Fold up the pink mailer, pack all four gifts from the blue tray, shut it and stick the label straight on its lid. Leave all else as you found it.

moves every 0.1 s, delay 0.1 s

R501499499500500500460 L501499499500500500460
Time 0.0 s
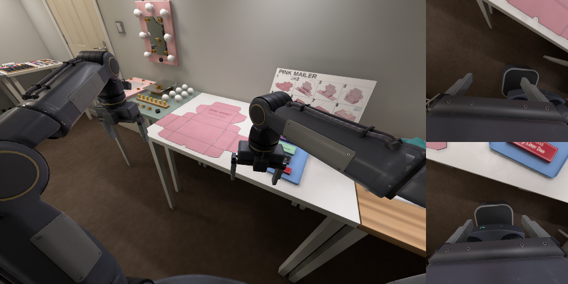C539 R532601327500600500599500486110e572539259 L430588359500600500599500486110e430544281 E508539

R515499496500500500460 L511500491500500500460
R537500491500500500460 L526502479500500500460
R552500487 L537502471500500500460
R556499486500500500460 L540503469501500500460
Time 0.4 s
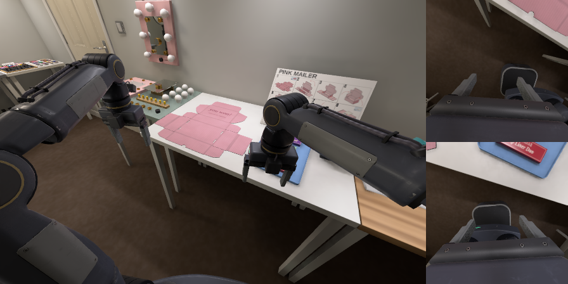C539 R542601324500600500599500486092e575539255 L437589353500600500599500486084e430543277 E508539

R556499486500500500460 L539504470500500500460
R556500486500500499460 L539504470500500500460
R542500490500500499460 L539503469500500500460
R517499495500500500460 L538503470500500499464
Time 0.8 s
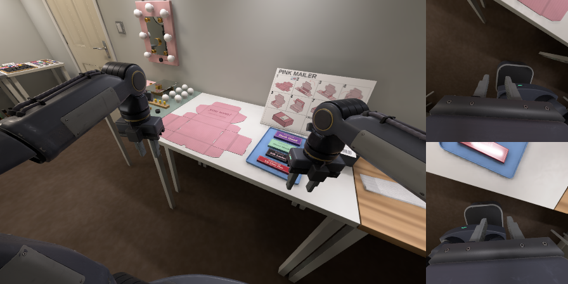C539 R566601319500600500599500486037e583541244 L454591341499600500599501486029e428541268 E508539

R504499499500500500470 L529503477
L512501489
hold
hold
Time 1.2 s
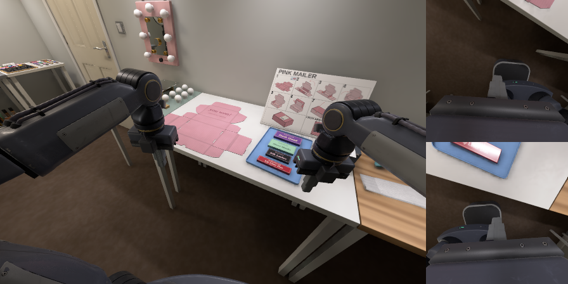C539 R568601319499600500599501486000e583541242 L464592333500600501599500486000e427541264 E508539

R499499499
hold
hold
R499499498 L500499499
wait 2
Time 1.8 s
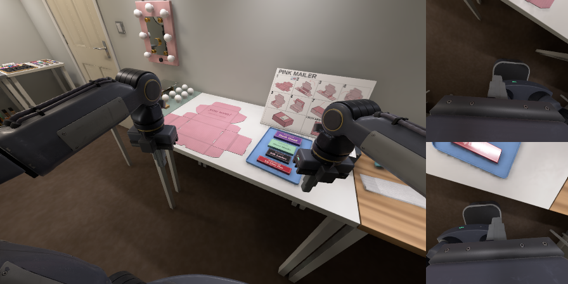C539 R568601319500600500599500486000e583541242 L464592333500600500599500486000e427541264 E508539

hold
R500498500 L500498499
R500494499e500495501 L500494499e500495501
R500489499e500490500 L500489499e500490501
R500485499e500485500 L499485499e500485501
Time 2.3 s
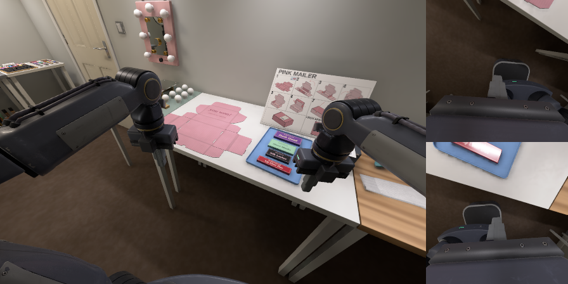C539 R568601318500600500599500486000e583541242 L464591333500600500599500486000e427541264 E508539

R500482499e500481500 L500482499e501481501
R500477499e500479500 L500477499e501479501
R500473499e500478500 L500473499e501478501
R500474499e500479500 L499474499e501479501
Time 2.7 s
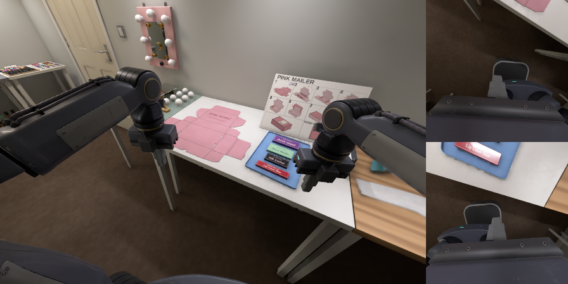C539 R568600319500600500599500486000e583541242 L464591333500600500599500486000e427541264 E508539

R500478499e500479500 L500478499e500479501
R500479499e500479500 L500479499e500479501
R500479499e500479500 L500479499e500479500
R499478499e500479500 L500478499e501479500
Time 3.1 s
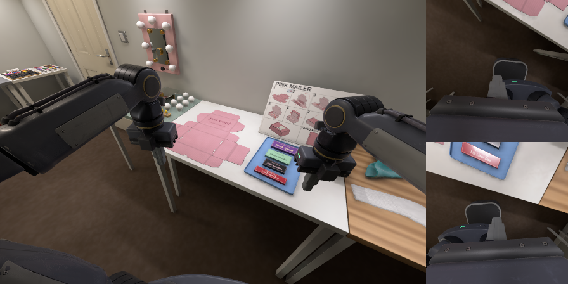C539 R568599318500600500599500486000e583541242 L464590333500600500599500486000e427541264 E508539

R499479499e500479500 L500479499e500479500
R500478499e500479500 L500478499e500479500
R500480499e500479500 L499480499e500479500
R500479499e500479500 L500479499e500479500
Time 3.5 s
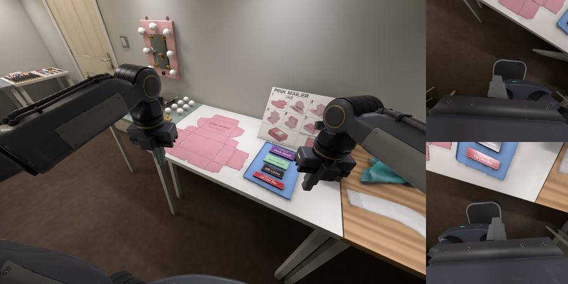C539 R568599318500600500599500486000e583541242 L464590333500600500599500486000e427541264 E508539

R500479499e500479500 L500479499e500479500
R500478499e500479500 L500478498e500479500
R500478499e500479500 L500478498e500479500
R500479499e500479500 L500479499e500479500
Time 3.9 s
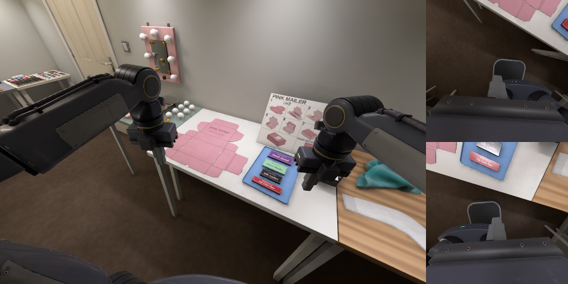C539 R568599318500600500599500486000e583541242 L464590333500600500599500486000e427541264 E508539

R500480499e500479500 L500480499e500479501
R500480499e500479500 L500480499e500479501
R500479499e500479500 L499479499e500479500
R500478499e500479500 L500478499e501479500
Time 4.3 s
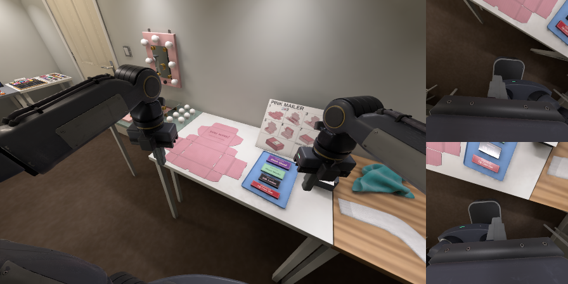C539 R568600319500600500599500486000e583541242 L464590333500600500599500486000e427541264 E508539

R500478499e500479500 L500478499e501479500
R499478499e500478500 L500478499e500479501
R499479499e500479500 L499479499e500479500
R500481499e500479500 L499482499e500479500
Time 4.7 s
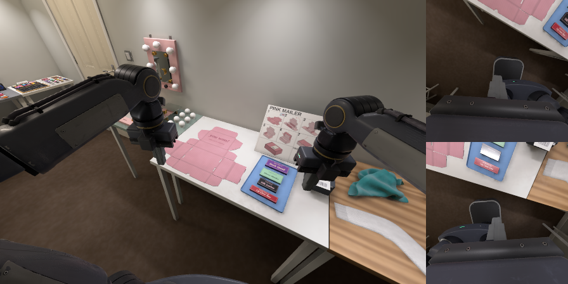C539 R568599319500600500599500486000e583541242 L464590333500600500599500486000e427541264 E508539

R500486498e500480500 L501486498e500480500
R500491498e500487500 L500491498e500487500
L500495499
hold
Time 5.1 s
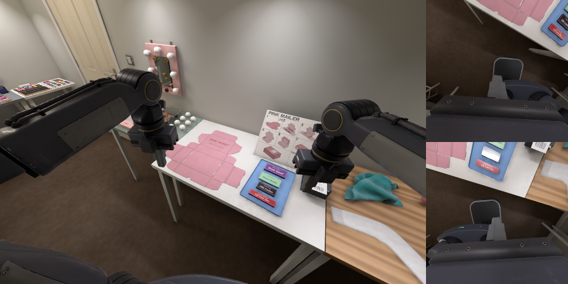C539 R568601318500600500599500486000e583541242 L464592333500600500599500486000e427541264 E508539

hold
hold
hold
B501504498
B504511494
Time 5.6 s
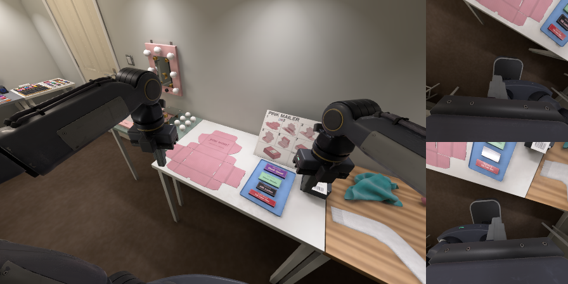C539 R568601318500600500599500486000e583541242 L464592333500600500599500486000e427541264 E508539

B507520490
L497500500 B509529486
B512537481
L498500499500500500500 B515544477
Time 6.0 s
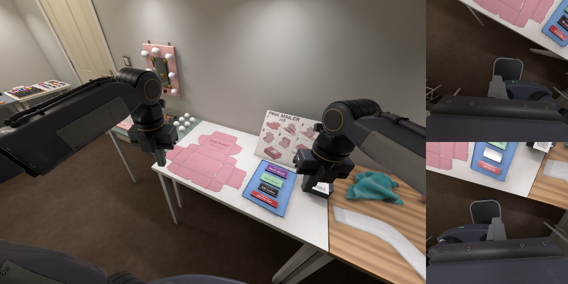C539 R567601319499600500599501486000e583541242 L464591333500600500599500486000e427541264 E508539

L499500500 B517551475
B519556472
B521561469
B523564467
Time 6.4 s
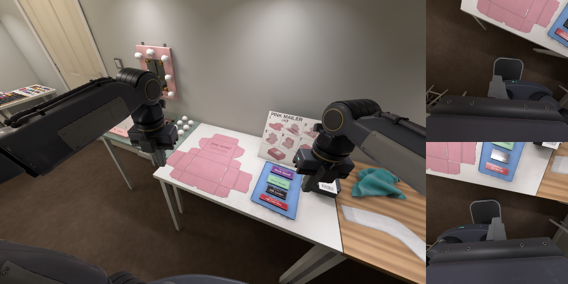C539 R568601319499600500599501486000e583541242 L464592333500600500599500486000e427541264 E508539

B523565467
B523567466
R499499500 B523566467
B522565467
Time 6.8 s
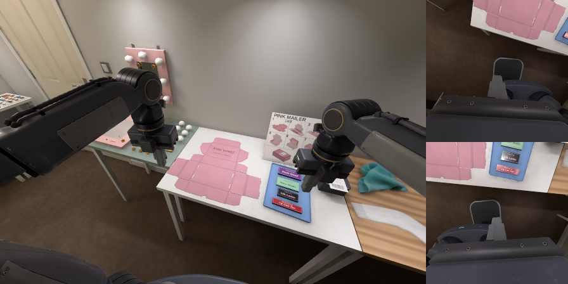C539 R568601318500600500599500486000e584541242 L464592333500600500599500486000e427541264 E508539

B522564467
B520558470
B519554472
B517548476
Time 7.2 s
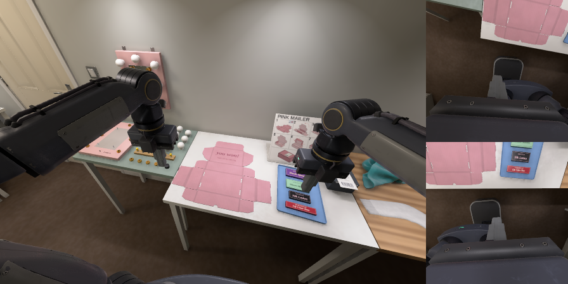C539 R568601319500600500599500486000e584541242 L464592333500600500599500486000e428541264 E508539

B514541480
B511534483
B508526486
B506517491
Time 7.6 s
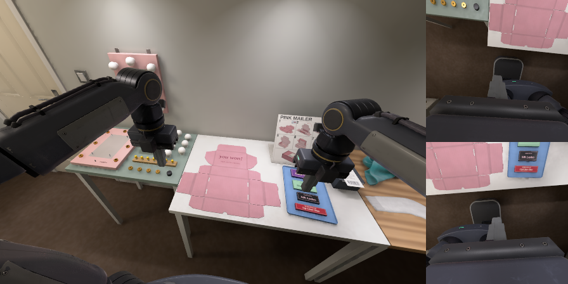C539 R568601318500600500599500486000e584541241 L464592333500600500599500486000e428541264 E508539

B503508496
hold
hold
hold
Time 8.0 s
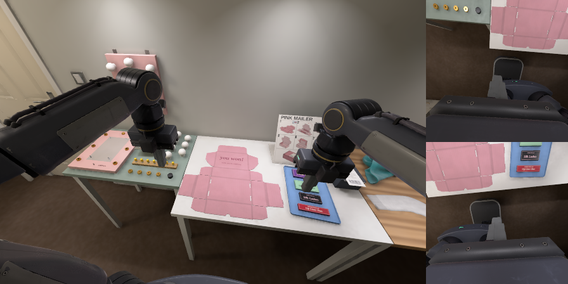C539 R568601318500600500599500486000e584541241 L464592333500600500599500486000e428541264 E508539

hold
hold
E488507
E463523
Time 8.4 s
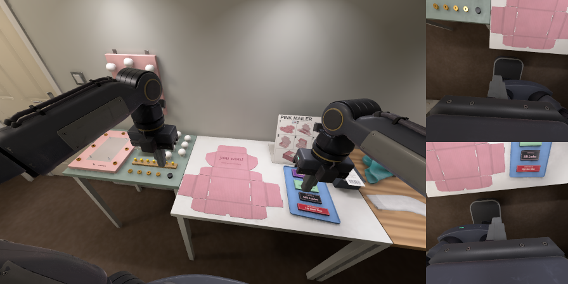C539 R568601319500600500599500486000e583541242 L464592333500600500599500486000e427541264 E508539

E437539
E424547
E435541
hold
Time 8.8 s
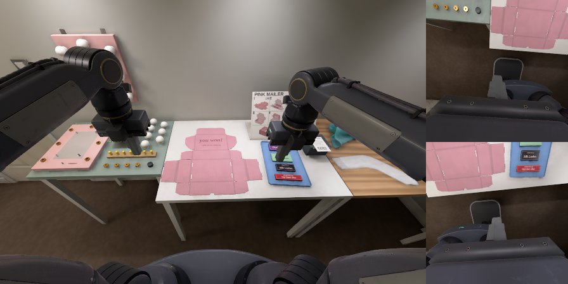C546 R548598331500600500600500506000e579539259 L444589324500600500600500506000e422539249 E497547

hold
hold
hold
hold
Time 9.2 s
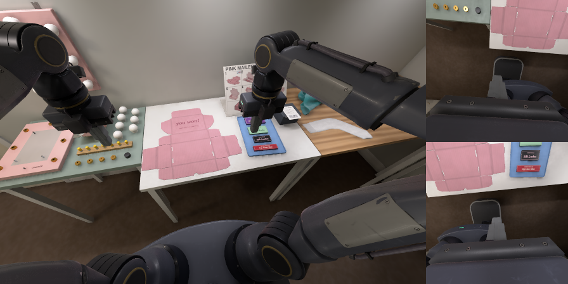C551 R534597337500600500598500520000e575537270 L431587316500600500598500520000e420537239 E489552

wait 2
R498516515 L497516513
R495533531 L494533527
R493541540 L492541535
R494539538501500500500 L492540533501500500500
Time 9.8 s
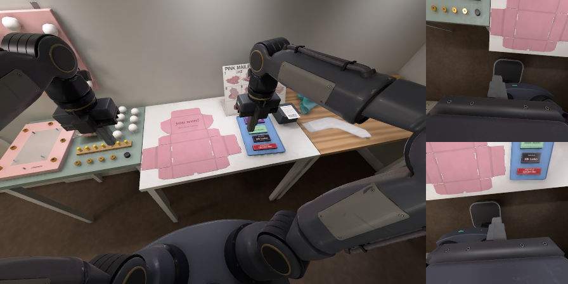C552 R533604344500600500598500520000e570536276 L430594322500600500598500520000e420537245 E489552

R495539537 L493540532
R494538537502499501500 L493539532
R494538538 L493539533
R494540539 L492540534
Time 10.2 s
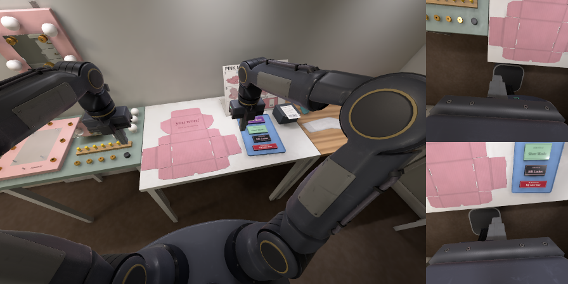C552 R530621360500600500598500521000e560538291 L427612337500600501598500520000e420539259 E489552

R494539538502500500500 L492539533502499500500
R493539538 L493540532
R493539538 L493539532
R494539538 L493539533
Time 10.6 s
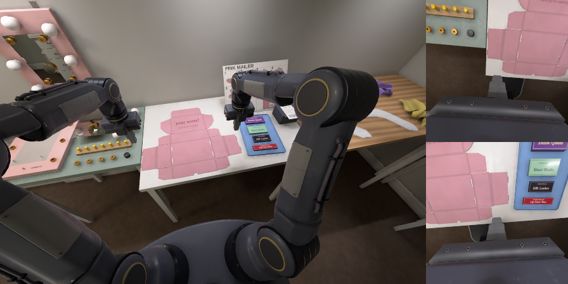C552 R528638377500600502598500521000e552546309 L423629351500600502598499521000e420545276 E489552

R494539538 L492539533501500501500
R494539538502500500500 L492540533
R494539538 L493539533
R494538536 L493538532501500500500
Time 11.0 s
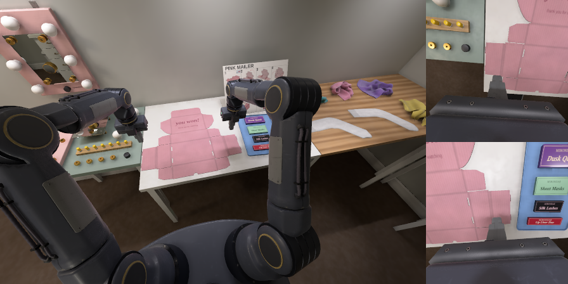C552 R525656394500600502598500521000e545560325 L420647366499600502598500521000e419555293 E489552

R494539535 L493540533502500500500
R495537530501499501500 L493539532
R496535520 L493538530
R498533511 L494538527
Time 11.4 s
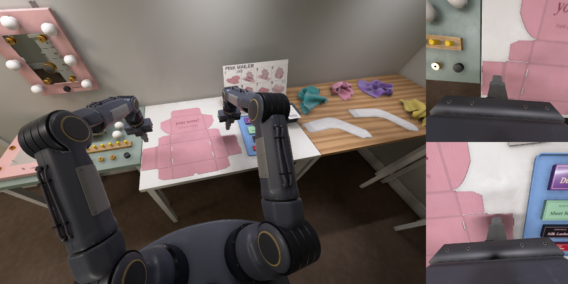C552 R523672408499600503598500521000e540579338 L417664380500600503598500521000e419571307 E489552

R499519504 L496536517
L499531507
L500518502
R500499498 L500506500
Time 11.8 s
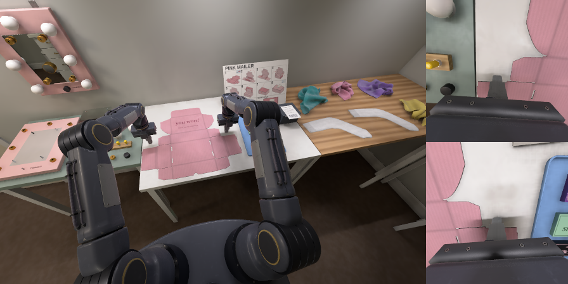C552 R522682412499600503598500522000e539587341 L415680388500600503598500521000e420586315 E489552

hold
hold
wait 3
L501498498
hold
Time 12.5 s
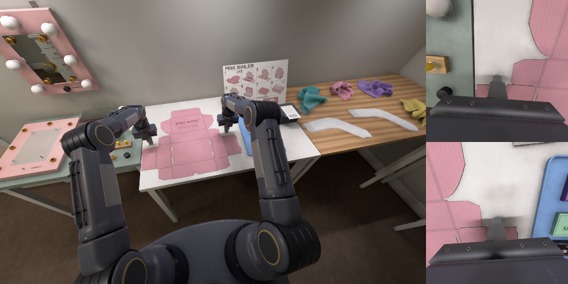C552 R522682412499600504598500522000e539587341 L415682388499600504598500521000e420587316 E489552

hold
hold
R500500499 L500501499
R500502499 L500503499
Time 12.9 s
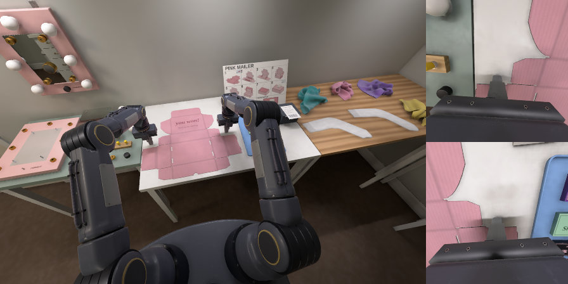C552 R522682412499600504598500522000e539587341 L415681388499600504598500521000e420586316 E489552

R500504499 L500505498
R500505498 L500505498
R500505498 L500505498
R500505498 L500504499
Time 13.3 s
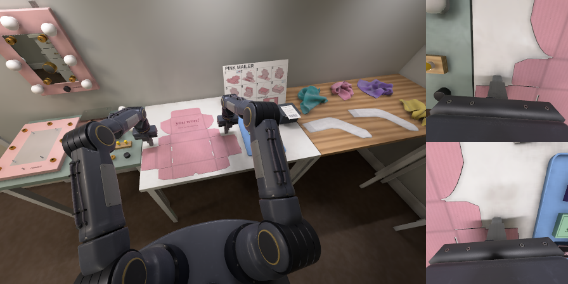C552 R522684411499600503598500522000e539588342 L415684388499600504598500521000e420587316 E489552

R500505499 L500505498
R500499499 L500499499
hold
hold
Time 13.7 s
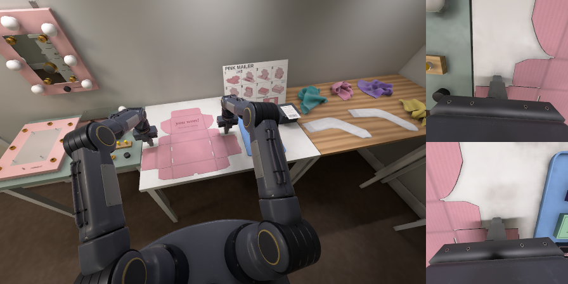C552 R522684411499600503598500522000e539588342 L415684388500600503598500521000e420588317 E489552

hold
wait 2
R502499494501501500500 L502498495501499500500
R503499489 L503498490
R503498485 L503498486
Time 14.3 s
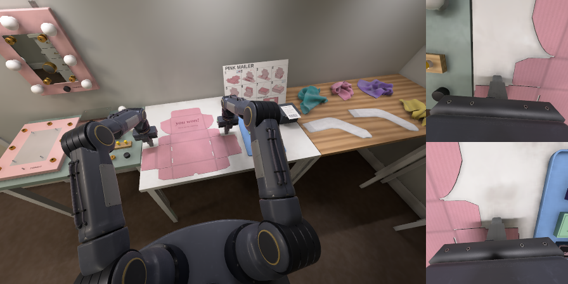C552 R522684410499600504598500521000e539587341 L415684387500600504598500522000e420587316 E489552

R503498485 L503498484
R503499482 L504499480
R504500478500499500500 L505499476500499500500
R506499473 L506499470
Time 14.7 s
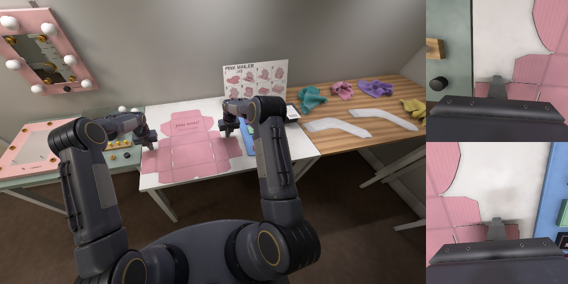C552 R524684403499600504598500521000e541581339 L417684379499600504598500522000e419581313 E489552

R507499469500499500500 L507499465500499500500
R507499466500499500500 L507499462500499500500
R506499466500499500500 L507499462
R506499467500499500500 L508499463500499500500
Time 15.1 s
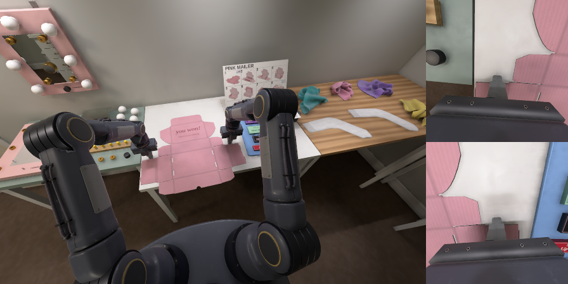C552 R526684390499600505597500522000e543572334 L420684365499600505597500523000e418571307 E489552

R506499468500499500500 L507499464
R505499474500499500500 L506499471499499500500
R502497482 L504497483500499500500
R493488485 L501486503501499498500
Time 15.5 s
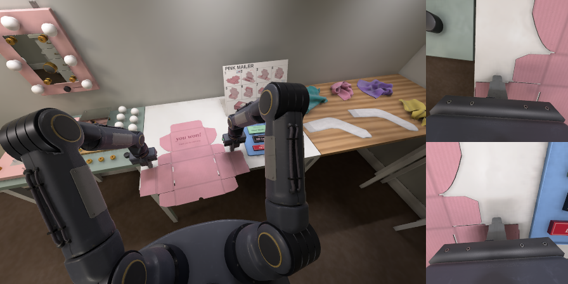C552 R528684379499600505597500524000e545564329 L422684352499600504597500525000e419563302 E489552

R484478482501500500500 L499475522503500496500
R475480473502500500500 L500476536506500492500
R468488463503500500500 L503483544509500489500
R465494457503500501500 L504490546511500487500
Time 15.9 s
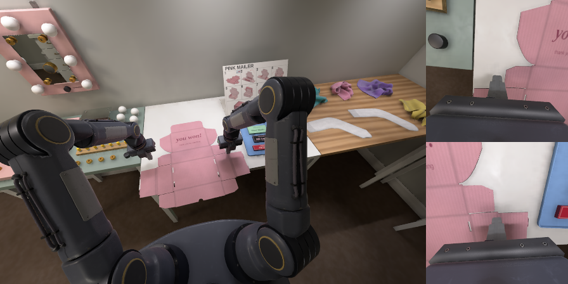C552 R520677369499600507597500524000e541557323 L423675363508599511596490525000e416563299 E489552

R465495455503500501500 L505491547512501486500
R465496455503500501500 L505490548512501486500
R465498457503500501500 L506491548512500486500
R463503458503500501500 L507495548512500486500
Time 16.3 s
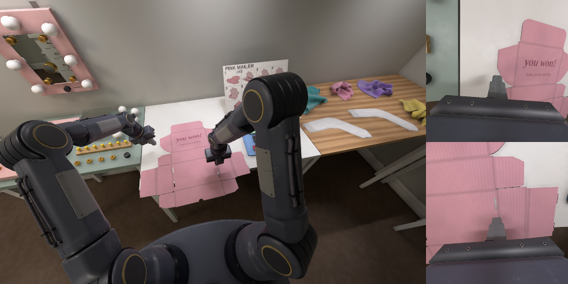C552 R505675350497599512597500524000e530550312 L425671384527592527592467520000e407572301 E489552

R462509461503500501500 L507500546512500487500
R460513461503499501500 L509509545513500486500
R464514466503500501500 L511517543512500486500
R477509477 L512523543512500486500
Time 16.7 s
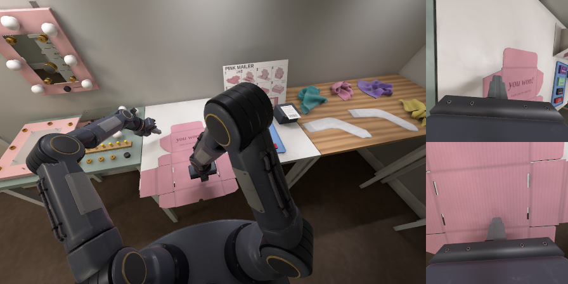C552 R488679334496598517597500524000e513549300 L428673404545579542583446513000e401589307 E489552

R493503492 L511522539512500488500
L508515524508500492500
R501499500 L504506508
R501499499500499500500
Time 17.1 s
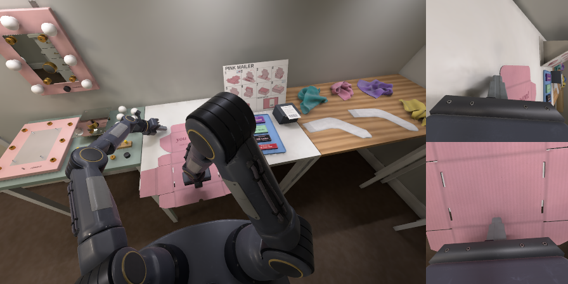C552 R484681330496598518597500524000e506551295 L431681417556566551574433505000e403613314 E489552

R501499499
L502499499
hold
hold
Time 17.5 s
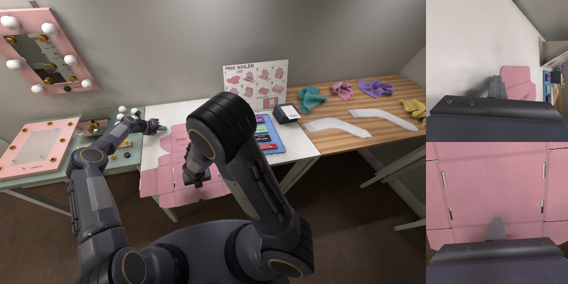C552 R484681330496598518597500524000e506551296 L431681417556566551574433505000e403613314 E489552

R501499500
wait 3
R501505500500501500500 L502499500
R502509500 L503499501500501500500
R501509500
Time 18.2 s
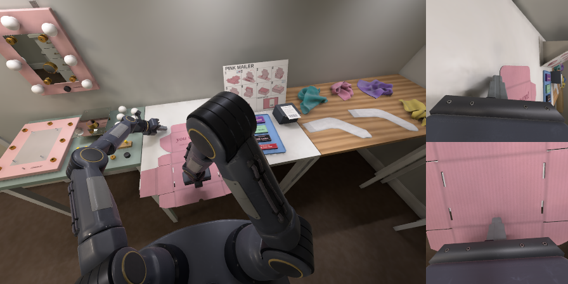C552 R484682331496598518597500524000e505551296 L431681417556566551574433505000e403613314 E489552

R501506499 L504499500
L511498501
L519498503
L522499505
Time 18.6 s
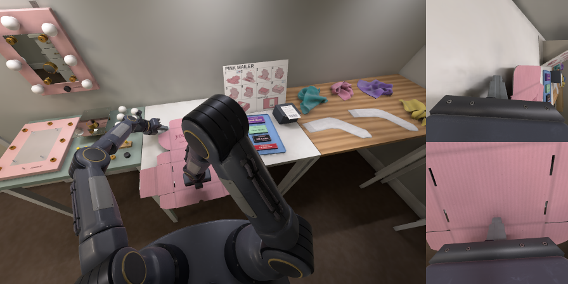C552 R485685331496598518597500524000e503553298 L433681418556566550574433504000e405614315 E489552

L521500504
L514499502
hold
L501499499
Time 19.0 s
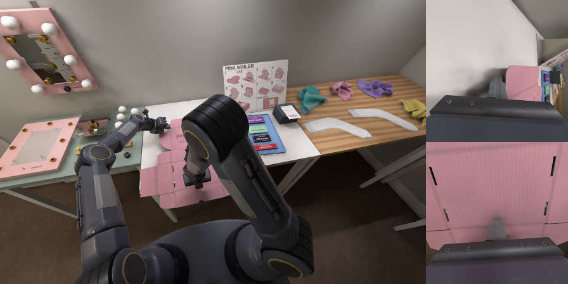C552 R485684330496598518597500524000e503553297 L441681420556566550574433504000e408613317 E489552

L501499499
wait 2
Re497502499
R500500500500500500540
R500495501503500501540
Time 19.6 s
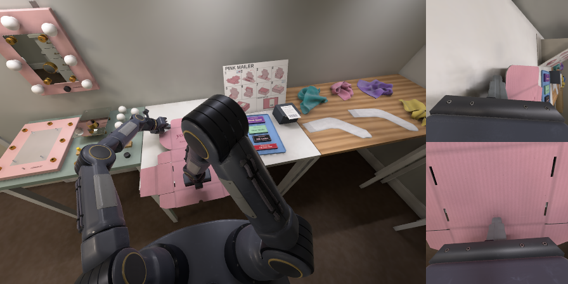C552 R485684330496598517597500524000e503553297 L441681420556566550574433504000e408613317 E489552

R500488502506500502540
R500488504510500502540
R499492508513500503540
R498496510516500504540
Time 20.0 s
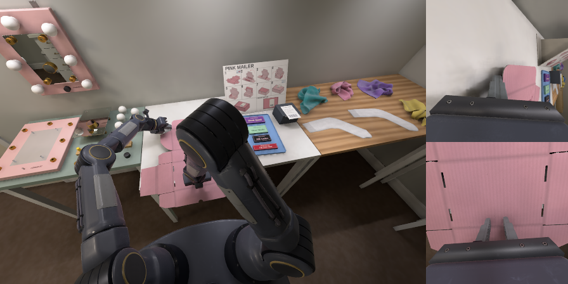C552 R484681332494597525597500524035e501552291 L441681420556566550574433504000e408613317 E489552

R497498512517500504540
R497499512518500504540
R498499513518500505532e467527468
R498499513518500505500e468531470
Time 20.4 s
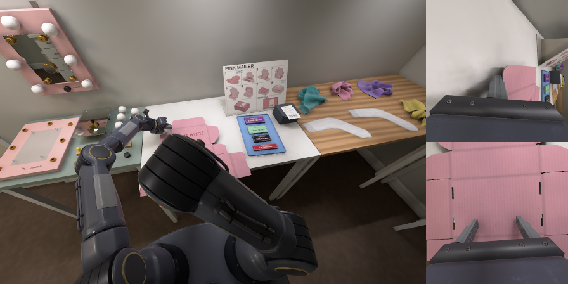C552 R483680337489587547597500524092e488558276 L441681420556566550574433504000e409613317 E489552

R498499513518500504500e469536470
R497499512518500504500e470541469
R498499512518500505500e473546469
R499500510515500504500
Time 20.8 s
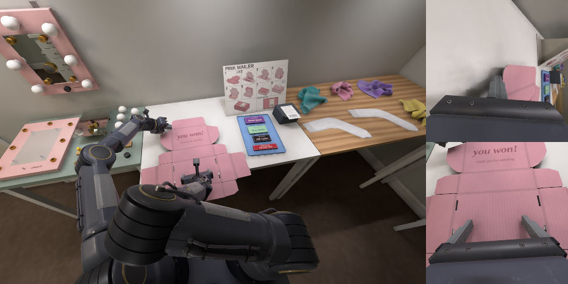C552 R481680343484571569597500524110e475573263 L441681420556566550574433504000e409613317 E489552

R500503508512500503500 L501498499
R500506505507500502500 L502481497499501499500
R500509501e494514503 L503460493497501499500
R501507499e498504507 L503448489497501499500
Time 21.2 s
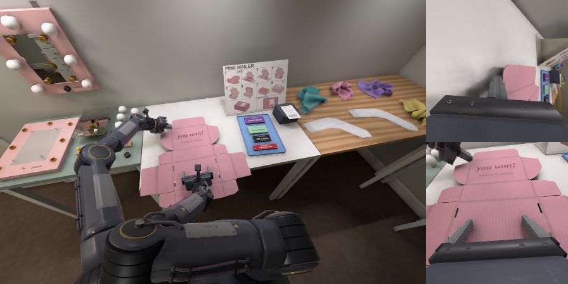C552 R481681346480557580597500524110e469588255 L442678419557566550574433504000e408611317 E489552

L505448485497501499500
L506451480497501499500
L508451476498501499500
L509454471498501499500
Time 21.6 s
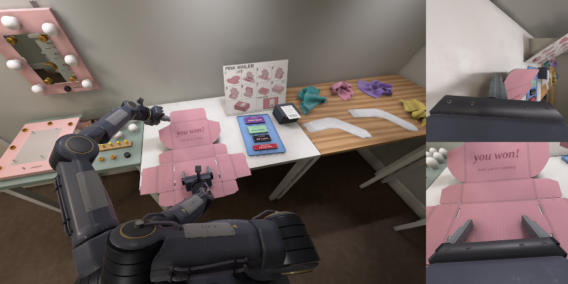C552 R481681347480555581597500524110e468589255 L443657413558567546573432506000e405594312 E489552

L510457467498502499500e489463473
L511460463498502499500
L511464461
L512468458498501499500
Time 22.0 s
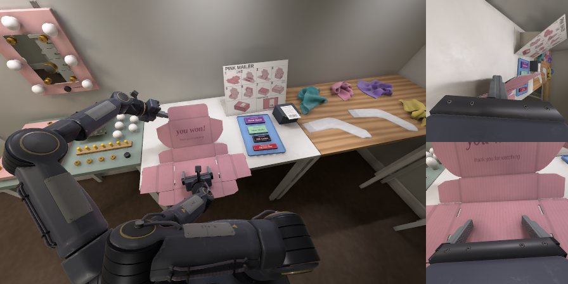C552 R481682347480555581597500524110e468590255 L446639400560568543573432507000e401577300 E489552

L513471455
L513476452
L514480450
L515485448
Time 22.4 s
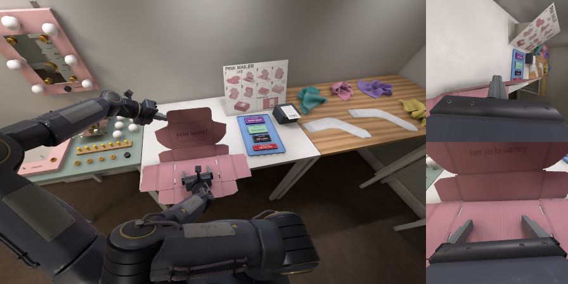C552 R481682347480555581597500524110e468590256 L451628381560568542572431508000e400562284 E489552

L515490449
L515496449
L514501448
L514505448
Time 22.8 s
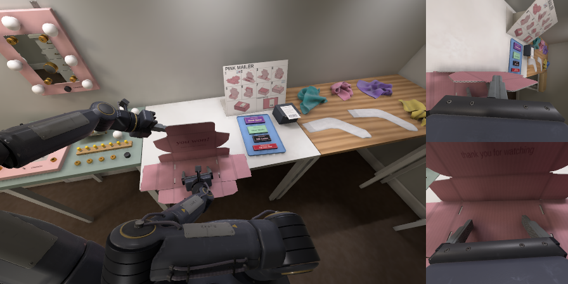C552 R481682347480555581597500524110e468590256 L456623360560568542572431508000e401551267 E489552

L514510448
L513514452499501500500
L511516456
L510516464
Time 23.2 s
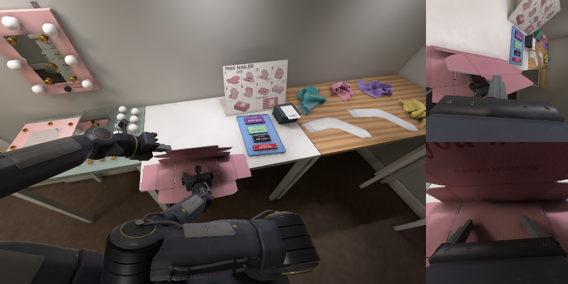C552 R481682347480555581597500524110e468590256 L461627338560568542572431508000e406545252 E489552

L508516470
L507516474
L507517476
L507518477e490506498
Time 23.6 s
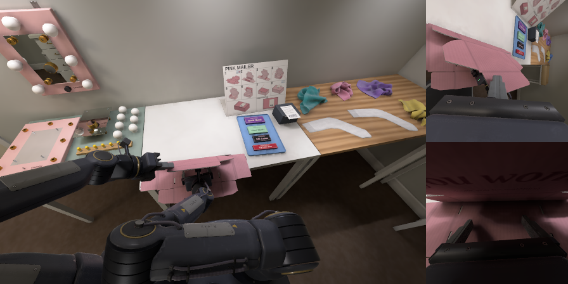C552 R481682347480555581597500524110e468590256 L465634324561568541572431508000e408543246 E489552

L506519479e485509500
L502506493
R500507498497500499500 L499489510
R501506498491500498500 L495477527
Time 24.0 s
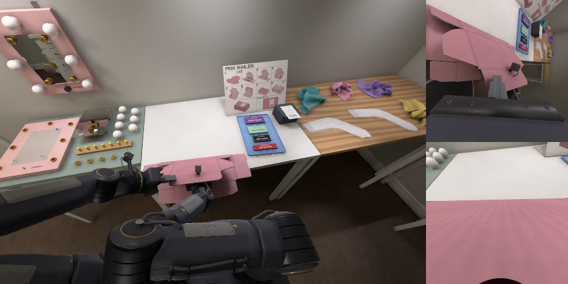C552 R481682347480555581597500523110e468589256 L467640317561568541572431508000e405545245 E489552

R501506499484500496500 L492471538
R502506500481500495500 L490472545
R502506499480500495500 L489476547
R502507498479500495500 L489481550
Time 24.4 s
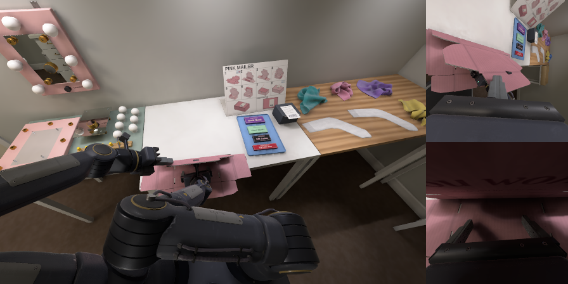C551 R480682347483568571597500523110e473576266 L463629332561568541572431508000e407543248 E489552

R502507498480500495500 L489485553
R502507498480500495500 L487489558
R502507497480500495500 L486494559
R502507497480500495500 L486502559
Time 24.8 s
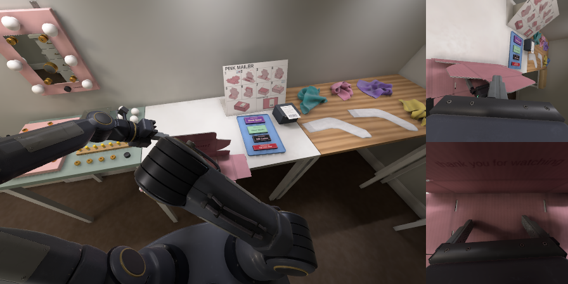C552 R480682347488586549597500523110e488561285 L457623354561568540572431508000e402549263 E489552

R502507498481500495500 L487508559
R503507498481499495500 L487514558
R503506498481499495500 L486519555501499500500
R503500498483499496500 L480522545502499500500
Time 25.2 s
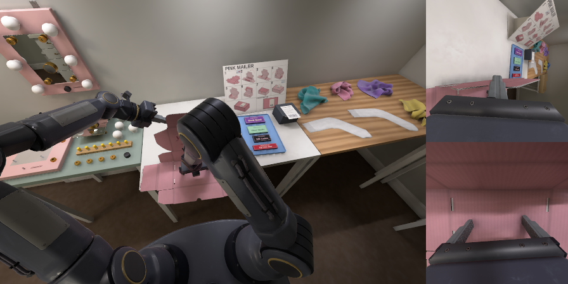C552 R480683347494597524597500523110e502557302 L451626379561568540572431508000e400561283 E489552

R502493498487500497500 L472520532
R501484499491500497500 L466508514502499501500
R501480499494500498500 L465494500
R502486499496500499500 L477490495
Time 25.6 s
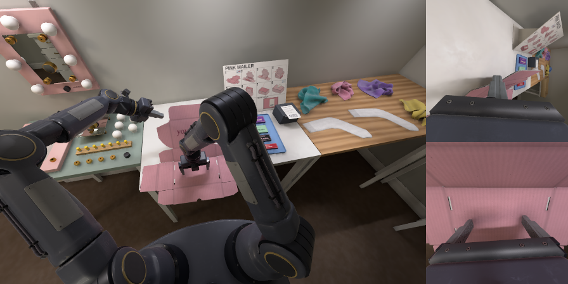C552 R481680346499600504597500523110e510557309 L440634393560568541572431507000e398572293 E489552

L492495497
hold
hold
hold
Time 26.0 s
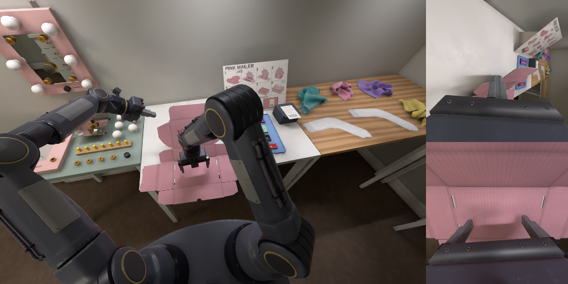C552 R481677346500600500597500523110e512556310 L434632393560568542573432507000e396572291 E489552

hold
hold
R501500499 L502500499
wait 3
B493501498
B479503493
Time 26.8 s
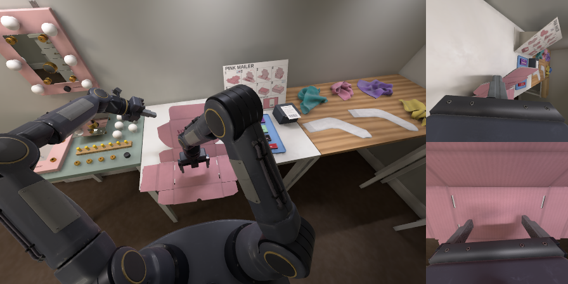C552 R481677346500600500597500523110e512556310 L434632392560568542573432507000e397572291 E489552

L501498497501500500500 B463505489
R501498496 B452506486
B452507486
B458506486
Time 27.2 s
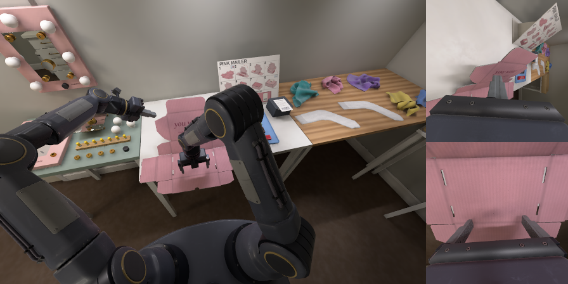C552 R481677346500600501597500523110e512556313 L434631392560568543572431507000e396571293 E489552

B472504491
L501502503
hold
hold
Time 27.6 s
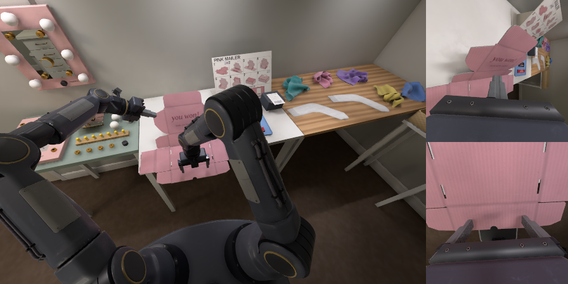C551 R481677347500600501597500523110e512556311 L434632393560568543572431507000e396572293 E489552

hold
hold
hold
hold
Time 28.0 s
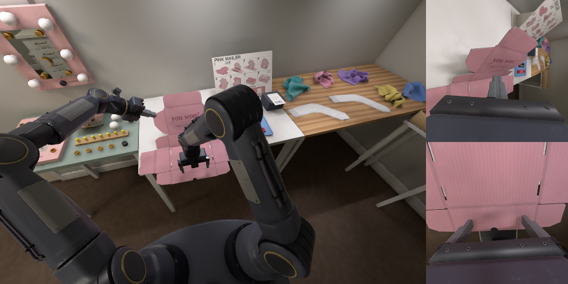C552 R481677346500600500597500523110e512556310 L434632393560568543572431507000e396572292 E489552

hold
hold
R502499499500500501460 L502500498499500501540
R508499498499500507460 L508508493496500506540
R514498497497501514460 L515516487492501512540
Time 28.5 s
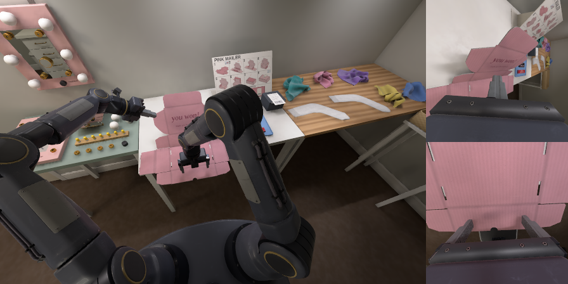C552 R481677346500600500597500523110e513556310 L434632392560568542573432507000e397572292 E489552

R518497497496501518500 L519519484490501515540
R517497497496501518500 L517519484490501515540
R516498497497501518460 L515519484490501515540
R516498497497501518460 L516519484490501515535
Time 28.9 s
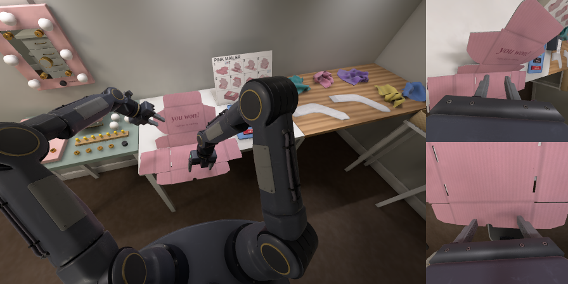C552 R487676345477597496595524522082e533554318 L440640387545583532585448514040e405565294 E489552

R516498496497501518460 L517520484490501516500
R515498495499501517460 L517520484490501516500
R512501491504502515462 L516519484490500515500
R509503488509503513500 L516520484490500515500
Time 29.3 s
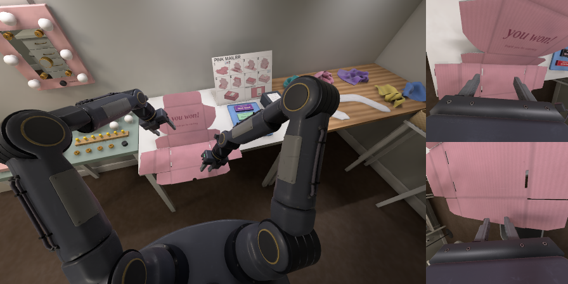C552 R493676344453588493586548519024e559560324 L447649380525595518594471519075e417562299 E489552

R507505485512504512500 L516521485490501514500
R507506485513504512500 L516524486491501513500
R506505485513504511500 L515530488494501509500
R506505485512504511500 L514537491497500505500
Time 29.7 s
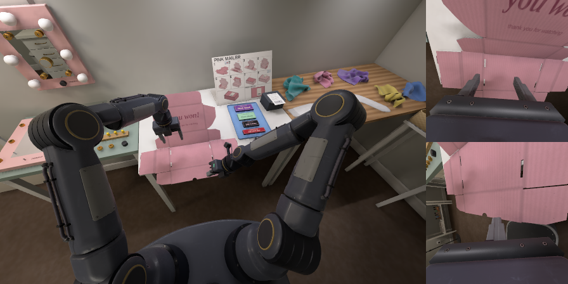C552 R496678338437577509577559524000e582572325 L454658374505600503598495521075e431563306 E489552

R505506486512504511500 L512542494498500502500
R502508488512504511500 L512542496
R495515492508503508500 L508535497
R488524498 L504527497501500500500
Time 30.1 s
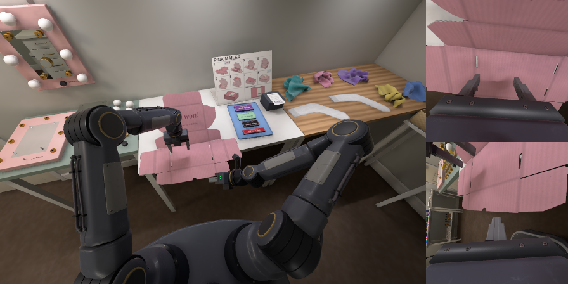C552 R498681333427563526568566531000e602596323 L459676372500600499598500520075e437570313 E489552

R486527509501500500500 L500520499
R488523516 L500517499
R493503515 L499510500
R496484511499500498500
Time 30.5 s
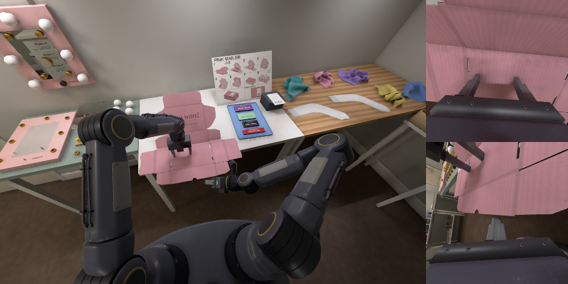C552 R493691336425560529567567533000e601612328 L460684372500600500598500520075e438575316 E489552

R499473508498500497500 L499511499
R499471508498500497500
R498471512498500497500
R497472515499500496500
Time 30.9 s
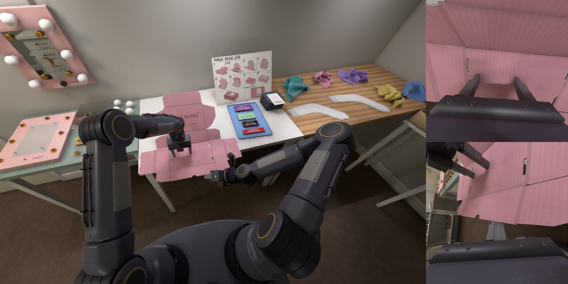C552 R493682340427563527569565532000e596597329 L460684372500600501598500521075e438575316 E489552

R497476520499500496500
R496479524498500496500
R495484528498501496500
R495490529499501497500
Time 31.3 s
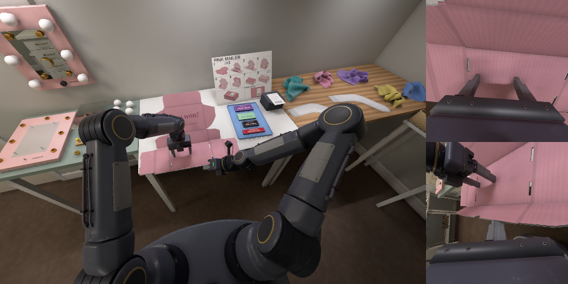C552 R491673348431568525572562530000e588579327 L460684372500600501598500521075e438575316 E489552

R496495527500500498500
R496499524
R497502520
R497504517
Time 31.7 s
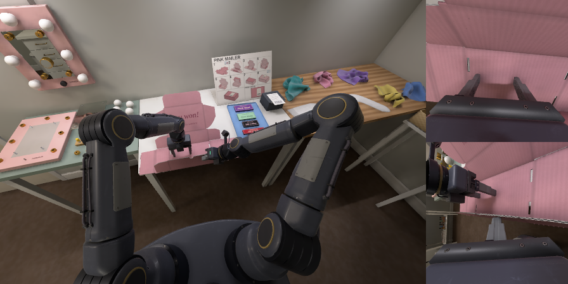C552 R490670358433571524574560530000e581573328 L460684372500600501598500521075e438575316 E489552

R497506515
R498506512
R502499492
R507492472
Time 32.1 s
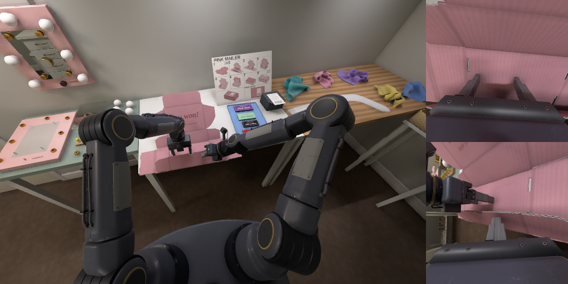C552 R488672364433571523574560529000e579576330 L460684372500600501598500521075e438575316 E489552

R512496462500500501500
R517504465499500501500
R529509475495499498500
R538510487492498495500
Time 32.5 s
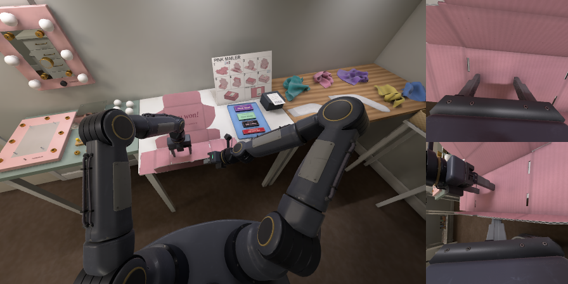C552 R493671351433570524574561529000e586575325 L460684372500600501598500521075e438575316 E489552

R542510496490497493500
R542511503490497492500 L499510498
R541511511490497492500 L499509498
R538510515491497493500 L499507498
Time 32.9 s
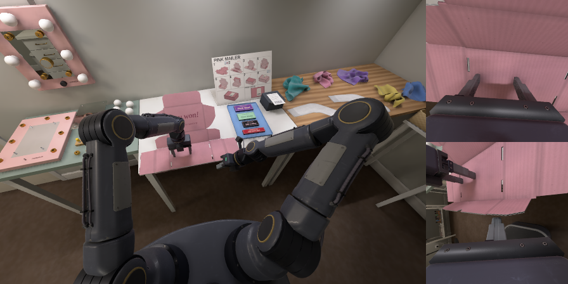C552 R510676348439578512578558524000e590570319 L460684372500600501598500521075e438575316 E489552

R523506511494498495500
R507501503
hold
hold
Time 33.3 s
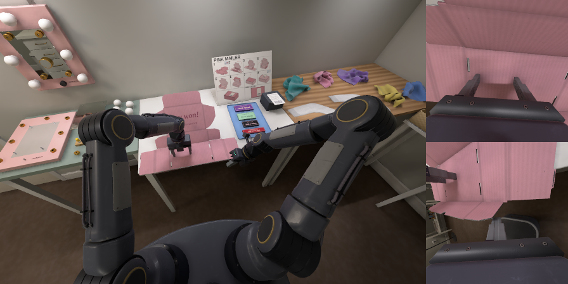C552 R521679353444583503581554521000e589568318 L460684372500600500598500521075e438575316 E489552

hold
hold
R498500500
hold
R498500500
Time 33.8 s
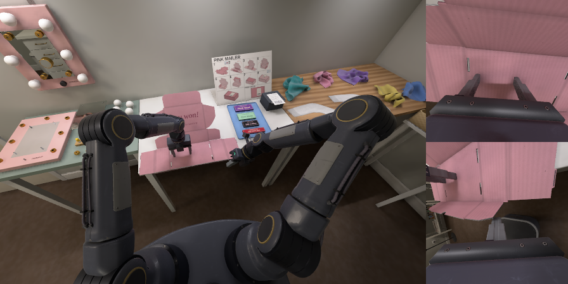C552 R520679353444583503581554521000e589568318 L460684372500600500598500521075e438575316 E489552

hold
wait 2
R500499495 L500507494
R501499491 L501507490
R501499493 L501507489
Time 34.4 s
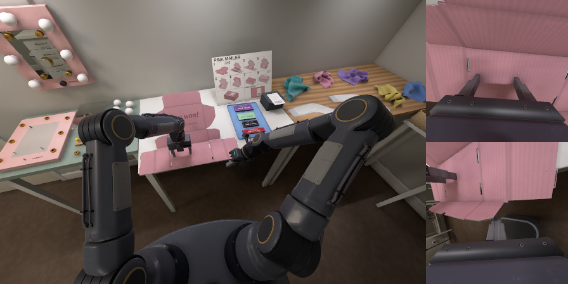C552 R520679352444583503581554521000e589568318 L460684372500600501598500521075e438574315 E489552

hold
hold
hold
R497496513498499498500
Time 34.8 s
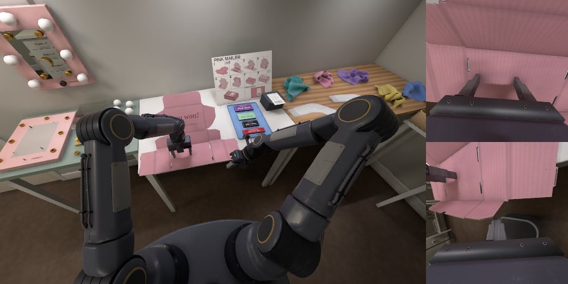C552 R521679350444583503581554521000e589568317 L461684370500600502598500521075e439573315 E489552

R494493526495498496500
R488490529494498493500
R483489526494498491500
R476490521494498490500
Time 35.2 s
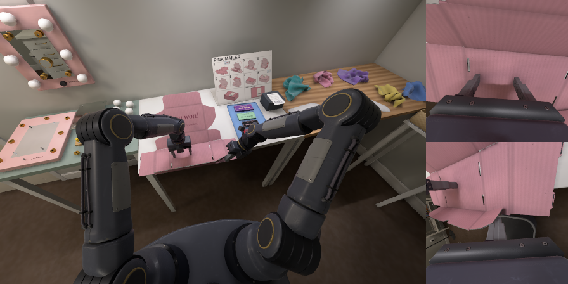C552 R518676360450587496585550520000e581566321 L461684370500600501598500521075e438573315 E489552

R471492515495498489500
R468494507496499490500
R466497501497499492500
R467501494499499494500
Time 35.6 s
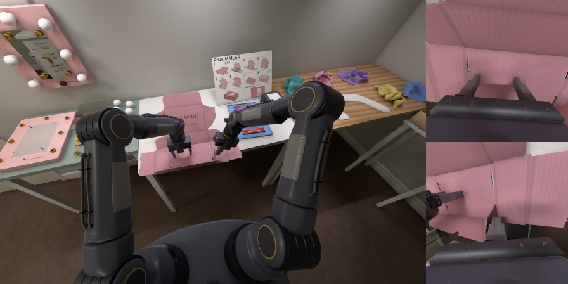C552 R506673366463592488591538518000e563564327 L461684370500600501598500521075e439573315 E489552

R469505487500500496500
R474509481
R480511479
R489508485
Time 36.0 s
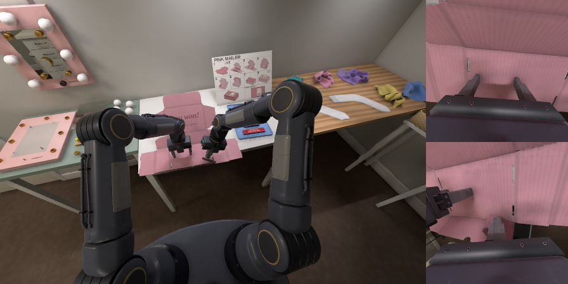C552 R494676360468594487592534519000e551564329 L461684370500600501598500521075e439573315 E489552

R499502496
R513493511
R526486522500500501500
R538488521501500503500
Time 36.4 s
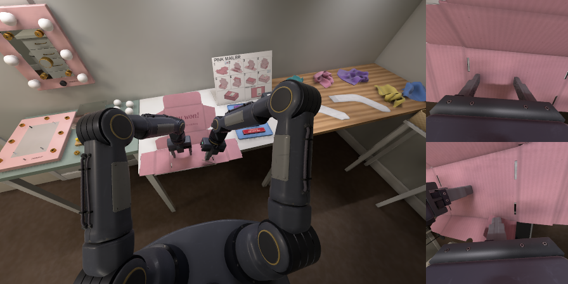C552 R495675361468594488592534519000e551564329 L461684370500600501598500521075e439573315 E489552

R542495515501500506500
R537502517501501508500
R528505526501501508500
R520506537501500508500
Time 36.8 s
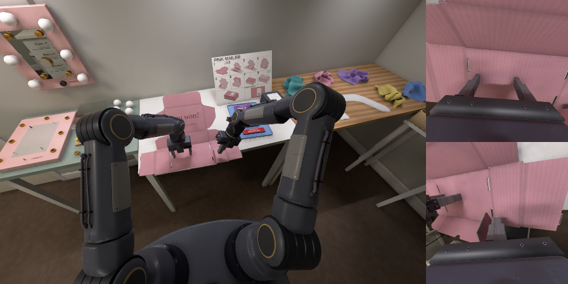C552 R512674370459591489589542518000e565566328 L461684370500600501598500521075e439573315 E489552

R513506544500500508500
R511506546499501508500
R509506548499501509500
R504506547499500510500
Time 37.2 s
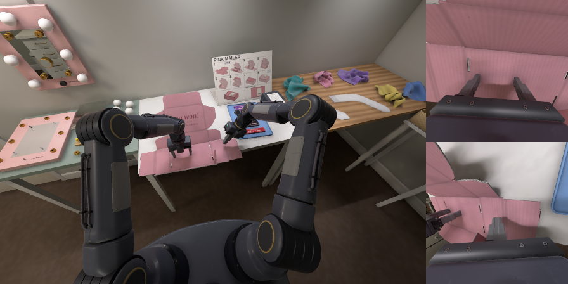C552 R518677389449585488583553518000e571579335 L461684370500600501598500521075e439573314 E489552

R498506547498500512500
R493505541498501512500
R489504533498501511500
R481502519499500508500
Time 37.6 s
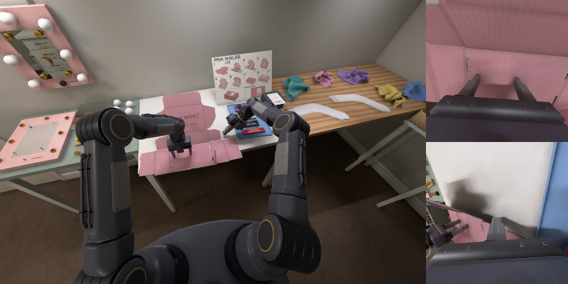C552 R517679407435575486573567515000e568602343 L461684370500600501598500521075e438573314 E489552

R475501503500500504500
R481495489502501501500
R494489478503502500500
R501486472505502498500
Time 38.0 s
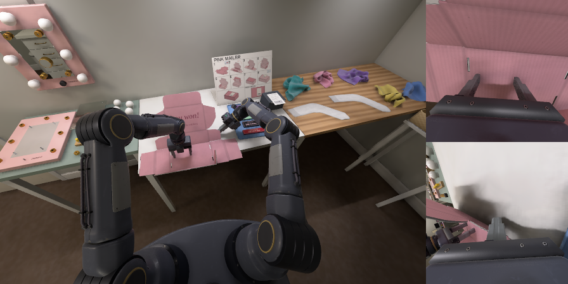C552 R509679407431571486569571515000e563609345 L461684370500600501598500521075e439573314 E489552

R498486470507502495500
R492488473509503491500
R487490477510503487500
R483493481510503486500
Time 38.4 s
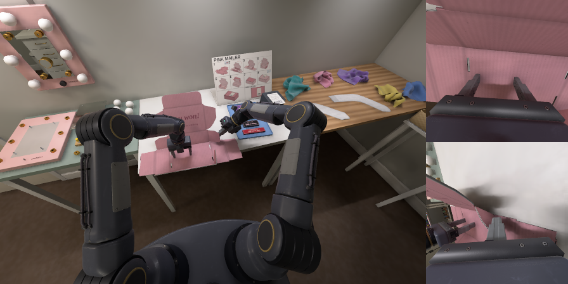C552 R508674396438578497576562520000e571588338 L461684370500600501598500521075e438573315 E489552

R480495482509503485500
R477498486507502485500
R474498490507502484500
R472501493505502487500
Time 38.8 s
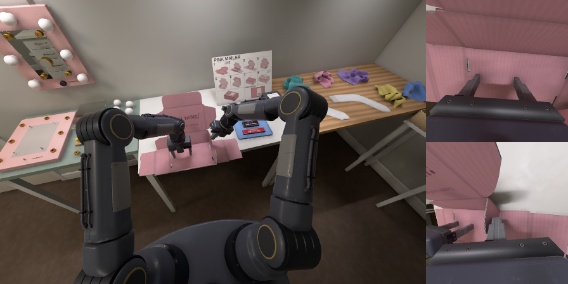C552 R499672391456589510588541523000e560572333 L461684370500600501598500521075e439573315 E489552

R469504496502501490500
R471510502500500494500
R474515508500500497500
R484512507
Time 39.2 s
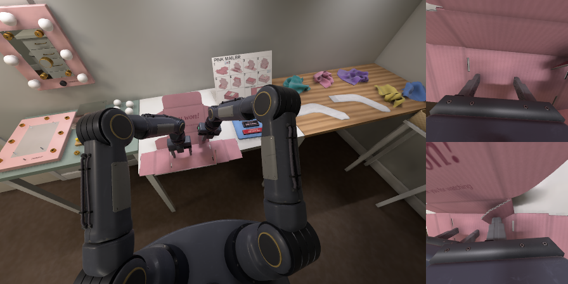C552 R487675390468594514593529523000e542569332 L461684370500600501598500521075e439573315 E489552

R493505503
R511493497500500502500
R530483491500500503500
R530484491501500503500
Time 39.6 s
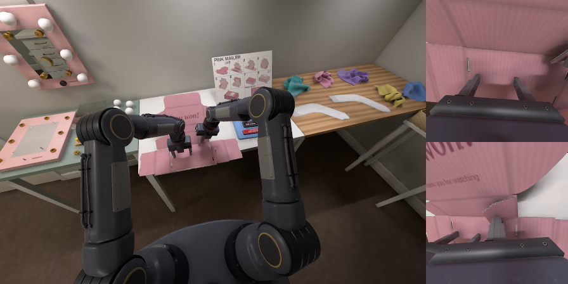C552 R488675391467593514593530523000e540571334 L461684370500600501598500521075e439573314 E489552

R513492495
hold
hold
hold
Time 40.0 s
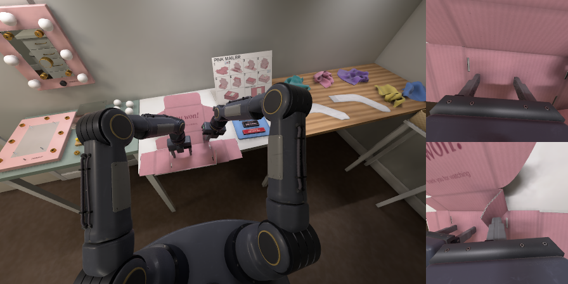C552 R494672389465593514592531523000e548567331 L461684370500600501598500521075e439573315 E489552

R517499503497499507500
R533499506495498513500
R540500502496498515500
R534501492498498515500
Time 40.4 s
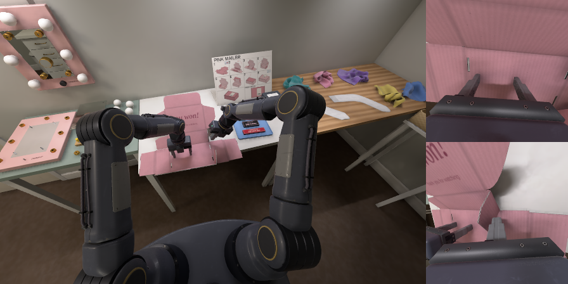C552 R502672391454588509587543523000e558570333 L461684370500600501598500521075e439573315 E489552

R533502477501500513500
R534502464504501510500
R536502460506501509500
R539505463507502509500
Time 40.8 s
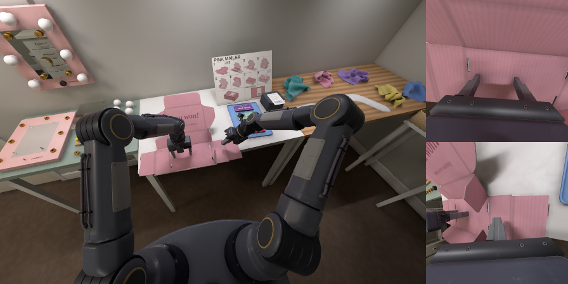C552 R517673380440579512579556525000e581574327 L461684370500600501598500521075e439573315 E489552

R544510472507502510500
R547515480506501509500
R545521485505501508500
R538524489505501507500
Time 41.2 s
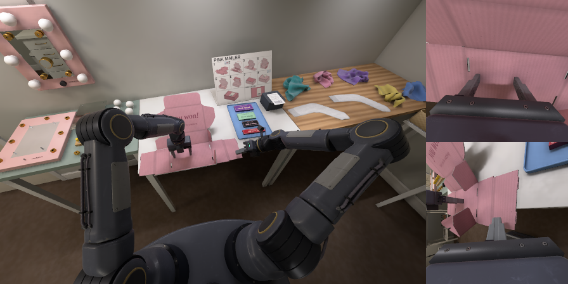C552 R536678370430569520571564529000e605581313 L461684370500600501598500521075e438573315 E489552

R521528495
R504530500501500501500
R489528505
R481519507
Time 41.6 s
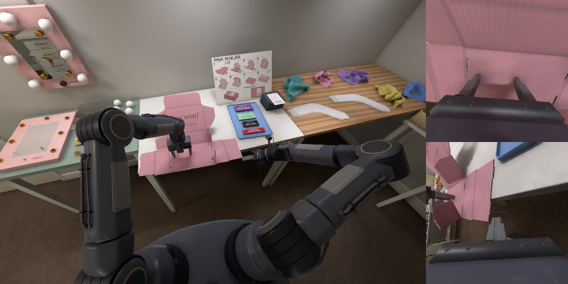C552 R543690368427564523568567531000e615595308 L461684370500600501598500521075e438573315 E489552

R481494506
R485470504
R489457503499500500500
R490456501498499500500
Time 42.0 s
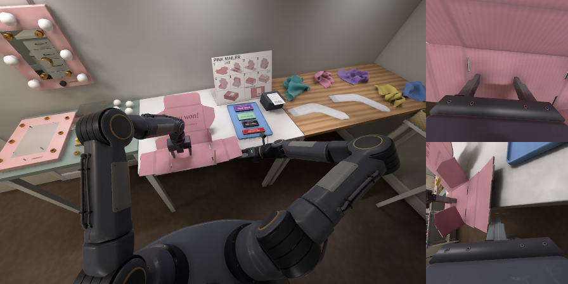C552 R536685371427564523568566531000e612595312 L461684370500600501598500521075e438573315 E489552

R488457500497499499500
R483459499495498497500
R477462497494498496500
R473464496493498494500
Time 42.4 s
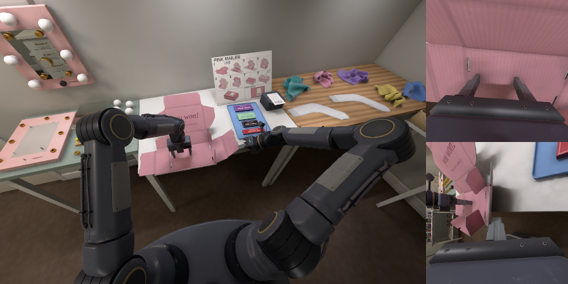C552 R530668371428567518569566528000e605578311 L461684370500600501598500521075e438573315 E489552

R470470493493498492500
R467473493493498489500
R465479492494498487500
R463483492494498485500
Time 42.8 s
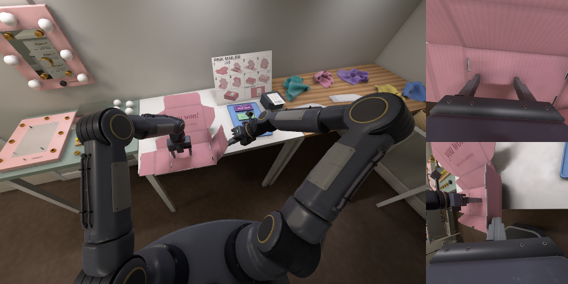C552 R517656369438578509577559524000e589562312 L461684370500600501598500521075e438573315 E489552

R461489491495499485500
R460494490497499487500
R464499491498500491500
R470503492499500495500
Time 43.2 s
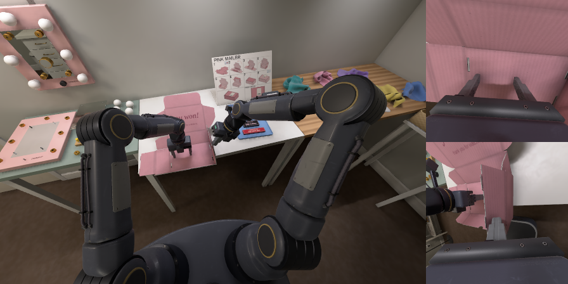C552 R501652365455589503587544522000e570554314 L461684370500600501598500521075e439573315 E489552

R473505493500500497500
R479505494500500498500
R506498496500500501500
R535492496501500505500
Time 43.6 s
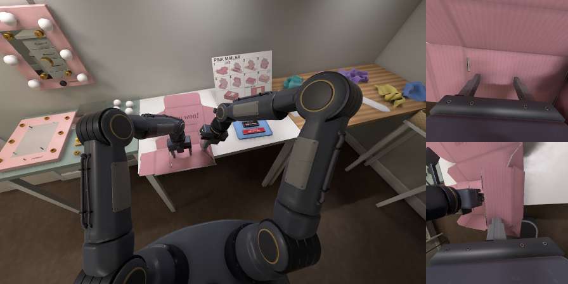C552 R492654363459591502589540521000e560553317 L461684370500600501598500521075e439573315 E489552

R546494487501500508500
R534500478502500508500
R504508483502500503500
R474514496503501497500
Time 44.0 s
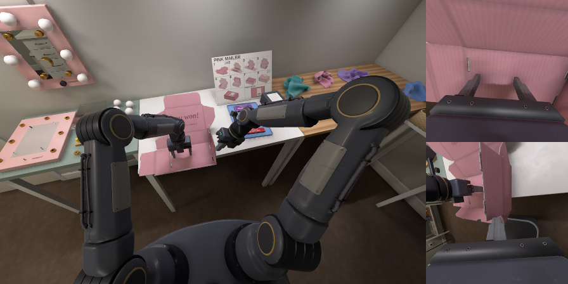C552 R508653357450586505585548522000e574551309 L461684370500600501598500520075e438573315 E489552

R460522508503501493500
R462527516503501492500
R470533524503501492500
R477538531502501491500
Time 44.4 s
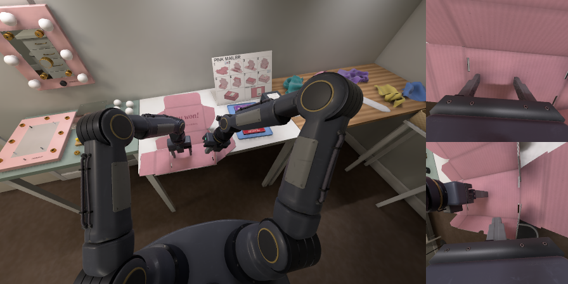C552 R493663362458590508589539523000e561554318 L461684370500600501598500521075e439573315 E489552

R484541534497500491500
R488538533492499491500
R494523520494499494500
R498508506
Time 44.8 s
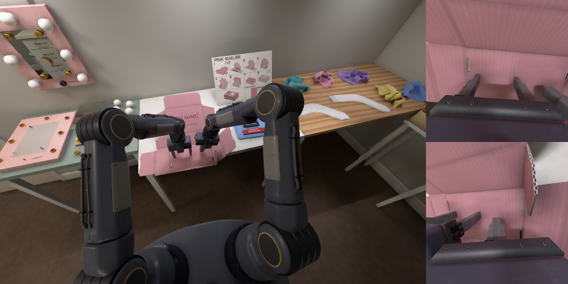C552 R486679376470595502593529521000e543567331 L461684370500600501598500521075e439573314 E489552

R500499499
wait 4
R500499500
hold
hold
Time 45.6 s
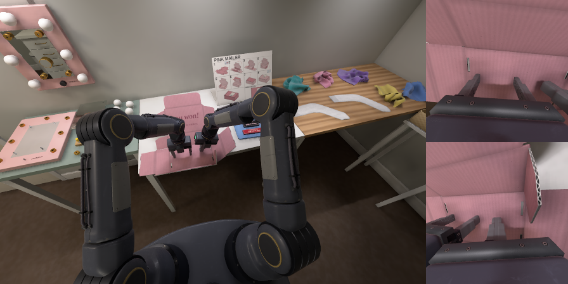C552 R486680376471596502594528522000e541570333 L461684370500600501598500521075e439573315 E489552

hold
R500499499500500500540 L490495496500500497460
R500500499500500499540 L478486497500500492460
R499500497499500493540 L465484499502500487460
R497501496499500487540 L458490499503500484500
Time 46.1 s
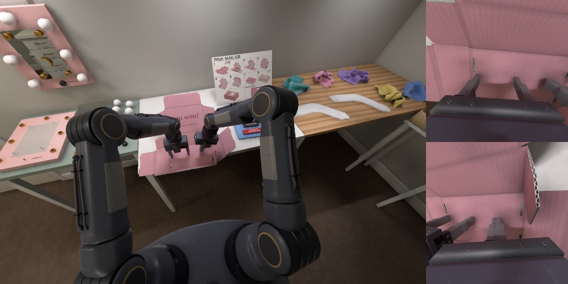C552 R486680376471596502594528521000e541570333 L457681369505600501598495521075e433571312 E489552

R496502496500500484540 L454494500504500483500e437512481
R497503496500501484540 L456495500504500483500
R499505497500501487535 L459496501504500483460
R499507498500500491500 L462497503504500483460
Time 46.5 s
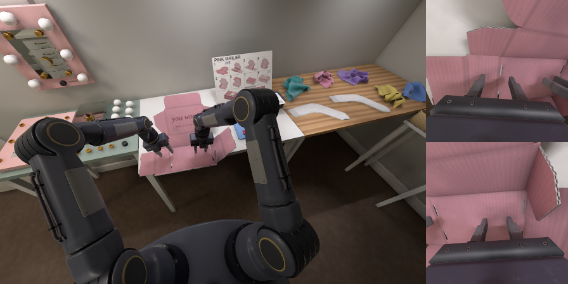C552 R485681375492600501597508521049e527569330 L439678369528596506594471520046e409575304 E489552

R500509499 L466499505504500483464
R501510499 L468499510504500483500
R501507500500500500500 L475503524503500485500
L482506537503500486500
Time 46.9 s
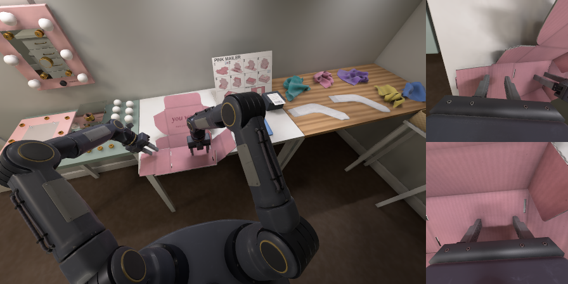C552 R485684375500600501598500521070e522572330 L423677372552585511583447517026e392587298 E489552

L492508541502500487500
L499507536502500489500
L513505524502500493500
L523501510502499497500
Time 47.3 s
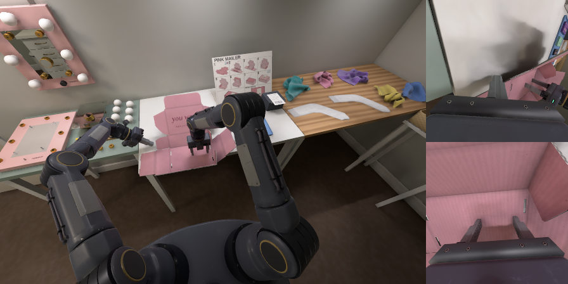C552 R485684375500600500598500521070e521572330 L418681388567573513571432515000e395610308 E489552

L520493493502499500500
L512486480503498502500
L511483475504498505500
L516483476504497509500
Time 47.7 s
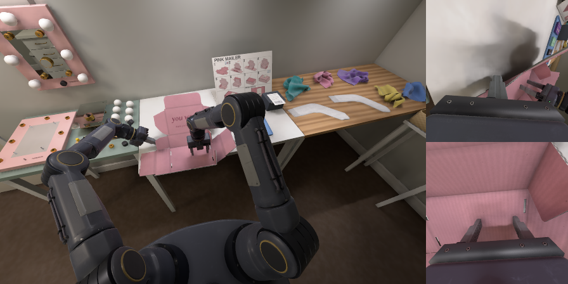C552 R485684375500600500598500521070e521572330 L425679387568571517570430514000e393605306 E489552

L520486482504497514500
L521490487504497516500
L523492491503497517500
L524494494502497517500
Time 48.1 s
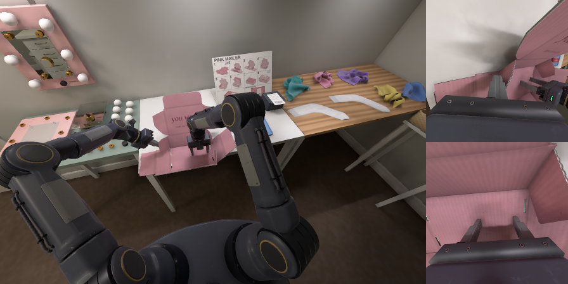C552 R485684375500600500598500521070e521572330 L433673379553581524581443513000e393585298 E489552

L526496499501498517500
L527498503500498516500
L528502507499499512500
L529507510498500508500
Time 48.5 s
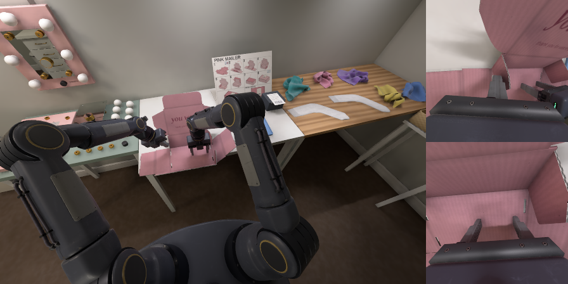C552 R484684375500600500598500521070e521572330 L443672378531591528592464516000e409570302 E489552

L524513514498500505500
L518515516498500502500
L510511510
L501502502
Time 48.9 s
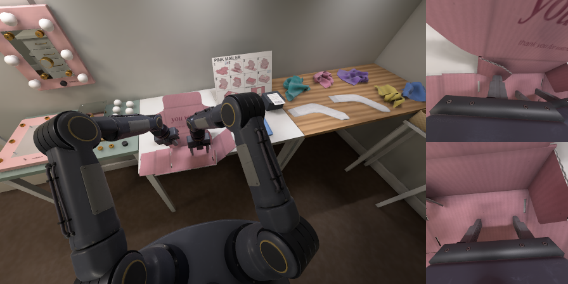C552 R484684375500600500598500521070e521572330 L453676384523594525595472517000e422573310 E489552

L486489489502500498500
L471480479503500496500e465486474
L461484480502501491500
L460494486501502486500
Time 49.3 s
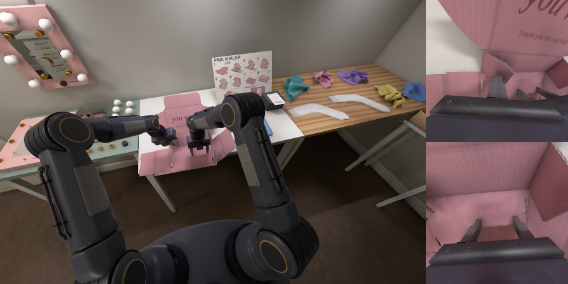C552 R484684375500600500598500521070e521572330 L448673381526593527594469516000e415570306 E489552

L465502485498502486500
L473506478496502490500
L482507465494502497500
L487508453492502502500
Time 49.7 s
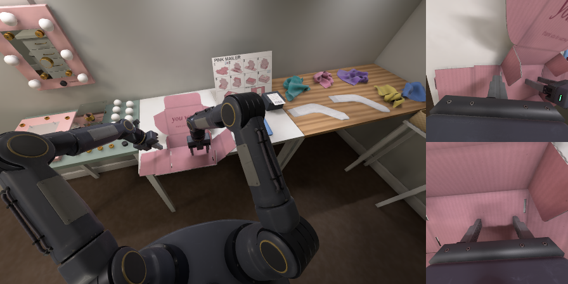C552 R485684375500600500598500521070e521572330 L433673373542587524587454515000e397576296 E489552

L489508446490502505500
L490508445491501505500
L495507446498500500500
L499507447505499495500
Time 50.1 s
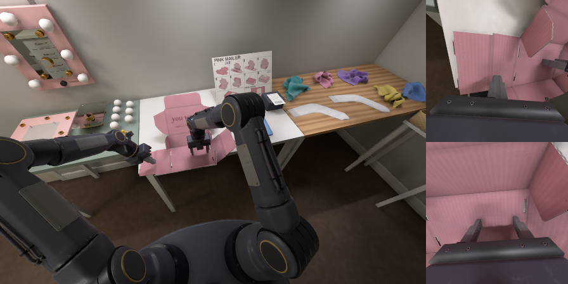C552 R484684375500600500598500521070e521572330 L428677352539591512590460518000e395570288 E489552

L506507454509499492500
L513506464510499491500
L523504481507499493500
L528502497
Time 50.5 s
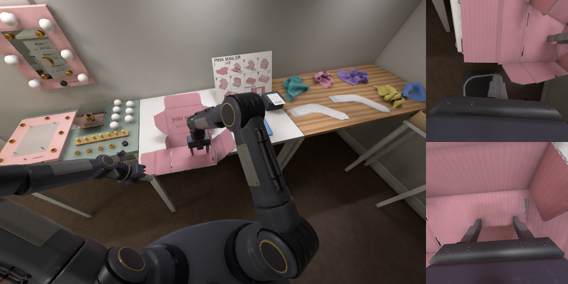C552 R485684375500600500598500521070e521572331 L430680333547585523585449514000e385569272 E489552

L521500503501500499500
hold
hold
hold
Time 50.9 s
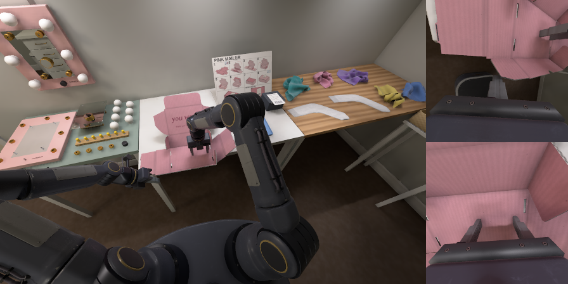C552 R484684375500600500598500521070e521572330 L437680332550583526583446513000e385570274 E489552

L501500500
hold
L499496507498501501500
L496491519495501501500
L497487528493501503500
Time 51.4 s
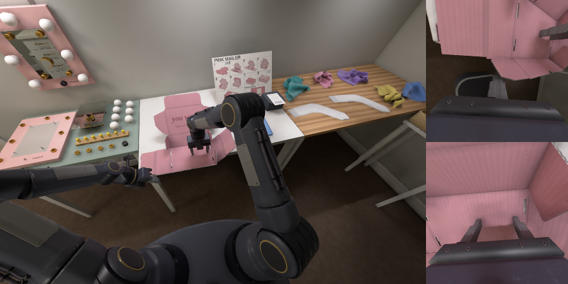C552 R485684375500600500598500521070e521572331 L437680333549583524583447513000e386570275 E489552

L502487530491502505500
L510487529491502506500
L518490526491502507500
L524493522492501508500
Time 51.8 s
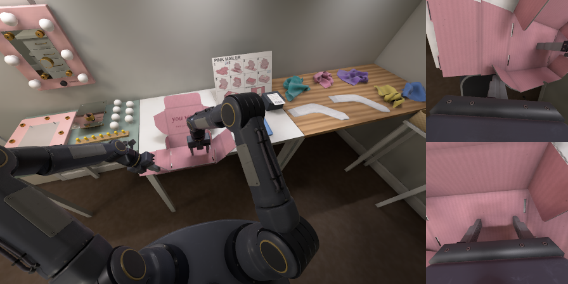C552 R485684375500600500598500521070e521572330 L438675345545588513587454517000e395567285 E489552

L529495518493501507500e530499527
L532499511495501505500e525501522
L534503505497501504500e524501518
L533508497499500503500
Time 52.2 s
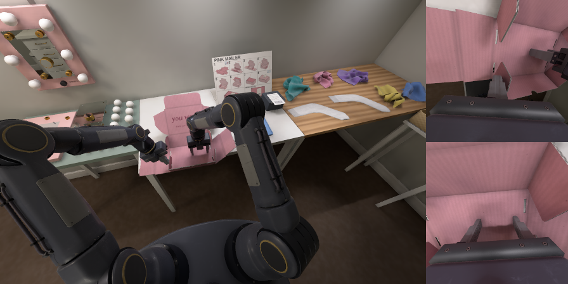C552 R484684375500600500598500521070e521572330 L449673353536593502591464520000e408566297 E489552

L530512490
L521511489
L509505494
L493496502
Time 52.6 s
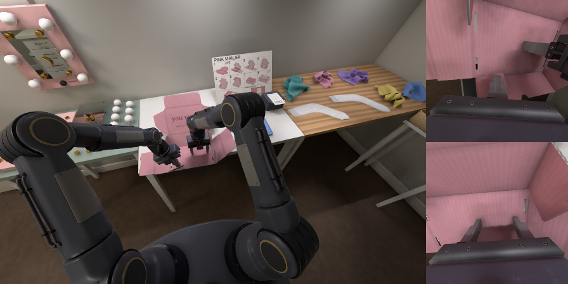C552 R484683375500600500598500521070e521572330 L460677350534594501592467521000e415565301 E489552

L475487509
L461486508501500498500
L455493497503500495500
L456498486507499494500
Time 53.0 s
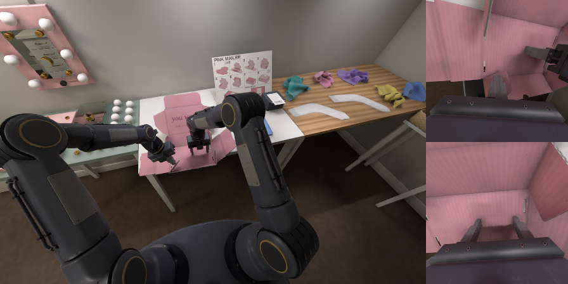C552 R484683375500600500598500521070e521572330 L452673352535594502592466520000e410565298 E489552

L463500479510498493500
L469500475513498493500
L471501474515497493500
L472503478515497492500
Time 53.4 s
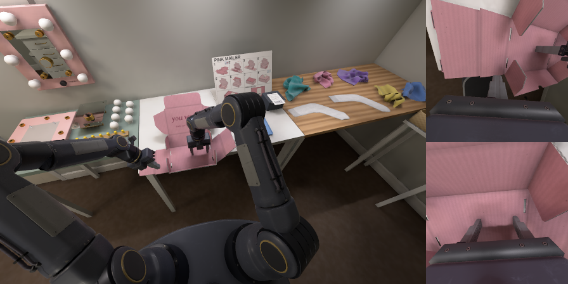C552 R484683375500600500598500521070e521572330 L435673345544589516587454517000e394565282 E489552

L469507484515497492500
L467510490516497492500
L466511492516497492500
L467513493514497493500
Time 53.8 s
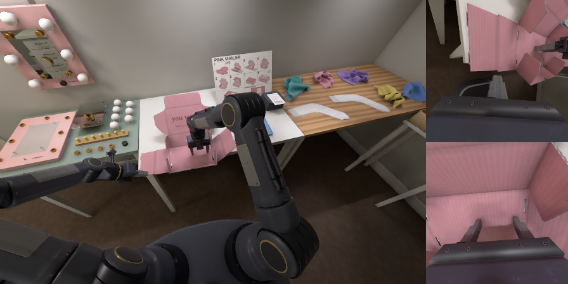C552 R484683375500600500598500521070e521572330 L422675338552577537581442508000e378574263 E489552

L473518494511498495500
L483523497507499496500
L493527501504499498500
L505525507
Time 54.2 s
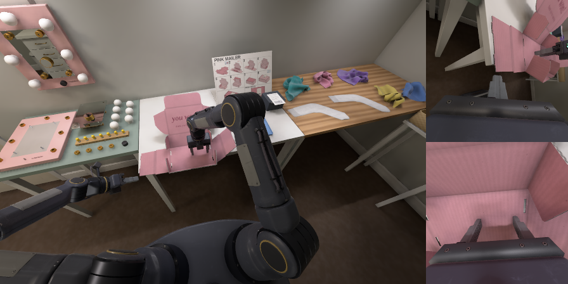C552 R485683375500600500598500521070e522572331 L411683336557565550575434500000e368593249 E489552

L513523512
L515506513
L513481511499500500500
L511464508
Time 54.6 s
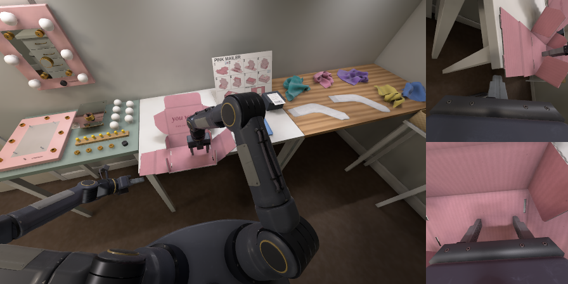C552 R485683375500600500598500521070e522572330 L414691340557564552575434500000e366601253 E489552

L509457507499501500500
R501507498500500500500 L511458506497501500500
L514459507495502500500e516462509
L520461507494502501500e519463512
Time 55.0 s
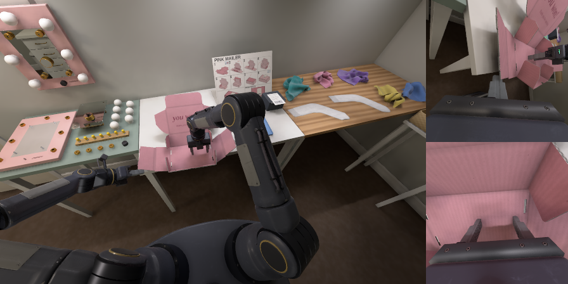C552 R485683376500600500598500520070e522572330 L418675343557565549575434501000e371586256 E489552

L524464507492502502500
L529467507491502504500
L531473506490502506500
L535477506489502508500
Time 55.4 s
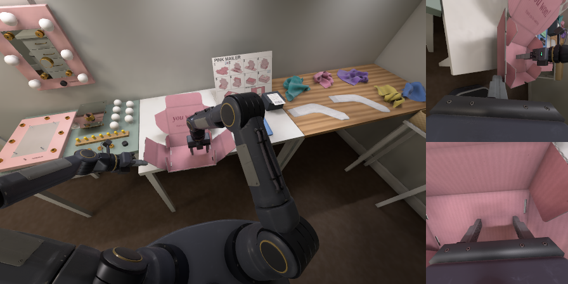C552 R484684375500600501598500520070e521572330 L428660346557572540577437506000e381570262 E489552

L536482507489501511500
L538487508489501512500
L540491508491501511500
L537497507494501508500
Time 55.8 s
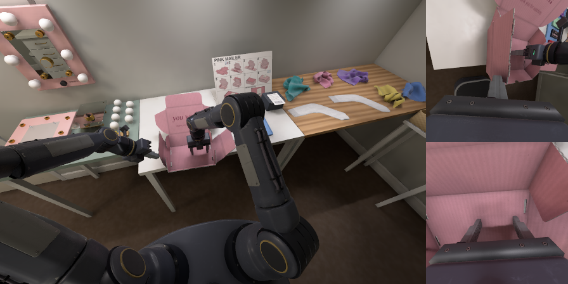C552 R484684375500600501598500520070e521572330 L442653349545585525586450514000e398556273 E489552

L532502506497500505500
L527505505498500503500
L526505504499500502500
L511501499
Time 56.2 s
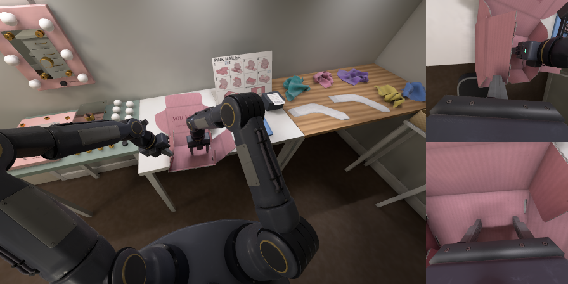C552 R484684375500600501598500520070e521572330 L456653352537591519590459516000e409554283 E489552

L482494490501500498500
L464493479503500494500
L464496469505501492500
L480500471505506496500
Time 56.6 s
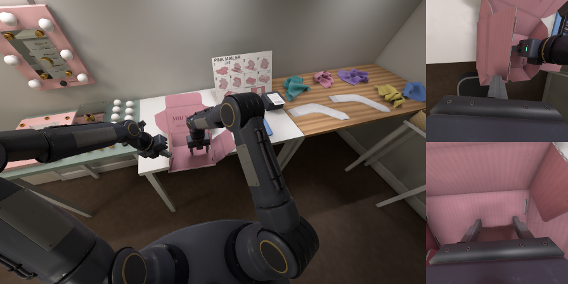C552 R484684375500600501598500520070e521572330 L451652348540589521589456516000e405553277 E489552

L495501479505513502500
L508502490504518507500
L512503495504521510500
R503496498 L515503498504522511500
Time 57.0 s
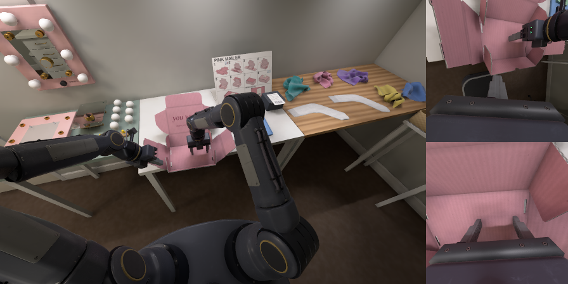C552 R484684375500600501598500520070e521572330 L447653339543588520590457498000e401552270 E489552

R503476499 L515502501504522511500e507503516
R502456501 L514502503504521511500
R502449501500499500500 L514502503504522511500
R504458503500495500500 L515503504504522511500
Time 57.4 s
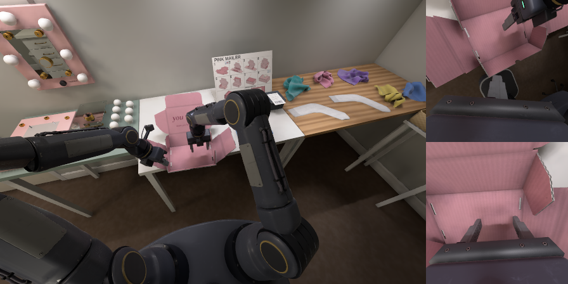C552 R485674375500600500598500520070e524567327 L453654339534593513590472466000e404552275 E489552

R506469506499490500500 L514503505504522511500
R506481505499491500500 L511502503503518509500
R503492502500495501500 L506501502
L502500500501502501500
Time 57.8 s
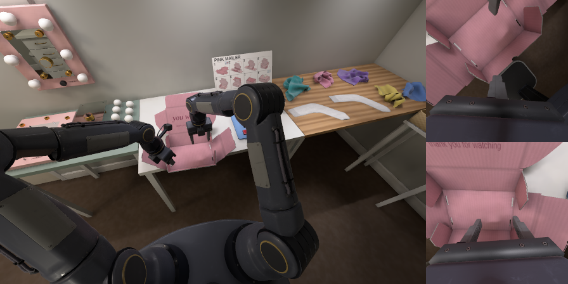C552 R487660377500600499595500530070e528562324 L458655341523597509578488439000e409553282 E489552

R500500499500500500500
L500499499500500500500
hold
hold
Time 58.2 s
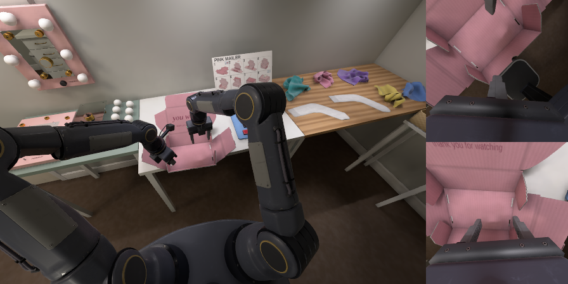C552 R487660377499600499595501532070e529561324 L459655341522597509577489437000e410553283 E489552

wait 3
R501500499
hold
hold
R501499499
R501499499500498500486 L502500499501502501540
R503497502500490500500 L506501501502510505540
R506496506499482501500 L511502503503518509540
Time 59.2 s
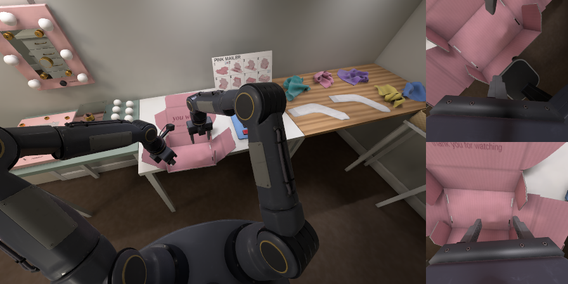C552 R487660377500600499595501533070e529561324 L459655341522597509576489436000e410553283 E489552

R508496508499477501500 L514503505504522511540
R508496508499475501500 L515503505504523511540
R507495507499475501500 L514503504504523511540
R507495508499476501500 L514503504504522511535
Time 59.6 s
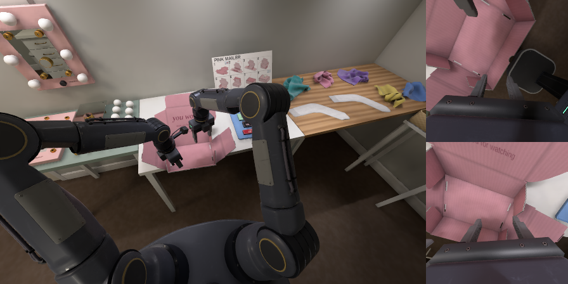C552 R489659380499600498580502560063e533563327 L464657343510599509555502416051e415554289 E489552

R507496508499475501500 L514503504504522511500
R507496508499474500500 L513502504504520510500
R507496507499474500500 L508501502503513506500
R507496507499475501500 L503500500
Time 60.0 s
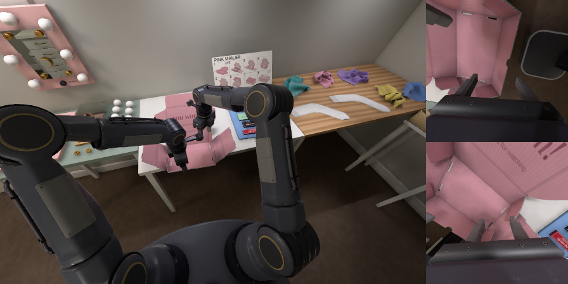C552 R492657384499600496552504585056e536566330 L469658345498599514524514404086e423555294 E489552

R506496507499475501500
R506496507499475501500
R507496507499476501500
R507496507499476501500
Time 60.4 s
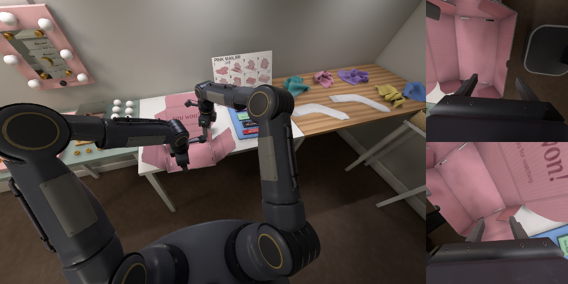C552 R495655388500600494517506598056e539569332 L470658346497599515520515403086e424555295 E489552

R507496507499477500500
R506496507499479500500
R504497504499487500500
hold
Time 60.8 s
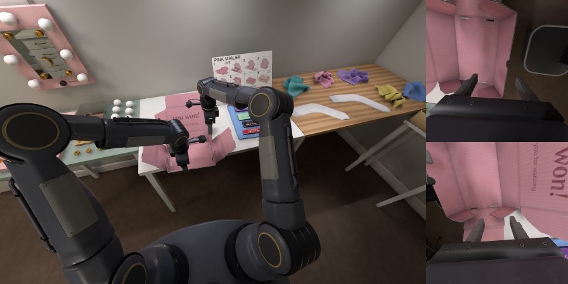C552 R498654391502600492484508598056e540572334 L470658346497599515520515403086e424555295 E489552

hold
hold
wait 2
L499499499
hold
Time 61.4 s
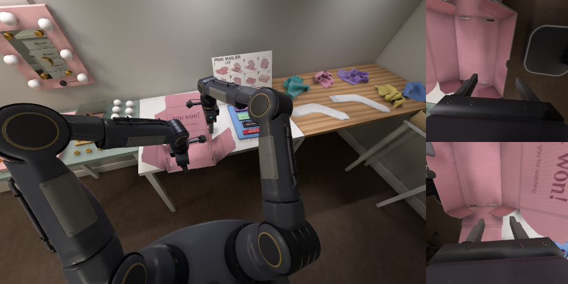C552 R498654391502600492480509598056e540573335 L470658346497599515520515403086e424555295 E489552

hold
hold
R500504501499501500500 L499512500505501501500
R500508503498502500500 L497524501508502502500e507505508
R501507502498502500500 L498529502507502502500e507509513
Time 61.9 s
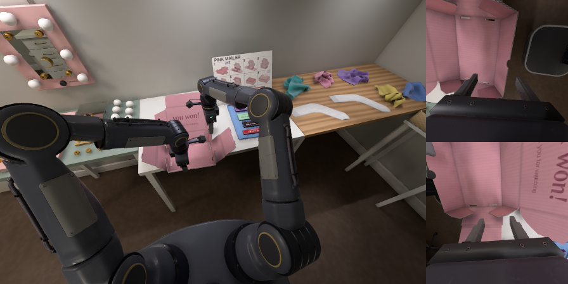C552 R498654392502600491480509598056e540573335 L470660346497598518520518404086e424555295 E489552

R501502500 L498528505e507513516
L499528506e507514518
L499526505
L500516503
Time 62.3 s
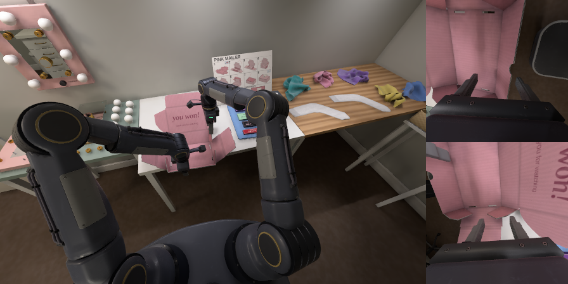C552 R498656393502599489482511598056e539575336 L469672348495597523518524405086e427559301 E489552

hold
L500499499
hold
L500499499500500500460
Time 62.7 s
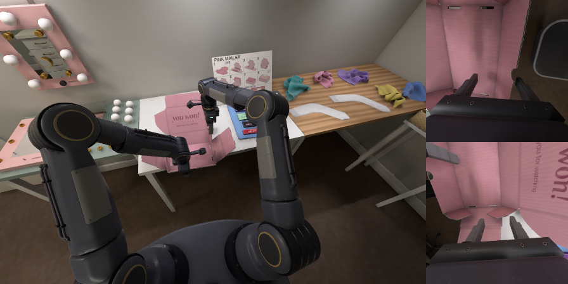C552 R498656393502599489482511598056e539575336 L469677349495597524518524405086e429562304 E489552

L500499499500500500460
L500499499501500500460
hold
L500499499500500500460
L500500499500500500460
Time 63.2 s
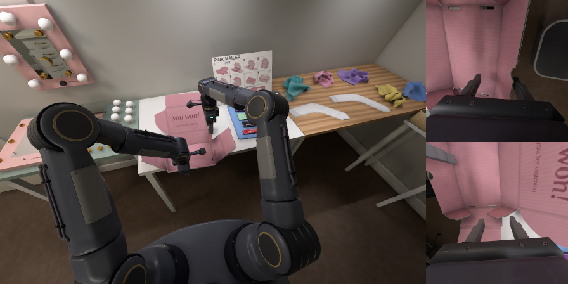C552 R498656393502599489482511598056e539575336 L469677349496597524518525405064e429562304 E489552

L500500500500500500460
L500500499500500500460
L500499499500500500460
L500499499500500500470
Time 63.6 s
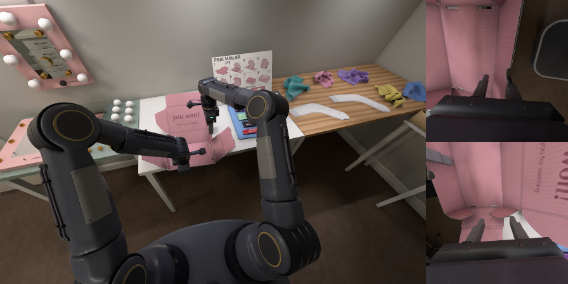C552 R498656393502599489482511598056e539575336 L469677349496597524518524405030e429562304 E489552

hold
hold
hold
hold
hold
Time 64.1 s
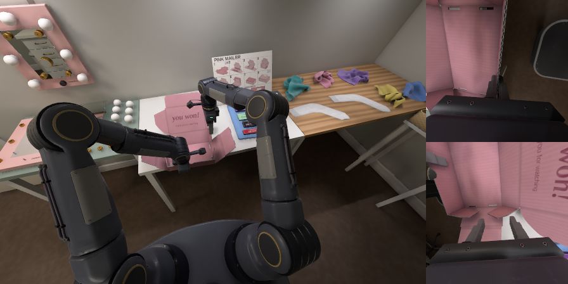C552 R498656393502599489482511598056e539575336 L469677349496597524518524405002e429562304 E489552

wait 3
R499500500500499500500
R496505503500495500500
R493509506500492500500 L500500499499500500500
R495508504500494500500 L501500500495499499500
R498503501 L502500501492497498500
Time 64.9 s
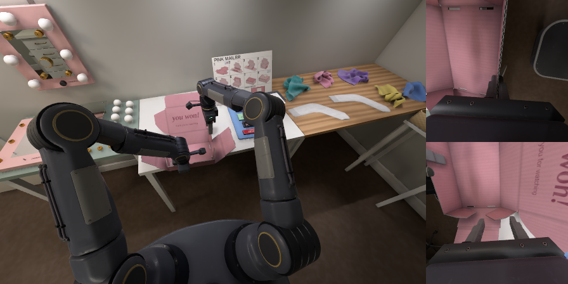C552 R497658394502599489476511596056e537578338 L469677349496597524518524405002e428562304 E489552

L502500502490496498500
L503500501489496497500
L502500501489496497500
L502500501490496497500
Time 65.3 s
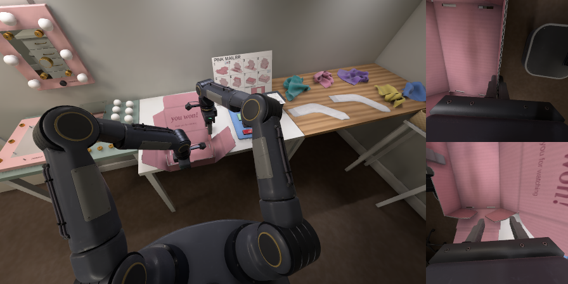C552 R496659395503599489474511596056e537580338 L469676350498599510523510403002e425566306 E489552

L502500500493498498500
L501500499
hold
hold
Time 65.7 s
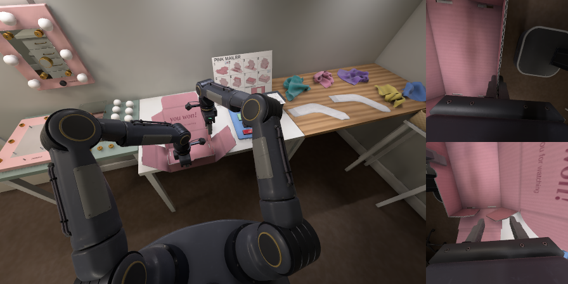C552 R496659395503599489474511596056e537579338 L470676350500600500526500403002e424570308 E489552

R500506499501500500500
R501512498502500500500
R501513497
R501509497502500501500
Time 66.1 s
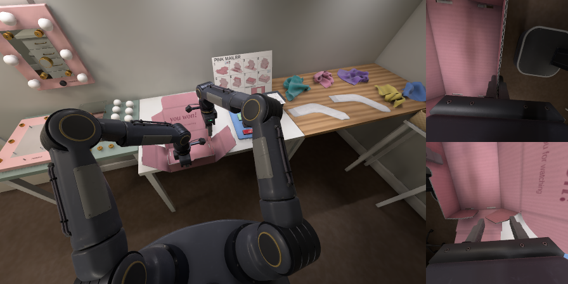C552 R496663394503600491474510596056e537580338 L470676350500600500526500403002e424570308 E489552

R502506494503500501500
R503504489503500501500
R504503483
R505504480
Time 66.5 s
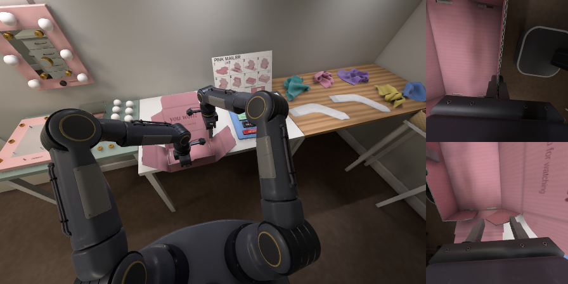C552 R497664392501600496474505596056e539576337 L470677351500600500526500403002e424570309 E489552

R505506479
R505508479499499500500e509494497
R503510479499495500500e508496498
R500511481500490500500e505498499
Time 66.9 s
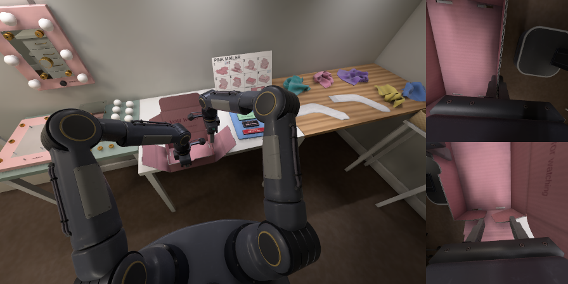C552 R499665385501600497473504596055e543571334 L470677351500600500526500403002e424570309 E489552

R498512484501486500500
R497512487502484501500
R498510491501489501500
hold
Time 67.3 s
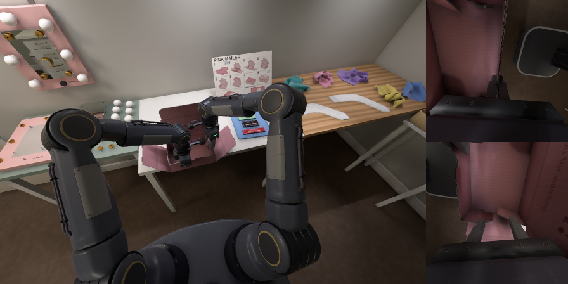C552 R498667379500600501455499589055e546568332 L470677351500600500526500403002e424570309 E489552

hold
R501506496499499500500
hold
hold
R501508497 L500500499500500500540
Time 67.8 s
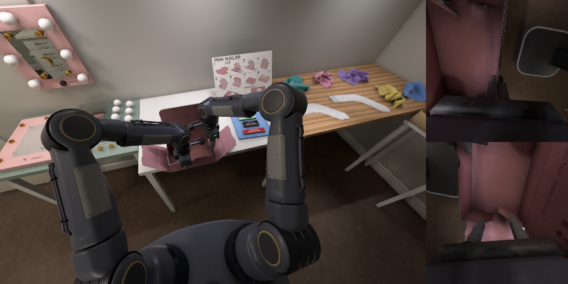C552 R498667379500600501454499589055e546568332 L470677351500600500526500403002e424570309 E489552

R501509497 L500500499500500500540
R501510497 L500500499500500500540
R501511497 L500500500501500500540
L500499500501500500535
L500499500
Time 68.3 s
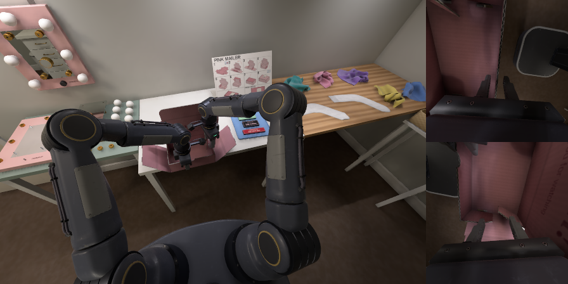C552 R498667379500600501453499588055e546568332 L470677351500600500526500403035e424570309 E489552

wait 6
L500499500
hold
L499500500
hold
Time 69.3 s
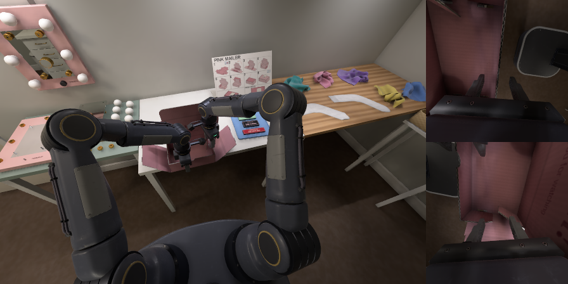C552 R498667380500600501453499588055e546568332 L470677351500600500526500403056e424570309 E489552

L500500500
L501496500
L501483499
L501469499
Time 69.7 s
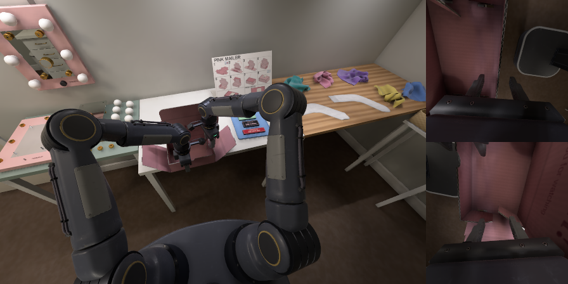C552 R498667379500600501453499588055e546568332 L470676351500600500526500403056e424570309 E489552

L500463498500499499500
L498465497500497498500
L492476492499492494500
L486487487499486490500
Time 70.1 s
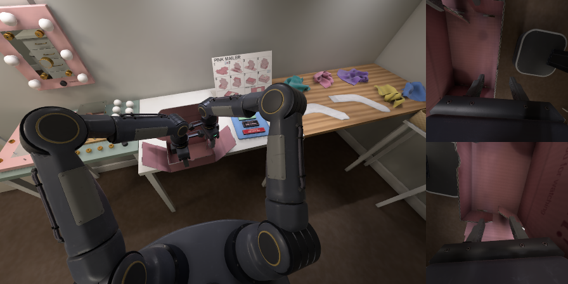C552 R498667380500600501453499588055e546568332 L470662351501600501528500404056e421563303 E489552

L482494484499482487500
L481497483499481486500
L480498483499480485500
L480497483500480485500
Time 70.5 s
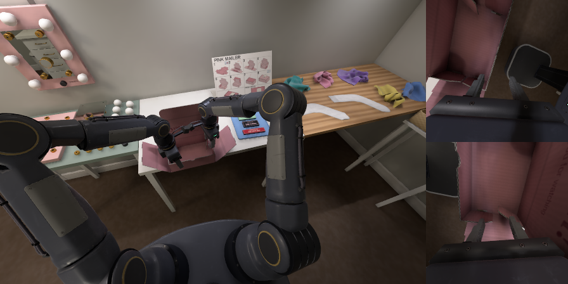C552 R498667380500600501453499588055e546568333 L463659344518598502550492413056e410559292 E489552

L480497483499480485500e471499467
L480497483499480485500e472501466
L480498484499479485500e475501465
L481498484499480486500e478502465
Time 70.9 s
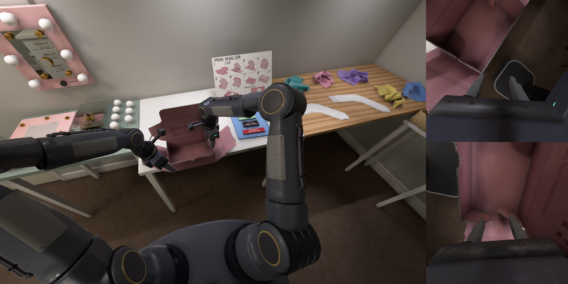C552 R498667380500600501453499588055e546568333 L454658337538592510570478432056e398558277 E489552

L482499484499481486500
L481501486499481486500
L480506491499480485500
L480512496500480485500
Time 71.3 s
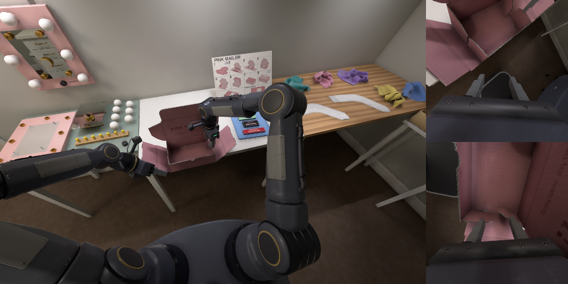C552 R498667380500600501453499588055e546568333 L445657331552582522581461455056e389560263 E489552

L480516499500480486500
L481516499499481486500
L481516499499480485500
L481515499499480485500
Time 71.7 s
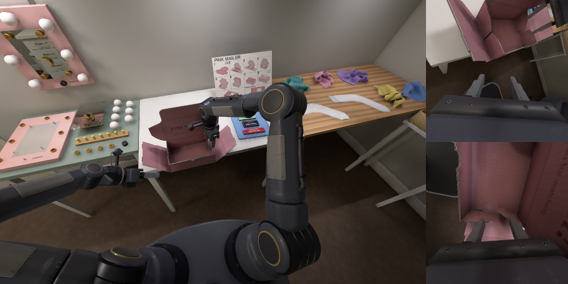C552 R498667380500600501453499588055e546568333 L437663330560570539580443480056e378571253 E489552

L481515499499480485500
L480516500500479486500
L481515501500480487500
L482514503499482487500
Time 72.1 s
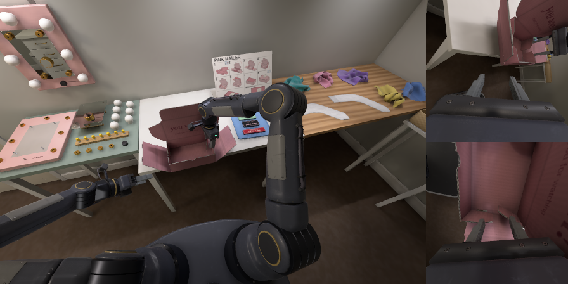C552 R498667380500600501453499588055e547568333 L428670330560557556568427503056e369588241 E489552

L486508514500488491500
L490503526500494496500
L494497533
L498492534
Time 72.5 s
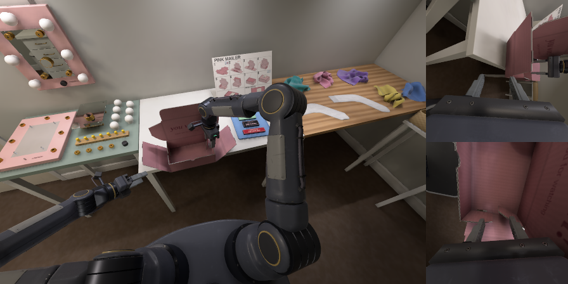C552 R498667380500600501453499588055e547568333 L421674336555550567556418515056e366600237 E489552

L505485531
L512481529
L516481528
L518482529
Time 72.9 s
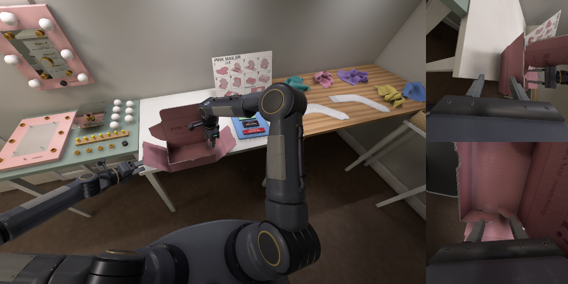C552 R498667380500600501453499588055e547568333 L423669350555550567556418515056e367596250 E489552

L518485531
L519489532
L520492532
L520494529
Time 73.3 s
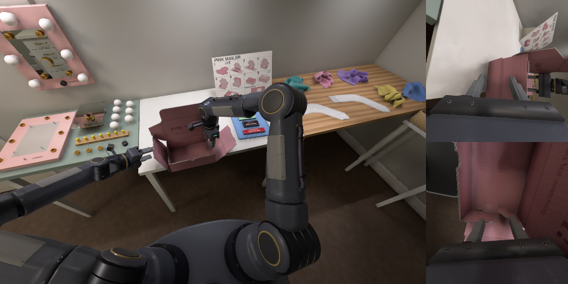C552 R498667380500600501453499588055e547568333 L430663363555550567556418515056e370592264 E489552

L514496518
hold
hold
hold
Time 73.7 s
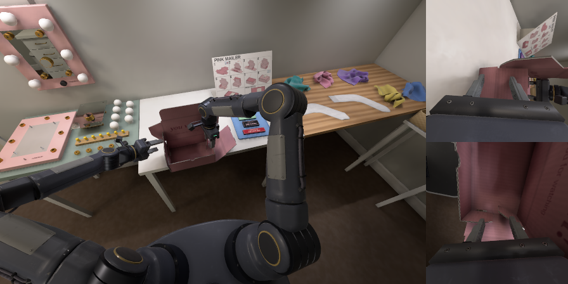C552 R498667380499600501453499588055e546568332 L435661371555550567556418515056e373592272 E489552

L501500500
hold
L507501502
L518502505
L525505506500499501500
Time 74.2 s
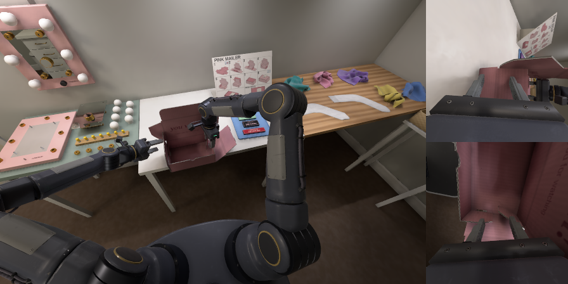C552 R498667380500600501453499588055e547568333 L436662372555550567556418515056e373592273 E489552

L525506506499500503500
L520506504497500508500
L513505502496501514500
L508504501495501518500
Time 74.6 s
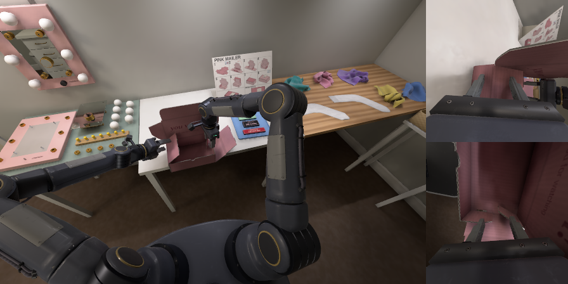C552 R498667380500600502453498588055e547568332 L445664374552554566560422517055e378590281 E489552

L506504501495500519500
L505504500495500519500
L505504500494500519500
L505505500494500520500
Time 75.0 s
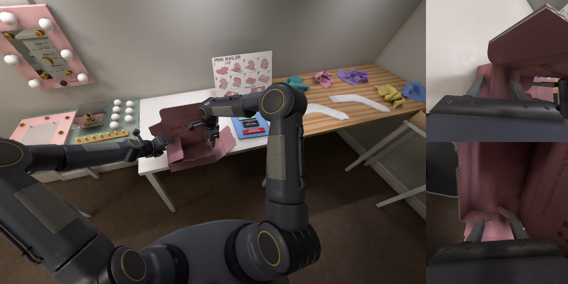C552 R498667380499600502453498588055e547568332 L447666374536570562578441522056e397570291 E489552

L504506501495500520500
L503507501495500520500
L502508500494500519500
L502510500494500519500
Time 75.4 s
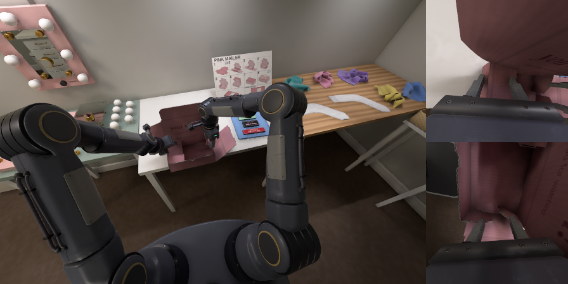C552 R498667380499600502453498588055e546568332 L448669375514582556591467525056e428556299 E489552

L501511500494500519500
R502508496 L500513500496500517500
R502504496 L500518500497500512500
R502502496 L499517500498500507500
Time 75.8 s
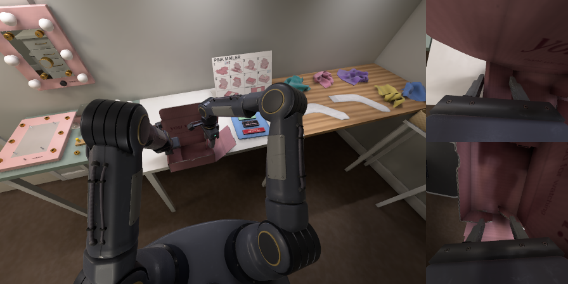C552 R497667380499600501453498588055e546568332 L448673375492587549596494526056e461558302 E489552

R501502497
hold
L500500499
hold
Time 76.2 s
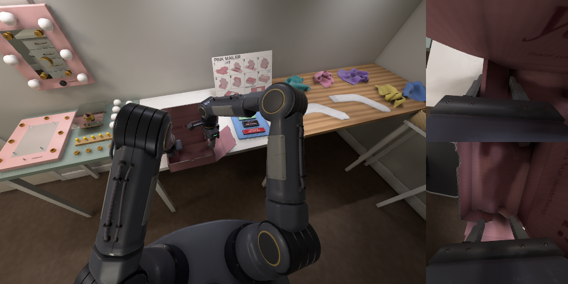C552 R498667379499600500453499588056e546568332 L448677375487587548596500526056e468561304 E489552

hold
R500502497 L494501497500500500460
R500501497 L489502496500500500460
L486502495500500500460
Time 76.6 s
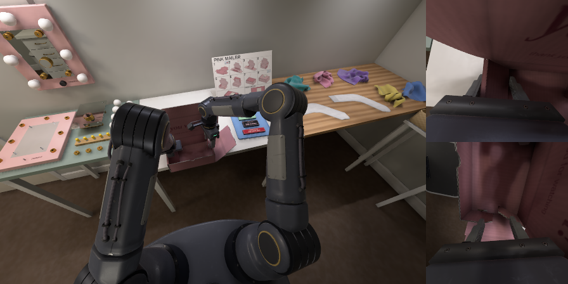C552 R498667379500600500453500588056e546568332 L447678374487587548596500526056e467561304 E489552

L488502496
L492501498
hold
L499500499
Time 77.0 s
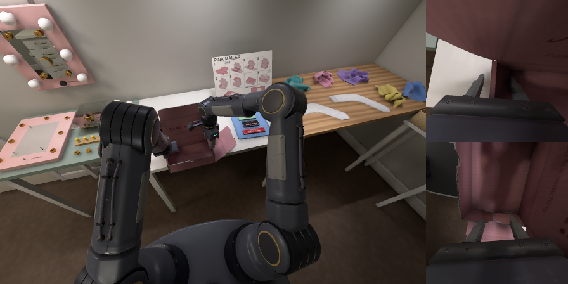C552 R498667379500600500453500588056e546568332 L443679373487587548597500526056e462561305 E489552

L500501499501499501460
L499502499500499501468
L499503499500500500500
L500505500
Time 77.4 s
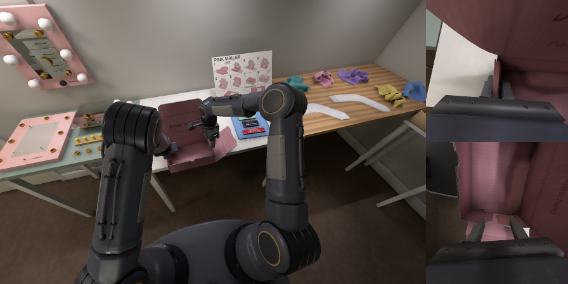C552 R498667379500600500453500588056e546568332 L443679373486587548596501527016e463561305 E489552

L501507499
L501509499
L501512499
L501515499
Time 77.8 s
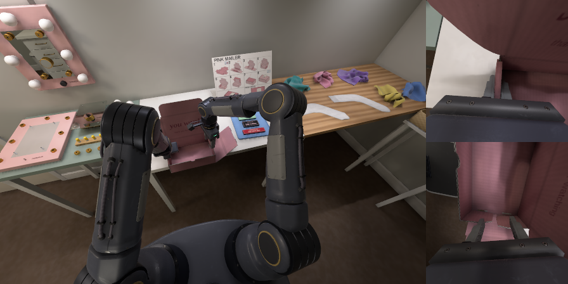C552 R498667379500600500453500588056e546568333 L443680374486586548596500527009e461562306 E489552

L501516499
L501516499
L501516498
L500516499
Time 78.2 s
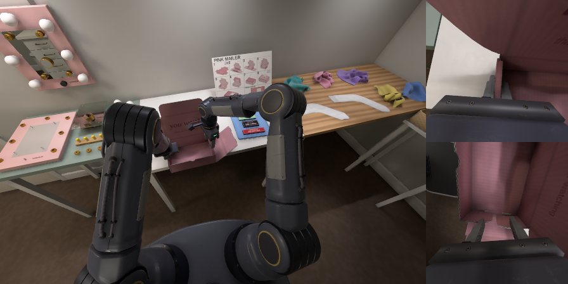C552 R498667379500600500453500588056e546568333 L442681374486587548596500527009e461563307 E489552

hold
hold
hold
hold
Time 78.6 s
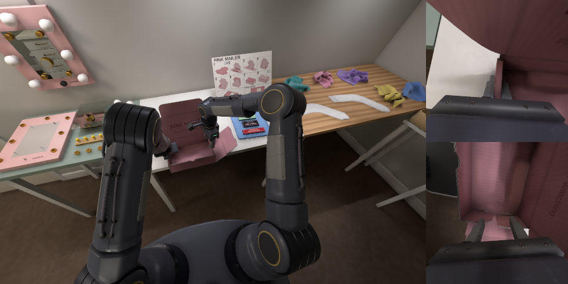C551 R498667379500600500453500588056e546568333 L442681374486587548596500527009e461563308 E489552

L501516499
hold
hold
L501516499
hold
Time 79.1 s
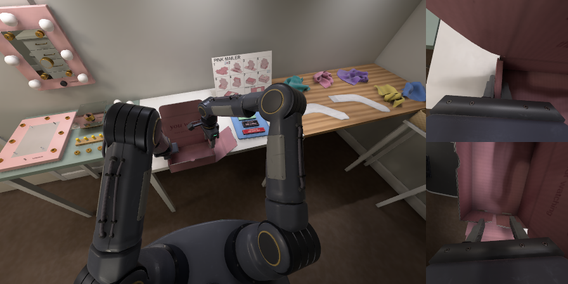C551 R498667379500600500453500588056e546568333 L442681374486587548596500527009e461563308 E489552

hold
hold
R501491499 L500511499
R502482496500501500500 L500506498
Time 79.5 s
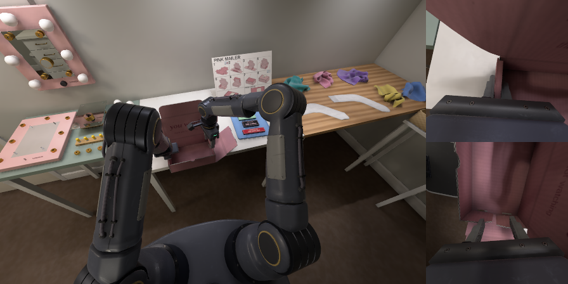C552 R498667379500600500453500588056e546568333 L442681374486587548596500527009e461563308 E489552

R504476487499503502500 L500505498
R508477477497507504500
R512485476495513506500
R513494478492518509500
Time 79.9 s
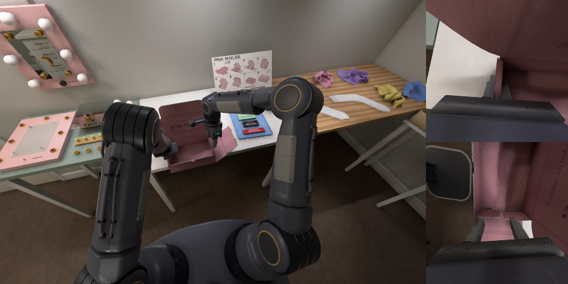C552 R501658372496600497460501592056e551562327 L443681373487587548596500527009e461563307 E489552

R515499479491521511500
R515499479490521512500
R514499480490521512500
R514499480491522511500
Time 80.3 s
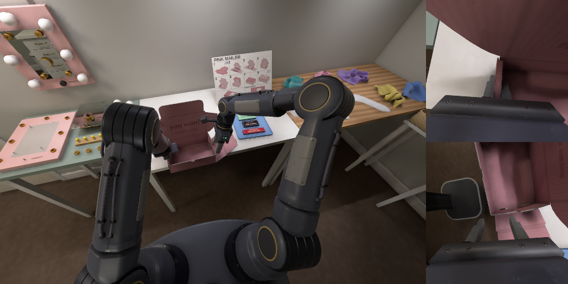C552 R507657364477597488488510599056e562558322 L442681373487587548596500527009e461563307 E489552

R515499479491522511500
R514499479490522511500
R514499480490521511500
R514500481491521511500
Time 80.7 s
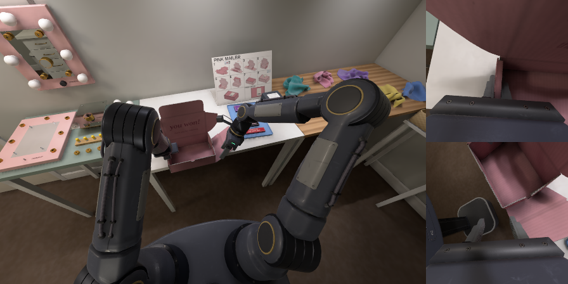C552 R513657355457589485518524595056e574556315 L442681373487587548596500527009e461563307 E489552

R515504488491521511500
R515509496491520511500
R515513502491520511500
R516515507491521512500
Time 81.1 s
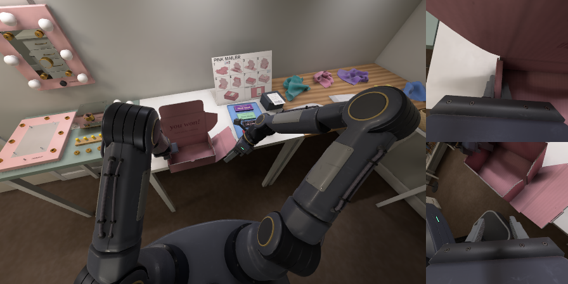C552 R520659352440579490541541582056e584557310 L442681373487587548596500527009e461563307 E489552

R516515508491521511500
R515515509491522511500
R515515508491522511500
R516516508491522511500
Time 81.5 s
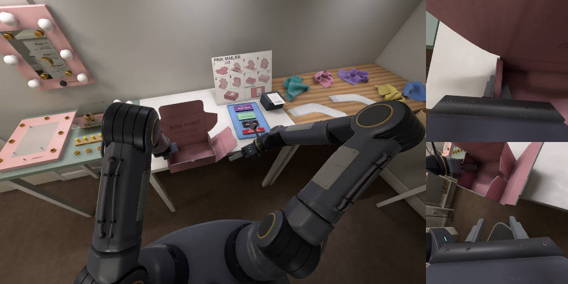C552 R527666355426567502555559559056e595566310 L442681373487587548596500527009e461563307 E489552

R515515508491521511500
R515515509491521511500
R515515509491521511500
R514514511492520510500
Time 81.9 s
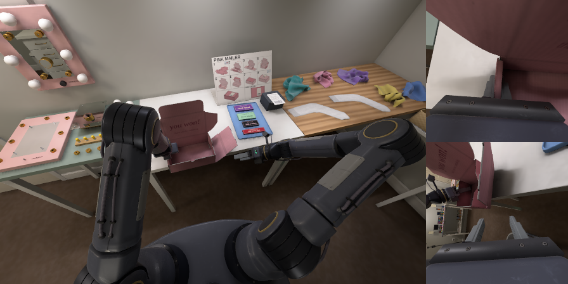C552 R534673359419555519558575531056e606577309 L442681373487587548596500527009e461563307 E489552

R505508519495513507500
R496502527497507504500
R488496531
R484490529
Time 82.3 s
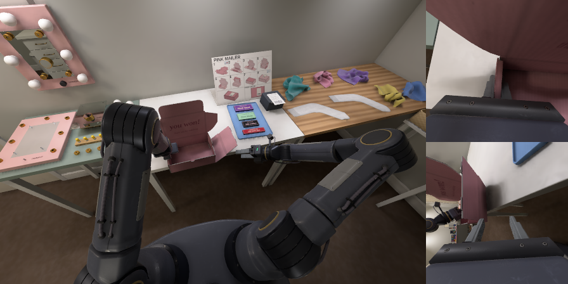C552 R535676369418549529555582515056e610586309 L442681373487587548596500527009e460563307 E489552

R478483523
R474478516
R470477515
R469480516
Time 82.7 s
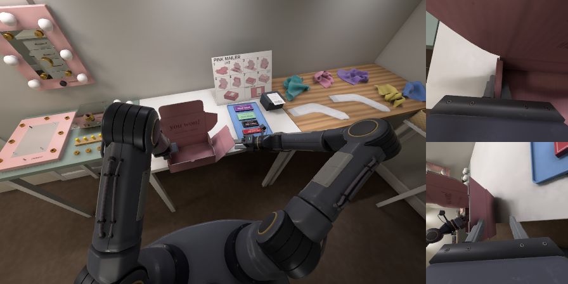C552 R526669378418550529555582515056e604584316 L442681373487587548596500527009e461563307 E489552

R468485518
R467488519
R465491518
R466493515
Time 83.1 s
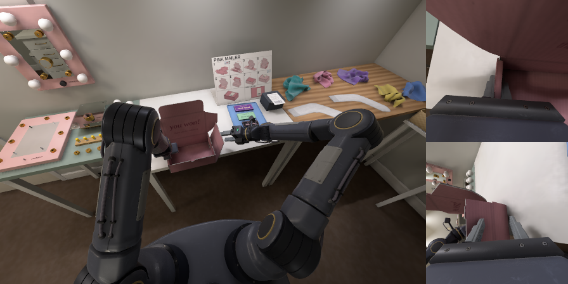C552 R512663387418550529555582515056e596581322 L442681373487587547596500527009e461563307 E489552

R479497508
R492499502
hold
hold
hold
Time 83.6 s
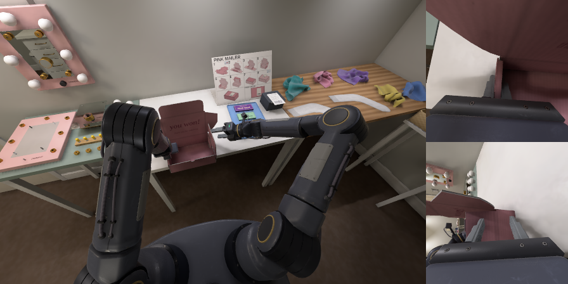C552 R504662390418549529555582515056e590582327 L442681373487587547596500527009e461563307 E489552

hold
R499499499
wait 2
R487501496
R476503492
R473505491501500497500
R477506492502500494500
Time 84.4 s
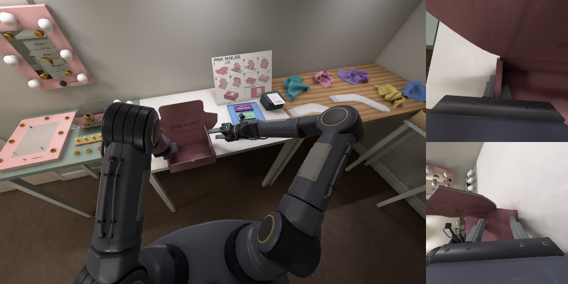C552 R500662389418549529555582515056e589583328 L442681373487587547596500527009e461563307 E489552

R484506494503499489500
R490505496504499484500
R492504496505499482500
R493504496505500481500
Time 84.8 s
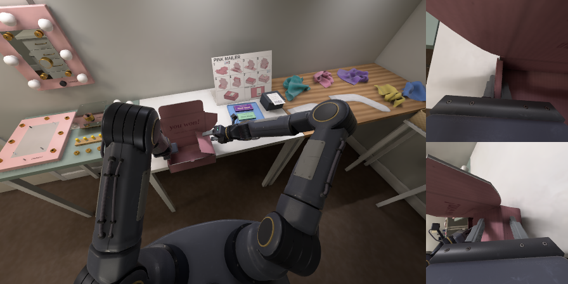C552 R494665387426560532567572518056e581578330 L442681373486587547596500527009e461563307 E489552

R493504497505500481500
R494505497505499481500
R494506497505499481500
R495508497504500481500
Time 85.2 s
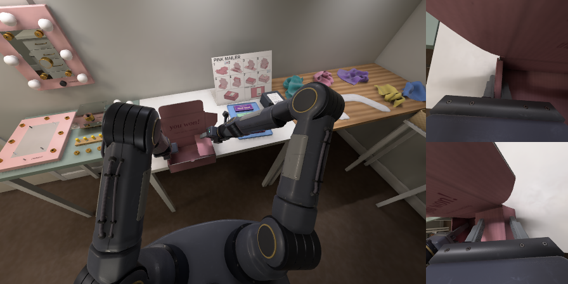C552 R493667387446575537584549523056e561564328 L442681373486587547596500527009e461563307 E489552

R496509498505500481500
R496510499505499481500
R497512499505499481500
R498512499505500482500
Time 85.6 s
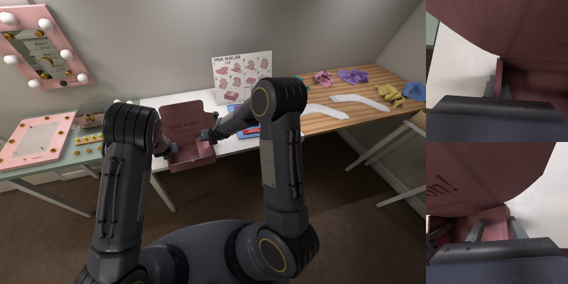C552 R492670386468584543594522526056e532557321 L442681373486587547596500527009e461563307 E489552

R498516500504500487500 L501503499
R499519500502500492500 L501501499
R500515499500500496500
hold
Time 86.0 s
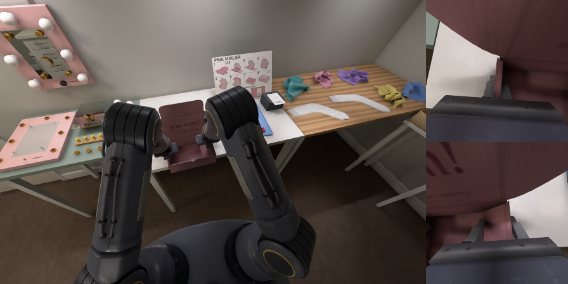C552 R492676386486586548596501527056e510560315 L443681373487587547596500527009e462563307 E489552

hold
hold
L500499499500500500500
hold
hold
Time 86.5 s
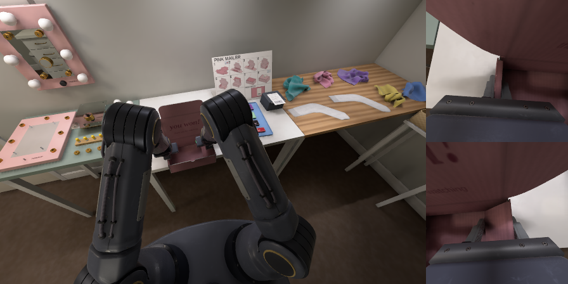C552 R492677386487587548596500527056e509562314 L443681373487587547596500527009e462563306 E489552

hold
R506501501500500500490 L501499499501500500504
R511502503500500500490
R514502504501500500460
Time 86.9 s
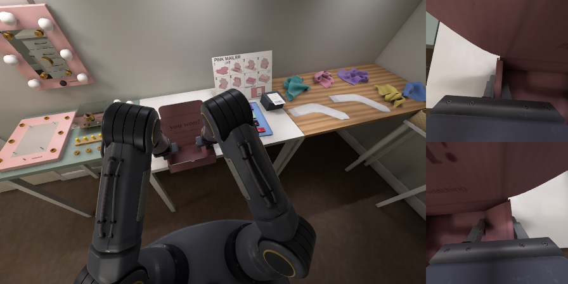C552 R492678386486587548596500527056e510562315 L443681373487587547596500527009e461562306 E489552

R512501503501500500460
R508500501500500500460
R504500500500500500462
hold
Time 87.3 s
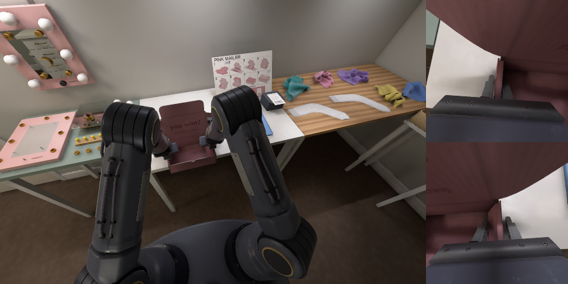C552 R496679387486587548596501527031e515561318 L443681373487587547596500527013e461562306 E489552

R502501500 L499501499
R501503500
R501505500501500498500
R501508499
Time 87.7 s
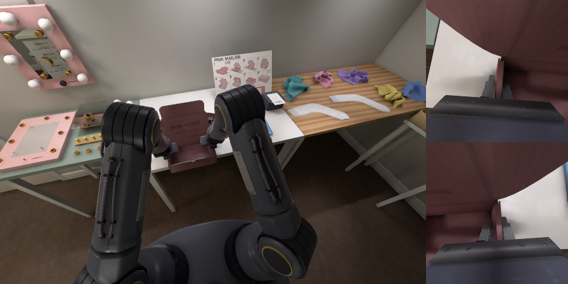C552 R497678388485587548596502527017e516561319 L443681373487587547596500527013e461562306 E489552

R499511498
R499514498
R499516498
R499518498
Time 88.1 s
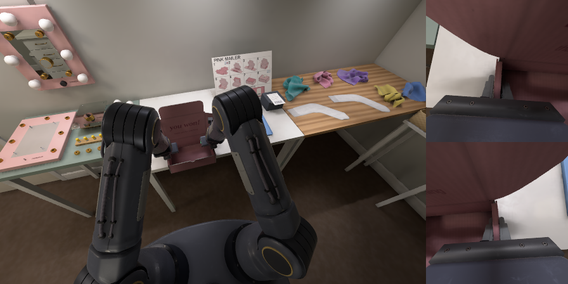C552 R497679389486586549596500527010e515562320 L442681373487587547596500527013e461563307 E489552

R499518498
R499517498
R499516498
R499516498
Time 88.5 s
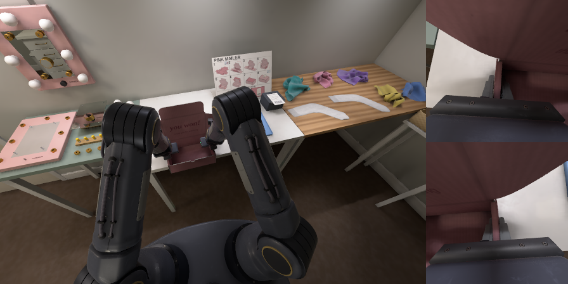C552 R497681389487586549596500527010e515563321 L442681374487587547596500527013e461563307 E489552

hold
hold
R499507498 L501500500500500501495
R500501498 L502500500501501501500
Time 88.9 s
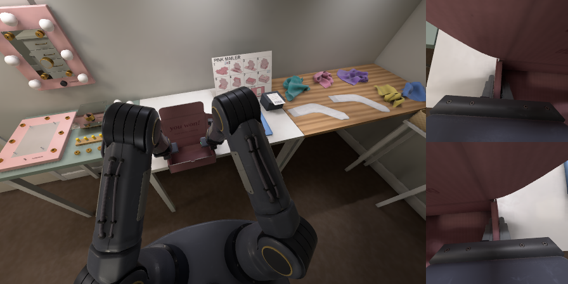C551 R497681389487586548596500527009e515564321 L442681374487587547596500527013e461563307 E489552

R500499498 L502499500
hold
hold
R499499499
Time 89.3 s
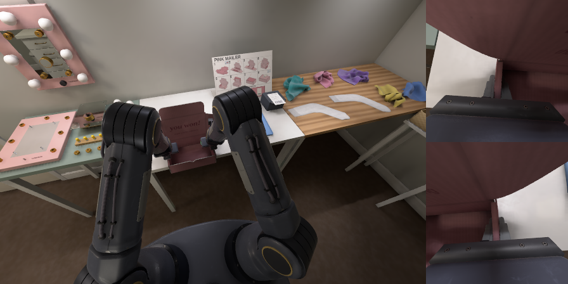C552 R497681388487587548596500527009e515563320 L443681373486587547596501527009e462562306 E489552

hold
L502500500501500500497
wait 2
B503499500
B513497500
B527493500
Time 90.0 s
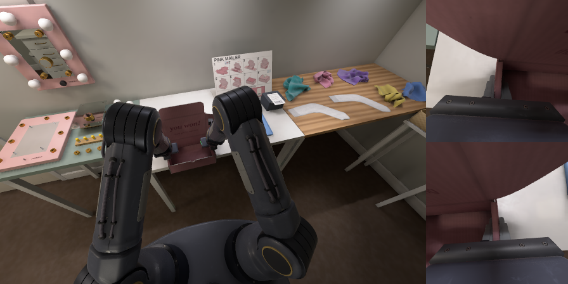C552 R497681388487587548596500527009e515563320 L443681373486587548596501527009e462562306 E489552

B539490500
B550487500
B556486500
B558485500
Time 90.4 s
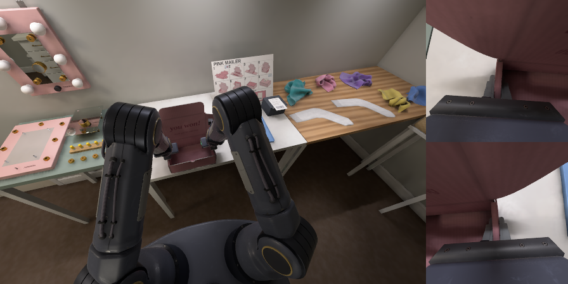C552 R497681388487587548596500527009e515563321 L443681373486587548596501527009e462562307 E489552

B558485500
B554487501
B544489501
B532492500
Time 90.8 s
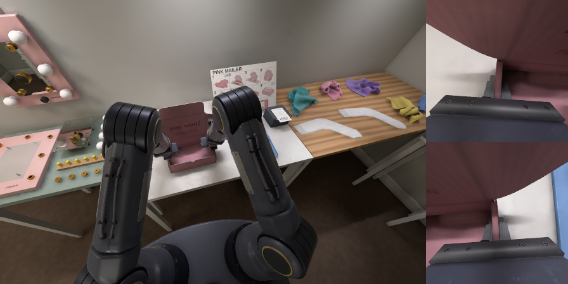C552 R497681387487587548596500527009e515563319 L443681372486587547596501527009e462562305 E489552

B519495500
hold
hold
hold
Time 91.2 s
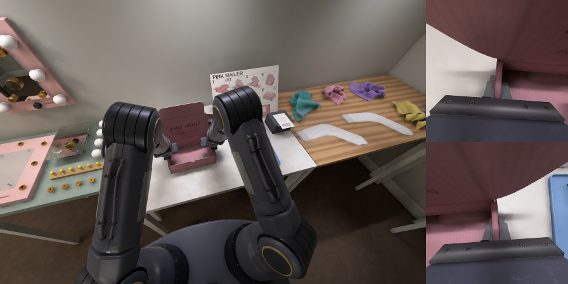C552 R497681387487587548596500527009e515562319 L443681372486587547596501527009e462562305 E489552

hold
hold
R499499500500500500517 L502500501501501500517
hold
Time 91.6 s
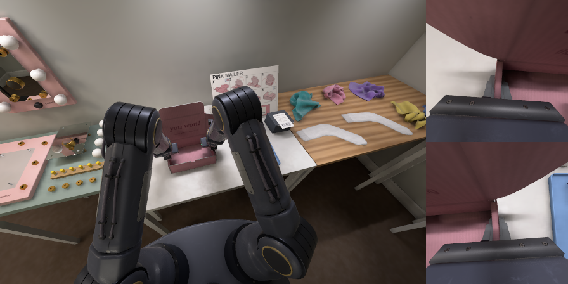C552 R497681388487587548596500527009e515563320 L443681373486587547596501527009e462562306 E489552

hold
hold
hold
hold
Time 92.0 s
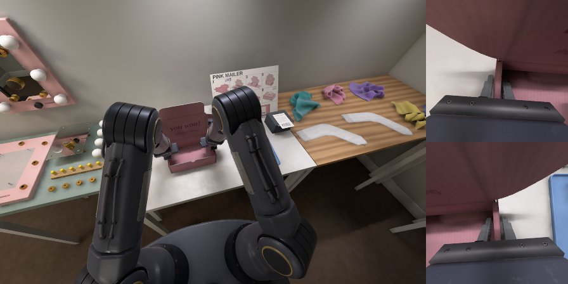C552 R497681388487587548596500527026e515563320 L443681373487587548596500527024e462562306 E489552

R500496498 L501496499
R501487494 L502486495
R503476489 L504475489
R505468483 L506468482
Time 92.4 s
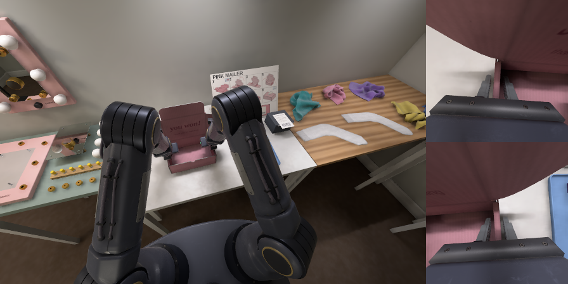C552 R497679386487587548596500527026e515561317 L444679372487587548597500526026e462560304 E489552

R506465478 L507466478
R507462475 L508463476
R510468479499498499500 L506466479500503500500
R517480490498492497500 L498473488498510501500
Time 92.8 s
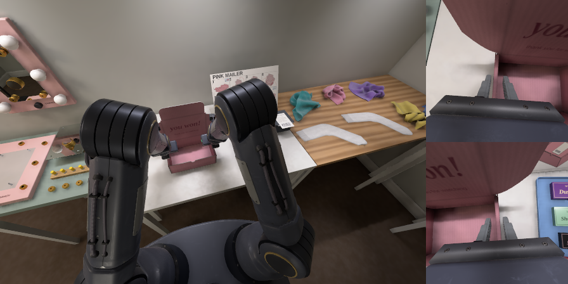C552 R500664378486587548596500527026e517550304 L446664364487586548597500526026e467550291 E489552

R523491500497486495500 L491481497496516502500
R526496504497483495500 L488484501496518502500
R526496504497482495500 L488483500497519502500
R526494503497483494500 L489482499497519502500
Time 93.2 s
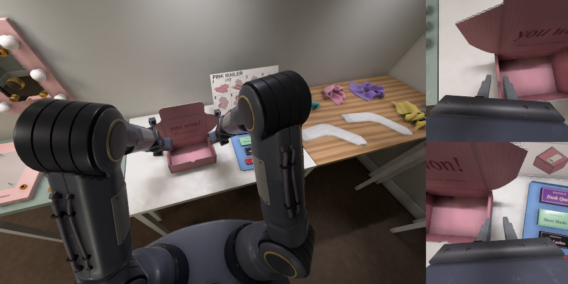C552 R508658377484589542590496544026e528545303 L444655361495588547600503506026e456543283 E489552

R526494503497483494500 L488482500496519502500
R525495503496483494500 L488482500496520502500
R526495504497483495500 L489483500496519502500
R526495505497483495500 L488483499497519502500
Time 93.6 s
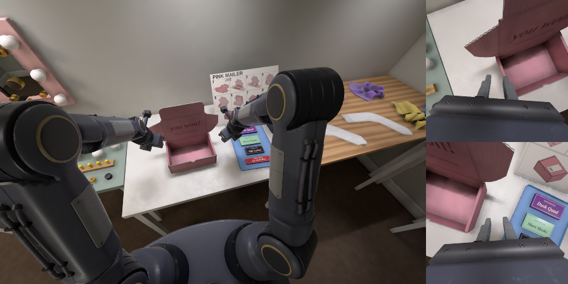C552 R519656378482593533575492565026e540544306 L439647361505591542597505477026e442541279 E489552

R526496505497484494500e513504507 L489483499497519502500
R525496506497484494500e510505507 L489482500496519502500
R526495506497483494500e511505508 L489483501496519502500
R526495506497483495500e511506508 L491484504497519502500
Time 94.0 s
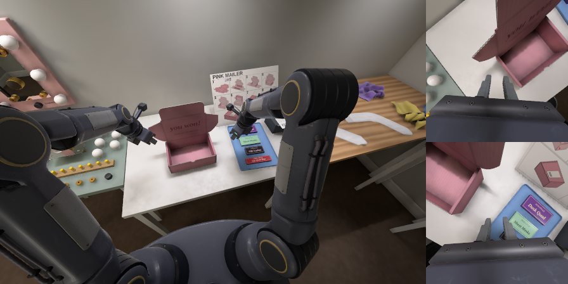C552 R530655381482595524556489582026e547546309 L434640361513593534587506451026e434541277 E489552

R526495506497482495500e510506509 L493485507497519502500
R524496506497483494500e509507509 L495487511496518502500
R525496506497483494500e508507510 L496488515496519502500
R525496505497483494500 L498489516496518502500
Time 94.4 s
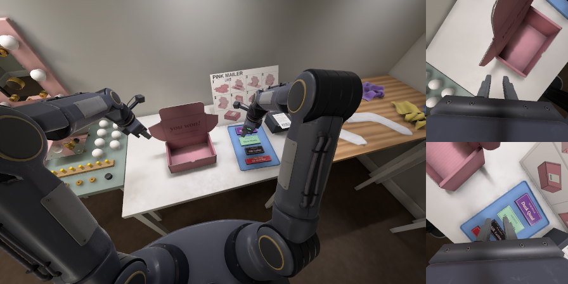C552 R541653384485598515532490594026e552548312 L430634365518595525569505428026e430543280 E489552

R525496505497482494500 L498488515497518502500
R525496505496483494500 L497488515497519502500
R525495506497484494500 L497489515497519502500e503518525
R526495506497483494500 L497489516496519502500e504520527
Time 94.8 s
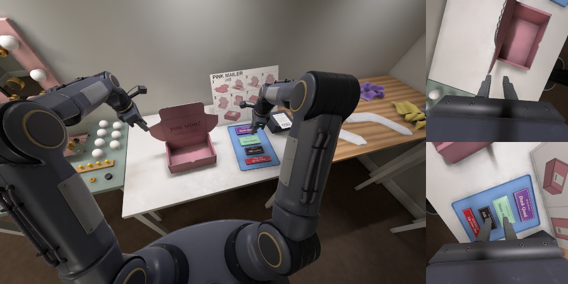C552 R552652386491599507506493600026e555551316 L429629372521597514547503412026e429549289 E489552

R525496505497483495500 L498490513497516502500
R525496505497483495500 L498494507
R521496504498486495500
R512497502499493497500
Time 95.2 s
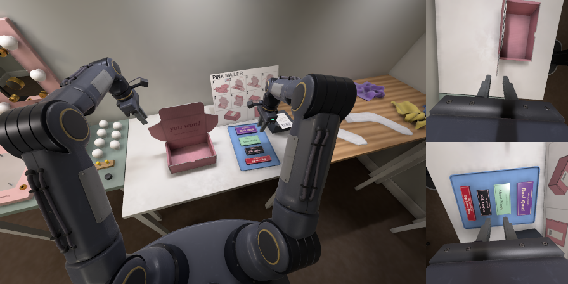C552 R563650389498600501480499598026e558554319 L428625377521598505526499404026e430555297 E489552

L501500499500500500500
R499499499500500500500 L500500499
R499499499
hold
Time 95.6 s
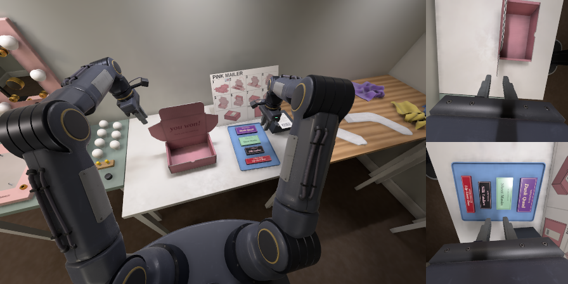C552 R566649390500600499474501596026e559555320 L428626377521598505526499404026e430555298 E489552

hold
L500499498
hold
L500499498
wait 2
R488519504500502500540
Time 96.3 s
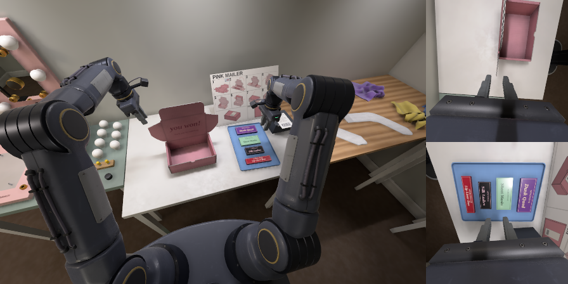C552 R566649390500600500474500596026e559555320 L428625377521598505526499404026e430555297 E489552

R476539508500505500540
R472548509500506500540
R477545507501505500540
R486540504501503500540
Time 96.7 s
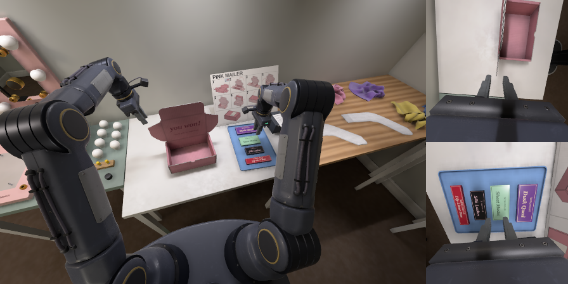C552 R558663393500600499479501598028e554562327 L428626377521598505526499404026e430555297 E489552

R492535501500502500526
R497519500
hold
R500499499
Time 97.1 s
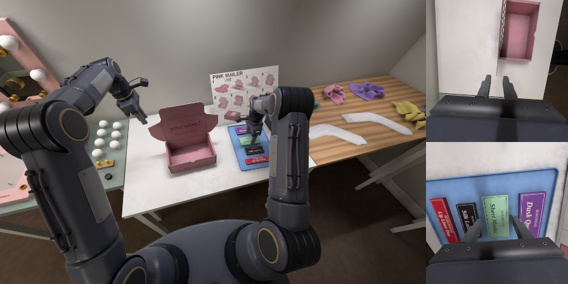C552 R554677394500600499483501598069e552570333 L428625377521598505526499404026e430555297 E489552

hold
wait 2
R500510499500500500497e495508505
R500519500
R500515500
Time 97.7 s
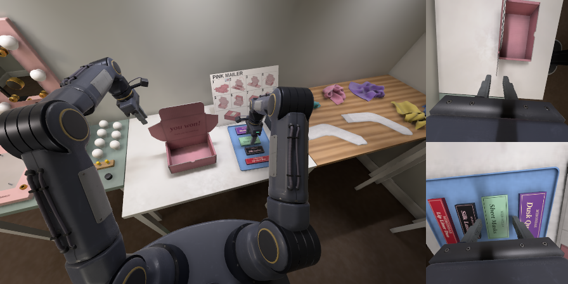C552 R554679394500600500483500598069e551571334 L428625377521598505526499404026e430555297 E489552

hold
R500499499501500500497
hold
R500499499500500500497
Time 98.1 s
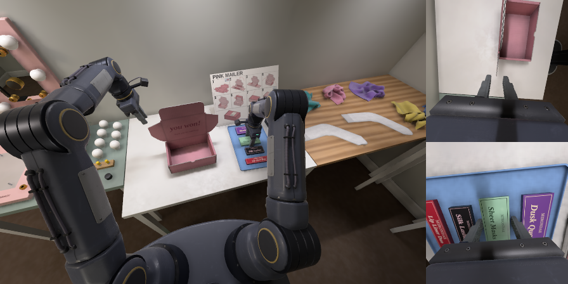C552 R554683395500600500482500598063e551573335 L428625377521598505526499404026e430555297 E489552

hold
R500499499500500500497
hold
R500499499500500500497
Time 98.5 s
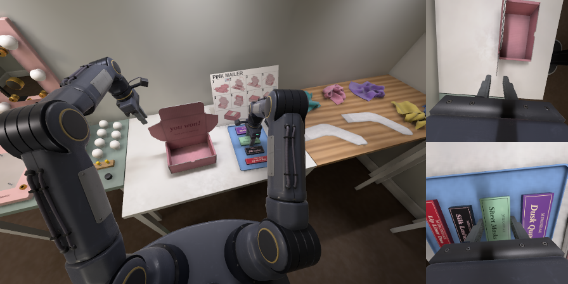C552 R554683395500600500482500598058e551573335 L428625377521598505526499404026e430555297 E489552

hold
hold
R500499499500500500497
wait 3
R498486498
R495474496
R484469490
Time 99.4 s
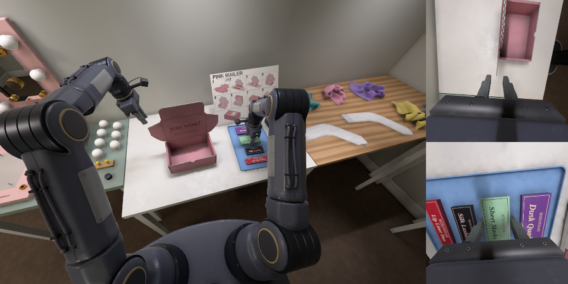C552 R553679394500600500482500598057e551572334 L428625377521598505526499404026e430555297 E489552

R473471485500498500500
R465473481
R461474478500498500500
R457475477500498500500
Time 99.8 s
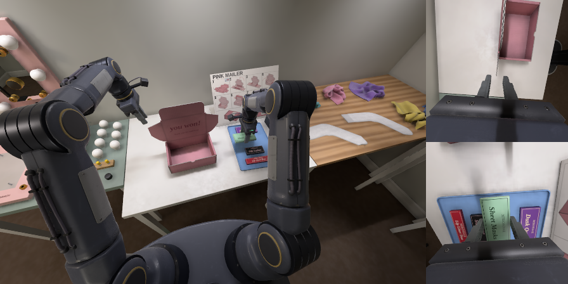C552 R542668388500600500481500598057e547562327 L428625377521598505526499404026e430555297 E489552

R457478478500497500500
R455485480e477489486
R452492482500498500500
R449498483500498500500
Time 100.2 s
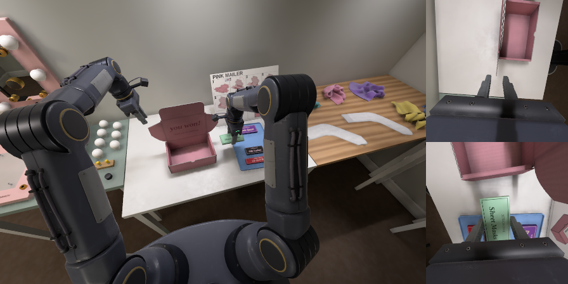C552 R523660379500600500477500597057e539554319 L428625377521598505526499404026e430555297 E489552

R450500484500498500500
R450501485500498500500
R448501485500498500500
R449502487500498500500
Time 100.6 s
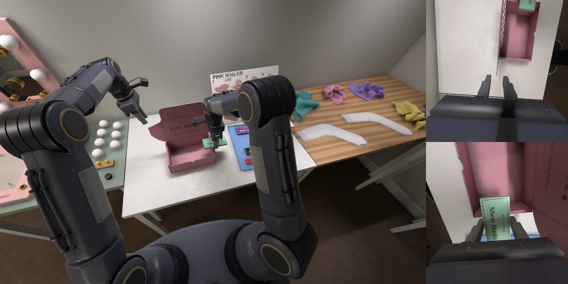C552 R501660373501600500474500597057e528554316 L428625377521598505526499404026e430555297 E489552

R447502488e469511497
R448501490e468513497
R451501491e471513497
R470500494e482509499
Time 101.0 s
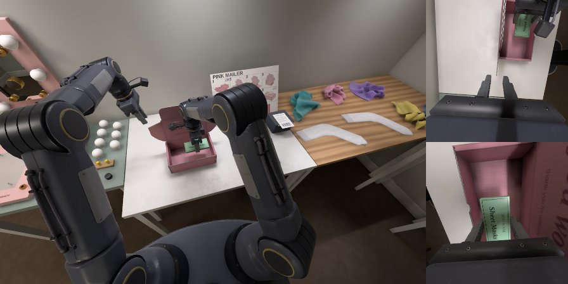C552 R479661369501600500473500596057e516557314 L428625377521598505526499404026e430555297 E489552

R490500497500500501500
hold
hold
hold
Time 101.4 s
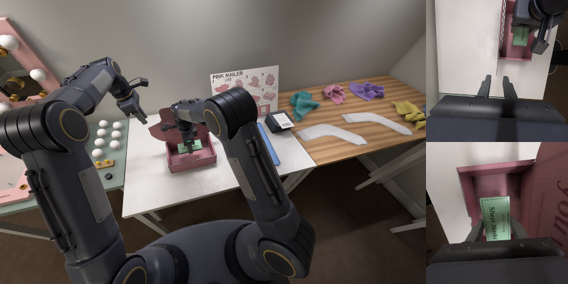C552 R473662367500600500473500596057e511560314 L428625377521598505526499404026e430555297 E489552

hold
R502499500
hold
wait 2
R501514500
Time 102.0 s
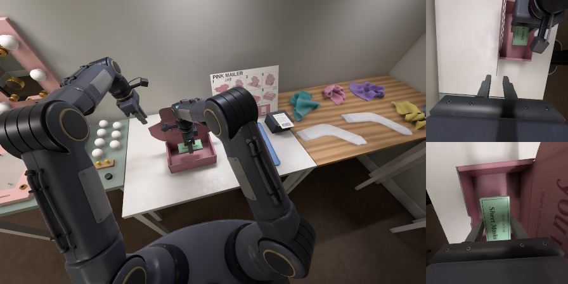C552 R474662368500600500473500596057e511560314 L428625377521598505526499404026e430555297 E489552

R501529500
R501536500
R500534500500499500500
R500530499
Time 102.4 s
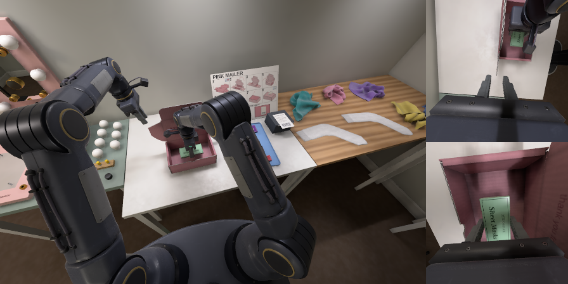C552 R474673368500600500473500596057e509564317 L428625377521598505526499404026e430555297 E489552

R501523499
R501515499
R501510499
hold
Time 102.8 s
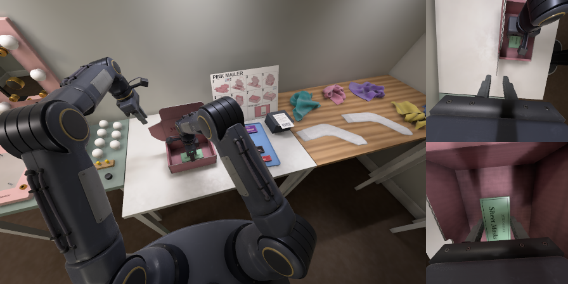C552 R474683368500600500472501596057e507570321 L428625377521598505526499404026e430555297 E489552

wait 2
R501500500500500500512
R500499501
hold
R501496500
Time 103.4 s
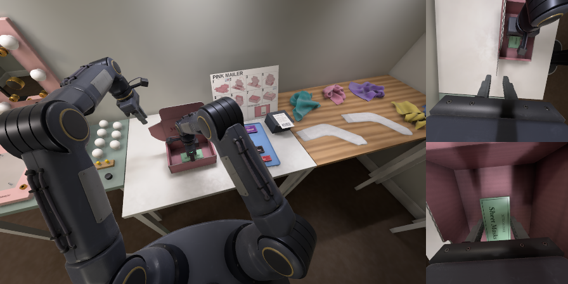C552 R474683368500600499472501596057e507571321 L428625377521598505526499404026e430555297 E489552

R501476499
R502455498e509476485
R509450499e513473484
R518458501
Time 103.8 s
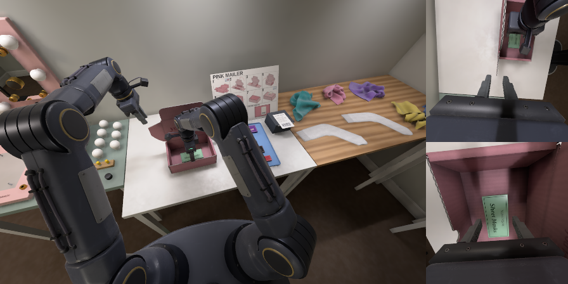C552 R474674368500600500472500596069e509566318 L428625377521598505526499404026e430555297 E489552

R533471505
R545484507
R553492509500501500500
R553496511
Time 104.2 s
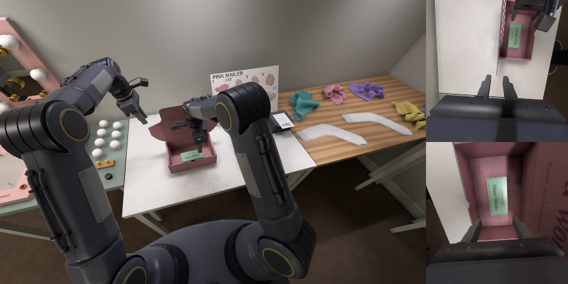C552 R487661370500600500472500596069e519557315 L428625377521598505526499404026e430555297 E489552

R556498513500502500500
R554499514500502500500e525499507
R554500515500502500500e523501507
R551501516500502500500
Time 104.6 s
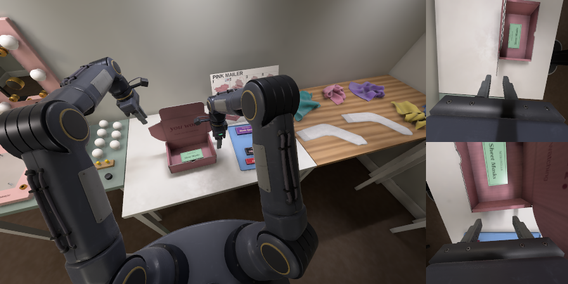C552 R510660376500600500475500597069e532554317 L428625377521598505526499404026e430555297 E489552

R549503523500503500500
R544506529500503499500
R538509536500502499500
R533511540501502500500
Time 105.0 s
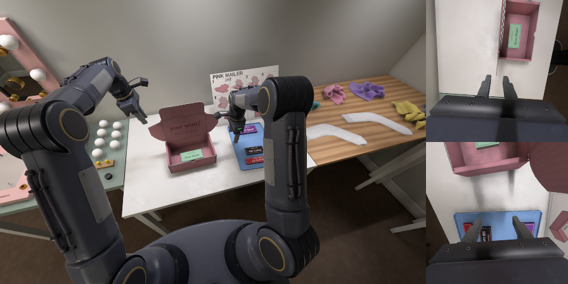C552 R530661386500600499478501598069e541557323 L428625377521598505526499404026e430555297 E489552

R531512542501502500500
R531512543501503500500
R529514541
R525516535500502500500
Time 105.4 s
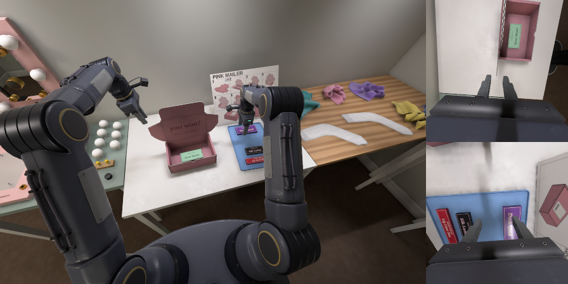C552 R544666404500600500482501598069e546571334 L428625377521598505526499404026e430555297 E489552

R517521523
R508524511
R502516503
R500505500
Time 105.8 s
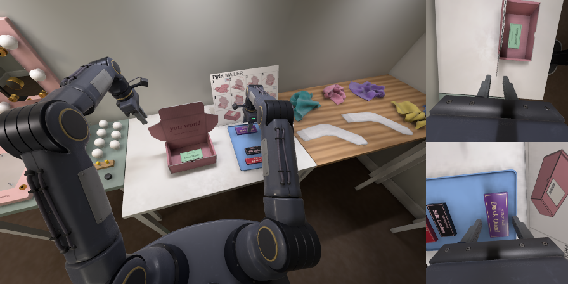C552 R552676414500600499483501599069e549588342 L428625377521598505526499404026e430555297 E489552

hold
hold
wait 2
R499499499
R499499498
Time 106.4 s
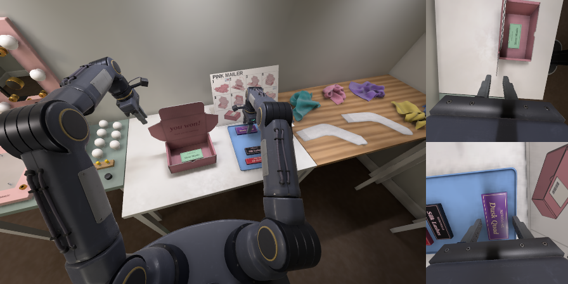C552 R552677415500600499483501599069e549588342 L428625377521598505526499404026e430555297 E489552

R499499498
hold
hold
R500504498
R500510498
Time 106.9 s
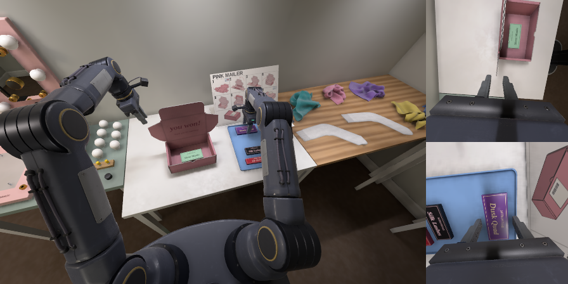C552 R552677415500600499483501599069e549588342 L428625377521598505526499404026e430555297 E489552

R500513498
R499511498
R499506498
hold
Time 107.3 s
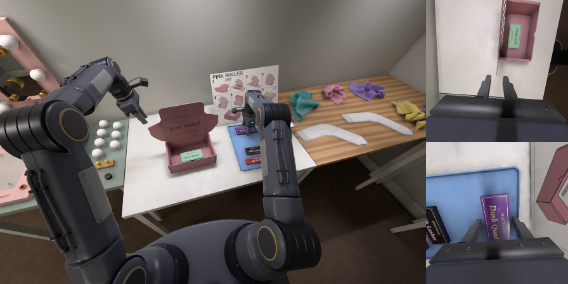C552 R552682414500600499483501599069e549590343 L428625377521598505526499404026e430555297 E489552

hold
R500499499501500500497
hold
R500499499500500500500
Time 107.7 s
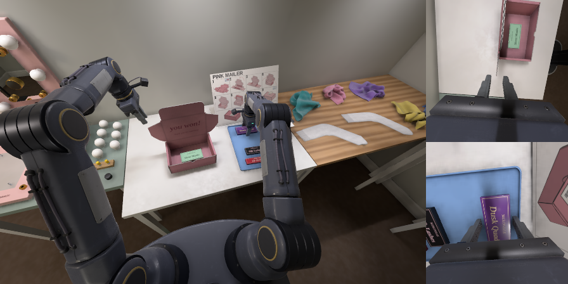C552 R551683414500600500483500599069e549590343 L428625377521598505526499404026e430555297 E489552

hold
R500499499500500500497
R500499499
R500499499500500500497
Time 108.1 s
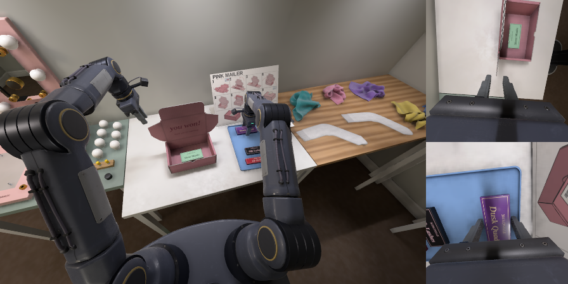C552 R552683414500600500483500599063e549591343 L428625377521598505526499404026e430555297 E489552

hold
R500499499500500500497
hold
R500499499500500500497
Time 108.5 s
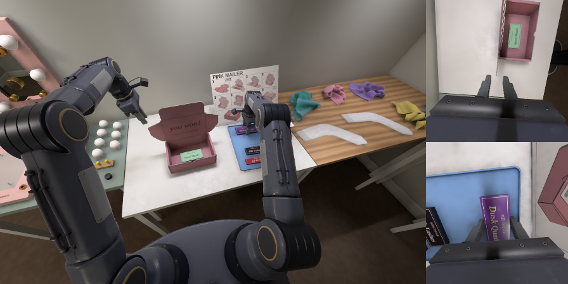C552 R552683414500600500483500599057e549591343 L428625377521598505526499404026e430555297 E489552

hold
R500499498500500500497
hold
hold
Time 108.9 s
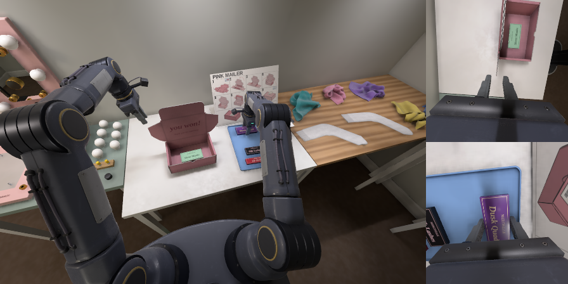C552 R552683414500600499483501599055e549591343 L428625377521598505526499404026e430555297 E489552

hold
R500499499500500500497
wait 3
R498487497
R496475494
R489471484501499500500e491469488
R482475473
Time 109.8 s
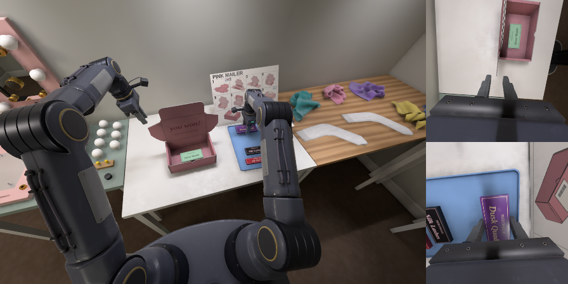C552 R551678413500600500483500599055e549587341 L428625377521598505526499404026e430555297 E489552

R476477465500498500500
R474479461
R471479459500498500500
R471480459500498500500
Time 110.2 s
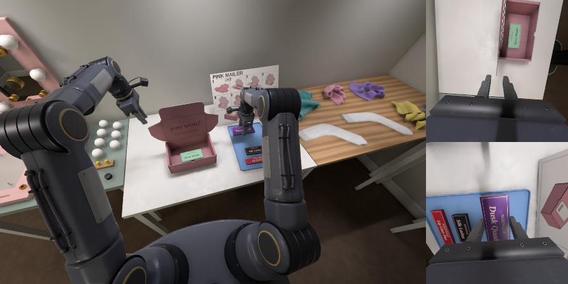C552 R541668400500600500481500598055e544569332 L428625377521598505526499404026e430555297 E489552

R470481460499497500500
R468484464
R462489471500498500500
R457495477500498500500
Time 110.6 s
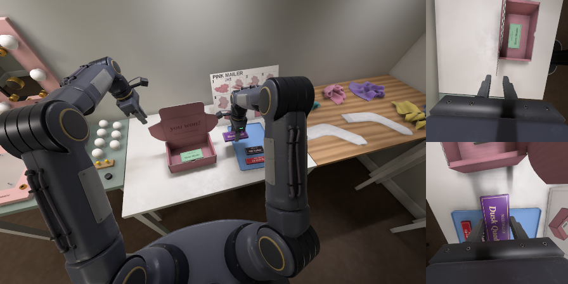C552 R528661384500600500478500598055e540556321 L428625377521598505526499404026e430555297 E489552

R453499481499498500500e473498494
R451501484499498500500
R450501485500497500500
R449501485
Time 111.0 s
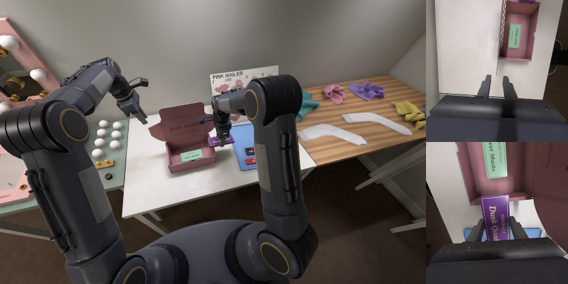C552 R509660376500600500475501597055e530554317 L428625377521598505526499404026e430555297 E489552

R450501487500499500500
R449502488500499500500
R448502490
R453501491
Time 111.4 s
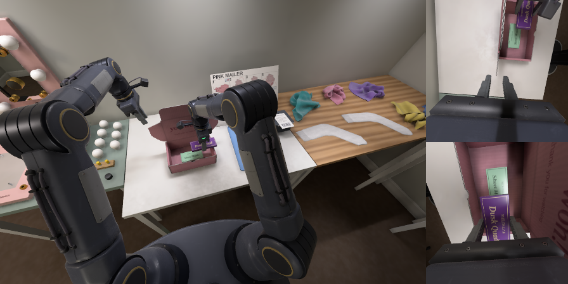C552 R487661370501600500473501596055e519557315 L428626377521598505526499404026e430555297 E489552

R470500494e481509497
hold
hold
hold
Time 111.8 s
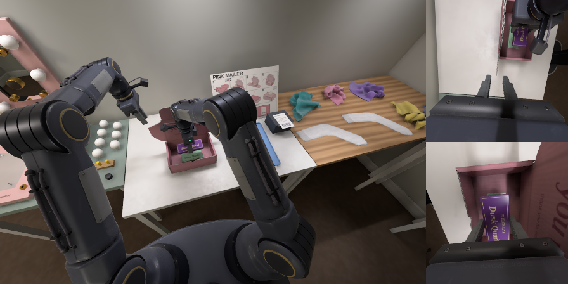C552 R473662368501600500472500596055e511560314 L428626377521598505526499404026e430555297 E489552

R501499499
hold
R501499499
R502499500
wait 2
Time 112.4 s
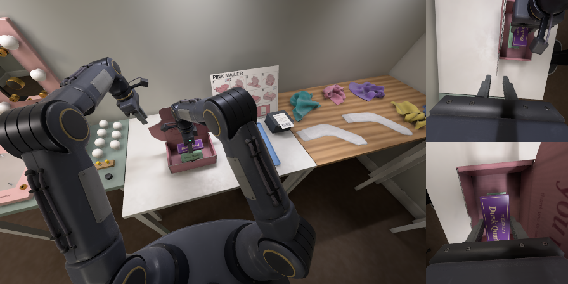C552 R474662368500600500472500596055e511560314 L428625377521598505526499404026e430555297 E489552

hold
R501517499
R501534499
R501540499
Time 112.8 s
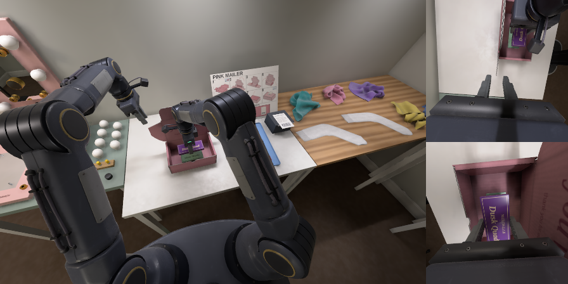C552 R474666368500600500472501596055e511561315 L428625377521598505526499404026e430555297 E489552

R500534499
R500524498
R501514499
R501504500
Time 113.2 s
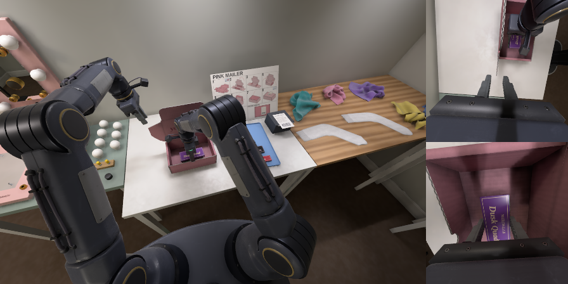C552 R474680368500600499472501596055e507568319 L428625377521598505526499404026e430555297 E489552

R501501499
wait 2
R500500500500500500512
R500499500
hold
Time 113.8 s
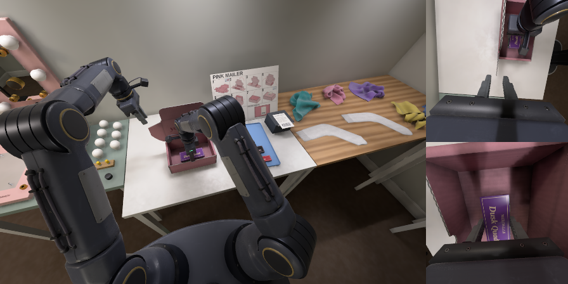C552 R473680368500600499472501596055e507569320 L428625377521598505526499404026e430555297 E489552

R501496499
R501477499
R504457499e510478487
R514455501e515476487
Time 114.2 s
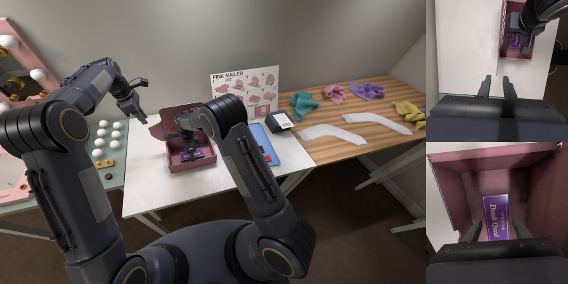C552 R474674368500600500472500596067e508567319 L428626377521598505526499404026e430555297 E489552

R526465502
R539478506
R548488508
R555495511500501500500
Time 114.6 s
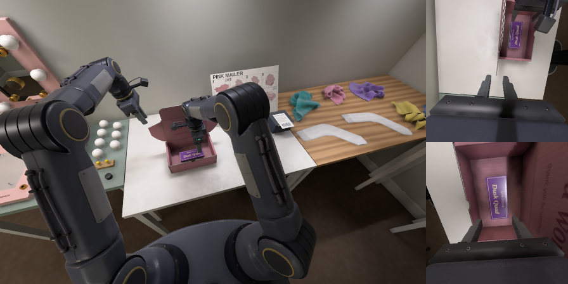C552 R486661370500600500472500596067e517557315 L428625377521598505526499404026e430555297 E489552

R554498512500502500500
R555499513500502500500
R553499514500502500500e524499506
R554501514500503500500
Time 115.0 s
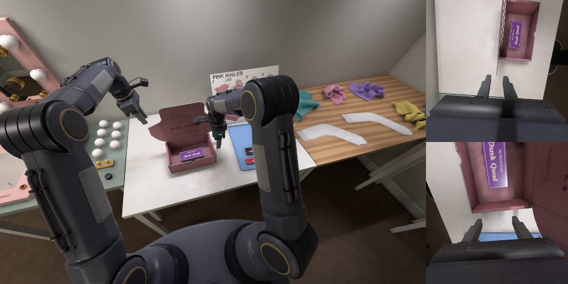C552 R509660376500600500475500597067e530554317 L428625377521598505526499404026e430555297 E489552

R553502512500503500500
R554505507500503500500
R553509501500503500500
R553513496501503499500
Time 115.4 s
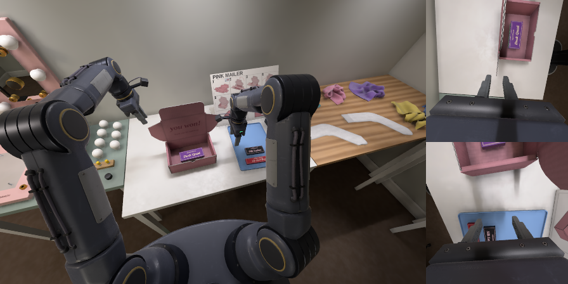C552 R532662380500600499479501598067e541554319 L428625377521598505526499404026e430555297 E489552

R551515494501502499500
R548516493500502500500e519506506
R542519493500502500500
R527523496500502500500
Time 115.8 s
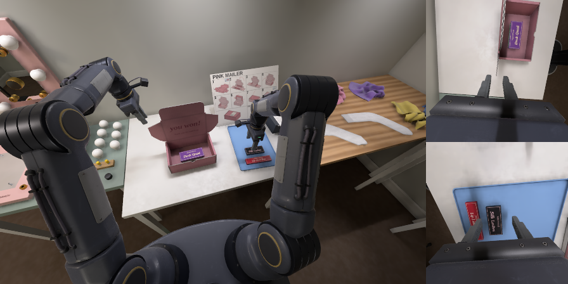C552 R553669378500600500482500598067e551555321 L428625377521598505526499404026e430555297 E489552

R514526497
R504516499
R500505499
R500499499
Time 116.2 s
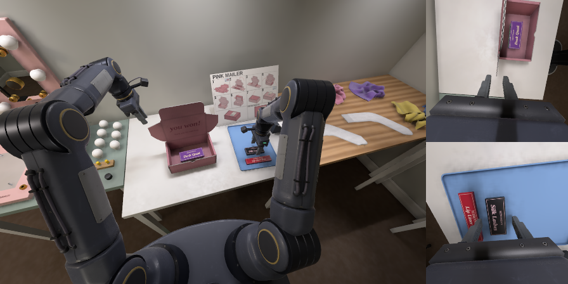C552 R559677377500600499484501599067e555560325 L428625377521598505526499404026e430555297 E489552

hold
R500499499500500500488
hold
hold
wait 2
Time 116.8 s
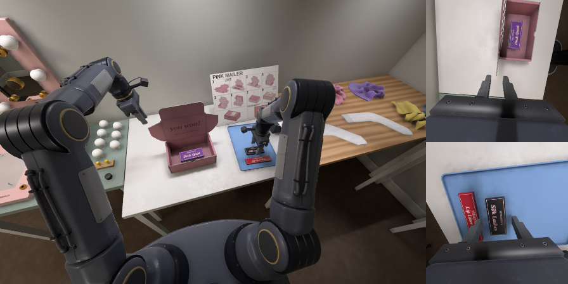C552 R559677377500600499484501599059e555560325 L428625377521598505526499404026e430555297 E489552

hold
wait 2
R500501499
R500510499
R500518499
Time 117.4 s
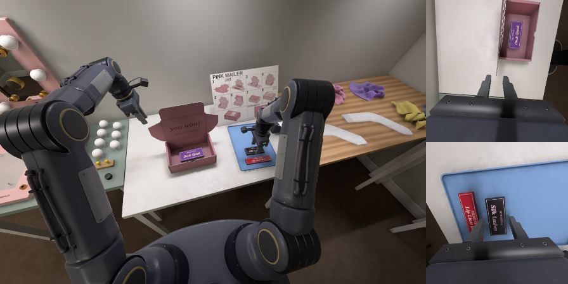C552 R559678377500600499484501599055e555560325 L428625377521598505526499404026e430555297 E489552

R500514499
hold
hold
hold
hold
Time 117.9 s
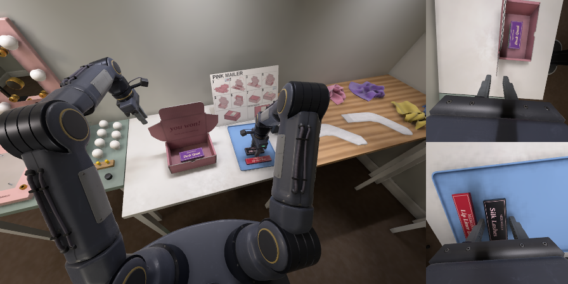C552 R559683377500600499484501599055e555563328 L428625377521598505526499404026e430555297 E489552

hold
hold
R499499499
hold
hold
hold
R500499499500500500497
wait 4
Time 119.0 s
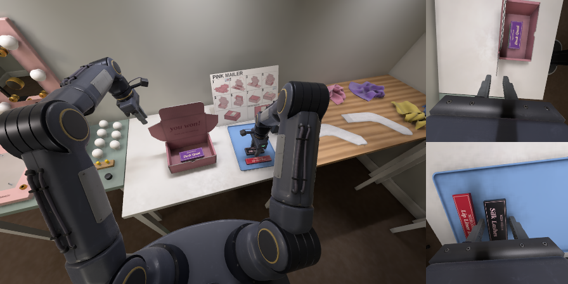C552 R559683377500600499484501599055e555563328 L428625377521598505526499404026e430555297 E489552

R500499499501500500497
hold
R500499499500500500497
hold
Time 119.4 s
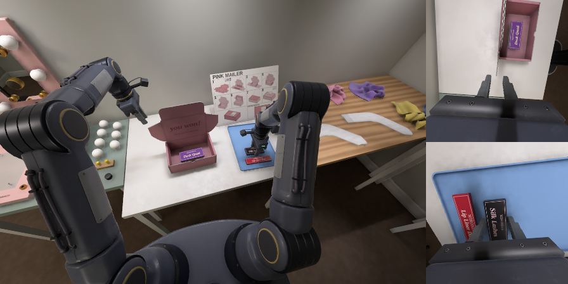C552 R559683377500600500484500599049e555563328 L428625377521598505526499404026e430555297 E489552

R500500499500500500497
hold
R500500499500500500497
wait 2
R500500499500500500497
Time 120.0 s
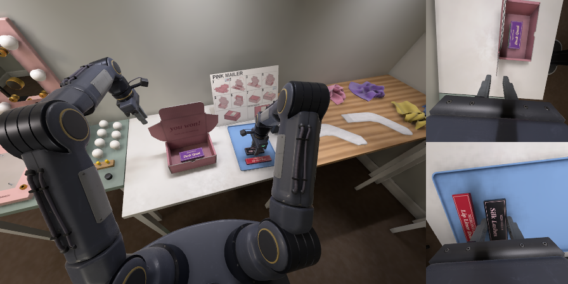C552 R559683377500600500484500599043e555563328 L428625377521598505526499404026e430555297 E489552

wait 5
R497487499
R493475500
R481469502500499500500
R469471503500498500500
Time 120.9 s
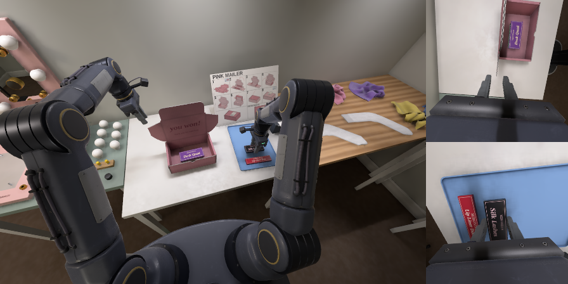C552 R557676377500600500484500599043e554560325 L428625377521598505526499404026e430555297 E489552

R460474504500498499500
R455475505500498499500
R452476505500497500500e474495494
R451478503500497501500
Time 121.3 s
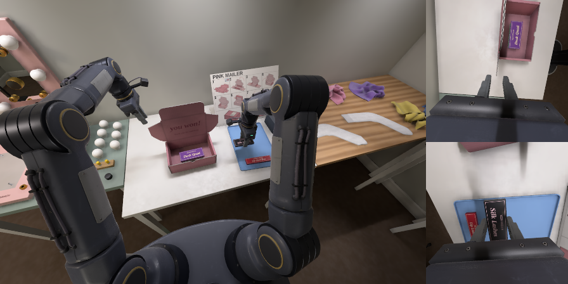C552 R539665380501600500480500598043e547555321 L428625377521598505526499404026e430555297 E489552

R450485497500497500500
R451492491500498500500
R448497488500498500500
R449500486500498500500
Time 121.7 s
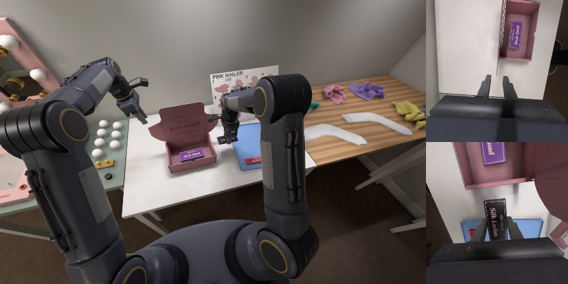C552 R518660378500600500477500597043e537554318 L428625377521598505526499404026e430555297 E489552

R448502484500497500500
R448502484500497501500e470505495
R449502486
R448501488
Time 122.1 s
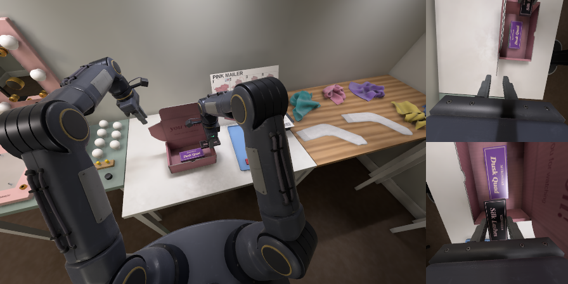C552 R496661372500600499473501596043e525555316 L428625377521598505526499404026e430555297 E489552

R448501489500499500500
R452501491
R469501494 L501499499
hold
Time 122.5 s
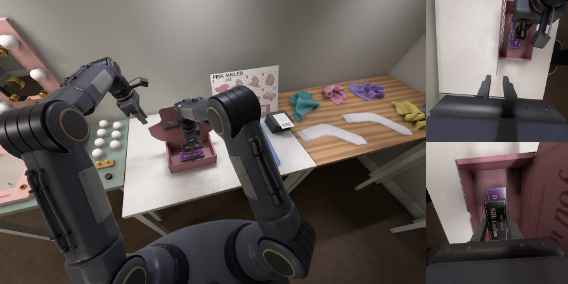C552 R474661368500600499472501596043e513559314 L428625377521598505526499404026e430555297 E489552

R501499499
hold
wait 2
R502499500
hold
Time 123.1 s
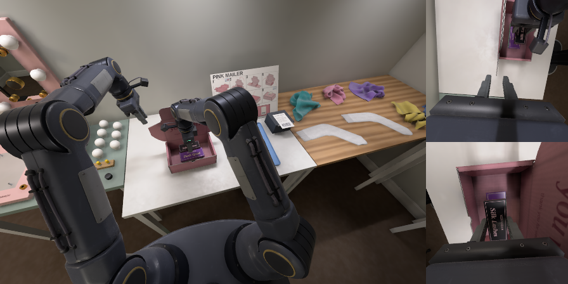C552 R473661368500600499472501596043e511560314 L428625377521598505526499404026e430555297 E489552

hold
hold
R501515499
R501530499
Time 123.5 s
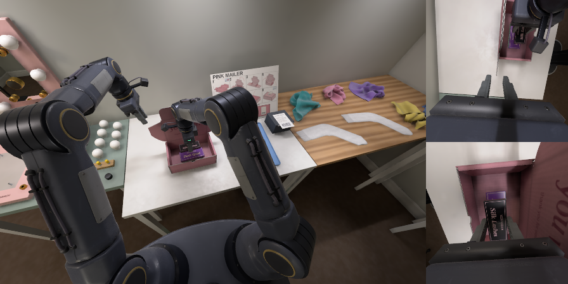C552 R474662368500600500472500596043e512560314 L428625377521598505526499404026e430555297 E489552

R501535499
R500527499
R501519499
R501511499
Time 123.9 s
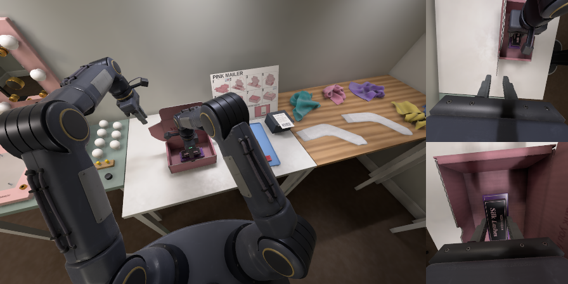C552 R474675368500600499472501596043e509566318 L428625377521598505526499404026e430555297 E489552

R501504499
R501502499
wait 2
R501501500500500500512
R500500500
hold
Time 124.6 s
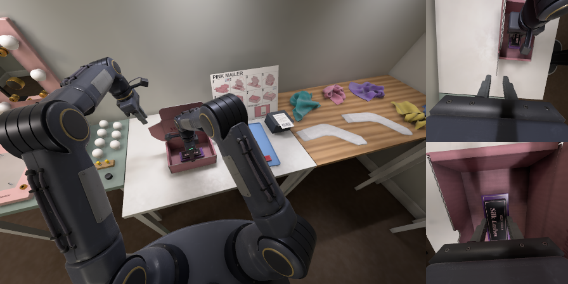C552 R474677368500600499472501596043e508567319 L428625377521598505526499404026e430555298 E489552

R501496500
R502479500e502490492
R506461499
R516461500
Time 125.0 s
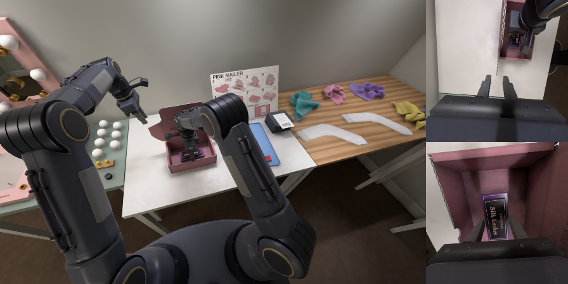C552 R474674368500600499472501596055e509566318 L428625377521598505526499404026e430555297 E489552

R529473503
R541483507500501500500
R548490508
R551496509500501500500
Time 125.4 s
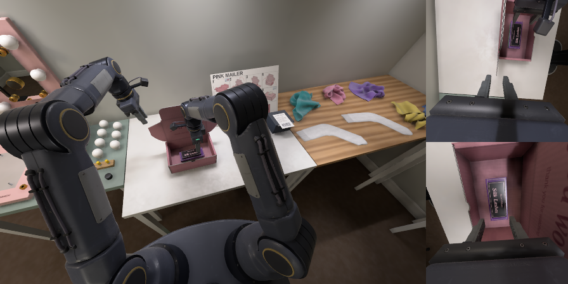C552 R485661370500600500473500596055e518557315 L428625377521598505526499404026e430555297 E489552

R551498511
R551499513500502500500e523498506
R551500514
R551500512500502499500
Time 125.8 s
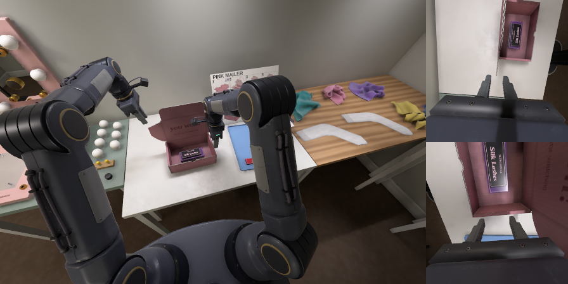C552 R506660375500600500474500597055e530554317 L428625377521598505526499404026e430555297 E489552

R550501510500503500500
R548503502500503500500
R548507493
R545509483500502500500
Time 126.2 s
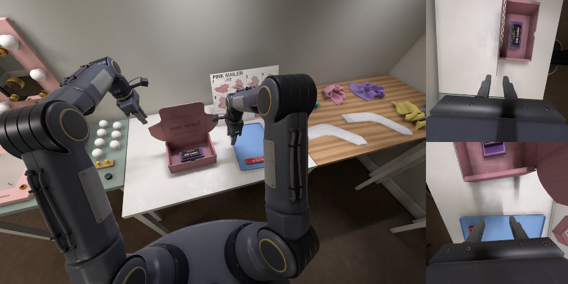C552 R528661379500600499478501598055e540553318 L428625377521598505526499404026e430555297 E489552

R544510477501503500500
R545511474501503499500
R544512474500502499500e518496494
R539514477499502500500e516499498
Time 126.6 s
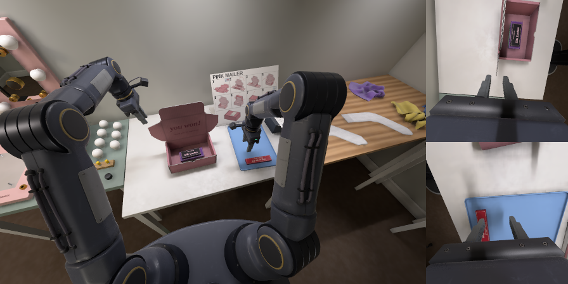C552 R547665371500600500481500598055e551551315 L428625377521598505526499404026e430555297 E489552

R533517480
R520521487500501500500
R510523493
R503515497
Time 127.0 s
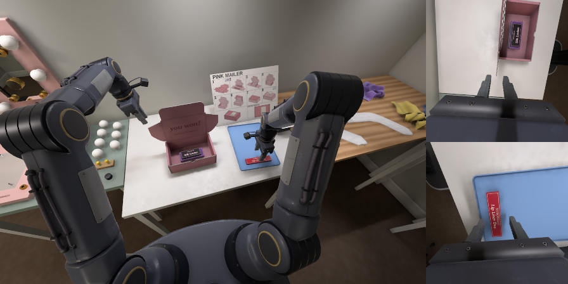C552 R560673363500600500483500599055e557552316 L428625377521598505526499404026e430555297 E489552

R500505499
hold
hold
hold
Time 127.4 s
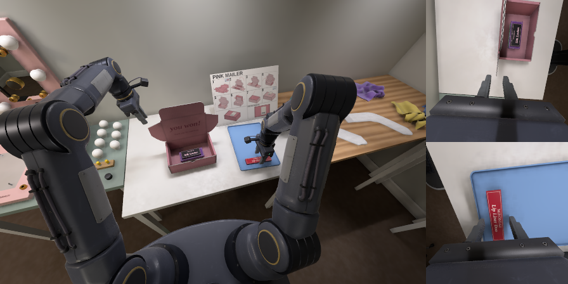C552 R561677362500600500484500599055e557554318 L428625377521598505526499404026e430555297 E489552

hold
hold
R499499499
hold
hold
hold
R500499499500500500491
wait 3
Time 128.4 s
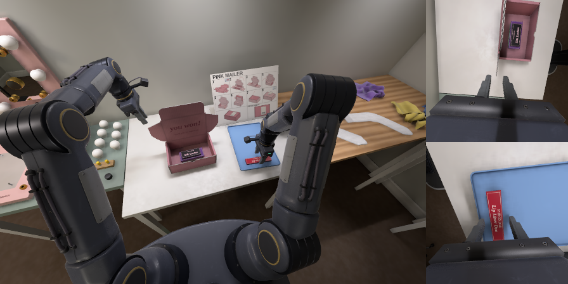C552 R561677362500600499484501599055e557554318 L428625377521598505526499404026e430555297 E489552

hold
hold
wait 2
R500502499
R500507499
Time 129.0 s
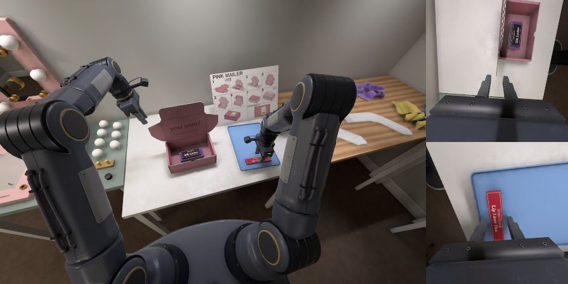C552 R561677362500600499484501599046e557554318 L428625377521598505526499404026e430555297 E489552

R500511498
R499513498500501500500
R499510498
hold
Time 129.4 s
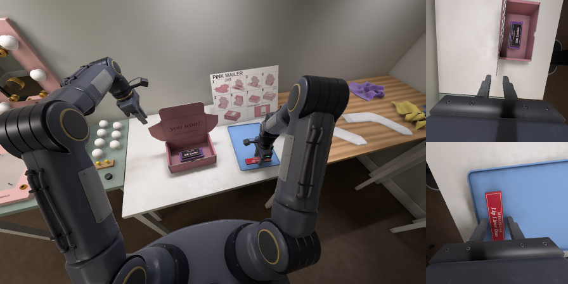C552 R561682362500600499484501599046e557556321 L428625377521598505526499404026e430555297 E489552

hold
hold
R500499499501500500497
hold
R500499499500500500500
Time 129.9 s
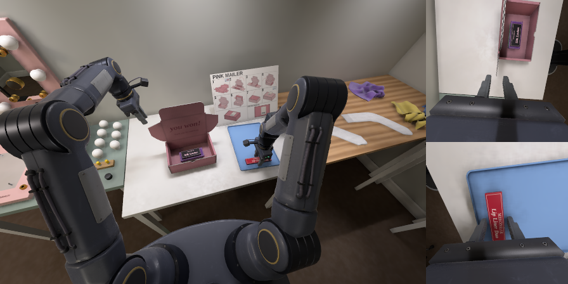C552 R561683362500600500484500599046e557557322 L428625377521598505526499404026e430555297 E489552

hold
hold
R500500500500500500497
hold
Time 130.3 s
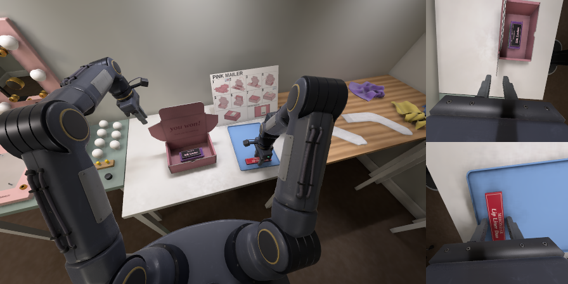C552 R561683362500600500484500599043e557557322 L428625377521598505526499404026e430555297 E489552

R500499499500500500497
hold
R500499499500500500497
hold
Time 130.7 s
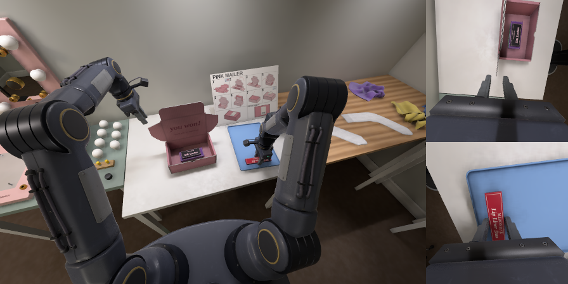C552 R561683362500600499484501599037e557557322 L428625377521598505526499404026e430555297 E489552

R500499499500500500497
R500499499
R500499499501500500497
hold
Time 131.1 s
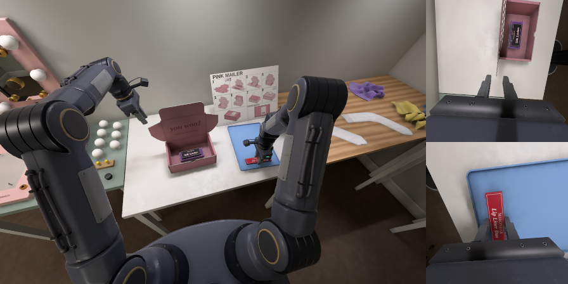C552 R561683362500600499484501599032e557557322 L428625377521598505526499404026e430555297 E489552

R500499499500500500500
R500499499500500500497
hold
hold
hold
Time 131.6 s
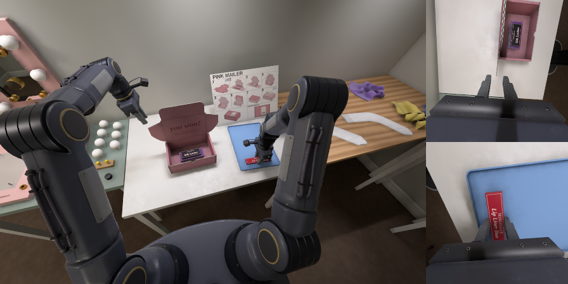C552 R561683362500600500484500599031e557557321 L428625377521598505526499404026e430555297 E489552

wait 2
R497486501
R492474504500499500500
R480470510
R468473517500498500500
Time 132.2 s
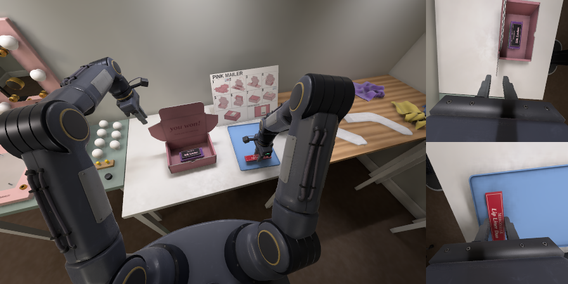C552 R558676363500600500484500599031e557554319 L428625377521598505526499404026e430555297 E489552

R460476523
R457477525500498500500e473502503
R455478524500497500500
R453479523500497500500
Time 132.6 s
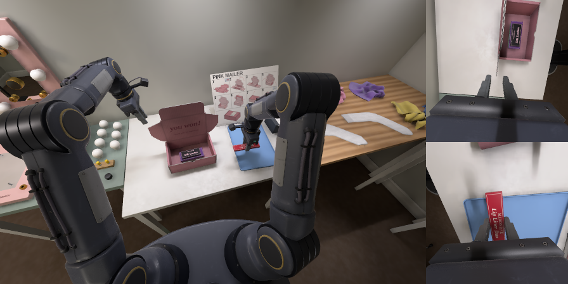C552 R542666373500600500481500598031e548552317 L428625377521598505526499404026e430555297 E489552

R451483515500497500500
R450489506500497500500
R448495495
R446500488500498500500
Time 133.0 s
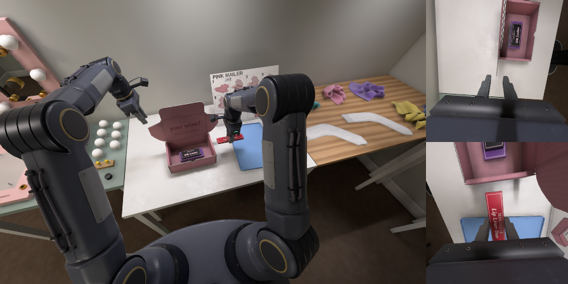C552 R520660379500600500477501597031e538553318 L428625377521598505526499404026e430555297 E489552

R446501484500497500500
R445502484e469504494
R446502485501498500500e467507494
R445502487e468509495
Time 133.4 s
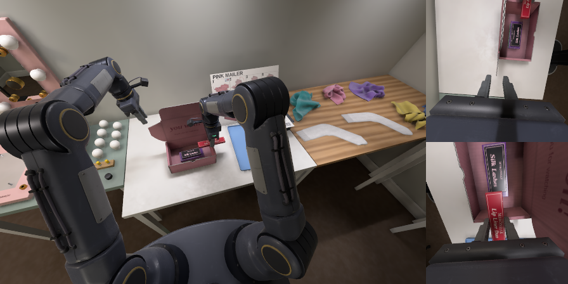C552 R497661373501600500474501596031e526555316 L428625377521598505526499404026e430555297 E489552

R445501488e469512497
R448501490500500501500e470514498
R467501493
hold
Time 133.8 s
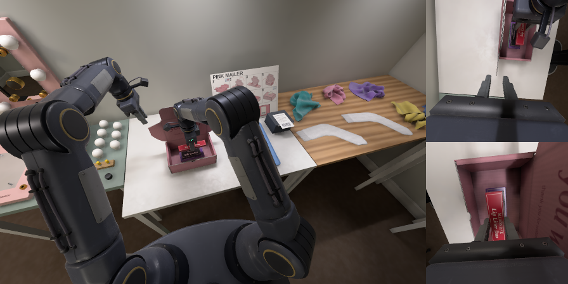C552 R474661368500600500473500596031e512559314 L428625377521598505526499404026e430555297 E489552

hold
hold
hold
hold
hold
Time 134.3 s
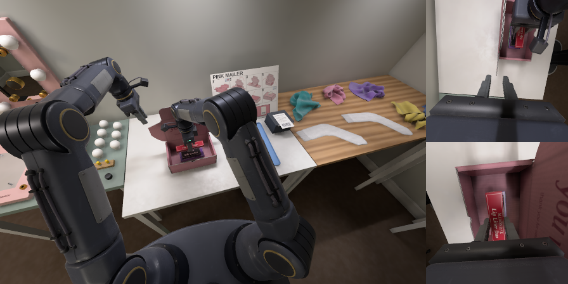C552 R474661368500600500473500596031e511560314 L428625377521598505526499404026e430555297 E489552

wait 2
R501512500
R501525499
R501526499
R501519499
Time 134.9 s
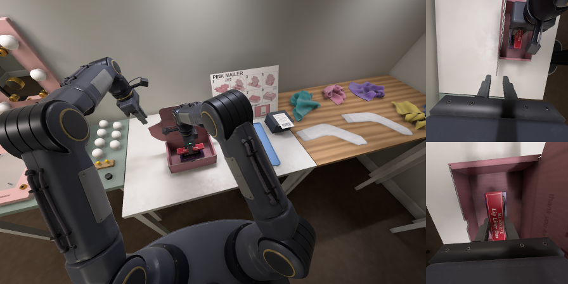C552 R474668368500600500473500596031e510562315 L428625377521598505526499404026e430555297 E489552

R501513499
R501508499
R501504499
hold
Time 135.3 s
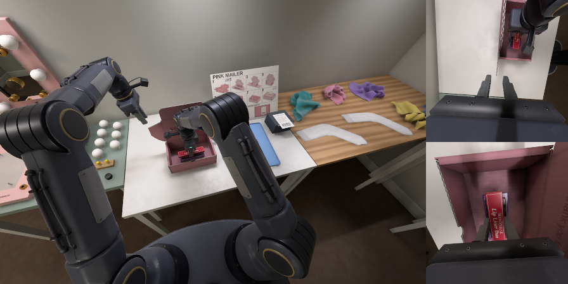C552 R474674368500600500473500596031e508565317 L428625377521598505526499404026e430555297 E489552

hold
R500499500500500500512
hold
hold
R502496500
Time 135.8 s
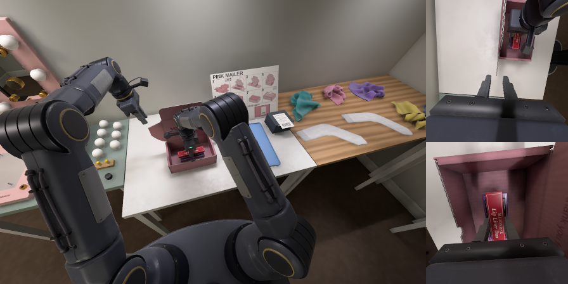C552 R474674368500600500473500596039e508566318 L428625377521598505526499404026e430555297 E489552

R505479500
R510461501499500501500
R522457504499500502500
R535463509498500503500
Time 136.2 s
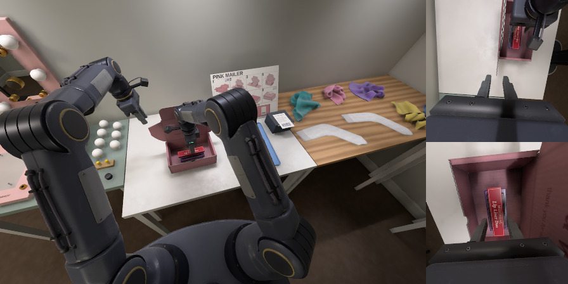C552 R477663369499600499473500596043e512561316 L428625377521598505526499404026e430555297 E489552

R542470512497500504500e532485500
R544471513497500504500e532488500
R540467514498500504500
R535463516498500504500
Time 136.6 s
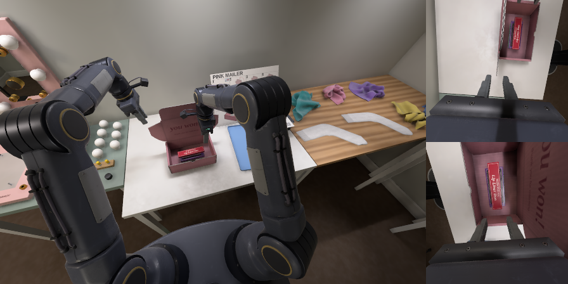C552 R494650374493600496473502596043e526553315 L428625377521598505526499404026e430555297 E489552

R530458518497500504500
R525457520497500504500
R518462525498500504500
R513469531498500504500
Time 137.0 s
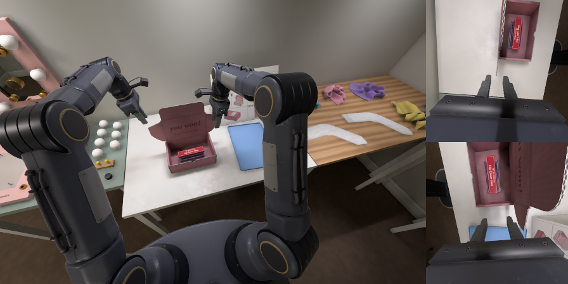C552 R506632383487599492472504596043e537551316 L428625377521598505526499404026e430555297 E489552

R506482536497500503500
R501492541498501503500
R498498533499501502500
R498500514499500501500
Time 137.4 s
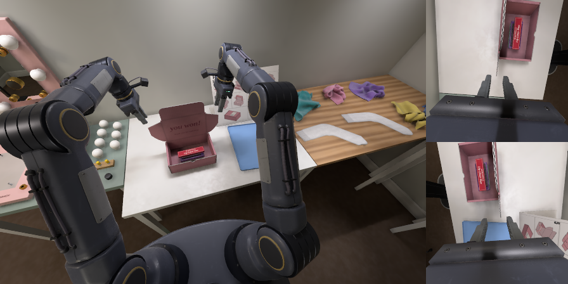C552 R508625399483598489473506596043e537563327 L428625377521598505526499404026e430555297 E489552

hold
hold
hold
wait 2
R500500498
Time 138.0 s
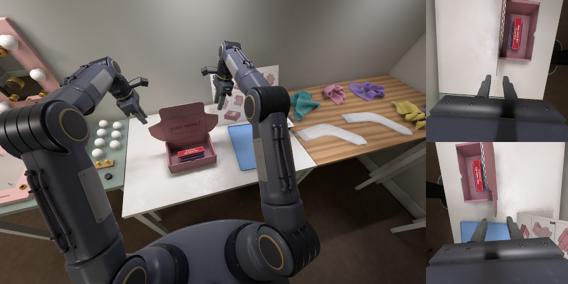C552 R508625401482598488472506596043e536568331 L428625377521598505526499404026e430555297 E489552

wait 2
R500500499
hold
R500501499501500500487 L501501499500500500504
R498510498501498501500 L501510501498502499500
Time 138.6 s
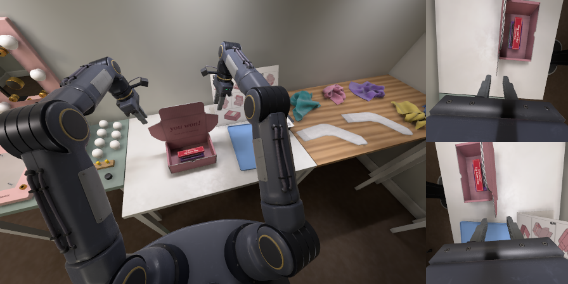C552 R507625401482598488472506596043e536568331 L428625377521598505526499404026e430555297 E489552

R496520497501497501500 L502521502496503499500
R495526497500497500500 L503526502
R495526496 L505526500499501500500
R495526495 L506526499
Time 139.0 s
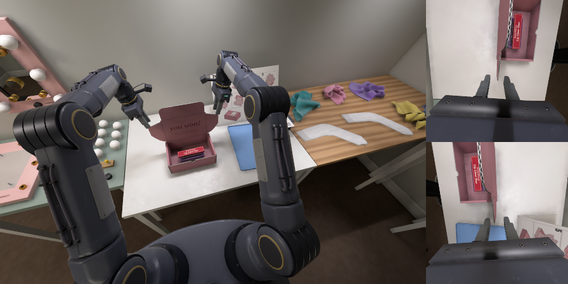C552 R506634400482598488469506595030e536568331 L429634378522598501524495403030e430559301 E489552

R496523495 L506524499
R497515497 L504514499
L502505499
L500499499500500500500
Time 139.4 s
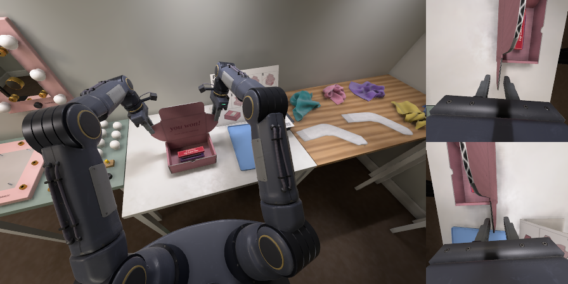C552 R504643399482598488469506595030e535569331 L431642378522598500523495403030e430561303 E489552

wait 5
R501498499
hold
hold
hold
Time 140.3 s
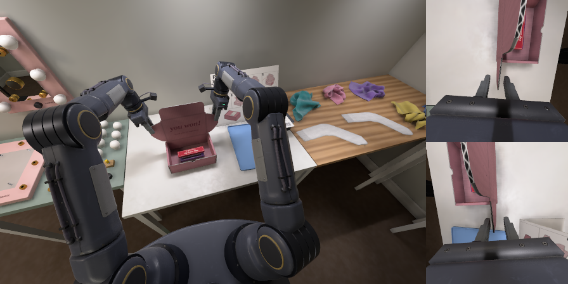C552 R504642399482598488469506595030e535569331 L431642378522598500523495403030e430561303 E489552

R500499498500500500470 L500499499500500500470
hold
hold
hold
hold
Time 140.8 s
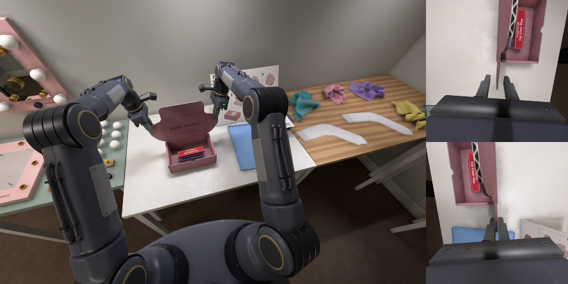C552 R504642399482598488469506595003e535569331 L431642378522598500523495403022e430561303 E489552

hold
R501500499
hold
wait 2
Le504501502
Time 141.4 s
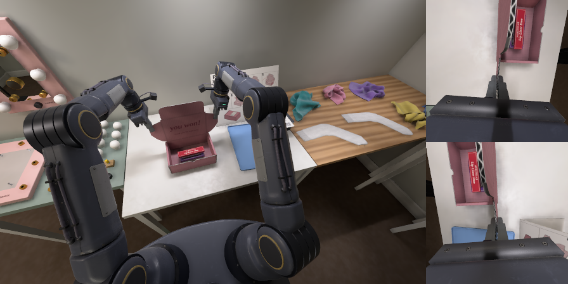C552 R504642399482598488469505595002e535569331 L431642378522598500523495403002e430561304 E489552

L501500499e510500504
Le514501505
Le516502505
Le516502505
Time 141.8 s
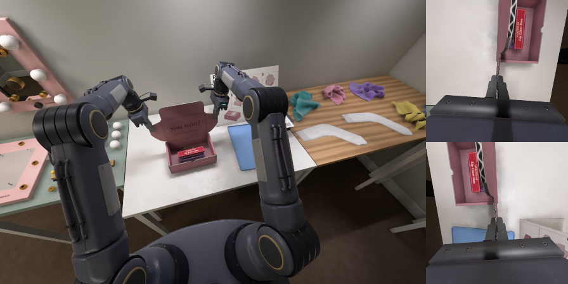C552 R504642399482598489469505595002e535569331 L431642378522598500523495403002e434561304 E489552

R501500496500507500500 L502499496500493500500
R502499492501517500500e498486489 L503499492500483501500e512490493
R502499489501524499500 L505499490500477501500e513487489
R501499488500526499500 L506499489500475501500
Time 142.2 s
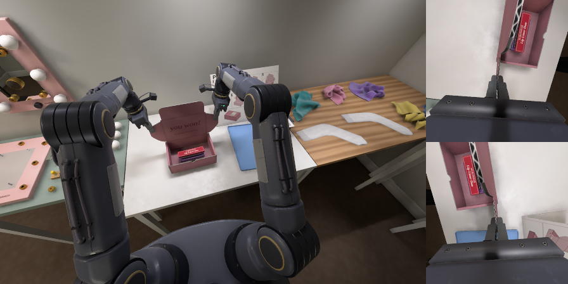C552 R505642397481598493485504599002e535565329 L432642376521598504539495408002e439559303 E489552

R500499488500526499500 L507499490499474501500
R499499488500525499500 L508499491499474501500
R497499488500525499500 L509499491499474501500
R496499488500526498500 L509499491499474501500
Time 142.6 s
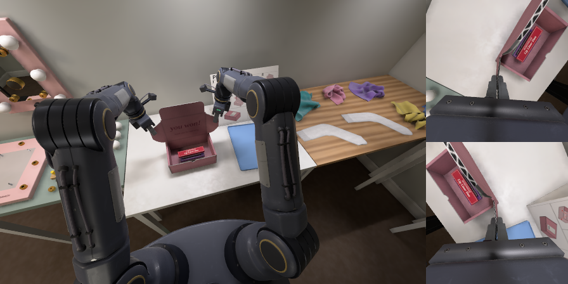C552 R505642393481598501523504597002e534558322 L434642373516598511570496429002e445553298 E489552

R495499488499526498500 L510499493499474501500
R494499489499526499500 L511499494499474501500e524497495
R493499489500525499500 L511499495499474501500
R492499490500525498500 L512499495499474501500
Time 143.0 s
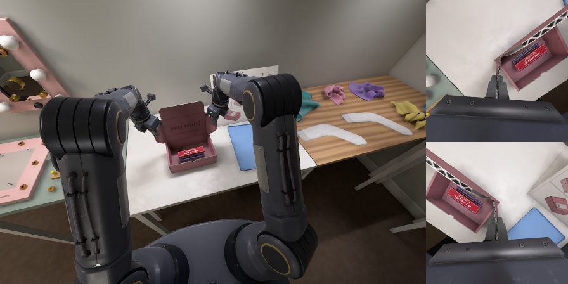C552 R503642389484598508558503581002e531552315 L438642370510598515592497461002e453550294 E489552

R491499491500525498500 L512499496499474501500
R490500491500525499500 L512500498499475501500
R490500492500525499500e477501488 L512500499499475501500
R489500493500525499500 L513500500499475501500
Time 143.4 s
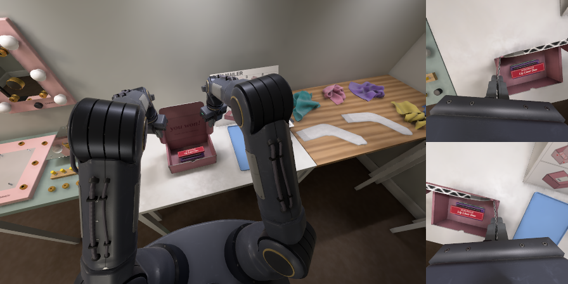C552 R499642385490599513585501553002e524550309 L443642369501599517600499499002e463549292 E489552

R489500494500525499500 L512500501499475501500
R488500495500525499500 L513500502499474501500e528513504
R492503491506518501500 L511503497506481501500e526505493
R498508485516508505500 L509508488516492504500
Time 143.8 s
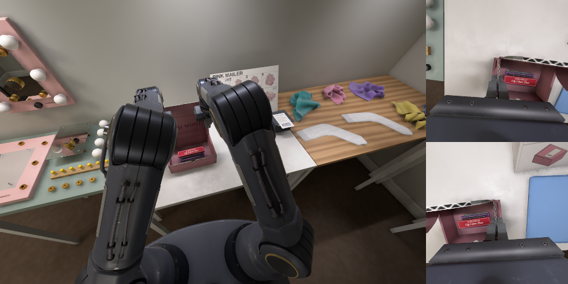C552 R495642384497598517598500519002e514551304 L447642370493598517593501536002e474553292 E489552

R502513480522501507500 L508513482522499506500
R503515481523499507500 L508515482523501506500
R503517483523499507500 L507517484523501506500
R502519484523498506500 L506519485523501507500
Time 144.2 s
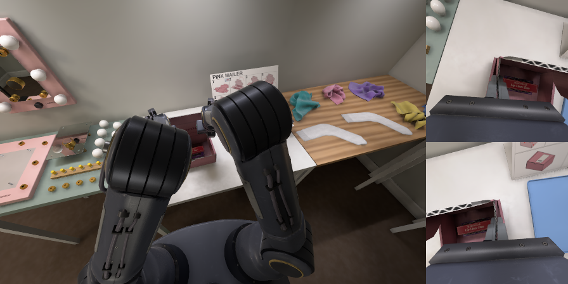C552 R497647377489587549599504515002e515544292 L449647363483586547592496539002e482548280 E489552

R502520486522499506500 L504520486522501507500
R502521487523499506500 L504520487523501507500e478504524
R501522489523499506500 L503521490523501507500
R501522491524499507500 L504522492524501507500
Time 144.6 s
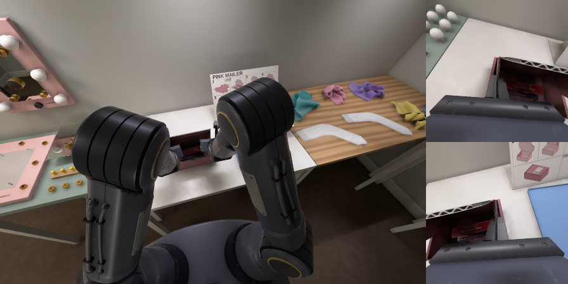C552 R498655372481563576598508518002e517545296 L451655358475562574593492537002e474546282 E489552

R500517493518499505500 L504516494518500505500e521537537
R499509495509499503500 L503508496509500503500e510521520
Le501505505
L502499499500501500500
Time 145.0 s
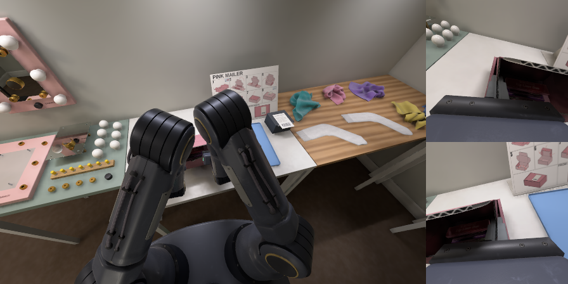C552 R499661369478544587597511520002e507558307 L452661355472543586593491535002e480559295 E489552

hold
hold
R498500499500499499538
hold
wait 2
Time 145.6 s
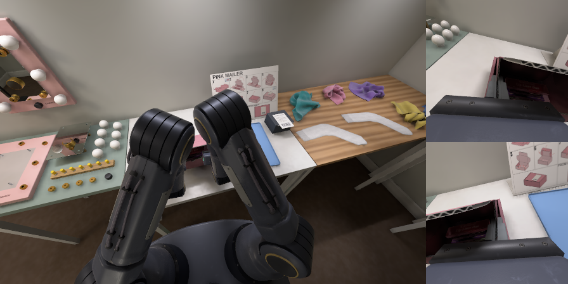C552 R499661369478544587597510520003e506558308 L452661355472543586593490535002e480559296 E489552

hold
hold
hold
hold
hold
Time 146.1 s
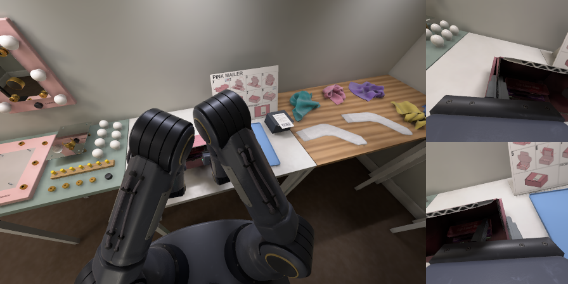C552 R498661369477544587597510521040e506558308 L452661356473544586593491534002e480559296 E489552

hold
R504494490
R509485474499500500500
R519478471494499501500
R531477486486497502500
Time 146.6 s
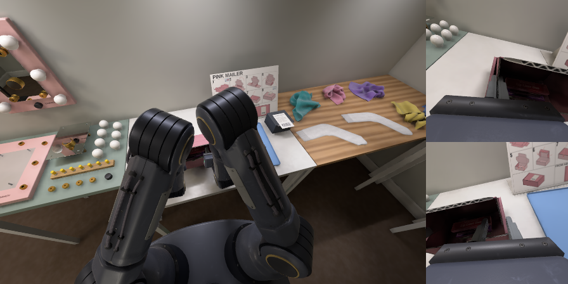C552 R501657363477546586597510521040e508554305 L452661356473544586593491534002e480558295 E489552

R540479501480497503500
R542480508477497503500
R532482510478499505500
R518484510479504508500
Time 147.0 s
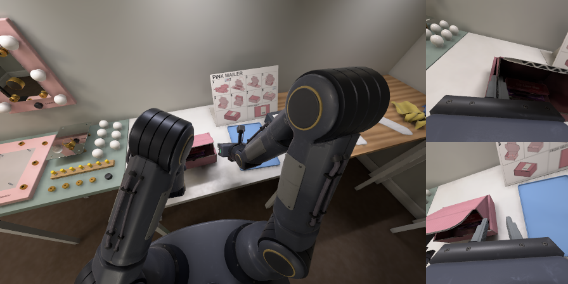C552 R516648363471567568596521520040e543539295 L452661356473544586593491534002e480559296 E489552

R505487510480509510500
R500487511480511511500
R498488510480511512500
R498488509481511513500
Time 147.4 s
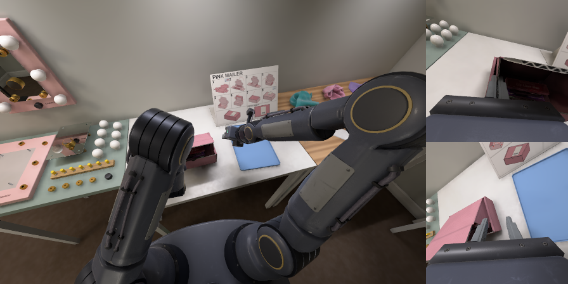C552 R519643369467580551592539499040e565539292 L452661356473544586593491534002e480558296 E489552

R496488509481511513500
R496488509481510513500
R496489507481509514500
R495492503484505515500
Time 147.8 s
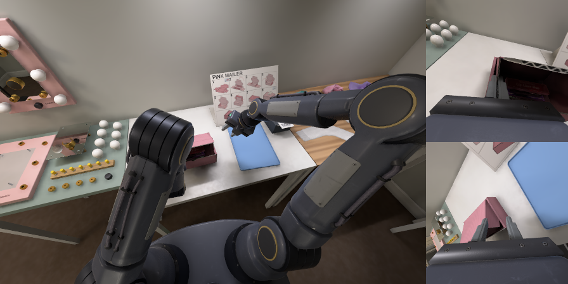C552 R518638373458584533581552472040e571542295 L452661356473544586593491534002e480558295 E489552

R494495497486501517500
R493498491489498520500
R493500488490496522500
R492501487490495523500
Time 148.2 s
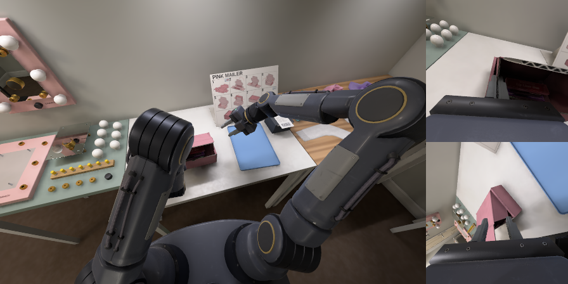C552 R516636371436575517565564460040e576547301 L452661356473544586593491534002e480558295 E489552

R492500488490495524500
R492500488490495524500
R493500488490495523500
R492500487490495523500
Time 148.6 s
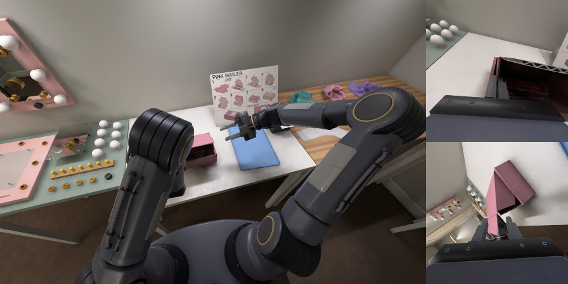C552 R513637367413550502543577453040e585556308 L452661356473544586593491534002e480558295 E489552

R492499488491495522500
R491500488491495522500
R484501488492496518500
R474503491495498510500
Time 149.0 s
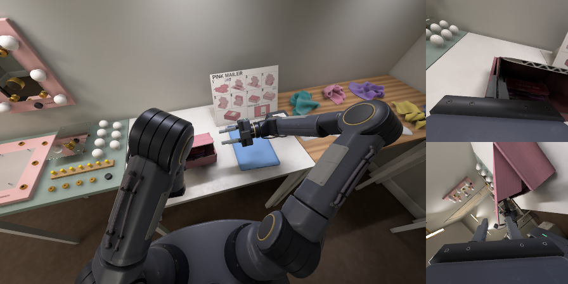C552 R509637362402518490521580444040e593570316 L452661356473544586593491534002e480558295 E489552

R467503493498499504500
R465504494500500501500
R474503495
R488501497
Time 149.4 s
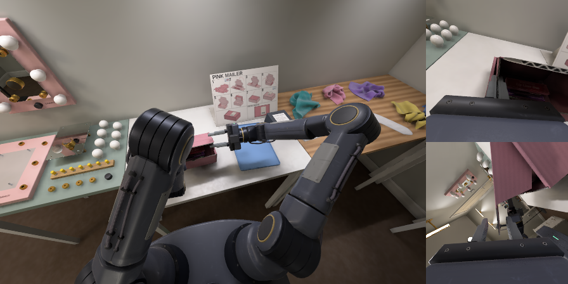C552 R496639359401512489516580442040e591577323 L452661356473544586593491534002e480558295 E489552

hold
hold
R502500501501500500460 L499499499500500500540
R503501502502501500500 L499499499500500500540
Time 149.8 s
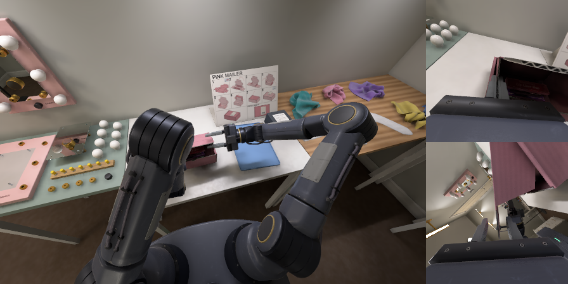C552 R495639359401512489516580442040e591578324 L452661356473544586593491534002e480558295 E489552

R502501502 L499500499501500500540
L500498497501500500540
L504489483499500499540
L504480470497501497540
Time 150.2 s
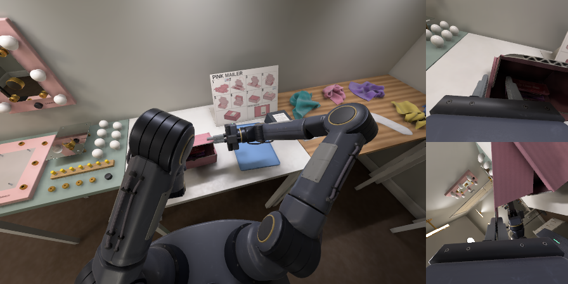C552 R496639360401512490516581443003e591578324 L452660355473544586594491534042e480559295 E489552

L488479469492503493540
L467483478487504489540
L456485487483504487540
L459487496481504488527
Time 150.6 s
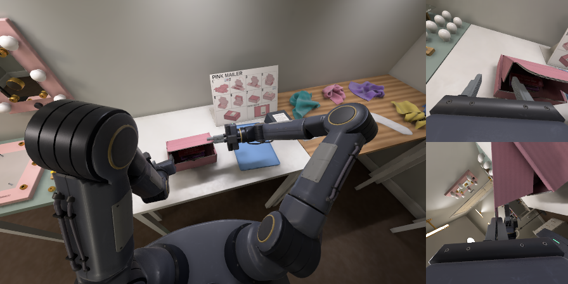C552 R496639360401512490516581443002e591578324 L445652344482558579593484532075e462544283 E489552

L469487510478502492500
R500501498501500501500 L480489523476501495500
R502507495509500503500 L489489533475501496500
R503515491519500506500 L492491535475501496500
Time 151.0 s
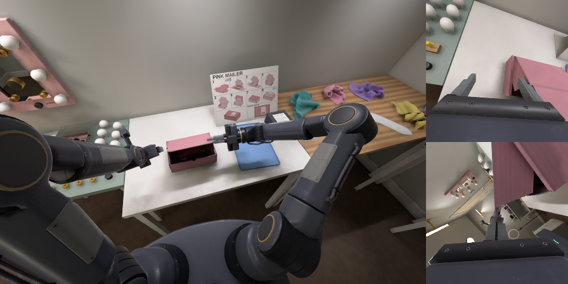C552 R496640360401512490515582445002e591578324 L433647351493582557593484534094e443537269 E489552

R503519489524500507500 L506496535480506495500
R503519490525500507500 L521504534488512493500
R502518491525500507500 L531508535493516492500
R501518493525500508500 L536509536495517491500
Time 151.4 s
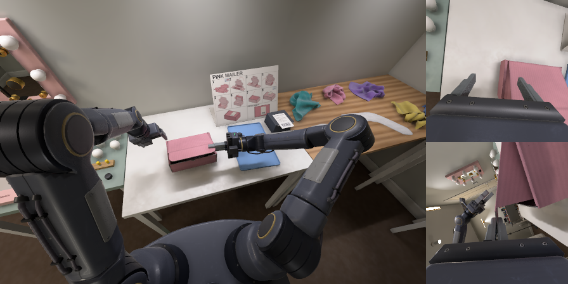C552 R497648356400505493507597476002e598588324 L437647366505594535595485527094e446542283 E489552

R501516494525500508500 L539510534496518490500
R501514495525500508500 L540510531496518490500
R500511497525500507500 L543510526496518491500
R499507500526500508500 L548510521496518491500
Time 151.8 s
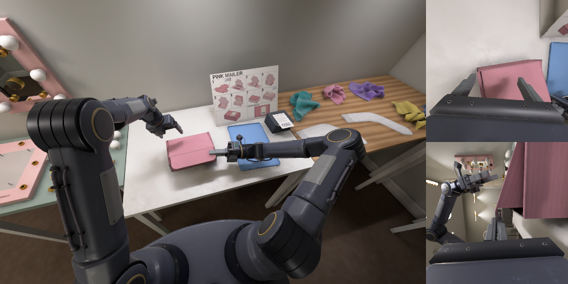C552 R498655354400497493497599511002e603602324 L454652381526594524596473503094e443553298 E489552

R499500503526500508500 L550510518496518490500
R498492507526500508500 L549510517496518490500
R496485511525500508500 L540511514497515492500
R494481514525500507500 L530513510498510494500
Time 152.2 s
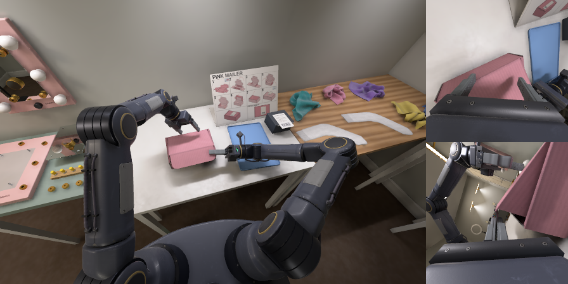C552 R497654356401490491487587547002e605612324 L475656389542590508589460480095e444568311 E489552

R494486511526500507500 L516516505499505496500
R496494507524500507500 L505518501
R498497502508500503500 L500512499
R500495497489500498500
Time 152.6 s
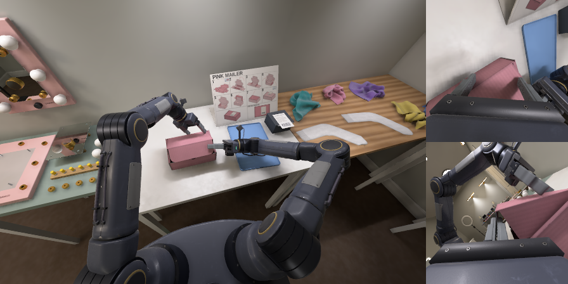C552 R496650361402485487480566572002e604617325 L481663391547588504586456475095e446577317 E489552

R500493494479500495500
R501493494476500494500
R501493495476499494500
R500493496476499493500
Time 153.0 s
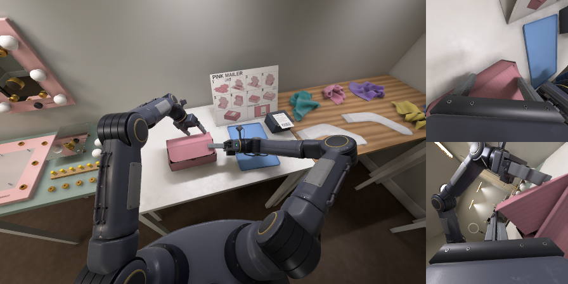C552 R496648359401490491487586549002e604610325 L481664391547588504586456475094e446578318 E489552

R500493497475500493500 L499500499
R500493497477500494500
R500495497485500496500
hold
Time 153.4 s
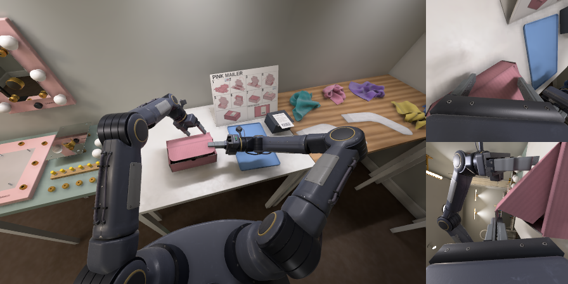C552 R496645359400496494495599516002e603600324 L481664391547588504586456475094e446578318 E489552

hold
R499500499
R499500499500499500518
hold
hold
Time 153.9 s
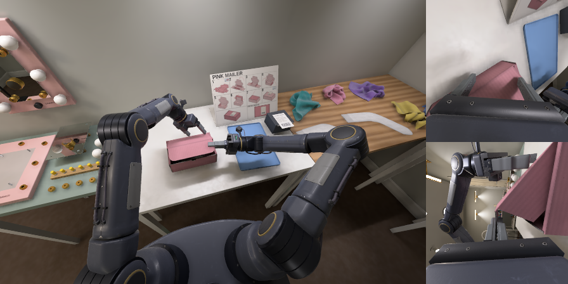C552 R496645359400497493496599514002e602598324 L481664391547588504586456475094e446578318 E489552

hold
hold
hold
hold
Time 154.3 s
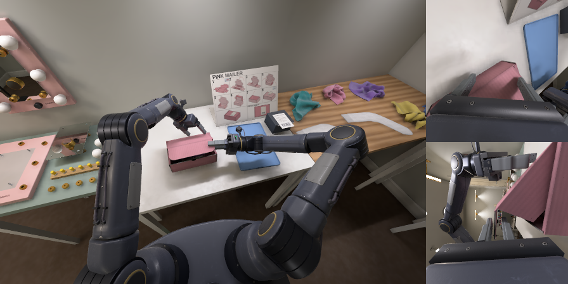C552 R496645358400497493496599514020e602598324 L481664391547588504586456475094e446578318 E489552

hold
R500499499
R508499499498501500500
R517498500497501499500
R525498501496500499500 L500497497
R528497501496499498500 L500495495500501500500
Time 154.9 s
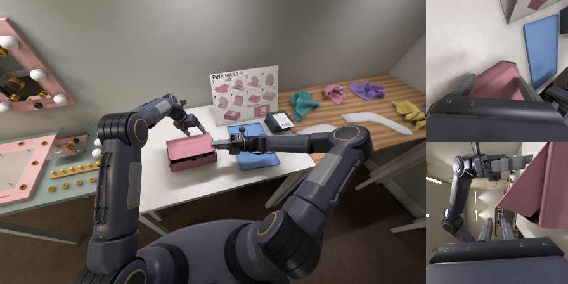C552 R501645359400497494497599511020e603597322 L481664391547588504586456475094e446578318 E489552

R519491501499495495500 L500495493
R506484501502491493500 L500495493
R498480502504489491500 L500496495
R497480502504488491500 L500498498
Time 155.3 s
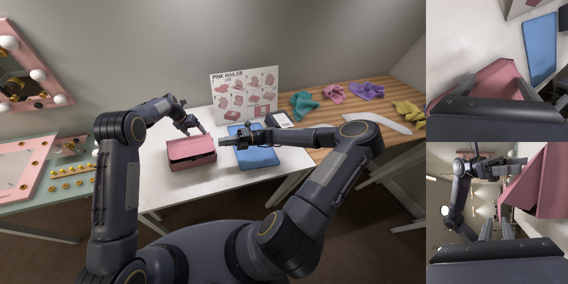C552 R508641360401505485504599510020e603589320 L481662389547588503586456474094e445576317 E489552

R498480501504488491500
R498481501504489491500
R499487500503492494500
R499494499
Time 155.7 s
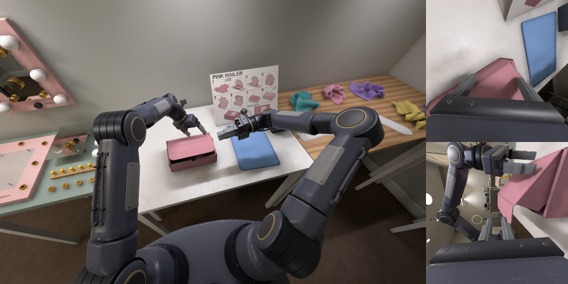C552 R507633361407519470514597517020e595579321 L481662389547588503586456474094e446575316 E489552

hold
R499499499
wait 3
R498500499
hold
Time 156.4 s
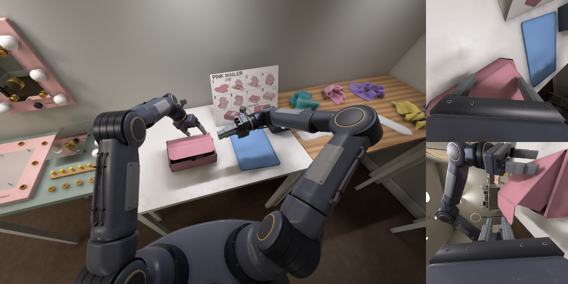C552 R507632361407520469515597518020e594578322 L481662389547588503586456474094e446575316 E489552

hold
hold
R483506490501503500500 L499499499
R467512481501505499500 L498499499
R459512480501504499500
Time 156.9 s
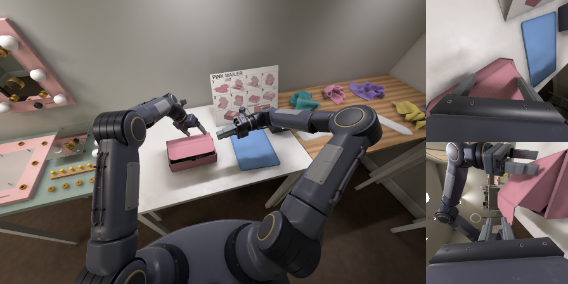C552 R505634360407520470515597518020e593578322 L481662389547588503586456474094e445575316 E489552

R461509485502503500500
R473512490506502502500
R486514493510502503500
R496512497514502504500
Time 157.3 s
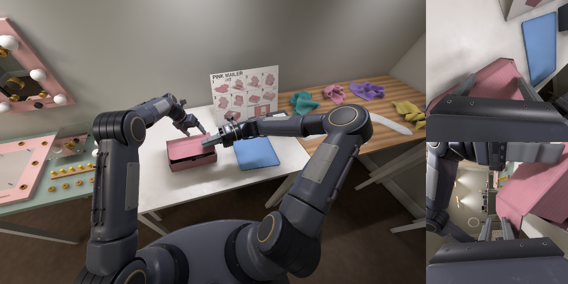C552 R490639354405520475515596521020e592581325 L481662389547588503586456474094e446575316 E489552

R499509498518501505500
R500508499518500505500
R500508499517501505500
R499508500513502505500
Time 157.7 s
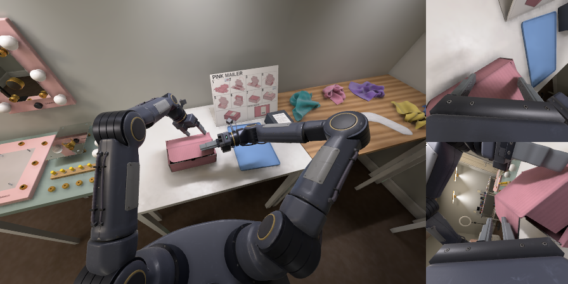C552 R489643353404519481509590543020e596587325 L481662389547588503586456474094e445575316 E489552

R498509502508504505500
R498509504504505505500
R498509506501505506500
R497508508500505506500
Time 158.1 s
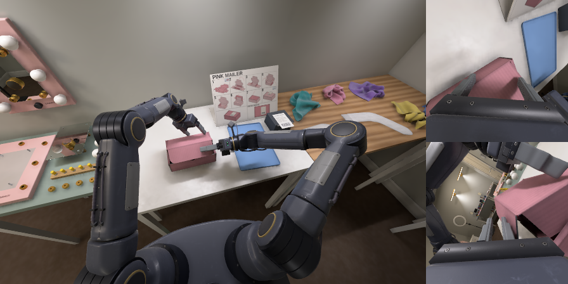C552 R488647353402513488504583555019e600596325 L480662389546589504586456474095e445575316 E489552

R497507509499504505500
R497506509499503505500
R497504508499502504500
R498503505499501503500
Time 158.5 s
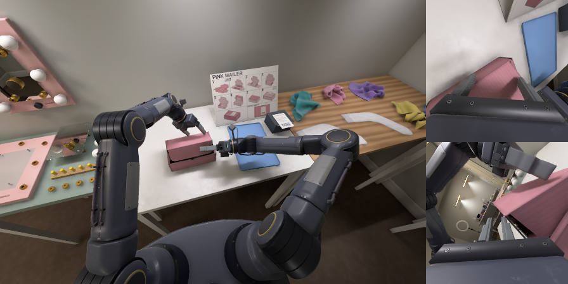C552 R487650356400504492499584554019e602605326 L480662389546589504586456474095e445575316 E489552

hold
hold
hold
R499507501 L499505499499499499500
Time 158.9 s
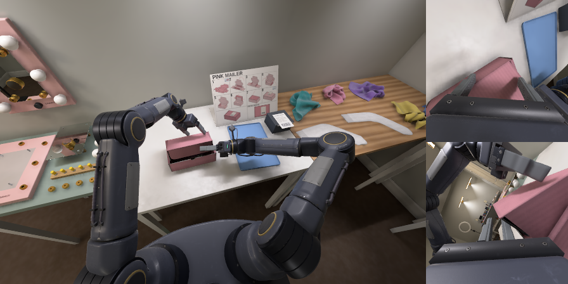C552 R487651357400501492497584554019e602608326 L480662389546589504586457474095e445575316 E489552

R499513500499500501500 L496509501
R500515497499500500500 L496511501499499500500
R500513494 L498509499
R500508493500501498500 L500506497
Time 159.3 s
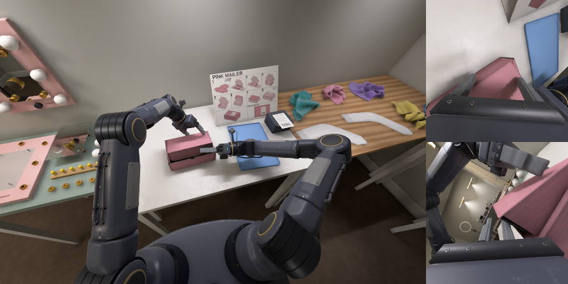C552 R487655357400500492496584554019e602612327 L479664390546589505586456474094e445577317 E489552

R502502494 L500507496
R510494492500500498500 L500507497
R518488489502499496500 L499509498
R524489492504500489500 L499511499
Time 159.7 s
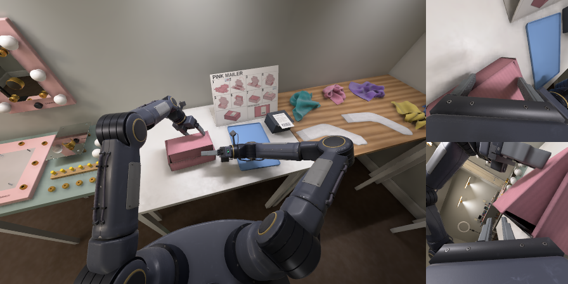C552 R490656354400502493498584554020e604611325 L480666390547588505586456474095e445578318 E489552

R525492497506500483500 L499512499
R525495501508499479500 L499509499
R525496504509499477500 L498504500
R524497507509499475500 L498489502
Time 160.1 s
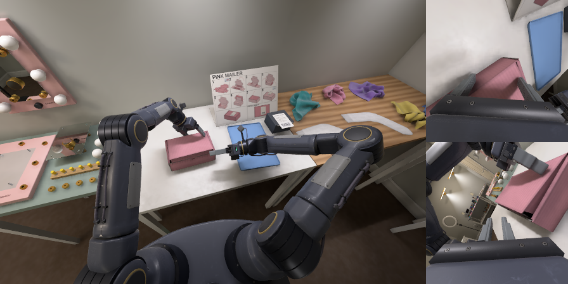C552 R500652353403525494516578561020e605590318 L479669391547588504586455474095e445580319 E489552

R523497509509499476500 L497473503
R520496514510500476500 L497465495499496504500
R518495518510500476500 L497471484498491508500
R516494519509499476500 L497485471496487512500e523464477
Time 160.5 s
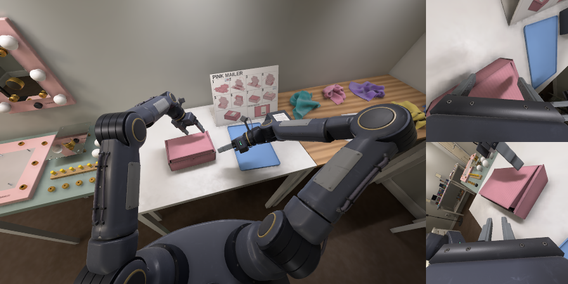C552 R510651357418558499540558570020e596567310 L479660391545589504587457477094e446576316 E489552

R516495520509500475500 L497496462495483515500
R516495521510500475500 L496502458494481517500
R515495521510500475500 L496503458494481517500
R516495521510500474500 L496503458494482517500
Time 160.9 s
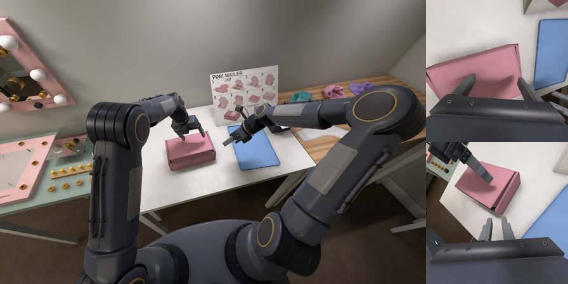C552 R518649366444582508556531577020e582554307 L478657377524597506597475501094e457561305 E489552

R516495520510500475500 L496504462494483516500
R516495520509499475500 L497511474496488511500
R516495521509499475500 L498518485498494506500
R517496520510499477500 L498517494
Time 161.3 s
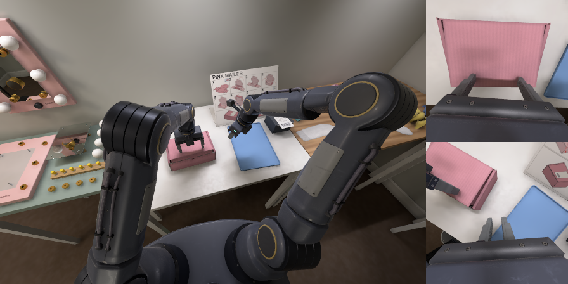C552 R525647376477595521561497579020e568547306 L476660362502600502597498526094e470555297 E489552

R520497518511499479500 L499512497
R530499515512495483500 L499508499
R540502511513491488500 L499507499
R549504509514489492500
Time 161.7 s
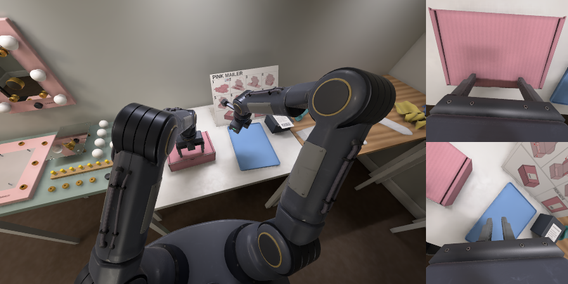C552 R534646384505593536553467578020e560545306 L476665360500600501596500527094e472558298 E489552

R550505507515488494500 L500500499
R548505506514487495500 L498491500
R545504505513488496500 L496482502
R536504504511490497500 L493480505
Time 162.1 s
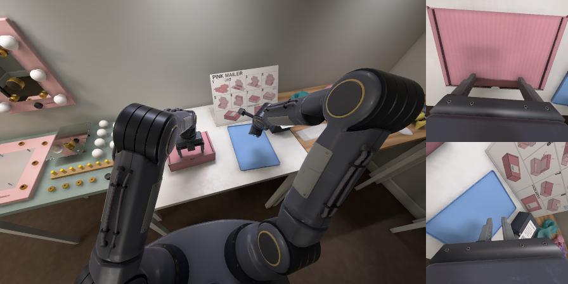C552 R556648388505583556534446577020e564543301 L476665360500600501596500527094e472557298 E489552

R526503502508492497500 L490484507
R520501502507493498500 L487488508
R522500503507495498500 L487489508
R523500503507495498500 L488488508
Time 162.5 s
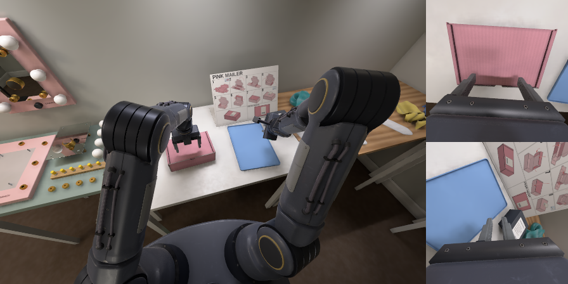C552 R568650389500575566522435573020e556544304 L472658364500600501596500527094e469556298 E489552

R531501504509492497500 L481483514
R542504505513489496500 L471478522
R552505507515487495500 L463473528
R553505507515486495500 L463473528
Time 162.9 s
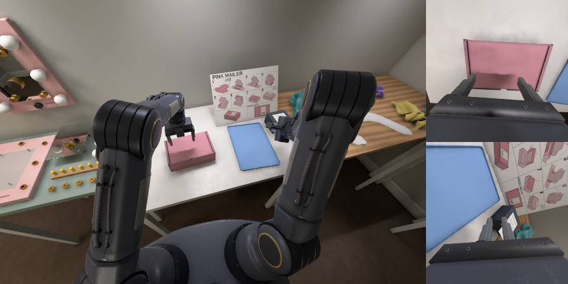C552 R582651392495565576511425565020e558549312 L464651370500600501596500527094e464556300 E489552

R553504506515486495500 L472479519
R553504506516486495500 L486490508
R537503504512490497500
R517501500
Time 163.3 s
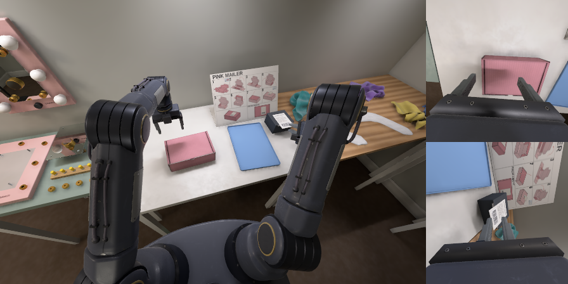C552 R605654395482548586493412548020e573563323 L453643379500600501596500527094e457559304 E489552

hold
hold
R499499500500500500500
hold
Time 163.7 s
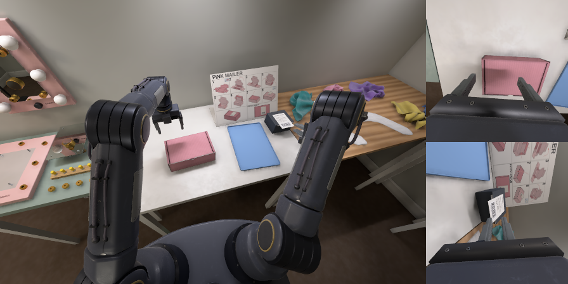C552 R609654395479544587490410543020e576567325 L452643379500600501596500527094e457559304 E489552

R499502500502500500510 L500499499500500500460
R496512503509499502500 L499499499500500500460
R494522507515499504500 L499499499500500500460
R494526511516499504500 L500500499500500500460
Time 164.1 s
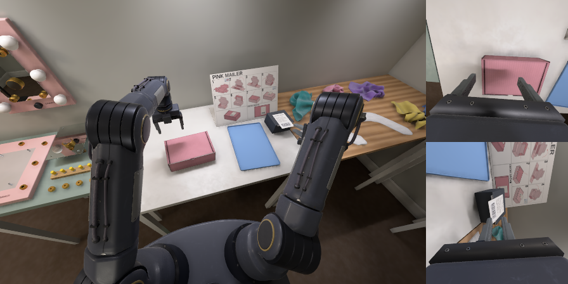C552 R609656396478539589491408538020e578570326 L453643379500600501596500527092e457559304 E489552

R494522514513499503500 L500500499500500500462
R493514518508500502500
R493506522
R492501523
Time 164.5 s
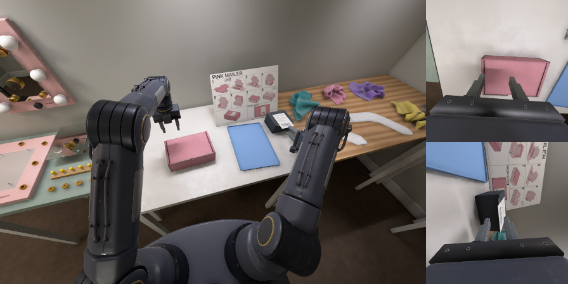C552 R606666403476521595495402521030e584586332 L452643379500600500596500527054e457559304 E489552

R494499519e491507507
R496499511
hold
hold
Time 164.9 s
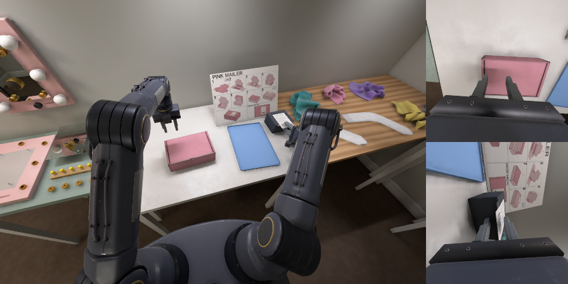C552 R604667411476521595495402521030e581588335 L453643379500600500596500527040e457559304 E489552

hold
L499499499
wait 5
R500498499
hold
hold
R499499499500500500470
hold
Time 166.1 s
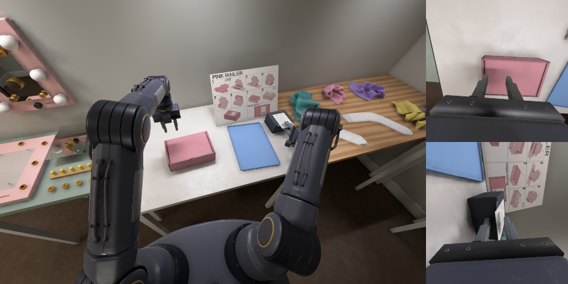C552 R604666411476521595496402521030e581588335 L453643379500600500596500527040e457559304 E489552

hold
hold
R500501498
hold
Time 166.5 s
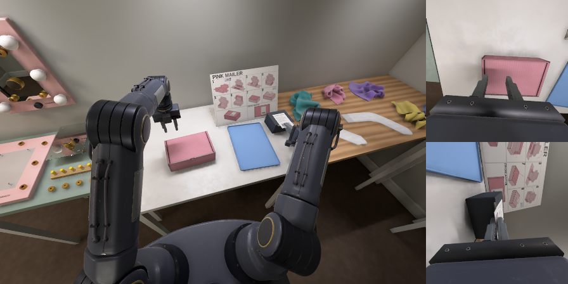C552 R604666411476520595495402519004e581588335 L453643379500600500596500527040e457559304 E489552

hold
hold
hold
hold
hold
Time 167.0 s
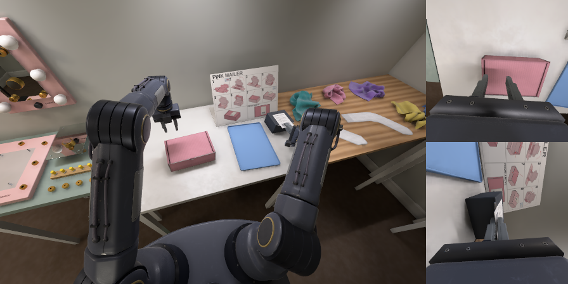C552 R604665411476519595496402519004e581588335 L453643379500600500596500527040e457559304 E489552

R500499495
R502492489
R503486483
R504480480
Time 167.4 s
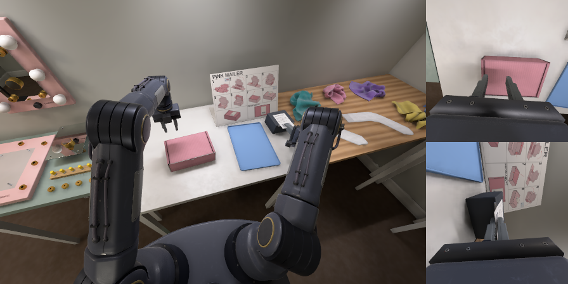C552 R605665408476521595495402521004e581587333 L452643378500600500596500527040e457559303 E489552

R500474478
R494468473501500500500
R479471474
R462477481503498501500
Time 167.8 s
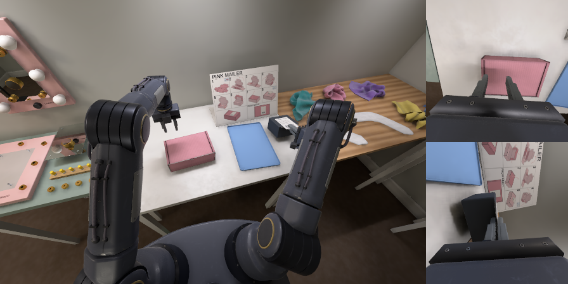C552 R603657398477526594494403525004e580577329 L452643378500600500596500527040e457559303 E489552

R448482489
R442484491506497501500
R440486491
R441486491505497501500
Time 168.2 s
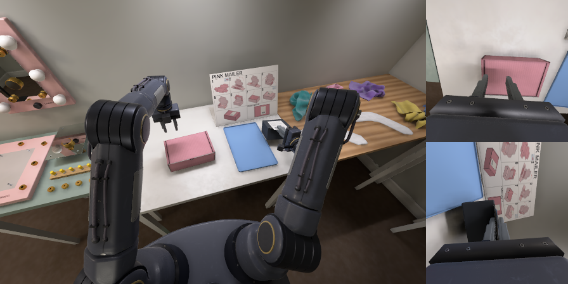C552 R583654393476527593494404526007e572566325 L452643378500600500596500527040e457559303 E489552

R443487490505497500500e478490499
R441491489
R443497488501497499500
R446497488
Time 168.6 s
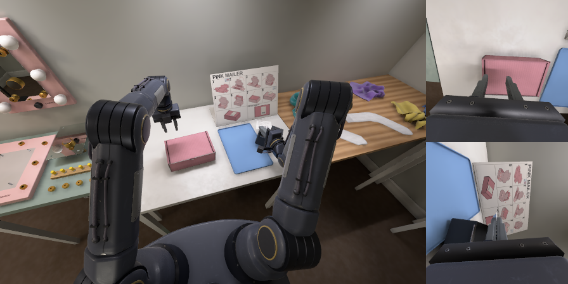C552 R560650389474523594494403522000e563560323 L453643379500600500596500527040e457559304 E489552

R445496487500498500500
R445495488500498500500
R444495488500498500500
R444495488499498500500
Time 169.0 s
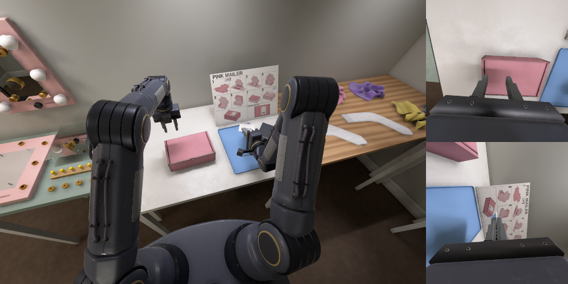C552 R536648385471523593493403522000e553557322 L453643379500600500596500527040e457559304 E489552

R445496487
R447496486499499500500
R447498484
R447500483499500499500
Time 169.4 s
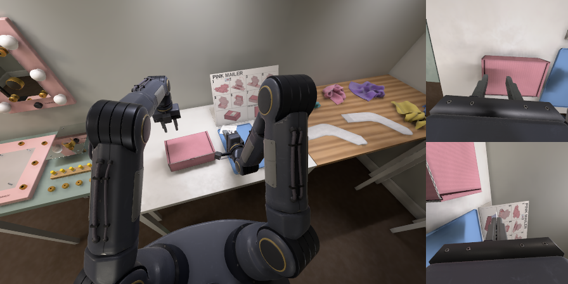C552 R513647379470525592493403524000e540554320 L453643379500600500596500527040e458559304 E489552

R446501483499500499500
R446501483499500500500
R447501482499500500500
R447500482499500499500
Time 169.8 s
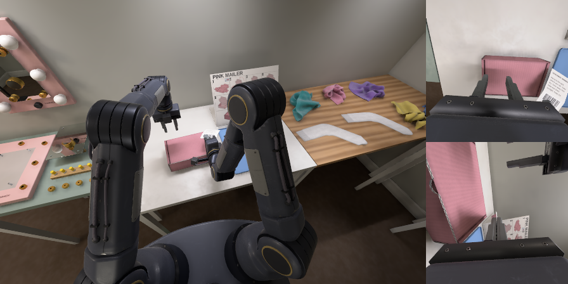C552 R490647372470526592492404525000e523555315 L453643379500600500596500527040e458559304 E489552

R462500487
R483500493499500500500
hold
R501499500
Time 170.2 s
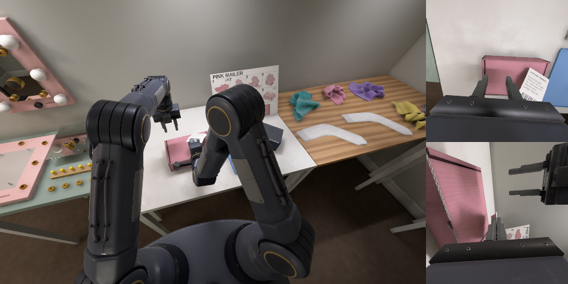C552 R477648368470528591491404527000e513555310 L453643379500600500596500527040e458559304 E489552

hold
R499499499500496501500
R497499498499489503500
R496499497499485504500
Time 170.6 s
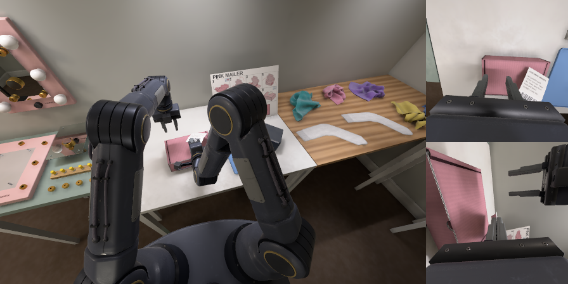C552 R477648368466528590491404526000e514555310 L453643379500600500596500527040e458559304 E489552

R496499496499484505500
R495499496498483505500
R495499496498483505500
R496499496499483504500
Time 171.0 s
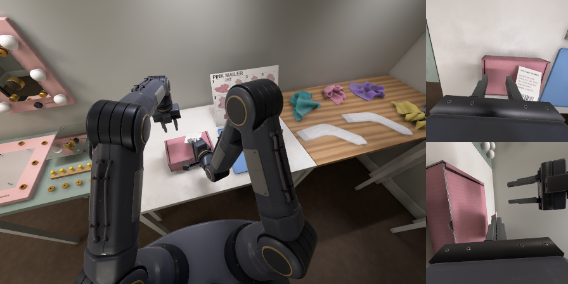C552 R475647367444527578492404527000e523555316 L453643379500600500596500527040e458559304 E489552

R495499496499483504500
R496498496499488503500
R498499497500494502500
R499499498
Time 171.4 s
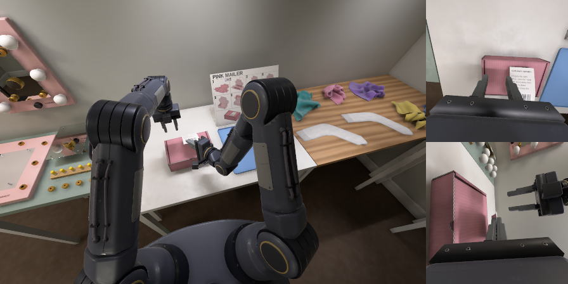C552 R473647366428525565491404527000e531557320 L453643379500600500596500527040e458559304 E489552

hold
hold
R500505499 L512504503500499500500
R500515500499499500500 L529512509500498500500e518515510
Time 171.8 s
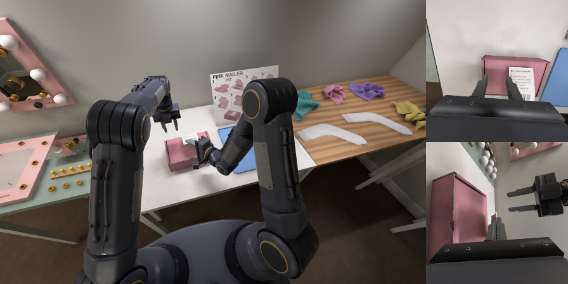C552 R473647366428524565492404526000e532557321 L453643379500600500596500527040e458559304 E489552

R500519499498498500500 L541519512500498500500e525522514
R501516496498499500500 L543521513500498500500
R501513494497500499500 L534526509
R502512493496500499500 L518533504
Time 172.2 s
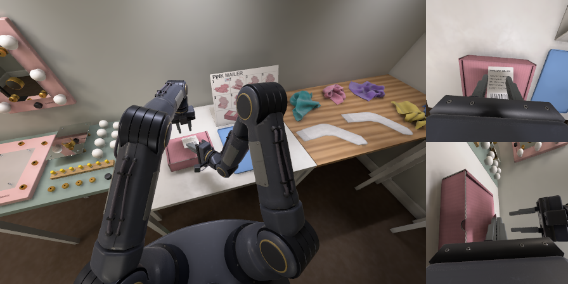C552 R473655365427526563491405529000e530562325 L470651384500600500595500530040e466567308 E489552

R501512494496500498500 L506531501
R501513495495500498500 L501522499
R501509496496500499500 L499515499
R500504497 L499512499
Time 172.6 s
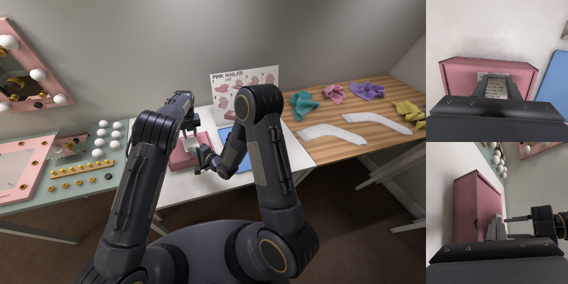C552 R474660363427532561489407535000e529564326 L472663385500600500595500530040e469573312 E489552

L500508499
hold
L500503499500499500500
hold
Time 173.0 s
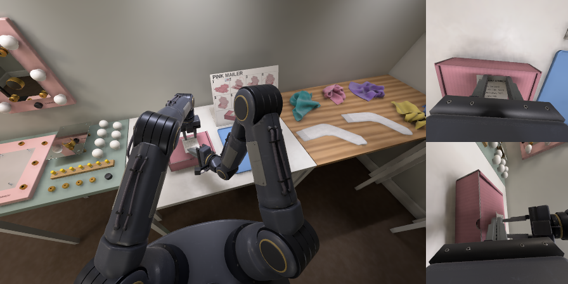C552 R474661363428533561489407536000e528565327 L472665385500600501595500530040e469575313 E489552

hold
R500499499500500500510
R500499499500500500508
hold
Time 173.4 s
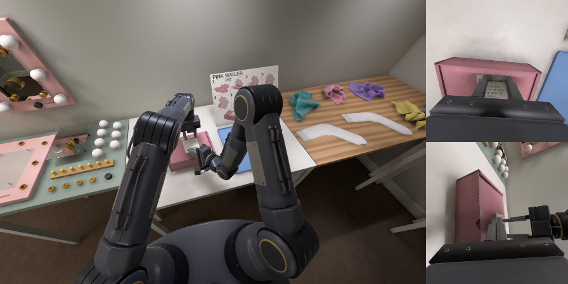C552 R474661363428533561488407536000e528565327 L472665385500600501595500531040e469575313 E489552

hold
hold
hold
hold
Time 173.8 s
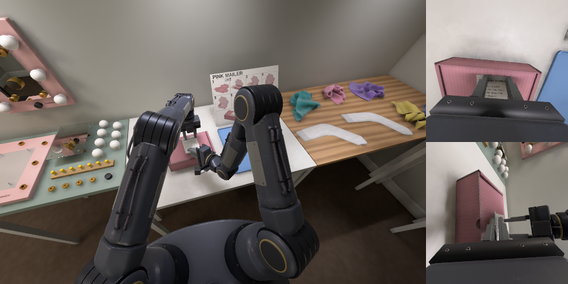C552 R474661363428533561488407536006e528565327 L472665386500600501595500531040e469575313 E489552

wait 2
R508497493
R520492483499500500500
R533488485497500499500
R540487497495500498500
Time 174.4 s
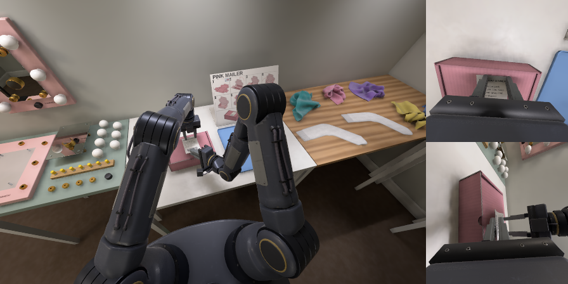C552 R478660360428533561488408537006e531563326 L472665385500600500595500531040e469575313 E489552

R544486507494500498500
R546486511493500498500
R544487513493499498500
R544486515492499497500
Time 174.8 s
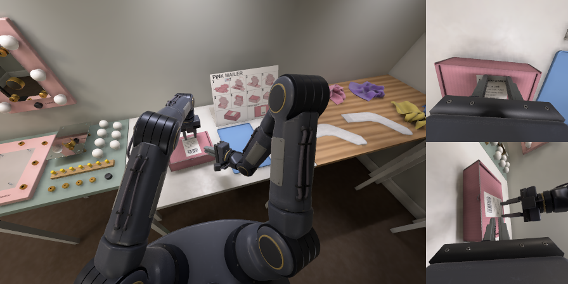C552 R496654361429540558486411544006e548553319 L472665386500600501595500531040e469575313 E489552

R543486515492500497500 L501499496
R542486516492500497500 L502493493
R542487516491500497500 L505491483
R543487515491500497500 L508493472
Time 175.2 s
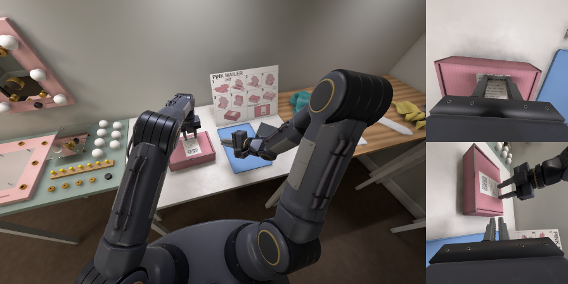C552 R514648368430549552483418554006e562547308 L473664384500600500595500531040e469573312 E489552

R531490509494500498500 L508500473
R514495504 L504504483
R501499500499500499500 L500507493
L500508498
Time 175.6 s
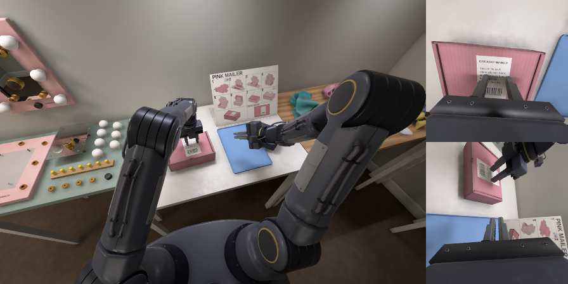C552 R528644373432556548480423561006e566545304 L475664375500600500595500531040e471566307 E489552

L500506498
hold
L500499496
L502493492
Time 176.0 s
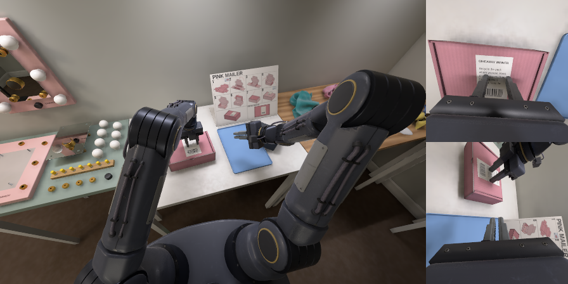C552 R528645373432556547480424562006e566545303 L476666375500600501595500531040e472567307 E489552

L505491483
L508493472
L507500473
L504505484e506496494
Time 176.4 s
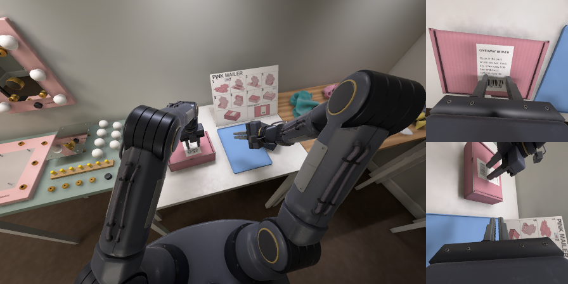C552 R528645373432556547480424562006e566545303 L478663368500600500595500531040e473561302 E489552

L501507493e505502500
L500508497e503504503
L499505499
L499503499
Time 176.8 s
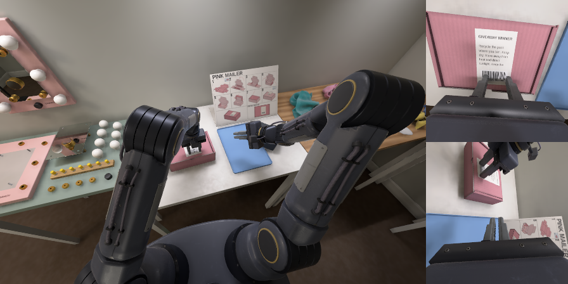C552 R528645373432556547480424562006e566545303 L479666364500600500595500531040e475561300 E489552

L499499499
L499492499
L499489499
L500492499
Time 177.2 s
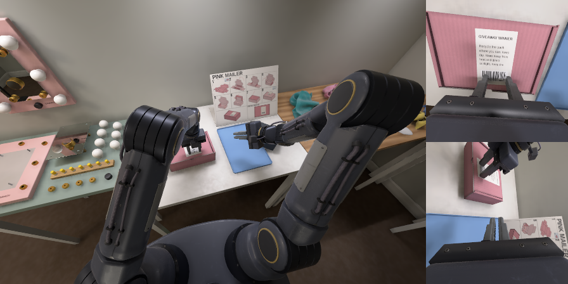C552 R528645373432556547480424562006e566545303 L479665364500600500595500531040e474560300 E489552

hold
hold
R499499499500500500540 L498497498500500500520
R499499499500500500540 L493485496
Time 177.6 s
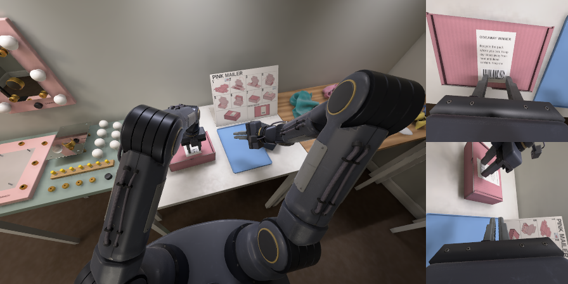C552 R528645373432556547480424562006e566545303 L479663364500600500595500531040e474559299 E489552

R499499499500500500540 L486473493
R499499499500500500540 L474472490500501499500
R499499499501500500540 L463478487
R499499499501500500540 L456484486500500500500
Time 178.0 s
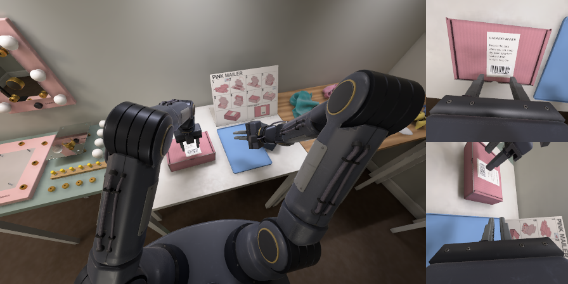C552 R527645373432556547480424562019e566545304 L473655362500600500595500530060e469554295 E489552

R500500498500500500540 L455486485
R500499499500500500534 L455486485
L454486485e479489488
R499499499 L455486486
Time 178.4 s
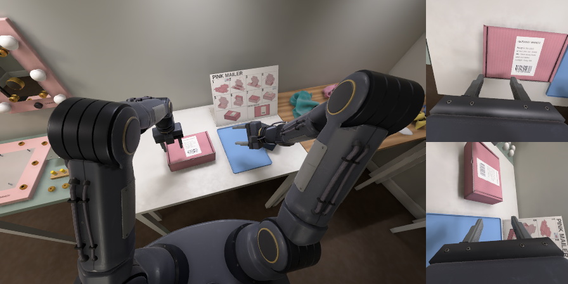C552 R528645373432556547480424562070e566545304 L455648356500600501595499530060e458547289 E489552

L455486486
L455485485
L459487486
L473491491
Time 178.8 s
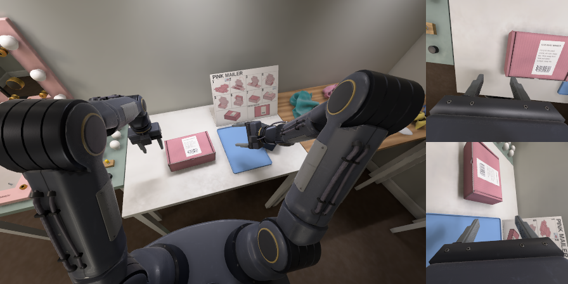C552 R528645373432556547480424561080e566545304 L436642350501600501595499530060e449543284 E489552

L490497496
L499499499
hold
hold
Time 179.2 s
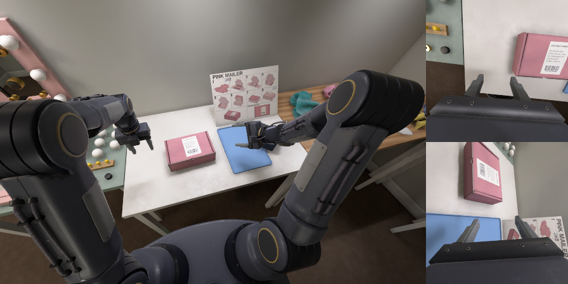C552 R528645373432556547480424561080e566545304 L429640348500600500595500530060e445542282 E489552

hold
R500499500500501500500
R503499504499504500500
R509500511497510500500
R517500519495518501500e494499500
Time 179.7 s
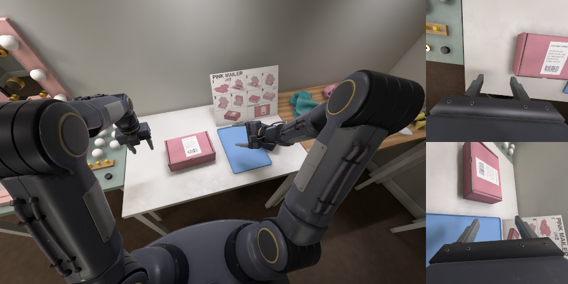C552 R528645374433556549482424562080e566545304 L429640348500600500595500530060e445542282 E489552

R524500524493526502500e493498500
R531500527490532503500e493497499
R539500527489538505500e493497498
R544501523488543508500e492497498
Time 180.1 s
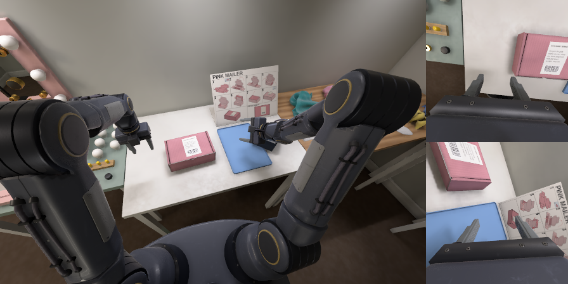C552 R538645384451561563508431572080e564544303 L429640348500600500595500530060e445542282 E489552

R547502515486547511500e492497497
R547503505486550513500e492496496
R543504495486550515500e491496496
R535506485485549517500e491496497
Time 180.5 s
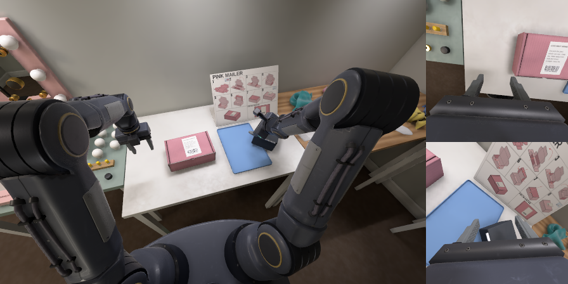C552 R557646391488570571564451559080e561543302 L429640348500600500595500530060e445542282 E489552

R526506479486548517500e491497497
R515507473486544518500e491497497
R507506473488539516500e492498497
R499505473489534515500e493498498
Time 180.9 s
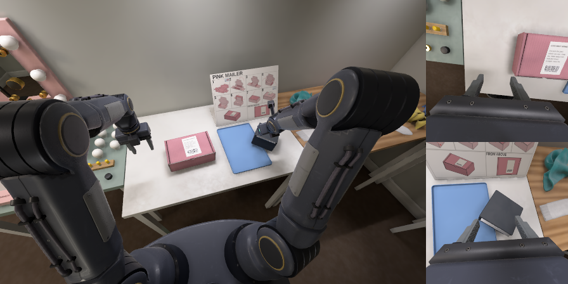C552 R569649383512584553598480508080e558541300 L429641348500600500595500530060e445542282 E489552

R495504477490527513500e495499499
R494502482492520510500
R495501488495513507500
R497500493498507503500
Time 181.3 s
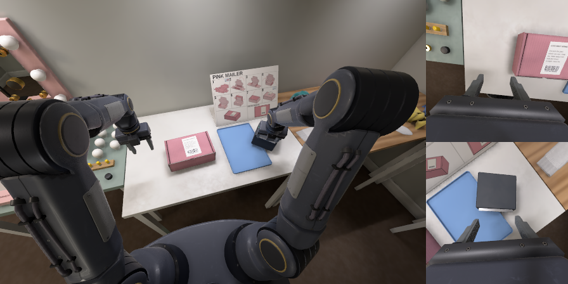C552 R568651374514593535595498468080e556541299 L429640348500600500595500530060e445542282 E489552

R499500497499502501500
hold
R500499499
hold
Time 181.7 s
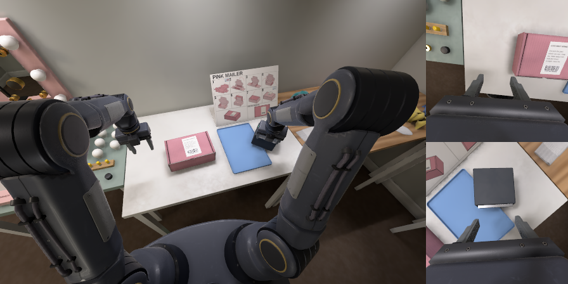C552 R567652372513594532593500463080e556541299 L429640348500600500595500530060e445542282 E489552

hold
hold
hold
hold
hold
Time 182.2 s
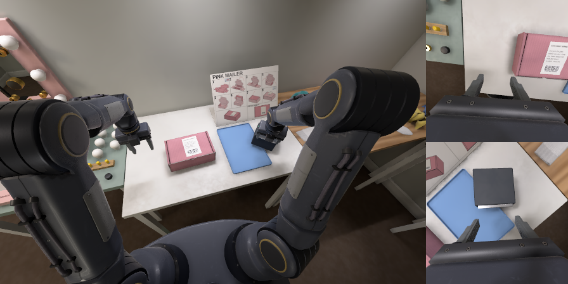C552 R567652372513594532593500463080e556540298 L429640348500600500595500530060e445542282 E489552

hold
hold
hold
hold
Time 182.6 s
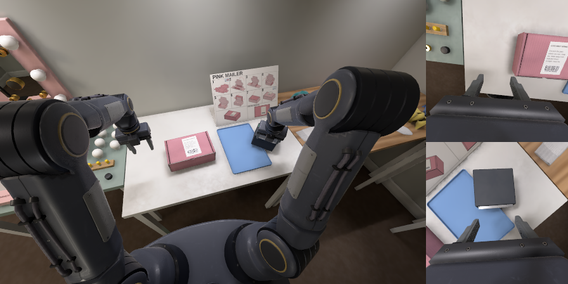C552 R567652372513594532593500463080e556540298 L429640348500600500595500530060e445542282 E489552

hold
hold
hold
hold
R495501504500508501500
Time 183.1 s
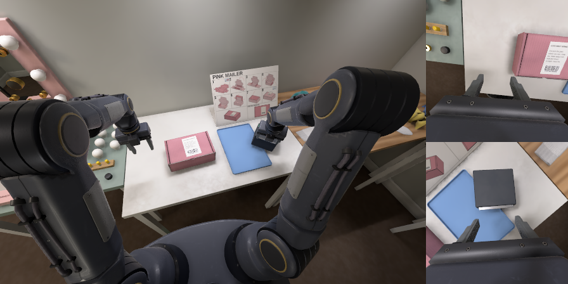C552 R567652372513594532593500463080e556540298 L429640348500600500595500530060e445542282 E489552

R490502509499516501500
R486502512498519501500
R487502511499519501500
R488502511499520502500
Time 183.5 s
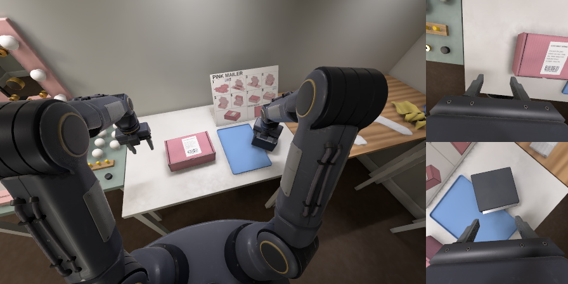C552 R564652376517595527585500447080e549542303 L429641348500600500595500530060e446542282 E489552

R488502511499520502500
R488503511499519501500
R487503511499519501500
R487502511498519502500
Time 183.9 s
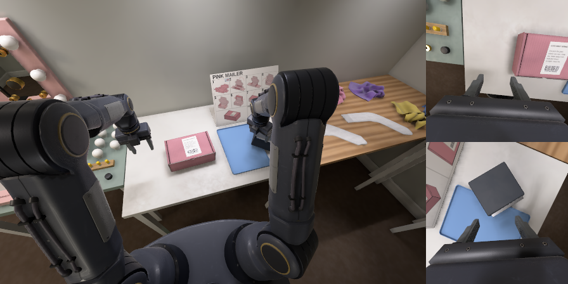C552 R559654381522596520566501425080e539547309 L429640348500600500595500530060e446542282 E489552

R489503511498519502500
R493510510499516501500
R497517508500511501500
R503527505500506501500
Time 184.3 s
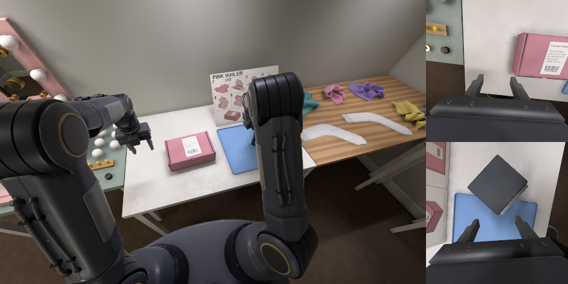C552 R554656386524596511543500410080e531553316 L429640348500600500595500530060e446542282 E489552

R508534504
R511534503
R512529504
R513519505
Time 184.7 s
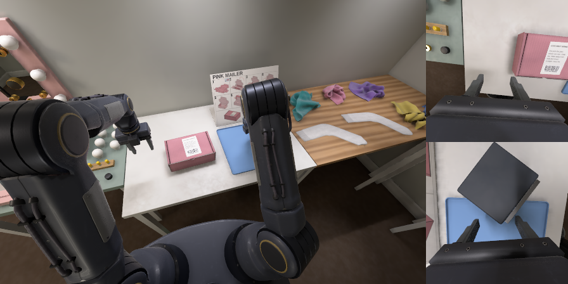C552 R557670388524597510538500408080e531561324 L429640348500600500595500530060e446542282 E489552

R514511505
R515504505500499500500
R518502506501498499500
R520500508501497499500
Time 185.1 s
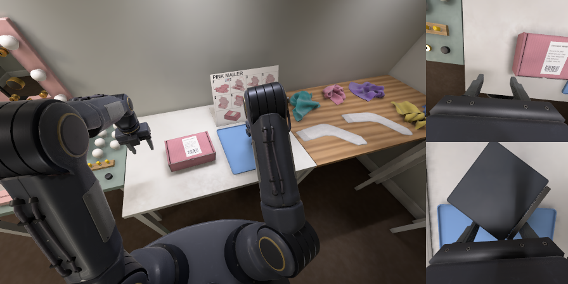C552 R562676390523597509538499408081e534565329 L429640348500600500595500530060e446542282 E489552

R521499507501497500500
R522499507501496500500
R522499507501496499500
R522499507501495499500
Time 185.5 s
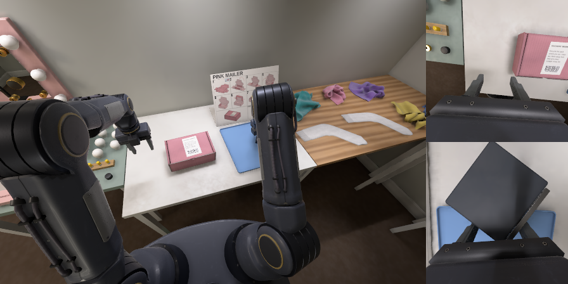C552 R569676393523597510542500409081e540566330 L429641348500600500595500530060e446542282 E489552

R522499507501494499497
R522499508501494499508
R520499507500495499500
R514499505500497499490
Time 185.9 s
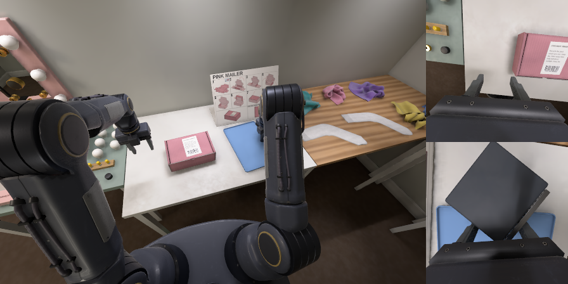C552 R576676396522597512549500413080e546568332 L429640348500600500595500530060e446542282 E489552

hold
R503499500501499499500
R504499500501500499503
hold
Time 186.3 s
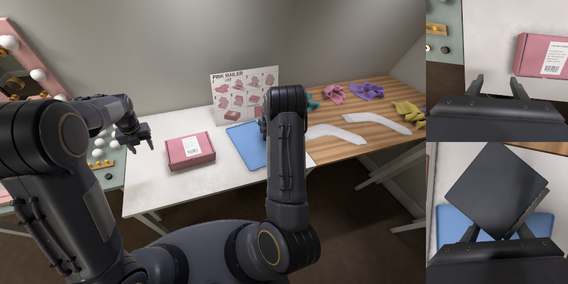C552 R579676397522597513552500415072e548568332 L429640348500600500595500530060e446542282 E489552

hold
hold
hold
hold
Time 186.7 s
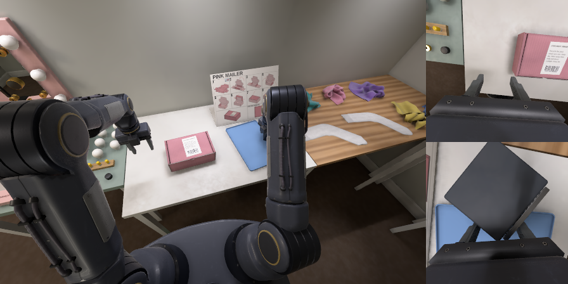C552 R580676397522597513552500414080e548568332 L429640348500600500595500530060e446542282 E489552

hold
hold
L521502499502507499500
L542504500504515498500
L553505500505519498500
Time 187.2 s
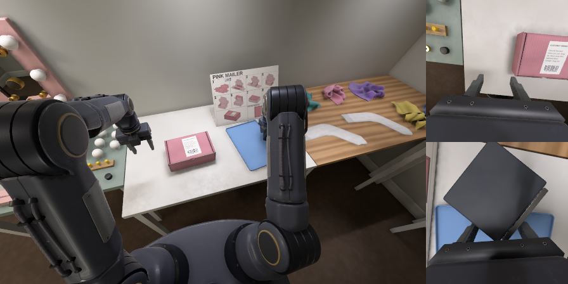C552 R580676397522597513552500414080e548568332 L432641348501600501596499527060e446541281 E489552

L552505501506518497500
L551505501506518497500e512500498
L550505500505518497500
L551505500505518497500
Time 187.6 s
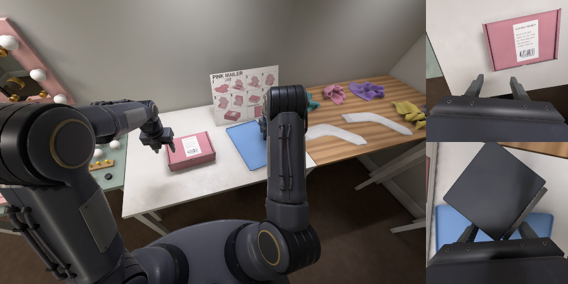C552 R580676397522597513552500414080e548568332 L454643349506599508600494500060e450540279 E489552

L550505501505518497500
L550505503505518497500
L550506506505518497500
L549506507505518497500
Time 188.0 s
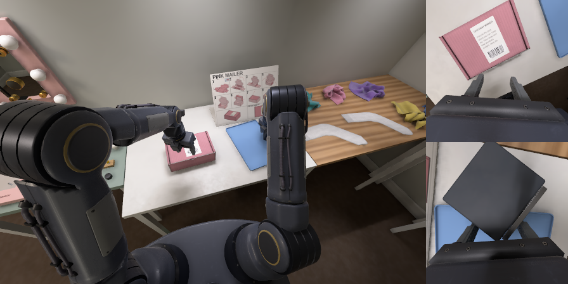C552 R580676397522597513552500414080e548568332 L476646350512598513596492473060e455541280 E489552

L549506507505517497500
L550506507505518497500
L549506508506518497500
L548506508506518497500e518513515
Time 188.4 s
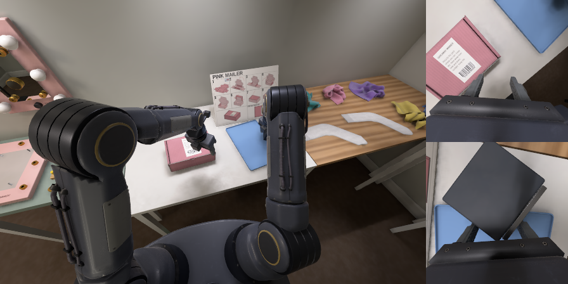C552 R580676397522597513552500414080e548568332 L498649353520597515585491448060e461545286 E489552

L548506507505517497500
L548508507505517497500
L546511508505518497500
R500499499 L541520509505518497500
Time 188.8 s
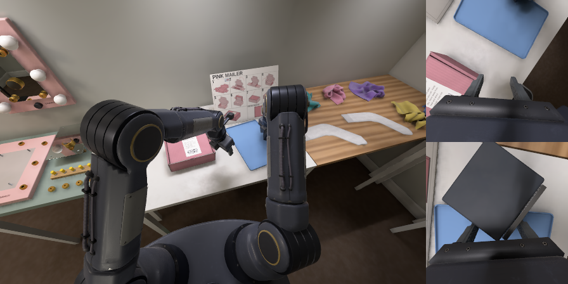C552 R580676397522597513552500414080e548568332 L519652357528595516568493427060e468551292 E489552

L536529509505518497500
L532535509505518497500
L530535509506517497500
L527535508505514497500
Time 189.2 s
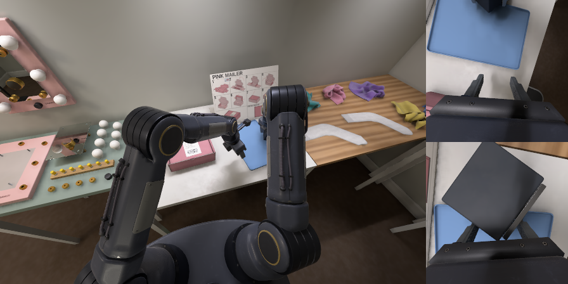C552 R580676397522597513552500414080e547568332 L535664361535592514545496411060e474563303 E489552

L521530507503509498500
L515526504501504499500
L510522502501502499500
L505517501
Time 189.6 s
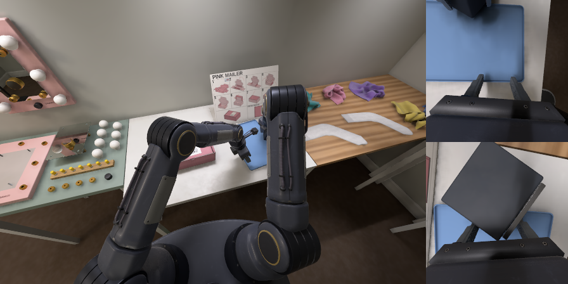C552 R579676397522597513552500414080e547568332 L545677364540591512531499405060e479577311 E489552

L502511501
L501506499
L500503499
hold
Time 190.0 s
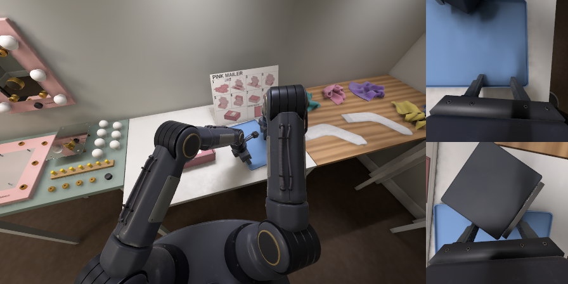C552 R580676397522597513552500414080e548568332 L547682365541590513530500405060e480581313 E489552

hold
hold
hold
R507499500500496500500
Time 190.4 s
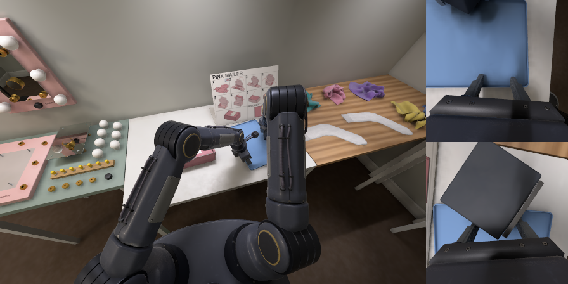C552 R580676397522597513552500414080e548568332 L547682365541590513531500405060e480581313 E489552

R514499501500492500500
R520499502500491499500
R523499503501491499500
R523498504501491499500
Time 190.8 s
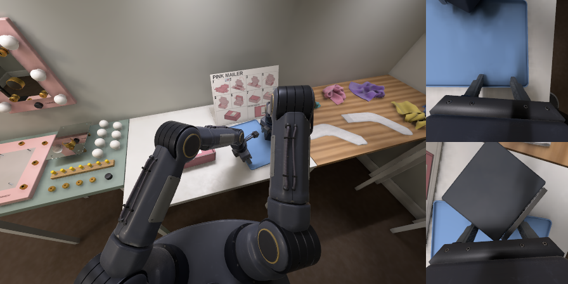C552 R583676398520597515561500420081e553568332 L548682366541590513531500405059e480582313 E489552

R523498504501491498500
R521497506501490498500
R518497508501489498500
R516497514502489498500
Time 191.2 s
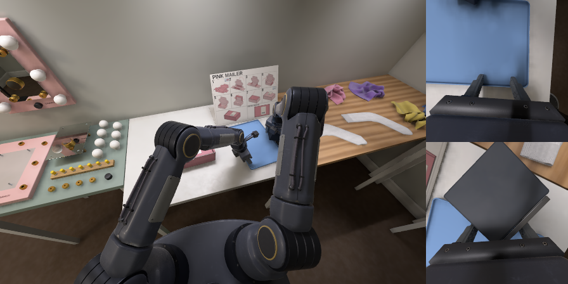C552 R590677399516597517572500430082e560569332 L548682366541590514531500405059e480582313 E489552

R510496518502490498500
R505496521502491498500
R503496525503491498500
R500496527504492499500
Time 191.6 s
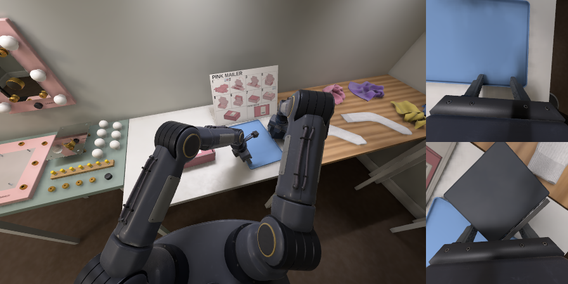C552 R594677403514597518580499441082e565573333 L547682366541590514531500405059e480582313 E489552

R498497527504493499500
R496497526504493499500
R495496524504493500500
R494493518
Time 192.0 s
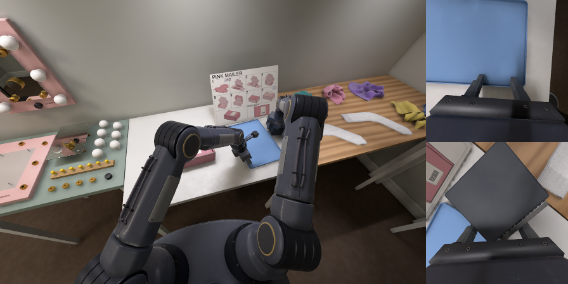C552 R594677410514597518584498446082e566579336 L547682366541590513531500405059e480581313 E489552

hold
hold
hold
hold
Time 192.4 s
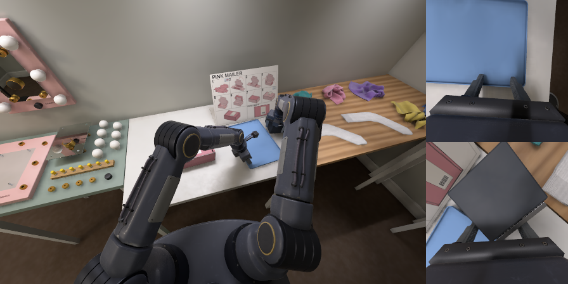C552 R593677414513597521586500448081e566580337 L547682366541590513531500405059e480581313 E489552

R492492496 L493503496
R488486488 L489503494
R488478484 L485503491
R491471486 L486503491
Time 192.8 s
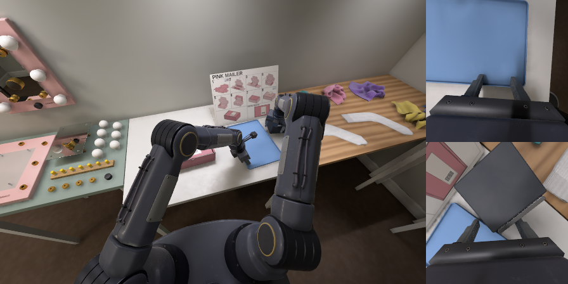C552 R590673411513597522586500450080e565576334 L545682364541590513531500405059e478580312 E489552

R493465488 L486503491
R494465490 L487503492
R495477493 L490503494
hold
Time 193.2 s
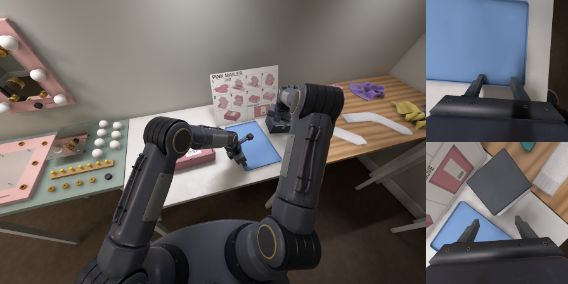C552 R588660406513597523587500450080e563565328 L540682362541590513530500405060e475577313 E489552

hold
hold
R495483491 L498494498
R491468482 L498484497
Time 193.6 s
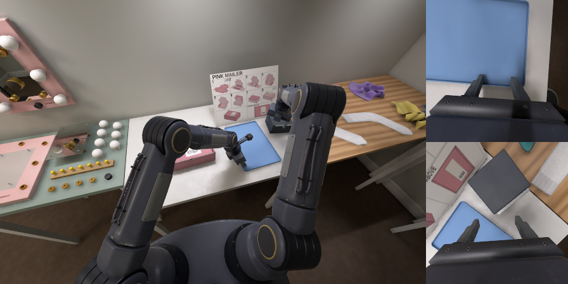C552 R587659406513597522587500450080e563564326 L540682362541590513530500405060e474577312 E489552

R492464474 L498471495
R496470469 L496464492
R501478464 L492461490500500501500
R504482460 L488460489e492472481
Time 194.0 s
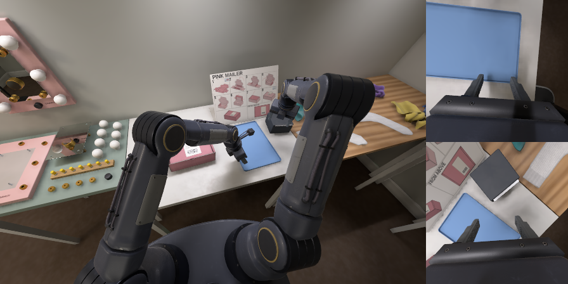C552 R585645394513597523587500450080e562552315 L539670360540591513531500405060e473570308 E489552

R506484458 L484462488499500502500
R506486460 L479465487499500503500
R503491474 L476466485499500503500
L474467485498500504500
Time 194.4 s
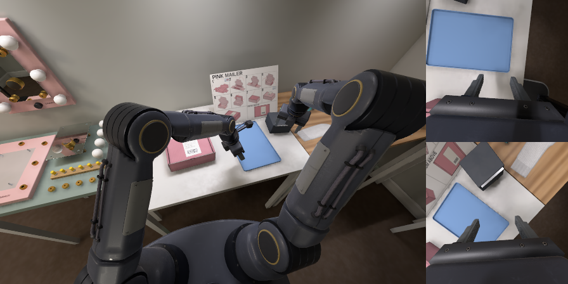C552 R588639378512597523587501450080e566543300 L531654355537592512531500405060e468557300 E489552

L474468486498500504500
L476470487499500503500
L485481490
L494492495500500501500
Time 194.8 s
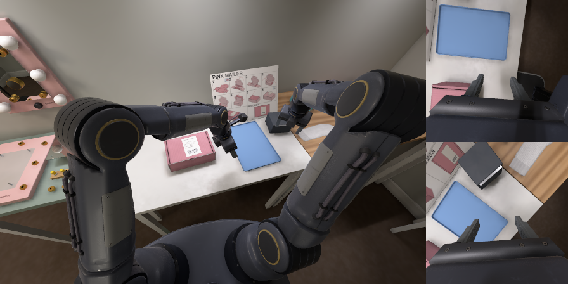C552 R588639378513597522587500450080e566542298 L521641349533594511531500405060e460548291 E489552

hold
hold
hold
hold
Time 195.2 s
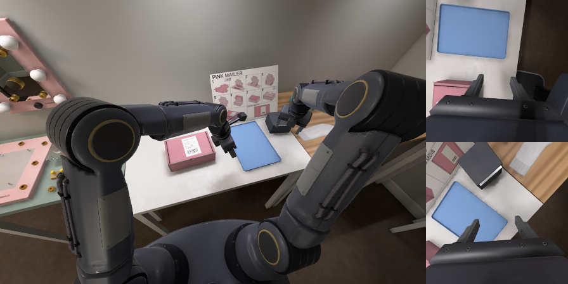C552 R588639378512597522587500450080e566542298 L521641349533594511531500405060e459547289 E489552

hold
hold
hold
hold
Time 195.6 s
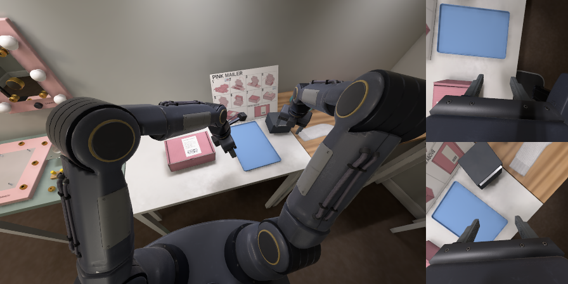C552 R588639378513597522587500450080e566542298 L521641349533594511531500405060e459547289 E489552

hold
hold
hold
hold
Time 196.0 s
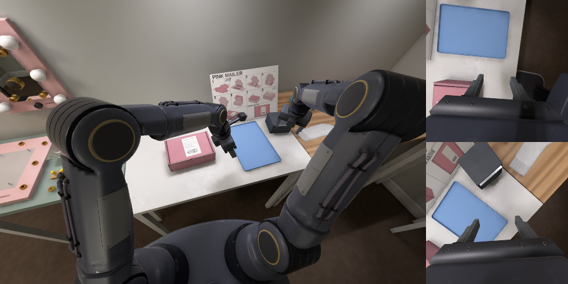C552 R588639378513597522587500450080e566542298 L521641349533594511531500405060e459547289 E489552

done
